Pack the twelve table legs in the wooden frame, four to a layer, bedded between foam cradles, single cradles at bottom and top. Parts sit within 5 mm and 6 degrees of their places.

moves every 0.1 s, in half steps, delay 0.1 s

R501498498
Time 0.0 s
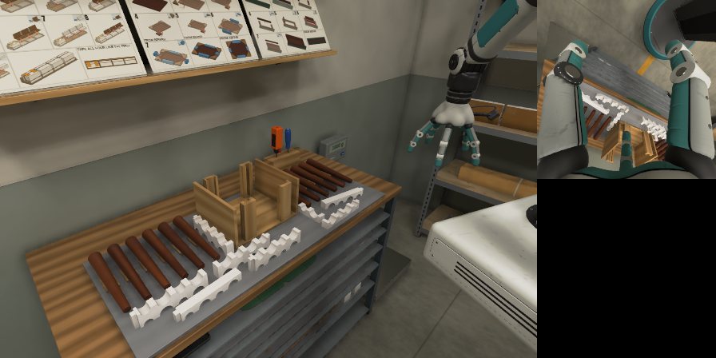C528 R631594467500600500407500464158t500410647i585472647m553573647r447573647l415472647e630470386

R501498498i502499499l498499499
Ri510497495l490497495
Ri519494489l481494489
Ri519494489l481494489
Ri516495489l484495489
Ri512496490l488496490
hold
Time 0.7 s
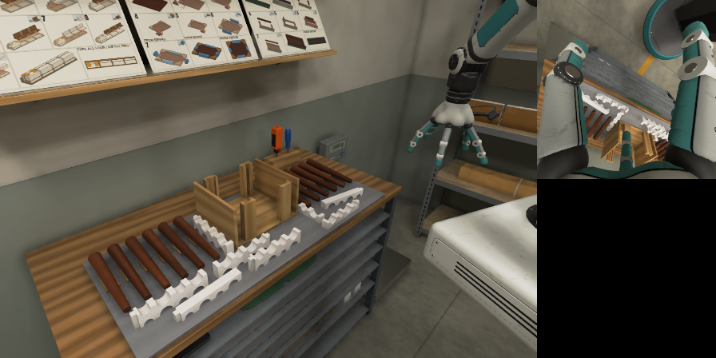C528 R631594467500600500407500464158t500410647i605466636m553573647r447573647l395466636e630470386

hold
hold
B502502502
B508507507
B517514514
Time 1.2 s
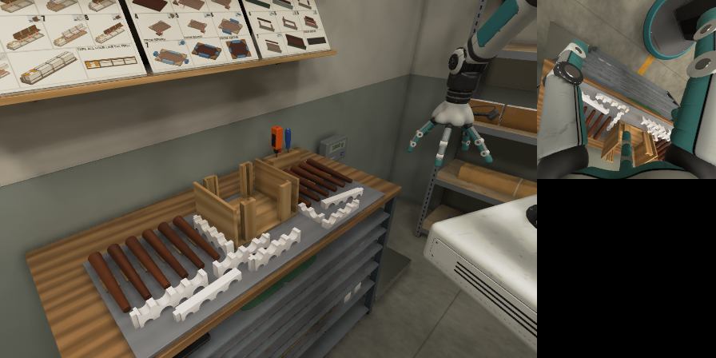C528 R630594467500600500407500464158t500410647i613463629m553573647r447573647l387463629e629470386

B525522521
B531528528
B537533533
B542538537
B545541541
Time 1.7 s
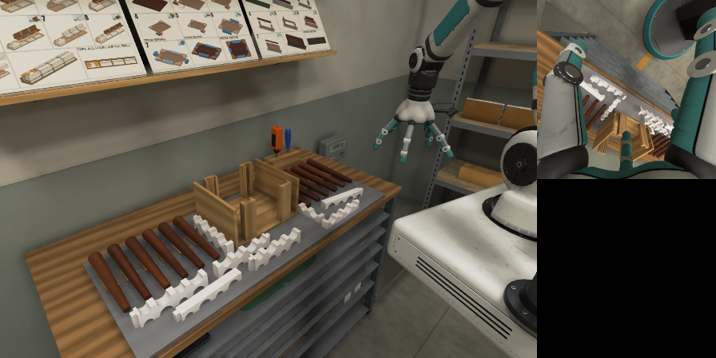C528 R602594475500600500410500456158t500410647i613463629m553573647r447573647l387463629e609470394

B546543543
B547544543
B547543542
B545540540
B541537537
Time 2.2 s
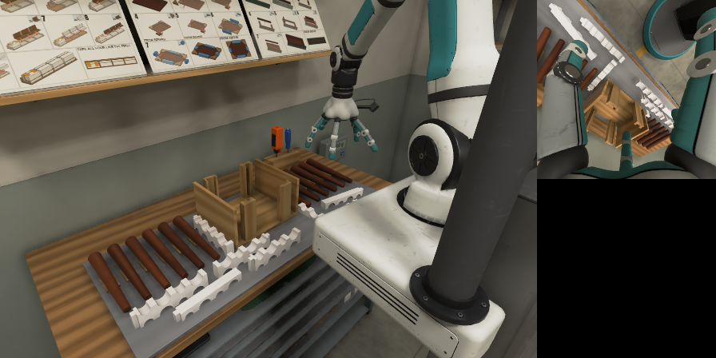C528 R549594482500600500419500442158t500410647i613463629m553573647r447573647l387463629e569470403

B536533532
B530527527
B523520521
B516514514
B508507507
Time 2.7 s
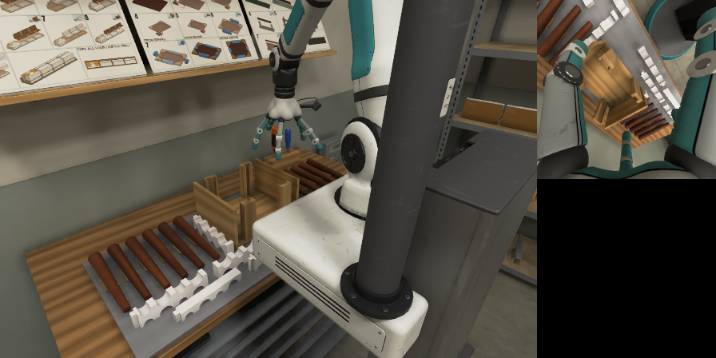C528 R511594482501600500426500433158t500410647i613463629m553573647r447573647l387463629e540470405

hold
hold
hold
hold
R504496502500512500500t500501500
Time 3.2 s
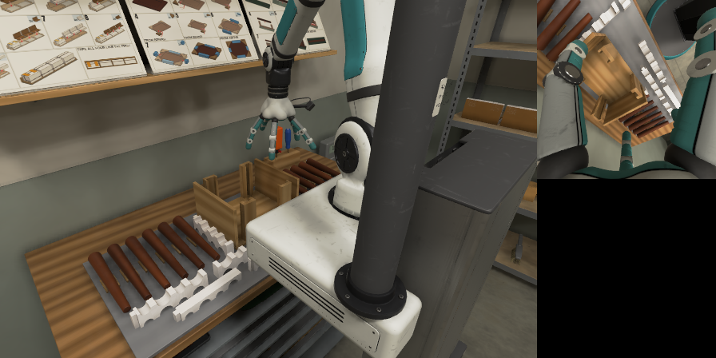C528 R508594482500600500427500432158t500410647i613463629m553573647r447573647l387463629e537470406

R511492504500526500500t500504500m498497500r502497500
R518490507500540500500t500508500m496494500r504494500
R523488508502550499500t500510500m494492500r506492500
R527484512502560499500t500510500m494491500r506491500
R528484511500568500500t500508500m494491500r506491500
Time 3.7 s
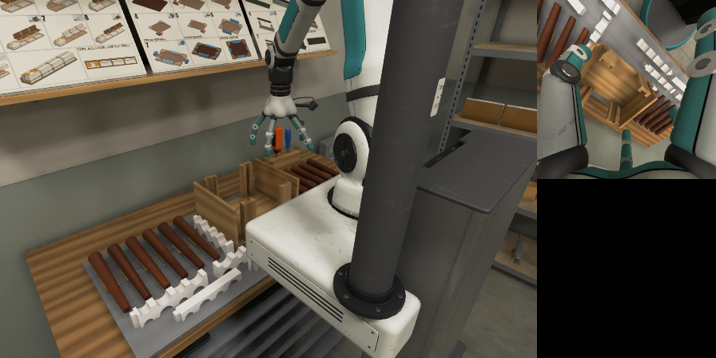C528 R511593483501600500410501455149t500418647i613463629m549567647r451567647l387463629e538470405

R530484513500570500500t500506500m498497500r502497500
R530482513499570498500t500504500m498497500r502497500
R528482514499570498500t500498500i500500501m498498500r502498500l500500501
R528484514500572497500t500511502i498501502m490487501r510487501l502501502
R528484511500570497500t500498500i500500501m499499500r501499500l500500501
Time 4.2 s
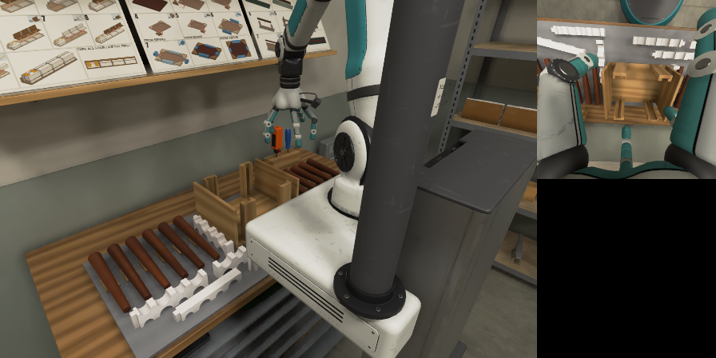C528 R518588487501600499402501520131t500427647i613463629m544559647r456559647l387463629e540470406

R528484514500570500500t500501499
R528488514500570500500
R530492513499570498500
R530496513499570498500
R528502514500570500500
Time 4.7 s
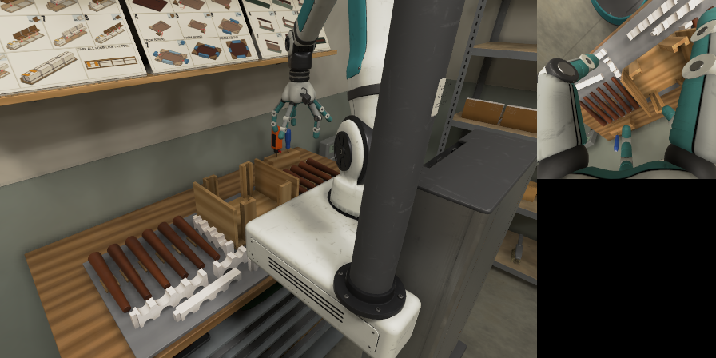C528 R525585491502600498437503577128t500428647i613463629m542558647r458558647l387463629e542470407

R528508514500572500500
R528512514500572500500
R530520513500570500500
R528526511500570500500
R528532511500570500500
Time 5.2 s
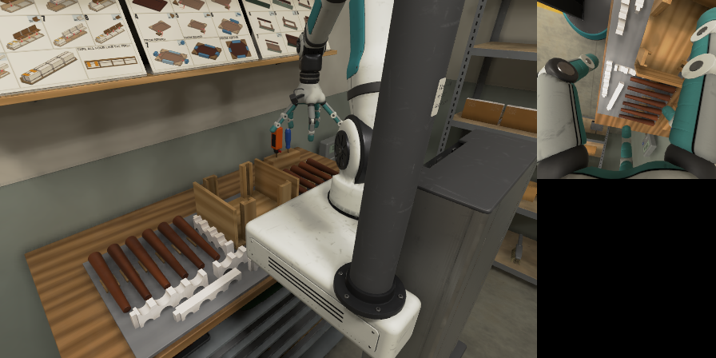C528 R533588495500600497499503600128t500428646i613463629m542558647r458558647l387463629e544472411

R527540512498570501500
R528550514498570501500
R530560513500570500500
R530568513500570500500
R528574511500570500500
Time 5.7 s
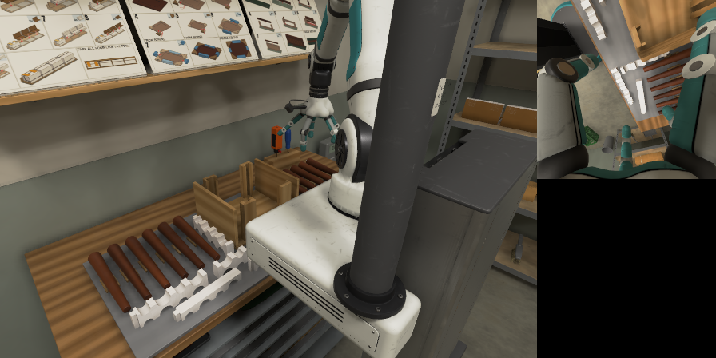C528 R540601499497600496562505578128t500428646i613463629m542558647r458558647l387463629e546476421

R528578511500570500500
R527578512501570502500
R527578512501570502500
R528580511500570500500
R528580511502570499500
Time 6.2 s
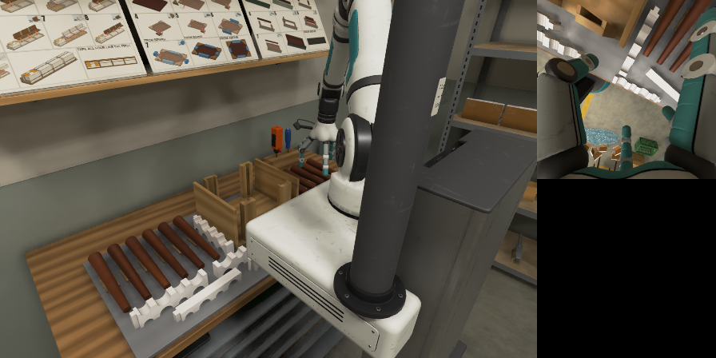C528 R547623504494600498597506522128t500428646i613463629m542558647r458558647l387463629e549486435

R528578511503572500500
R527578510503572500500
R527578510503568500500
R523572510503562500500
R522562509501556502500
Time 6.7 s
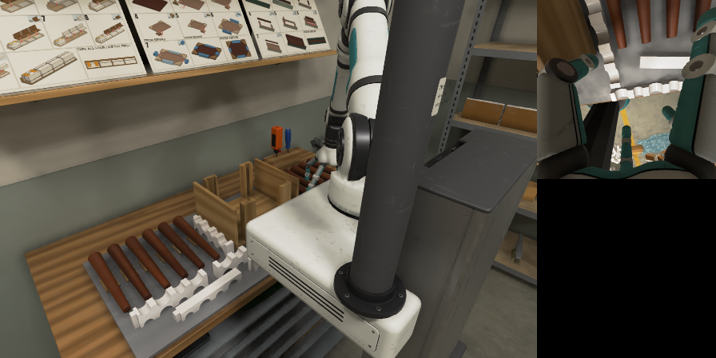C528 R555645507494600502590506456128t500428646i613463629m542558647r458558647l387463629e554499447

R518548507501546502500
R512534503502532499500
R504516499502516499500
hold
R500498497
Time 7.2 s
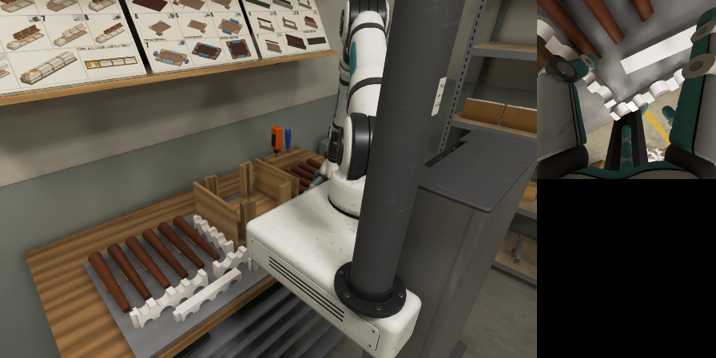C528 R559657510495600505567507426128t500428646i613463629m542558647r458558647l387463629e556508453

hold
hold
hold
R499496496
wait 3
R499516496
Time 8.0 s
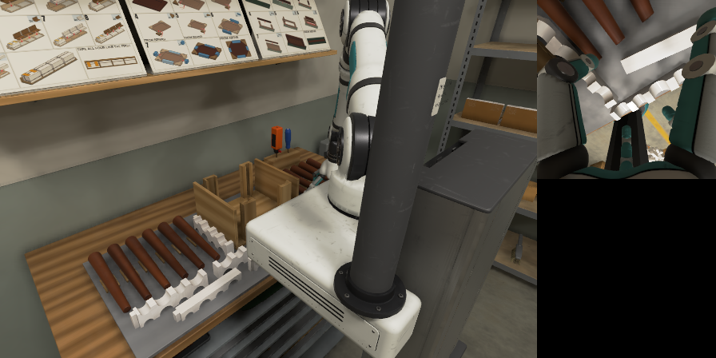C528 R559657509495600505568507427128t500428646i613463629m542558647r458558647l387463629e556508453

R496534495
R493546498500498500500
R494548499t500502500
R496542498t500505500m498497499r502497499
R499528498t500505500m496494499r504494499
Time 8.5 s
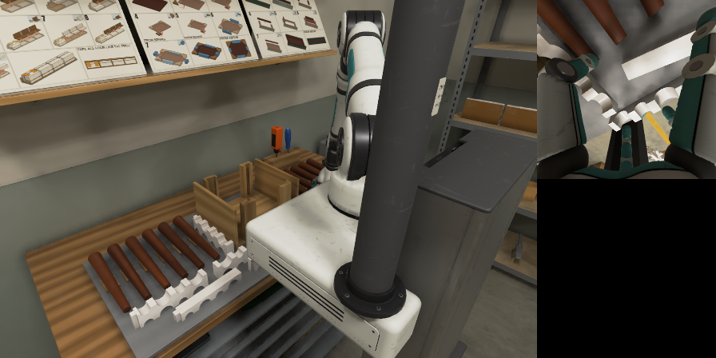C528 R558667509495600505568507427128t500428646i613463629m542558647r458558647l387463629e556515457

R500514497t500504500m494492500r506492500
Rm497496500r503496500
R500498497m497497500r502497500
Rt500502500m498498500r502498500
Rt500503500
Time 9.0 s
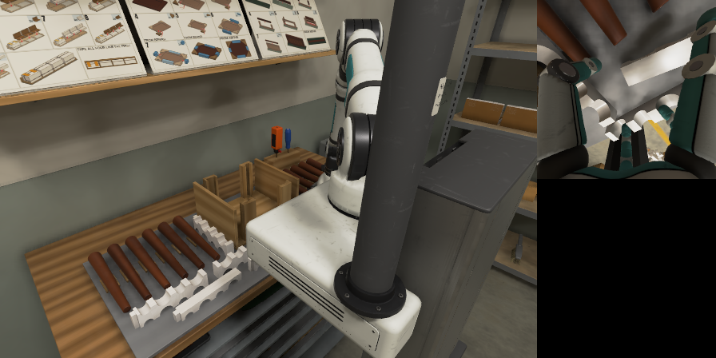C528 R558671509495600505568507427115t500433646i613463629m538552646r462552646l387463629e556519458

Rt500504500
Ri499500501m497497500r503497500l501500501
Rt500506500i496501503m494493500r506493500l504501503
R500494497t500510500i494502505m492490500r508490500l506502505
R500476497t500510500i494502505m492490500l506502505
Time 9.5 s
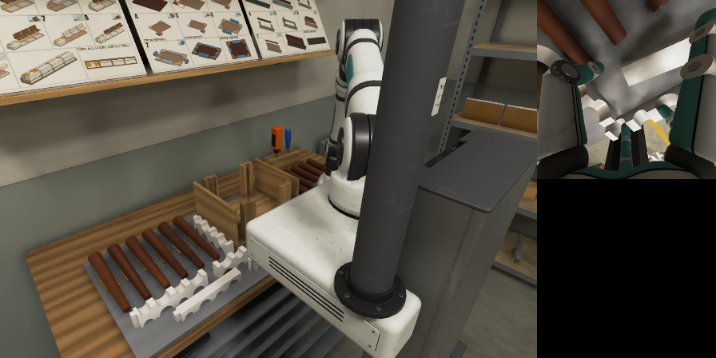C528 R558671509495600505568507427107t500439646i610464631m538549646r462549646l390464631e556519458

R499452498500498500500t500497500i504499497m499503500r501503500l496499497
R495424496500496500500r500506500
R486404495500490500500m500508500r500508500
R466392495498478501500m499505500r501505500
R448390494498466501500
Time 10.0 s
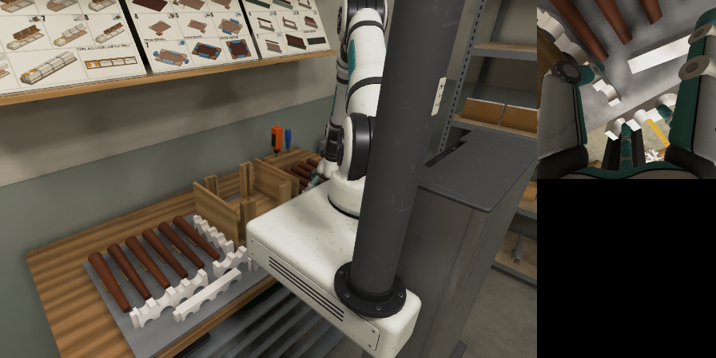C528 R555653509495600505573507432109t500439646i612464630m537551647r463551647l388464630e555507452

R431394495498454501500
R420402493497446502500
R408412491496440501500r502500500
R401424492496434501500m499499500r502499500
R397442493496430501500m498499500
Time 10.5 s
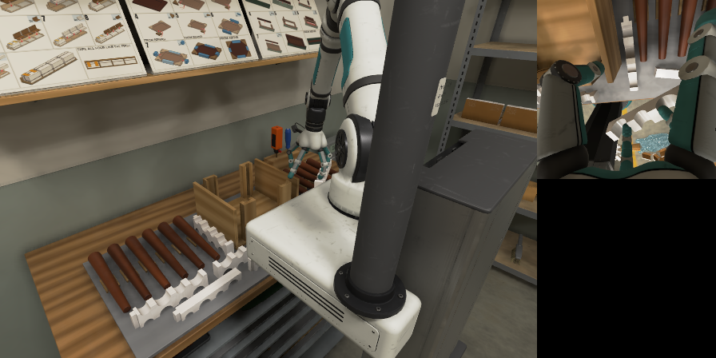C528 R534626508493600500596506473111t500438646i612464630m537553647r463553647l388464630e545490439

R394462492496428501500m498498500r502498500
R392484493496428501500m498498500r502498500
R392502493496428501500m498498500r502498500
R401518492496434501500m498498500r502498500
R411526492497440500500m498498500r502498500
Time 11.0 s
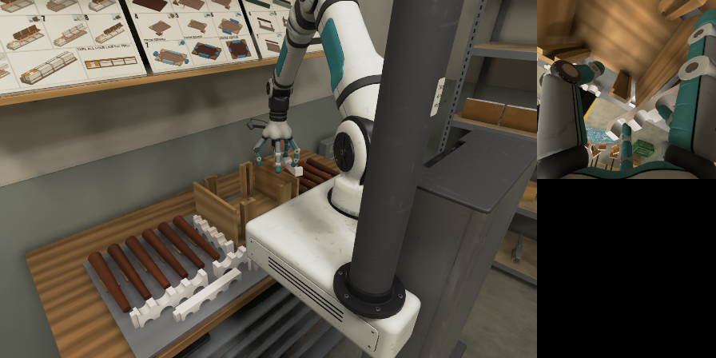C528 R505621506497600492591506540109t500438646i612464630m537551646r463551647l388464630e531490437

R432526493498454501500m498498500r502498500
R451520495498468501500r502498500
R476510495500482500500
hold
Rm497499500
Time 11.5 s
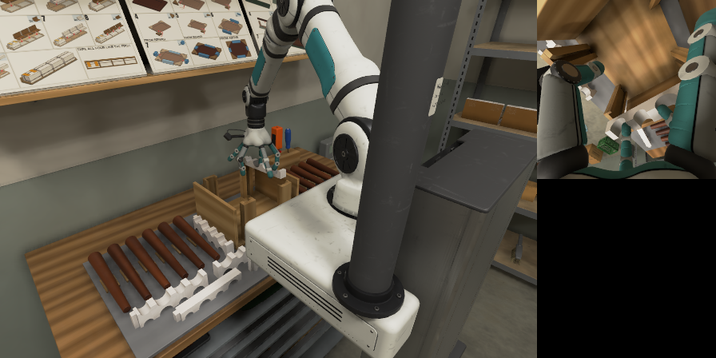C528 R490626505500600490573506568108t500438646i612464630m537550646r463550646l388464630e521497440

R503498500
hold
hold
hold
R503498500
R502502503
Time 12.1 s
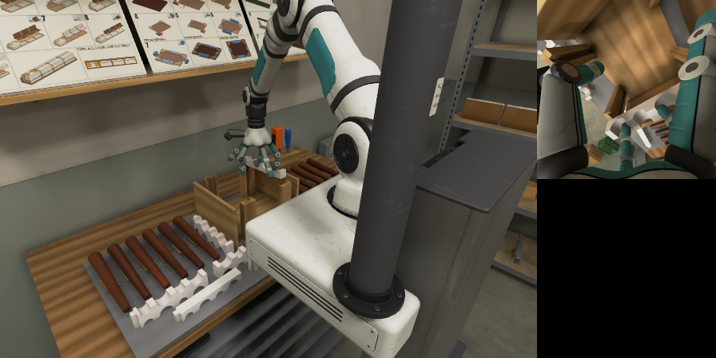C528 R491626505500600490574506567107t500438646i612464630m536550647r463550646l388464630e521497440

R502512503
R503520500r503500500
R500522500
R498520501
R498518501m498500500
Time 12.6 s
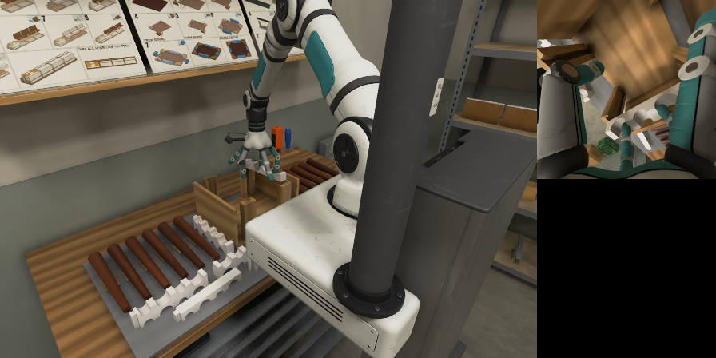C528 R491630506500600490574507567107t500438646i612464630m536550647r464550646l388464630e521499442

R500518500
R504526495506500505500
R507538492512500509500
R506554495
R503570498502500503500
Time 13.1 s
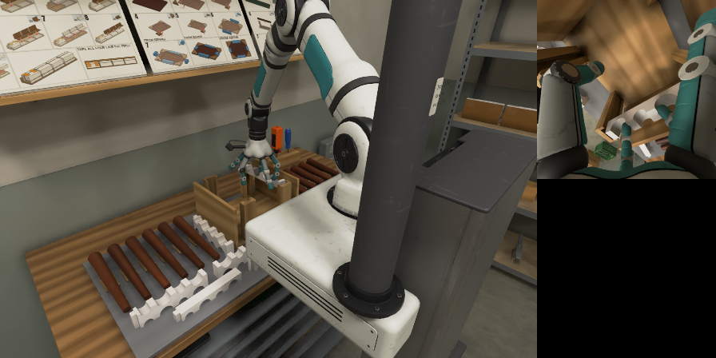C528 R491638505497600494574506567108t500438646i612464630m536550647r464550646l388464630e520502444

R500586500
R500592500
R502584496
R502568496m498500501r502500501
R502548499
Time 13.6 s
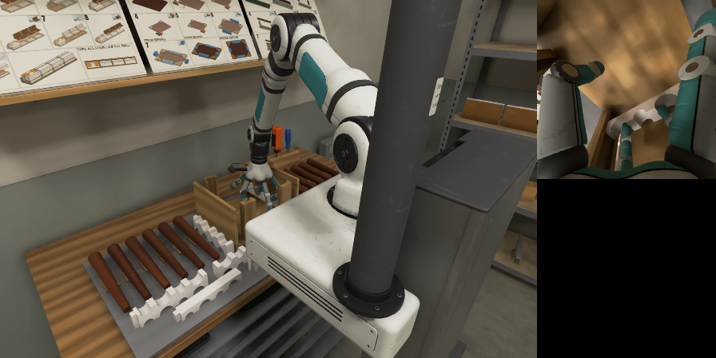C528 R491661505496600495573507567107t500438646i612464630m536550647r464550646l388464630e517517452

R502530499
R502514499
Rm498500500r502500500
R500504497500500500500
hold
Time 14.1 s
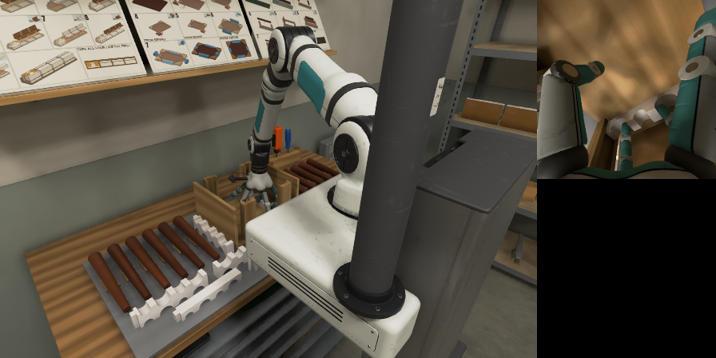C528 R491668505496600496574506568108t500438646i612464630m537550647r463550647l388464630e516522454

Rm497500499
Rt500497500m499502499r502502499
R503500498t500494500m501506499r500505499
Rt500492500m503509500r498508500
Rm504509500r497509500
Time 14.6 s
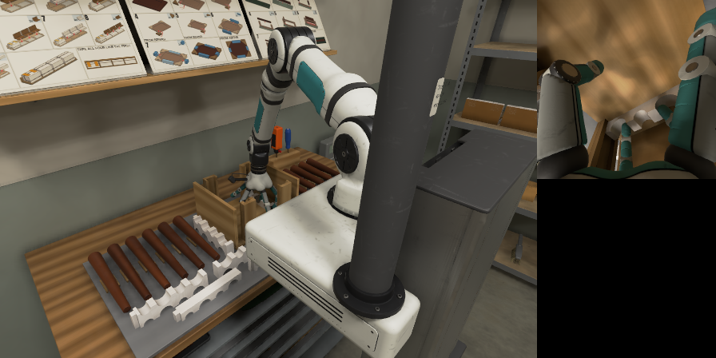C528 R491669505497600496574505568111t500436647i612464630m538551646r462551646l388464630e516522454

Rm504507500r496507500
Rm502501500r498501500
R500496497m501498500r499498500
Rm500497500
hold
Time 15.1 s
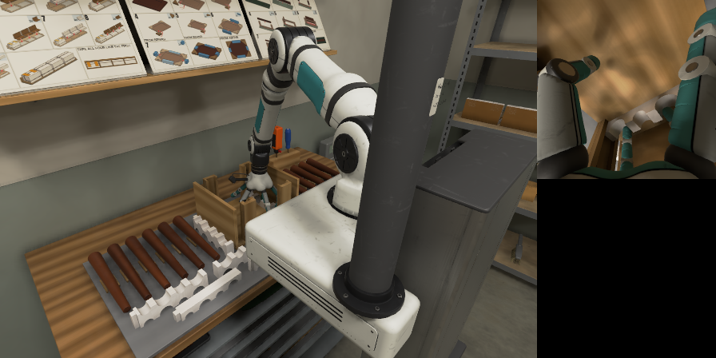C528 R491669505496600496574506567127t500430647i612464630m542559646r459559646l388464630e516522454

R500496500r500499500
R496478495505500496500
R493458490507500492500
R486436485503500498500
R484422482497500502500t500501500m499498500r501498500
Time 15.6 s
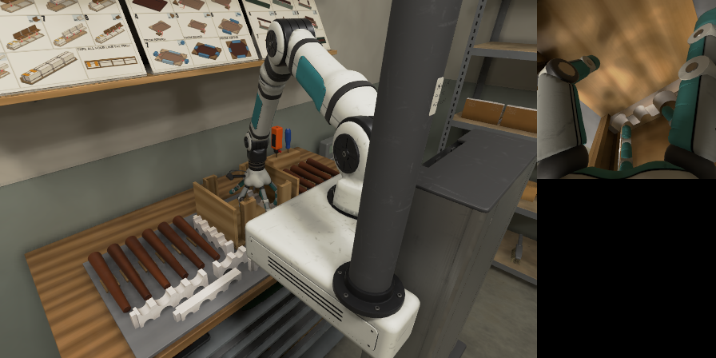C528 R489662504499600499574502568125t500430647i612464630m542557646r459557646l388464630e515518451

R488416484495500504500t500504500m497495500r503495500
R494420489495498504500t500508500m495493500r505493500
R510424493497488502500t500510500m493491500r506491500
R529430496498478501500t500509500m493491500r507491500
R548442494500468500500t500506500m493490500r507490500
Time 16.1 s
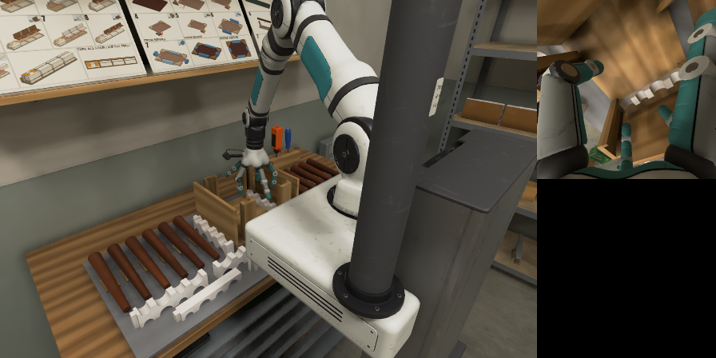C528 R489641501496600496569506572107t500439647i612464630m536550646r464550646l388464630e518503443

R561454494502460499500t500504500m493490500r507490500
R564464495502456499500t500505500m493490500r507490500
R564470495502456499500t500507500m493491500r507491500
R564474495502456499500t500509500m493491500r507491500
R565476493502456499500t500510500m493491500r507491500
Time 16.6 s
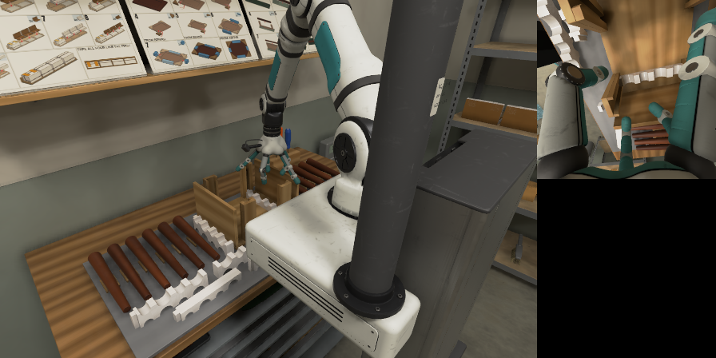C528 R505630500498600496537504593079t500447647i612464630m526536646r474536647l388464630e527492438

R565482493502454499500t500511500m493491500r507491500
R562486493502454499500t500512500m493490500r507490500
R562492493502456499500t500512500m493490500r507490500
R562496493502456499500t500512500m493490500r507490500
R564502492502456499500t500511500m497496500r503496500
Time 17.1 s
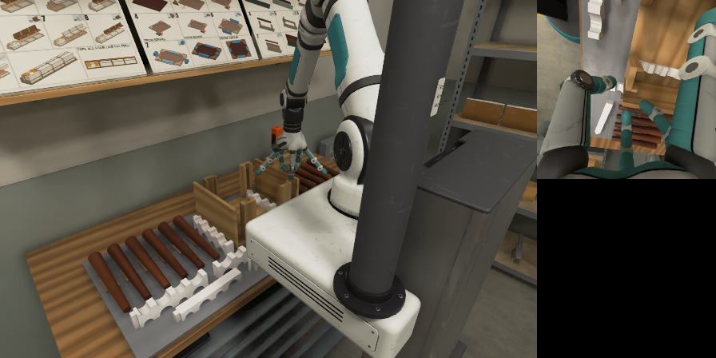C528 R522627499499600498494502600045t500464647i612464630m517523647r483523647l388464630e535487435

R565508493502456499500t500511500m497496500r503496500
R565516493502454499500t500502499m498498499r502498499
R562522493501454502500t500504498i499500501m496494498r504494498l501500501
R560532493501456502500t500502500i501500499m499499500r501499500l499500499
R558544494503460500500
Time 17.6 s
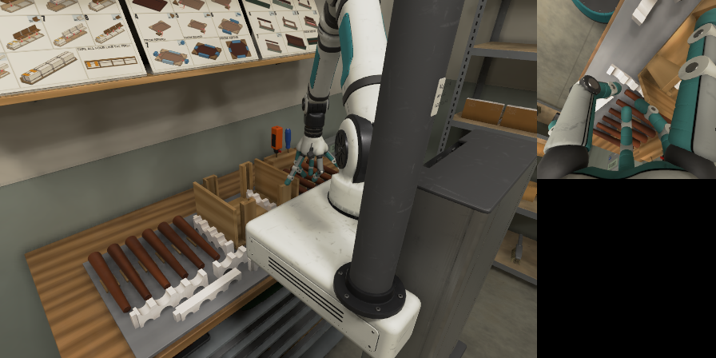C528 R539631497499600499453501588028t500475645i612464630m512516646r488516646l388464630e543487436

R548556494502468499500t500502501
R534566495502476499500t500501499m499499499r501499499
R520572497502484499500t500505497i499500501m497495497r503495497l501500501
R512572496500492500500t500501500i502499498m501500500r499501500l498499498
R505564496
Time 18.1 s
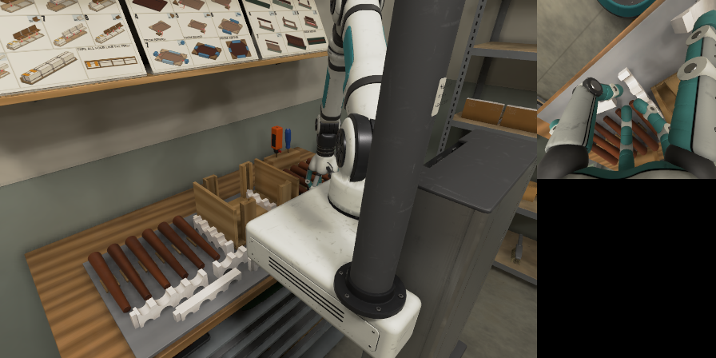C528 R549649497500600499433500574022t500479645i611464631m511515645r489515645l389464631e549496445

R502552499t500499502i502499498m502503502r498503502l498499498
R500528497
hold
hold
hold
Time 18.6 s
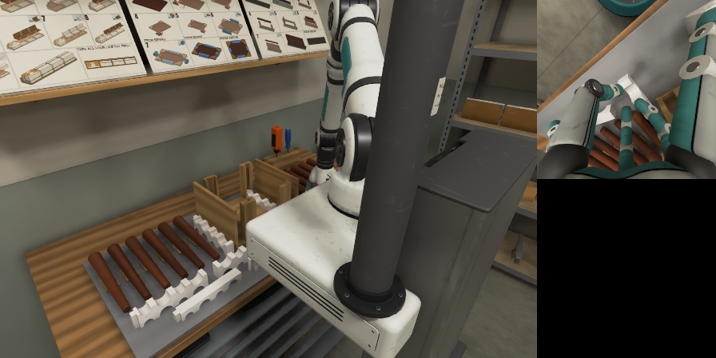C528 R549658497499600499433500574027t500479647i613463629m513517647r487517647l387463629e549504451

hold
R502518499502498499500
R502536499
R502548499
R502550499502498499500t500502500m499499500r501498500
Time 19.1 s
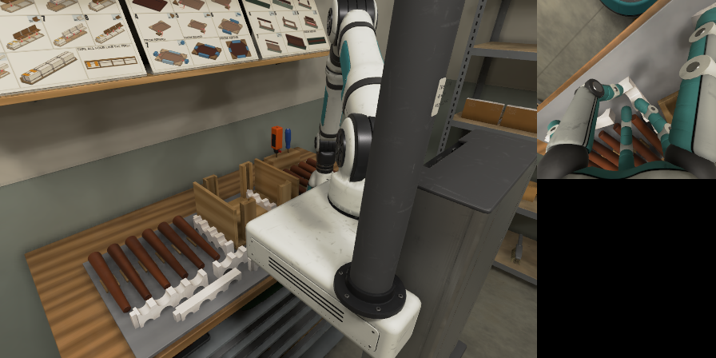C528 R550663497500600500432500573027t500479647i613463629m513517647r487517647l387463629e549507453

R500542497t500505500m497496500r503496500
R500530497r503496500
R500514497t500505500m497496500r503495500
Rt500505500m497495500r504495500
Rt500501499m499499499r501499499
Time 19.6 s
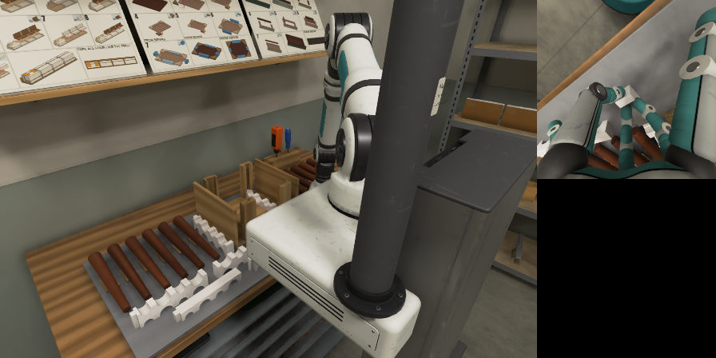C528 R550672497501600500431500573018t500483647i613463629m510514647r490514647l387463629e549515457

R500500497t500504497i498501501m497497497r503496497l501501501
Rt500505496i495502504m497496496r503496496l505502504
Ri494502505l507502506
Rt500504498i494502505m499498499r501498498l506502505
Ri494502505r500498499l506502505
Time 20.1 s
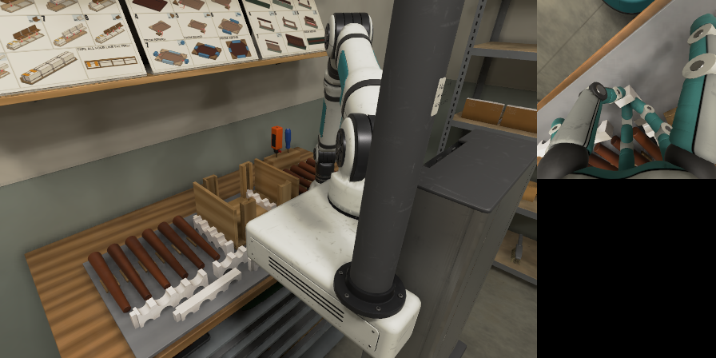C528 R550672497500600501431500573014t500484646i608465633m508512645r492512646l392465634e549515457

Ri494502505l505502504
Ri494502504
hold
hold
hold
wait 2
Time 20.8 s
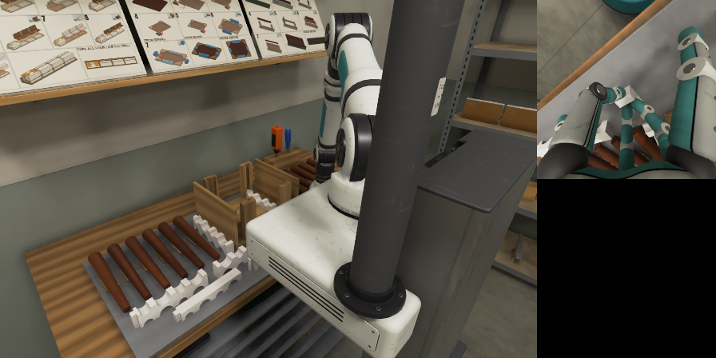C528 R550672497500600501431500573014t500484646i599468640m508512645r492512645l398467638e549515457

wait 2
R502476499
R500450497
R500422497
R500402497t500502499r501498499l501500500
R500386497
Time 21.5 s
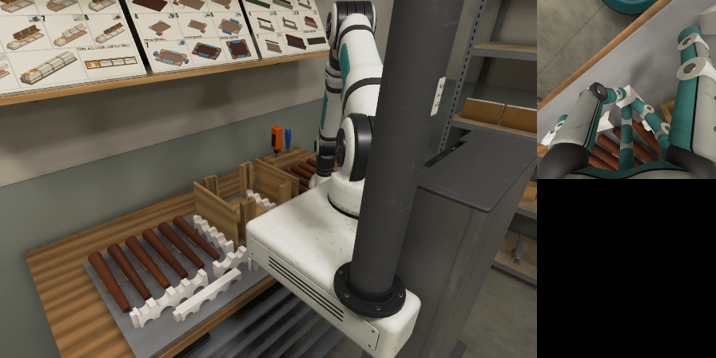C528 R550663497500600501431500573013t500485646i599468640m508512645r492512645l398467638e549507453

R502376496t500502499i499500501m499498499l502500501
R514376492498492501500t500503499i498501501r502497499l504501502
R532386483498482501500i496501502m498497499l505502503
R566420471500462500500i496501502l505502503
R593460460500444500500i497501502r502497498l504501502
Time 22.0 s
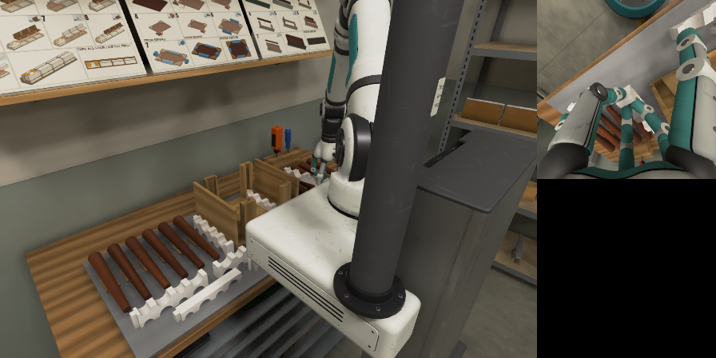C528 R553631495500600501427500568012t500485646i597468641m508512645r493512646l402468640e551485434

R595502466497434500500t500504498l503501502
R578534484499428498500i498501501
R544566509499426498500
R513586530500430497500
R485598546500438497500
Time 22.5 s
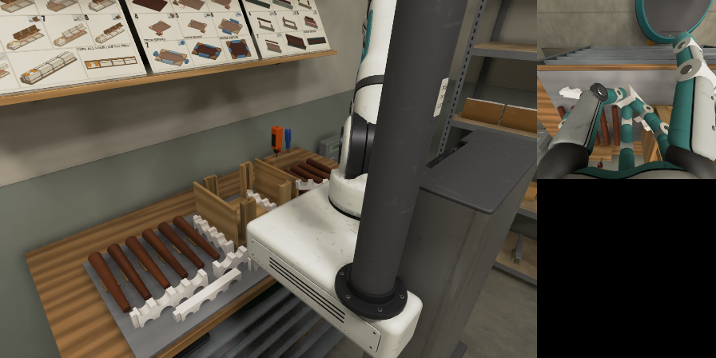C528 R574633490499600500401499513012t500485646i593470643m507512646r493511645l406469643e561486434

R465600556502446499500
R455598559502454499500
R453592558502460499500
R457578550503466500500
R466562538503474500500
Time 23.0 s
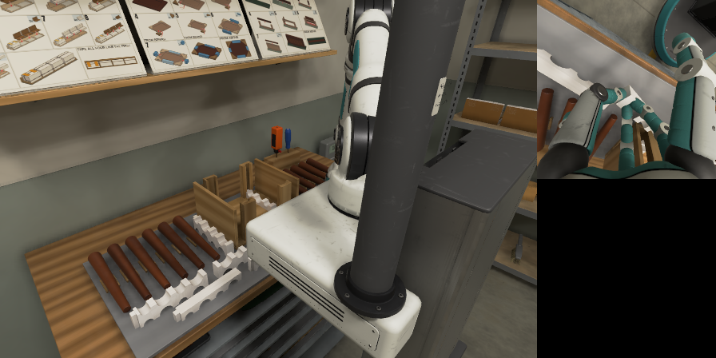C528 R565660505500600500407500464012t500486646i593470643m507512646r493511645l406470643e558509453

R481544522503484500500
R490532507
R497516500t500503499r502498499
R499504498500500500500t500503499i503499499m499499499r501499500l498499499
Rt500504498i504499498r500498500l497499498
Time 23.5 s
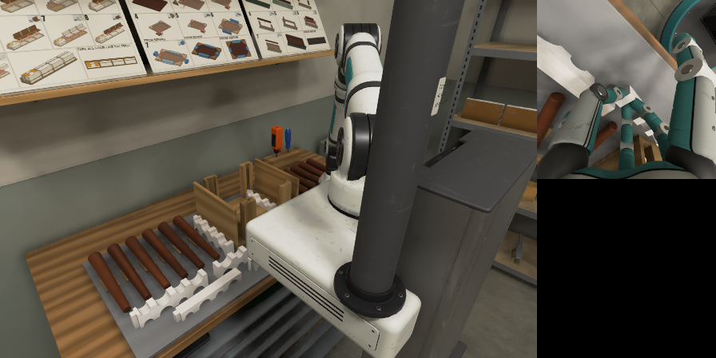C528 R561672511500600500412500452012t500484647i593470643m507511645r493511645l406470643e556521459

Ri504498498m500499500r500499500l496499498
Ri503499498m500498499l497499498
R500500497t500502498i506498497m501500500r499501500l494498496
Rt500497499i511497492m503504501r496504501l489496492
R500500497t500495500i512496491m505506501r494507501l486495489
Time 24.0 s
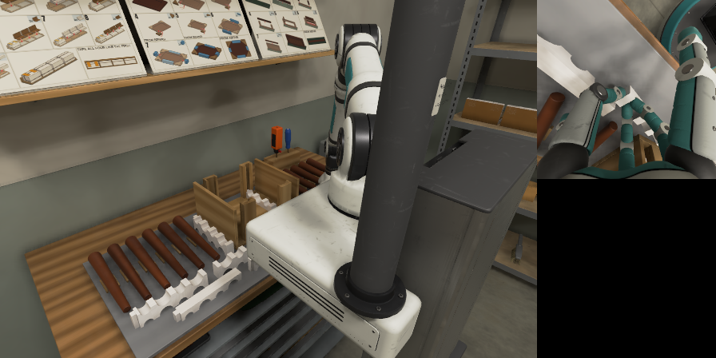C528 R561672511500600500413500452013t500484647i601467639m508511645r493511645l401468639e556521459

R500500497t500494500i507498494m505507501r494507501l488496491
Ri505498495
Rt500498500m502502500r498502500
Ri504499497
Ri503499497
R499494498
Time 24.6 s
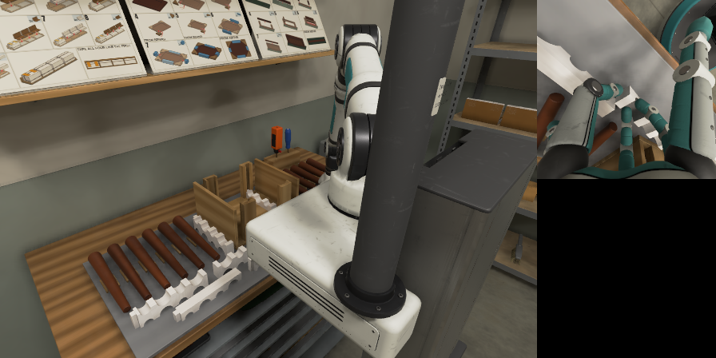C528 R561672511500600500412500452029t500477646i607465635m513518646r487518646l387463629e556521459

R500478497500502500500i504499497
R498460494500506500500t500498500m502502500r499502500
R495456486502522499500t500494500m504505500r497505500
R490460477502540499500t500491500m505508500r495508500
R487460472500554497500t500489500i504499496m506509501r493509501
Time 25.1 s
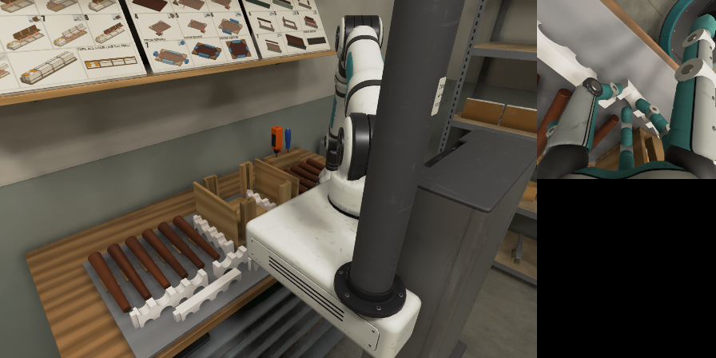C528 R560666510500600501409501459032t500476647i609465633m514519646r486519646l387463629e555515457

R486456468500564497500t500489500m507510501r493510501
R485452466500568497500t500489500i504498496m507510500r493510500
R485452466499570498500t500489500m508510500r493510500
R485452466499570498500t500488500m507510500r493510500
R485454466499570498500t500488500m507510500r492510500
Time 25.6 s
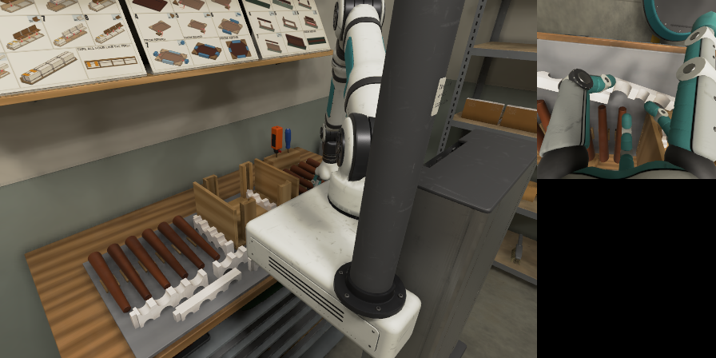C528 R556654502503600500402503517065t500459647i611464631m523533647r477533646l387463629e552503450

R485454466498570497500t500488500m507510500r492510500
R485454466498568497500t500489500i501500499m508510500r492510500
R487456470497562500500t500489500m508510500r493510500
R488462471497556500500t500489500m508510500r493510500
R492470479497544500500t500488500m507510500r493510500
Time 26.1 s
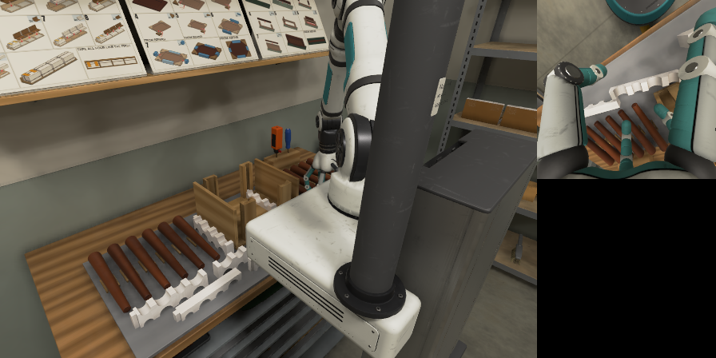C528 R552642493504600496432506573100t500441647i612464630m534547647r466547647l387463629e549492442

R494478485498530501500t500490500m506509500r494508500
R497488492500516500500
Rr498503500
hold
hold
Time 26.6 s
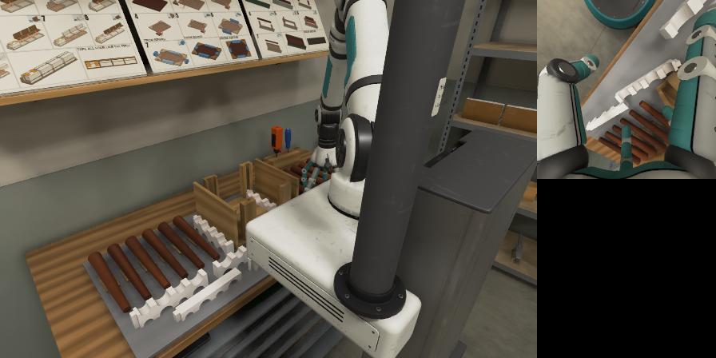C528 R550637490504600495452506587127t500428647i611464631m542558647r458558647l387463629e548489438

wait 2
R502502496
R500516497e500516500
R500532497e500534500
R500544497e500544503
R502548499e500546507
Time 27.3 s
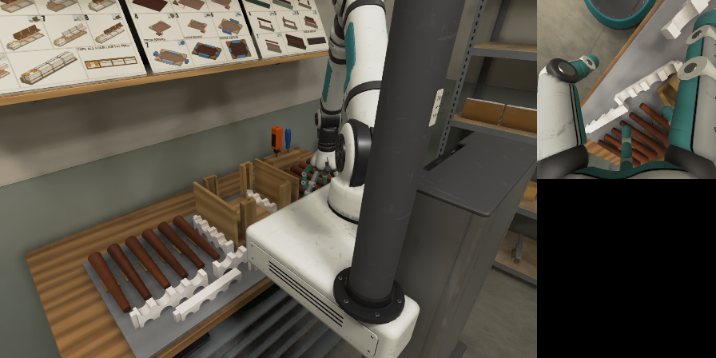C528 R551641490504600494452507587128t500428647i611464631m542558647r458558647l387463629e548493438

R502542499e500542503
R502538499e500540500
R500536497e499538498
R500534497e500538497
R500524497e500532490
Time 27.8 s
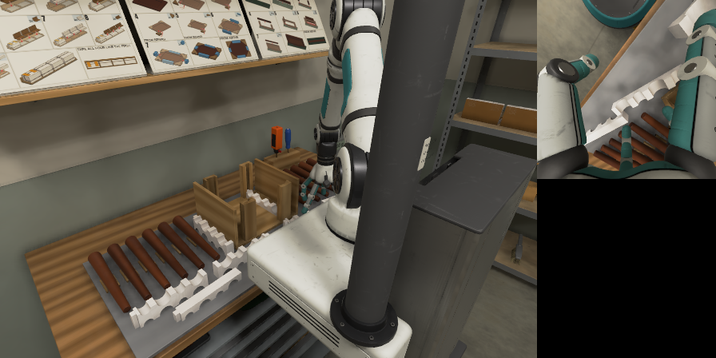C528 R551654490504600495452507587128t500428647i611464631m542558647r458558647l387463629e548504439

hold
hold
hold
hold
hold
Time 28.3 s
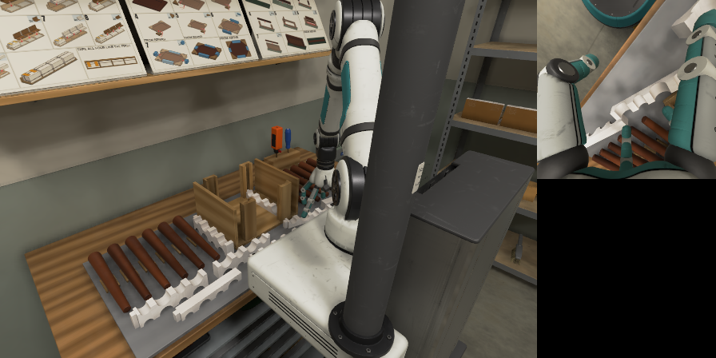C528 R551657490504600495452506587128t500428647i611464631m542558647r458558647l387463629e548508438

R500518500
R500538500498502501500
R500550503
R500552503500502500500t500504500m500499500r500499500
R500544500t500507500m498496500r502497500
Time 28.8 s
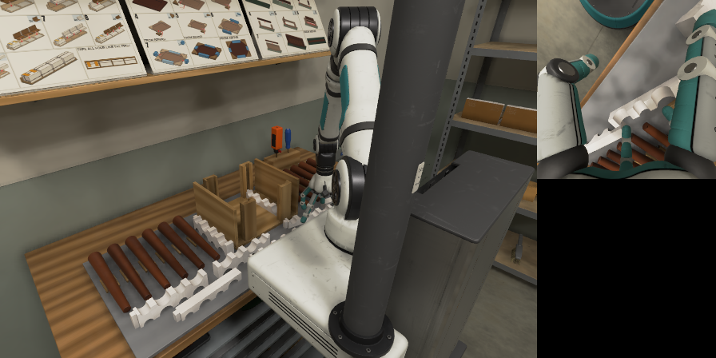C528 R550664490503600494452507588128t500428647i611464631m542558647r458558647l387463629e548513443

R500530500m495494500r505494500
R500514497t500503500m494493500r503497500
Rm497497500r503497500
Rm497497500r503497500
R500500497t500501500
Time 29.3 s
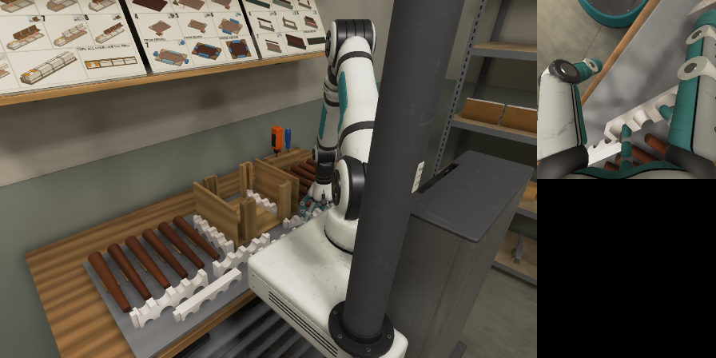C528 R550671491503600494453507588116t500434647i611464631m539553647r461554647l387463629e548518447

Rt500503500r503497500
Rt500500499m499499500r501500500
Rt500503500i500500499m497496500r503497500l502501502
Rt500507500i498501502m495493500r505493500l505502505
Rt500512500i495502505m493490500r508490500l506502505
Ri494502505m492491500l506502505
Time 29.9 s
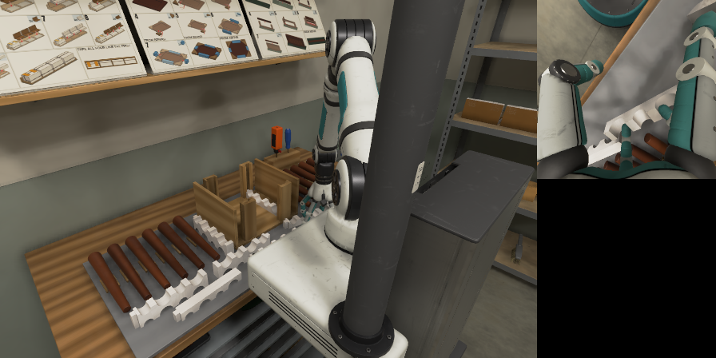C528 R550671491503600494453507588111t500438647i609464632m538551647r461552647l388464630e548518447

Rt500496500i504499496m498502500r502500500l497499497
Rr502502500
Rm498506500r502503500
Rr503502500
R502490499i502499498m498504500r503502500
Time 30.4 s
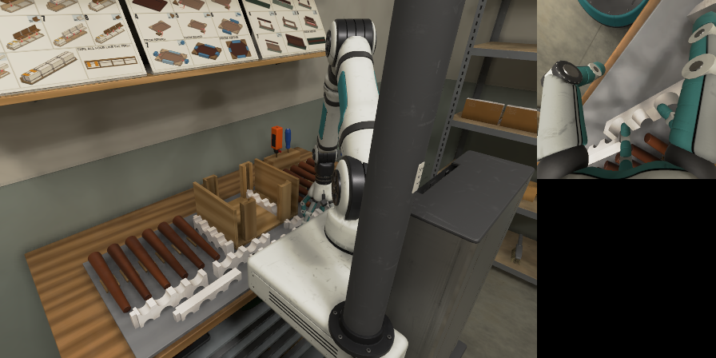C528 R550671490503600494453507588107t500439647i611464631m537549647r462550647l389464630e548518447

R502470499r504502500
R500442500r503501500
R499418498m498500500r503500500
R500402497m497499500
R500390497
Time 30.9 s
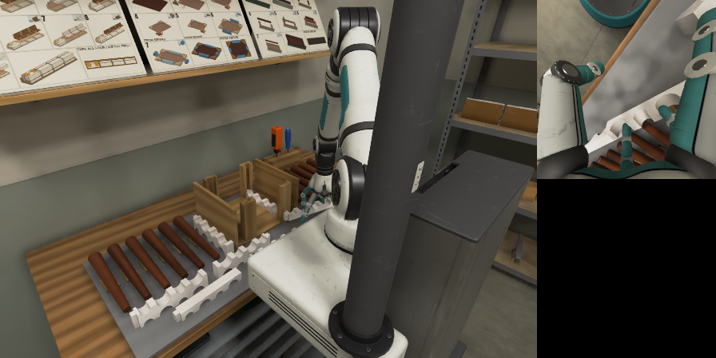C528 R550660491503600494453507588111t500438647i613463629m538553647r463552647l388464630e548511440

R497382500500498500500m497498500r502499500
R493380500500496500500
R478384501499486498500m497497500r503498500
R454394505499468498500
R427414510500452500500r503498500
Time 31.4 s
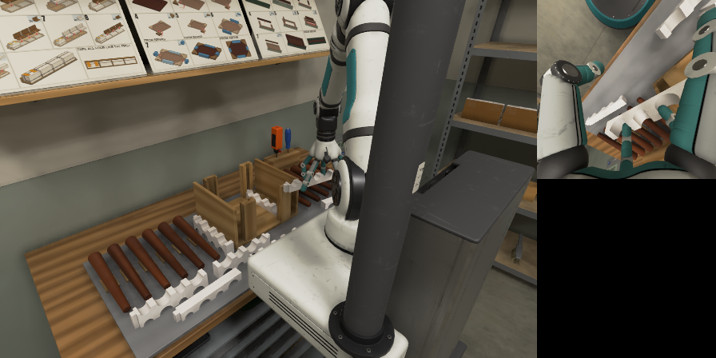C528 R548629491504600495448507585110t500438647i613463629m537552647r463551647l388464630e547495420

R408438511500442500500m497498500
R398460514502434499500
R395474514502432499500r503498500
R397484513502432499500m497498500
R397496513503432500500
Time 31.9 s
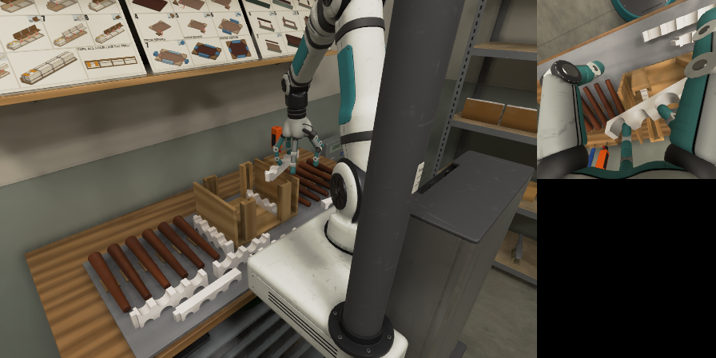C528 R523613494508600499411507545108t500438647i613463629m537550647r464550647l388464630e539492413

R397506513503430500500m496499500
R397512513503432500500
R397522513502432503500
R398534511502432503500
R406540511502436503500
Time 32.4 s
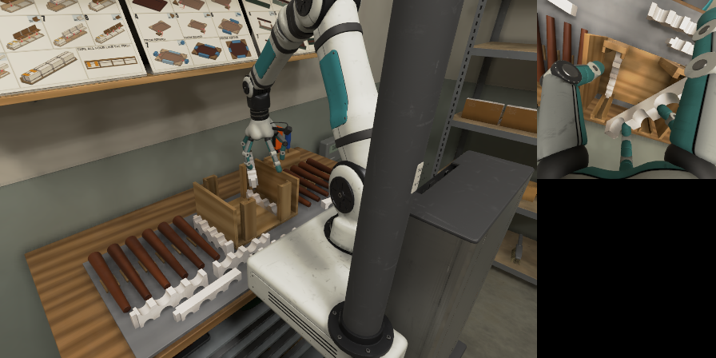C528 R494615498507600506402507481107t500438647i613463629m536550647r464550647l388464630e528497418

R413540511502442503500
R429534509502452503500
R448526507502462503500
R468516504502476503500r503500500
R488506501m497500500
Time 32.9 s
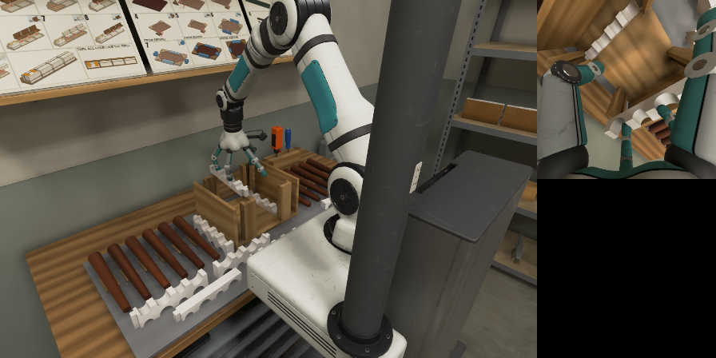C528 R472625501502600509424507435107t500438647i613463629m536550647r464550647l388464630e517505425

hold
hold
R503498500500500500500m498500500
R503498500498500501500r502500500
R507500500493502508500
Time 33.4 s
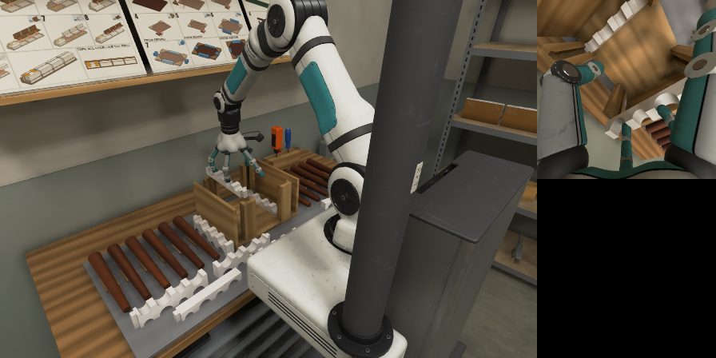C528 R470626501500600510427507432107t500438647i613463629m536550647r464550647l388464630e516506425

R510504500488502511500
R510514500492500509500
R504522499
R503522498
R505518496
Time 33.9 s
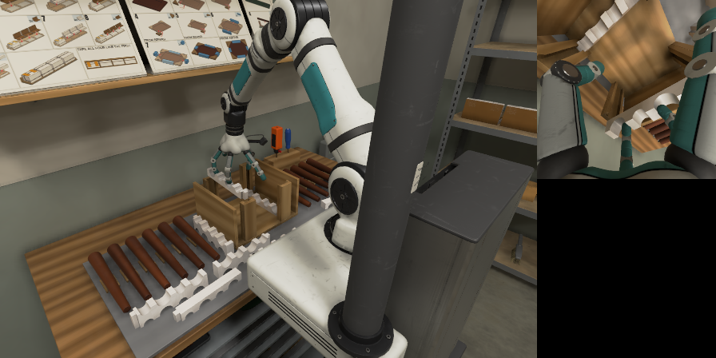C528 R471629501494600504426498433108t500438647i613463629m536550647r464550647l388464630e517507428

R506518495
R503520498
R500528503494502495500m499500500
R496538505490502490500
R498556504492500493500
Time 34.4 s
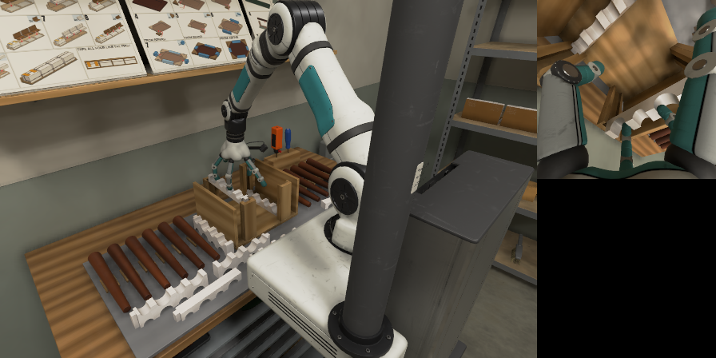C528 R471636501496600502426498433108t500438647i613463629m536550647r464550647l388464630e515510431

R500570500
R502584499
R502590499
R503584498r501500500
R502568499
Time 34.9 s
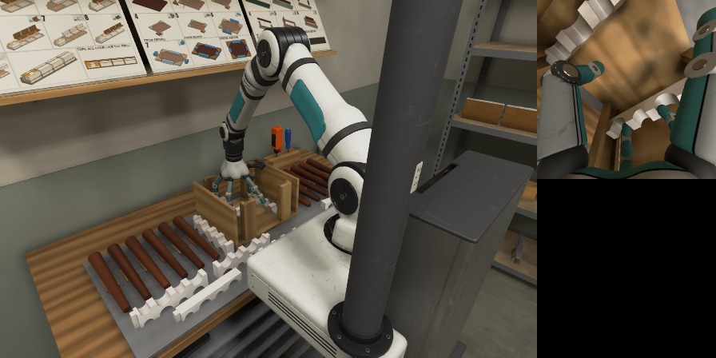C528 R471657502499600498426498433108t500438647i613463629m536550647r464550647l388464630e510523440

R502548499
R502532499
R502514499
Rm499500500
hold
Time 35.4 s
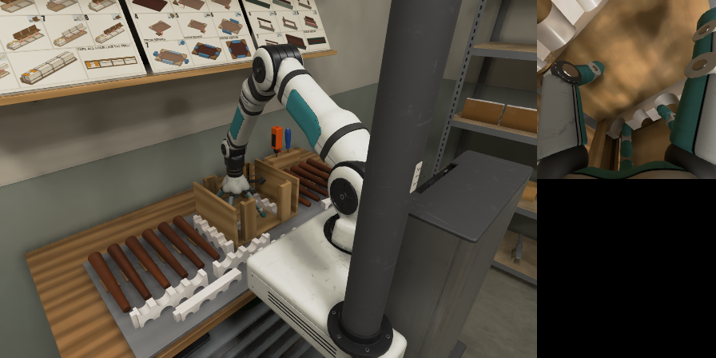C528 R471669502499600498426498433108t500438647i613463629m536550647r464550647l388464630e507531444

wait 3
R503498500
Rr501500500
R503498500
hold
hold
Rt500498500m501502500r499502500
R502496499t500495500m503505500r497505500
Rt500492500m506508500r494509500
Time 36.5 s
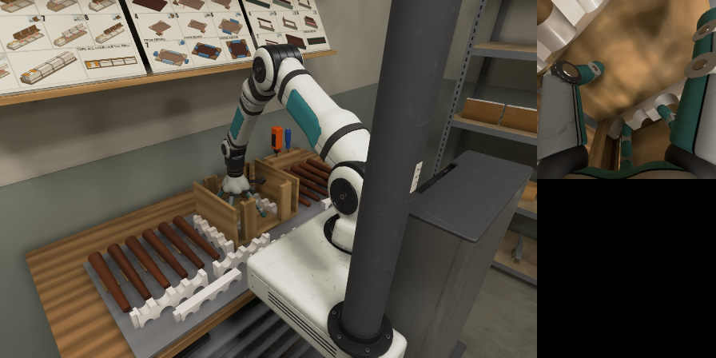C528 R471669502499600499426498433109t500437647i613463629m537551647r463551647l388464630e507531444

Rt500493500m505506500r495506500
Rm503503500r497503500
hold
hold
hold
R507480502496500505500
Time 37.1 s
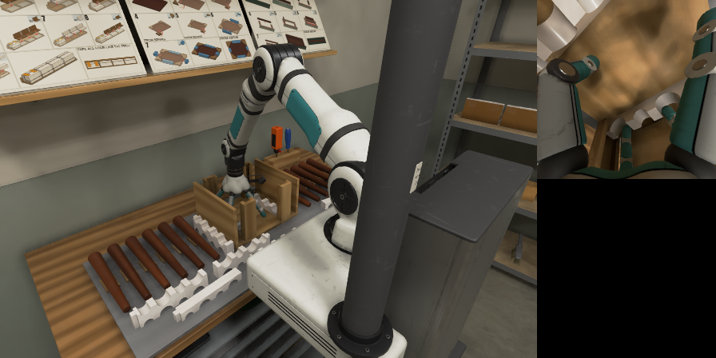C528 R471669502499600499426498433125t500430647i613463629m542557647r458557647l388464630e507531444

R510458507493500508500
R517436512497500502500
R518420514503500498500t500505500m499499500r501499500
R516402511505504496500t500508500m497496500r503496500
R508392504502512496500t500511500m495493500r505493500
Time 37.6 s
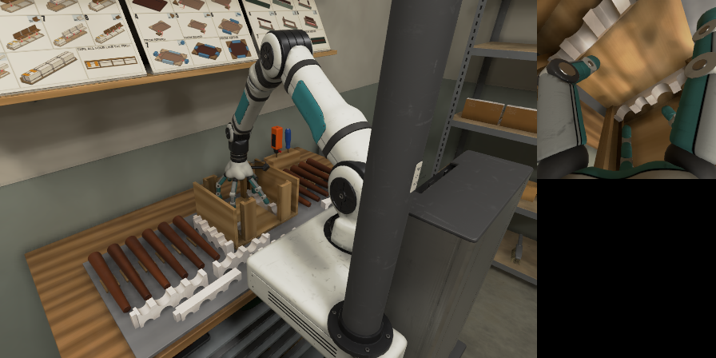C528 R474654504497600498426496433123t500432647i613463629m541557647r459557647l388464630e512523441

R490406487500534497500t500509500m494491500r506491500
R473428470499558498500t500506500m493491500r507491500
R462444463497568500500t500504500m493491500r507490500
R461450464498570501500t500503500m493491500r507490500
R462456463498570501500t500504500m493490500r507490500
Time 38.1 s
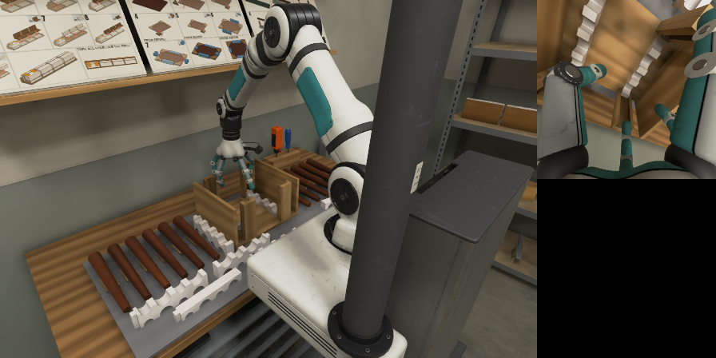C528 R468632499498600499404498473096t500443647i613463629m533545647r467545647l388464630e514511431

R465458464497570502500t500507500m493490500r507490500
R465464464497570502500t500509500m493490500r507490500
R465470464498570501500t500511500m493490500r507490500
R464478462500570503500t500512500m493490500r507490500
R462484463500570503500t500512500m497496500r503496500
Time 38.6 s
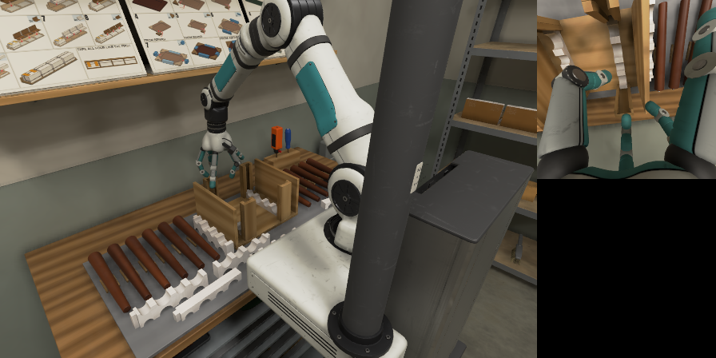C528 R457623489496600500408496539066t500454647i613463629m523531647r477531647l388464630e513505422

R465492464500572503500t500512500m497496500r503496500
R465500464500572503500t500501499m498498499r502498499
R462508463500570503500t500503498i498501502m495494498r505494498l502500501
R464516465501570502500t500502500i501500500m499498500r501498500l499500500
R465524464501570502500
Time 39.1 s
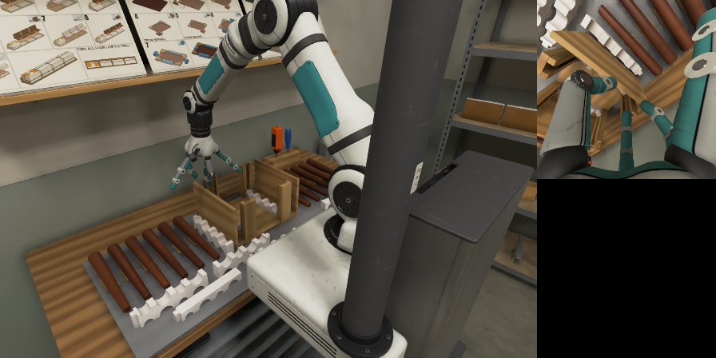C528 R447623479495600503452495588047t500465646i612464630m517524646r483524646l389464630e510503417

R464532462501570502500m501501501r499501501
R464540462501570502500i499500501m499499500r501500500
R464548465501570502500t500505498i499500501m497496498r503496498l503501502
R464552465501570502500t500502500i501499499m500501500r500501500l500499500
R464554465502572503500m501501500
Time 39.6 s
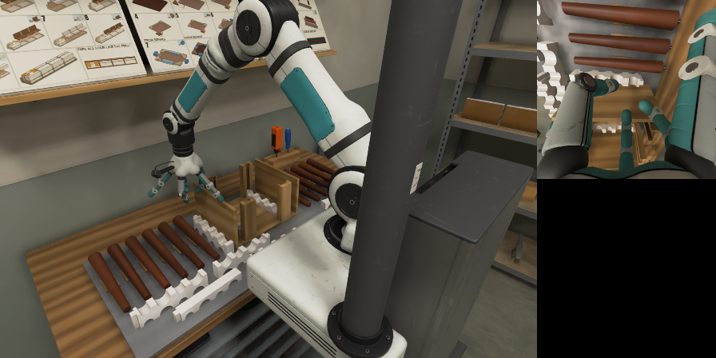C528 R436634469499600507517493598042t500470646i612464630m516523646r484523646l389464630e501508415

R465556464503572500500i501500499r498502501l498499499
R468562464503568500500
R474574472501554502500
R481582482501538502500
R492572489501520502500
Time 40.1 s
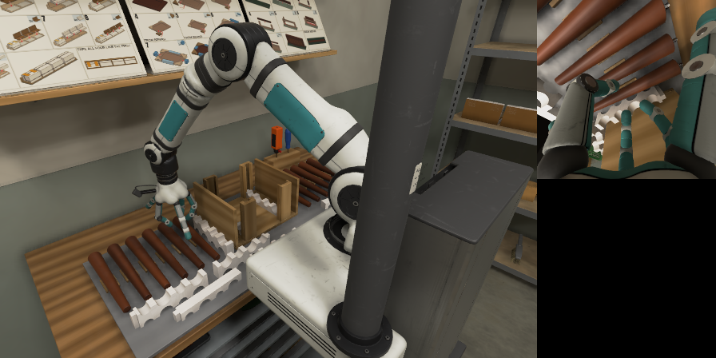C528 R427653461504600508569491572045t500469647i613464629m518524646r482524646l388463630e489519415

R499554496
R504526499
R503506500500500500500
hold
hold
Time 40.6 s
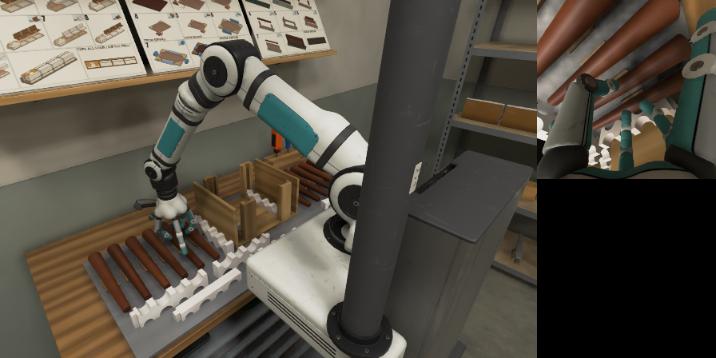C528 R426663460504600509573491568045t500469647i613464629m518524646r482524646l389464631e484526417

R503512498
R503528498
R502538499
R502540499t500502500m499499500r501499500
R504534499t500505500m497497500r503496500
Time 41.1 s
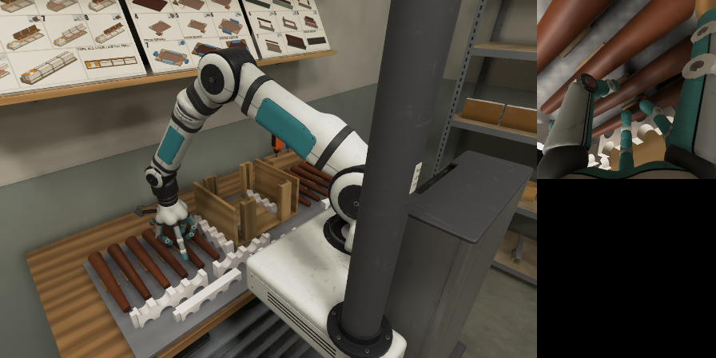C528 R426669460504600509573491568045t500469647i613464629m518524646r482524646l389464631e482530418

R503524500t500505500
R503512500t500505500m497497500r503496500
Rt500505500m498496500r503496500
Rt500499500m498496500r503496500
Rt500503499m499498499r502498499l499500499
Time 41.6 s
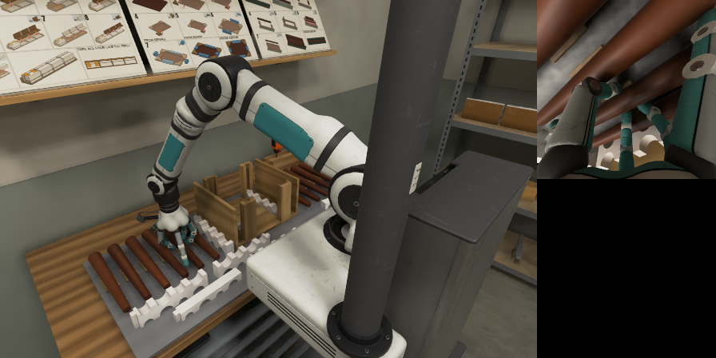C528 R426674459504600509573491568035t500475647i613464629m515521647r485521647l389464631e480534419

Rt500507496i496501503m497496497r503495496l501501501
Ri494502505m497496497l503501503
Rt500509496i494502505m496494497r504493496l504501503
R503498500501500502500i494502505r504492497l504501503
Rt500509497i494502505m496493497r505491497l503501503
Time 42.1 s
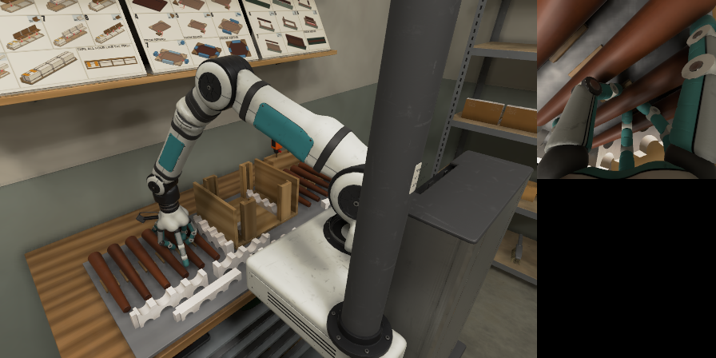C528 R426674459504600509573491568033t500477646i608465634m514521646r486521646l393465634e480534419

R503498500500500500500i494502505m496492497r505490496l506502504
Rt500510496i494502504m496492496r505490495
R502496499t500511495i494502504m496491496r505489495l503501502
R502478499t500512494i495501503m495491495r506489494l499500499
R503454500i494502504m495490495r505488494l497499498
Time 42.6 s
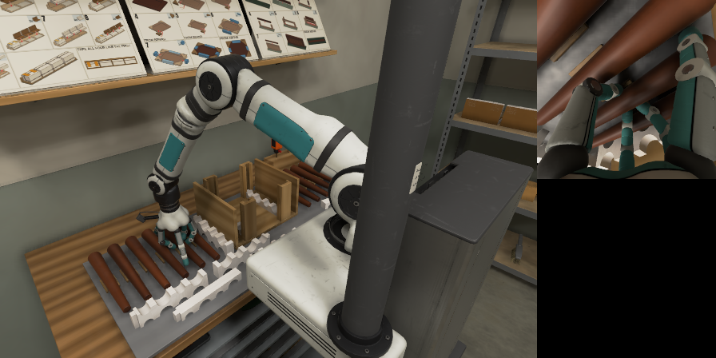C528 R426674459504600509573492568031t500477646i599468640m513520646r488519646l402468641e480534419

R503428500
R506408501500502500500
R515392506498508501500i498500501m496491496r504490495l498500499
R528386511498516501500
R548390521496528501500
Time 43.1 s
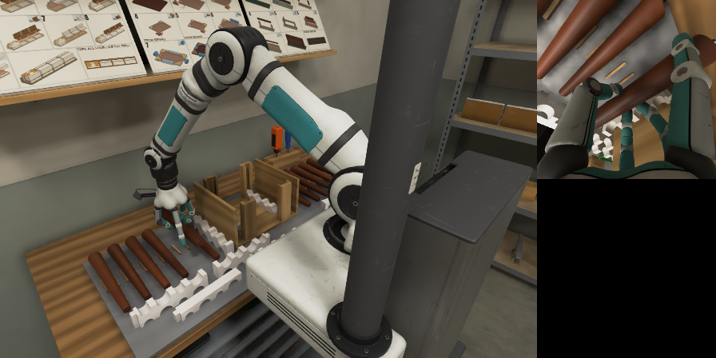C528 R428651460503600508576492565030t500477646i594470644m512519646r488519646l401468640e488520415

R566402528494540502500
R582416536495552504500t500513494i499501500m497491496r503490496
R593428540495560504500
R600440543494564505500
R604454545495566506500i497501501
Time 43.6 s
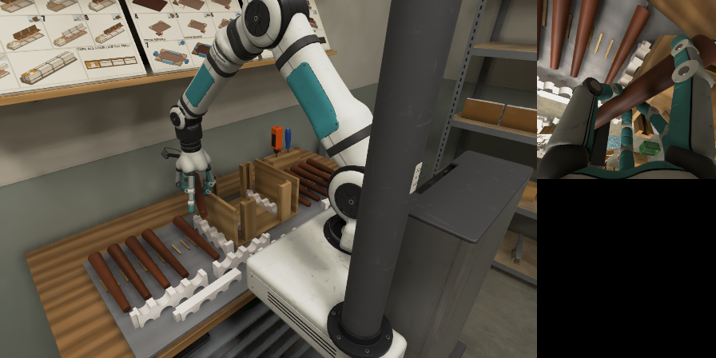C528 R448627469502600503597498525030t500477646i592470644m512519646r488519646l400468640e506504413

R608470547496566505500
R608484547499568506500
R608500547501570504500
R607514545501568504500m498490496r503490495
R598524541502562506500
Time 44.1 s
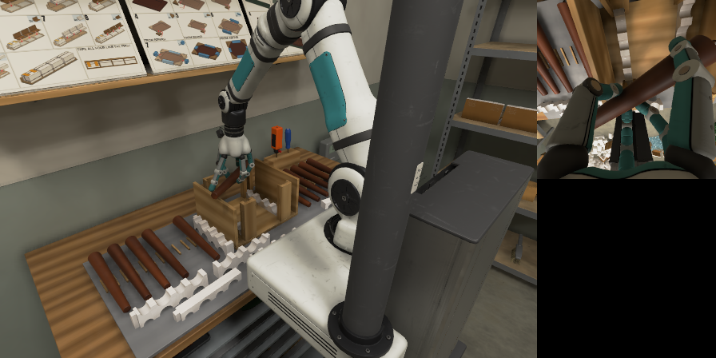C528 R476623482496600501592504461030t500477646i590471645m512519646r488519646l400468640e522497414

R586528535502554503500
R566524525503542500500
R546518518503530500500
R524508509503516500500
hold
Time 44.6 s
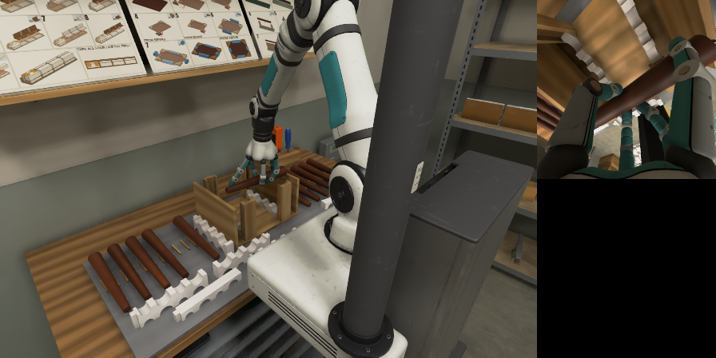C528 R495630490494600505568507427030t500476646i589471645m513519646r488518646l400468640e529497419

R502498499
hold
R502500499
R502508496503500498500t500514493m499490496r502490496
R502520493508502497500
R502534493510502500500
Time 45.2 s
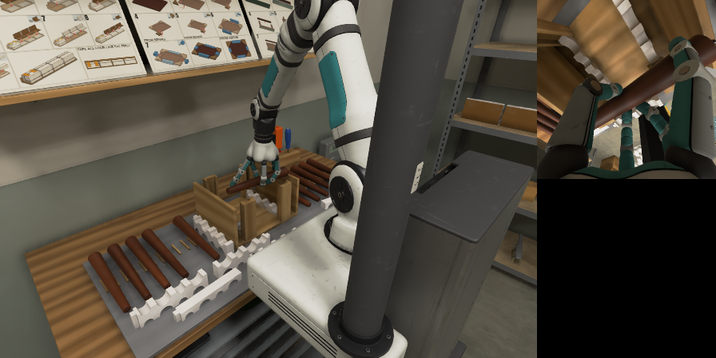C528 R495631490495600506568508427030t500476646i589471645m513519646r488518646l400468640e529497420

R502544496508502504500
R503558498508502507500
R504568499509500508500
R505582496510500510500
R503590498513500510500
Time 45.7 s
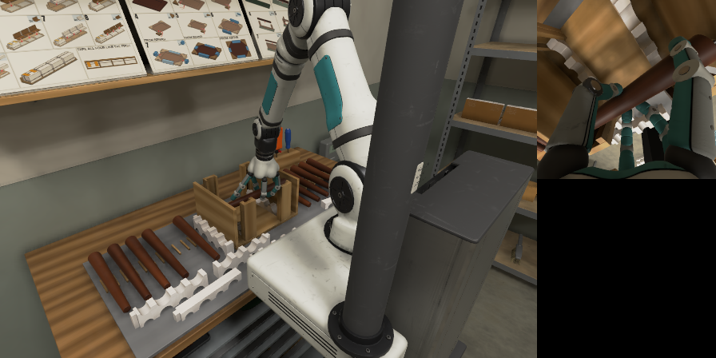C528 R495645489492599514566516427030t500476646i589471645m513519646r488518646l400468640e526502425

R503582498510500507500
R503568498505500504500
R502550499
R503534498
R503514498
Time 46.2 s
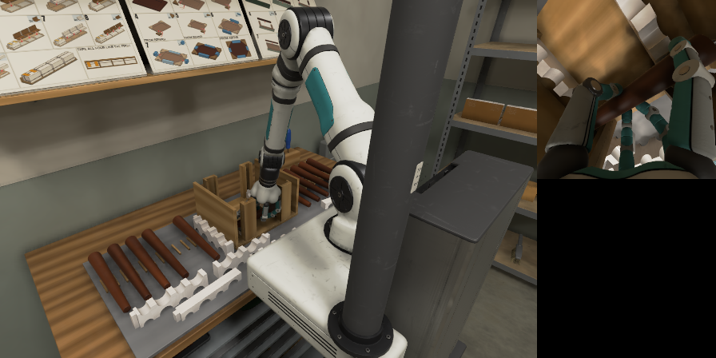C528 R495666490487597520565524428030t500476646i589471645m513519646r488518646l400468640e521513437

R502502499
Rm500489496r501490496
hold
Rt500511494m499493497r501493497
R502500499t500504498m500497499r500497499
Rt500499500m500501500r500501500
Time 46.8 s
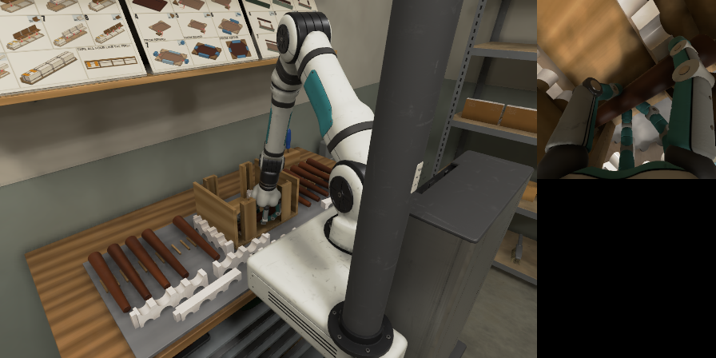C528 R495668489487597520565524428030t500476646i589471645m513519646r487519646l400468640e521515438

hold
Rm501501500r499501500
Rt500499500
Rt500497500m503502500r498502500
Rt500496500m503503500r497503500
Rr498502500
R502496499t500499500m501501500
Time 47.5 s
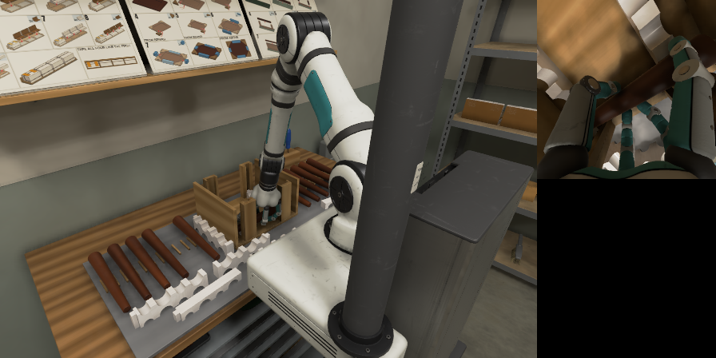C528 R495668489487597520565524428038t500472647i589470645m515522646r486521646l400468640e521515438

R505480496
R507462492497500500500
R502454493492500496500i507498497r499501500l496499497
R502454496487500490500i515495491l494498495
R503454500486502485500i516495491m501500501l491497493
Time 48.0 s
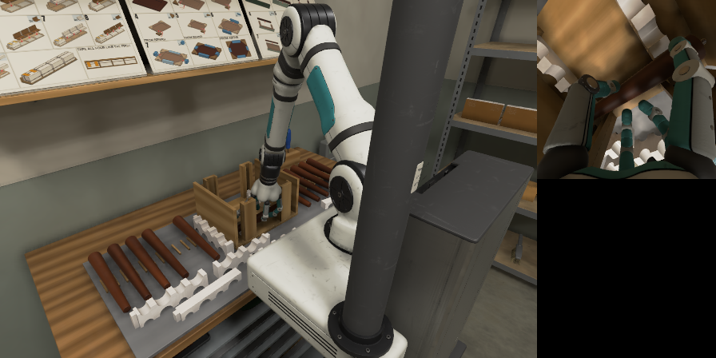C528 R496662488488598517565521427040t500471647i590471644m516523646r484523646l400468640e523510434

R502436503489500488500t500499500i514495490m502501501r498502500l491496492
R502406503494498495500i510497492l493497493
R509388516496488498500m501501500l496498496
R519390536498474497500i506498495l496499496
R527402560496462495500l496499496
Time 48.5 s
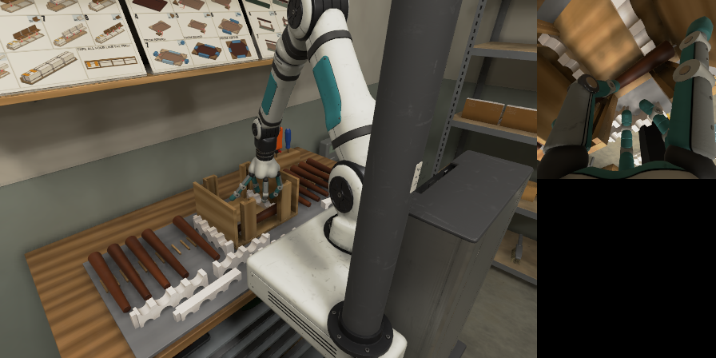C528 R497641490495599509569510428044t500470647i607465635m518524647r482525646l391465633e527500424

R537418580495450494500
R543434593495440494500l496499496
R547450599497434492500i503499497l496499496
R549472601498432491500
R550494603501430492500
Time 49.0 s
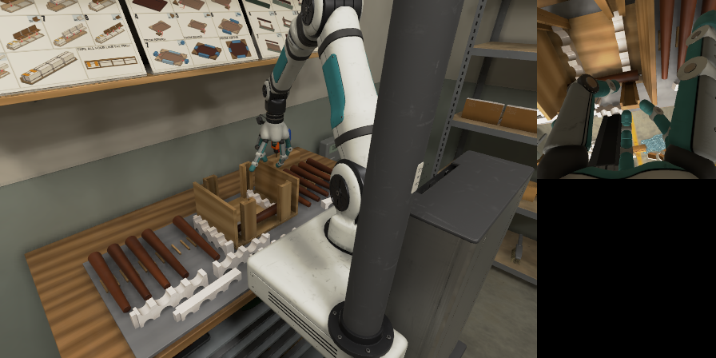C528 R507620512498600504595504470045t500470647i611464631m518524647r482525646l391465633e533501427

R547520602501432492500
R545544596501436492500
R543564590502440493500
R539576581505444494500
R537584575506448495500
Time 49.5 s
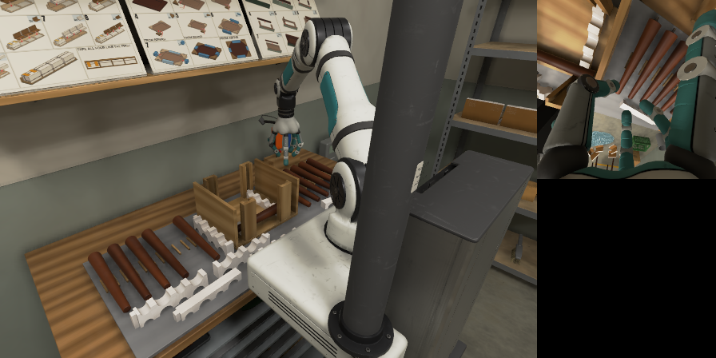C528 R519628539503600503595496531045t500470647i611464631m518524647r482525646l391465633e535520447

R533590570506450495500
R528594557505460496500
R518594537504474499500
R508582521504486499500
R502564506504494499500
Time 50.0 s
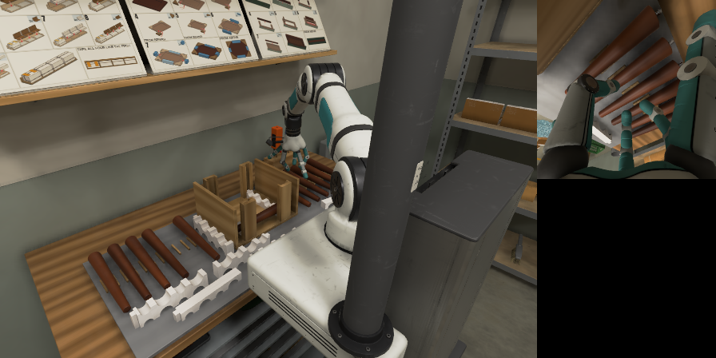C528 R527653557504600507575492566045t500470647i611464631m518524647r482525646l391465633e537545461

R499540498
hold
hold
hold
R500498497
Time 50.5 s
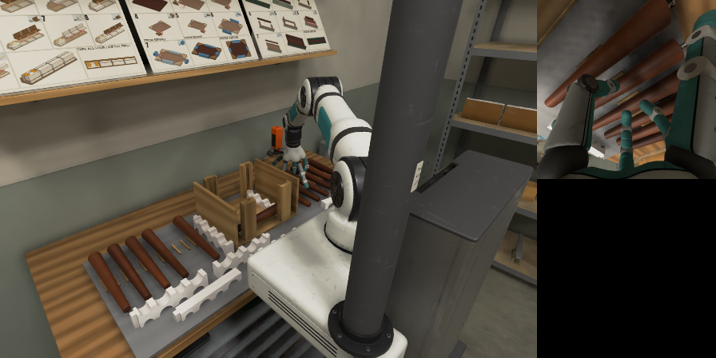C528 R528662558504600509573491568045t500470647i611464631m518524647r482525646l391465633e537552462

hold
hold
R499498496
hold
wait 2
R500512497
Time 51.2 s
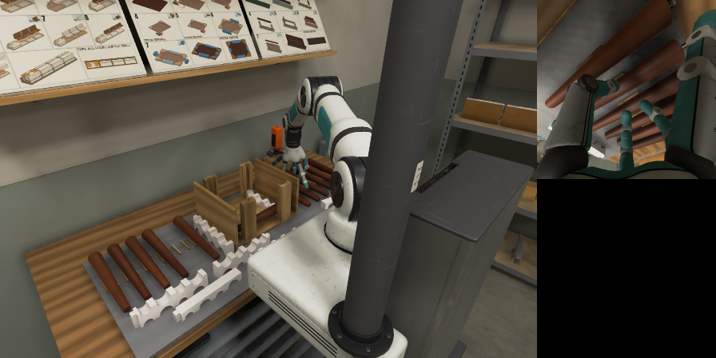C528 R528663558504600509573491568045t500470647i611464631m518524647r482525646l391465633e537552462

R500528497
R500538497
R500540497t500502500m499499500r501499500
R500532497t500506500m497496500r502496500
R501524494
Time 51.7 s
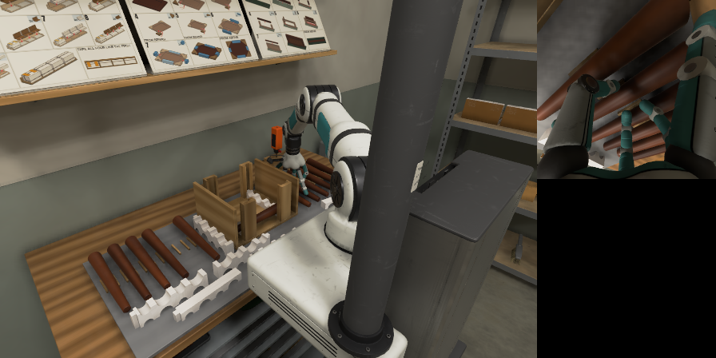C528 R528671558504600509573491568043t500471647i611464631m518524647r482525646l391465633e537558464

R499512496t500506500m497496500r503496500
R500502497t500506500m499498500r503496500
Rt500501500m500499500r503496500
Rt500504498i501500499m498497498r501498499
Rt500509495i499500500m495493496r503495497l498499498
Rt500514493i496501503m493489495r506492495l502500501
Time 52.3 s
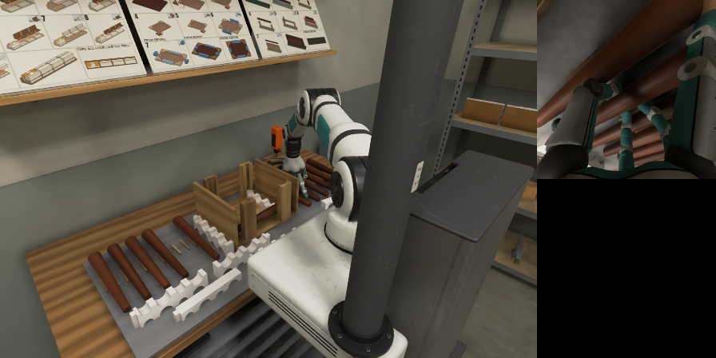C528 R528674557504600509573491568035t500476647i611464631m515522647r485521647l391465633e537560464

R500498497500500500500t500514493i494502505m493489495r506491495l505501504
Ri494502505m494489495l506502505
R502494499i496501503m495489495l504501503
R502476499l502501502
R500454497i498500501
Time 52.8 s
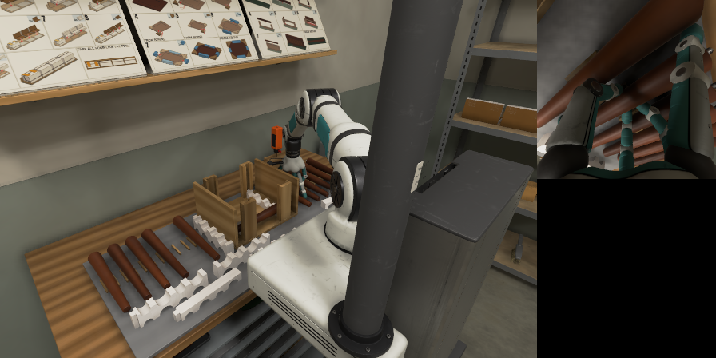C528 R528673557504600509573491568032t500477646i601467639m513521646r487520646l398467639e537560464

R499426496
R498406494500498500500
R492390489498492501500
R482386476497484500500m496489495r504491496l500500499
R470390457496472501500
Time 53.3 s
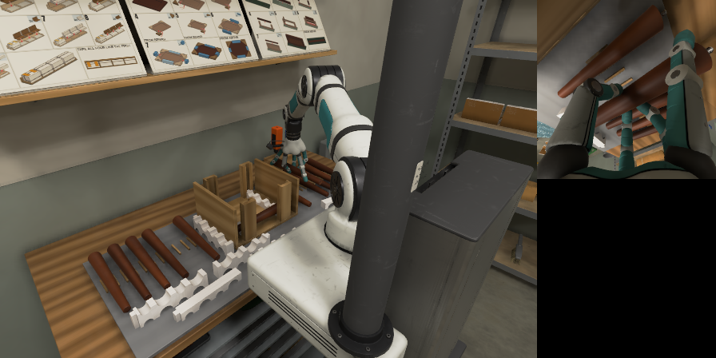C528 R526651556503600509570492571032t500477646i596468642m513521646r487520646l401468641e537545460

R458400441494460502500
R447414430493448500500
R440428420493440500500m496488495r503490496
R435442414492436499500
R434452409490434500500
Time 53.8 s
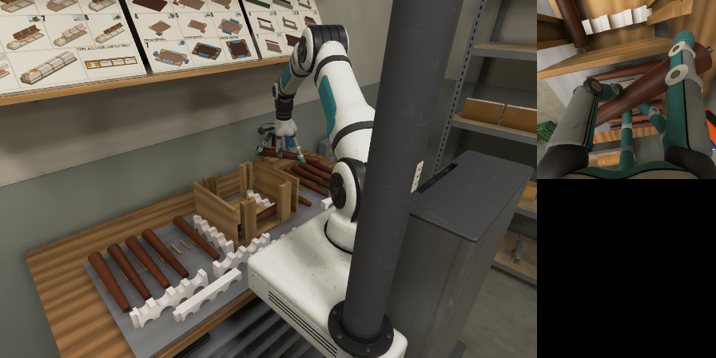C528 R513627539500600505532496595032t500477647i596468643m514520646r487520646l405469643e534521448

R430468407490432500500
R429484406492430499500
R428502404490430497500
R430514407490432497500
R436524415492438496500
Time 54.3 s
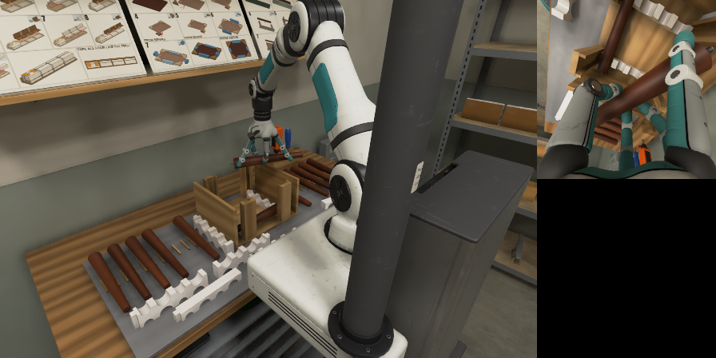C528 R494623513501600497468504595031t500477647i596468643m514520646r487520646l405469643e527509434

R445528427493446498500m497488495r502490496
R458524441494458499500
R472516459496470498500
R486508478499484498500
hold
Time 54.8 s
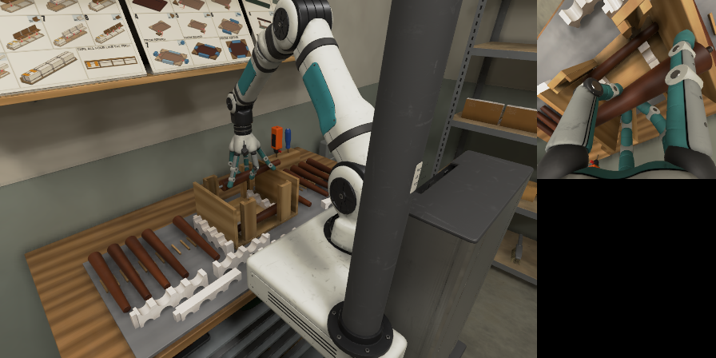C528 R482629497506600494433509574032t500477647i596468643m514520646r486520646l405469643e519507429

R502498499498500501500
hold
hold
hold
Rm498488495r501489496
R504496499
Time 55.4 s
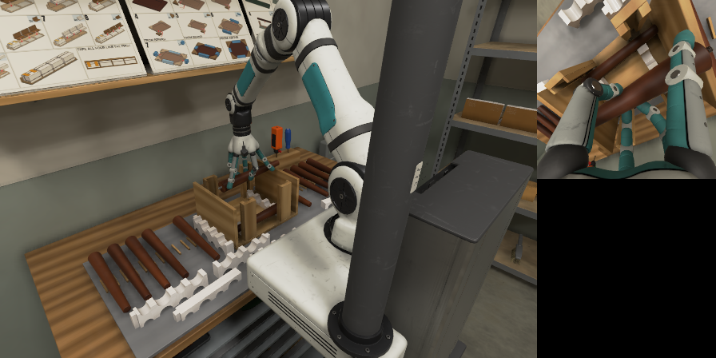C528 R482630497506600493432509573032t500477647i596468643m514520646r486520646l405469643e519507429

hold
hold
hold
R503512500499500498500
R504526502498500497500
R504538502495500496500
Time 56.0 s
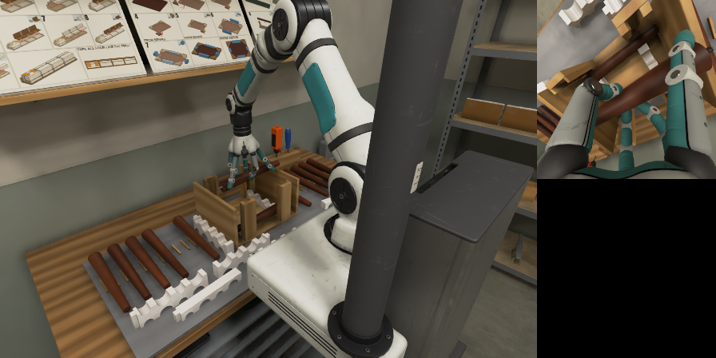C528 R482630497507600493432510573032t500477647i596468643m514520646r486519646l405469643e518508430

R501546502494500495500
R500560500491500492500
R500570500490500490500
R500582500490500490500
R500588500489500488500
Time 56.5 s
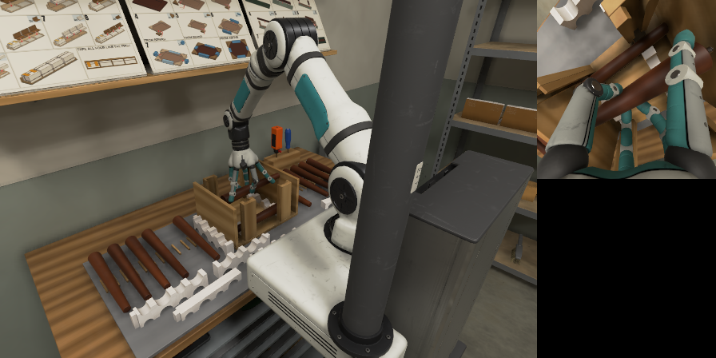C528 R482646497513598485433520572032t500477647i596468643m514520646r486519646l405469643e513519438

R500580500491500492500
R500566500495500496500
R503548500m499487495
R503532498
R502514499
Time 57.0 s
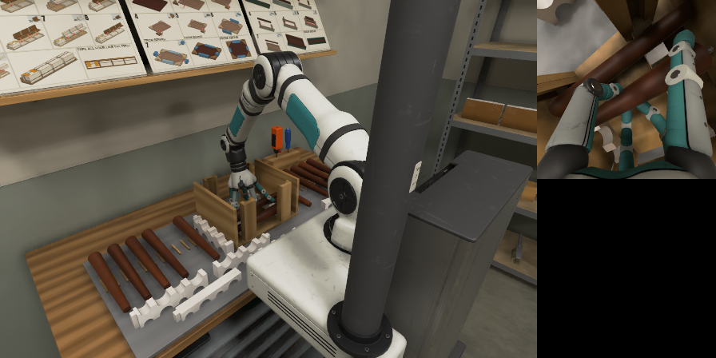C528 R482666498520596478435529570032t500477647i596468643m514520646r486519646l405469643e507536447

hold
hold
hold
R502500499t500507497i502500499m499494498r500495498l497499498
Rt500501500i501500500m499500500r500499500l499500500
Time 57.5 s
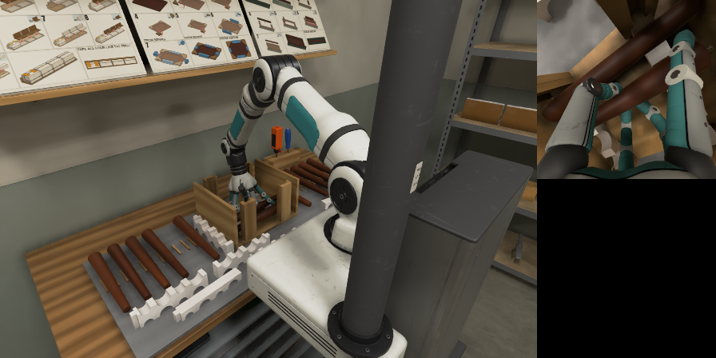C528 R482668497519596479435529570031t500476647i596468643m514519646r486518646l405469643e507537447

R502500499t500499500m500501500r500501500
Rm501501500r499501500
Rt500500499
Rt500499499m502501500r499501500
Rt500496499i503499498m503503500r497503500l497499498
Rt500495499
Rt500497500i505498497r498502500l495498497
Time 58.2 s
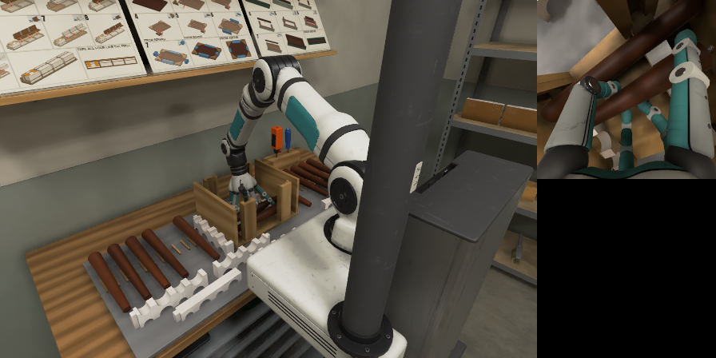C528 R482668498519596479435529570037t500472647i597468642m516521647r485521646l404469643e507537447

R502496499i509497493r499501500l490497493
R500478503t500501500i510497492r500501500l489496491
R496458505502500503500l492497493
R497438502514500512500l495498496
R502424499523500520500m501501500r499501500
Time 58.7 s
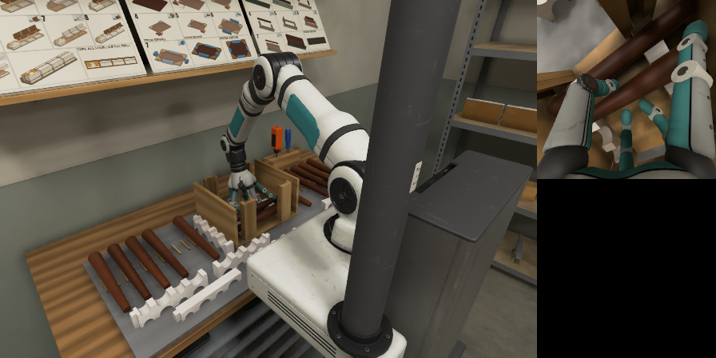C528 R481664498518596480435528571043t500470647i605466636m517524647r483523646l395466636e508534446

R503400498518500517500t500499500i504499497l496499497
R500386497509498508500l496499496
R488380491502492503500i504499497l496499496
R473386478501482502500i504498496
R444412459502464503500l495498495
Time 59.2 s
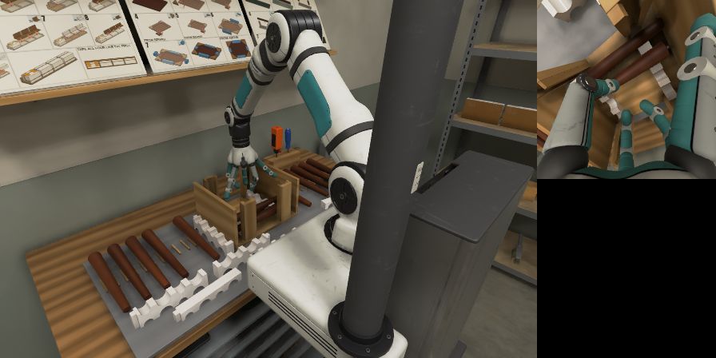C528 R480637498507599493431510571045t500469647i610465632m518525647r482524646l392465634e516512433

R421442442504446505500i503499497
R405472431505436506500
R402492426504434509500l498499498
R403510428502434509500l498499498
R404520429502434509500
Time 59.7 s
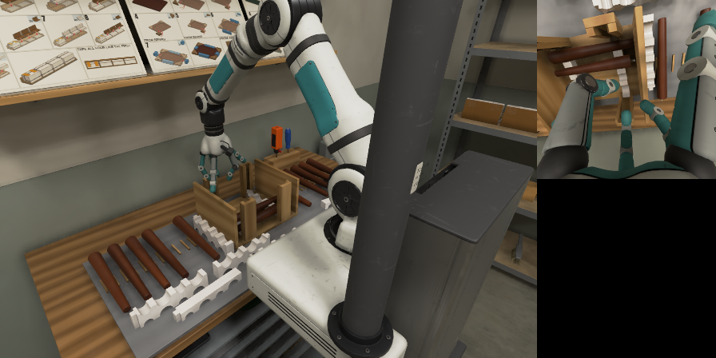C528 R458624482504600500405504530045t500469647i611464631m518525647r482524646l391464633e511504419

R405534431502434509500
R409542433502436509500l496499496
R412550436500440510500
R416560438499442508500
R421568442499444508500l498499498
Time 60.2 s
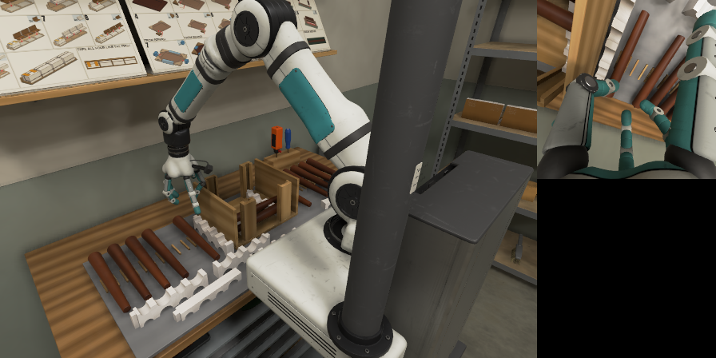C528 R431634464496600501405497469045t500469647i611464631m518525647r482524646l391465633e499509414

R425572447499448508500
R446580461498460507500
R466584475499476506500l496499496
R484572489501488504500
R498554497
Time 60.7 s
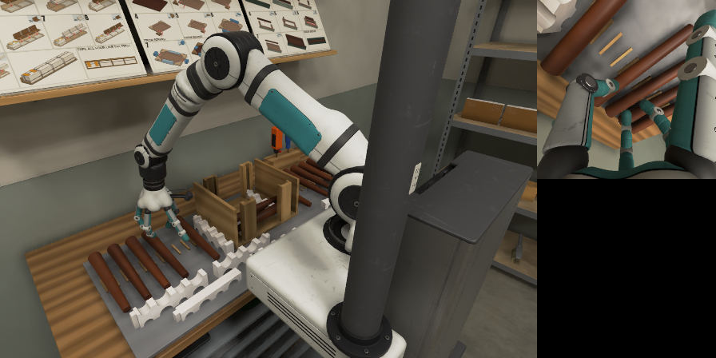C528 R413655451492600498426492433045t500469647i611464631m518525647r482524646l392464633e484524414

R503528500
hold
hold
hold
hold
hold
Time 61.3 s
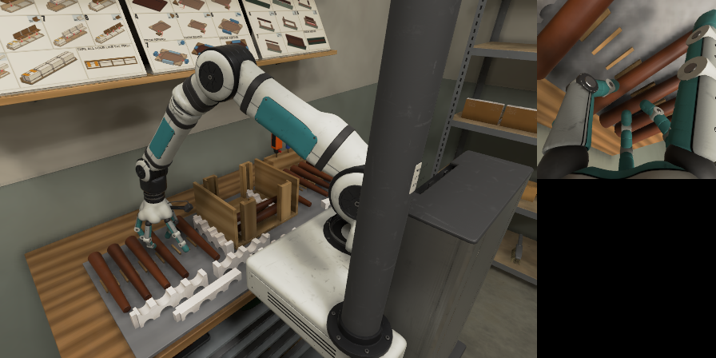C528 R413663451491600498428492431045t500469647i611464631m518525647r482524646l392465633e482528416

R503514500
R504530502497500500500
R504538502
R503536500t500502500m499499500r501499500l495499496
R503532498t500505500m497496500r502497500
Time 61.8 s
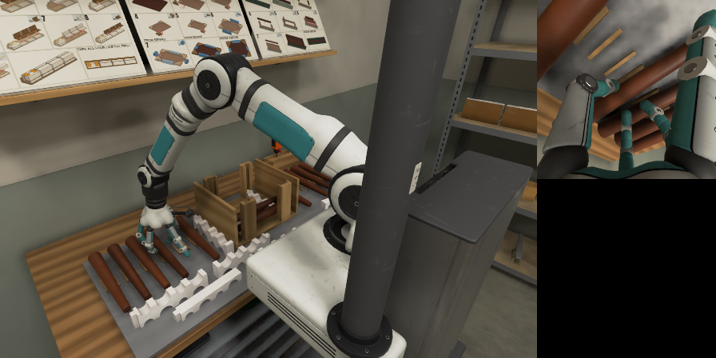C528 R413670451491600496428491432045t500469647i611464631m518525647r482524646l392465633e480532417

R502524499
R503512500t500505500m497496500r502497500l497499497
Rt500505500m497496500r503497500
Rt500499500m497496500r503497500
Rt500501500m499499500r500499500
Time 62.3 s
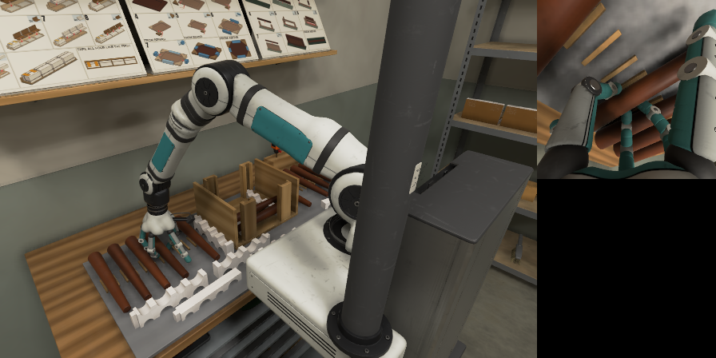C528 R413674451491600497428491432035t500475647i611464631m515520647r485522647l389464631e478536418

Rt500506497i500500499m497496497r502496498l499499499
Rt500510495i497501502m496493495r504494496l502500502
Rt500508496i496501504m496494496r503495497l504501503
Rt500509496i497501503m496492496r504494497l505502504
R503494500i498501501r503493497l505502504
R503476500t500509497i497501502m495491496r504492497l506502505
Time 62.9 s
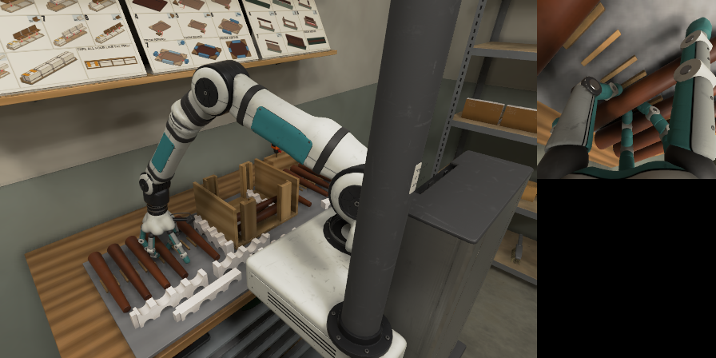C528 R413674451491600497428491432033t500476646i606466635m513520646r486521646l393465634e478536418

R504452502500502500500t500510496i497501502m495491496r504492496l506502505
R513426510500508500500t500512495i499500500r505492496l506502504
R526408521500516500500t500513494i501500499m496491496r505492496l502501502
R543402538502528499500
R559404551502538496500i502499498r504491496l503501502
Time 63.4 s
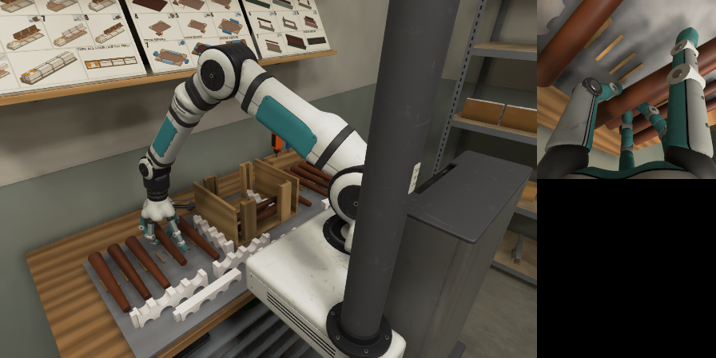C528 R415660453491600497423491436031t500476646i598468641m512519646r487520646l401468640e484526417

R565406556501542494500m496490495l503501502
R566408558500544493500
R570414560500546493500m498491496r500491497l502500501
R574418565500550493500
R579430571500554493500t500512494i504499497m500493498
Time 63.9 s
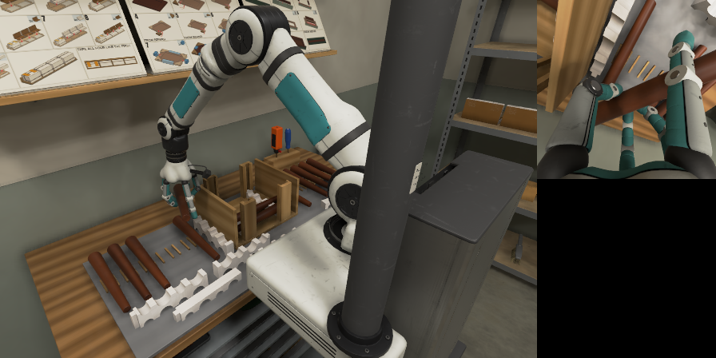C528 R432635468495600501404496471027t500477646i595469643m510517645r489519645l402468641e499510417

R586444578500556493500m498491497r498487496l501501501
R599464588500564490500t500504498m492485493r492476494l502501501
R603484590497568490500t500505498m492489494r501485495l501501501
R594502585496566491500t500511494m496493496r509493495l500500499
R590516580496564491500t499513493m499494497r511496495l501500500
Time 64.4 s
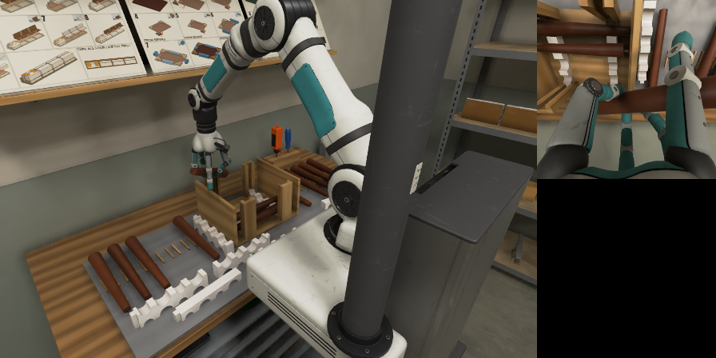C528 R456622490502600500403501525029t500478646i595469643m511518646r486520646l405469643e510506422

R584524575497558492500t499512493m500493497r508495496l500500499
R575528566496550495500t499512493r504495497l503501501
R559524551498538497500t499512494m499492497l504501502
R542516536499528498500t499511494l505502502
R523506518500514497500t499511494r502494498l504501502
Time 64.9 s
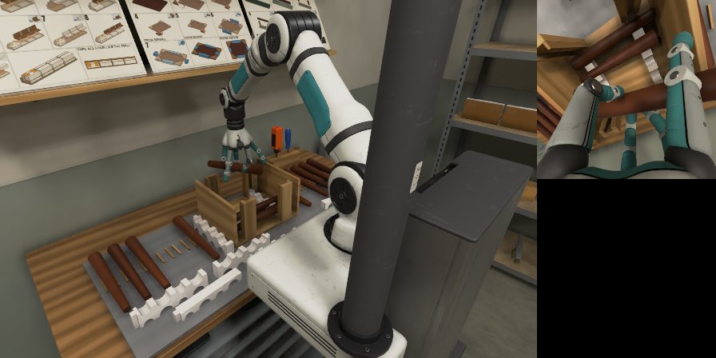C528 R476629509506600493428509568029t500480644i595469643m513519646r494524645l407470643e516514436

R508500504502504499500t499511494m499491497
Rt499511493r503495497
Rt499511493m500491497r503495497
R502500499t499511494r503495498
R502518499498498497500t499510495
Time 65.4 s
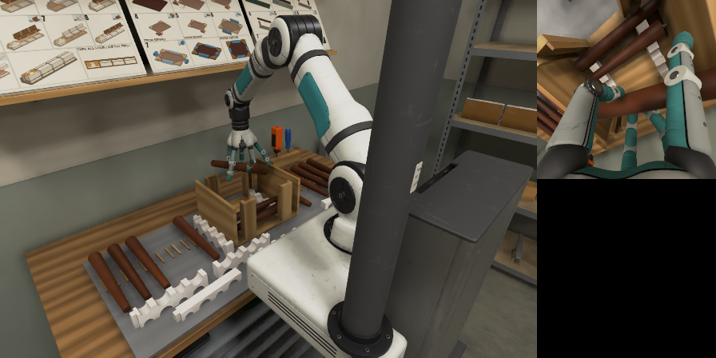C528 R479630511506600493433509573030t500482643i595469643m514520647r495525645l411471645e517516437

R502538499496498495500t499510495
R502560499494498495500t499510495
R504572499492498493500t499510494
R504578499491498492500t499510494
R504572499494498492500t499510494m498490496
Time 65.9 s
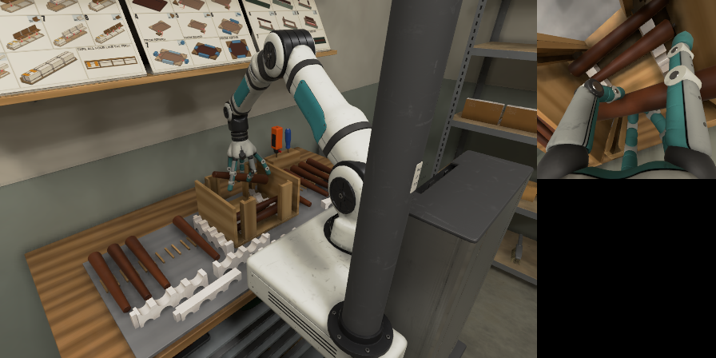C528 R479643511511599488432516572030t500482643i595469643m515520647r496526645l411471645e513525443

R504558499495498494500t499509494
R503542498t499509494
R502530499499500498500t499509495
R502522499499502498500
R502520499499502498500
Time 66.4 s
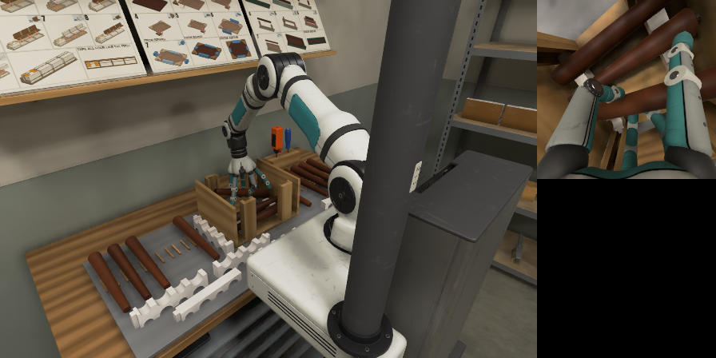C528 R480658511516597484432523570030t500482643i595469643m515520647r496526645l411471645e510537448

R502520499498502497500
R500518500496502498500
R500518500
R503510500499500498500
hold
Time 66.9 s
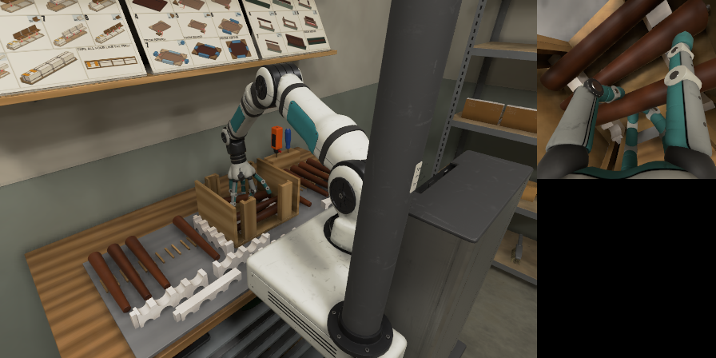C528 R480664511518597481434526571030t500482643i595469643m515520647r496525645l411471645e508543450

R502498499
Rt499510495m499489496r500496499
hold
R502504499497500500500
R502510499495500496500
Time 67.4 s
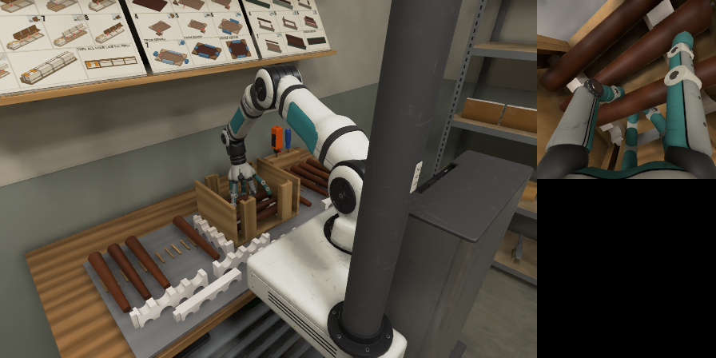C528 R480664511519596481435527571030t500482643i595469643m515520647r496525645l411471645e508543451

R502514499494500495500
R502514499494502495500
R502514499494502495500
R502514499494500495500
R502510496
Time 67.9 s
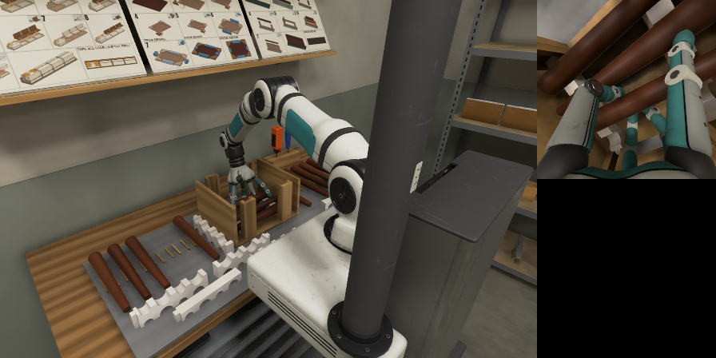C528 R480667511522594475437534570029t500482643i596468642m515520647r496525645l411471645e507551453

R502506496
Rt499509495m497488496r501496499
hold
Rt499507496i503498498m498491497r501497499
R503502498t500502499i501499499m499497499r500499500
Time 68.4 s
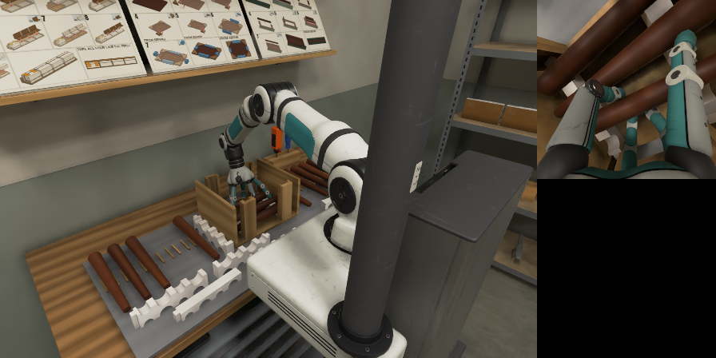C528 R480669511523593473438536569027t500484643i597469642m515519648r496524645l411471645e507554453

R503504498t500499500i500499500m500501500r500501500
Ri498500501m501501499r499501500
Rt500499500i498500501r499501500
Ri499500501m501500499
Rt500496500m503502499r497502500l497499499
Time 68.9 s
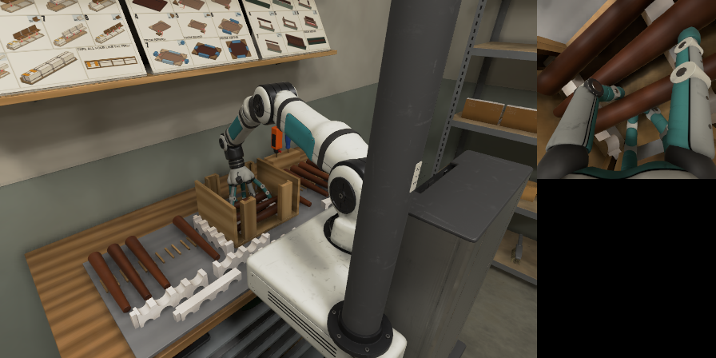C528 R480669511523593473438536569031t500482643i599469640m516521648r495525645l411471645e507554453

Rt500495500i498500502m504504499r496503500
Ri499500501
Ri498500501m502502500
Rt500501500i499499500
Rt500501500i498499501m499499501
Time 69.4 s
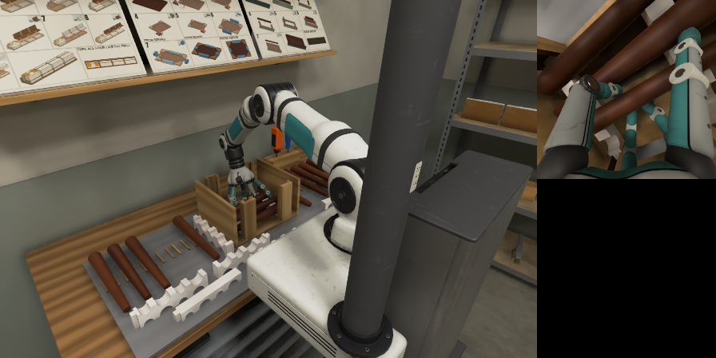C528 R480669511523593473437536569040t500477643i600469640m519525646r492528645l408470644e507554453

Ri497499502
Ri497499502m499499500
Ri495500503
Ri497499501
hold
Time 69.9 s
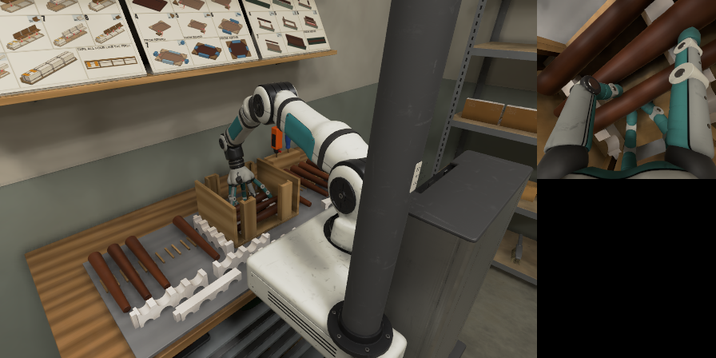C528 R480669511523593473438536569039t500478643i600469641m519524647r491528645l408470644e507554453

R503496498i496499502
R498480501i497499502
R495462506504498502500i498499501
R496448505515500514500i498501502
R500440500526500521500t500497501i505499496m500501500r497499500l493498496
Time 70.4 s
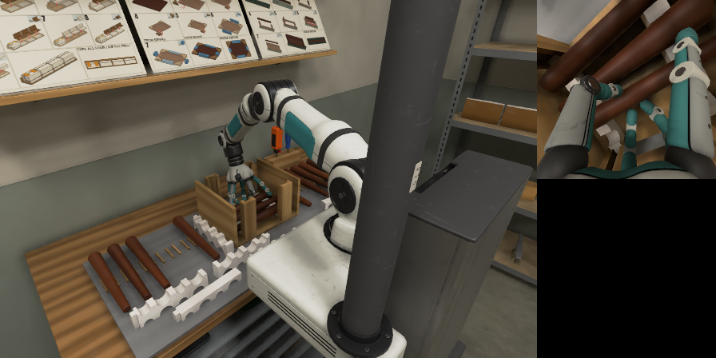C528 R479665512523594474437535569039t500478643i598468641m519525647r491528645l408470644e507551452

R503416498522500519500t500495502i510498493r494498501l488496493
R503394498514500512500t500494503i514496490m499500500r493497501l487496492
R509382506508504507500t500495502i512496491r494498501l490497492
R517380512502512503500i506498494l494498495
R542400533502530503500t500498501i504498496
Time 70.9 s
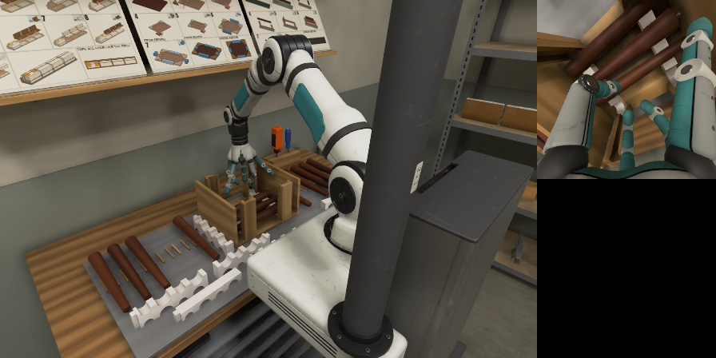C528 R479641513509599490435514574043t500472646i608465634m518525647r485525646l395466636e514524443

R567426555506548505500i503499497r499500500
R586458571509560506500r499500500l495498496
R593484577511564504500
R596506578510566503500i501500499
R593516577511568502500l495499496
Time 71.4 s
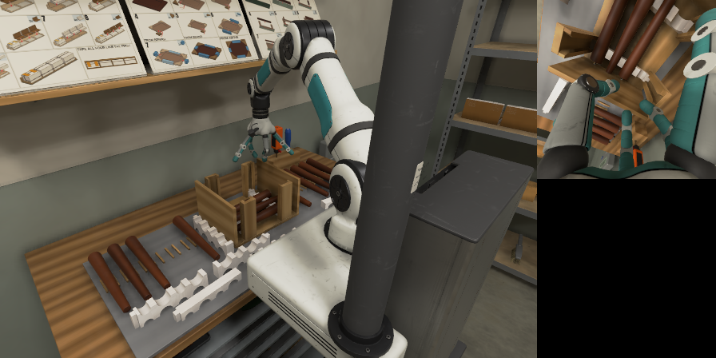C528 R497624528501600494473506596045t500470647i612464630m518525647r483525646l392465633e526519444

R592528576511566502500
R590538573510564500500
R586548571510562500500
R582556569510560500500l498499498
R579564565509558498500
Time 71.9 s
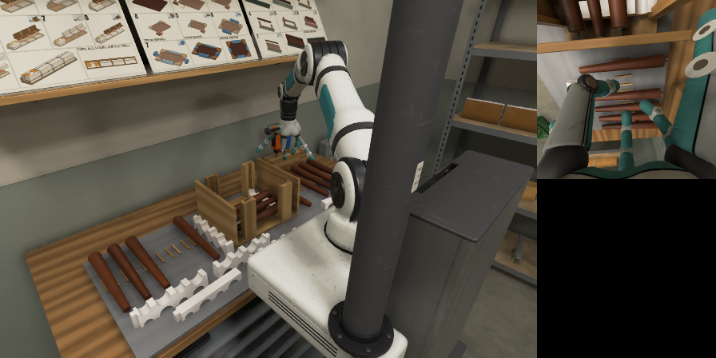C528 R522633550499600503535498594045t500470647i613464629m518525647r482525646l389464631e536532455

R574570562508554497500
R556580548508542497500l500500499
R537586530506528498500
R518574514504514499500
R505558504
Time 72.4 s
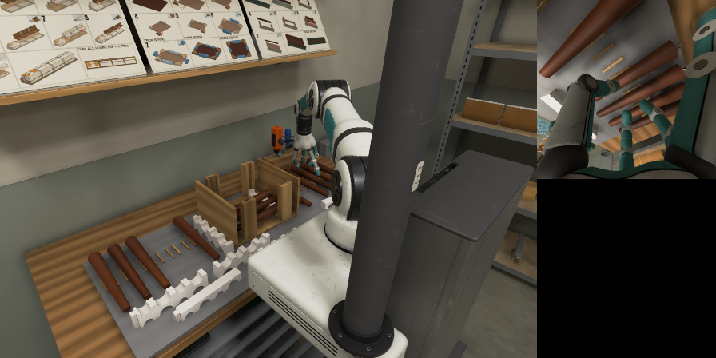C528 R539654565503600507572493569045t500470647i613464629m518525647r482525646l388464630e543557464

R499532498l499500500
R498510497502500499500l500500501
Rl500500501
R499498496
hold
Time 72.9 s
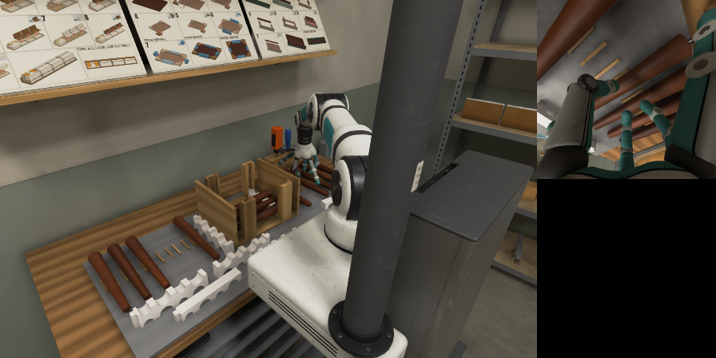C528 R540663566504600509573491567045t500470647i613464629m518525647r482525646l387463629e543564465

R500510497
R501524494
R501536494
R500538497t500502500m499498500r500499500
R500534497t500505500m497496500r502496500
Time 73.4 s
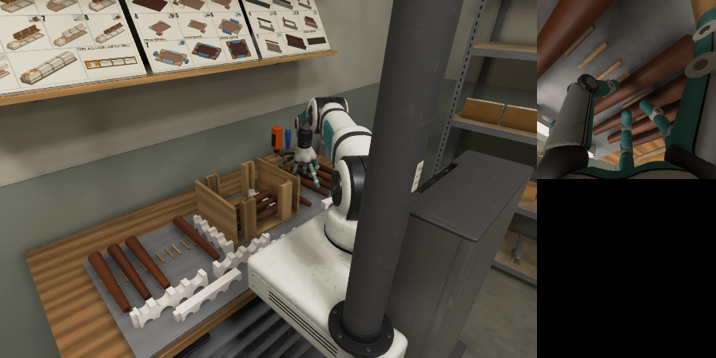C528 R540668565504600508573492568045t500470647i613464629m518525647r482525646l388464630e543567465

R500526497t500506500m497495500
R499514496t500506500m496495500r503496500
Rt500506500m496495500r503496500
Rt500506499m500499499r503496500
R500500497t500503499m498496499r501499500
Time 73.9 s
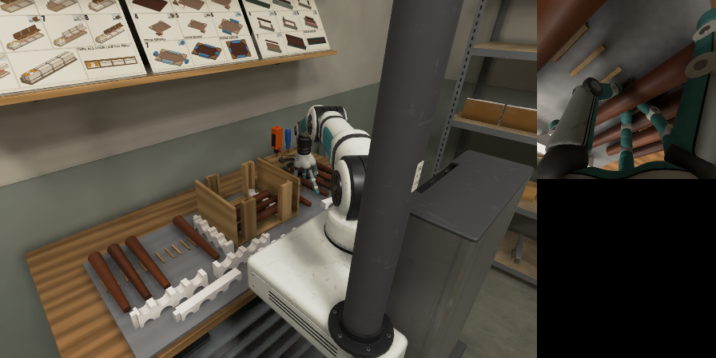C528 R540674565504600509573491568035t500476647i613464629m515521648r485521647l388464630e543573465

Rt500507496i498500502m496492496r503496497l501500500
Rt500512493i495501504m493488494r505492495l503501503
Rt500515492i494502505m492487493r507490494l506502505
Ri494502505r505491495l506502505
Ri494502505r505492496l506502505
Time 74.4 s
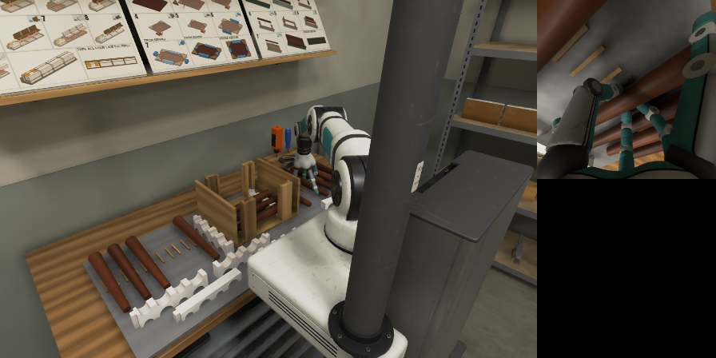C528 R540674565504600508573492568031t500477646i609464632m513520647r486519646l392465634e543573465

Ri494502505m494487494l506502505
R500498497i494502504
R500482497i494502504
R500460497i494502504m495487494
R498430497502498499500i493502504r504491496
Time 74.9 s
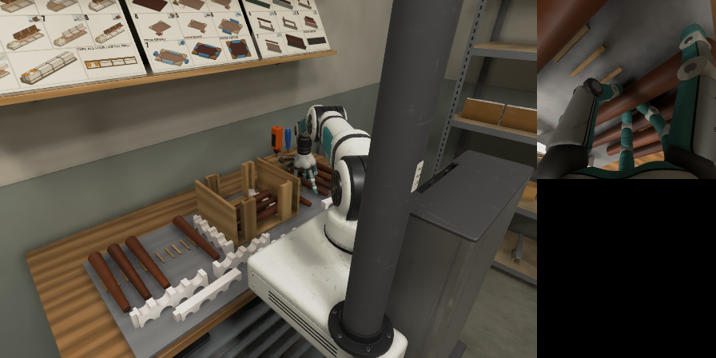C528 R540673565504600508573492568030t500478646i600467639m513520647r487519646l400467640e543572465

R491408492500494500500i493502504r503491496
R477396482498486501500i493502504
R462392473497476502500i494502503
R447396463496468501500
R436402455496462501500
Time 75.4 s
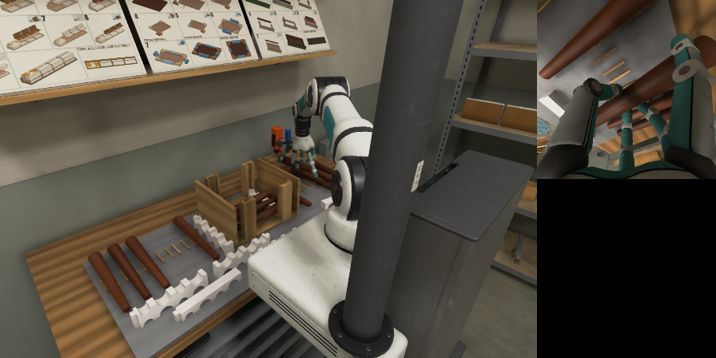C528 R535650562502600508566492575030t500477646i591470644m513520647r487519646l400468640e541550462

R431408452494458502500
R430410450493456500500m496486494
R424418449494452499500
R416426445493450500500
R411440439492446499500r502491496
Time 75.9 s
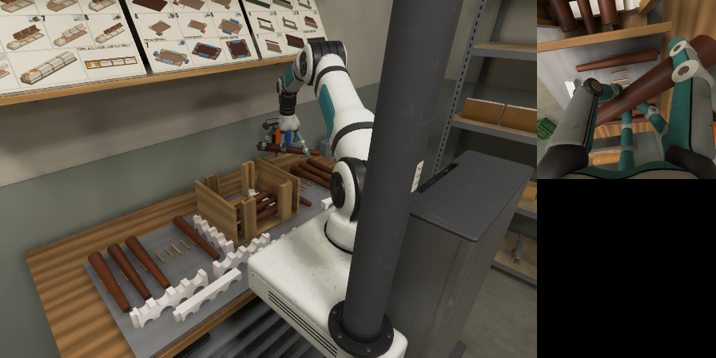C528 R516626550500600504531496595030t500477646i589471645m513520647r487519646l400468640e534528452

R407456437492442499500
R402474433492440499500
R399492433493438498500
R401508435493438498500
R403522435494440499500
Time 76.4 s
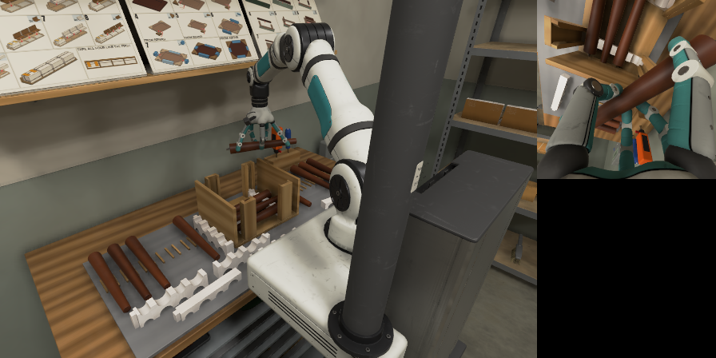C528 R490616533501600498476503597030t500477646i589471645m513520647r487519645l400468640e523520444

R414532442494446499500m497486493r501490496
R427538450494454499500
R452542466496470498500
R478542484499486498500
R496528495
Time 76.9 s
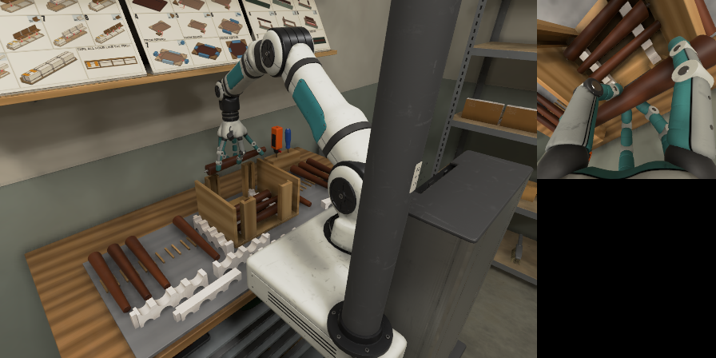C528 R469626518506600494435508576030t500477647i589471645m513519647r487519645l400468640e512522441

hold
hold
hold
R502508503495500504500
R502520506492502503500m498486494r501491497
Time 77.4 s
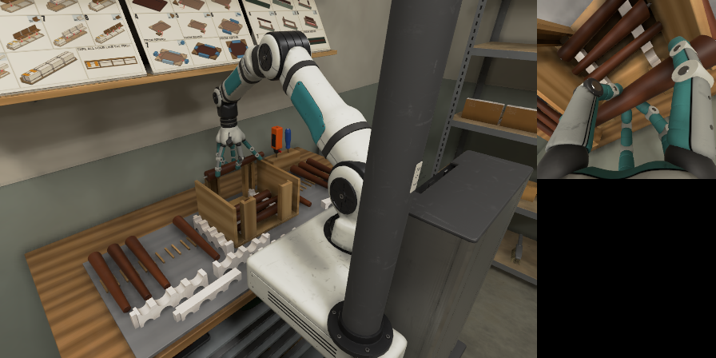C528 R468630518506600494434508575030t500477647i589471645m513519647r487519645l400468640e511524441

R504536505492502499500
R501546502492500496500
R500558500491500494500
R500568500492500493500
R502582499491500492500
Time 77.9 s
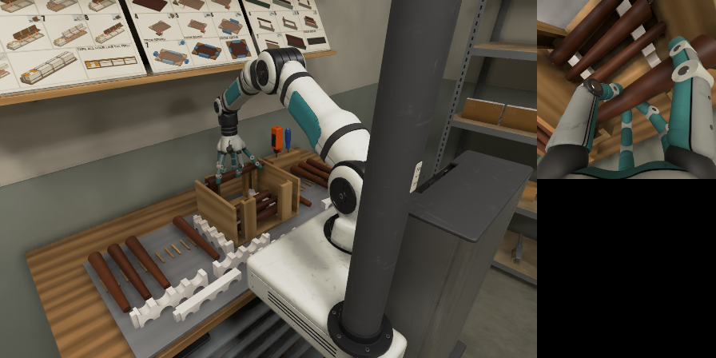C528 R468641519507599486435515574030t500477647i589471645m513519647r487519646l400468640e509535447

R500588500488500491500
R500582500492500493500m499486494r500490497
R502568499496500495500
R500546497
R500532497
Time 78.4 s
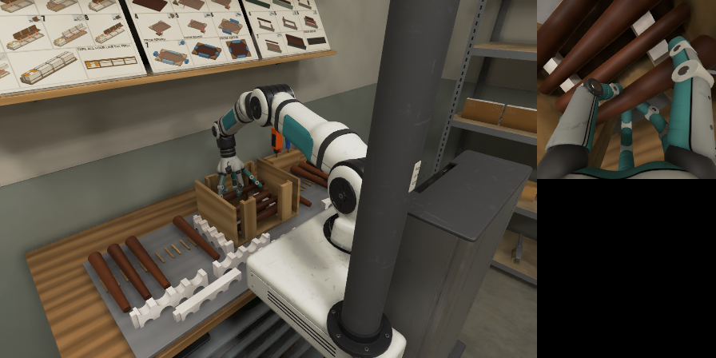C528 R468663519514597479436526573030t500477647i589471645m513519647r487519646l400468640e505557453

R502514499
R502504499
hold
R502498499
Rt500511495m497491496r501494497
R502500499t500504498m500496499r500498499
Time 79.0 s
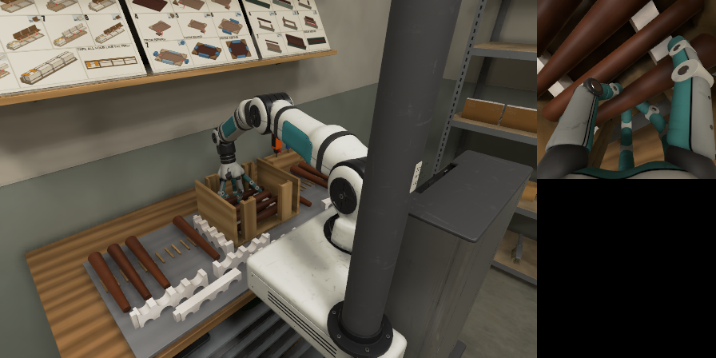C528 R468668519515597479436526573030t500477647i589470645m513519647r487518646l399468640e504561453

Rt500499500i499500500m501500500r499500500l499500500
Ri500501500m501501500r499501500
Ri500501500
Rt500500499m501501500r499501500
Rt500498499m502502500r498502500
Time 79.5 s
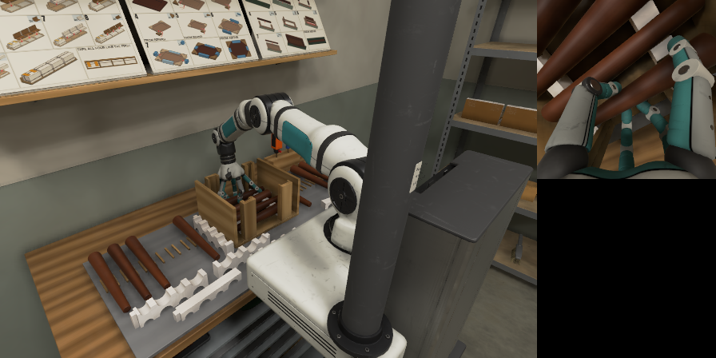C528 R468668519515597479436526573034t500474647i589470645m514520647r486520646l399468640e504561453

Rt500495499i508498496m504504499r496504500l496498497
Ri517496490m503503500l491496492
Rt500498500i515496491m502502500r498502501l490496491
R502496499i513497491l495498495
R501478502i509497493l496498496
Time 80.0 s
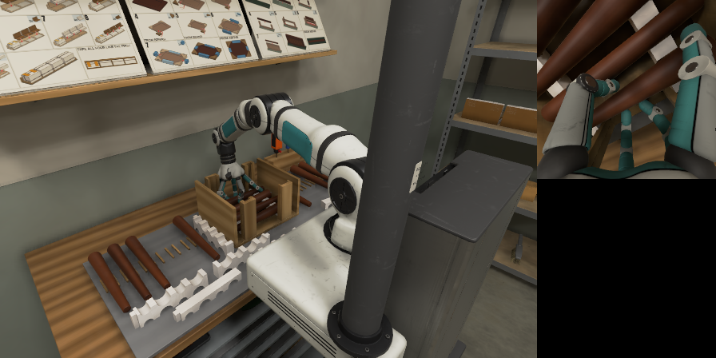C528 R468668519515597479436526573043t500470646i603466637m517524647r483524646l395466636e504561453

R498458504502500503500
R498442504510500510500i505498496
R503434500519500516500i504499497r500501500
R505416496518502514500t500496500m502503500r498503500
R504394495509502508500t500493500m504506500r496506500
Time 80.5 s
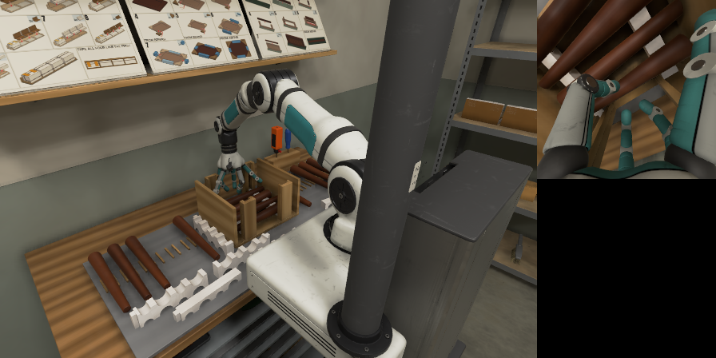C528 R467655520507599488435513575043t500470646i612463630m517524647r483524647l396466636e507546451

R500384487502500503500t500490500m506509500r494508500
R497384470t500489500m507510500r493510500
R492408436501500502500t500488500m507510500r493510500
R488438404504498502500t500488500m507510500r493510500
R485468384504498502500t500488500m507510500r493510500
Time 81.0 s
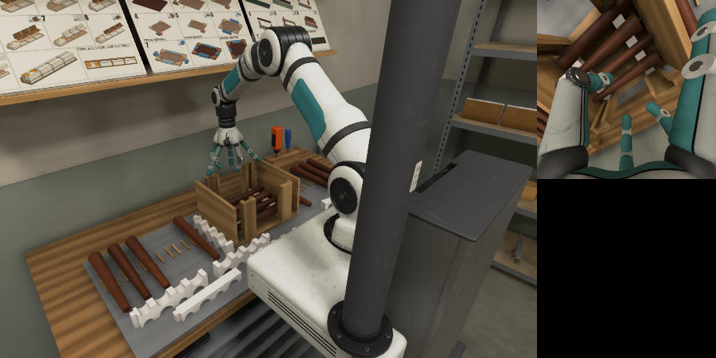C528 R466627510503600492435508575072t500455647i613463629m526535647r474535647l396466636e511521439

R483488378504500502500t500489500m507510500r493510500
R483500378504500502500t500489500m508510500r492510500
R483504378504498502500t500489500m508510500r492510500
R483508378t500488500m507510500r493510500
R483512378501498502500t500488500m507510500r493510500
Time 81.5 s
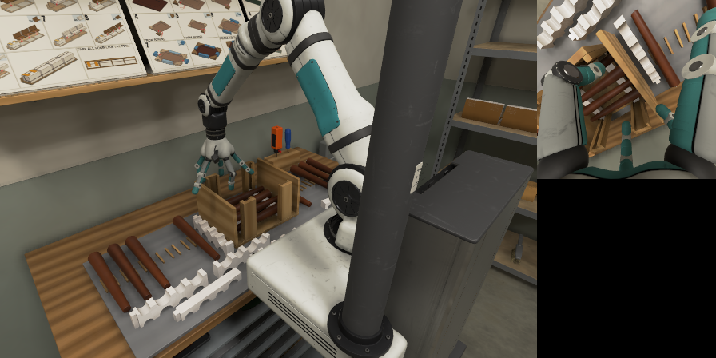C528 R461626477501600497434503575107t500438647i613463629m536550647r464549647l396466636e513503419

R484516379
R484520379
R485526381
R485532384
R485536384497498500500
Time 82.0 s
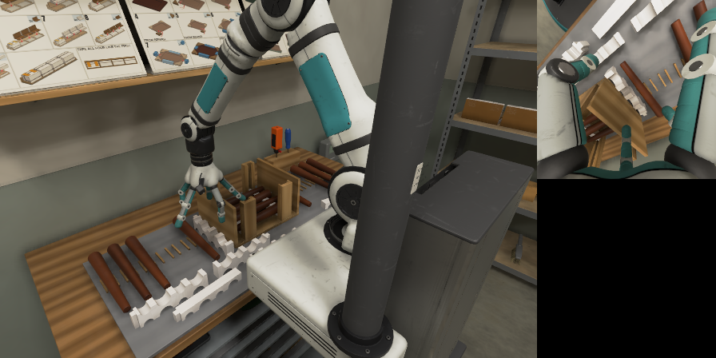C528 R456632444501600498433502574127t500428647i613463629m542558647r458558647l396466636e513496404

R485540386
R485544386496498498500
R485544386496498498500
R485542394496498498500
R488538404
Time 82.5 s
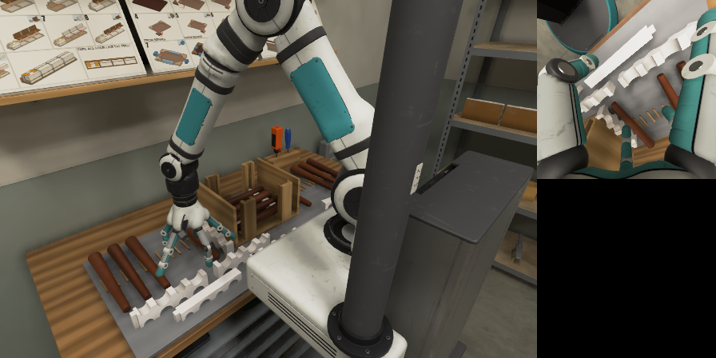C528 R451644412503600497432504573127t500428647i613463629m542558647r458558647l396466636e505497395

R491532422497500500500
R493524440497500500500
R496514465
R500504487
hold
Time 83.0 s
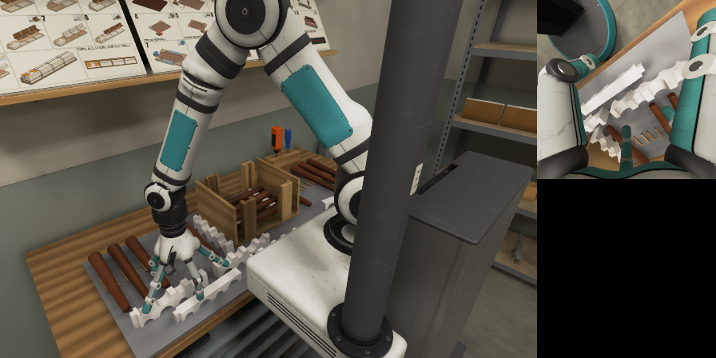C528 R448651396504600496432506573127t500428647i613463629m542558647r458558647l396466636e497501388

R503498500
hold
R503510500
R503530500497498500500
R503544500
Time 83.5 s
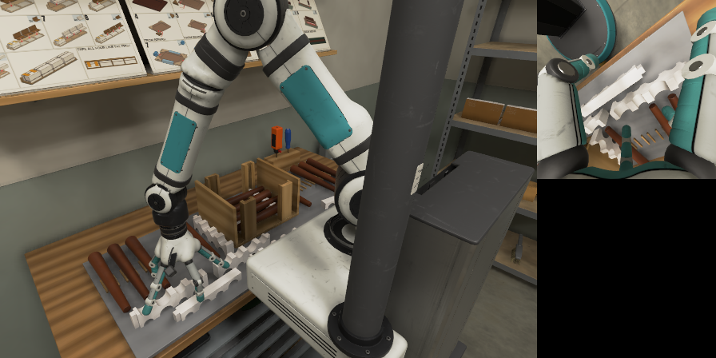C528 R448653396504600495432507573127t500428647i613463629m542558647r458558647l396466636e496501388

R504552499t500502500r499501500l492498493
R504548499t500505500m498498500r501498500
R504536499500500500500t500506500m496495500r503495500
R503520500m495492500r506492500
R503508500m498497500r502497500
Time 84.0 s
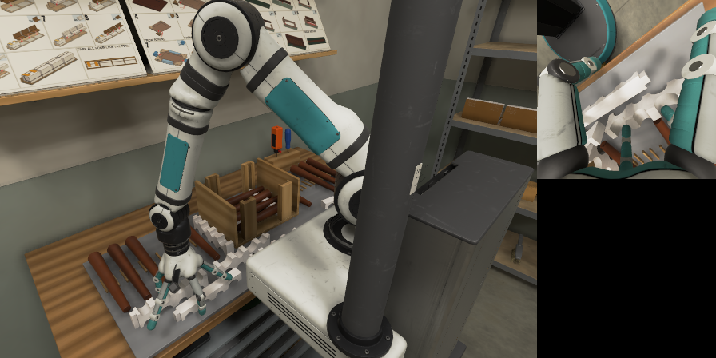C528 R448665396505600494431508572120t500433647i613463629m540555647r459555647l391465633e487509390

Rm498496500r502497500
Rt500501500r502498500
Rt500502500l497499497
Rt500504500
Rt500502500i499500501m498499500
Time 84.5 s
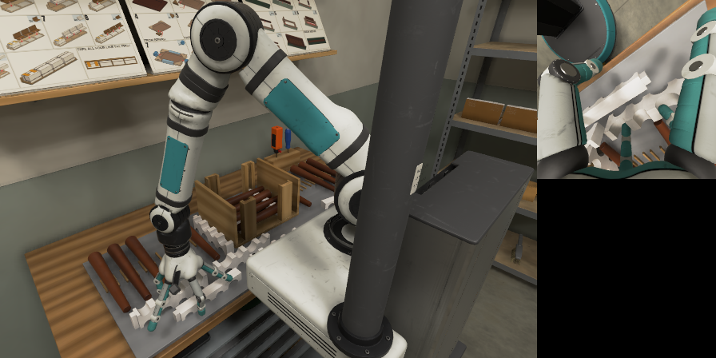C528 R448666396505600494431508572113t500435647i613463629m538551647r462552647l390464632e486510391

Rt500505500i497501503m496496500r504496500l499500499
Rt500508500i494502505m493492500r506493500l503501502
R504484502t500509500i493502506r507492500l506502505
R505462504t500510499i494502505m491490499r509490499l506502505
R507442522501492502500t500494500i505498495m500504500r501503500l495498496
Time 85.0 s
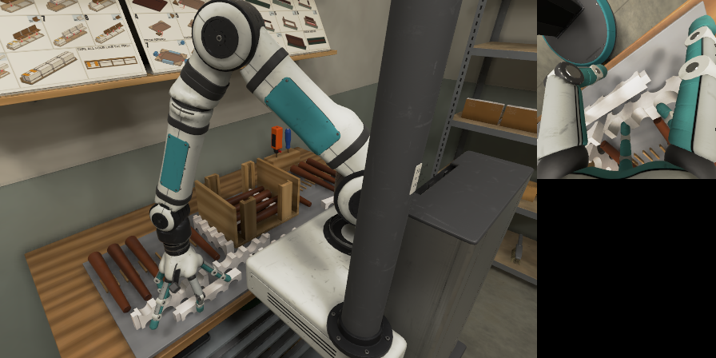C528 R449664396505600494431508572100t500445647i607465634m537546647r463547647l397466637e487509390

R512430549501480502500t500492500m500507499r501506499
R518424574501470502500m500509499r500508499
R522422589501462502500m499506499r501505499
R522420596502460503500l496499497
R523420598502460503500l496499496
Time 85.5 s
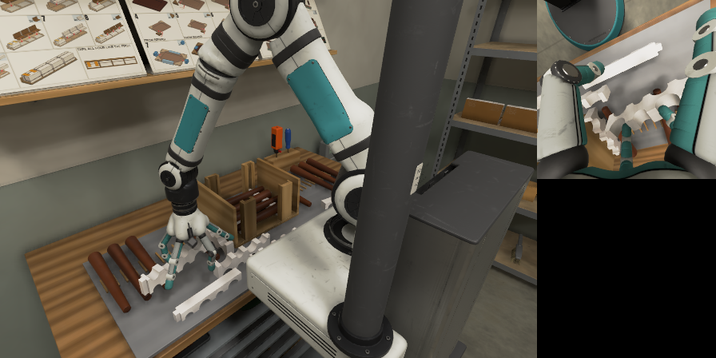C528 R452644413504600496415505553111t500438647i612463629m537553646r463552646l391465633e502499394

R523422600504458502500
R523426603504458502500m498499501r502499501
R523432608503456500500
R527440612503454500500m498498501r502498501
R527450615503454500500m498497500r502498500
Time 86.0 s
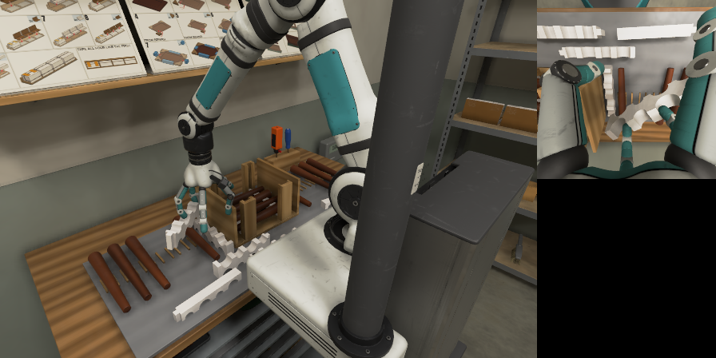C528 R458624442502600499401502515111t500438646i613463629m537553647r463553647l388464629e517492398

R526460618504452499500m498497500r502498500
R529470621506450498500r502498500
R528478624506450498500m498498500r502498500
R528486624506450498500r502498500
R528494624507450500500r502498500
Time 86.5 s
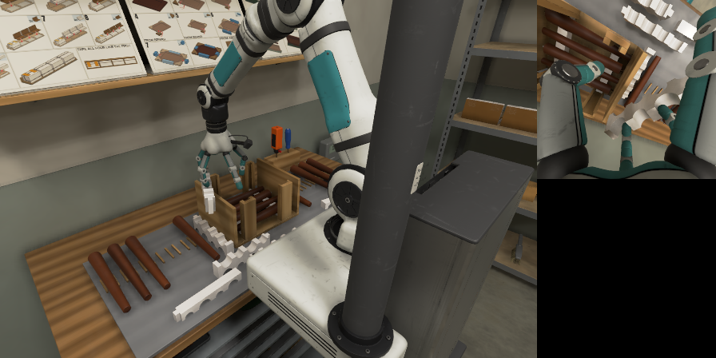C528 R465616475502600503405503469109t500438647i613463629m537550647r463551647l388464629e519495408

R529500618509452498500
R526506608509454498500
R517518580507466500500
R510536543504484499500m497499500
R504534515503494500500
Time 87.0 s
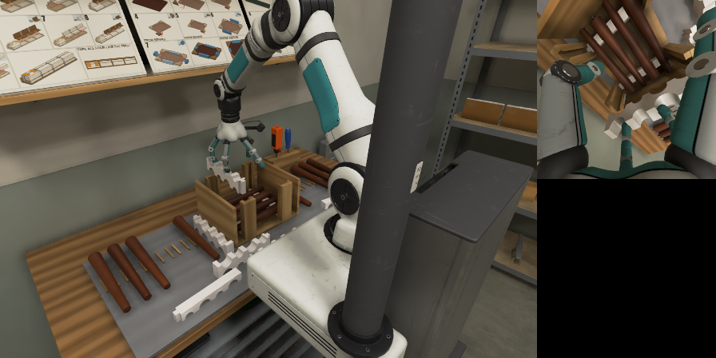C528 R471618503501600508424506435108t500438647i613463629m537550647r463550647l388464629e518503423

hold
hold
hold
hold
R505496496r503500499
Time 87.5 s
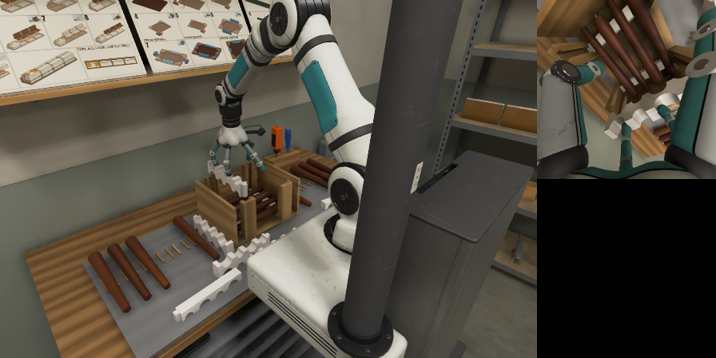C528 R471622504501600509425507434108t500438647i613463629m536550647r463550647l388464629e517505425

R506496495500500503500
R505506496
R503518498r503500500
R503524498
R505520496
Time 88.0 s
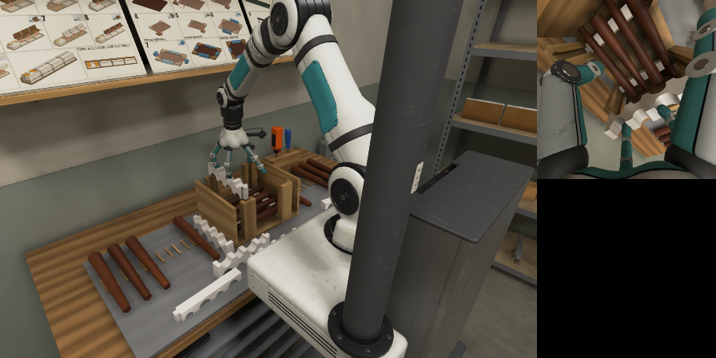C528 R472624503500600509425506434108t500438647i613463629m536550647r464550646l388464629e518505425

R505516496
R503518498
R498528501495500496500m498500501r502499501
R495538506488500491500
R495548506m498500500
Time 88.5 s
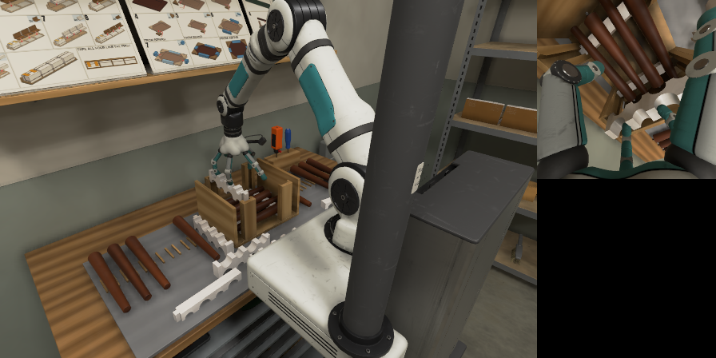C528 R472631503502600506425505434108t500438647i613463629m536550647r464550646l388464629e516508428

R500556503
R504562499
R503564498
R502558499
R502546499
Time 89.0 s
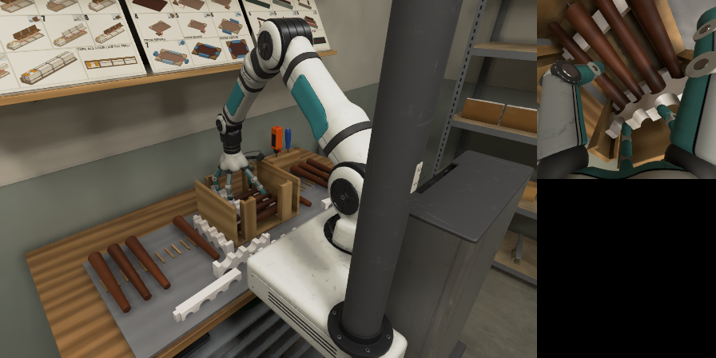C528 R471648503504600504425505434108t500438647i613463629m536550647r464550647l388464629e511517435

R503532498
R504520499
R503510500
Rm498500500r502500499
R502500499m498500500
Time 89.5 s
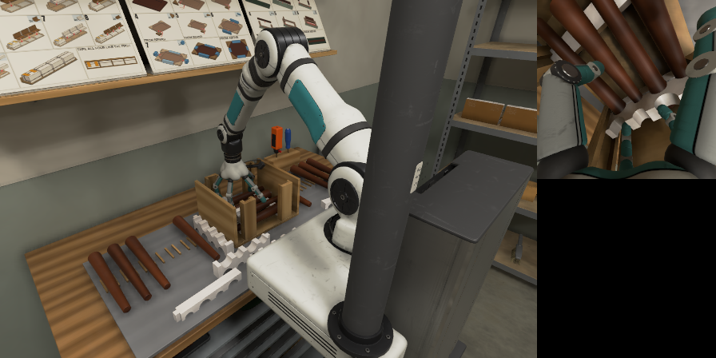C528 R471655503503600504425505434108t500438647i613463629m537550647r464550647l388464629e509522438

hold
Rt500498500m499502500r501502500
Rt500495500m501505500r498505500
Rt500492500m504509500r496509500
Rt500493500m504509500r495509500
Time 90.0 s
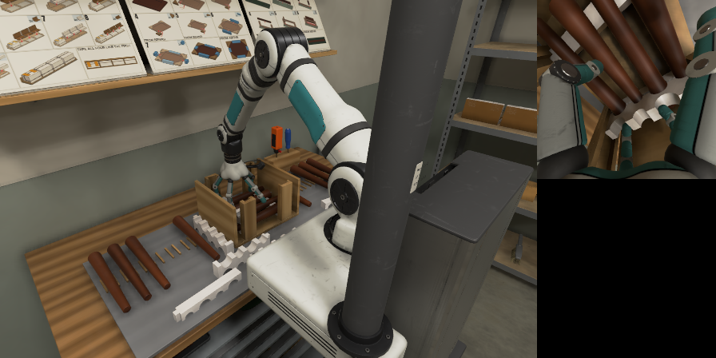C528 R471655503503600504425505434113t500435647i613463629m538552647r463552646l388464629e509522438

Rm504505500r496504500
Rm502500500r498500500
hold
Rm500498500
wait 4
R505480504495500504500
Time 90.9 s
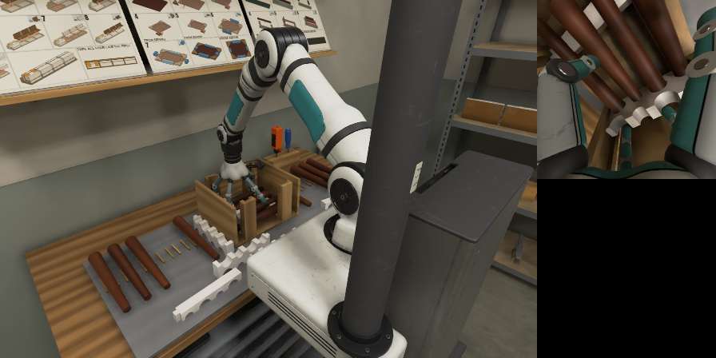C528 R471655503503600504425505434126t500430647i613463629m542557647r458558646l388464629e509522438

R510458507493500508500
R516436511498500504500
R523424508502504499500t500498500m501501500r499501500
R540422483502522496500
R555432451502542496500t500499500
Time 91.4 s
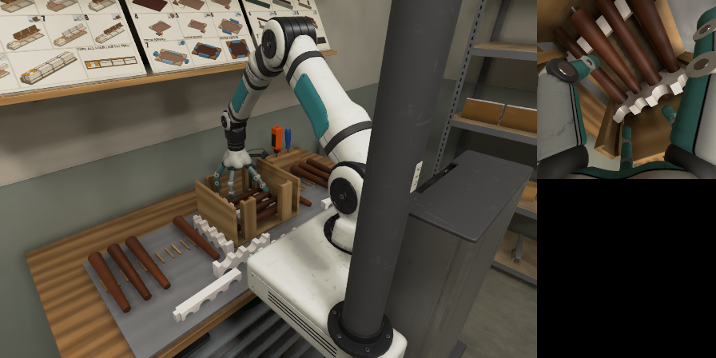C528 R474642505501600502424502435126t500429647i613463629m542557647r458558646l388464629e514515435

R567446422500558497500
R570460407497568500500
R570478400499570498500
R570494400498572494500
R570510400497572490500
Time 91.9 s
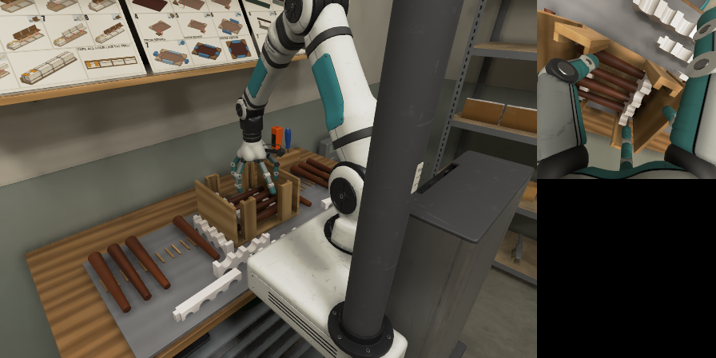C528 R491629485504600502401504483128t500428647i613463629m542558647r457558646l388464629e525498418

R569524403496570485500
R566540405495568484500
R564552409491566482500
R559556418490558483500
R549554433488550484500
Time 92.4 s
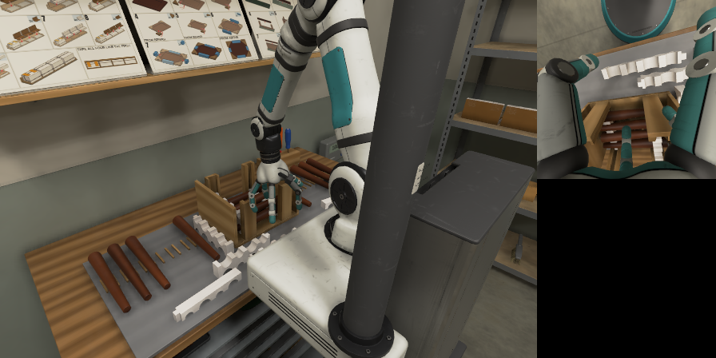C528 R510638458515599492413517547128t500428647i613463629m542558647r457558646l388464629e529493411

R540546447489540488500
R528532461491528492500
R516516478496514495500
hold
hold
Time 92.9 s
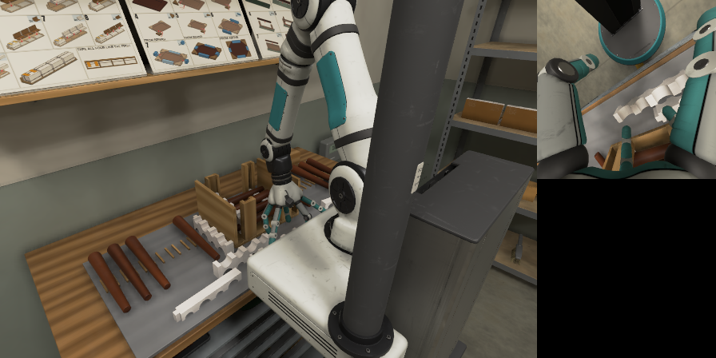C528 R519648445520596479435529570128t500428647i613463629m542558647r457558646l388464629e527497418

hold
R503518500
R503536500
R501548502498500501500
R501550502t500502500m499499500r501498500
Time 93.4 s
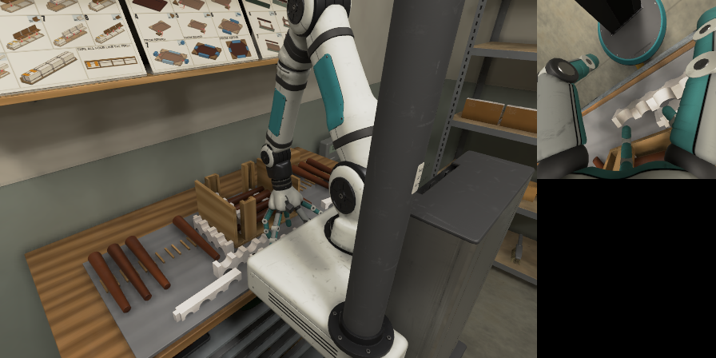C528 R519654445520596478435530570128t500428647i613463629m542558647r457558646l388464629e525500422

R503544500t500506500m497496500r503496500
R502532499501498502500m495494500
R502516496m497496500r503496500
Rm497496500r503496500
R502498499m498497500r503496500
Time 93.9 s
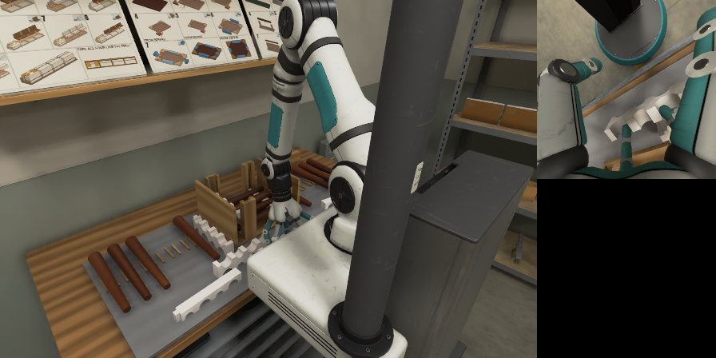C528 R519663445520596478434529570117t500434647i613463629m539553647r460554646l388464629e522506430

Rt500501500
Rt500503500r502498500
Rt500501500m499500500r501500500
Rt500502500i499501501m497497500r503497500l501500501
Rt500506500i497501503m495494500r505494500l504501504
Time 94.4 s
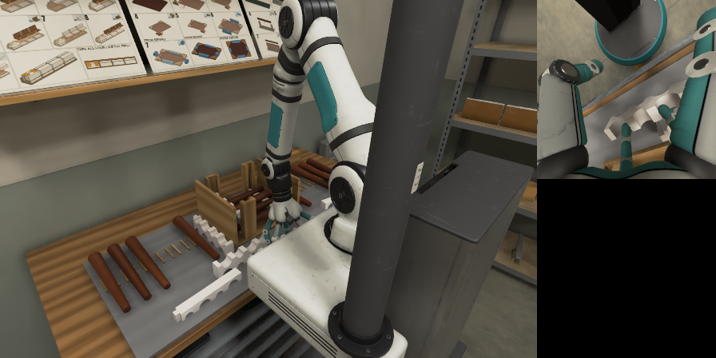C528 R519663446520596478434529570112t500436647i613463629m538551647r462551646l388464629e522506430

R502496499t500511500i494502505m493491500r507491500l506502505
R502478499i494502505l506502505
R502454499t500497500i502499498m499503500r501503500l497499497
R503430500m499506500r501506500
R501412502500502500500m500508500r501507500
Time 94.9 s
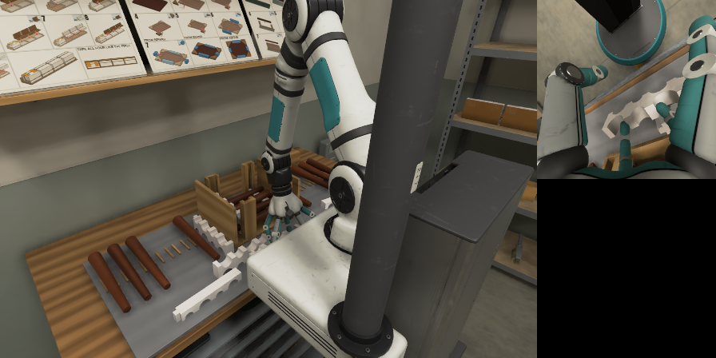C528 R519656446520596478434529570102t500443647i609465632m537546647r463547647l391465633e524503426

R497396510501510502500m499505499r501505500
R494388522505518504500m499503499
R487390542508530507500r501501500
R479398558512544509500m498500500
R471412574516556508500m498499500r502499500
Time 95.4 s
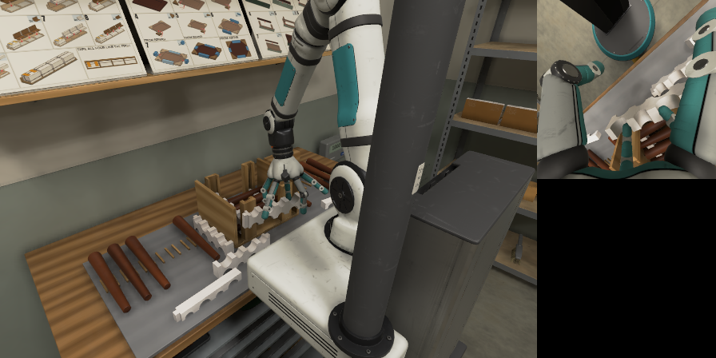C528 R516628452512597481447523582112t500438647i612463629m537553646r463553647l387463629e535490406

R467428585515564506500r502498500
R464444592511568502500m498498500
R463458593507568500500r502497500
R463476593502568499500m498497501
R464490592496568498500
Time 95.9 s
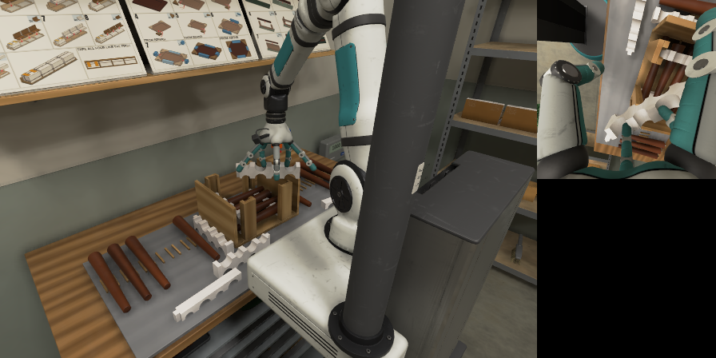C528 R506611476500599488505512599110t500438647i612463629m537552646r463551647l387463629e537489405

R464504592490568500500m498497501r502498500
R465514589486568501500
R469524581484562505500
R473528570485552506500m498499500
R480524553489540508500
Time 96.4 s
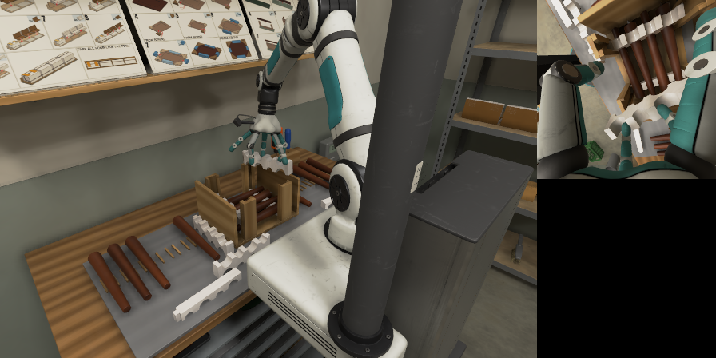C528 R496615500490597478561524576108t500438647i612463629m537549647r463550647l387463629e531502428

R488516537493530508500
R494508519496516505500m498500499
hold
R500498497r503499500
R502498496502500499500
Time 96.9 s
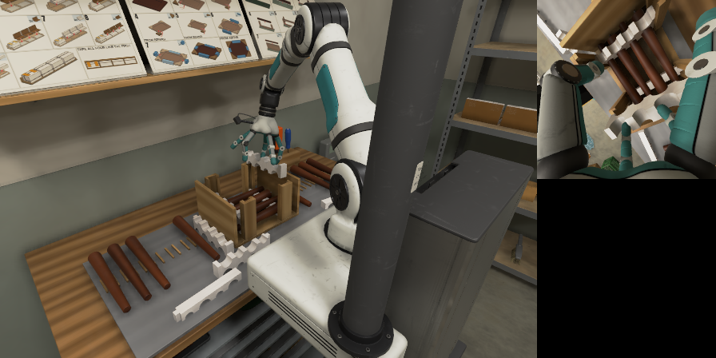C528 R493618508482595475573530562108t500438647i612463629m537549646r463550647l387463629e530510437

hold
hold
R499500496505498494500m497500500r502500500
R500504493510496487500
R500512493
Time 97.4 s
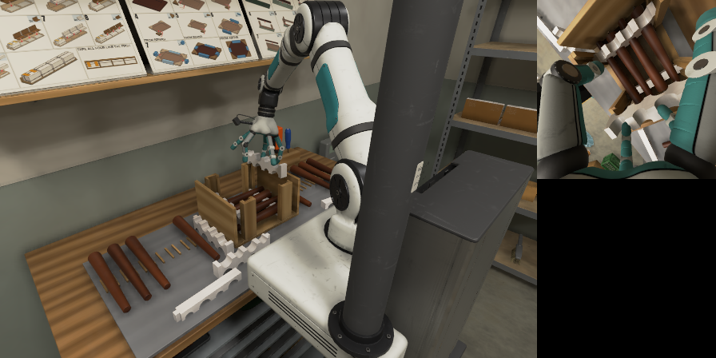C528 R493619507486596478573526563108t500438647i612463629m537550646r464550647l387463629e530509436

R502520496
R501522502502500499500m498500501
R500520503
R498518501
R502518499r502500500
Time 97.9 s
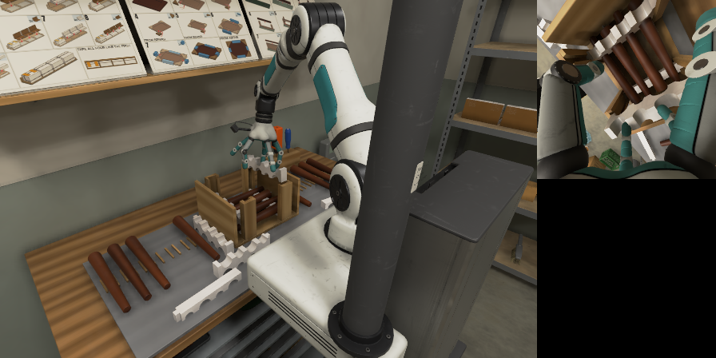C528 R492624507489597480573522564108t500438647i612463629m536550647r464550647l387463629e528510437

R505526494506500505500
R510538490510500510500
R508546491508500507500
R502554496
R499564498
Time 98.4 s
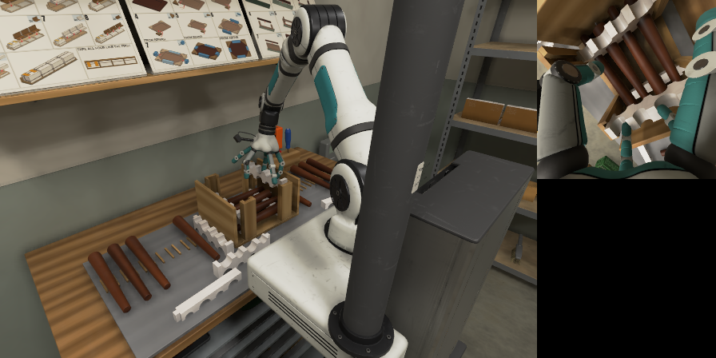C528 R493635506484598485572522565108t500438647i612463629m536550647r464550647l387463629e528511438

R502568499m498500499r502501500
R503558498
R502544499
R502530499
R502522499
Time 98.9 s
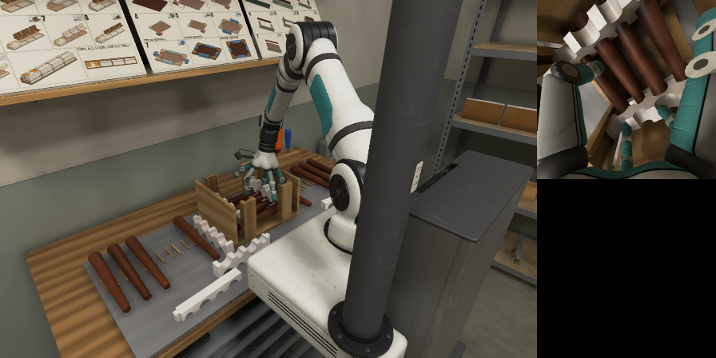C528 R493650506484598484572522565108t500438647i612463629m536550646r464551647l387463629e526519444

R502510499r501500500
hold
hold
Rr502499500
Rt500498500m499501501r501501500
Rt500495500m501505501r498504500
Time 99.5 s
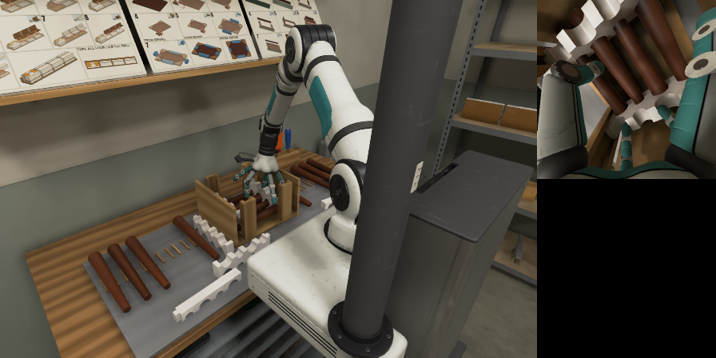C528 R493653506484598485572522565109t500438647i612463629m537550646r463551647l387463629e526521445

Rt500492500m504508501r496508500
Rm504509500r495509500
Rm504505500r496505500
Rm502501500r498501500
Rm501498500r500498500
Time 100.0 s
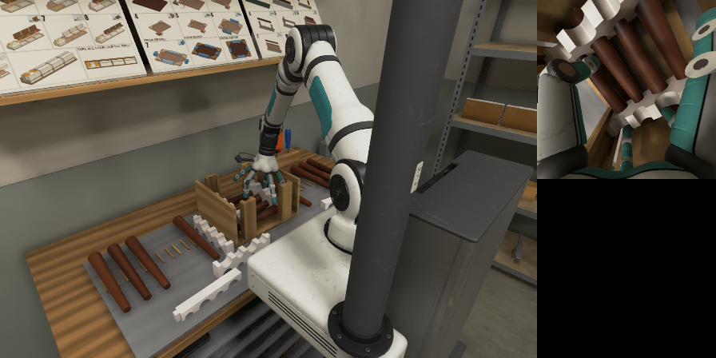C528 R493653506484598485572522565126t500430647i612463629m541559647r459559647l387463629e526521445

hold
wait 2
R496480495505500496500
R493460490508500494500
R488438484
R483428480498500501500t500501500m499500500r501499500
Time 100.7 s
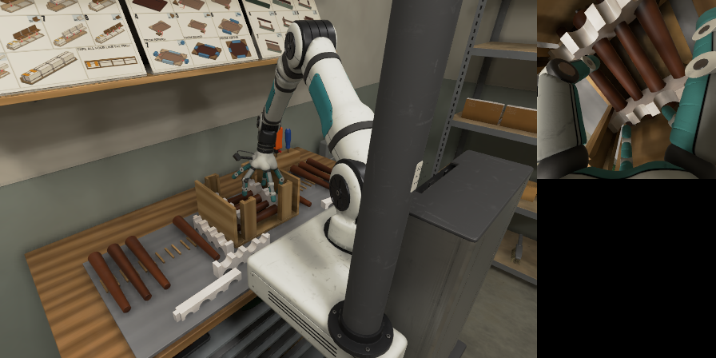C528 R492649506487598488573518566125t500430647i612463629m542557647r459557647l387463629e525517442

R463430468495500504500t500505500m497497500r503496500
R441440455t500508500m495494500r505493500
R425454444500500500500t500510500m494491500r506491500
R420466440503500498500t500508500m494491500r507491500
R419472439505498496500t500506500m493491500r507490500
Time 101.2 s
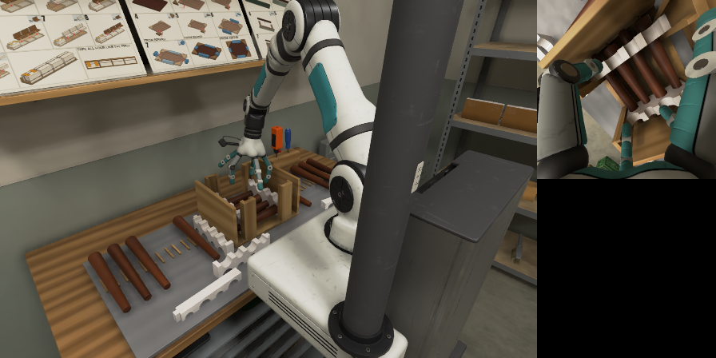C528 R480632496486598487573519566111t500437647i612463629m538552647r463551647l387463629e523507431

R416476438505498496500t500504500m493491500r507490500
R416482438504500499500t500505500m493491500r507490500
R416492438504500499500t500506500m493490500r507490500
R416500438505500496500t500509500m493490500r507490500
R416510438505500496500t500510500m493490500r507490500
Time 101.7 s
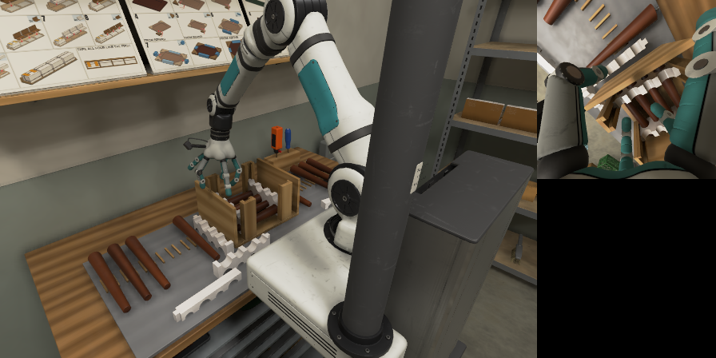C528 R456627479489599492573514567083t500446647i612463629m528539647r473538647l387463629e514503420

R418520441505498496500t500511500m493490500r507490500
R421530442503498498500t500511500m496494500r503496500
R425540444504500499500t500512500m496495500r503496500
R426548445504500499500t500511500m497496500
R430554447504500499500t500502499i500500501m497496499r503495499l501500501
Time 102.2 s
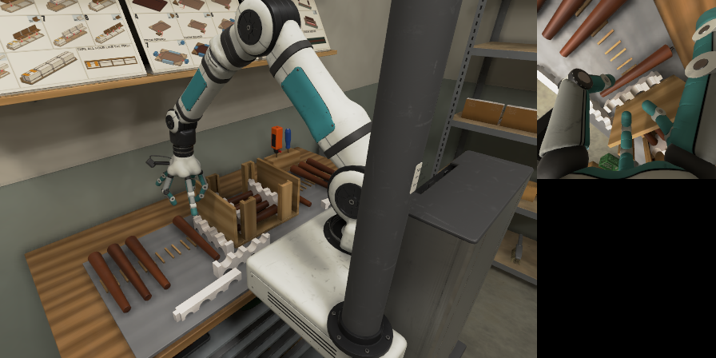C528 R433634463493600496573507568054t500462647i612463629m520528647r480527647l387463629e501508415

R433560451504500499500t500501500i501500500m499498500r501499500l499500500
R437562453503500498500t500502500
R437562453503500498500t500506499i499501501m498497499r502498499l501500501
R438560454504500499500t500501500i499500500m500500499r500501500l501500500
R443556458504500499500t500501500r500500499
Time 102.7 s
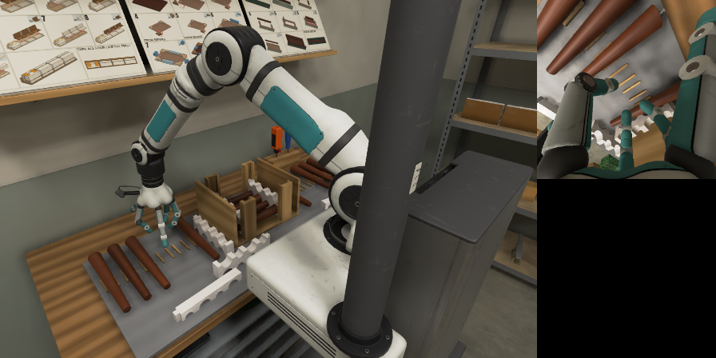C528 R414651449496600500573503568045t500468646i612463630m518524647r482524647l388464630e485521412

R455544467i504499496m501502500r499501500l499500499
R468532474503498500500i504499496l496499496
R485516486i504499496l496499496
Ri504499496
hold
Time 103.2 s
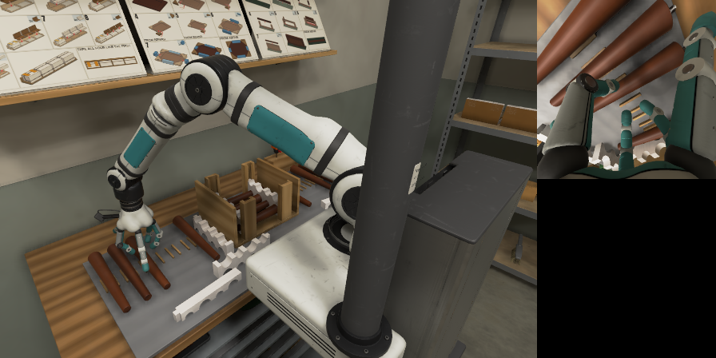C528 R403662441498600503573500569045t500469646i610464632m518525646r482524646l390464631e475533409

Ri504499496l496499496
Rl496499496
hold
R503506500
R504520502500502500500
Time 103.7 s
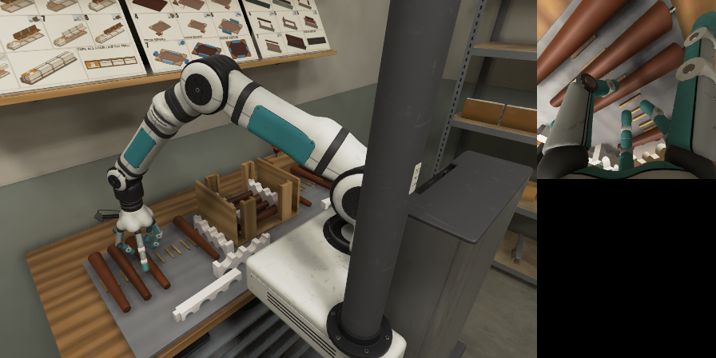C528 R403663441497600503573500569045t500469646i610464631m518525646r482524646l389464631e475532409

R506532501
R504538502
R503538500t500503500i502499498m499498500r501498500l498499498
R503530500t500505500m498497500r502497500
R504518499
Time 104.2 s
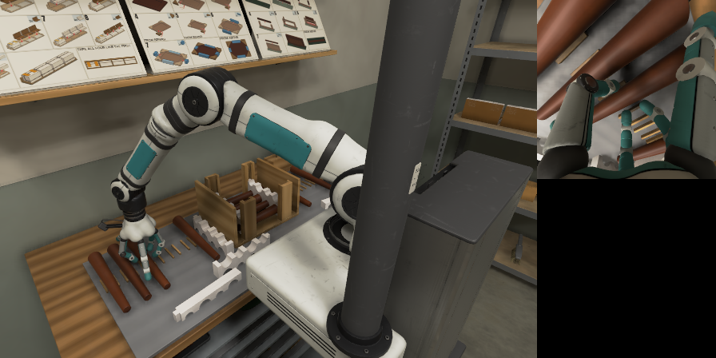C528 R403672442498600503573500568043t500471646i610464632m518524646r483524646l389464631e473538410

Rt500505500m498497500r502497500
Rt500505500m498497500r502497500
Rt500499500m498497500r502497500
Rm497496500r500501500
Rt500506497m498497498r502497498
R502498499t500512495i499500501m496494496r504494496l502501501
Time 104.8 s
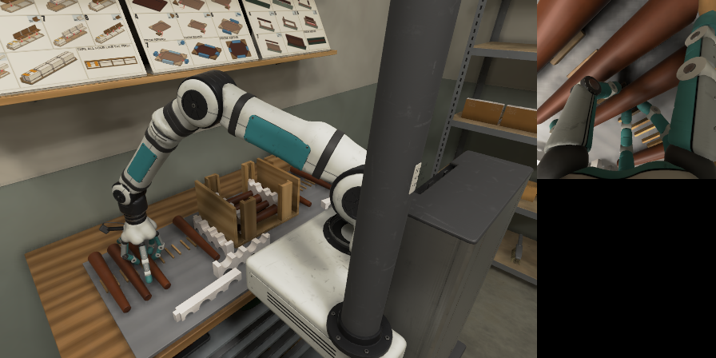C528 R403674442497600503573500568036t500473647i611464631m515520647r485521646l389464631e472540410

Rt500516493i495502504m494492494r506491495l505502504
Rt500513494i493502506m494491495r506490495l507502506
Ri493502506l505502504
Ri494502505m496490496l503501502
hold
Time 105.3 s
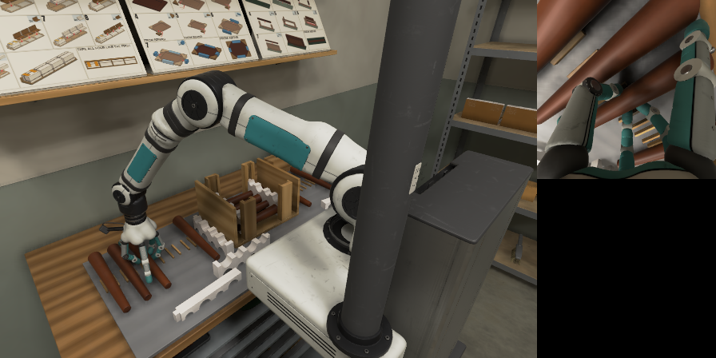C528 R403674442498600503573500568032t500477646i604466637m513521645r487521646l398467638e472540410

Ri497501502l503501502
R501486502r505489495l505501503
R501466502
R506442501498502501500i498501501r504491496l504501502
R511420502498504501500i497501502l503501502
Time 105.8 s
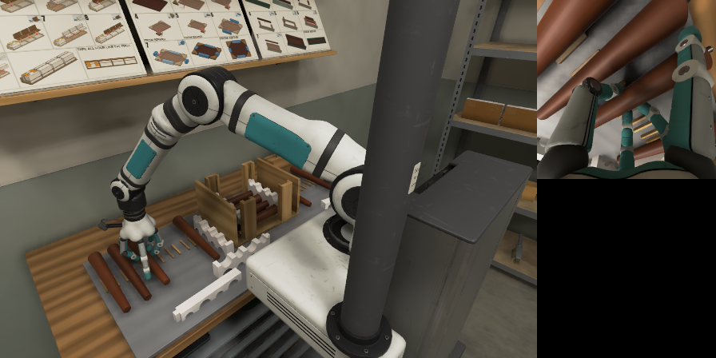C528 R403669442497600503573500568031t500477646i600467640m513520646r487520645l403468642e473538410

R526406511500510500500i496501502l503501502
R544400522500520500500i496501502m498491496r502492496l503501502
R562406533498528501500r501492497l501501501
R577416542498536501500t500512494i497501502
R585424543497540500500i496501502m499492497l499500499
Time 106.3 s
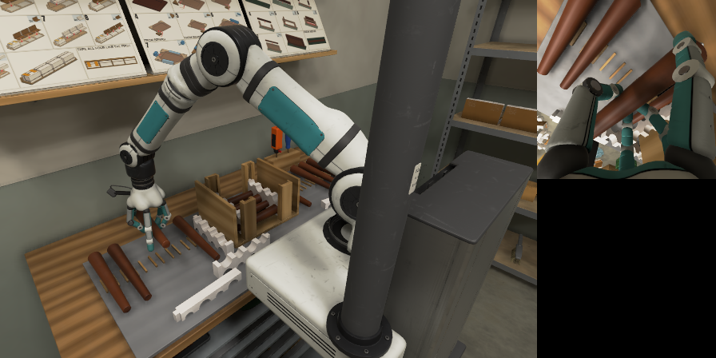C528 R414645447496600503584502554027t500478646i594469643m512519645r490517644l406469644e485519409

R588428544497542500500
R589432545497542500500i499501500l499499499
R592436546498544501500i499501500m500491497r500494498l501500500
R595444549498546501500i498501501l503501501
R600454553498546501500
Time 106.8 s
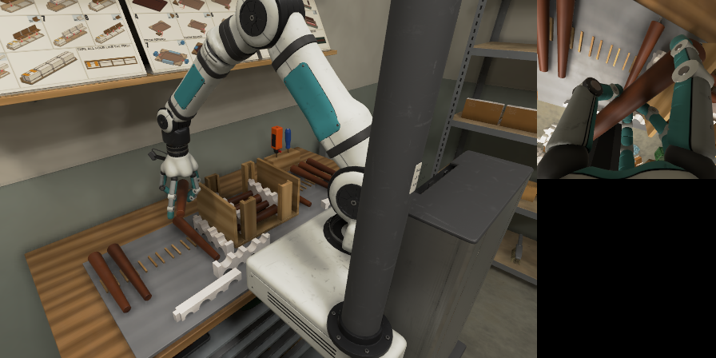C528 R438627460496600502599504516027t500478646i591471644m512519645r489517644l406469643e503503410

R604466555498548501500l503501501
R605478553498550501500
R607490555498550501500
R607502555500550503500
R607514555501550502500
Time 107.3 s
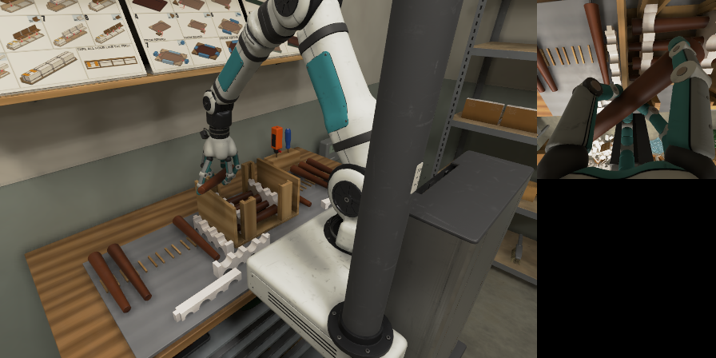C528 R466621475494600502595506469027t500478646i589471645m512519645r489517644l410471645e519496411

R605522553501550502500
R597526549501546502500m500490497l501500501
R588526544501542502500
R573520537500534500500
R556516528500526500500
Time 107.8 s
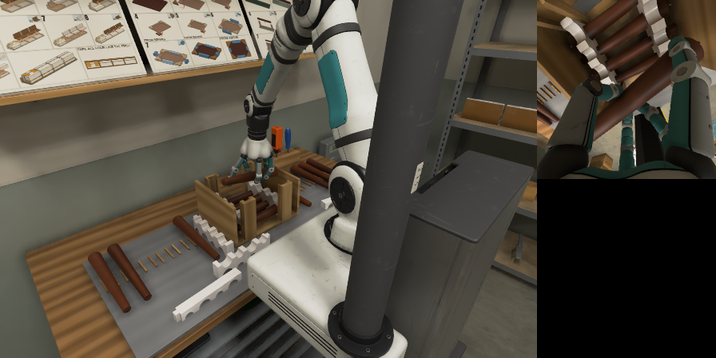C528 R492628489493600505573508432027t500478646i589471645m512518645r489517644l411471645e528496417

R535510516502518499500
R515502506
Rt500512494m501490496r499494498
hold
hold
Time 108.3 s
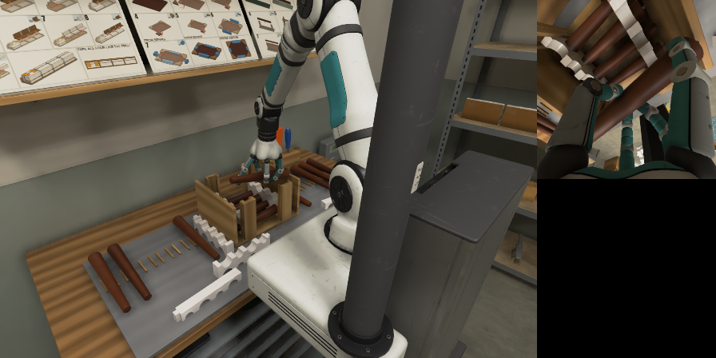C528 R498630492495600506565508425027t500478646i589471645m513518645r489517644l411471645e530497420

R502482499
R502468499
R503462498
R503466498
R502478499
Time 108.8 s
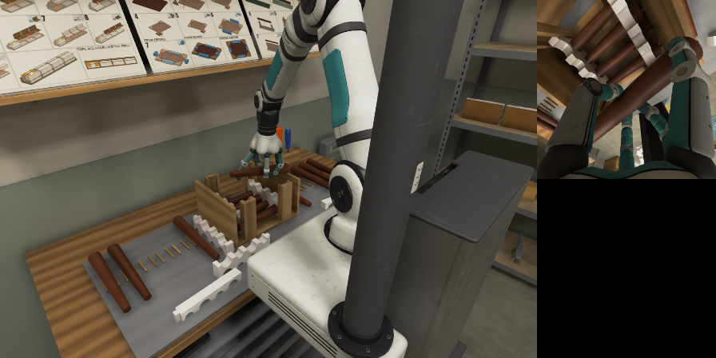C528 R498624492495600506565508425027t500478645i589471645m513518645r489517644l411471645e531495417

Rt501513494m500490496r499495499
hold
hold
B500501500
Rm494490495r505495496 B500509500
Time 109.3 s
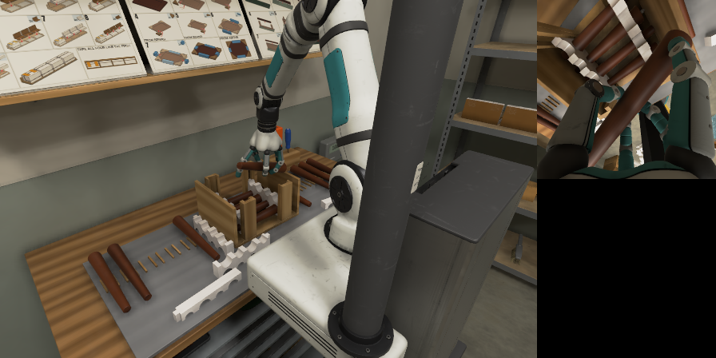C528 R498622492495600506565508425023t500484643i589471645m516517645r488514644l411471645e532495416

Rt501504498m492493496r505497497 B500523500
Rt500502500m494499498 B499537500
Rr502499500 B499546501
Rt500502500m498501500r501499500 B500548501
Rt500500501m500501501r500500501 B500542500
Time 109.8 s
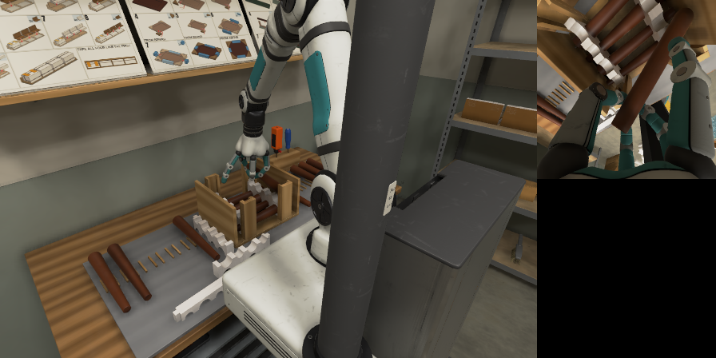C528 R485622480495600506565508425008t500490641i589471645m508510641r492510641l411471646e521495406

Rt500496503m502503503r498502503 B500531500
Rt500495503r498503503 B500516500
Rt500497502i501500499l499500499
Ri502500499m500500501r500501501l498500499
R504500502t500501500m499499500r501499500
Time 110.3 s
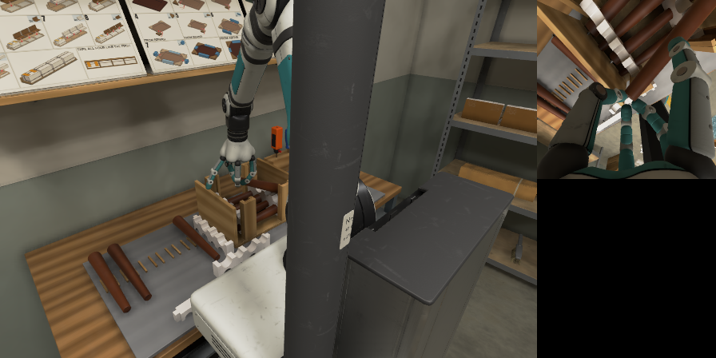C528 R477622473495600506565508425013t500488643i589471645m510514644r491513644l411471645e511495397

Rt500501500i501500500m499497499r502498499l499500500
Rt500502499i499500500m498496498r502497498l501500500
Rt500503498m497495497r502497497
Rt500504498m497494497r502497498
Rt500505497m497493496r502497498
hold
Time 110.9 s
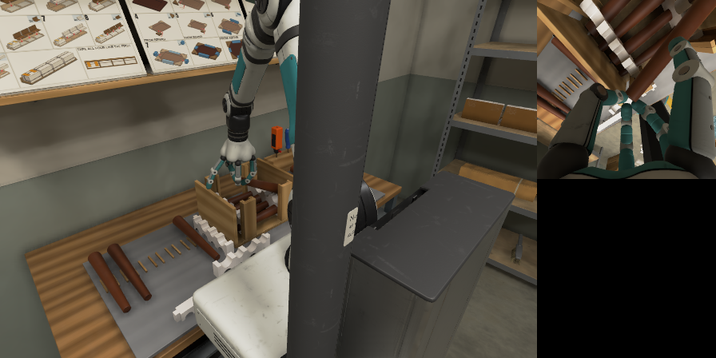C528 R477622473495600506565508425009t500490642i589471645m509514644r494509642l411471645e511495396

R503498500m497493496
R516494511502502499500t500505498
R533488528503502498500
R556494551505504494500
R577508572506508491500
R587536582506508491500t500495505
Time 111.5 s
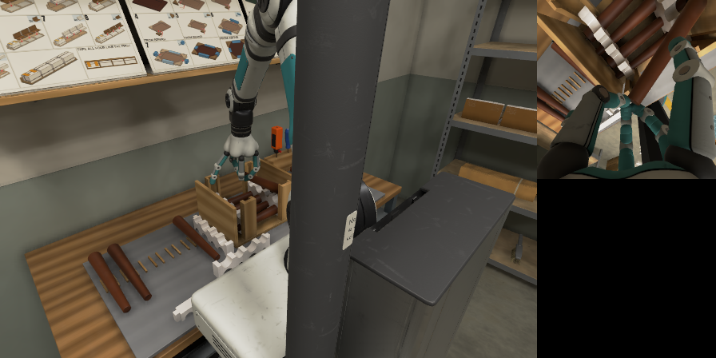C528 R481618476497600508565509424003t500499636i589471645m503517643r493508642l411471645e512494397

R573550570505506494500m499495499r503498499
R542546539505504494500t500489507i506498497m505507505r496507505l494498497
R517544512505502496500t500493506i523492484m503505505r498505505l476492484
R506530501t500497505m501502504r499503504
R504520499r502498501
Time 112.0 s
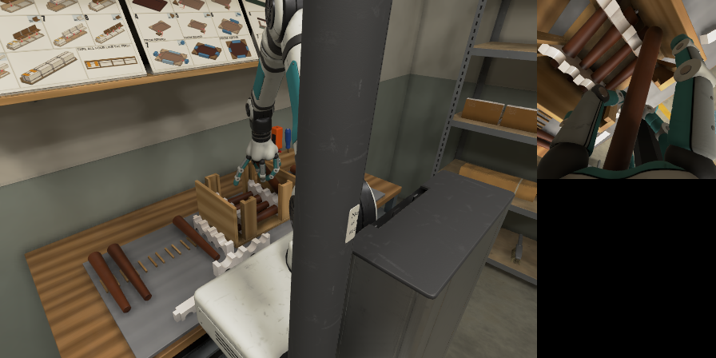C528 R496630492503599512561508421013t500488645i596469642m509513645r491512645l404469642e514501409

Rt500499500m501500500r503496500
Rt500499499r503496500
Rt500500499i501500500m499496499r500499500
R501506502499500498500t500498499m501497499r498503500
R498516504497496500500
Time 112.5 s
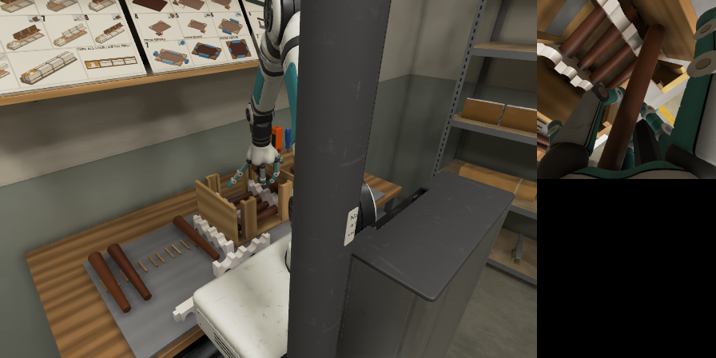C528 R496632492503599513561508421013t500485647i613463629m509515647r493509647l387463629e514502410

R498522507497494500500t500499498m501497499
R498522507497494500500m502497499
R496520505497492500500t500501499
R495518504497492500500
R495520504497494500500t500499501
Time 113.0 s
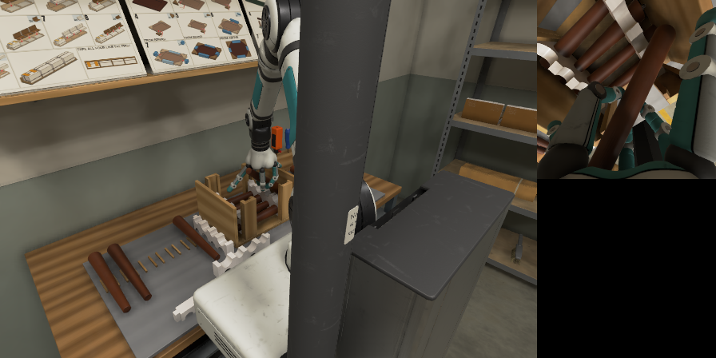C528 R495638493503599510565506425016t500483646i613463629m510512646r491512647l387463629e513506415

R495522504497494500500t500500501m500501501
R496522505497492500500
R496520505497492500500m499501500
R496520505497494500500
R495520504497494500500
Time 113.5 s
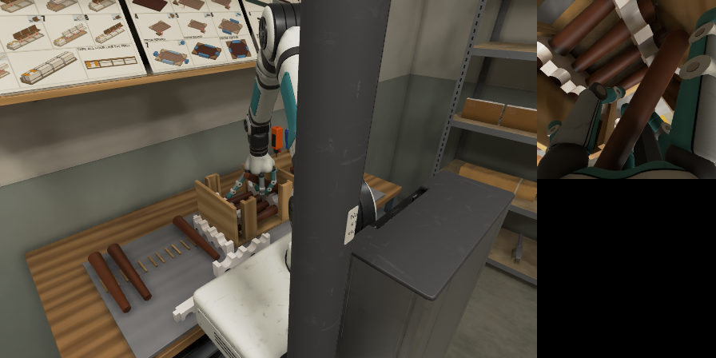C528 R494644495503600507570503429016t500484647i612463630m510513647r491512647l387463629e511511419

R495522504497492500500
R495520506497492500500
R497512502497496500500
R500504500t500501500m501499500
hold
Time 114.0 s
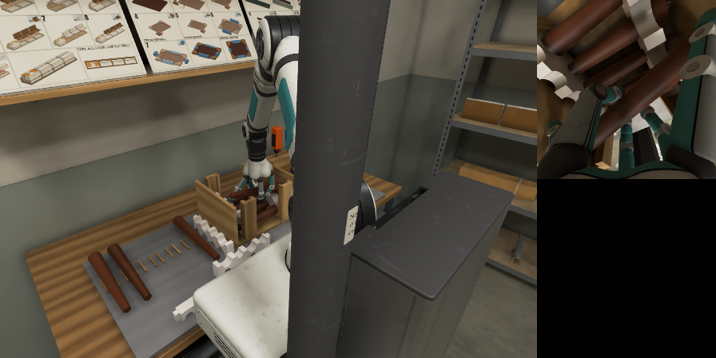C528 R492650496503600504574500433017t500483647i612463630m509514646r491513647l387463629e510516423

Rt500502499
hold
Rm501498500
Rt500501499m502499500r499501500
R502502499501498502500t500496500m504502500r497504500
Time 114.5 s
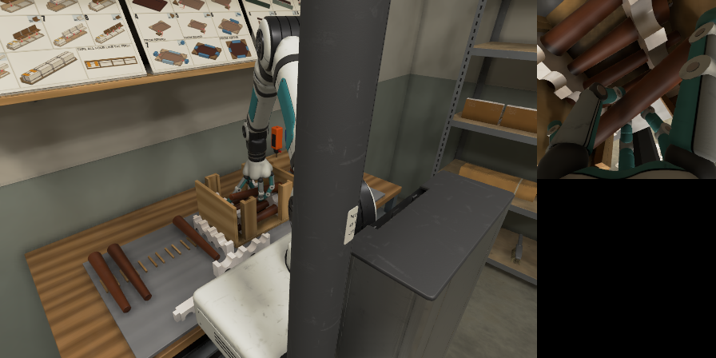C528 R492650496503600504574500433016t500484647i612463630m509514647r491513647l387463629e510516423

R500508497t500495500m505503500
R502512496500498503500t500494500
R502512496500496503500m503502499
R504510495501496504500r499501500
R502510496t500500499m500500499
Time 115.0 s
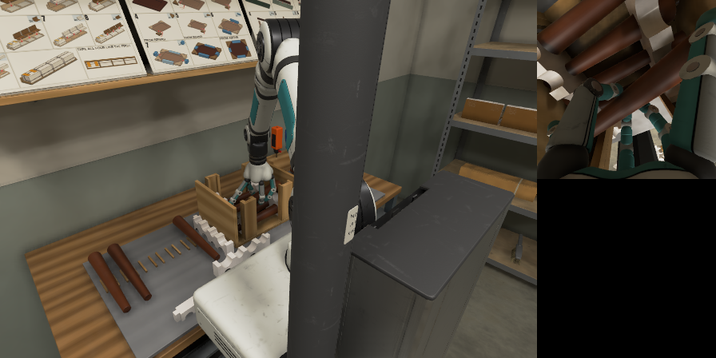C528 R492653496501600504576502435028t500477647i612463630m514517647r488517647l387463629e510517425

R502510496502498503500t500500499m499501500r501499499
R501510494501496504500t500505497m496497498r504495497l501501501
R501510494t500510495i496501503m494493496r506491495l504501504
R502512496500498503500t500513494i494502505m493491495r507490494l506502505
Rt500507497i496501504m497496498r503494497l504501504
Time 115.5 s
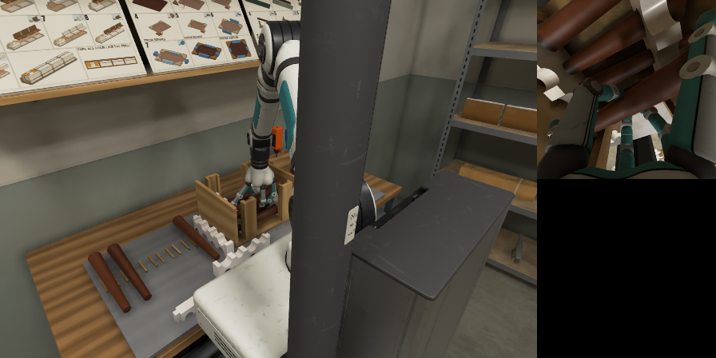C528 R493657495498600504578504437020t500481644i610464631m511515644r491514645l389464631e511518426

Rt500496501i501500499m503504501r496504501l500500499
Rt500486505i505499496m508511504r491512504l496499496
R500498497t500485505m508511504r490513504l495499496
Rt500489503m506508502r492511502l496499497
Rt500495501r496505501
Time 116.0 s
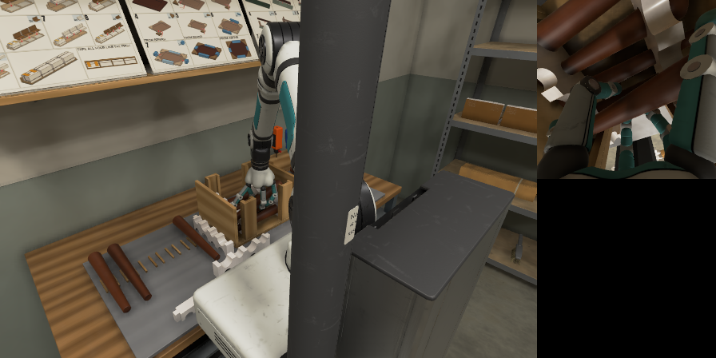C528 R493657495497600504578505437037t500473646i612464630m515521646r485521647l388464630e511519426

Rt500499500r499502500
hold
R500496497503498500500
R500494497
R500494497504500499500
R500494497504500499500
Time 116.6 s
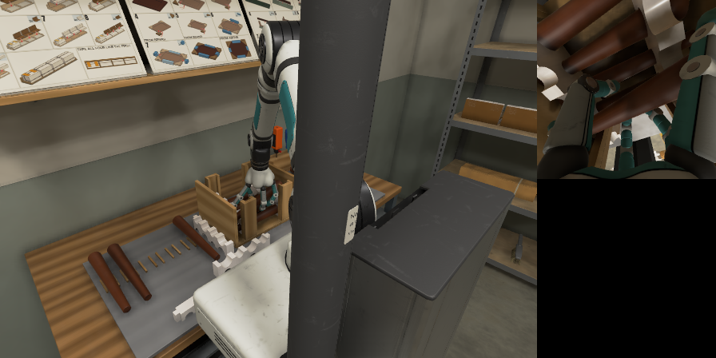C528 R493657495497600505578506438043t500470647i613464629m517524646r483524647l387464629e511518426

R500494497503498500500
hold
hold
R503492498504500502500
R504486499507498502500
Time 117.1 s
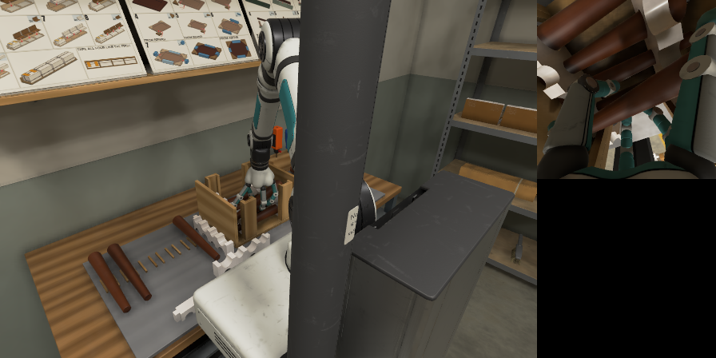C528 R492656495497600507579507439043t500470647i613464629m517524646r483524647l387464629e511517425

R506482498508498501500
R503482498507498502500t500502500m499499500r501498500
R502488499504498502500t500506500m497496500r503495500
hold
Rt500506500m497496500r503495500
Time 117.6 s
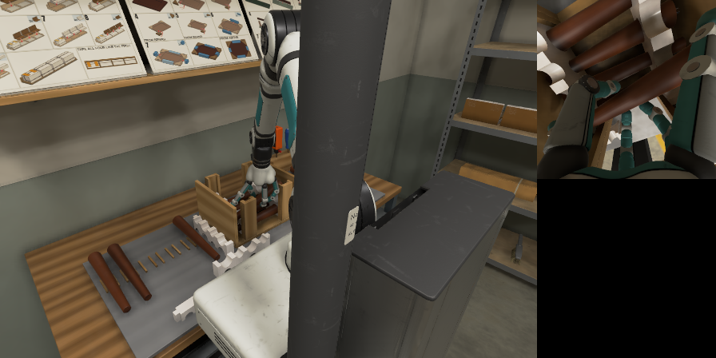C528 R493653495495599513580512441040t500472647i613464629m517523646r483523647l387464629e512513422

Rt500501499m500499499r501499499
Rt500504498i499500501m498497498r502497498l501500501
Rt500508495i496501504m496494496r504494496l504501504
Rt500510495i492502506m495493496r505493496l507502506
Ri493502506m496493497l507502506
Ri494502505l506502505
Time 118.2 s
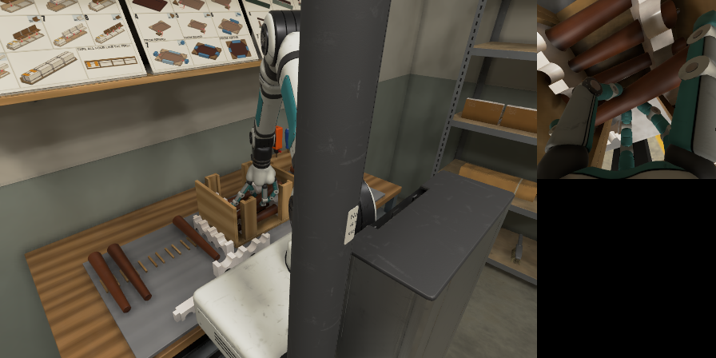C528 R493653495495599513580512441032t500477646i609465632m514521646r486520646l390464632e512514422

Ri494502505l506502505
Ri494502505l506502505
hold
hold
R502494496501502502500
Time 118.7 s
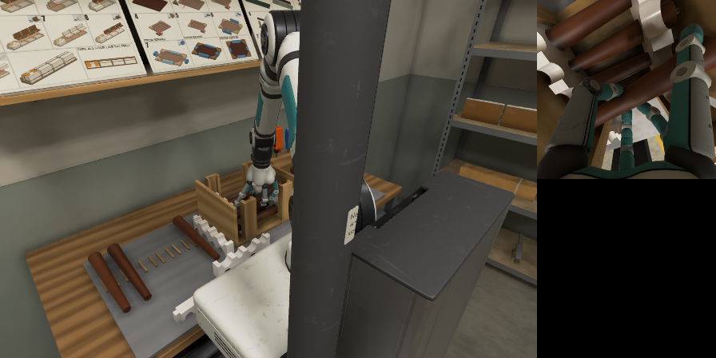C528 R493653495495599513580512441032t500477646i601467639m514521646r487520646l399467639e512513422

R504490495502504503500
R505492494502506503500m498493497r503493497
R507496492502510503500
R506498491504510505500
R506498491504510505500
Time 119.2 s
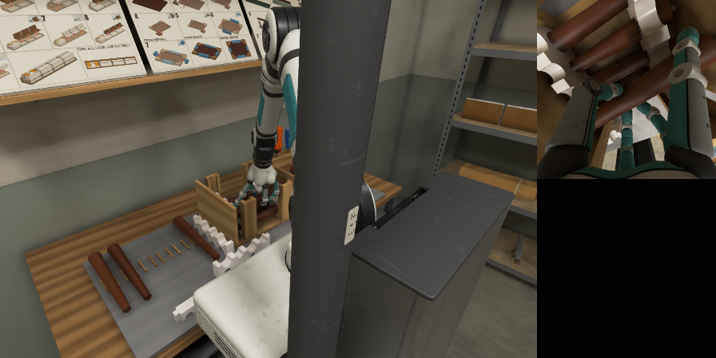C528 R494652494494599515576515437032t500477646i599468641m514520646r487520646l400468640e513512421

R507498492504510505500r501492497
R506498491504510505500
R506498491504510505500
R506500491504508505500
R506502491504508505500
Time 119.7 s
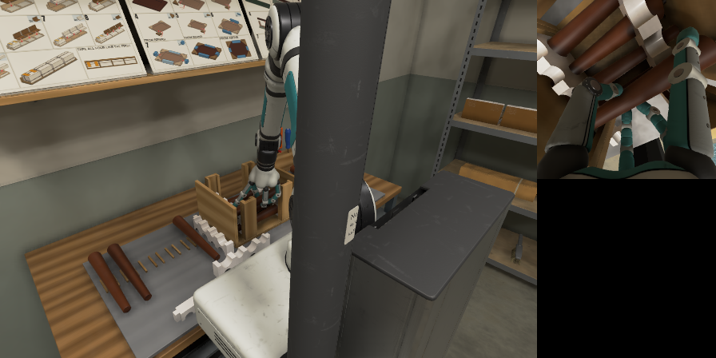C528 R495652492491598519569520431031t500477646i599468641m513520646r486519646l400468640e514510419

R505504494502506506500m499492497
R504506495502504506500
R503508498502500509500
R502510499502500509500
R502510499500500507500
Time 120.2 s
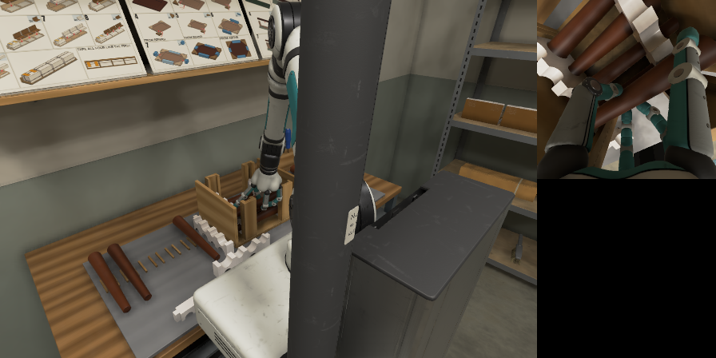C528 R496654491485597521565526428031t500477646i599468641m514520646r486519646l400468640e516510420

hold
R502498499501500502500
hold
hold
R500500497t500507497m500494498r501494498
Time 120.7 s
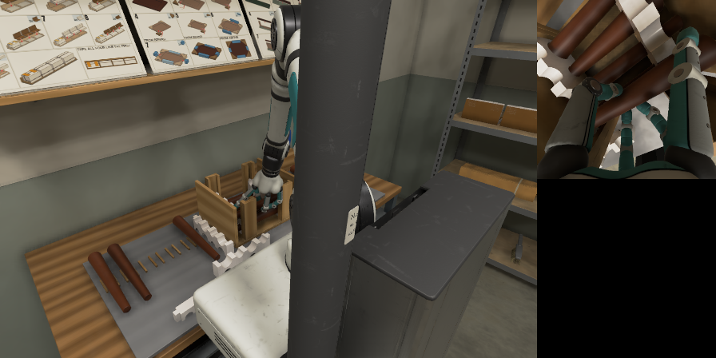C528 R496656491482596522564528428031t500477646i599468641m514520645r486519646l400468640e517511421

Rt500502499m500498499r500498499
Rt500499500m500501500r500501500
hold
Rm501501500r499501500
R502498499t500499500
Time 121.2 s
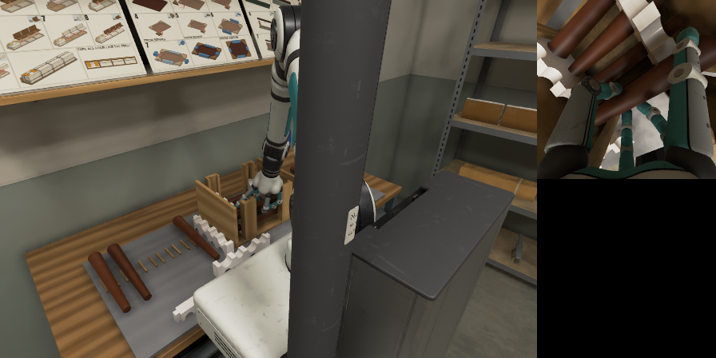C528 R496656491482596522564528428034t500475646i599468641m514521646r486521646l400468640e517511421

Rt500498500m502502500r498502500
hold
R502494499r499501500
R505478494t500498500i506498495r499501500l494498495
R506460491498500497500t500498500i509497493m501500500r499501500l493498495
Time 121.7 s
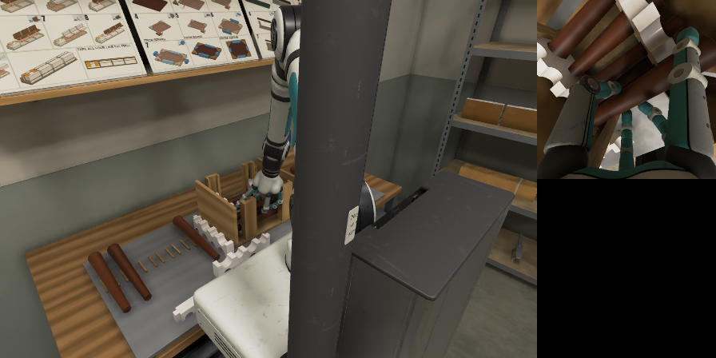C528 R496656491482596522564528428039t500473646i599468641m515523646r484523646l400468640e517511421

R502450493490500493500i507498495l493498494
R499446496482500486500i512496490m501500501r499501501l492497493
R496438495482498483500t500498501i508497493m502501501r498501501l493498494
R484418489488492487500t500498500i507498494
R461416474494482492500r499501500l497499497
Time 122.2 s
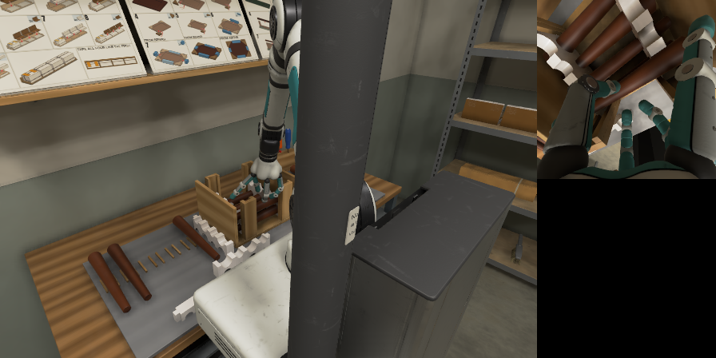C528 R496643490491599512566515427042t500471646i609464632m517524646r483524647l390464632e516505414

R426444455498468497500
R402474443498458497500
R394488442498454497500
R394492442498454497500
R396496441499454498500
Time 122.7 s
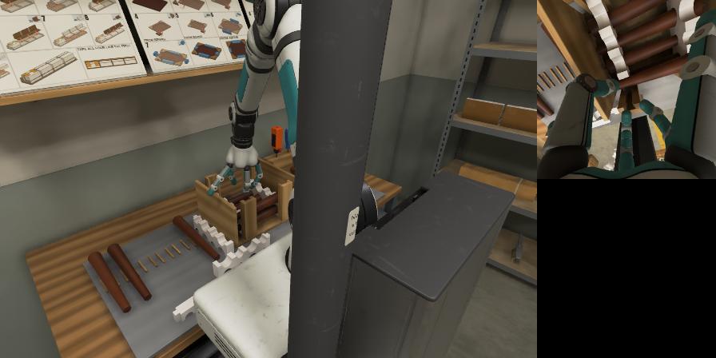C528 R476630478494600507586509450045t500469646i612464630m518524647r482525647l388464629e509499404

R396500441499452498500
R396508441499454498500
R397518443500454497500
R400526443500454497500
R401534442499456498500
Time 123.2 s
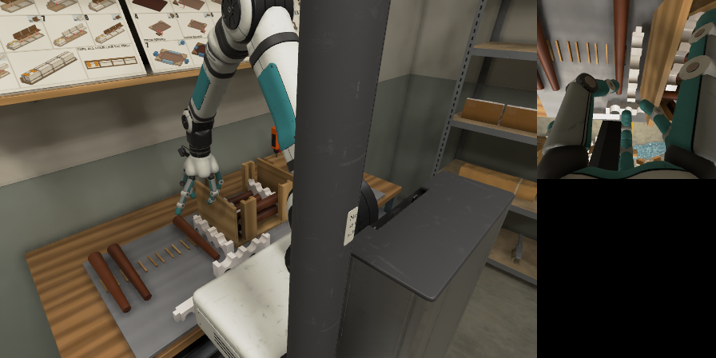C528 R447631462495600504600505492045t500469646i612464630m518524647r482525647l387463629e496501399

R404540445500458500500
R406546448502458499500
R409552448502460499500
R409558448500460500500
R410560450500460500500
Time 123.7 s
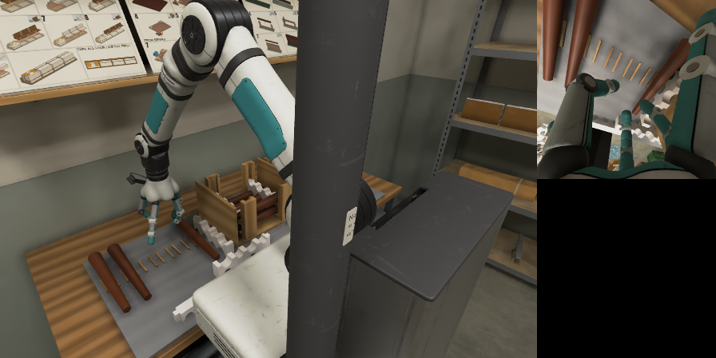C528 R419644447497600503595502533045t500469646i612464630m518524647r482525647l387463629e479511398

R416558451503462500500
R424552455503466500500
R435544464501470502500
R450532473501476502500
R468520481501484502500
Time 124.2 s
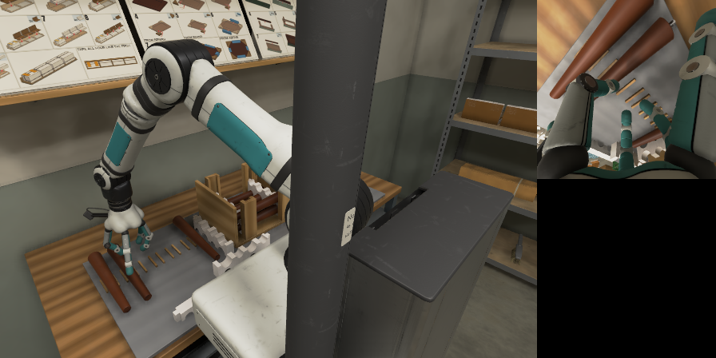C528 R397659434498600503578500563045t500469646i612464630m518524647r482525647l387463629e462526396

R487508490
hold
hold
hold
hold
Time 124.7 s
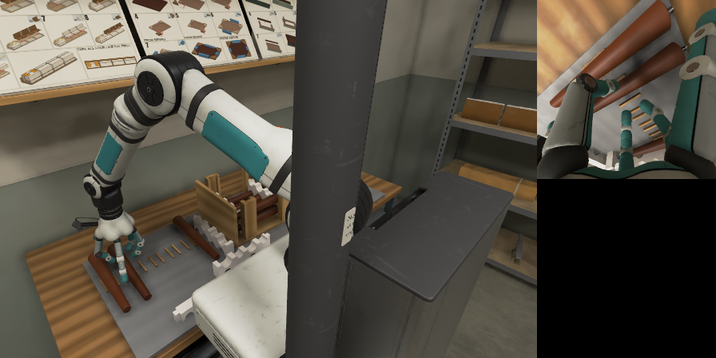C528 R392662432497600503573500568045t500469646i612464630m518524647r482525647l387463629e459529394

hold
R504498502
hold
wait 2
R503512500
R503528500
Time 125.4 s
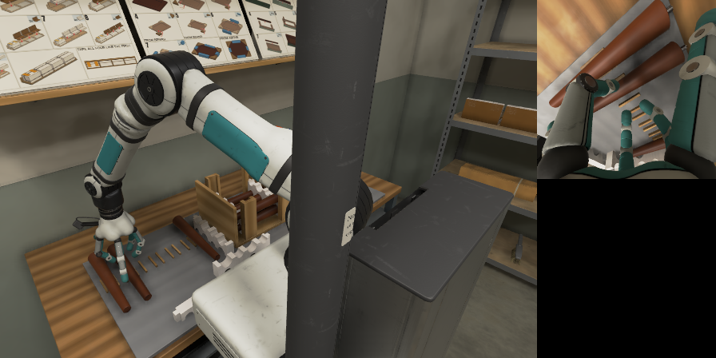C528 R392662432497600503573500568045t500469646i612464630m518524647r482525647l387463629e460529395

R503538500499500498500
R503538500
R504534499
R504524499t500501500m499499500r501498500
R503512500t500504500m497496500r503496500
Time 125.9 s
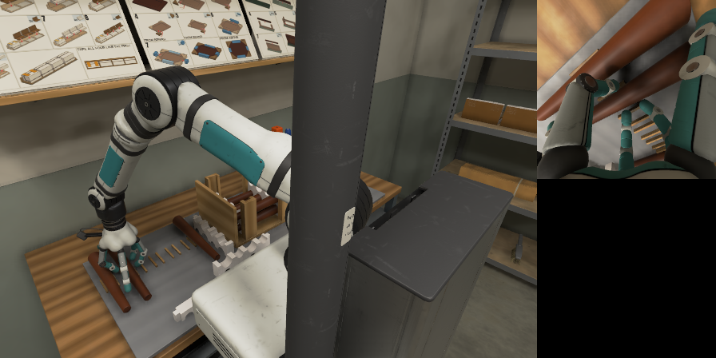C528 R392673432498600503573500568045t500469646i612464630m518524647r482525647l387463629e457536396

hold
Rt500504500m497496500r503496500
Rt500504500m497496500r503496500
Rt500504500r503496500
Rt500503499m498497499r502498499l501500501
Rt500506497i498501502m497495497r503495497l504501504
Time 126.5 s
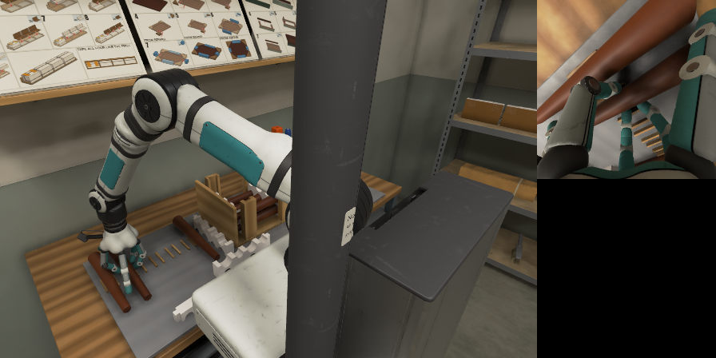C528 R392674432498600503573500568034t500474647i612464630m515520647r486520647l387463629e456537397

Rt500509495i494502505m495492495r504493495l506502505
Ri492502506l506502505
Rt500510496i493502506m495492496r504491496l506502505
Ri494502505l506502505
R502496499i494502504m496492497l506502505
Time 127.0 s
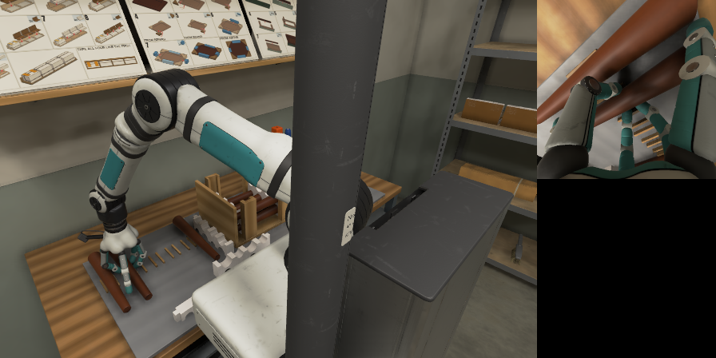C528 R392674432498600503573500568032t500475646i605466635m513519646r487520646l394465635e456537397

Ri494502504l506502504
Rl506502504
Ri494502503m497491496r503490496l505502503
Ri494502503l506502503
R503494500
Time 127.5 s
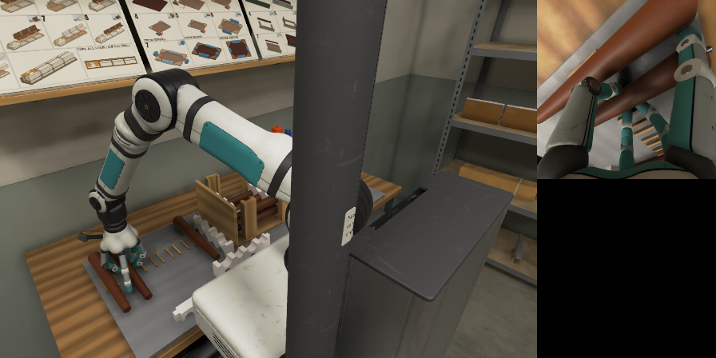C528 R392674432498600503573500568032t500475646i598468640m513519647r487520647l402468641e456537397

R503476500i494502503l505502502
R507456502500496500500l505502502
R525440516500488500500
R546432531500480500500
R564426545497472500500t500511495m498491497r502493497l501500501
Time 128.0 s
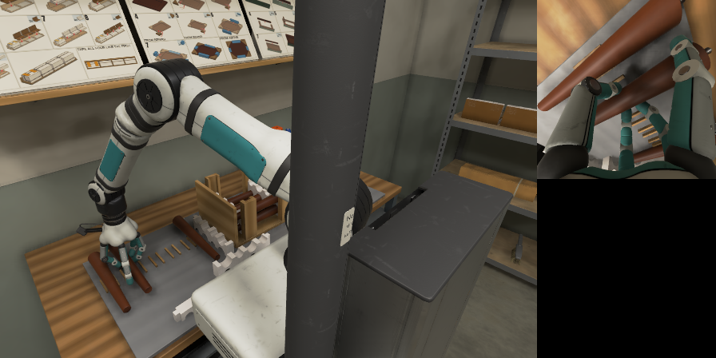C528 R394666433498600503570499571031t500475647i591471644m513519646r487518646l410471644e459531396

R574424552499466498500
R578426557499464498500
R578426557498462497500
R579426556498462497500
R580428557500462497500
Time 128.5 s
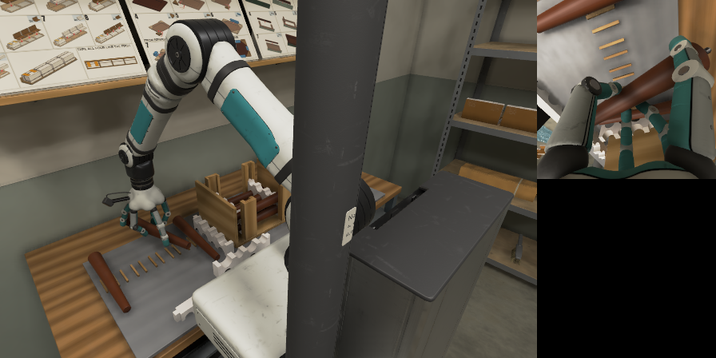C528 R413646448498600501545500589031t500475647i590471645m513519647r487518646l411471645e475515400

R583434560500460497500m499491496
R587440562498460497500
R589448566496458498500
R592456566497456500500
R593464568499456498500
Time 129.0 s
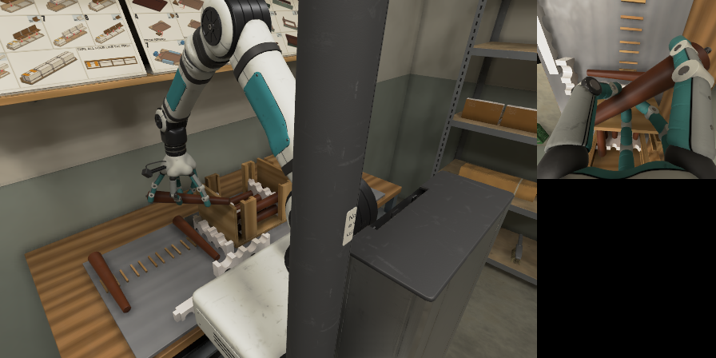C528 R436629464499600499508501600031t500475647i590471645m513519647r487518646l411471645e490506402

R594470569498454497500
R597480570495454496500m500490496r501493497
R597488570495454496500
R596494571496454498500
R594498569496454498500
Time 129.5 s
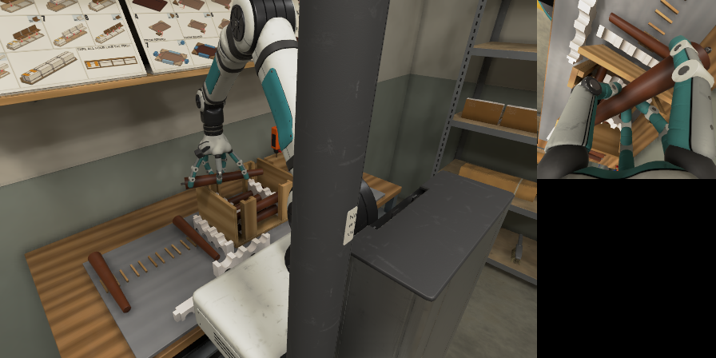C528 R462623483502600495465505594031t500475647i590470645m513519646r487518646l411471645e501506410

R587502562498458497500
R574508552498464497500
R546522531498476497500
R521534512500490497500
R506524501
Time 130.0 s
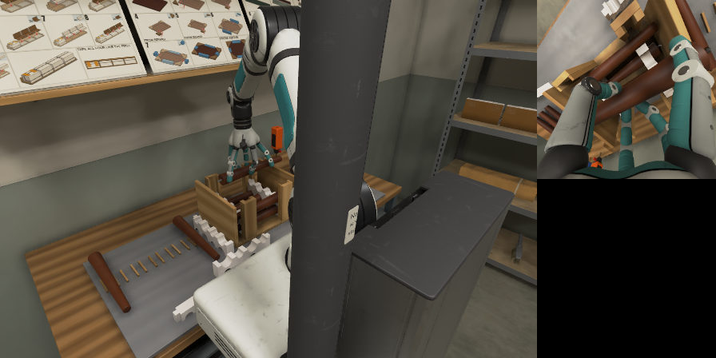C528 R482625499506600492435510575031t500475647i590470645m513518646r487518646l411471645e507512419

R502506499
R500498497500500500500
Rm501490497r500493498
hold
R499510498499500498500
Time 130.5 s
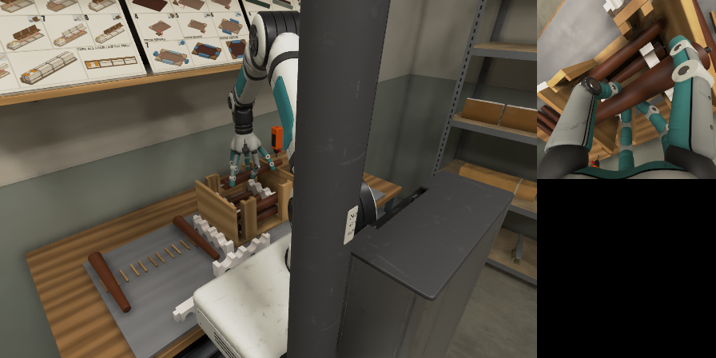C528 R483629499506600493434510575031t500475647i590470645m514519647r487518646l411471645e507514421

R498524497495500496500
R498536497490500493500
R500544500487500490500
R498556501485500486500
R498564501485500486500
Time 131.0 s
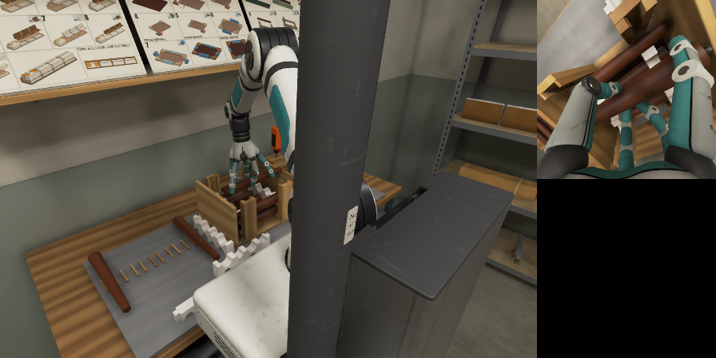C528 R483638499513598484435520574031t500475647i590470645m514519647r487518647l411471645e504521426

R499564498489500488500
R500560497494500492500
R502546499498500497500
R502532499
R502514499
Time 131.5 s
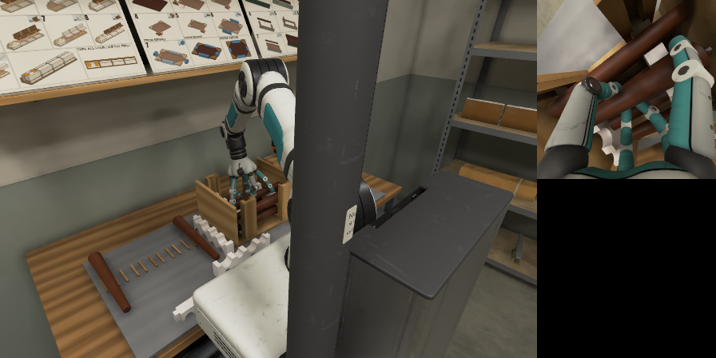C528 R482654499520595477437531571031t500475647i590470645m514519647r487518647l411471645e499537434

hold
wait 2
R500498497
R500500497t500506497i500501500m500495498r500497499
Rt500499500i500499500m500499500r501500500
Ri500499500m500501500r500501500
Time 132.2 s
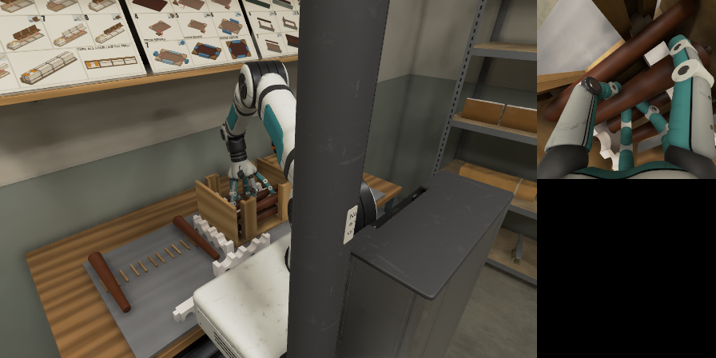C528 R482656499520595477437531571031t500474647i590470645m514518647r487518647l411471645e499538434

R502498499i500501500m501501500r499501500
Rt500499500i500501500
Rm502501500r498501500
Rt500496500m504503500r496503500
hold
Rt500499500m502502500r498502500
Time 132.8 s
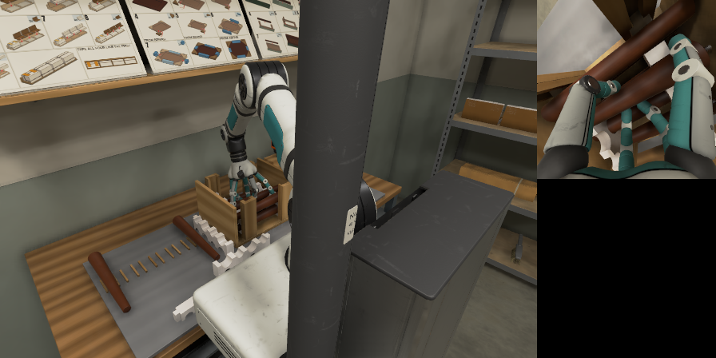C528 R482656499520595477437531571037t500471647i590469644m516521647r485520647l411471645e499539435

hold
Ri500501500
R499498496
hold
Ri500501501
hold
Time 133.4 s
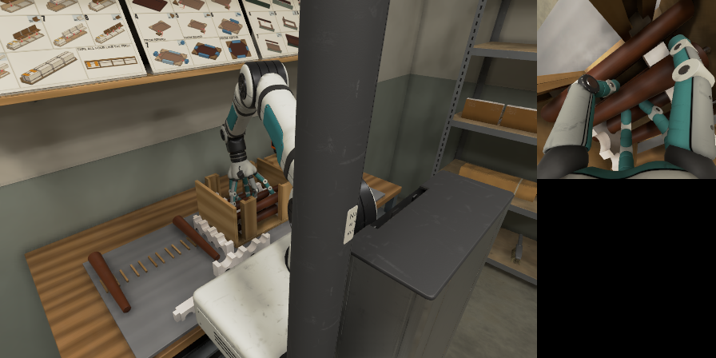C528 R482656499520595477437531571042t500470647i590469644m518523647r483522647l411471645e499538434

hold
R497480502i500501500
R495460506502500503500i501501499
R498442504514500512500i503500498m500501500r500501500l497499499
R502432499523500520500i512496493r499502500l487496493
R502416496520500517500t500499500i515495491m500502500l484495490
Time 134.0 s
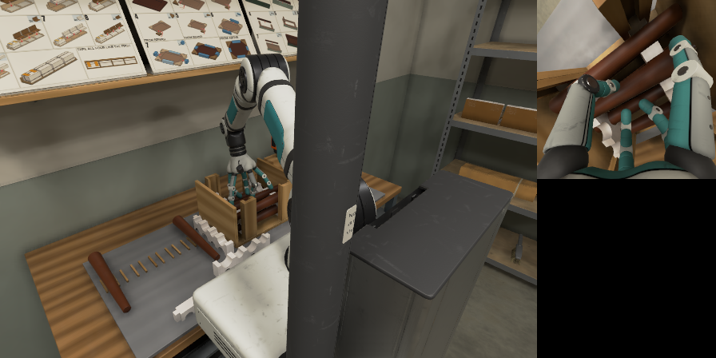C528 R481649500517597481436525573042t500470647i591470644m518523647r483522647l410471645e501532432

R502412496510500510500i515495490r499502500l484495489
R499426498i511496491l488496490
R500446500i508498493l491497493
R502470499i506498495
hold
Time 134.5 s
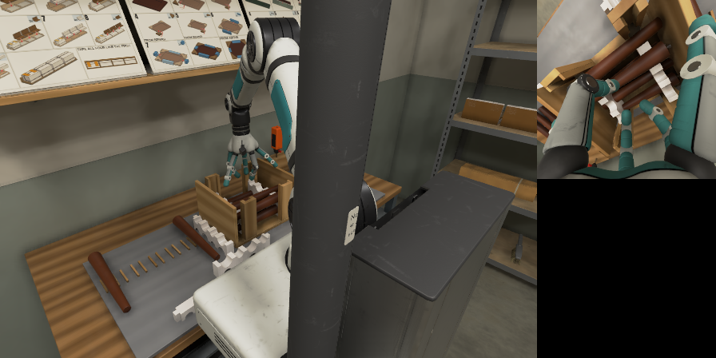C528 R481629500508599490434512574045t500469647i609464632m518525647r482525647l391464632e505516422

Rl499500499
hold
B500499500
B500491500
B500477500
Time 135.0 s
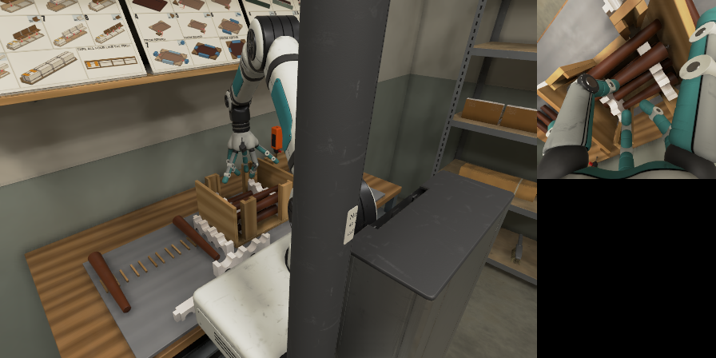C528 R481628500508599490434513574045t500469647i613463629m518525647r482525647l388464629e505516422

B500463500
B500452499
B500446499
B500447500
B500455500
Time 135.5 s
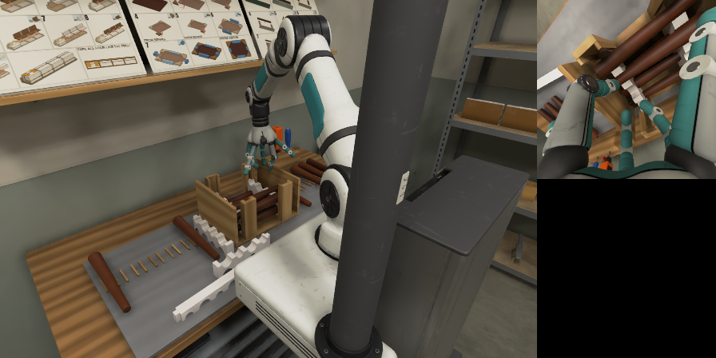C528 R499628517508599490435513575045t500469647i613463629m518525647r482525647l387464629e521516436

B500467500
R495496494502500499500 B500482500
hold
hold
hold
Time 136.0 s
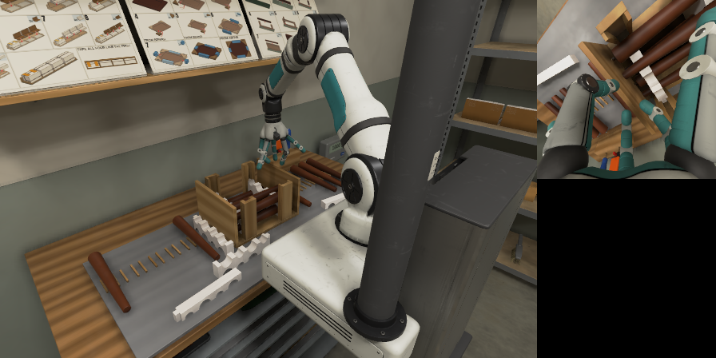C528 R508628524508599490435513575045t500469647i613463629m518525647r482525647l387464629e532515446

hold
hold
hold
hold
hold
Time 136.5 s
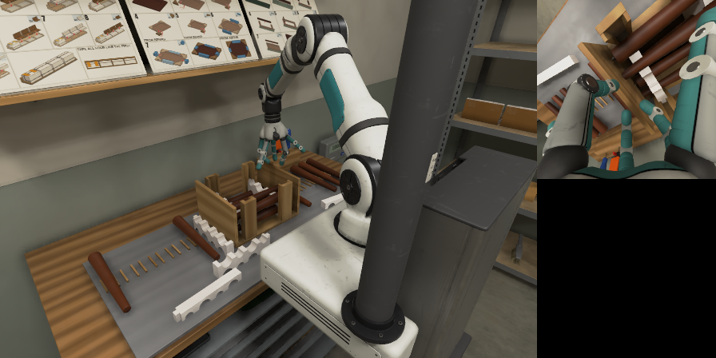C528 R508628525508599490435513575045t500469647i613463629m518525647r482525647l387464629e532516446

R504490505501486502500
R507482512503470500500
R510476520504458502500
R511476524504448502500
R513480528504438502500
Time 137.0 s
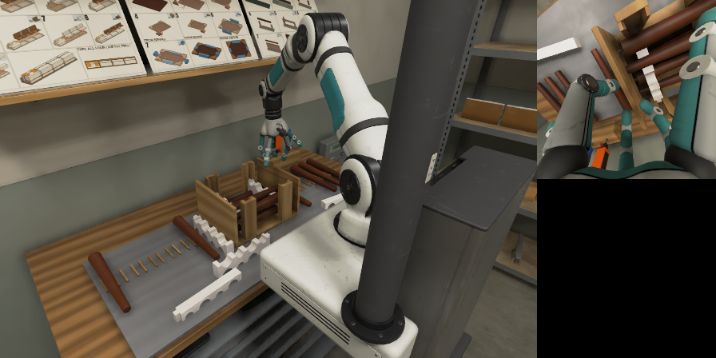C528 R509625528509599494418510556045t500469647i613463629m518525647r482525647l387464629e532515446

R514486529504434505500
R516496531504432505500
R516508531504430505500
R514520532502430506500
R514530532502432506500
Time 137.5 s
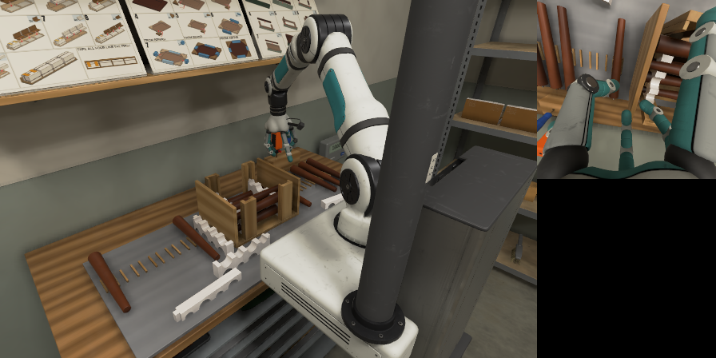C528 R513624537506600502400506496045t500469647i613463629m518525647r482525647l387464629e535516447

R514542532502432506500
R514552529501432504500
R515562526501440504500
R512566523501450504500
R508560514500468503500
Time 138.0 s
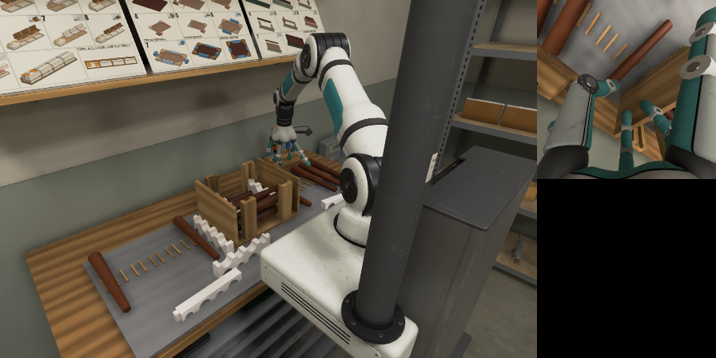C528 R516639546499600503420501439045t500469647i613463629m518525647r482525647l387464629e537526455

R504546505501486502500
R500524497
R499506496
hold
hold
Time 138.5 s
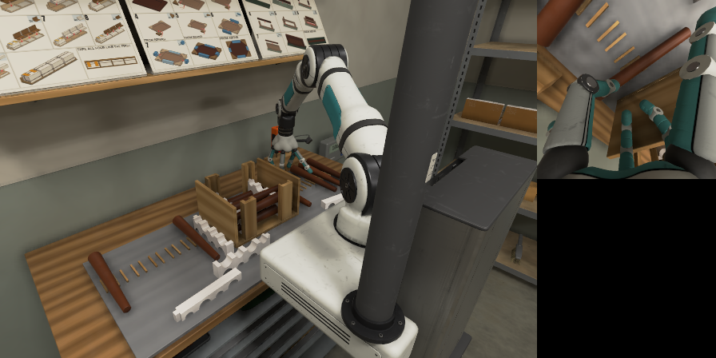C528 R516647547497600503427500431045t500469647i613463629m518525647r482525647l387464629e537532459

R500520497
R500542497
R500566497
R500578497498500501500
R500578497
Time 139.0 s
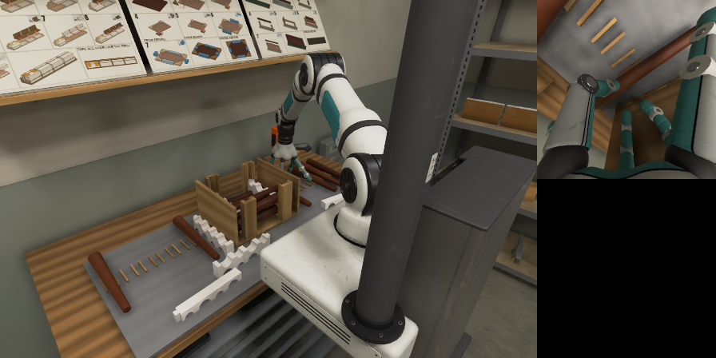C528 R516658547497600503427500431045t500469647i613463629m518525647r482525647l387464629e537537461

R500568497
R500550497
R500534497t500503500m498497500r501498500
R500516497t500506500m497495500r503495500
hold
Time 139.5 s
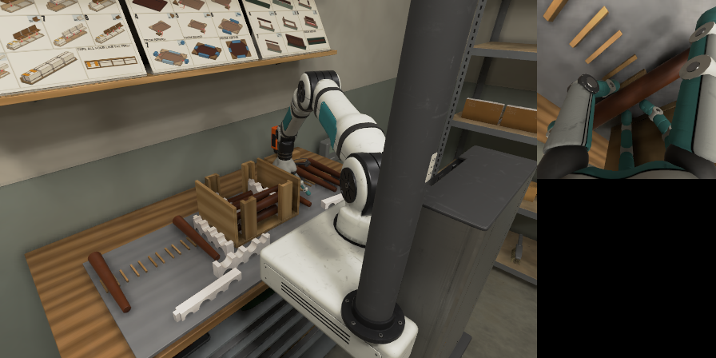C528 R516674547497600502427499431043t500471647i613463629m517524647r482524647l387464629e536549466

Rt500506499m496495499r504495499
Rt500503499m499498499r501499499
Rt500506497i499501501m497496498r503497498l502500502
Rt500509495i496502504m496493496r504494496l506502505
Rt500510494i493502506m495492495r505493496
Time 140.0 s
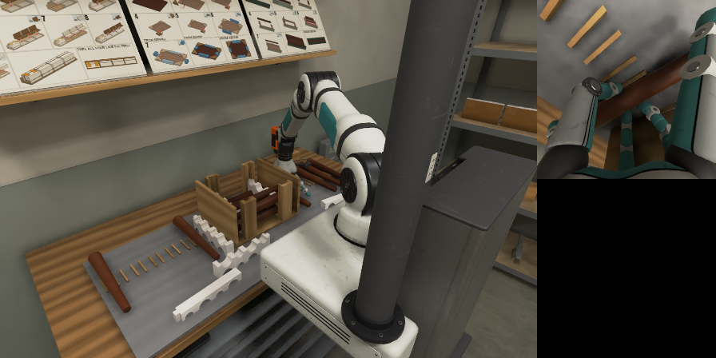C528 R516674547497600502427499431034t500475647i612464630m514521647r485521647l388464630e536549466

Rt500510495i494502505m495491495r504492496l506502505
Ri494502505l506502505
Rt500509497i494502505r503492497l506502505
Ri494502505l506502504
Ri494502504m497491496l506502504
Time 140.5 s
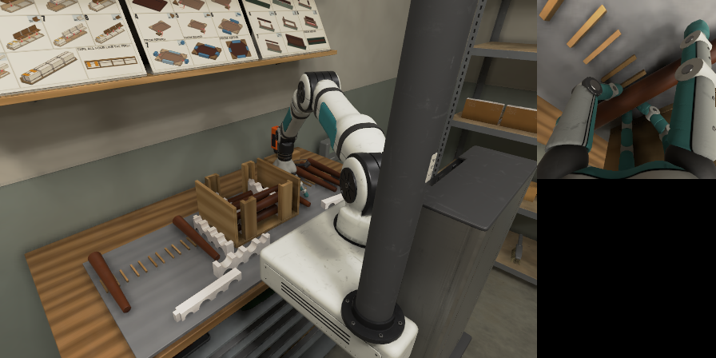C528 R516674547497600502427499431032t500476646i604466637m513520646r486520646l397467638e536549466

Ri497501502l507502504
Rl507502504
Ri497501502l507502504
hold
R500494500m497490496l505501502
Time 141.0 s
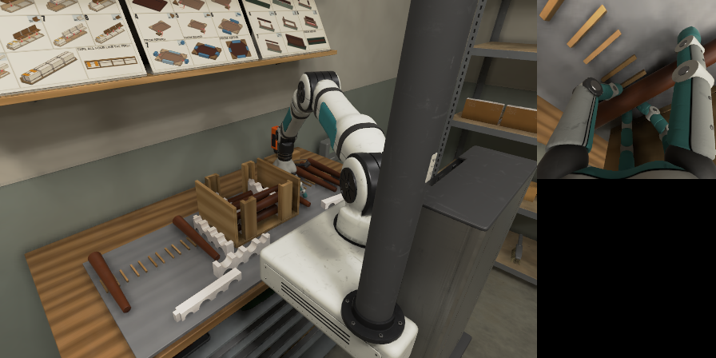C528 R516674547497600502427499432032t500476647i598468641m513520646r486520646l407470643e536549466

R500474500
R502448499
R502420496
R501400494t500510495m498492497r502492497l500501500
R498382497
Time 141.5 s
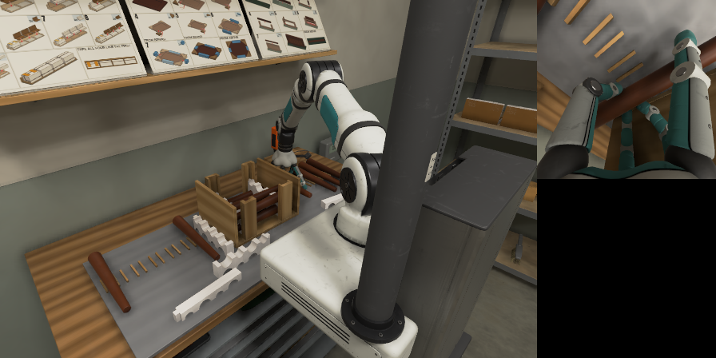C528 R516661547497600503427500432032t500476647i596469642m513519646r486520646l411471645e536542463

R494374492499506498500
R480376480500524497500
R465388466500544497500
R452414453499560496500
R445440447499570496500
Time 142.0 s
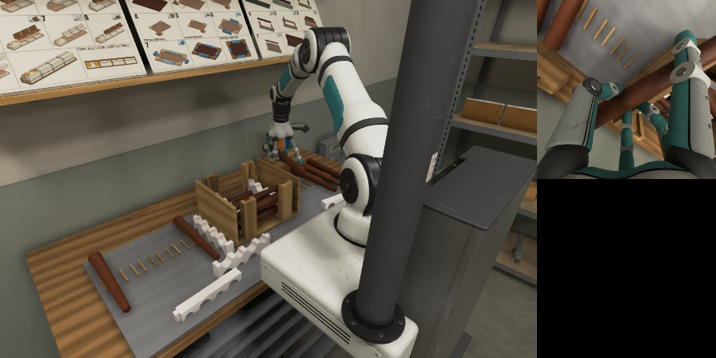C528 R511630542499600504413501451032t500476647i596469642m514519646r486520646l411471645e536522453

R442462443498572497500r501492497
R442472443498574497500
R443480445496574495500
R443484445496574495500
R443494445496574498500
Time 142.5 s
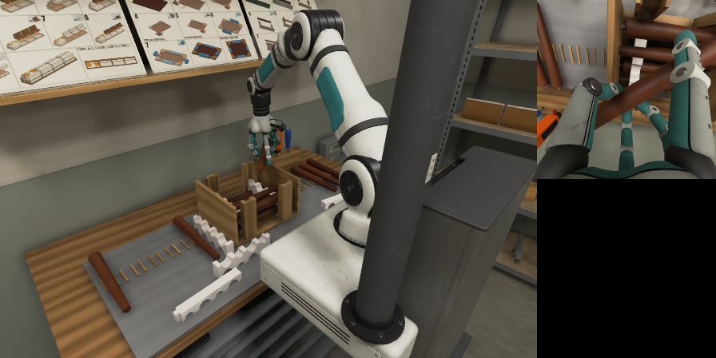C528 R495621527506600501402505518032t500476647i596469642m514519646r486520646l411471645e529514443

R443500445496574498500
R449508449496568498500r500491497
R456514455496560498500
R473530470497540500500
R488540487498518501500
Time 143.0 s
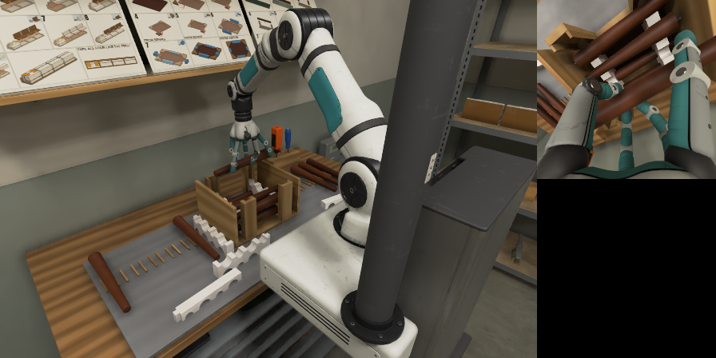C528 R481624514507600494431509572032t500476647i596469642m514518646r486519646l411471645e522513439

R498528494498506501500
hold
hold
hold
hold
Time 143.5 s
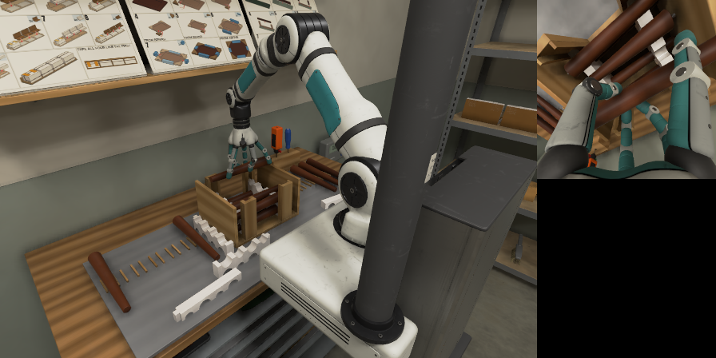C528 R480629513506600493434509575032t500476647i596469642m514518646r486519646l411471645e520515440

hold
hold
R503496500
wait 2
R502498499
hold
R502504499500502497500m499493497r499491497
R502516499501502492500
R499528498497502490500
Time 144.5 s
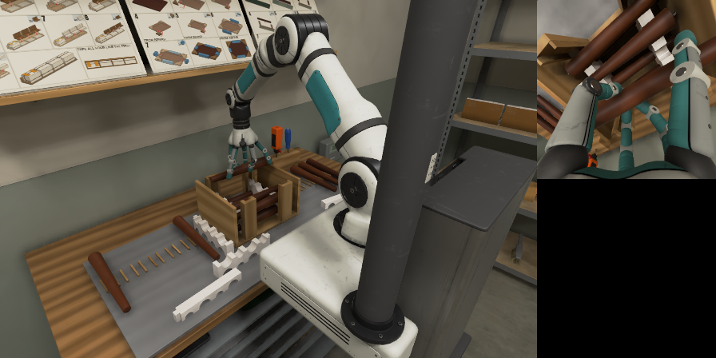C528 R480630513507599493435510575032t500476647i596469642m514518646r486519646l411471645e520515441

R499540498493500490500
R501552502489500488500
R501560502485500486500
R501564502486500488500
R500564500491500492500
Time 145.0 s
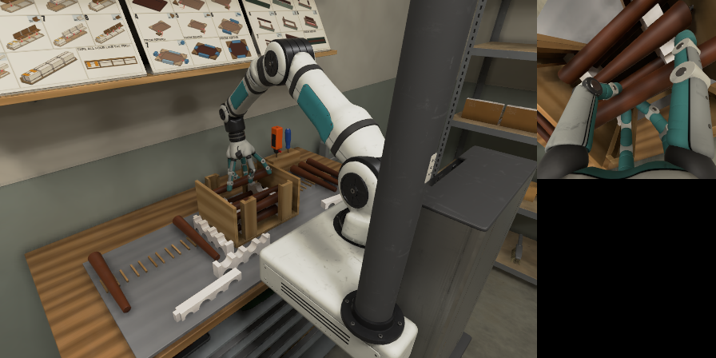C528 R480644513519597483437525574032t500476647i596469642m514518646r486519646l411471645e514528448

R502556499
R502542499
R502524499500500500500
hold
hold
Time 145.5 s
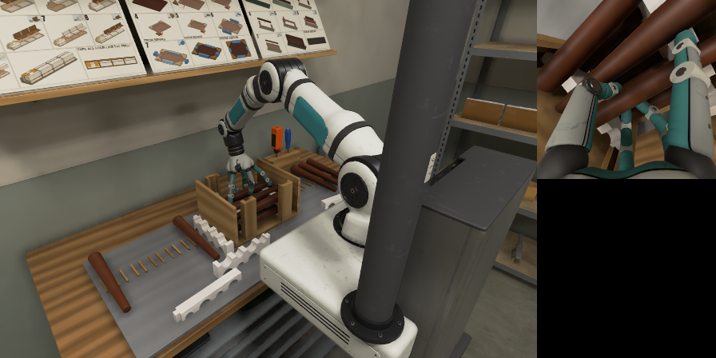C528 R480656513522596480438529573032t500475647i596469642m514518646r486519646l411471645e511540452

hold
R502500499t500506497m499497499r499495498
Rt500499500m500499500r501500500
Rm500501500r500501500
Rm501501500r499501500
Rt500500499r498501500
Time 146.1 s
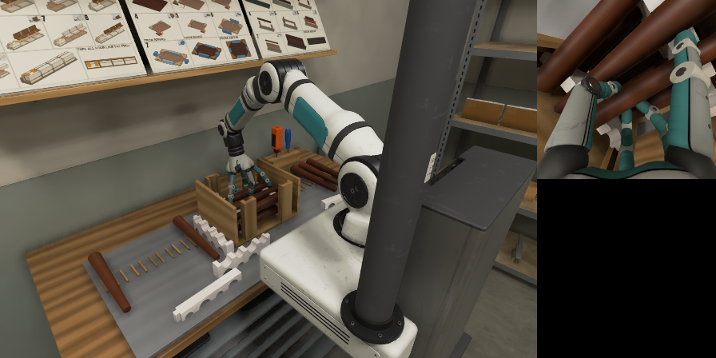C528 R480656513522596480438529573034t500473647i596469642m514519646r486520646l411471645e511540452

R503498498t500499500m501501500
Rt500496500m502502500r497503500
Rt500497500m502502500r497503500
hold
Ri506498496m501502500r499500500l491497495
R500496500i509497494m501502500l484495491
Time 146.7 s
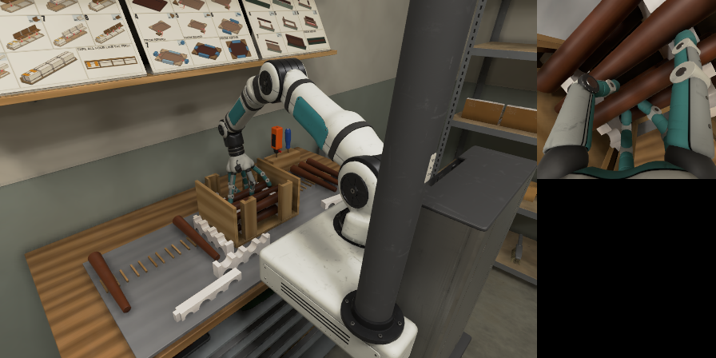C528 R480656513522596480438529573041t500470647i596469642m516521646r483524646l411471645e511540452

R497478502i509497494l486495492
R496458505502500503500i507498495r501500500l488496492
R498440504514500512500i505498496l490497492
R500428497523500520500t500499500i505498496m501502501r500501501l492497493
R491412484519504516500
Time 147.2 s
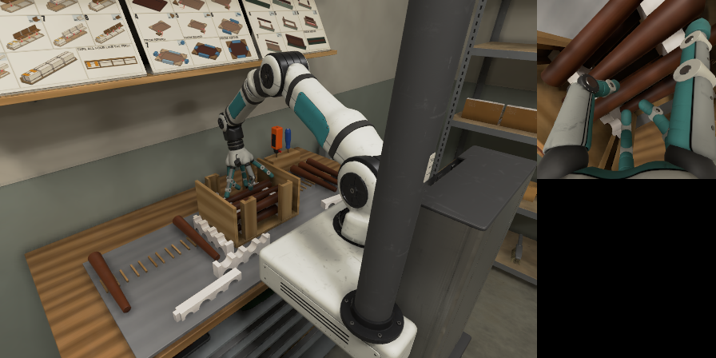C528 R479649514518597485437523574042t500470647i606466635m517523646r483523646l393466634e513533450

R477408472509512508500i504499496m501501500r499501500
R447436450504524505500
R425470427501534504500i504499496l499500499
R415486417500538503500i502499498
R415488417500540503500
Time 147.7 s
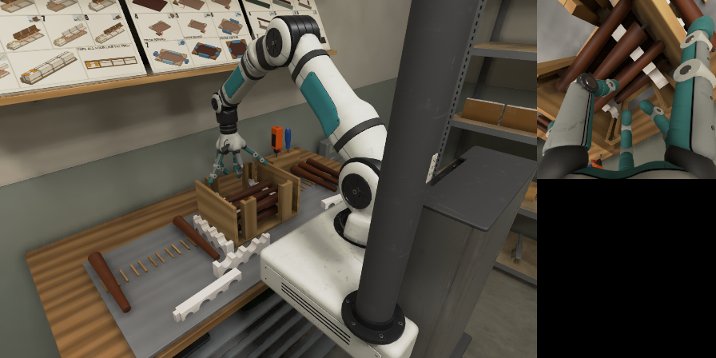C528 R467631503507599493449510585045t500469647i608465634m518524646r482525646l388463630e514515437

R415490417502540503500
R416494415502540503500
R415498417501540504500
R415506417501540504500
R416514418502540503500
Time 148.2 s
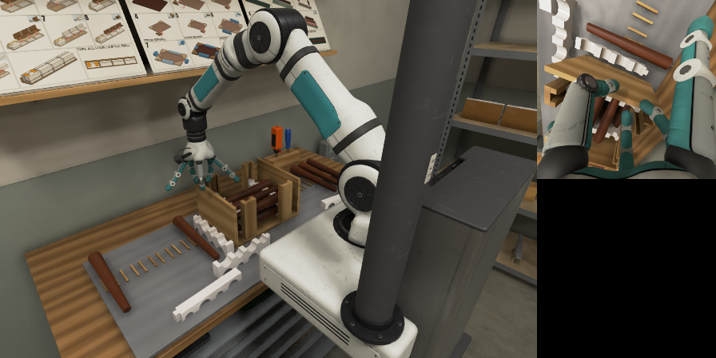C528 R443629480502600493484507599045t500469647i607465634m518524646r482525646l387464629e506513426

R417520417502540503500
R419526419502540503500
R420534420502538503500
R419540423504536502500
R422546423504536502500
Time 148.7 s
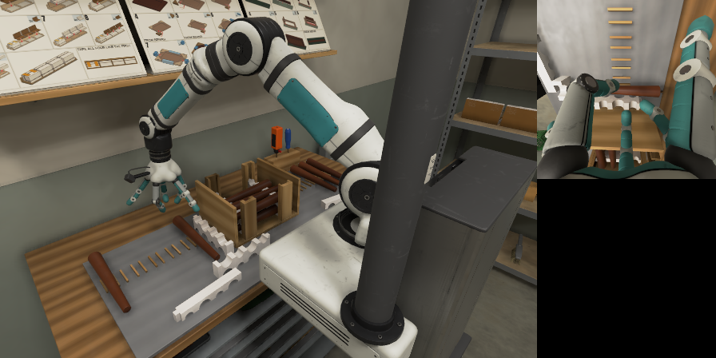C528 R419636458498600496522504597045t500469647i607465634m518524646r482525646l387464629e494517417

R423550425502536503500
R426552425502536503500
R427554427504536502500
R426554428504536502500
R432550433501532502500
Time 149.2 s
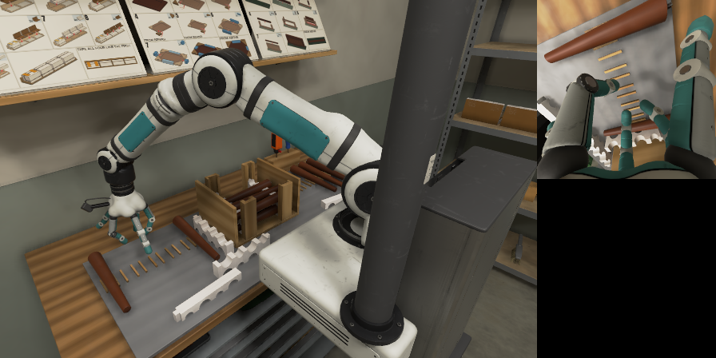C528 R397651437497600500554501584045t500469647i607465634m518524646r482525646l387464629e480531409

R441542442501528502500
R455532454502522503500
R469522466501516502500
R485510484501508502500
R496502495
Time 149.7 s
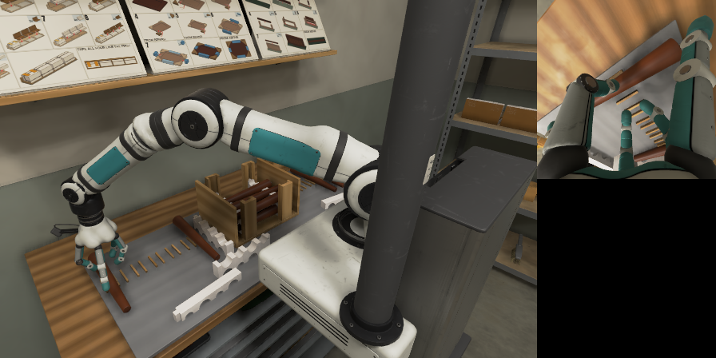C528 R382662423498600503573500569045t500469647i607465634m518524646r482525646l387464629e471548401

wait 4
R503496500
hold
hold
hold
R504512499
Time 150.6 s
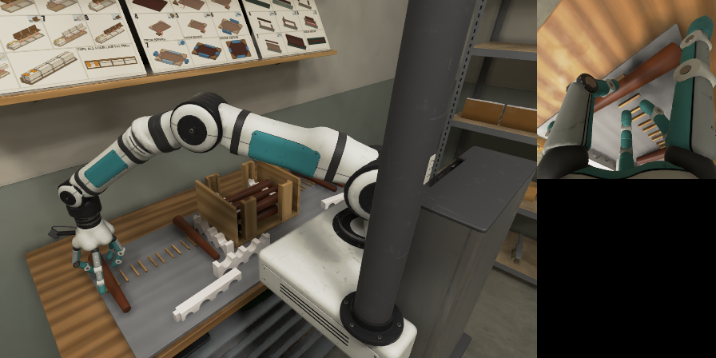C528 R381662422497600503573500568045t500469647i607465634m518524646r482525646l387464629e470549401

R507528500
R507536500499502498500
R504538499
R504534499500500500500
R504524499t500502500i506498495m499499500r501499500
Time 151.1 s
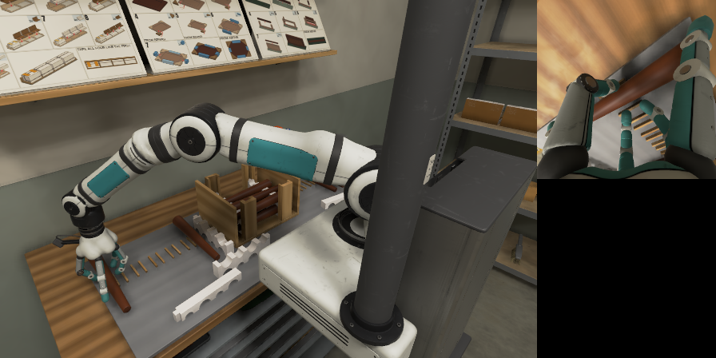C528 R382671422498600503574500568045t500469647i607465634m518524646r482525646l387464629e469554401

R503510500t500505500m497497500r503496500
Rt500505500
Rt500505500m497496500r503496500
Rt500501500m497496500r503496500
Rm497496500r503496500
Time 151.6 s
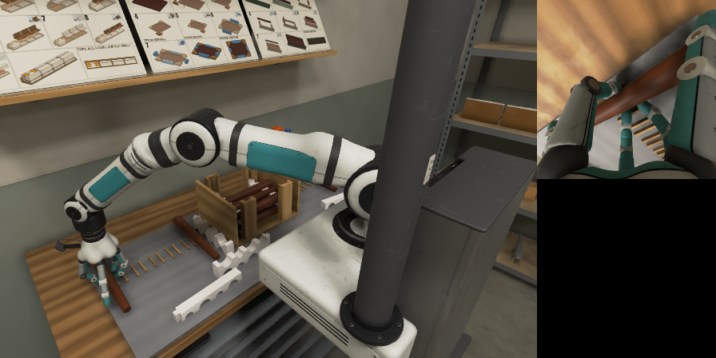C528 R382674422498600503573500568036t500474647i611464631m515521646r485521647l387464629e469557401

Rt500504498m499499499r501499499
Rt500508497i499500500m498497498r502497498l503501503
Rt500512495i496502504m497495496r503494496l506502505
Ri493502506m497494496
Rt500511495i494502505m497493497r504492496l506502505
Ri494502504l506502505
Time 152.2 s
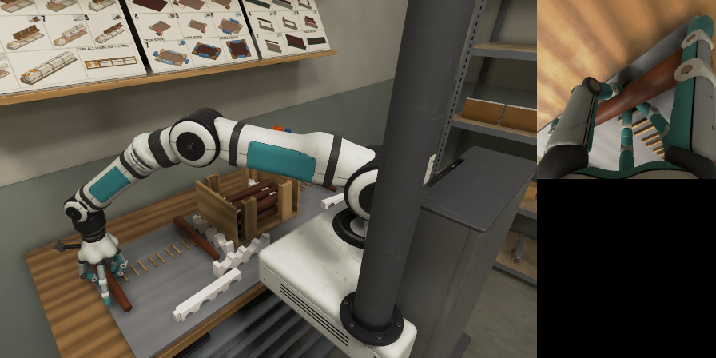C528 R382674422498600503573500568032t500476647i607465635m513520646r486520646l392465633e469557401

Ri495502503r503492496l506502505
Ri497501502r502493497l506502504
Ri494502504l506502504
Ri493502504l507502504
Ri495502503l507502504
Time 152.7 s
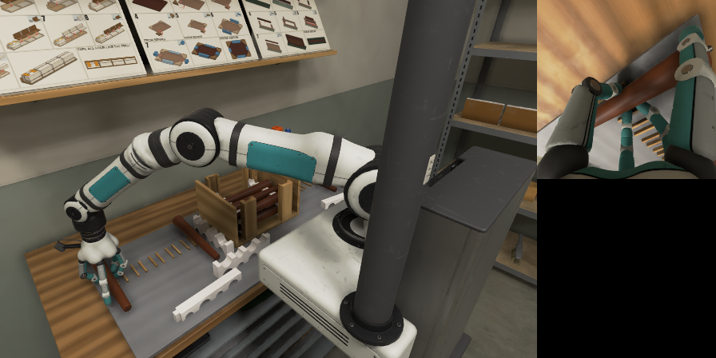C528 R382674422498600503573500568032t500476646i600467640m513520646r487519646l400468639e469557401

Ri497501502r502493497l507502504
Ri497501501l507502504
R504494499
R504476499
R506456505500498500500i497501501m498492497
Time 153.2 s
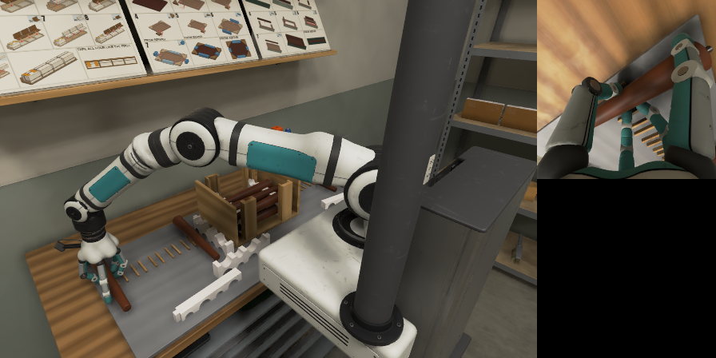C528 R382674422498600503573500568032t500476646i592470644m513520646r487519646l409471645e469557401

R521440522500490500500
R540432540500480500500
R556428558499472498500
R566428571499468498500
R568430574499466498500
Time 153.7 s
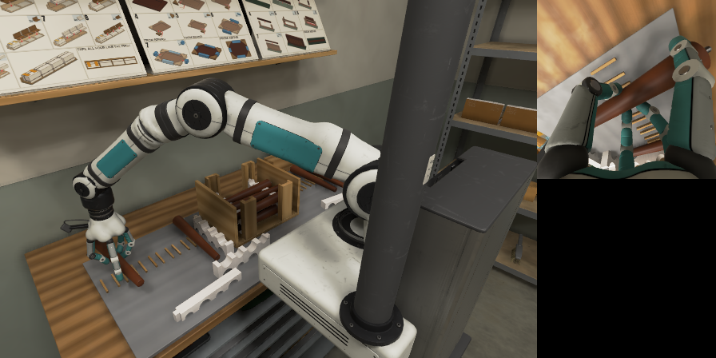C528 R389659430497600503563500577032t500476646i590471645m513520646r487519646l411471645e474541405

R568430574498466497500
R568430574498466497500
R569432575499466498500m499491496r501492497
R572434576500464497500
R573438577500464497500
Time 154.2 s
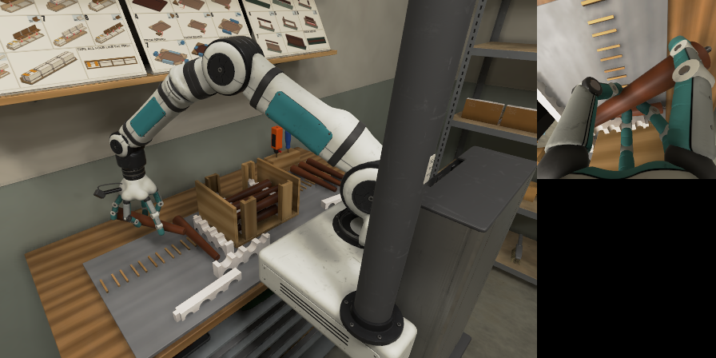C528 R407640451498600500535501594032t500476646i590471645m513520646r487519646l411471645e487523414

R575446579499464498500
R575452583499462498500
R578460584498460497500
R579466585498460497500
R581474587497460500500
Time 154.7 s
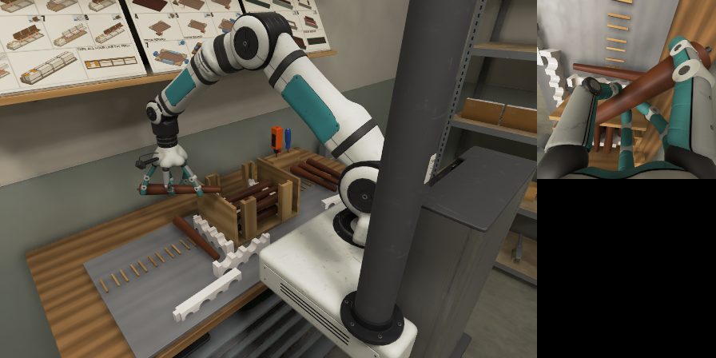C528 R427627473500600499500501600031t500476647i590471645m513520646r486519646l411471645e500514421

R581480587497460500500m500491497
R582488589498458497500
R582494589498458497500
R582496589496458498500
R581498587496460498500
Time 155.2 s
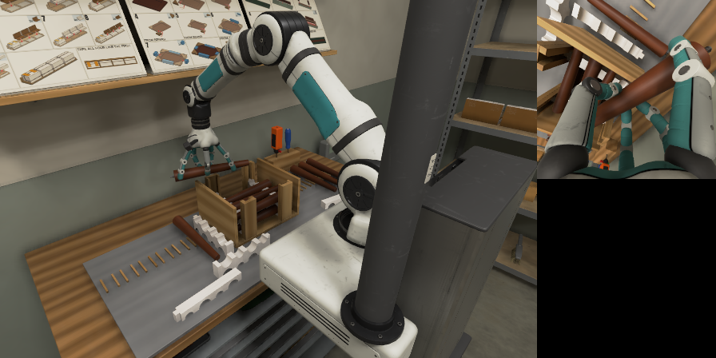C528 R449623497502600496462505592032t500476647i590470645m513519646r486519646l411471645e509514432

R575502579499464498500
R563510567499468498500
R540522543499480498500
R518534517500492497500
R505524504502498499500
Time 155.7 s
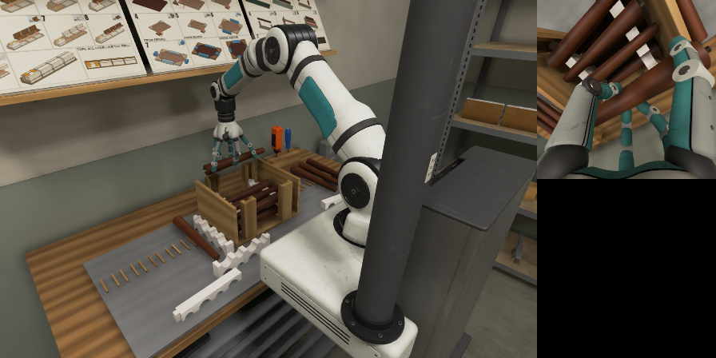C528 R467625517505600493435508576032t500476647i590470645m513519646r486519646l411471645e515521443

hold
hold
hold
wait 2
R502498496
R502498496
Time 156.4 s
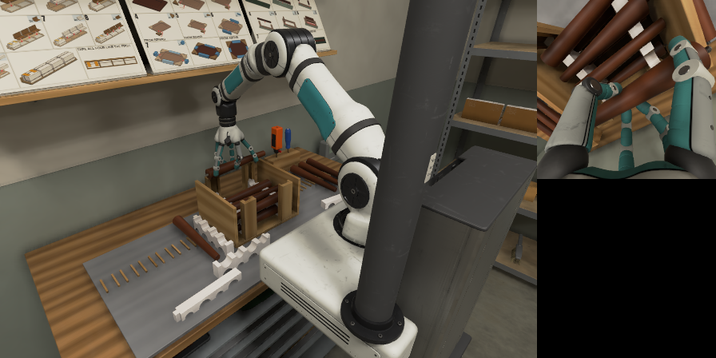C528 R467629518505600494435508575032t500476647i590470645m513519646r486519646l411471645e514523444

hold
R502498499
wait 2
R500508500497500500500
R498522501493500500500m501491497r501493498
R498536501490500497500
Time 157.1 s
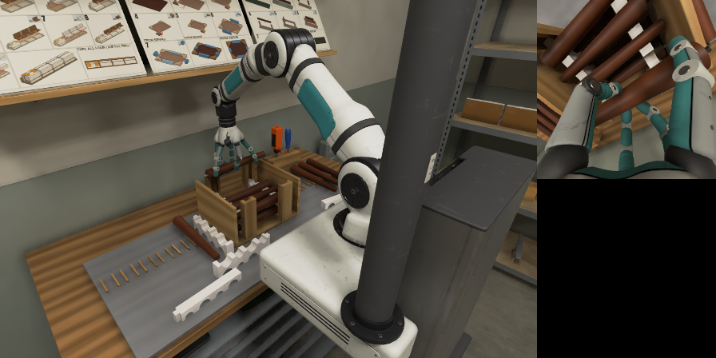C528 R467630517506600493435509575032t500476647i590470645m513519646r486519646l411471645e514523444

R500544500490500493500
R500552500489500488500
R500558500489500488500
R500564500490500490500
R500562500492500493500
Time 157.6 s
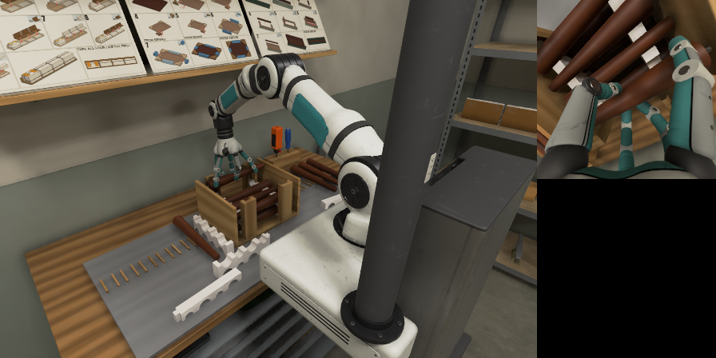C528 R466643517513598483436521574032t500476647i590470645m514519646r486519646l411471645e509539451

R502548499498500497500
R502532499502500499500
R502516499
hold
hold
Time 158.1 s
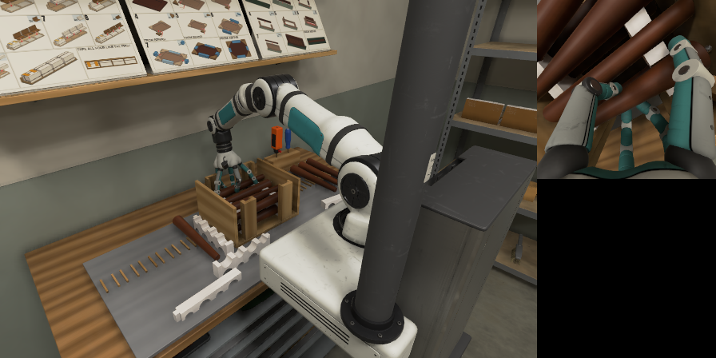C528 R466655518517597480437526573032t500476647i589470645m514519646r487519646l410471645e507549453

hold
R503500498500500500500t500505498m500495499r500496499
Rt500500499i500499500m500499500r500499500
Rt500499500i500499500m501500500r500501500
Ri500499500m501501500r499501500
Rt500500499i500501500
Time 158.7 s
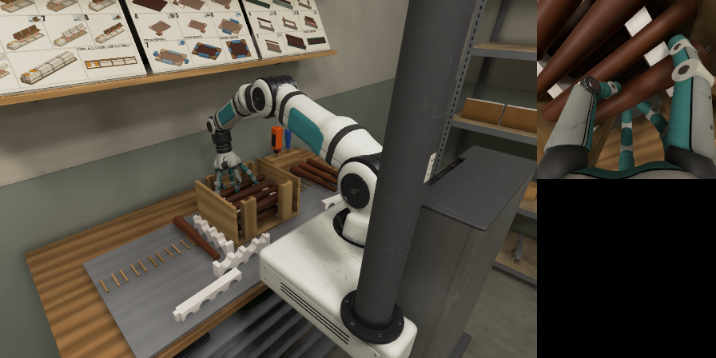C528 R466656517518597481437526573034t500474647i590469644m514520646r486520647l410471645e506550453

Rt500499500i500501500m501501500r499501500
Rt500497500m502503500r498502500
Rm502502499
hold
R502496499
R498480501
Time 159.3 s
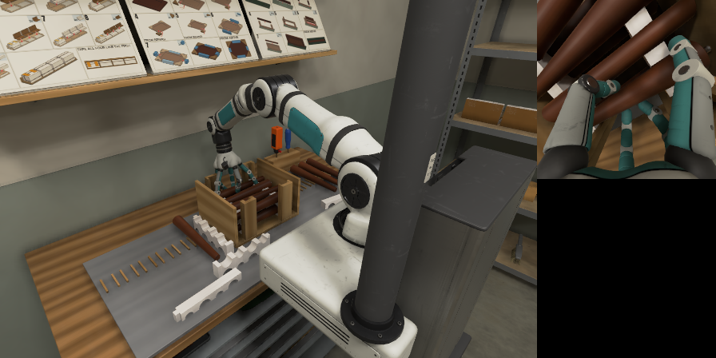C528 R466656517517597481437526573040t500471647i589470645m516523646r484522647l410471645e506550453

R496458505504500502500
R498438504514500512500i510497494m500500501r499501500l489497494
R502428499522502519500t500498500i516495491m501501501r498502500l484495490
R503418490515504514500t500495500i515496491m503504501r496505500l483494489
R498420481506510505500t500492500i512497492m505507500r494508500l486495490
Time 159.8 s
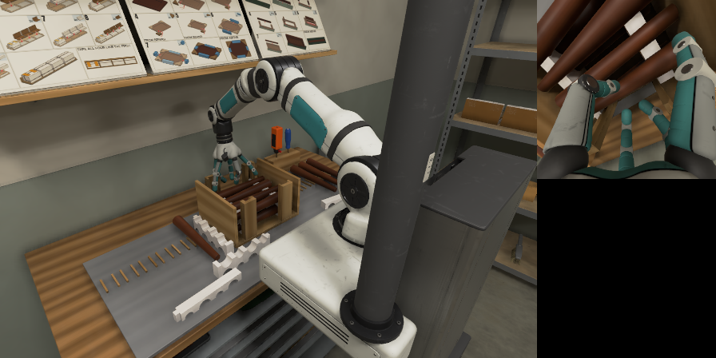C528 R465644519510599490436514575042t500471647i597468641m517523646r484523647l403469641e510535449

R490442463501526502500t500490500i509498493m507509500r493509500l491497492
R484468442501540502500t500489500i507498494m507510500r493510500
R481484432501546502500t500488500m507510500r493510500l496499496
R481490429500548500500t500488500i502499498m507510500r493510500l496499496
R481496429500550500500t500488500m507510500r493510500l496499496
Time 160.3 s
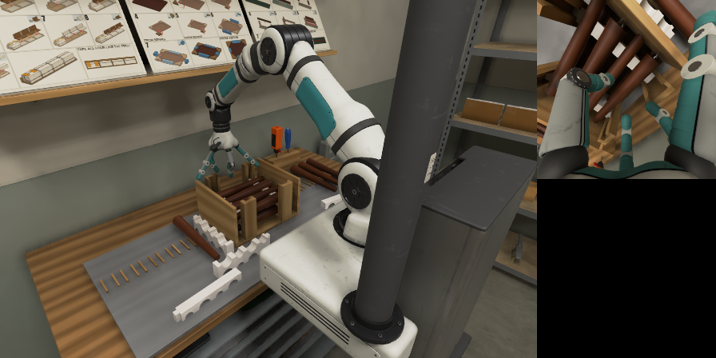C528 R462631507504600492458509590070t500456647i611464631m525535647r475535647l392465633e512519439

R483496430500550500500t500489500m508510500r493510500l496499496
R483494430498548501500t500489500m508510500r493510500
R481494429498548501500t500489500m508510500r492510500l496498496
R481496429501550502500t500488500m507510500r492510500
R481496429501548502500t500489500m506509500r493509500
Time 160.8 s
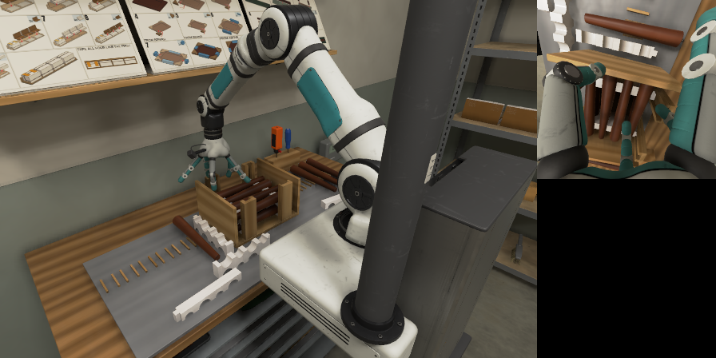C528 R456630488500600491504509600105t500439647i613463629m536549647r465549647l391465633e512510429

R484494429500548500500l496499496
R483494430500548500500
R481500429500548500500m501502500
R483508430500548500500
R485528436500544500500l498499498
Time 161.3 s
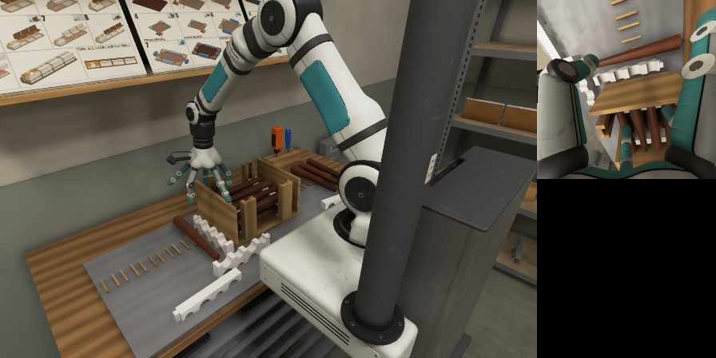C528 R450630468496600493548508587127t500428647i612463629m542557647r458558647l390464631e512503419

R486548445500538500500
R492566463500526500500l496499497
R496572481500514500500l497499497
R501566492498506501500
R503550498l499500499
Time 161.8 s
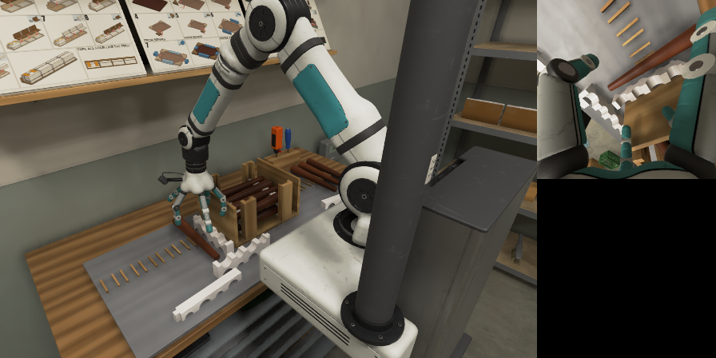C528 R446644456495600495572507569127t500428647i612463629m542558647r458558647l388464630e506507417

R504526499501500502500
hold
hold
R503498500
hold
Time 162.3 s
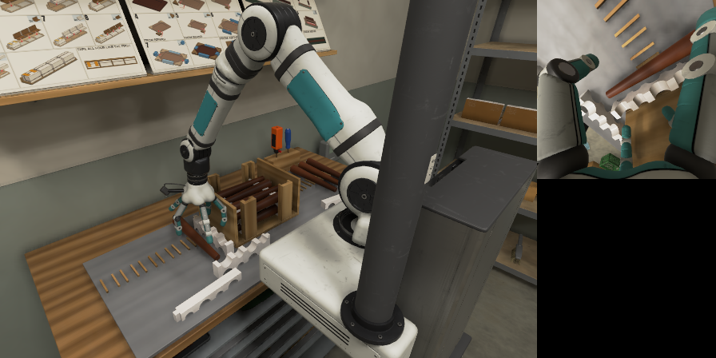C528 R446651455495600495573507568127t500428647i612463629m542558647r458558647l387464629e503510419

hold
hold
hold
R504498502
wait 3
R503516498
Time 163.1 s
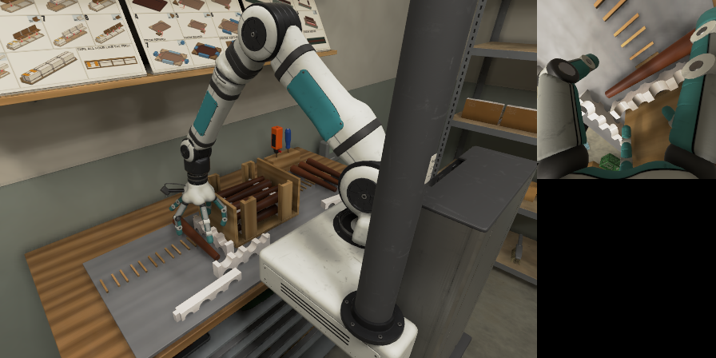C528 R446651456495600495573507568127t500428647i612463629m542558647r458558647l387464629e503510420

R502536499
R500550500500502500500
R502552499t500502500m500499500r501499500
R503544498t500505500m498496500r503496500
R504530499m495494500r505494500
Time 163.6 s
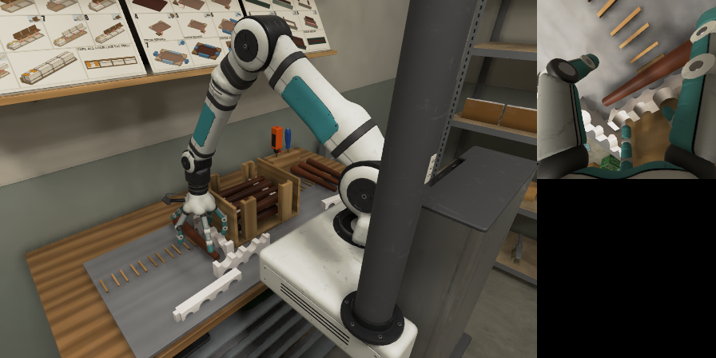C528 R446661455495600495573507568127t500428647i612463629m542558647r458558647l387464629e499516423

R503514500m497497500r503496500
Rt500502500m497497500r503496500
Rm498497500r502497500
Rt500502500
Rt500503500
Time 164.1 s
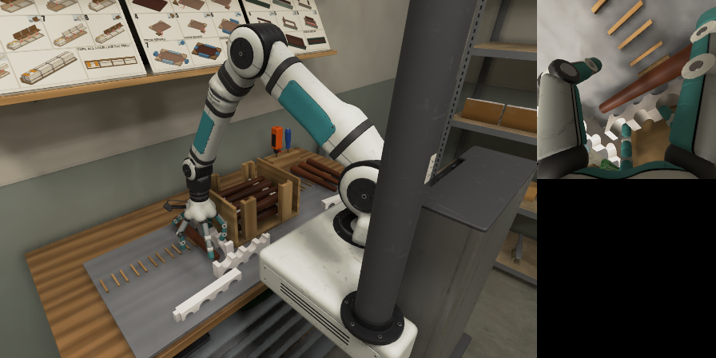C528 R446666455495600495573507568114t500433647i612463629m538553647r462552647l387464629e497519424

Rt500501500m500501500r501500500
Rt500503500i499501501m498498500r502498500l502500501
Rt500506500i496502504m496495500r505494500l506502505
Rt500511499i494502505m493491499r507491499
Ri494502505m493492500l506502505
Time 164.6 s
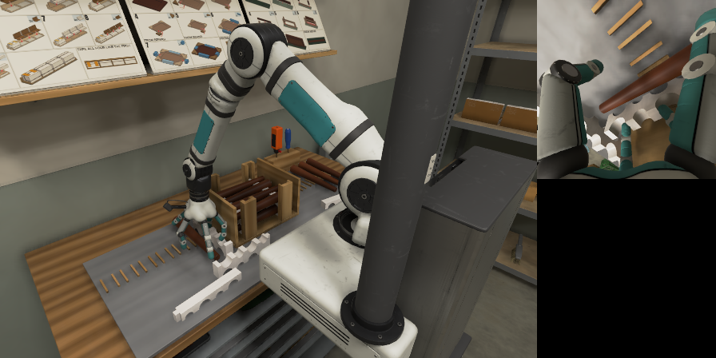C528 R446666455495600495573507568109t500437647i611464630m538550647r463549647l389464630e497519424

Rt500497500i503499497m499502500r500503500l496499497
Rm499505500r500507500l495498496
R503494500m499506500r500508500
R503474500m499504500r501506500
R503450500
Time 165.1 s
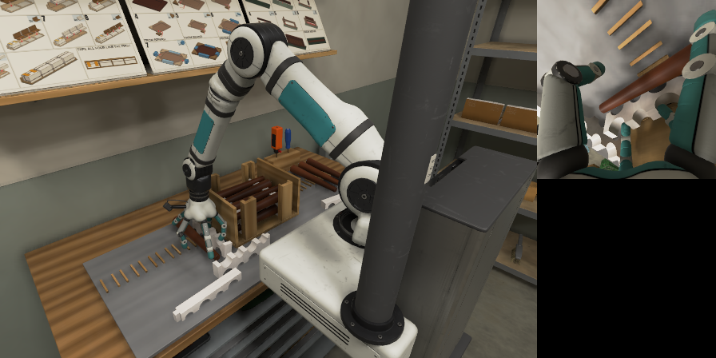C528 R446665455495600495573507568108t500439647i612464630m537550647r463550646l388463630e497519424

R504426499m498501500
R504406499r501500500
R503388500m498499500r501499500
R503380500r502498500
R506376505
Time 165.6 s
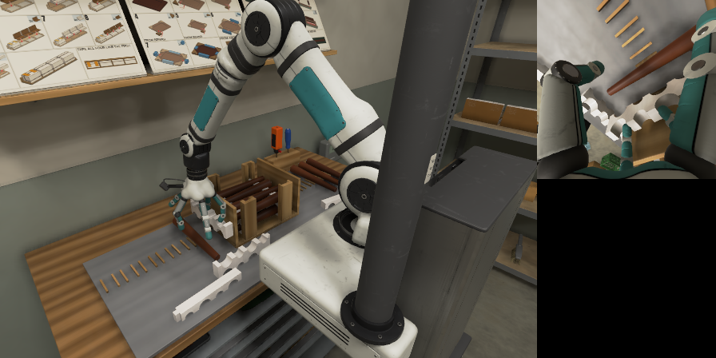C528 R446644455494600496573507568111t500438647i612464629m537552647r463553647l387463629e506506417

R515382516m498498500r502498500
R538406541502500496500r502498500
R561436564m498498500r502497501
R576470581501502494500m498498500
R582494589501502494500r502498500
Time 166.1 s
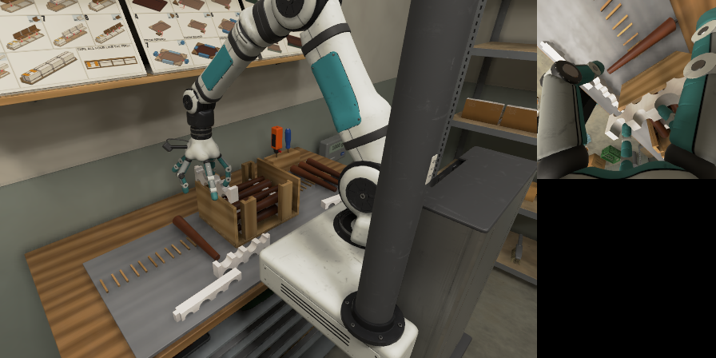C528 R454617464496600497573505568109t500438647i612464629m537551647r463551647l387463629e520496411

R584506592
R586508591499502496500
R587510589498502497500r502499500
R582510589496502498500
R577512582494502499500
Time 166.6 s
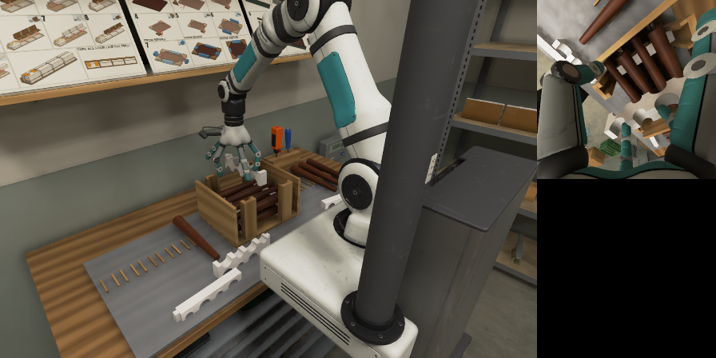C528 R476618489499600495575504566108t500438647i612464629m537550647r463550647l387463629e526499422

R569512571494500499500r502500500
R553510553497500500500
R535506536497502500500
R519502518
hold
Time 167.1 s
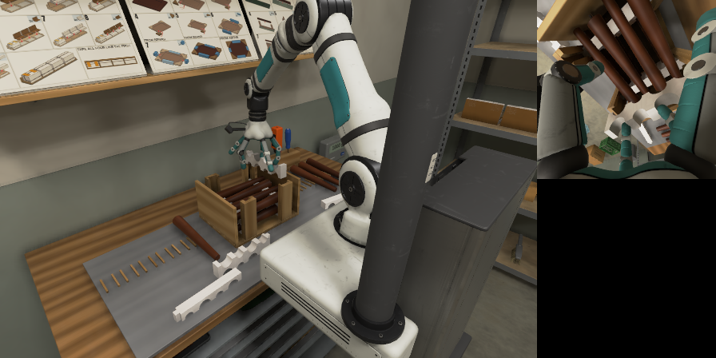C528 R492621506499599490575507565108t500438647i612464629m537550647r463549647l387463629e530505433

Rr502501500
hold
hold
hold
R500498497
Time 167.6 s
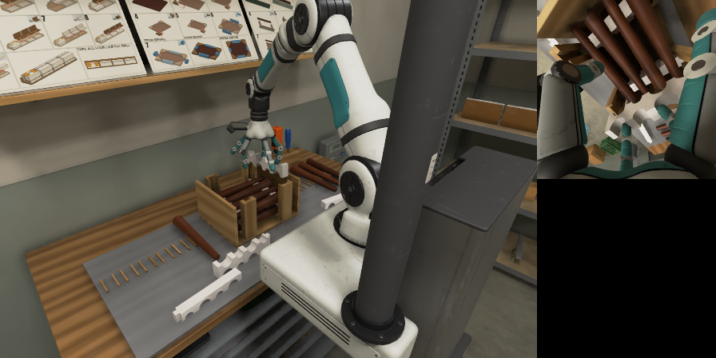C528 R493621507499599490576507565108t500438647i612464629m537550647r464550647l387463629e530505434

hold
hold
R502500499
R500510497503500498500
R498520497506500495500
R496524498
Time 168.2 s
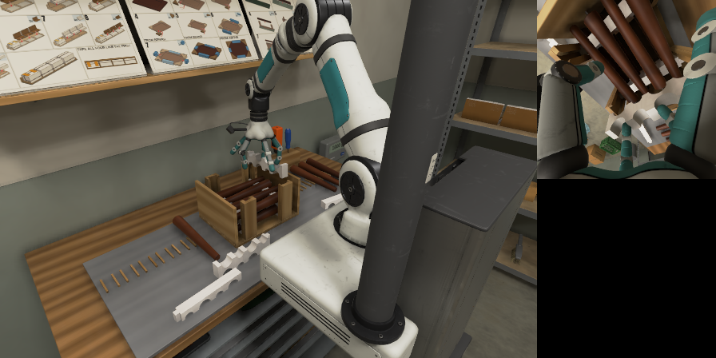C528 R493622507500600491576506565108t500438647i612464629m537550647r464550647l387463629e529505434

R498520501502500499500
R501518502
R502520499503500500500r501500499
R505526494506500505500m497499499
R508536491509500508500
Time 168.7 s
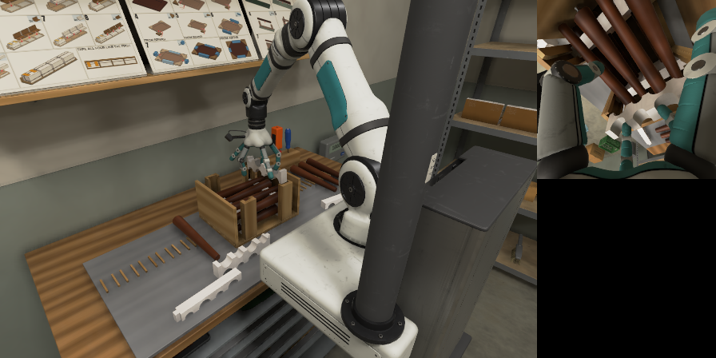C528 R492628507502600493576503565108t500438647i612464629m537550647r464550647l387463629e528507436

R508546494508500507500
R505552496m498499500
R502546499
R502532499r502499501
R502514499
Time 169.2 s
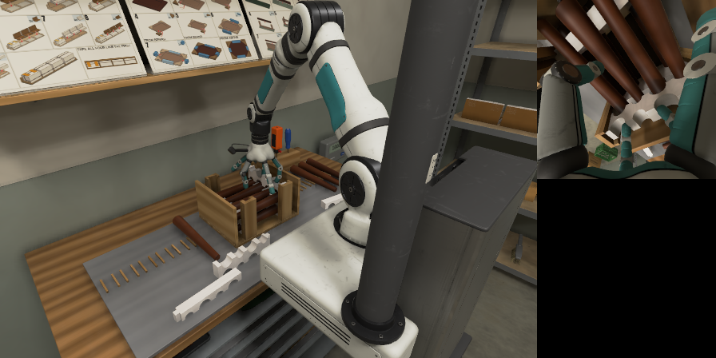C528 R493641506498600498576503565108t500438647i612464629m536550646r463550646l387463629e527510439

Rm499499501
hold
hold
Rt500498500m499501500r501502500
Rt500495500m502505500r498505500
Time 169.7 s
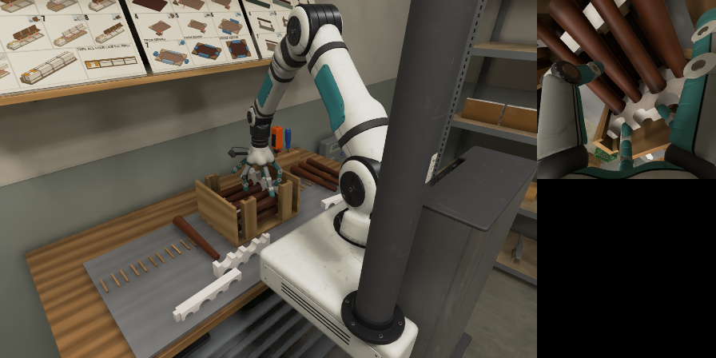C528 R493643506498600498576503565108t500438647i612464629m537550647r463550647l387463629e527511439

Rt500492500m504508500r496508500
Rm505509500r495508500
Rm503505500r497504500
Rm501501500r498501500
hold
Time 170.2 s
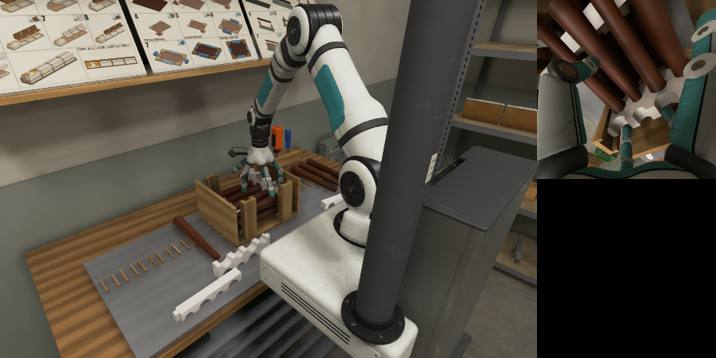C528 R493643506498600498576503565126t500430647i612464629m541558647r459558647l387463629e527511439

Rr500499500
Rm500499500
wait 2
R499480496505500496500
R494460492507500492500
R488440487
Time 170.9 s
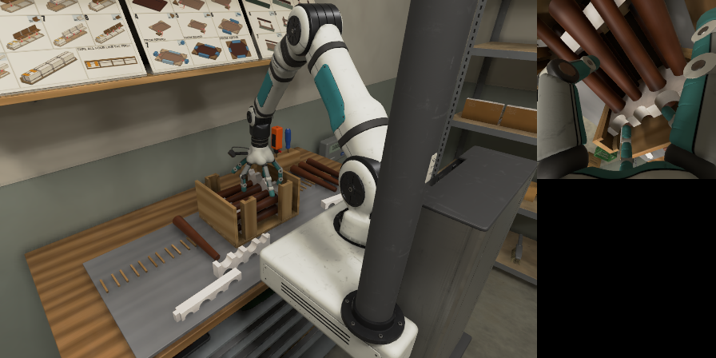C528 R492641506499600499576501565125t500430647i612464629m541558647r459557647l387463629e526510438

R484428479498496501500t500498500m501501500r499501500
R485426456496482505500
R486432428495464504500
R491446404497446502500
R495460396500434500500
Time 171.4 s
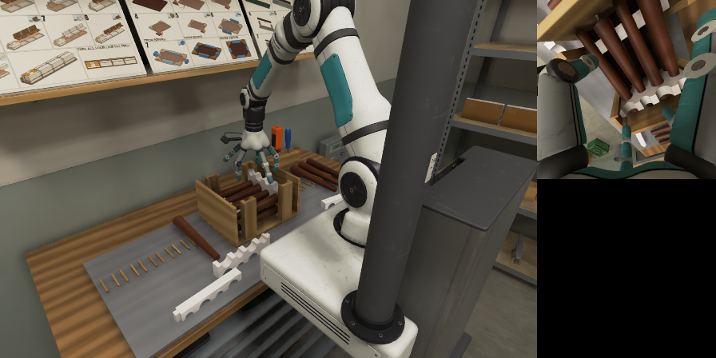C528 R488624496499600499566501575127t500428647i612464629m542558647r458558647l387463629e529499425

R497478392499430498500
R498492391497430500500
R498510391494430499500
R499524393493432500500
R498542394492432499500
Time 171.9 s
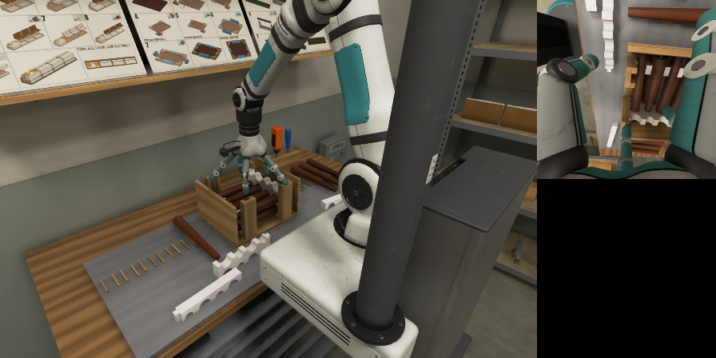C528 R487619467500600498507502600128t500428647i612464629m542558647r458558647l387463629e534490407

R497556397492434499500
R498568404490438497500
R499576413490444497500
R499574423492450496500
R500568437492460496500
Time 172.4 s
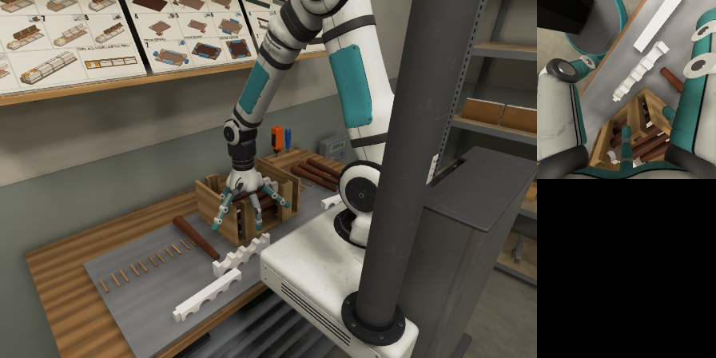C528 R486635439506600492449510585128t500428647i612464629m542558647r458558647l387463629e528491405

R501560462494476499500
R504548485498490501500
R503526498
hold
hold
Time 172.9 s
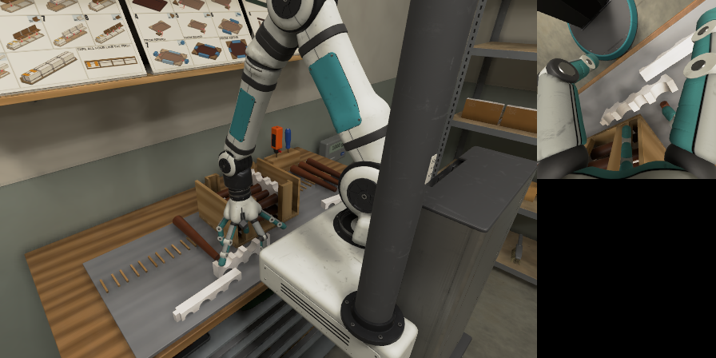C528 R486650430510599490432514572128t500428647i612464629m542558647r458558647l387463629e517497409

hold
hold
hold
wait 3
R506518501
R506538501
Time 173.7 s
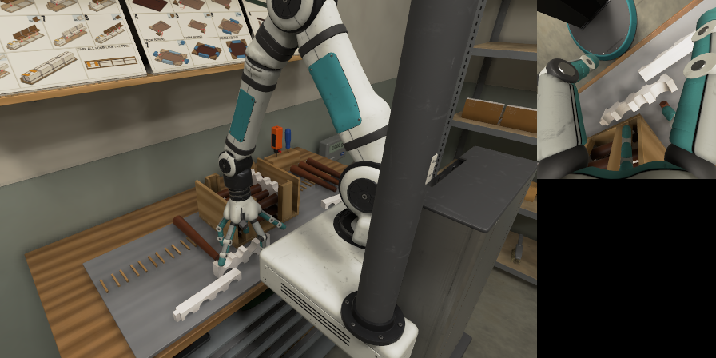C528 R486650430509599490432514572128t500428647i612464629m542558647r458558647l387463629e517497409

R503550500499500498500
R503552500t500503500m500499500r500499500
R503544500t500506500m497496500r502496500
R503532500m495493500r505494500
R504516499m497496500r503497500
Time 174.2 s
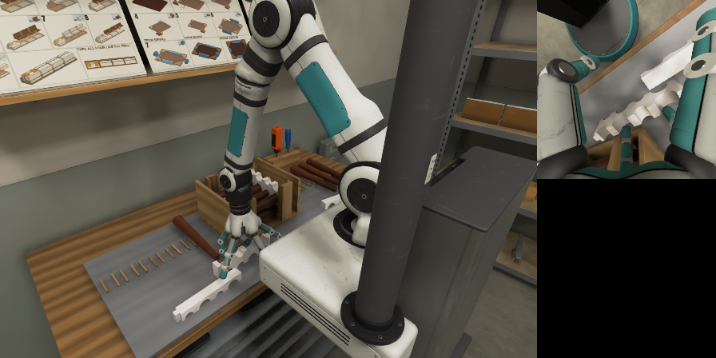C528 R486663430510599489432515572125t500431647i612464629m542557647r458557647l387463629e508505416

Rm497496500r503497500
Rm498497500r502497500
Rt500501500
Rt500503500
Rt500499500m499500500r501500500
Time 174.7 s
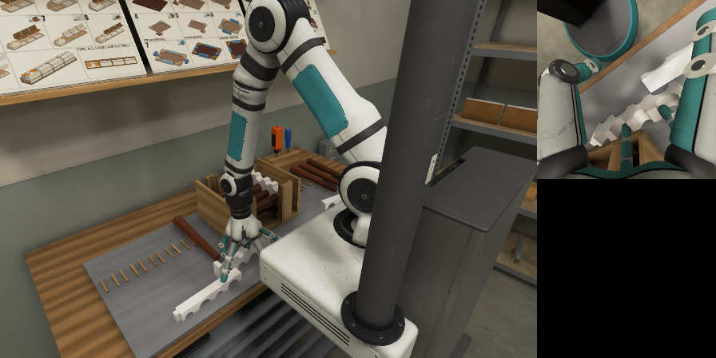C528 R486665430510599489432515572113t500434647i612464629m538551647r462552647l387463629e507506417

Rt500503500i499500501m497497500r502498500l501500501
Rt500507500i494502505m495494500r505494500l503501503
R502494499t500512500m493491500r507491500l506502506
R502476499i494502505l507502506
R503454500t500497500i504499496m499503500r501502500l498499498
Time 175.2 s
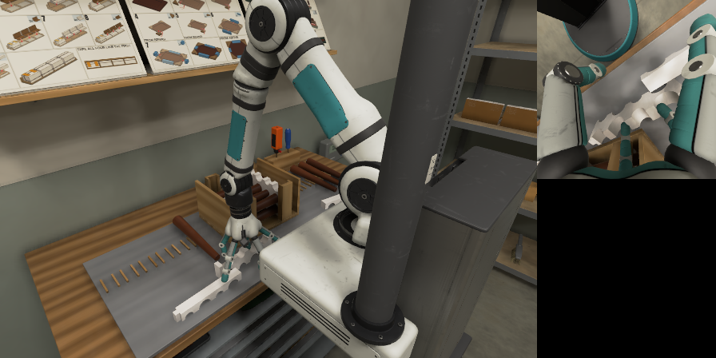C528 R486664430510599489432515572101t500443647i608465633m537546647r463547647l391464633e507506417

R503426500i506498495m500506500r501505500
R503404500m500508499r501507499
R501388502500502500500m499505499
R499380508500506500500m499503499
R489380526498518501500l499500499
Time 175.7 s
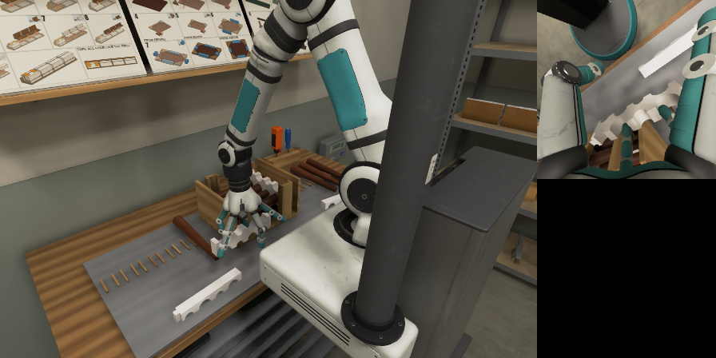C528 R486640431509599490433514573110t500439647i613463629m537552646r463552646l388463630e522493406

R478388544498534501500m498500500r502500500
R467408565497552500500
R457430582498564501500m498499500r502499500
R454452592498570501500m498498501
R453468593498572504500r502498501
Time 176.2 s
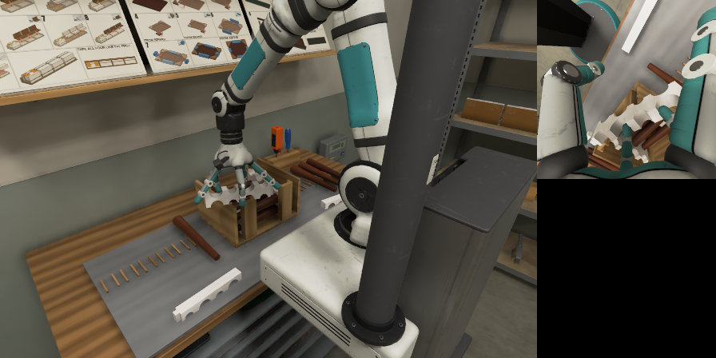C528 R477615446502599486470514595111t500438647i613463629m537553646r463553646l387463629e534488400

R453482591501574504500m498497501
R455494589502572503500r502497501
R455508589502572503500m498498500
R453518588502572503500r502498500
R459526581502566503500m497499500
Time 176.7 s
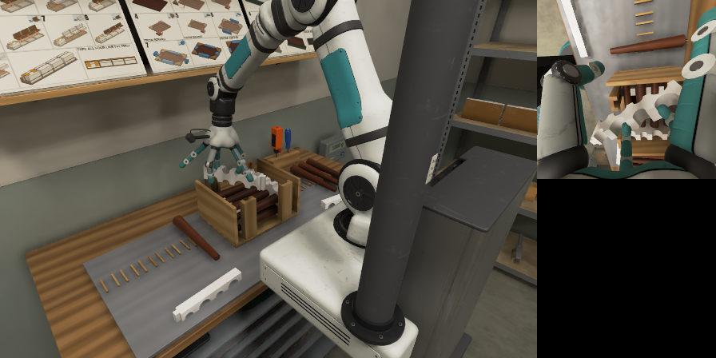C528 R463613471491599488538514591108t500438647i613463629m537550647r463550647l387463629e526494413

R463530570504558505500r502499499
R471526554504546505500
R480520540504534502500
R491510522503518500500
Rr503500500
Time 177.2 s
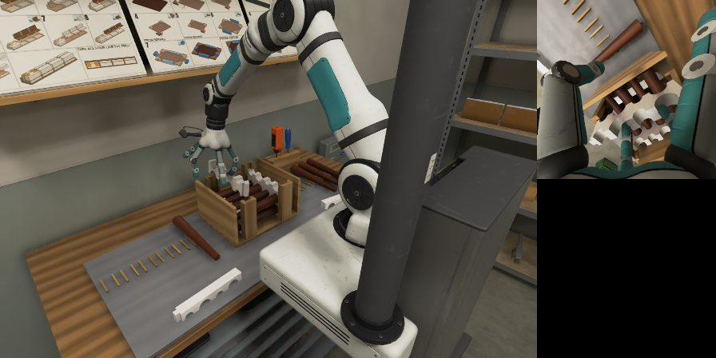C528 R454620487486599495574514566108t500438647i613463629m537550647r463550646l387463629e519503424

hold
hold
Rm497499499
hold
R500506497503500498500
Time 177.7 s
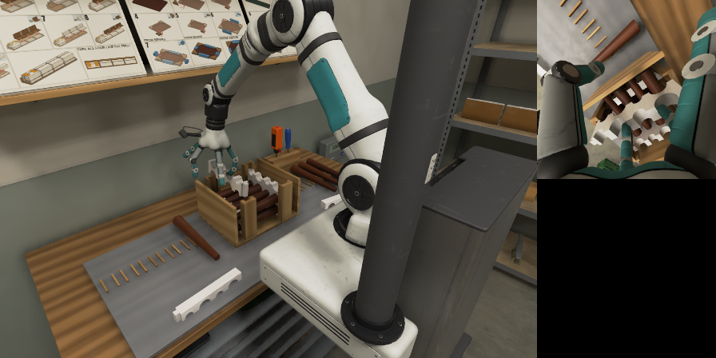C528 R454620488485599496574514566108t500438647i613463629m536550647r463550646l387463629e518503424

R499520496510498493500
R500528493511498492500
R502524493m498500500
R506518495
R506516498
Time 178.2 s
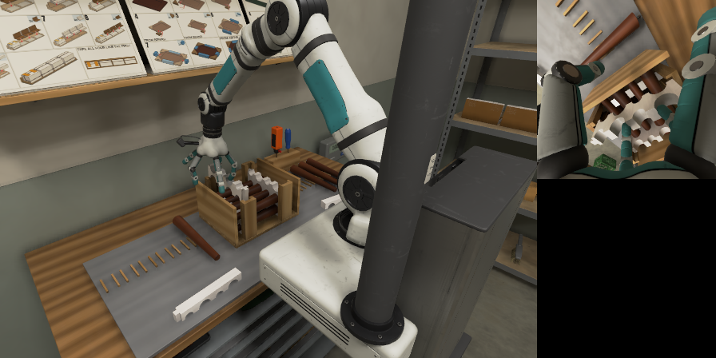C528 R453626487490599502574506567107t500438647i613463629m536550646r463550646l387463629e516504424

R501522502496500498500m498500501r503500501
R498532507491500492500
R496544508491500492500m498500501
R498552504495500496500r502499500
R502548499
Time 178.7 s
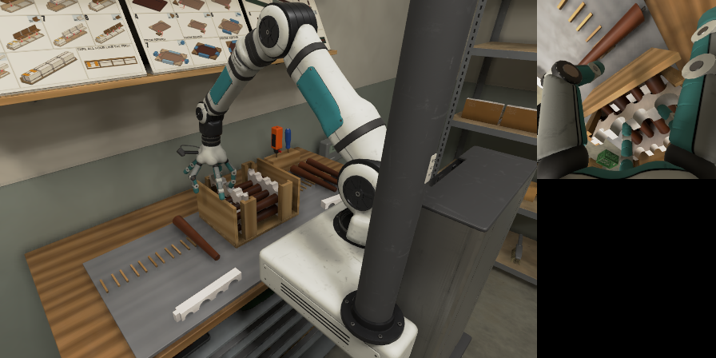C528 R453635487495600496574506567108t500438647i613463629m537550647r464551647l387463629e512510429

R504536499
R504522499
R503508500
hold
Rm497499500
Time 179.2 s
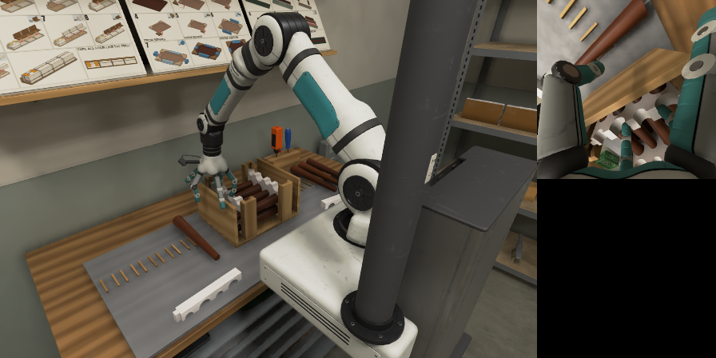C528 R453643487495600496574506567108t500438647i613463629m537551647r463550647l387463629e509515432

R502498499m497499499
hold
Rt500497500m499501499r501502500
Rt500494500m502505500r499505500
Rt500492500m504508500r497508500
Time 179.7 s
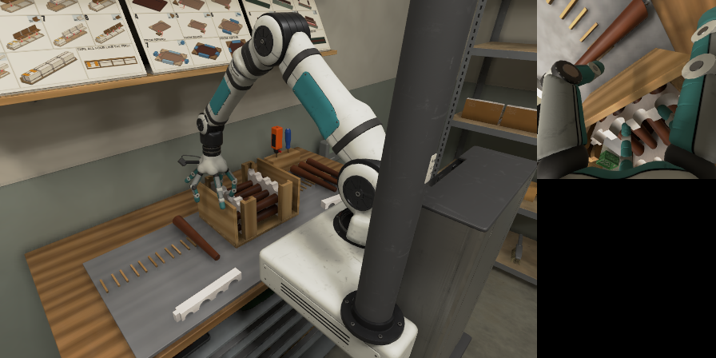C528 R453643487495600496574507567110t500437647i613463629m537551646r463551647l387463629e509515432

Rm504508500r496508499
Rm503504500r497505500
Rm502501500r498501500
Rm501499500r499499500
hold
hold
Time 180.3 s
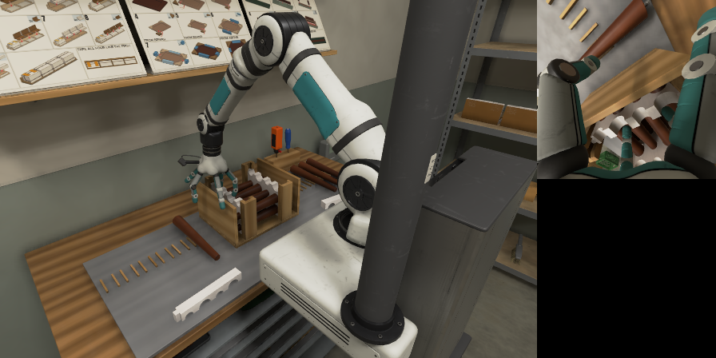C528 R453643487495600496574507567125t500430647i613463629m541558647r459557647l387463629e509515432

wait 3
R499480496505500496500
R494458492507500492500
R490440487
R488430487500500500500
R483438480495500504500
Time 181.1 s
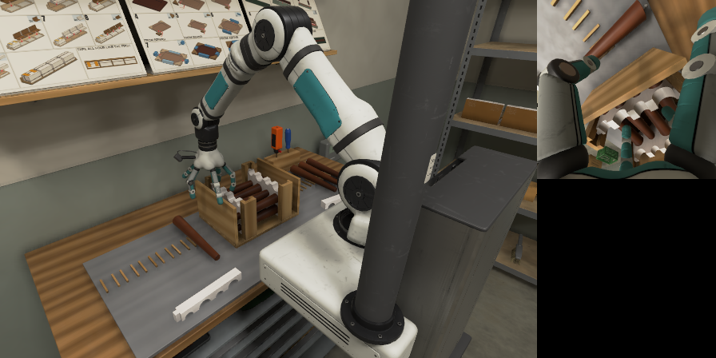C528 R451635486498600499574502567125t500430647i613463629m541557647r459557647l387463629e510511428

R476456475t500501500m499498500r501498500
R471484472500498500500t500505500m497495500r503496500
R467506470503498498500t500508500m495493500r505493500
R467520470505498496500t500510500m494491500r506491500
R471528472t500508500m493491500r507490500
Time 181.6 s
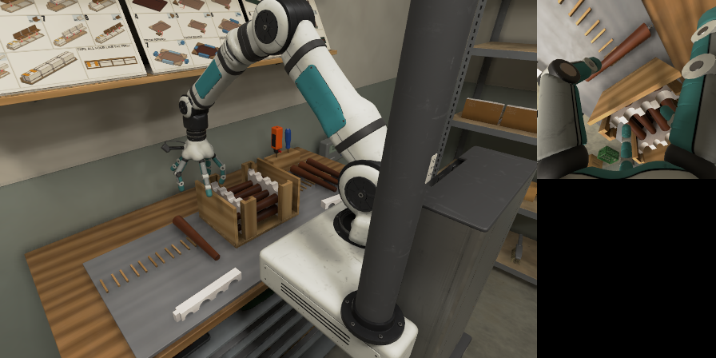C528 R443627479497600499574503567116t500434647i613463629m539554646r461554647l387463629e509508423

R478534474503500500500t500506500m493490500r507490500
R482536479504500502500t500504500m493490500r507490500
R485542484504500502500t500505500m493490500r507490500
R489546488t500507500m493490500r507490500
R494548492t500509500m493490500r507490500
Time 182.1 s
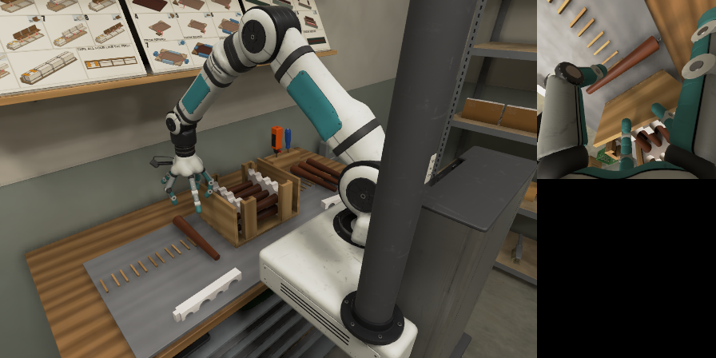C528 R436637473498600502574500568087t500444647i613463629m529540647r471540647l387463629e502512422

R498546494501498502500t500510500m493490500r507490500
R499548496t500511500m493491500r507490500
R500550497501500502500t500511500m497496500r503496500
R500550497t500512500m497496500r503496500
R502548499t500506500m499499500r501499500
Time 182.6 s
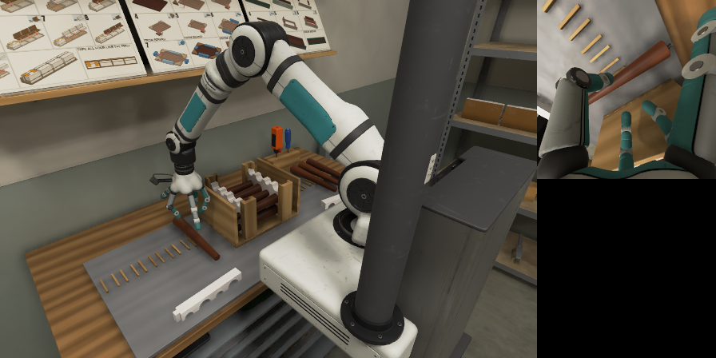C528 R435651471498600503573500568056t500459647i613463629m520527647r480527647l387463629e497519424

R503546500t500503499i498501502m497495499r504495499l502501501
R503540500t500502500i499500500m499499500r501499500l500501500
R504524499t500502500l499500500
Rt500506499i499500501m498498499r502498499l500500501
Rt500501500i501500499m500500501r500501500l500499500
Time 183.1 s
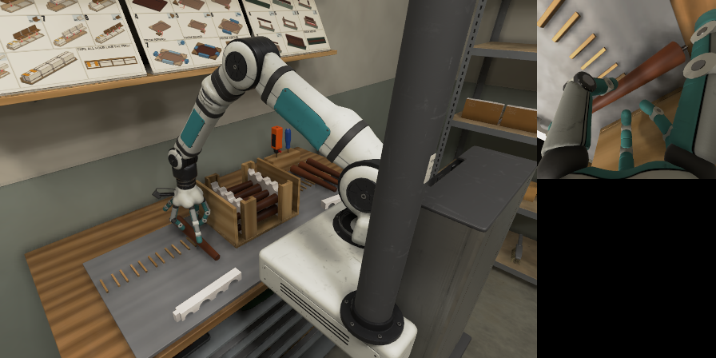C528 R435662471497600503573500568046t500467647i611464630m518524646r482524646l387464629e493526427

Rt500502500m499499500r501499500l501500500
R502500499m501501501r499501501
R502512499l499500499
R503528500r499501500
R503536500
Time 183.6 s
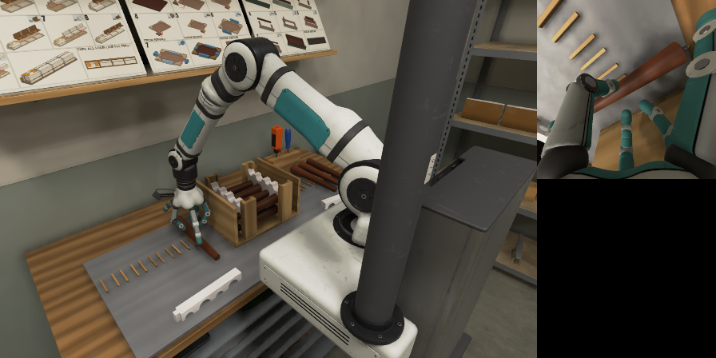C528 R435664471497600503573500568044t500469647i612464629m518524647r483524647l388463629e493527427

R503538500
R503532500
R504524499t500502500m498498500r501499500
R503510500t500505500m496495500r503496500
R503502500t500505500
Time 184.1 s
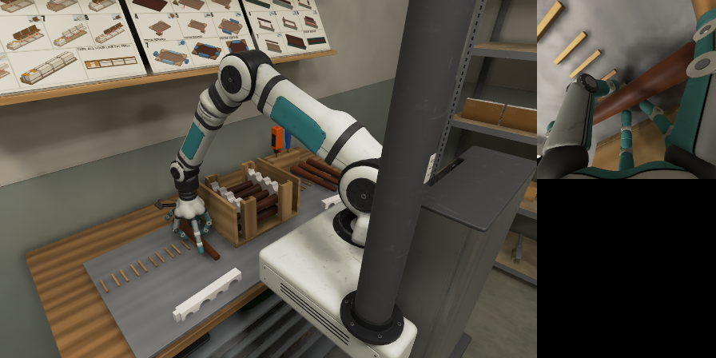C528 R435673471497600503573500568044t500470647i612464629m518524647r482525647l387463629e490533430

Rt500505500m496495499r503496500
Rt500505500m499499499r503496500
Rt500502499m499497499r501499500
Rt500505497i499500501m497495497r502497498l503501503
Rt500509495i497501503m495491496r504494496l506502505
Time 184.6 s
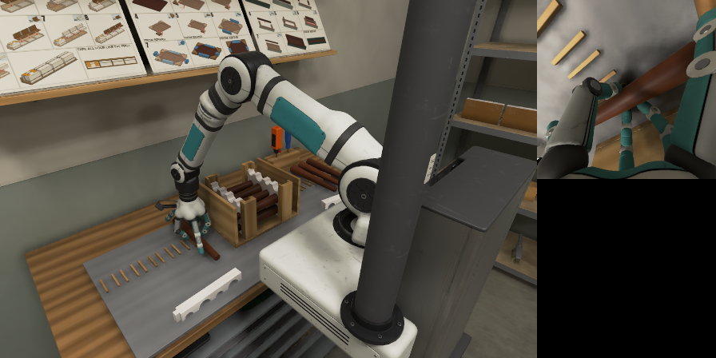C528 R435674471497600503573500568035t500475647i612464629m515521647r485521647l387463629e490533430

Rt500510495i494502505m494491495r504492495l506502505
Ri494502505m495492496r504492496l506502505
Ri494502505l506502505
Ri494502505r502494498l506502505
Ri494502504l506502504
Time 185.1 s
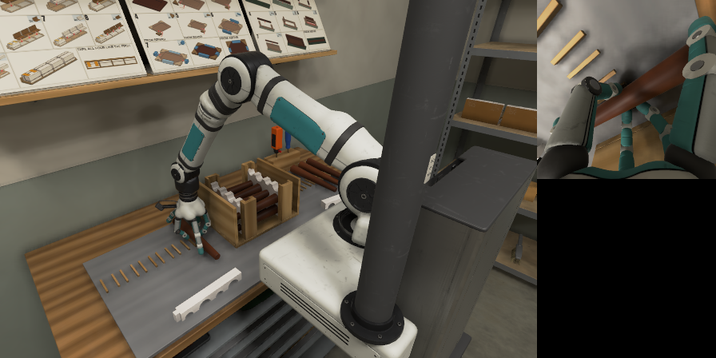C528 R435674471497600503573500568032t500476646i606466634m513520646r487519645l394466635e490533430

Ri494502504m497491497l506502504
Ri494502504l506502504
Ri493502504l507502504
Ri493502504l507502504
R502494499i493502504
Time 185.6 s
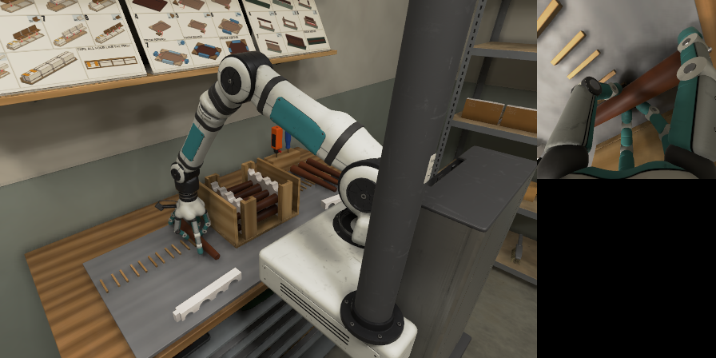C528 R435674471497600503573500568032t500476646i598468640m513520647r487519646l403468641e490533430

R502476499l504502502
R503454500i495501503r502494497l503501502
R504430499
R504412499
R503394500498502501500
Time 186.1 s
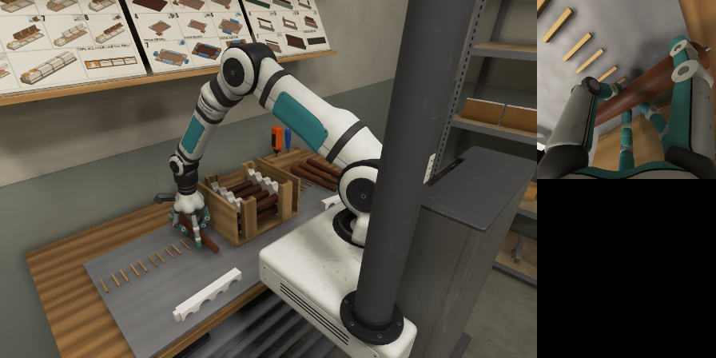C528 R435665471497600503573500568032t500476646i590470645m513520647r487519646l409471645e493527428

R508384501498504501500m498491496r501494498l499500499
R519382506500510500500
R532386509497520500500
R548392517496534501500l501500500
R565402523496546501500
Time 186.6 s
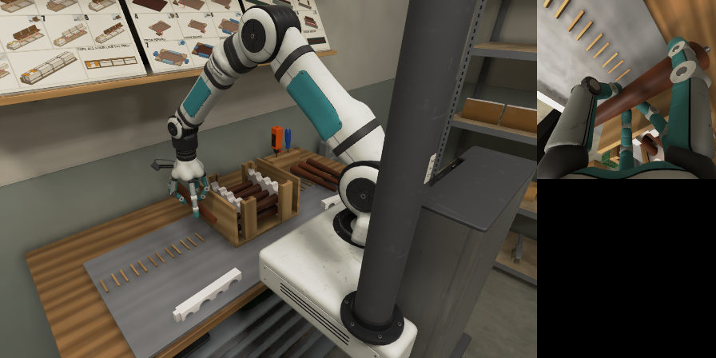C528 R438635472496600503579501562032t500475646i589470645m513519647r486519646l409471644e505510421

R580416527497556502500
R589428528497562502500
R593448530497566502500
R594468532497568502500
R594490532498568504500m499490496
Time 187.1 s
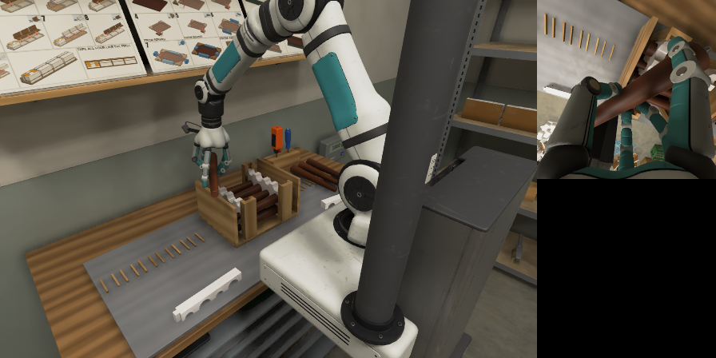C528 R459614479495600502599505513032t500475646i589470645m513519647r486519646l411471645e522497415

R594508532498568504500
R596528531500566503500
R593544530500566503500
R585552526500560503500
R571554521502550503500
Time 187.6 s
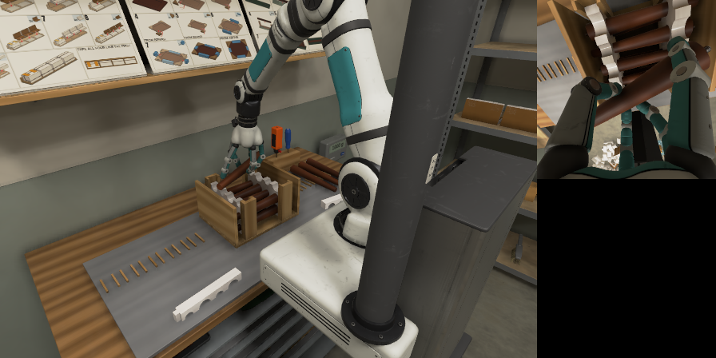C528 R485618488493600504587509451032t500475646i589470645m514519647r487519646l411471645e532494417

R555544516504538502500
R540532510501528502500
R522514506500516500500
R508502501
hold
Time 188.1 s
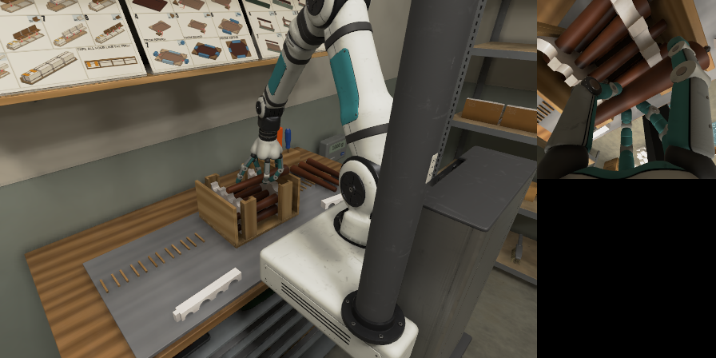C528 R498629493492599507565510425031t500475646i589470645m514519647r487519646l411471645e534496422

Rt500510495m499490496r500494498
hold
hold
R503504498507498500500
R503512498514498502500
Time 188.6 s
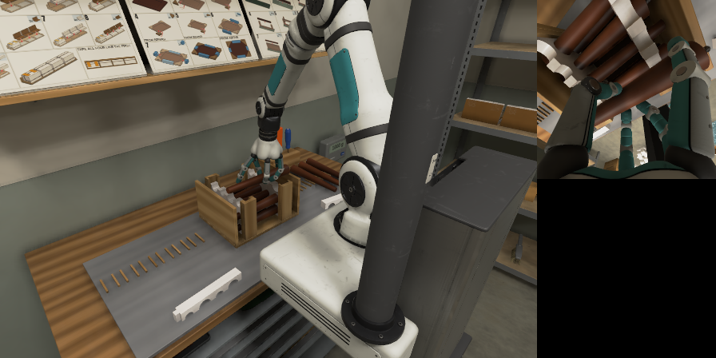C528 R498629493493599508565511425032t500475646i589470645m514519646r486518646l411471645e534496422

R504522495519500508500
R504530495520500517500
R504536495519500518500
R505538496516500515500
R506536498512500509500
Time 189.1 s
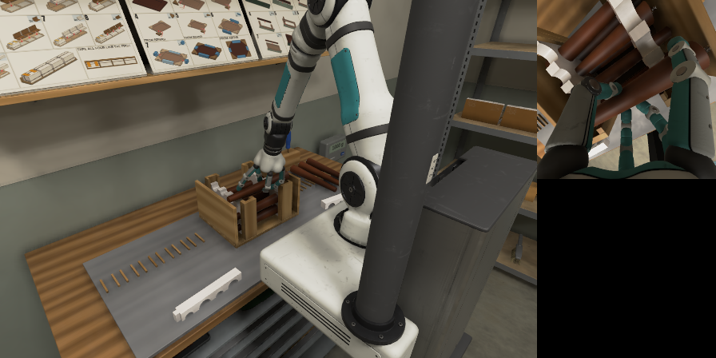C528 R498638492482595524563530429031t500475646i589470645m514519646r486518646l411471645e535496422

R506532501
R503520498
R502506499
hold
hold
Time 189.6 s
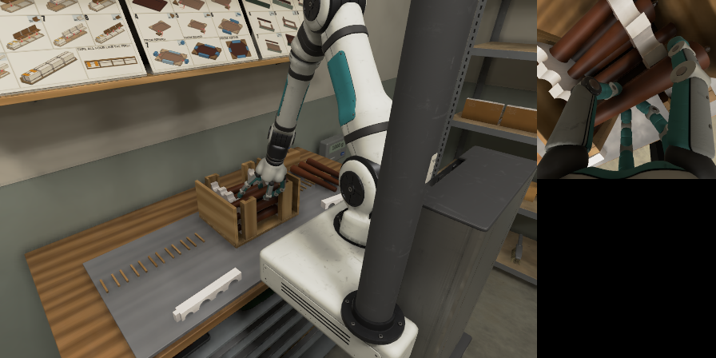C528 R498644493480594528563534430031t500475646i589470645m514519646r486518646l411471645e534498426

Rt500511495m500490496r499495498
hold
hold
R500498497
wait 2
Rt500510496i500501500m498492497r499496499
Rt500504499m500496499r500498500
R502500499t500499500i500499500m501500500r500501500
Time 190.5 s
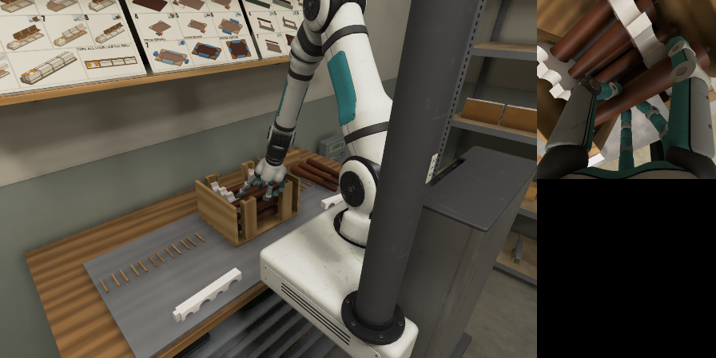C528 R498644492480594528563534430032t500475646i589470645m514519646r486519645l411471645e534498426

Ri500499500m501500500
Rm501500500r499501500
Rt500499500m501500500
Rt500498500i500501500m501501500r498501500
Rt500497499m502502499
Rt500499500r498501500
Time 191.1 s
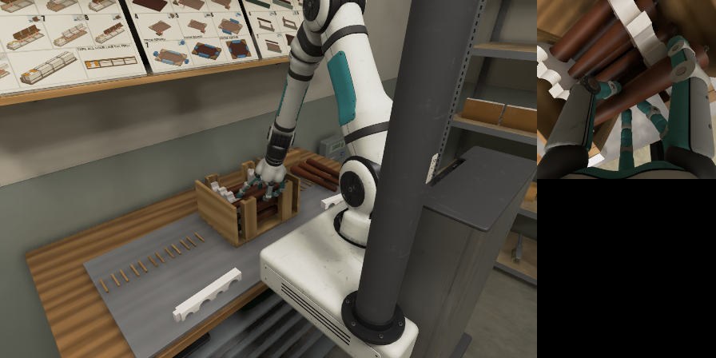C528 R498644492480594528563534430036t500473647i589470645m515521647r485520646l411471645e533498426

hold
Ri507498496m501502500r499501500l493498497
Rt500499500i513496492r499502500l485495491
Rt500499500i516495491l484495490
Ri516495490r499502501l487496491
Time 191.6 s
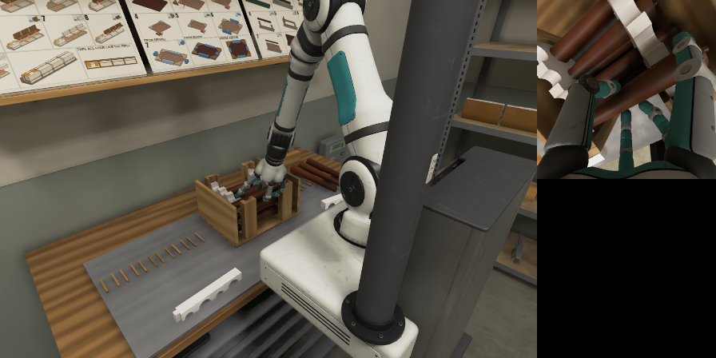C528 R498644492480594528563534430041t500471647i596468641m517523646r483522646l402468640e533498426

Ri512497491l489497492
Rl492498494
Ri505499495
Ri503499497l498499498
R506484495l499499499
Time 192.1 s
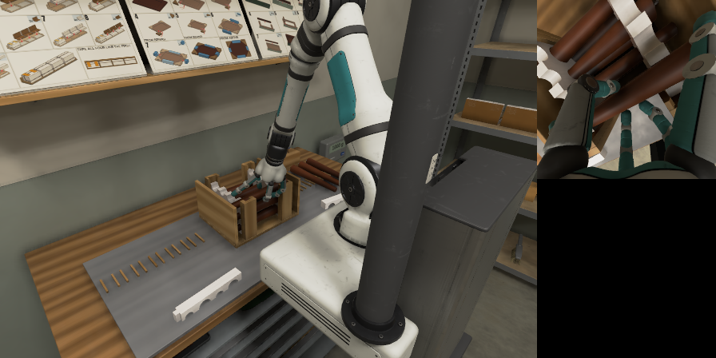C528 R498644492480594528563534430043t500471647i611464631m517524646r482524647l388464630e533498426

R508466491499500498500
R506458491494500495500
R502462493486500488500
R502464499482502486500
R504462502484502485500t500499500m501501500r500501500
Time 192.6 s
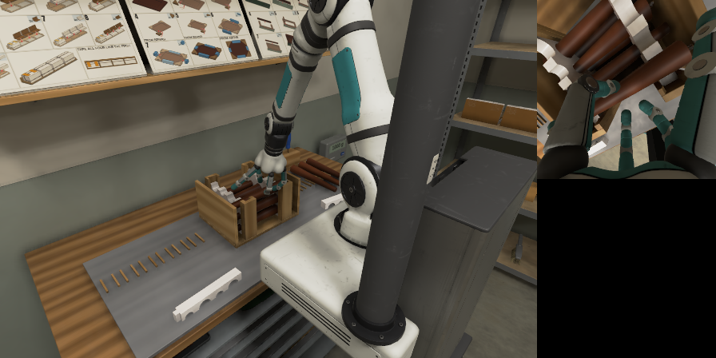C528 R499635491485597521564526428043t500471647i612464629m517524646r482524647l387463629e535495421

R504454502486502488500
R502458499491500492500
hold
R502494499
hold
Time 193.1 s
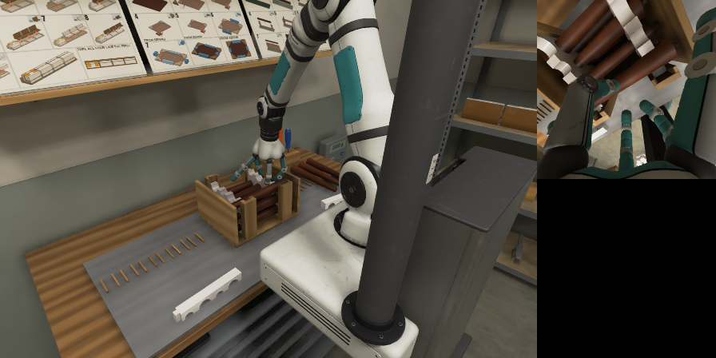C528 R499627491493599513565514426045t500470647i612464629m518525646r482524647l387463629e536493418

hold
B500497500
B500487500
B500473500
R508500504498500501500 B501460500
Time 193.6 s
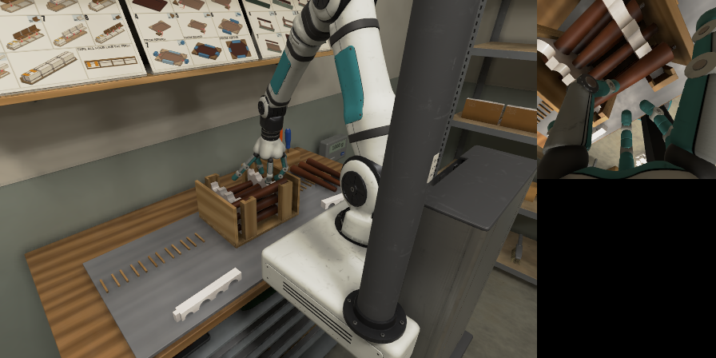C528 R501627493494599513566514426045t500470647i612464629m518525646r482525647l387463629e538493419

B501449500
R504500502 B501443499
B500442499
B500446500
B501454500
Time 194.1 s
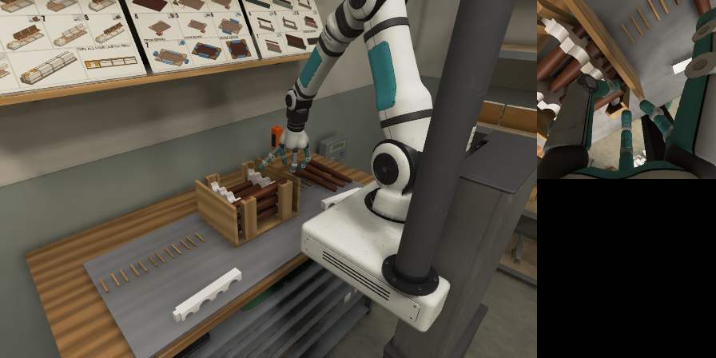C528 R523627513493599512565514425045t500470647i612464629m518525646r482525647l387463629e558494438

B501465500
B500478500
hold
hold
hold
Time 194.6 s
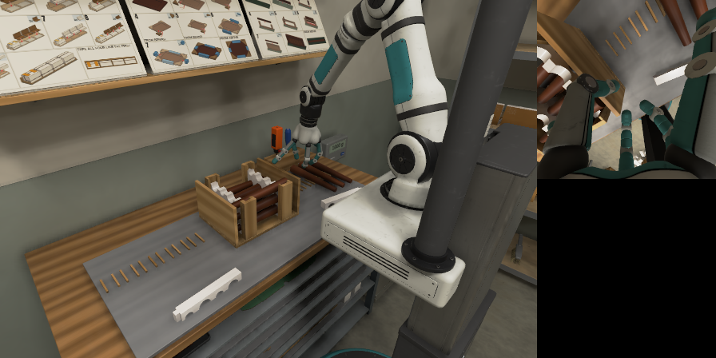C528 R533627522493599512565514426045t500470647i612464629m518525646r482525647l387463629e570493449

hold
hold
hold
hold
hold
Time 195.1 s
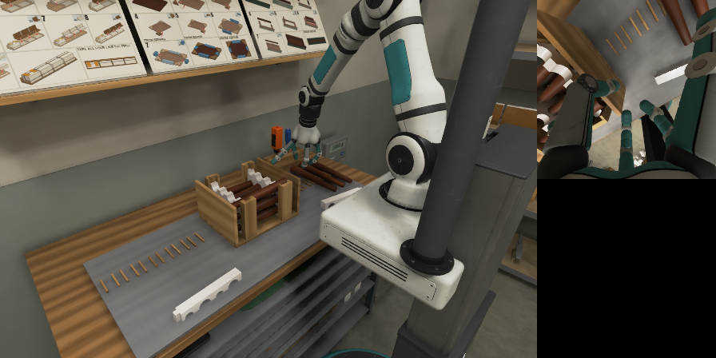C528 R533627522493599513565514426045t500470647i612464629m518525646r482525647l387463629e569494449

R507498512499488498500
R512500529496476498500
R515502546495462496500
R520504560494452495500
R523510570494442492500
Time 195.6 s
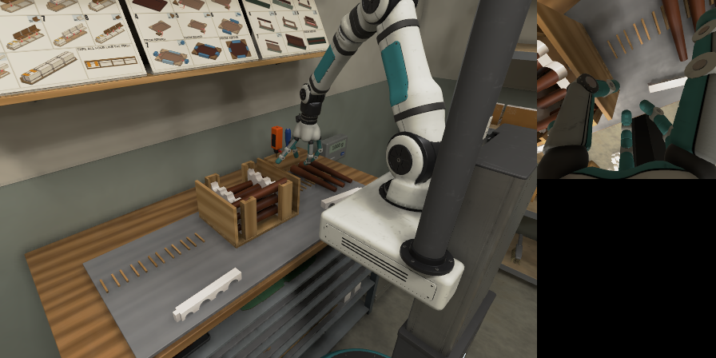C528 R535628530493599508580510442045t500470647i612464629m518525646r482525647l387463629e569496454

R525518576494436492500
R526528581496434491500
R526536581500434490500
R526544578501432492500
R526554578503432490500
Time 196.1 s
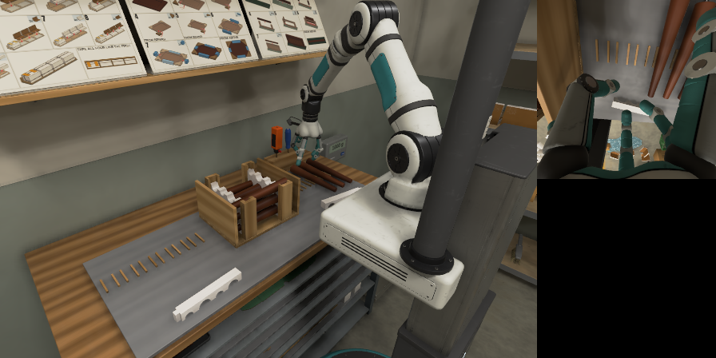C528 R541635551499600501600501498045t500470647i612464629m518525646r482525647l387463629e567509472

R526568578506434491500
R522576576507436492500
R521574567506442495500
R519568556506452498500
R514554542507462500500
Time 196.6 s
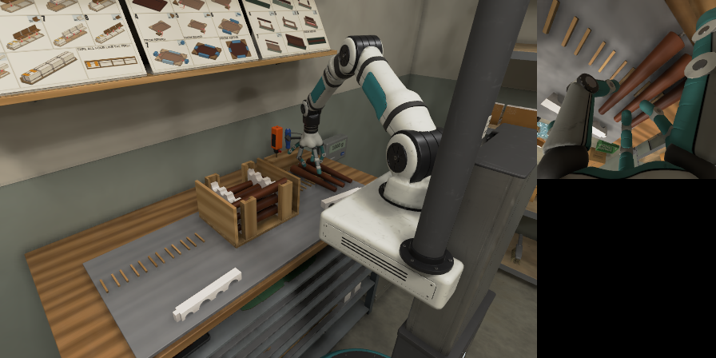C528 R548655572504600505584494554045t500470647i612464629m518525646r482525647l387463629e567530488

R510538530507472500500
R505518514504486499500
R502506503
hold
hold
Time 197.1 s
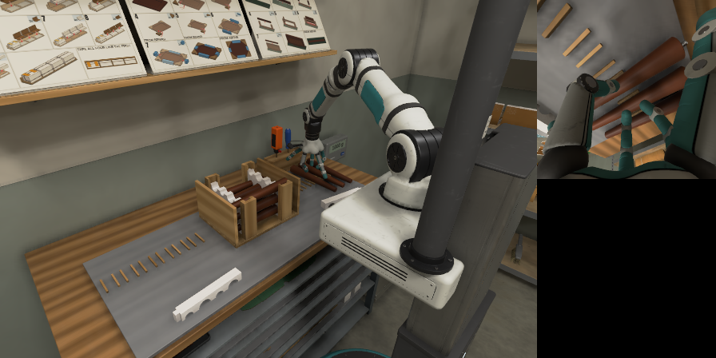C528 R550662578504600509573491568045t500470647i612464629m518525646r482525647l387463629e567539493

hold
hold
R499496496
hold
R499496498
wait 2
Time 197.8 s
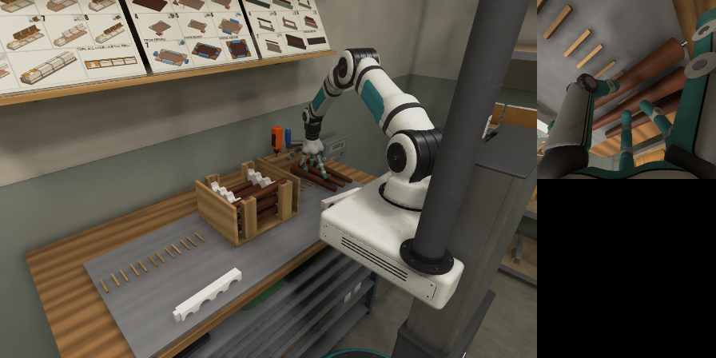C528 R549662578504600509573491567045t500470647i612464629m518525646r482525647l387463629e567538492

hold
R500514497
R500530497500498500500
R500538497
R500540497
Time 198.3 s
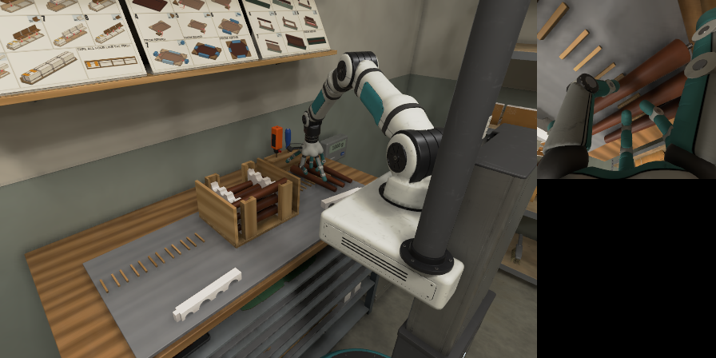C528 R549666578504600509573491568045t500470647i612464629m518525646r482525647l387463629e567541493

R500534497
R500524497t500502500m500499500r501498500
R500512497t500505500m498496500r503496500
hold
Rt500505500m497496500r503496500
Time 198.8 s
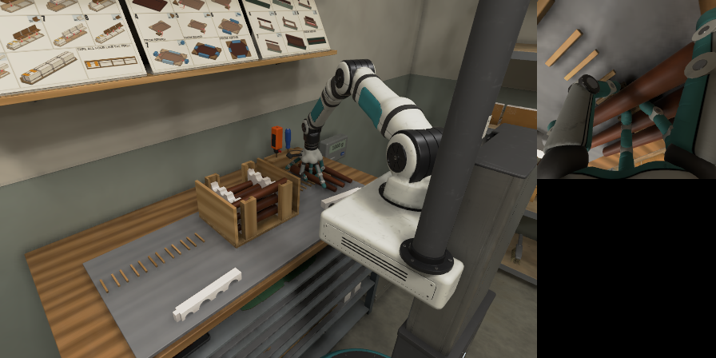C528 R549674577504600509573491568040t500473647i612464629m517523646r484523647l387463629e566546495

Rt500505500m497496500r503496500
Rt500502500m499500500r501498500
Rt500504498i499500501m498497498r502497498l501500501
Rt500507496i496501504m497495497r504494497l503501503
Rt500510494i494502505m496492496r505493495l507502506
Ri494502505m496493497l508503507
Rt500510496i494502505m496493497r504492496l507503506
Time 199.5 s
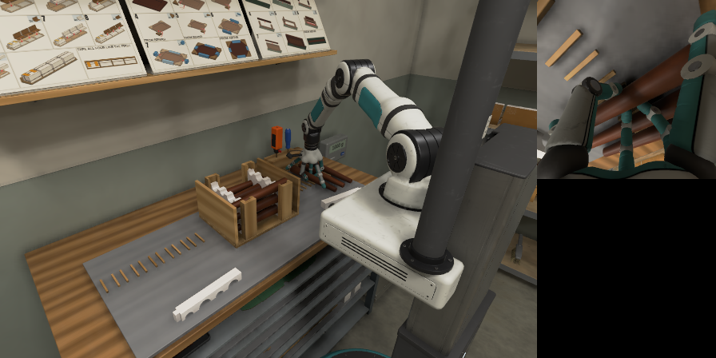C528 R549674577504600509573491568033t500476646i610464632m515521646r486520647l390464632e566546495

Ri494502505l506502505
Ri494502504l506502505
Ri494502504m497493497
Ri494502504l503501502
Ri493502504r503492497
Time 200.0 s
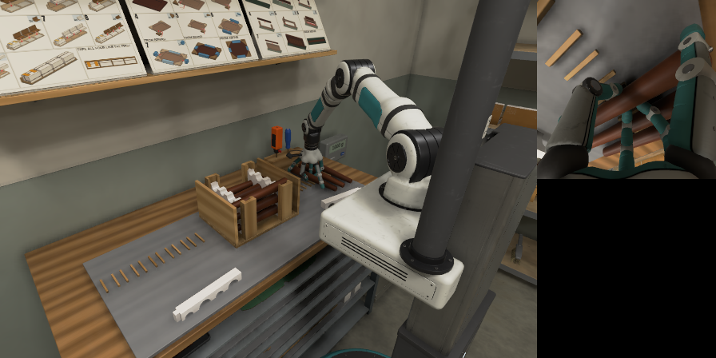C528 R549674577504600509573491568032t500476646i600467639m514520646r487519646l399467640e566546495

hold
R502494499i495502503l502501501
R502476499i495502502m498492497
R500454497
R500430497t500510495i497501501r502492497l503501502
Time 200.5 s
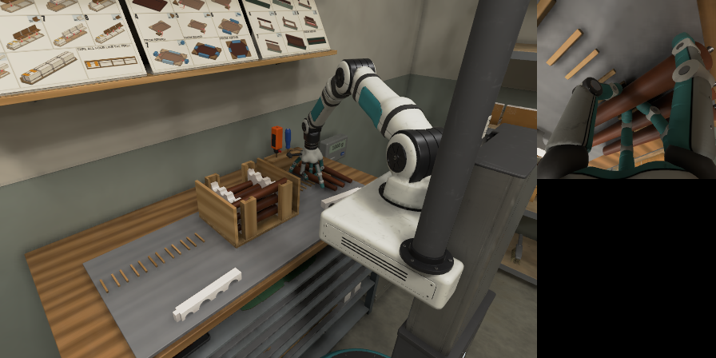C528 R549672577504600509573491568032t500476647i593470644m514520646r487519646l403468641e567545495

R499410496
R490394487498494501500
R481388474497486500500
R466396458497476500500
R453410441497468502500
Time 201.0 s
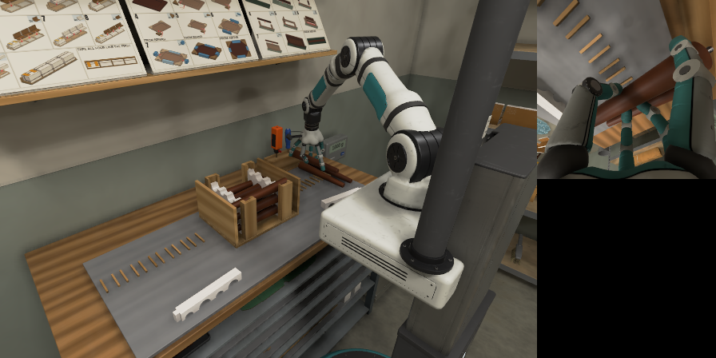C528 R547648575503600509569492572032t500476646i590471644m514520646r487519646l405469643e567528487

R440424427494462502500
R437434423494456502500
R433442418491454502500
R430448415491454502500
R428456414493452500500
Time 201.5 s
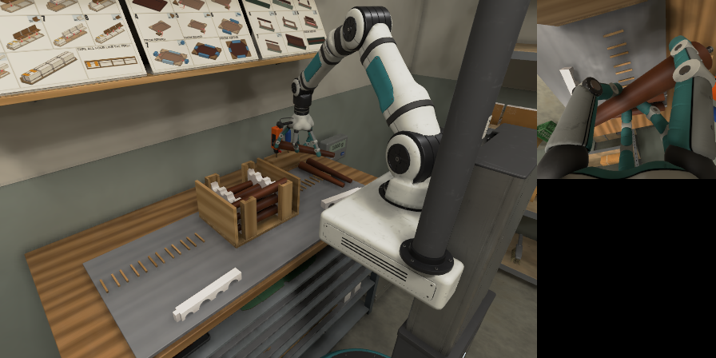C528 R531628556499600505539496592032t500476646i590471644m514520646r487519646l405469643e564511472

R425466411493450500500i499500501m499492497
R424476410493448500500
R426488408492448499500
R426500408492448499500
R424508410492448499500
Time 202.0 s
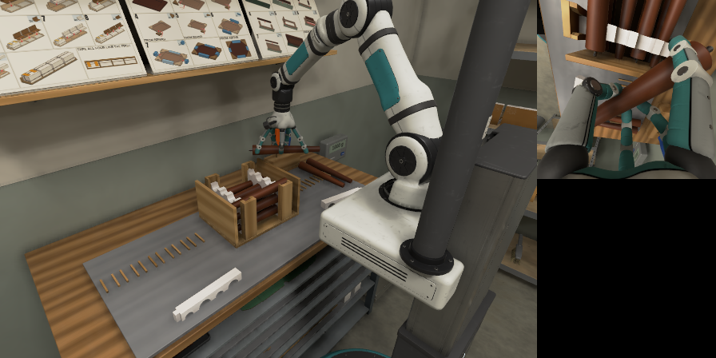C528 R511620531499600498492502600032t500476646i590470645m514520646r487519646l405469643e558503460

R427518410493450498500
R429524413493452498500m499492497r501492497
R437526420493456498500
R444524429495462496500
R456518445496470498500
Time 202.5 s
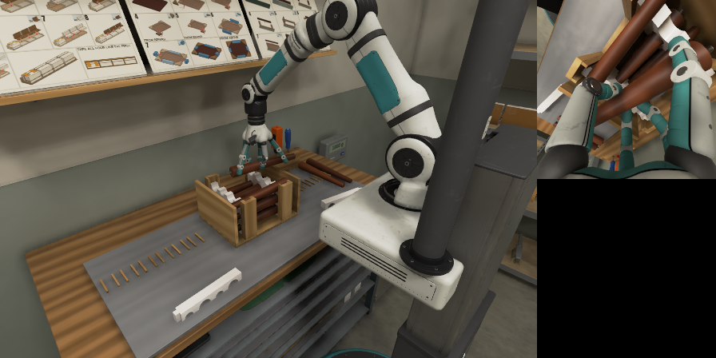C528 R491626507504600492448509585032t500476646i589470645m514520646r487519646l405469643e547504453

R471512462497478500500
R486504481498488501500
hold
hold
hold
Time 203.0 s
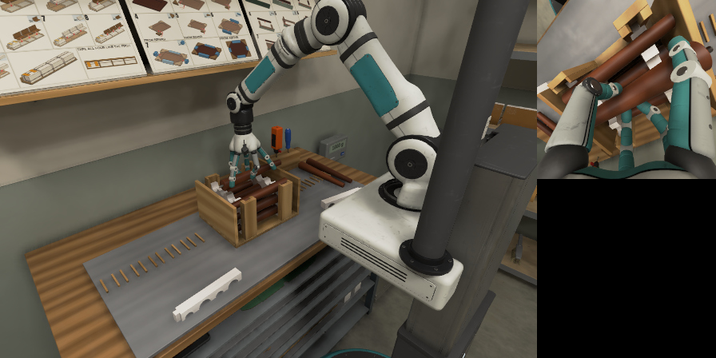C528 R483629498507599492434511574032t500476646i589470645m514520646r486519646l405469643e542506451

hold
hold
R506498501m500492497
hold
hold
hold
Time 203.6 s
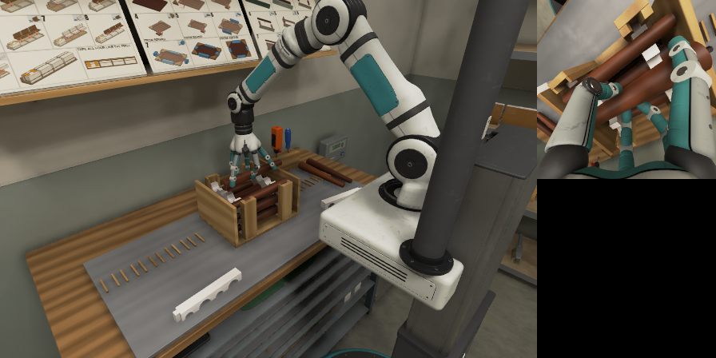C528 R483629498507599491434511575032t500476646i589470645m515520646r487519646l405469643e542506451

R502508503495500496500
R501518504488502491500
R501526504482502486500
R500532503480500483500
R500536503481500484500
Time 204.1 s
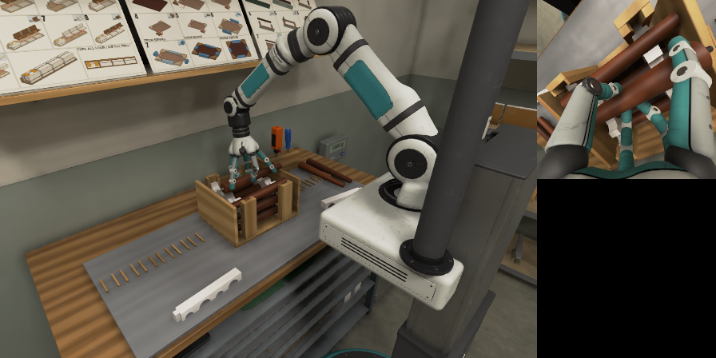C528 R483634499515597481436524573032t500476646i589470645m515520646r487519646l405469643e538512455

R501538502485500486500
R504536502491500492500
R504530499498500497500m501492498r500492497
R504516499
hold
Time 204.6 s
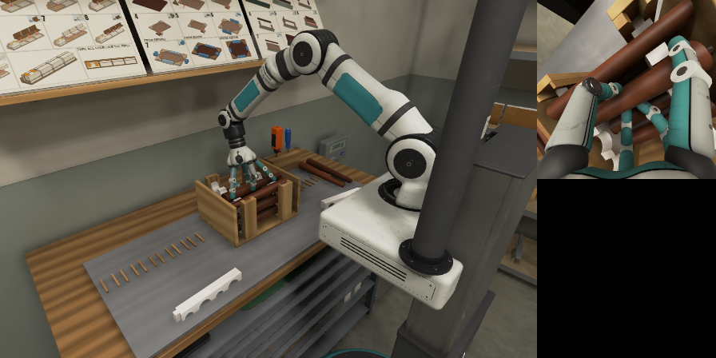C528 R483644499524593472439536570032t500476646i589470645m515520646r486519646l405469643e531524462

hold
hold
Rt500505498m500496499r500496499
R503498500t500501500m499500500r500499500
Rt500499500m500501500r500501500
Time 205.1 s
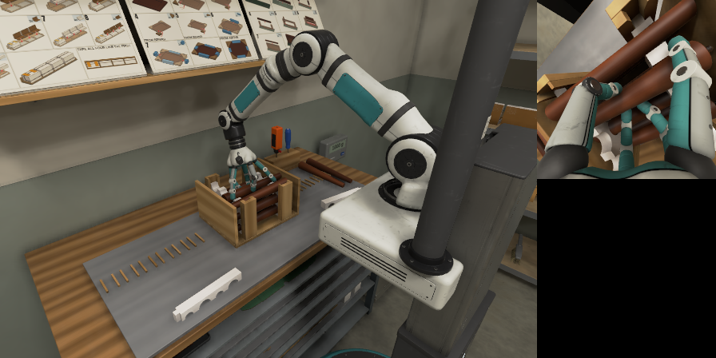C528 R483644499523593473439536571033t500475647i589470645m515520647r486519647l405469643e531525462

Rm501501500r499501500
Rt500499499
R502498499m502501500r499501500
Rt500496499m503503499r497502499
Rt500497500
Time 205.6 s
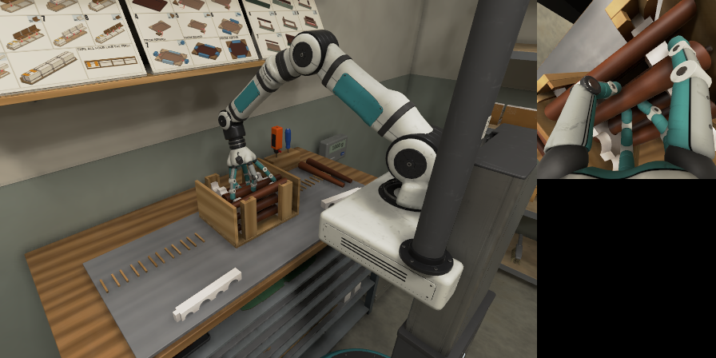C528 R483644499523593473439536571037t500474646i589470645m516522647r485521647l405469643e531525462

Rm501501500
Rr499501500
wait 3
Ri501500500
hold
hold
R499480506503500500500
R496458508505500504500i499500500
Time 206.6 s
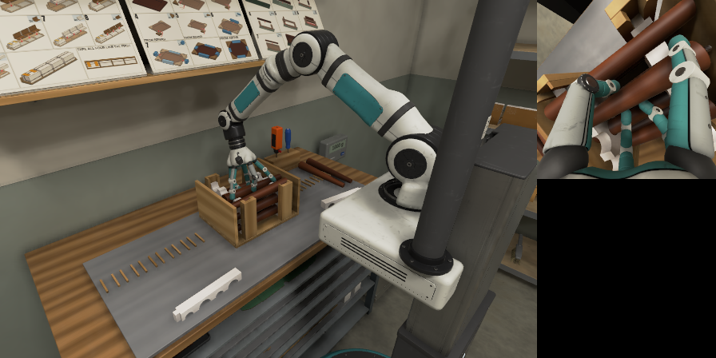C528 R483644499523593473439536571042t500471646i590470645m517523647r483523646l405469643e531525462

R499444506515500514500i506498496r500501500l495498497
R509442508525496523500t500499500i514496491m501501500r499502500l490497493
R537452532524480522500i518495489l488496491
R564468565516464515500i515496490
R580482585508456511500i510497492l491497493
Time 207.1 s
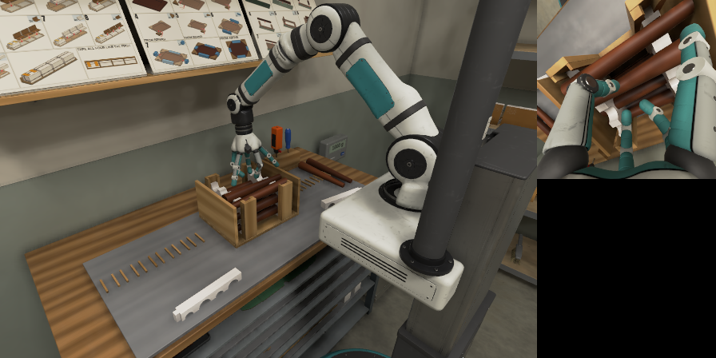C528 R487631506511599490428514568044t500470646i604466636m518524647r482524646l396466637e540511455

R584488592506452508500i505498495l493498494
R586492590505450506500
R585494589505452506500i502499498l497499497
R585502589505452506500i505499496
R585510589502450506500
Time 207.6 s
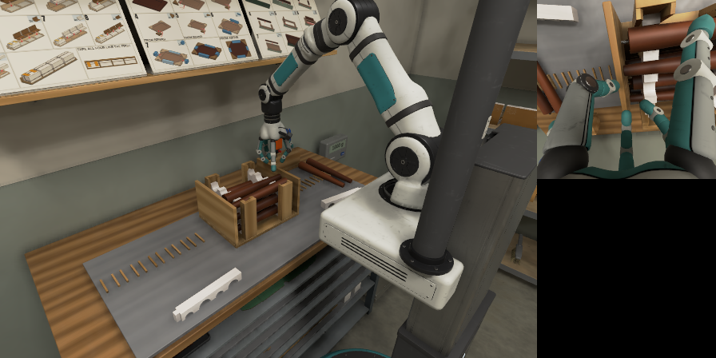C528 R509629531505600499405505529045t500470646i608465634m518524647r482525646l388464630e552507462

R585520589502450506500i504499496
R582530588504452505500i504499496
R581538584504454502500
R579544581503456500500
R575552579503456500500
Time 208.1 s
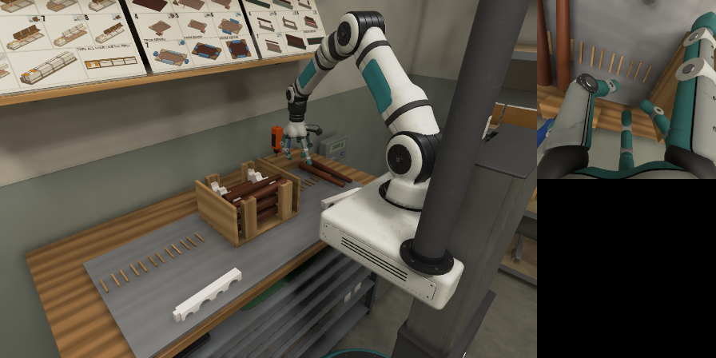C528 R531637555500600501401500484045t500470646i610464632m518524647r482525646l387464629e561515475

R572558579503456500500
R571562577503458500500
R569562575504460502500
R565558569504462502500
R557552559503466500500
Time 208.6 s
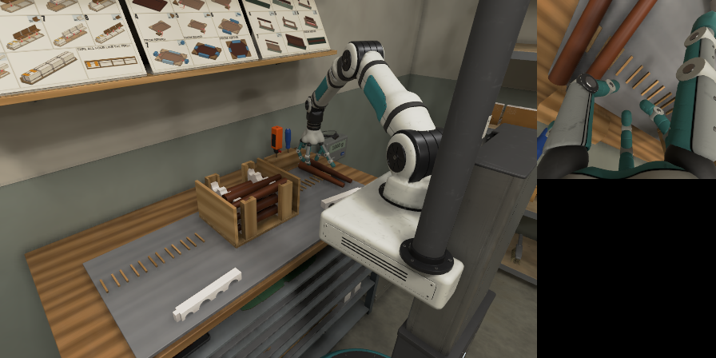C528 R550653577498600502415500447045t500470646i610464631m518524647r482525646l387464629e569533491

R545540546503472500500
R531528531503480500500
R515512516
hold
hold
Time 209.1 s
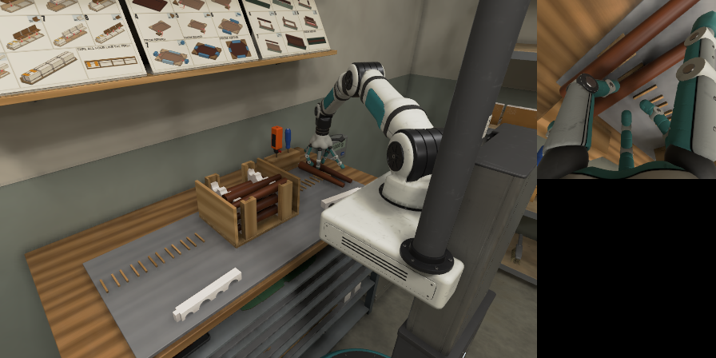C528 R559662587497600502427500432045t500470646i610464631m518524647r482525646l387464629e575548497

hold
hold
hold
R498498497
hold
R499498496
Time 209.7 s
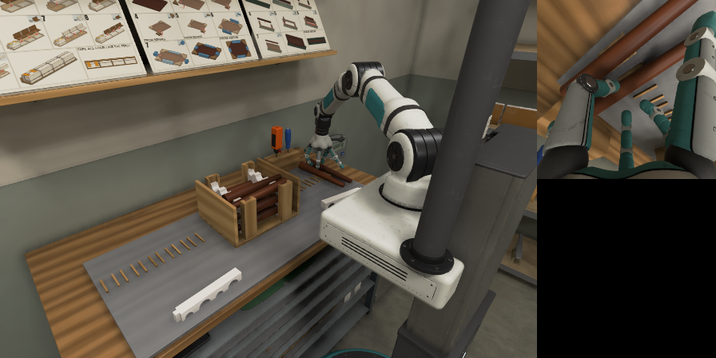C528 R559662587497600503427500432045t500470646i610464631m518524647r482525646l387464629e574548497

hold
hold
R499514496
R499530496500498500500
R499538496
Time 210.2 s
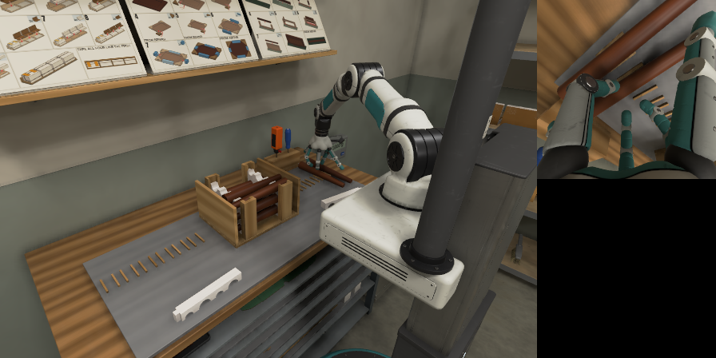C528 R559664586498600503427500432045t500470646i610464631m518524647r482525646l387464629e574549498

R500538497
R502534496
R500526497t500501500i502499498m499499500
R500512497t500505500m497496500r502497500
R500502497r504494500
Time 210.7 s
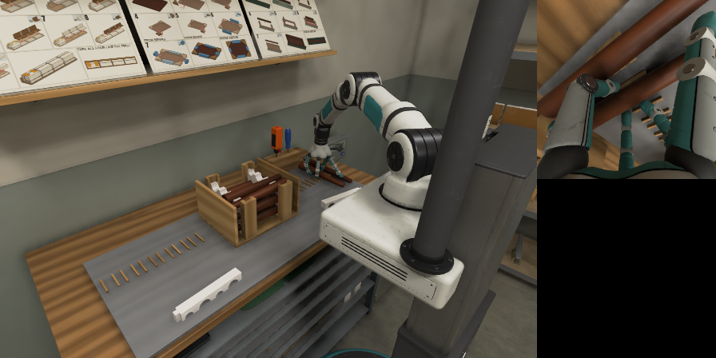C528 R559674586497600503427500431044t500470646i610464632m518524647r482525646l387464629e574556499

Rt500505500m497496500r502497500
Rt500505500m497496500r502497500
Rt500501499m499499499r501499499
Rt500505497i501500499m497496497r503496498l503501502
Rt500508496i497501502m496493496r505494497l506502505
Rt500509496i494502505m495492496r504493497l506502505
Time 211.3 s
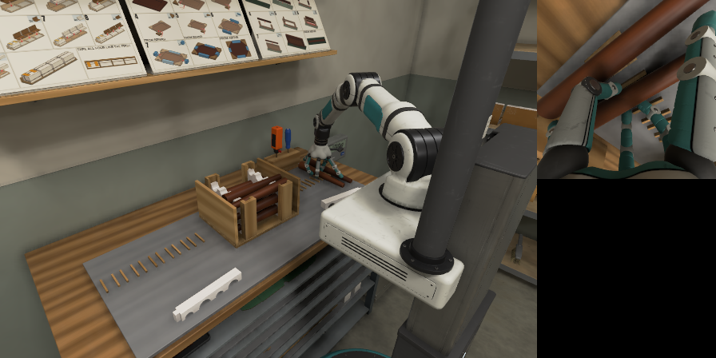C528 R559674586497600503427500431035t500475646i611464631m515521647r485521646l388464630e574556499

Ri493502505l506502505
Ri495501503l506502505
Ri498501502m496491496l506502504
Rm497491496l506502504
Ri502500499l507502504
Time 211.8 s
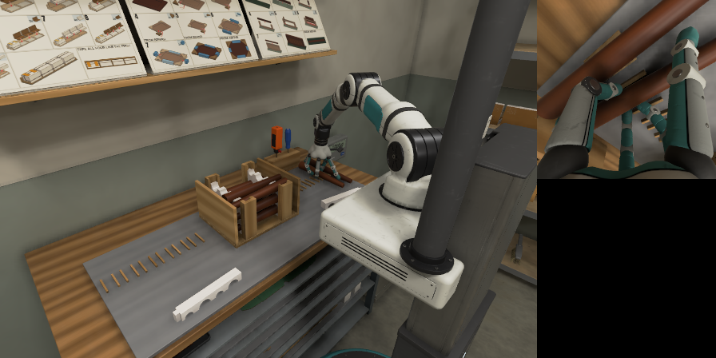C528 R559674586497600503427500432033t500476646i598468641m514521646r486520646l397467637e574556499

Rl507502504
hold
Ri499500500l505502503
R500492497l504501503
R498474497
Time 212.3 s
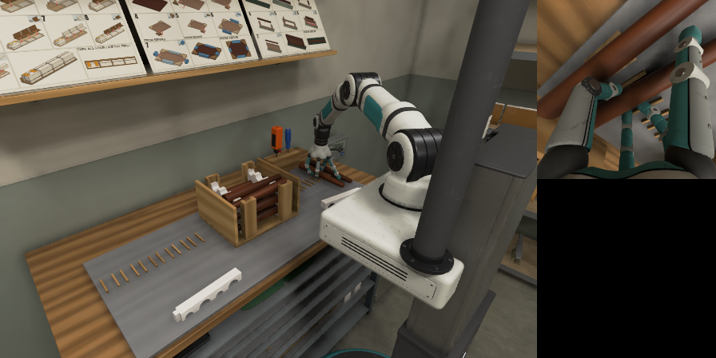C528 R559674586497600503427500432033t500476646i600468640m514521646r486520646l405469642e574556499

R494452492500504500500t500509496m498492497r502493497l505502503
R478434477500514500500
R457424457500524500500
R440420440499534498500
R431418432497540500500
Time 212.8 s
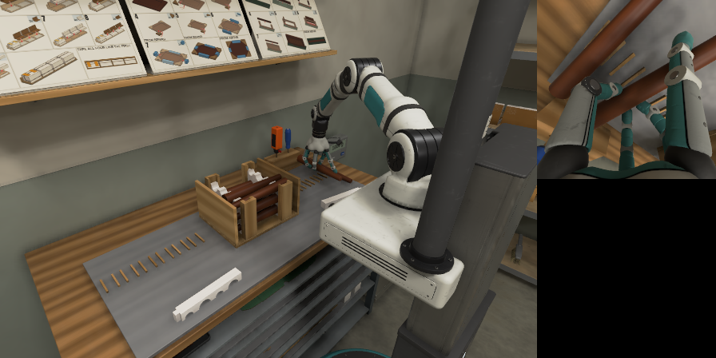C528 R554661582498600503421500439032t500476646i595469643m514519646r487520646l410471645e572543495

R428418431497542500500m499493497r501493497
R427418430497542500500
R426422428496542498500
R423428425496544498500
R419434423497548500500r500493498
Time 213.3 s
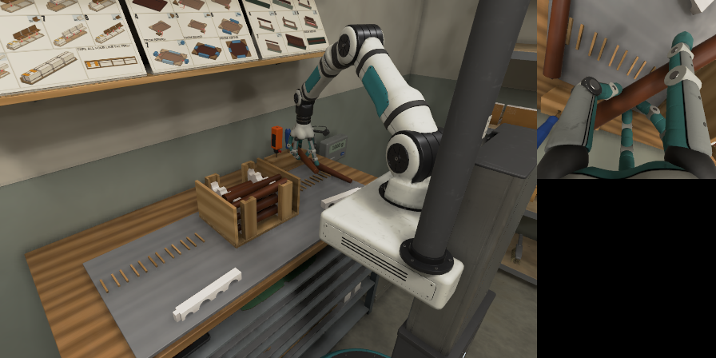C528 R534640563500600502403500474032t500476646i595469643m514519646r487520645l411471645e563521481

R418442422497548500500
R416452418498550497500
R412460416496552495500
R410470415496552495500r499492498
R410480415496552495500
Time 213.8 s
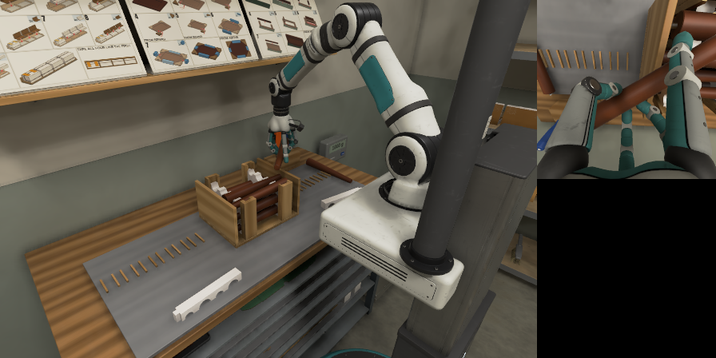C528 R511625541503600501402503521032t500476646i595469643m514519646r486520646l411471645e555510466

R409488413496554495500
R410496415495554496500
R418502422496550498500
R429508433496542498500
R456522455496528498500
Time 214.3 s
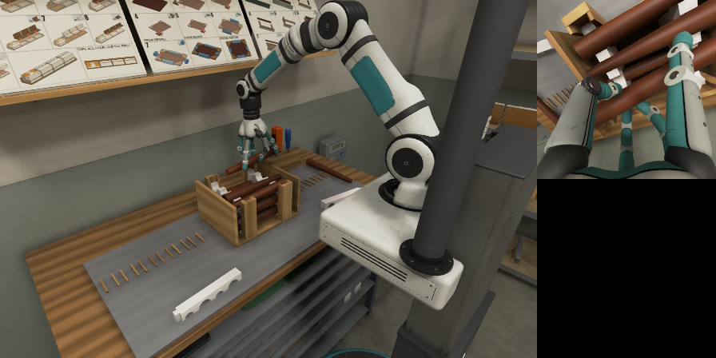C528 R487623518507600495425508565032t500476646i595469643m514519646r486520646l411471645e544509458

R482534479497514500500
R498526494
hold
Rm500493498r499491497
hold
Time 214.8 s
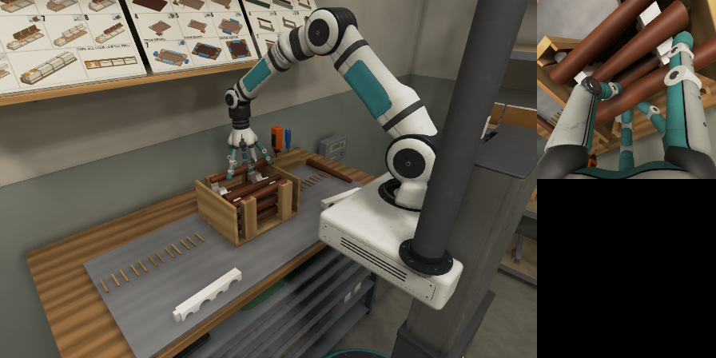C528 R480629512507599493434510575032t500476646i595469643m514519646r486520646l411471645e539512457

hold
hold
R504498502
R505498504
hold
hold
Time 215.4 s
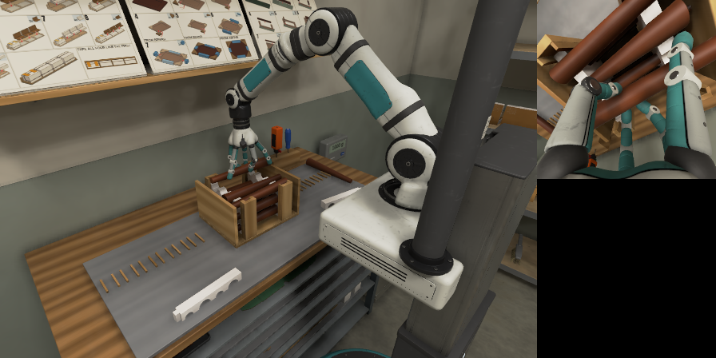C528 R480629512507599493434510574032t500475646i595469643m514519646r486520646l411471645e540512458

hold
R502506503496500495500
R503516508492500489500
R500526507486500485500
R501532504484500485500
R501538502482500486500
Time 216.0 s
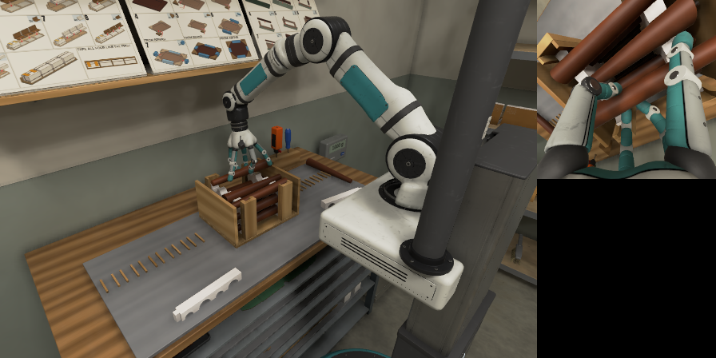C528 R480633513514598487435519574032t500475646i595469643m514519646r486520646l411471645e536519462

R501538502484500489500
R503534500491500494500
R503528500496500501500
R504514499
Rt500510495m500494498r498491496
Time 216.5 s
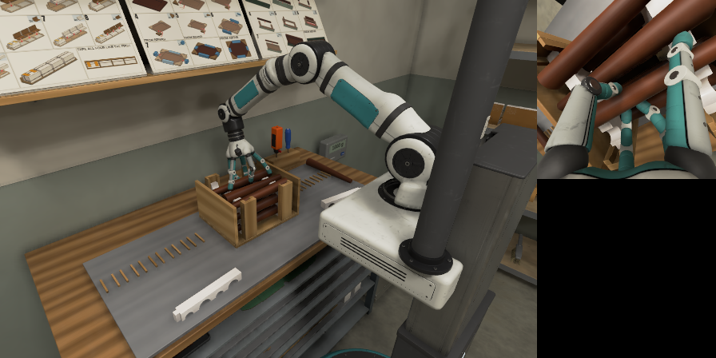C528 R480643513522594475437533571032t500475646i595469643m514519646r486520646l411471645e531531468

hold
hold
R502498499t500508497i504499497m500496499r500494498
Rt500503499i501500499m500498500r500498500
R503500500t500499500i501500500m501500500r500500501
hold
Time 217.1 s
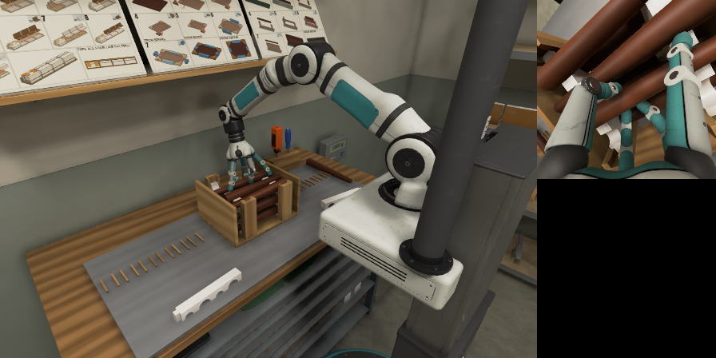C528 R480644513521595475437532571033t500475646i594470644m514519646r486520646l411471645e531532468

Rt500499500m501501500r499500500
Rr499501499
Rt500497499i504499498m502503499r498502499l495498498
Ri503499498r498502499l494498497
Rt500498500m501502500l495498498
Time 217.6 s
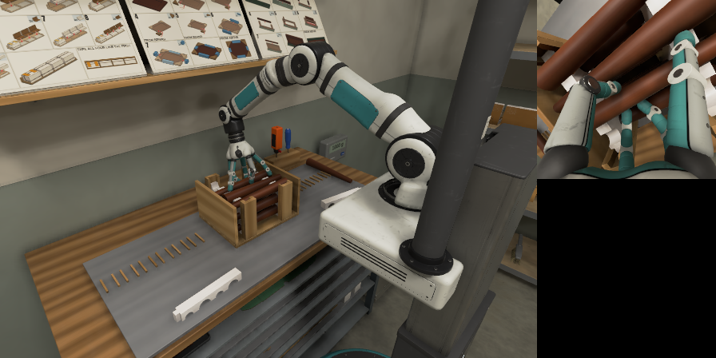C528 R480644513521595475437532571038t500472646i597469642m516521646r485522646l409470644e530532468

Ri507498495r499501501l490497494
Ri509497494m501501501l489496492
Ri514495489l490497493
Ri510496492l491497493
Rt500499500i506498495m500501500l491497493
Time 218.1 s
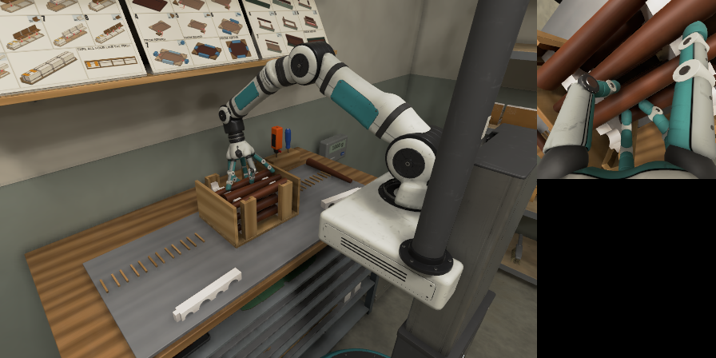C528 R480644513521595475437532571042t500471646i606466636m517523646r483523647l396466636e530532468

Ri505498495l493498494
hold
hold
R500478503501500502500i504499496l498500498
R496456508505500504500i503499497
R502438509516500515500
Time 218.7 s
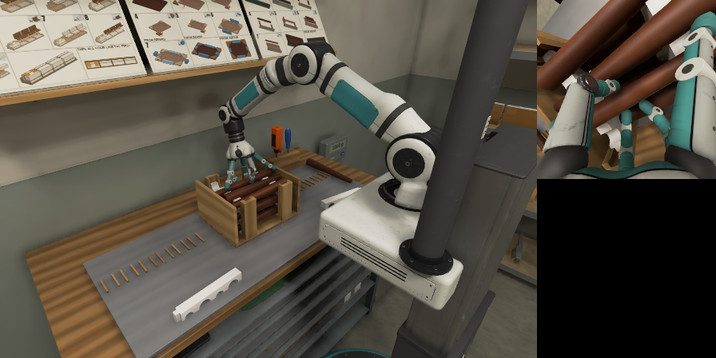C528 R480642514521595476437532571043t500470646i610464632m517524646r483523647l389464631e531531468

R516436511525506523500t500499500m501501500r499501500l497499497
R551450537522522519500
R582474568512536509500
R595488586505544504500l498499498
R598490586502546503500
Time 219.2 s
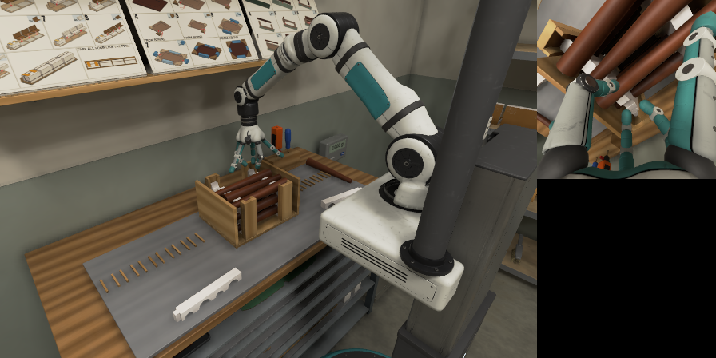C528 R489630523506599490446512583045t500469646i610464632m518525647r483524647l388464630e543515464

R598492584502548503500
R600496582504548502500
R597504582504546502500
R596512583506544501500
R596520583504544499500
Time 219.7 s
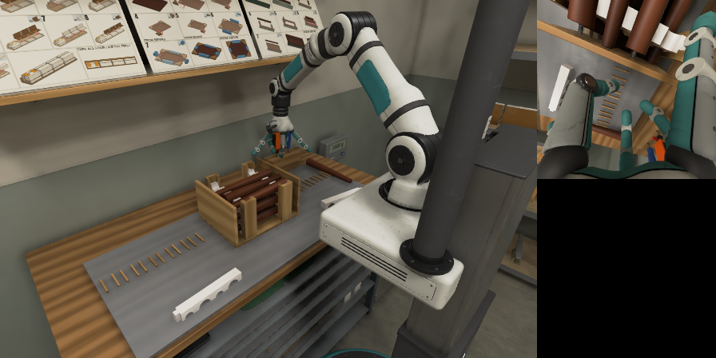C528 R515629547498600491487508599045t500469646i610464632m518525647r482524647l387463629e556515473

R596530580504546499500
R592538578506544501500
R588544576506542501500
R587552575504542499500
R584560572504540499500
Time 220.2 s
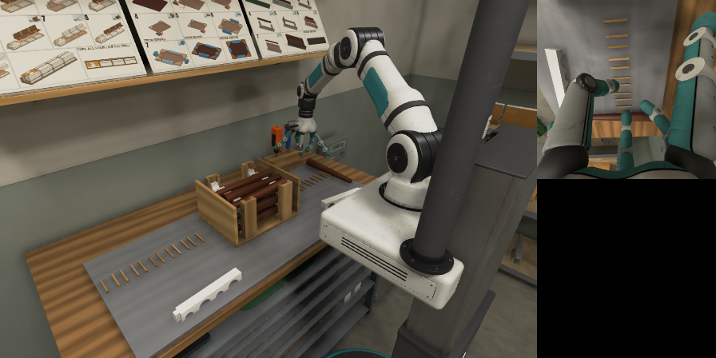C528 R540638569495600496529505596045t500469646i610464632m518525647r482524647l387463629e567526486

R583562570504540499500
R581562571506540498500
R575558566506536498500
R566552558504532499500
R554540545503526498500
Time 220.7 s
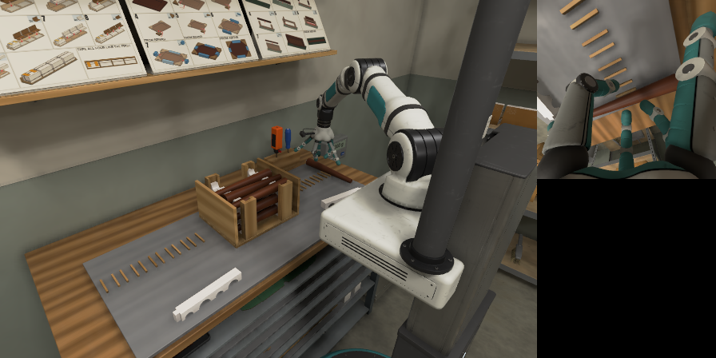C528 R562655590496600501562502578045t500469646i610464632m518525647r482524647l387463629e577548498

R537528529503518498500
R518512514503510498500
hold
R499496498
hold
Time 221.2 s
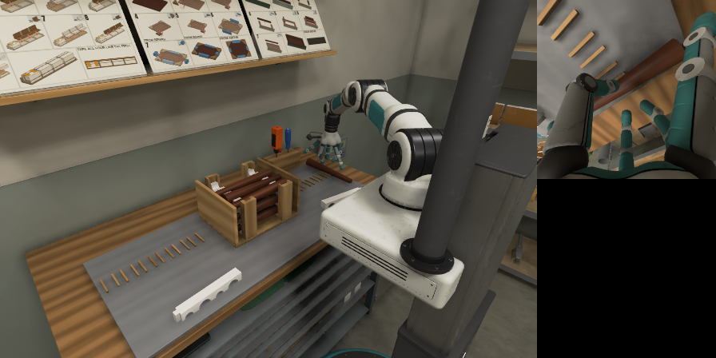C528 R571662597497600503574500568045t500469646i610464632m518525647r482524647l387463629e580562501

hold
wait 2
R496496495
R495496494
hold
hold
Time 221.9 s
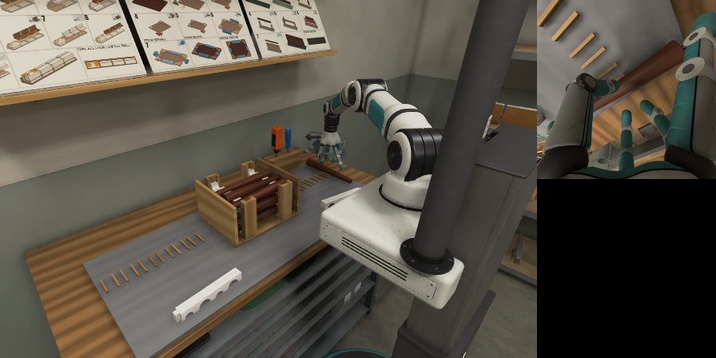C528 R570662597497600503573500568045t500469646i610464632m518525647r482524647l387463629e580561501

R500514497
R500530497501500502500
R500538497
R500536500
R500534497
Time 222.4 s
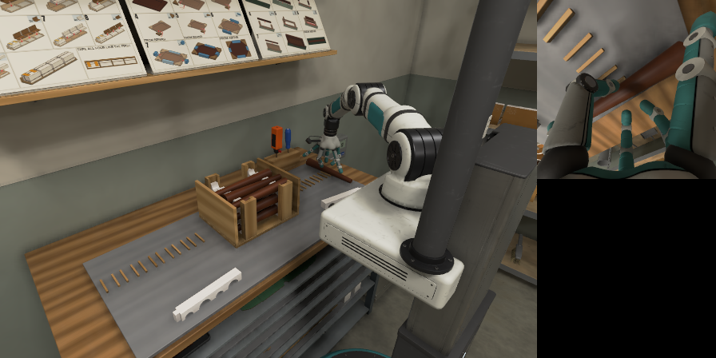C528 R570668597497600503573500568045t500469646i610464632m518525647r482524647l387463629e580565501

R500524497t500501500m499499500r501498500
R500510497t500504500m497496500r503496500
R499502496
Rt500504500m497496500r503496500
Rt500504500m497496500r503496500
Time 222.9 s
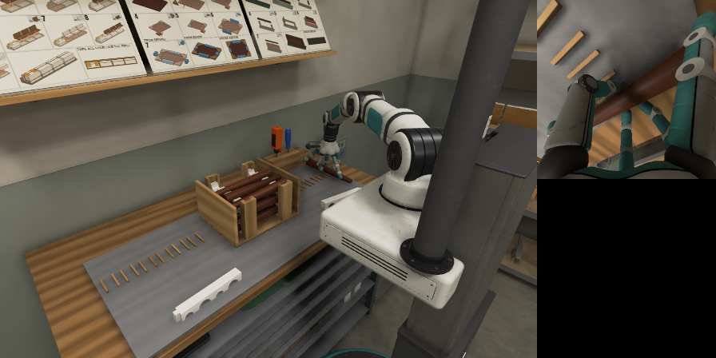C528 R570674597497600503573500568039t500472646i610464632m516522647r484522647l387463629e580570501

Rt500504500m497496500
Rt500501500m499499499r501498499
Rt500504498i502500498m498496498r503496497l501500501
Rt500508496i499501501m496494496r504493496l505501504
Rt500509495i495502504m495492496r505491495l508502507
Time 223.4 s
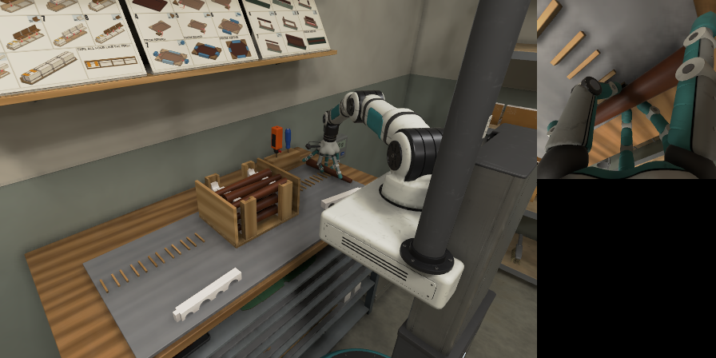C528 R570674597497600503573500568035t500474647i610464632m514521647r486521647l387463629e580570501

Ri494502505
Rt500509496i495501504r505490495l506502505
Ri497501502l506502505
Rm497492497l506502505
hold
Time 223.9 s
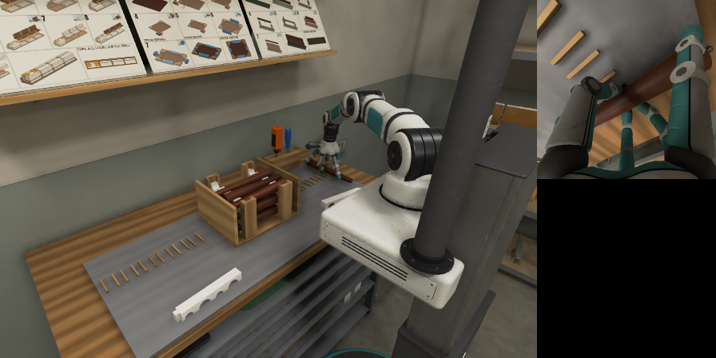C528 R570674597497600503573500568033t500476646i601467639m513520646r486520647l396466637e580570501

Ri497501502r504490496
Ri496501502
hold
hold
R498476497i496501502r504489495
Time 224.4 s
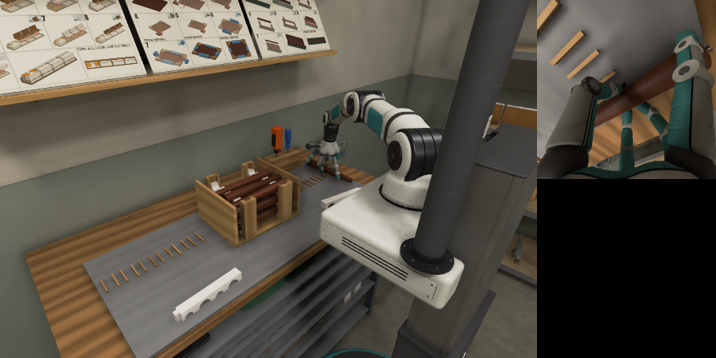C528 R570674597497600503573500568032t500476646i597469642m513520646r486520647l400467640e580570501

R494452492500498500500i495502503
R476432478500490500500m497492496r503491496
R455426461498480501500
R437424450498472501500
R427424440497468500500
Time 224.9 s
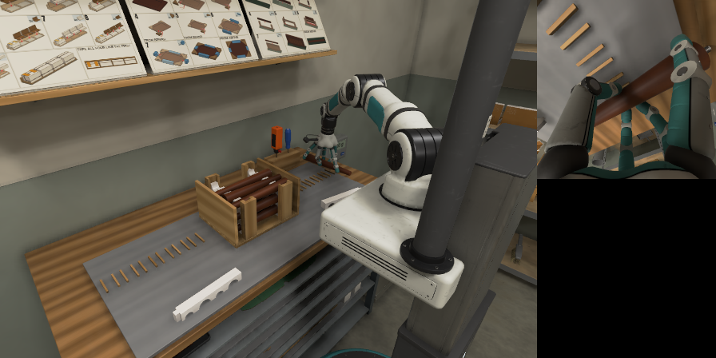C528 R565662593496600503568500574031t500475646i592470644m513519646r487518646l400467640e578555499

R422422436497466500500
R422422436497466500500
R423422438497466500500m499492497r503493497
R420424438497466500500
R419428436497466500500
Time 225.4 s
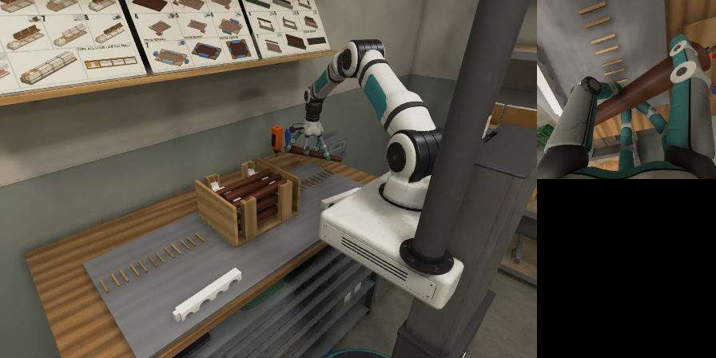C528 R544641577496600500541501591031t500475646i591470645m513519646r487518646l400467640e568530489

R418434434497464500500
R414440432496462501500
R411448429496462501500
R409458429497462500500
R406468426496460498500
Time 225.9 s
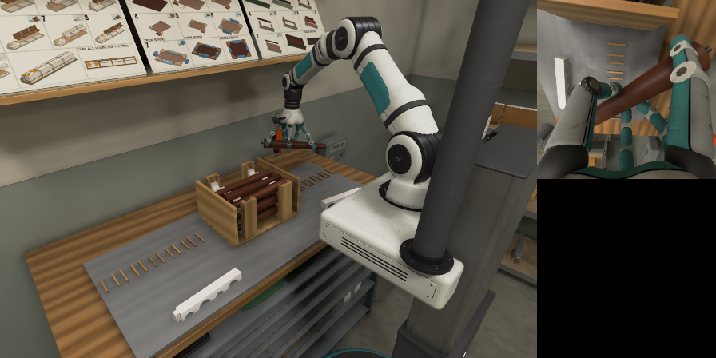C528 R520625559497600497508503600031t500475646i591470645m513519646r487518646l400467640e559517476

R405478424496458498500
R403486425497458500500
R403496425497460500500
R403502425499460498500t500511495m500492497r502493497
R405504424499458498500
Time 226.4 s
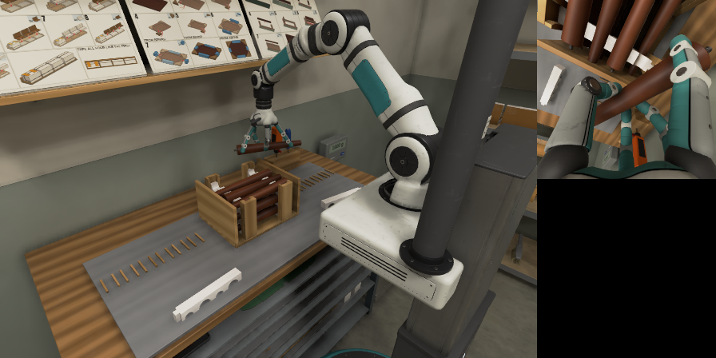C528 R494620538501600494469506595031t500475646i591470645m513519646r487518646l400467640e548514467

R407506427497458500500
R417510433497462500500
R427514443500468500500
R455528464500480500500
R482536483498492501500
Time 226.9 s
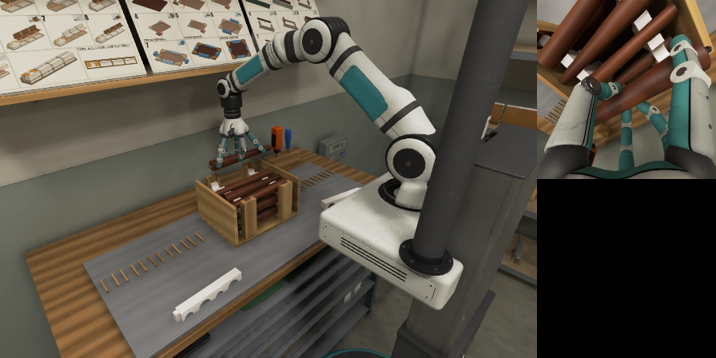C528 R469623519505600495437507577031t500475646i591470645m514519646r487518646l400467640e535518460

R499526496498498501500
hold
hold
hold
hold
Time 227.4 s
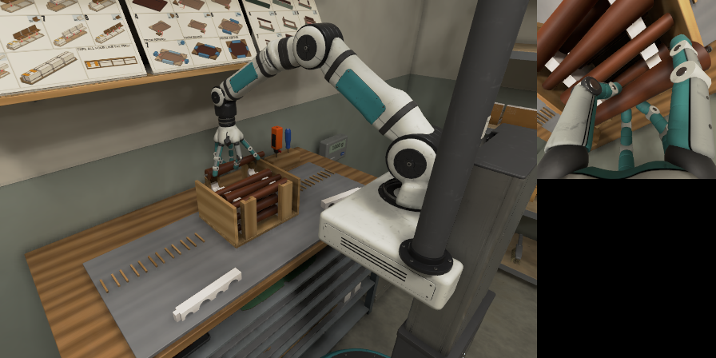C528 R466629517505600494434508575031t500475646i591470645m514519646r487518646l400467640e533521460

hold
R504498502
R507498502m501492497r501493497
hold
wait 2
R501506502496500498500
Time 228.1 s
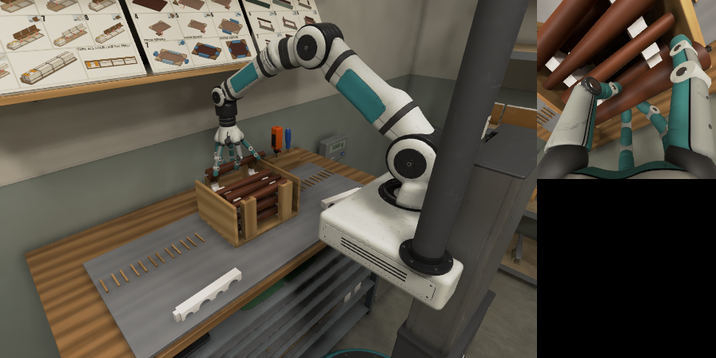C528 R467629517505600494434508575031t500475646i591470645m514519646r487518646l400467640e533521461

R500518503491502494500
R498530504487502490500
R500536503485500486500
R501538502486500488500
R501538502488500491500
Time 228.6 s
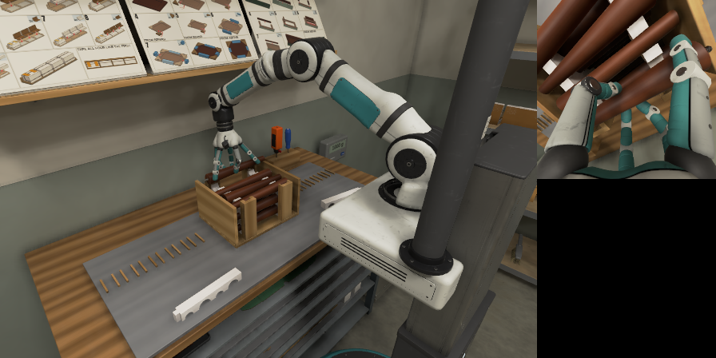C528 R466635518512598485436519574031t500475646i591470645m514519646r487518646l400467640e529531465

R503532500
R504526499500500497500
R503512498
R502502499
hold
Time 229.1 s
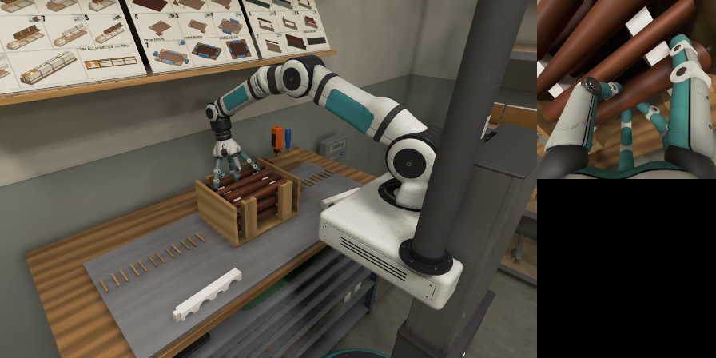C528 R466644518517597481437526573031t500475646i591470645m514519646r487518646l400467640e525540468

hold
R503498500t500509496m500494499r500495499
R503500500t500503499m500498500r500498500
Rt500499500i500501500m500501500r500501500
Ri500501500
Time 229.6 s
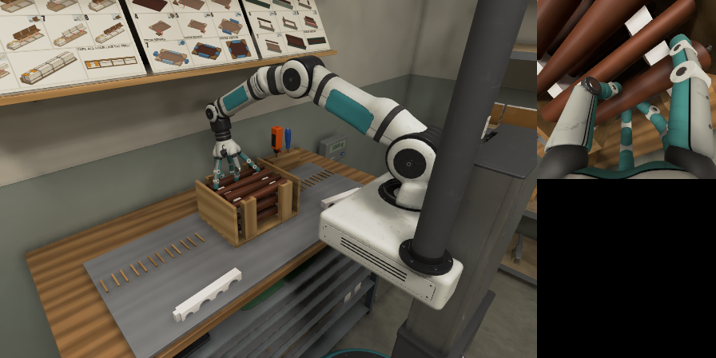C528 R466644518517597481437526573032t500475647i591470645m514519647r486519647l400467640e525541468

Rt500499499i500501500m501501499r499500499
Ri500501500r499500499
Rt500497500i500501500m503502500r497502500
Ri500501500
R503494500t500498500i500500501r498502500
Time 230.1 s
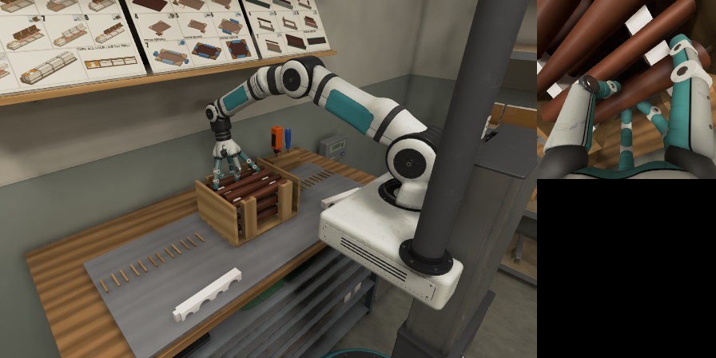C528 R466644518517597481437526573037t500472646i591470644m516521646r485520646l400467640e525541468

R500478503i501500500
R499458506502500503500
R505440504512500513500i504499497r499501500l497499498
R520432503523502520500t500501500i509497494l493498494
R560440503519504516500i511497493m500501500l490497492
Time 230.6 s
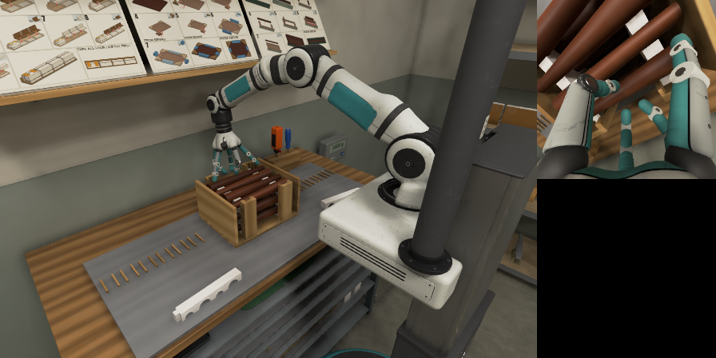C528 R466634519511599487435517575041t500471646i593469644m517523646r483522646l399467639e528533466

R599456508510504507500i513496491r500501500
R618466516506504505500i512496491l493498494
R622470516504504505500i510497492
R624474514502506503500i506498494l496499496
R625480513504506502500
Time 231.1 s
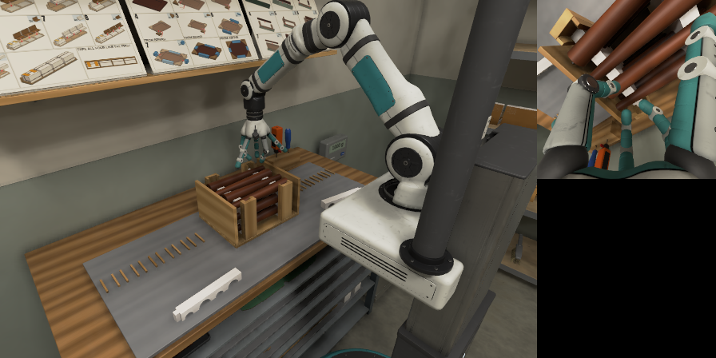C528 R493624522503600496438505578041t500472646i610464632m517523646r483523646l391465633e546509459

R625490513504504502500i502499498
R625500513504504502500i504499496
R624514514503506500500i504499496
R622524516503506500500
R619534515i503499497
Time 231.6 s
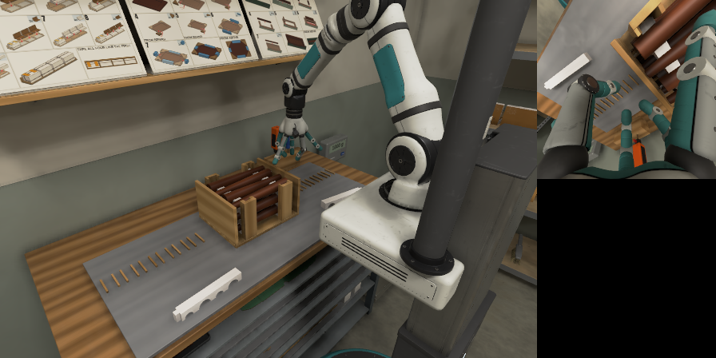C528 R527624527500600499442501581041t500472646i611464631m517523646r483523646l391465633e563499456

R615542513502504499500i502499498
R612554513502506499500
R610560512500506500500i503499497
R607564512500504500500
R604564512502504499500
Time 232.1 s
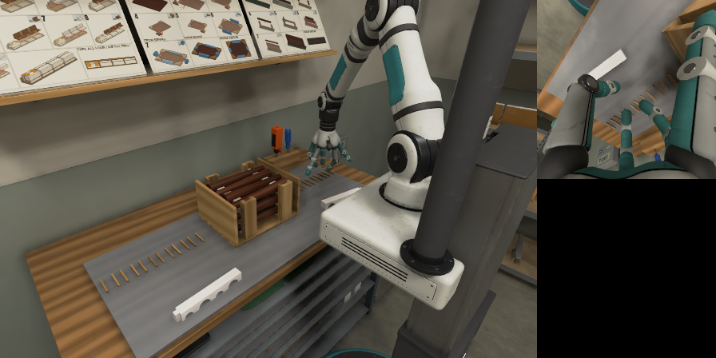C528 R558638531499600500445500584041t500472646i611464631m517523646r483523646l391465633e574500462

R594562509500504497500
R580560507500504497500
R552556506
R524548502
R506528498
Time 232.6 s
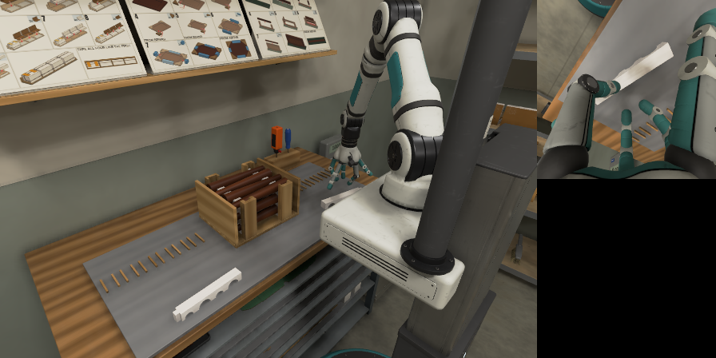C528 R578655533500600499448500585041t500472646i612464630m517523646r483523646l391465633e583508474

hold
hold
hold
hold
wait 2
R498498497
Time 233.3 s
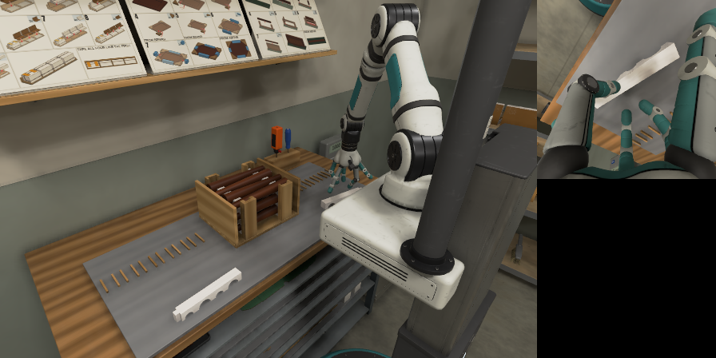C528 R579658533500600500448500585041t500472646i612464630m517523646r483523646l391465633e583511476

hold
hold
hold
R502518499
R502538499
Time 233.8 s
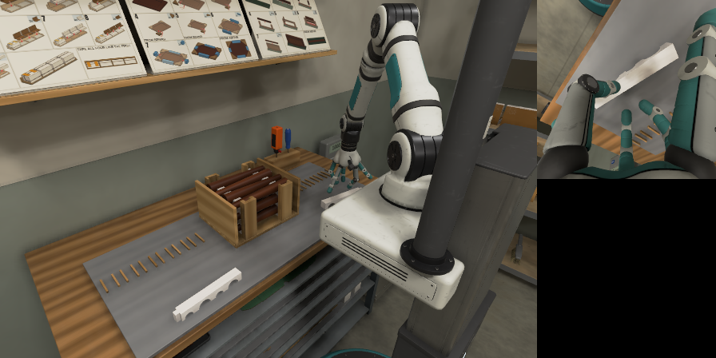C528 R578658533500600500448500585041t500472646i612464630m517523646r483523646l391465633e582510476

R500550497501502502500
R500550497i501500499m499499500r500499500
R503542498t500504500m497496500r502497500
R502530499
R500516497m497496500r503497500
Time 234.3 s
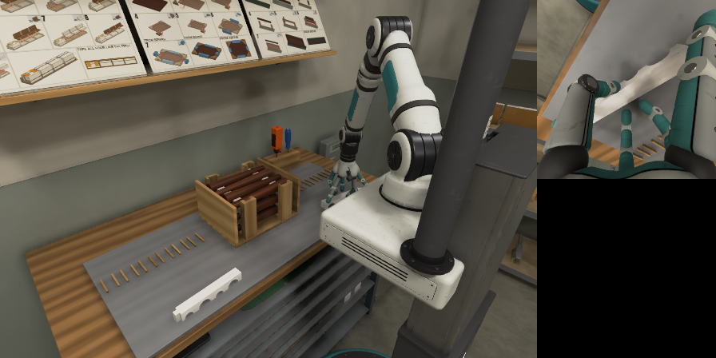C528 R578670533500600500449500586040t500472646i611464631m516523646r483523646l391465633e582518483

Rt500504500m497496500r503497500
Rt500504500m497496500r503497500
Rm497496500r502496500
Rt500499500m500500499r502496500
Rt500502499m498497498r501498499
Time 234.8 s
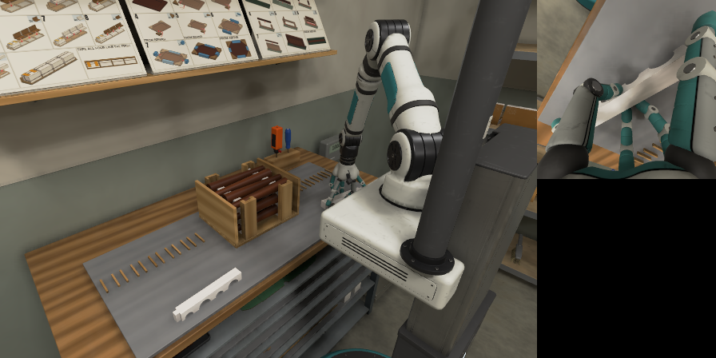C528 R578672533499600500449499586029t500477647i611464631m513518647r487518647l391465633e582520484

Rt500507497i500500499m496495497r503496497l498499498
Rt500512495i497501503m494492496r504494496l502501501
R502494499t500512494i494502505m495492496r505494496l505502504
R499478498500498500500i494502505l506502505
R495456496500496500500t500509495i494502504m496492496r505493496l504501503
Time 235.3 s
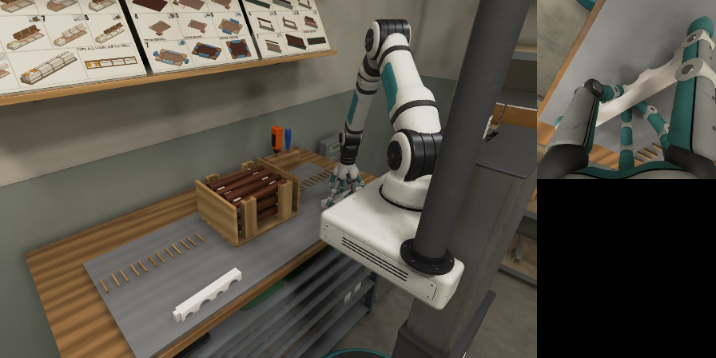C528 R578671533500600500448500586024t500480645i606466635m511516646r488517646l397467637e582520484

R478438494500486500500t500508496i495502504
R458426491500474500500i496501503r504494497l501500501
R438418487500462500500i495501503l501500501
R424414485500452500500t500507497i498500501
R420414483500448500500
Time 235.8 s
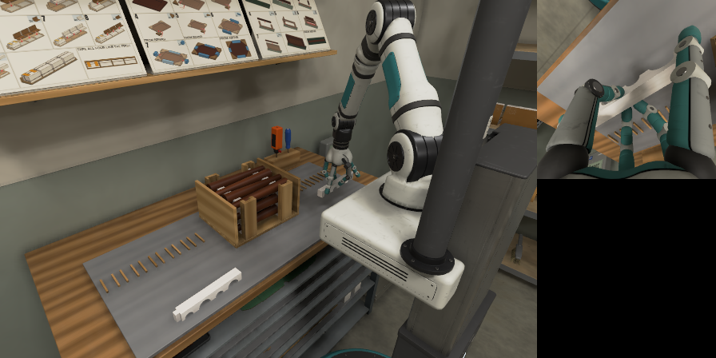C528 R567653531500600501430499571021t500481645i598468641m511515645r490515645l399467640e578509474

R417414483498448501500i498501501m495494496
R414420482498446501500
R410426483498442501500
R402436484498438501500i496501502
R398444482496436501500
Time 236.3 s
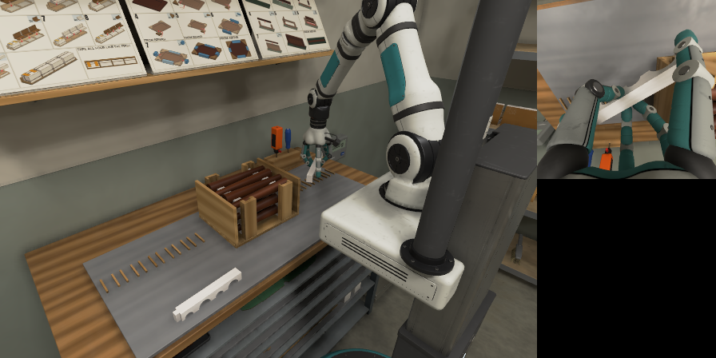C528 R543631527500600500403500525020t500481645i596469642m510515645r490515645l400467640e571498459

R396456481496434501500
R393466481496434501500t500507497i497501501m496493497
R392476479496432501500
R394486480494432499500i497501501
R404498482496440498500
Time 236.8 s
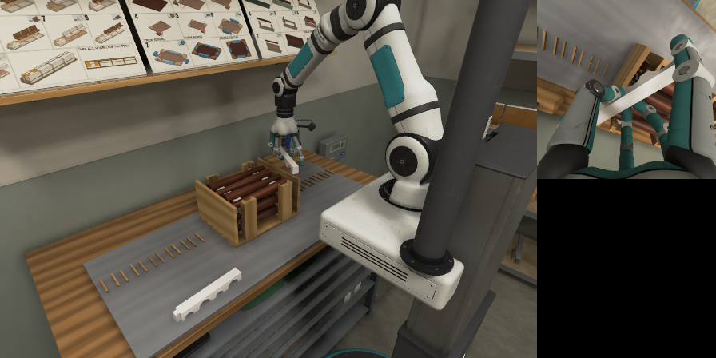C528 R513622521502600496407500462020t500481645i591470644m510514645r490515645l400467640e560499455

R419508486497450500500
R450524490498468501500
R479534496498484501500
R497524500
hold
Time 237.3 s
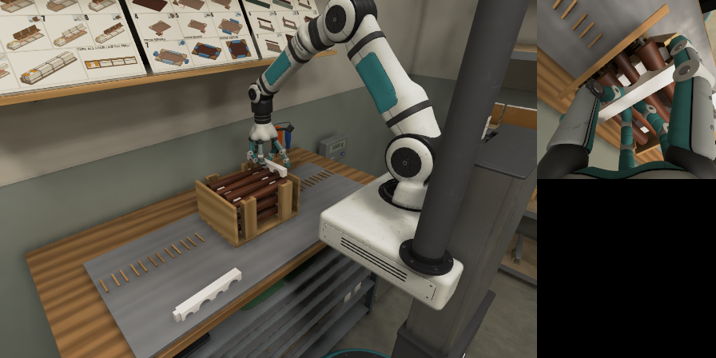C528 R498627519505600495425500434020t500481645i590470644m510514645r490515645l400467640e549506458

R504500499t500508496i499501501m496492496r502497499
hold
hold
hold
hold
R506498501
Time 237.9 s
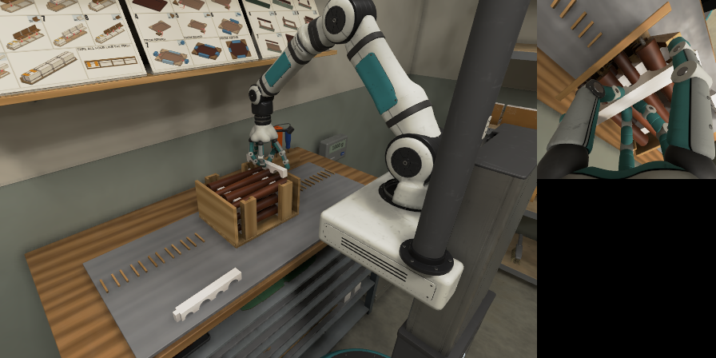C528 R498628519504600495425500434020t500482645i589471645m510514646r490515645l400467640e549506458

hold
hold
hold
R502500499497500500500
R502502496494502499500
R503512498
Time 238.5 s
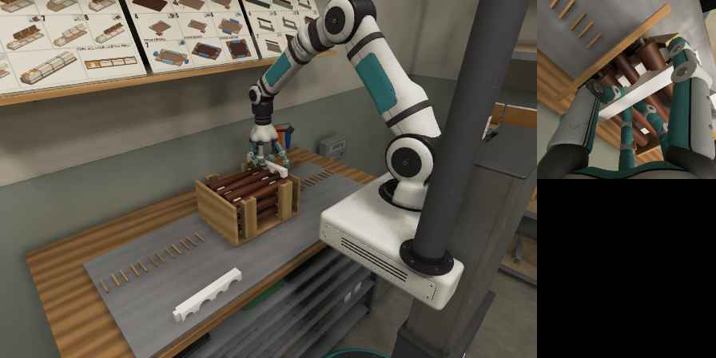C528 R498628519504600493425499434020t500482645i589471645m510514646r490515645l400467640e549506458

R503520500498500501500
R501522502
R500520503
R500518503
R501516502
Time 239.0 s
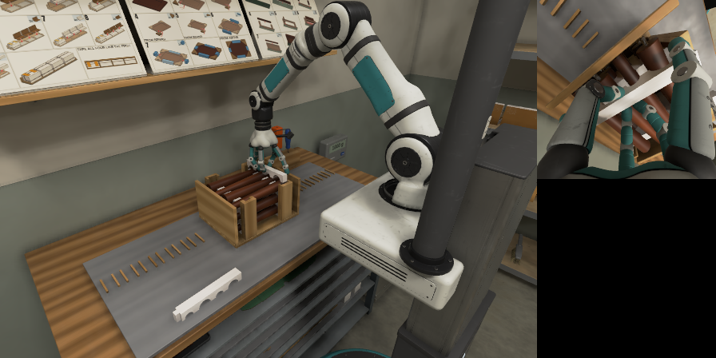C528 R498634519504600492424498435020t500482645i589471645m511514646r490515645l400467640e547509461

R503514498506500505500m494492495r502496498
R505512496509500508500
R505508496508500507500
R504504499505500504500
R503502498
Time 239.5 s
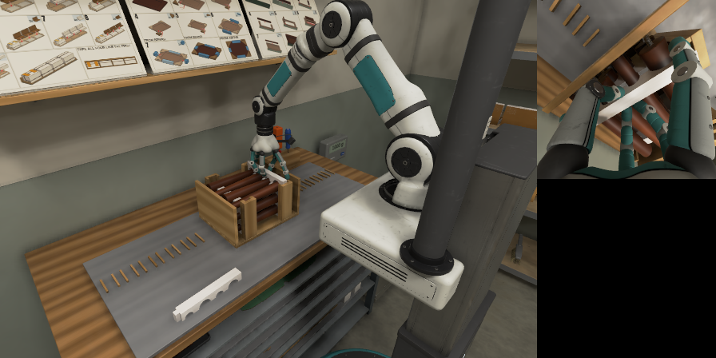C528 R498637518500600497424498435019t500482645i590471645m510514645r490514645l400467640e548509461

hold
hold
hold
Rt500504498m498496497r501498499
Rt500499500i501500500m500499500r500499500
Ri501500500m500501500r500501500
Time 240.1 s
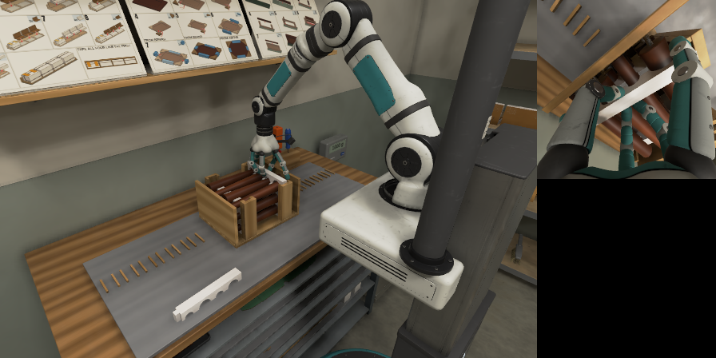C528 R498637518501600497424499435020t500481645i590471645m510514645r490514645l400467640e548509460

Ri499500500m500501500r499501500
Rt500500499i499500500m501501500r499501500
Rr499501500
Rt500496500i501500500m504504500r497504500l499500499
Rt500492500i506498497m506507500r494507500l493498495
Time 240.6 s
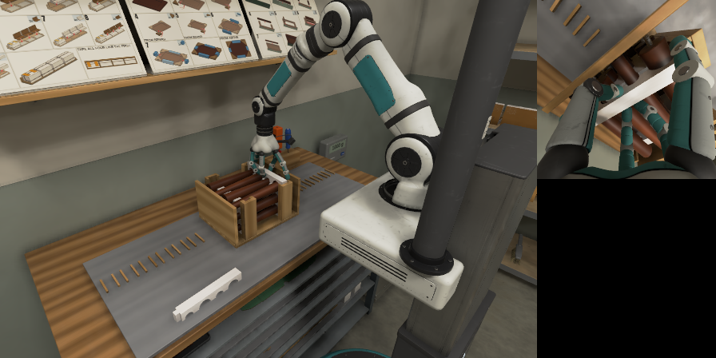C528 R498637518501600497424498435025t500479645i591471644m511516646r489516645l400467640e548509460

Rt500491501i518494488m507508500r494507501
Rt500495501i520493486m504505501r496504501l491497493
Rt500499501i518494487m501502501l493498494
Ri511497491l494498495
Ri504499496l496499496
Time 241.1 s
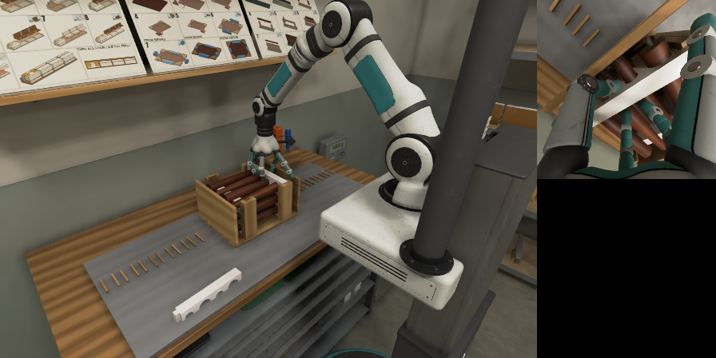C528 R498638518500600497424498434042t500471647i611464631m517524647r483523646l391464633e548508460

Ri501500499
hold
hold
R506478501
R504458499500502500500r500501500
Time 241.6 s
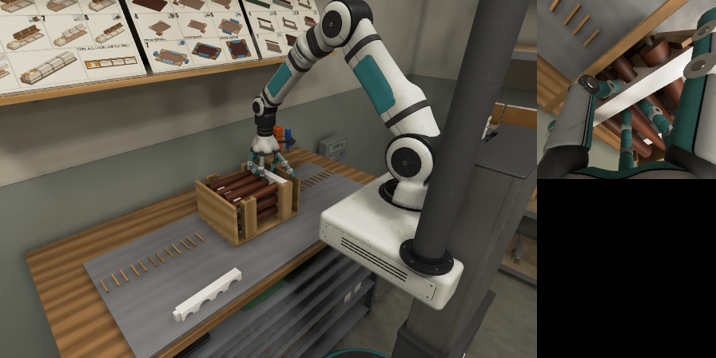C528 R498637518500600497424498435041t500471647i613463629m517523647r483523646l388463629e548508460

R498452477500510500500
R486454448500518500500
R473458418500530500500
R466466398500538500500
R462470391500542500500
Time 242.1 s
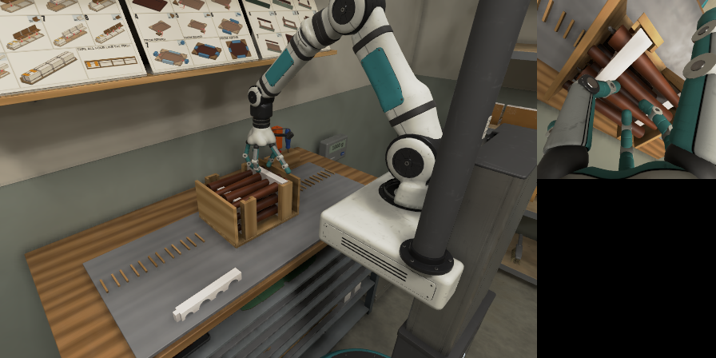C528 R494625505499600498414498449042t500471647i613463629m517523647r483524646l388463629e551501451

R463472388500544500500
R463478388500544500500
R463486388498542501500
R462498386498542501500
R462510386497544500500
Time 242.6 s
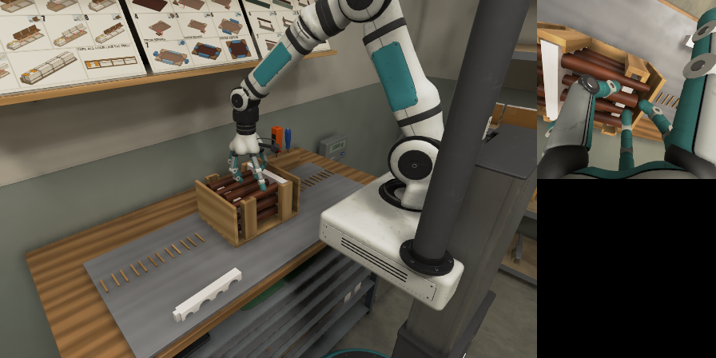C528 R483620474499600500401499488042t500471647i613463629m517523647r483524646l388463629e552494435

R464524389499544498500
R465536391500542500500
R466546395498540501500
R468554399498538501500
R469564403498538501500
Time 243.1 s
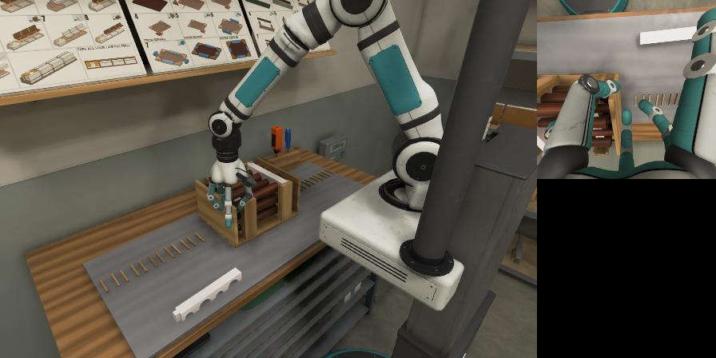C528 R472629444500600500404499528042t500471647i613463629m517523647r483524646l388463629e545495426

R469570406498536501500
R468572409498536501500
R470570410498534501500
R474564417498532501500
R476556425498528501500
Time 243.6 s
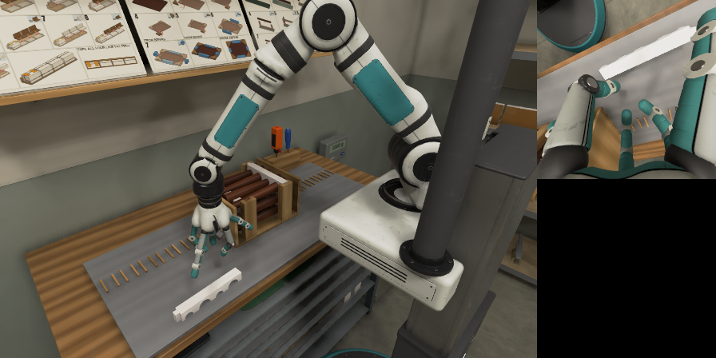C528 R463648419500600501419500558042t500471647i613463629m517523647r483524646l388463629e530505417

R479544443498522501500
R487532460498516501500
R496516478498508501500
hold
hold
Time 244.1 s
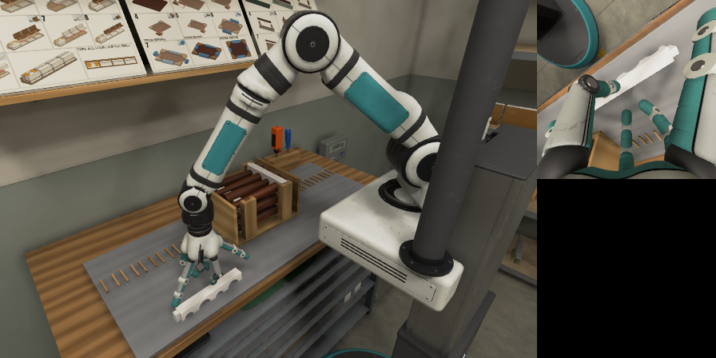C528 R459658407500600500429500570042t500471647i613463629m517523647r483524646l388463629e521513410

R503498500500500500500
R503498500
hold
R503500500
R503516500
R503534500
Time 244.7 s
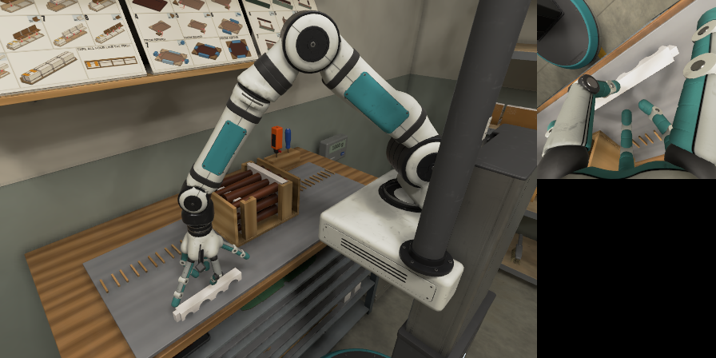C528 R459658407500600500429500570042t500471647i613463629m517523647r483524646l388463629e521514410

R503548500
R503550500t500502500m499498500r500499500
R503542500t500505500m497495500r502496500
R504530499t500505500
R504514499t500505500m497495500r503497500
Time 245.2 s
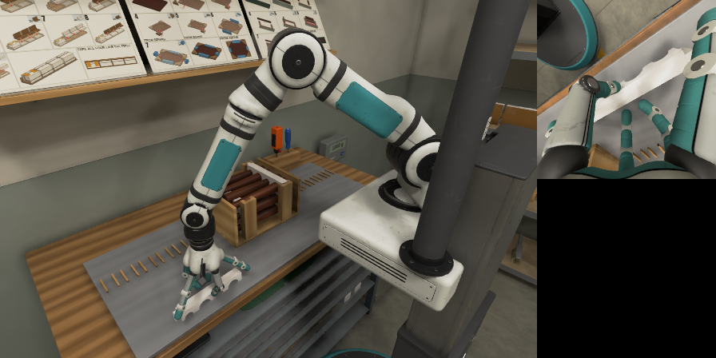C528 R459670407501600500429500570039t500473647i613463629m516522647r483523646l388463629e515521410

R503502500t500505500m496495500r503497500
Rt500501500m496495500r503497500
Rm500500499r502496500
Rt500499499r503496500
Rr503496500
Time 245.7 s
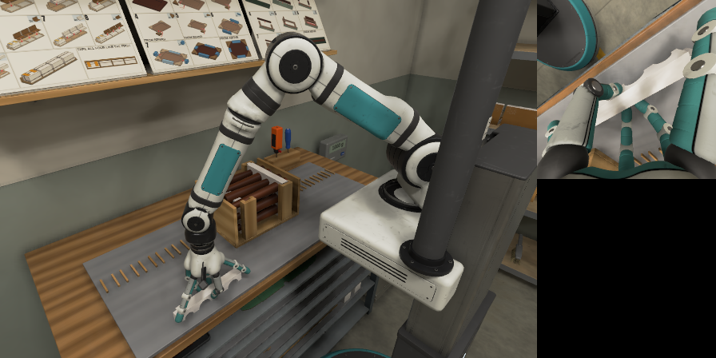C528 R459672407500600500429500570029t500476647i613463629m513518647r487518647l388463629e514523410

Rt500505498i499500501m497495498r501498498
Rt500509496i495501504m494492497r502496497l504501504
R502494499t500513494i494502505m492490495r504493495l506502505
R502476499t500512495i494502505m494491496
R503452500i494502505l506502505
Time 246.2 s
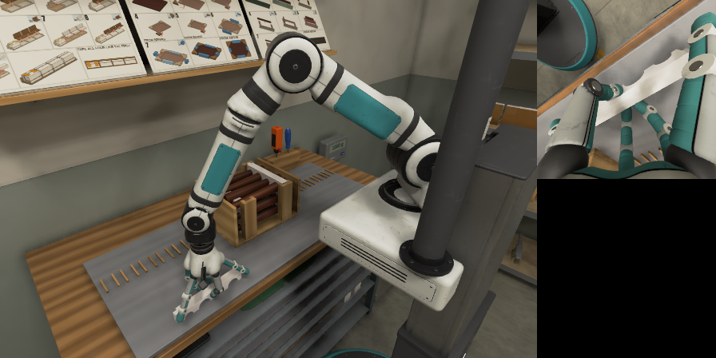C528 R459671407500600500429500570024t500479646i608465633m510516646r488516646l391465633e514522410

R504424502t500509496i494502505l506502505
R504402505500498500500i494502505m496491495l506502504
R503388518500490500500i494502504l506502504
R505384536500482500500i494502504l506502504
R509392561502470499500i494502504m495493496l507502504
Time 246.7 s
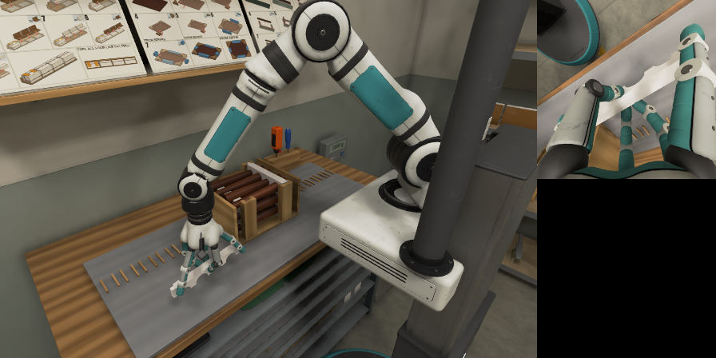C528 R460647410500600500425500566020t500481645i600467639m510514645r489514645l400467639e525509411

R509406581503458498500i494502504
R508420597503450498500l506502504
R510432606503446498500i498501501r503496498l506502503
R511446614503442498500
R510458620504438499500m496493496l502501501
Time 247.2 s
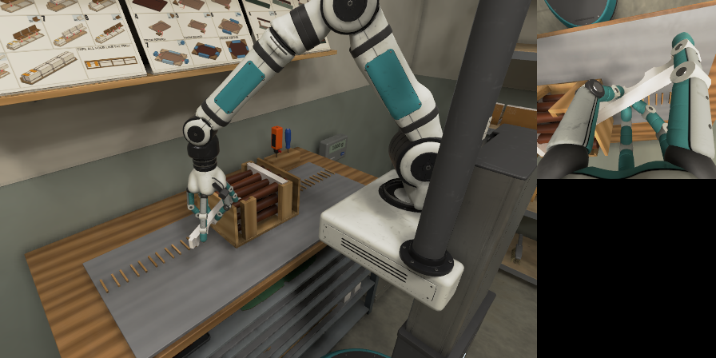C528 R461625435500600502404500528019t500481645i594470644m510514645r490514645l409470644e539498420

R513474623504436499500i498500500l501501500
R511486624504436499500
R512502626506436501500i497501501m496492496
R513516623504436502500i497501501
R512526612504442502500
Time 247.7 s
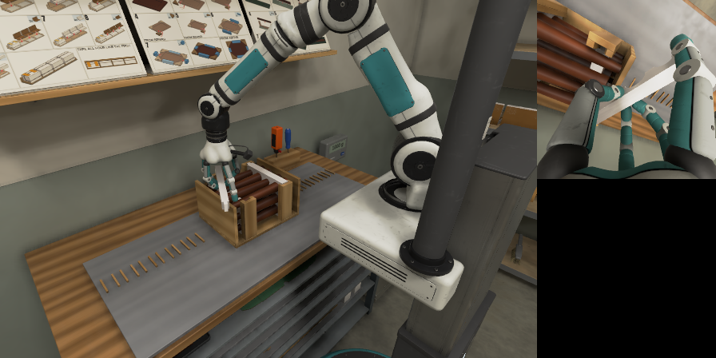C528 R464621469498600504405500468019t500481645i591470644m510513645r490514645l411472645e542499432

R511530597504448502500
R509526576504460502500
R507520555504472502500
R506510528503484500500
R503502508
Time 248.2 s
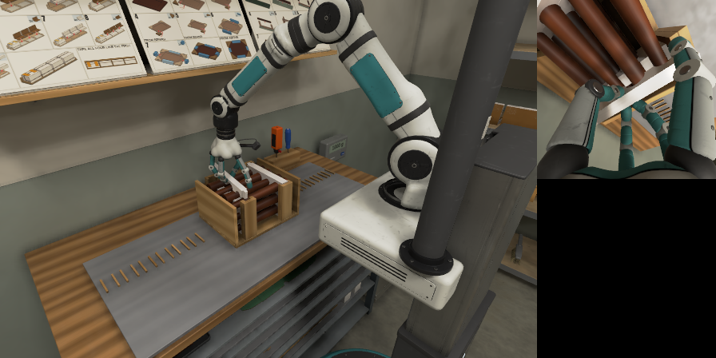C528 R466628490495600505424500435019t500481645i589471645m510513645r490514645l411471645e539504443

R503498500
hold
hold
R503496500498500497500
R502498499495500496500m495492495r502497498
R502510499
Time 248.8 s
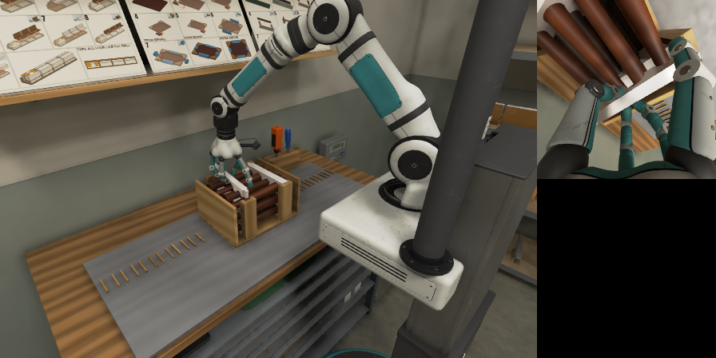C528 R466628491496600505425500434019t500481645i589471645m510513645r490514645l411471645e538505444

R503520500
R506522498
R506518495500500500500
R505516496
R503516500499500498500
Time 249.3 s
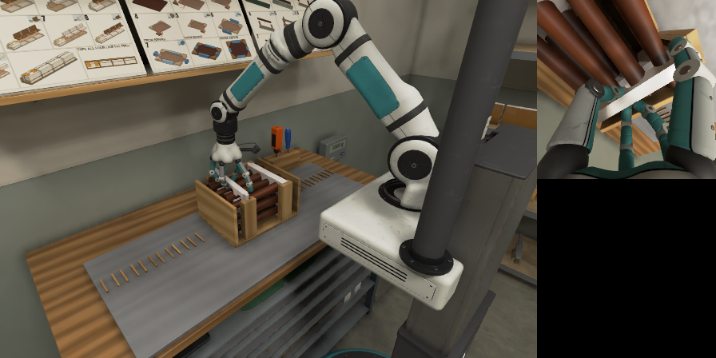C528 R466633490497600503425500434019t500481645i589471645m510513645r490513644l411471645e536507445

R501514502495500496500
R500512503491500494500r501497499
R500508503492500493500
R501506502
R501502502
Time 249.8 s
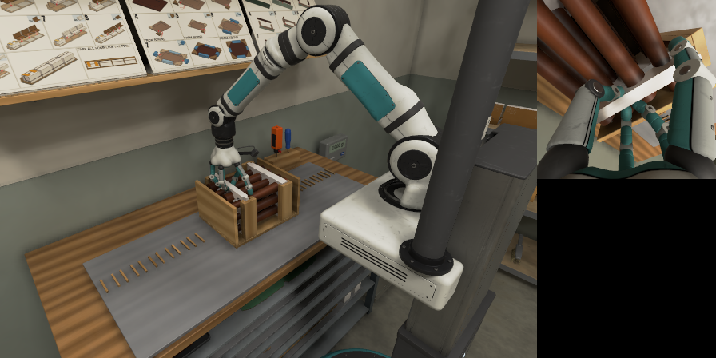C528 R465637491502600498425500434019t500481645i589471645m510513645r490513645l411472645e533512448

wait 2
Rt500506497m496493496r501498499
Rt500502499m499498499r500499500l499500500
Rt500499500m500501500r500501500l499500500
Rl499500500
Rt500499500m501501500r499501500
Rr499501500l500500499
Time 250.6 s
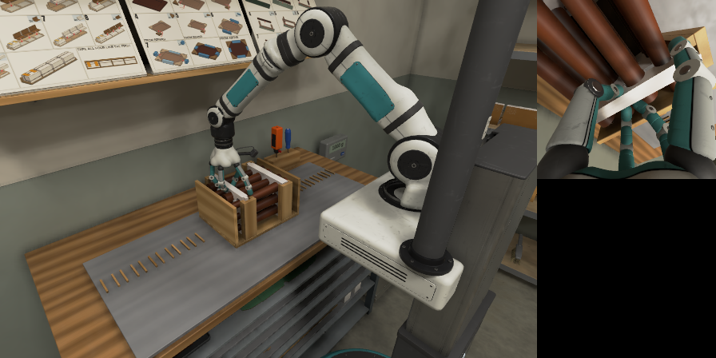C528 R465637491502600498425500434022t500479646i589471645m510515646r489515645l412472646e533512448

Rt500497500i502500499m502502500r497503500l498499499
Rt500493500i509497496m506507500r495506501l490497494
Rt500492500i515495491m507509500r495506501l488496494
Rt500495500m505506501r496505501l484495491
Rt500499501i513496491r498503501l475492483
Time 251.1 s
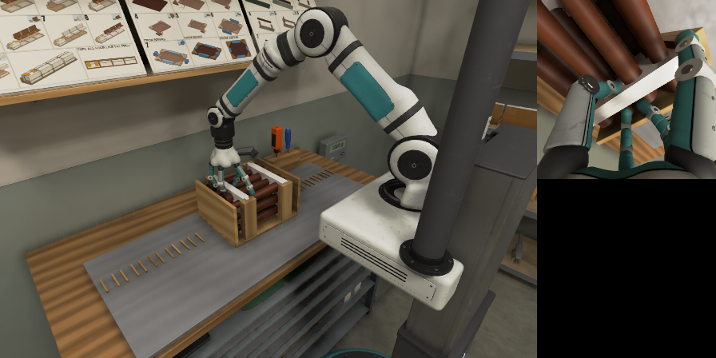C528 R465637490502600498425500434038t500471646i599468640m516522646r485520646l410471645e532512448

Ri511497492l478493485
R501496504l474491481
R500496507501500502500i504499496r500501500l469490475
Rl468490472
R499496508i501499499m503502502l467490470
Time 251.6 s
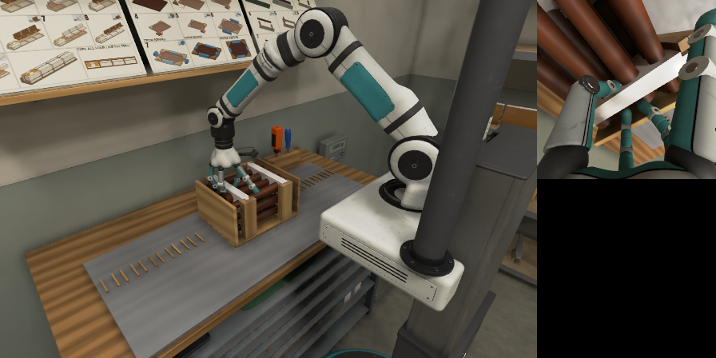C528 R466638490503600496425500434039t500471647i611464631m515522646r483522647l406469643e532512448

Ri504498496m504502502l467490468
Ri504498496m505503502l466489465
Ri502499498l465489463
Rm506504503l465489462
R495484514m507504503l464489460
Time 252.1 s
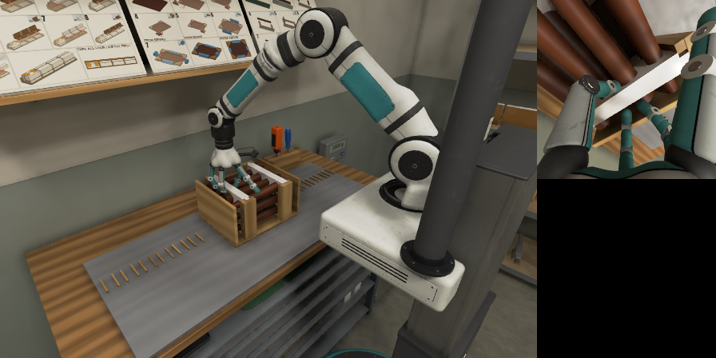C528 R466638489503600495425499434039t500471647i613463629m514521645r483523647l403468642e532513449

R496468515l463488458
R503450508m502501501l487497484
R506436498m498499499l505502506
R505424496504500502500t500497500m499501499r498503500l507502508
R503422498504500502500t500493500m501504499r496506500l508502509
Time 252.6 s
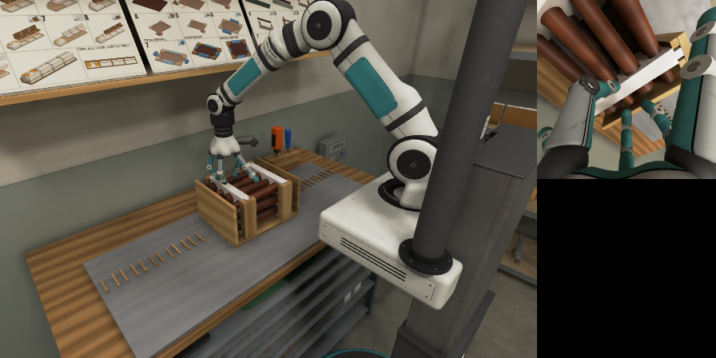C528 R466626491502600498425500434043t500471647i613463629m519524648r483523647l379461621e536508447

R504430499502500503500t500490499m504507499r494508500
R503444500502500503500t500489499m506509499r493509500
R503464500t500489500m507510500r493509500l501501501
Rm505507500r495507500
hold
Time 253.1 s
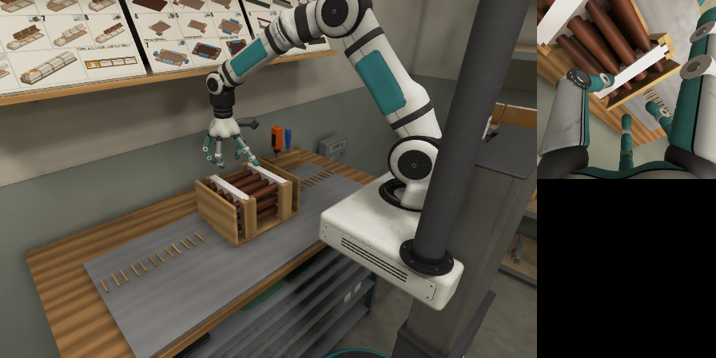C528 R466612491500600500425500434069t500457647i613463629m525534647r475534647l387463629e542502442

hold
hold
hold
hold
hold
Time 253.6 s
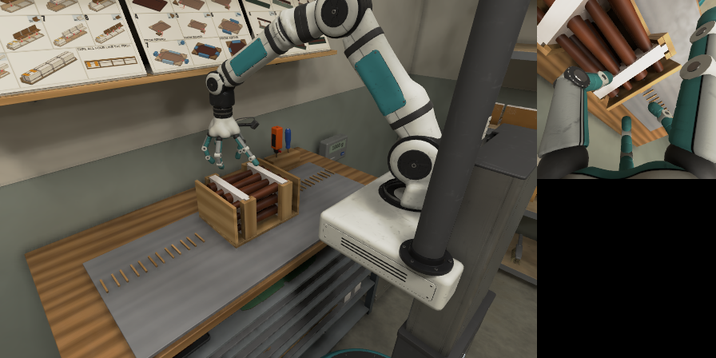C528 R466612491500600500425500434075t500455647i613463629m527536647r473537647l387464629e542502442

hold
hold
hold
hold
hold
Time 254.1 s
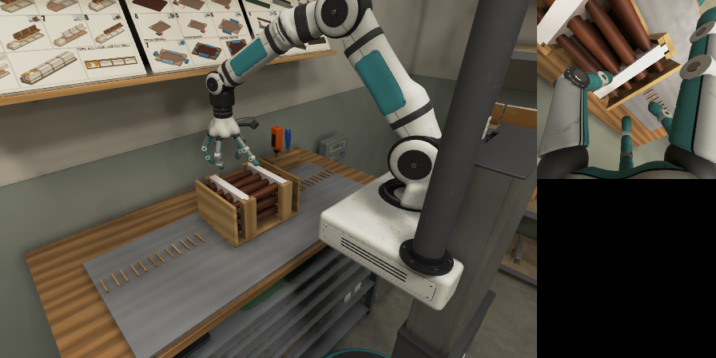C528 R466612491500600500425500434075t500455647i613463629m527536647r473537647l387464629e542502442

done
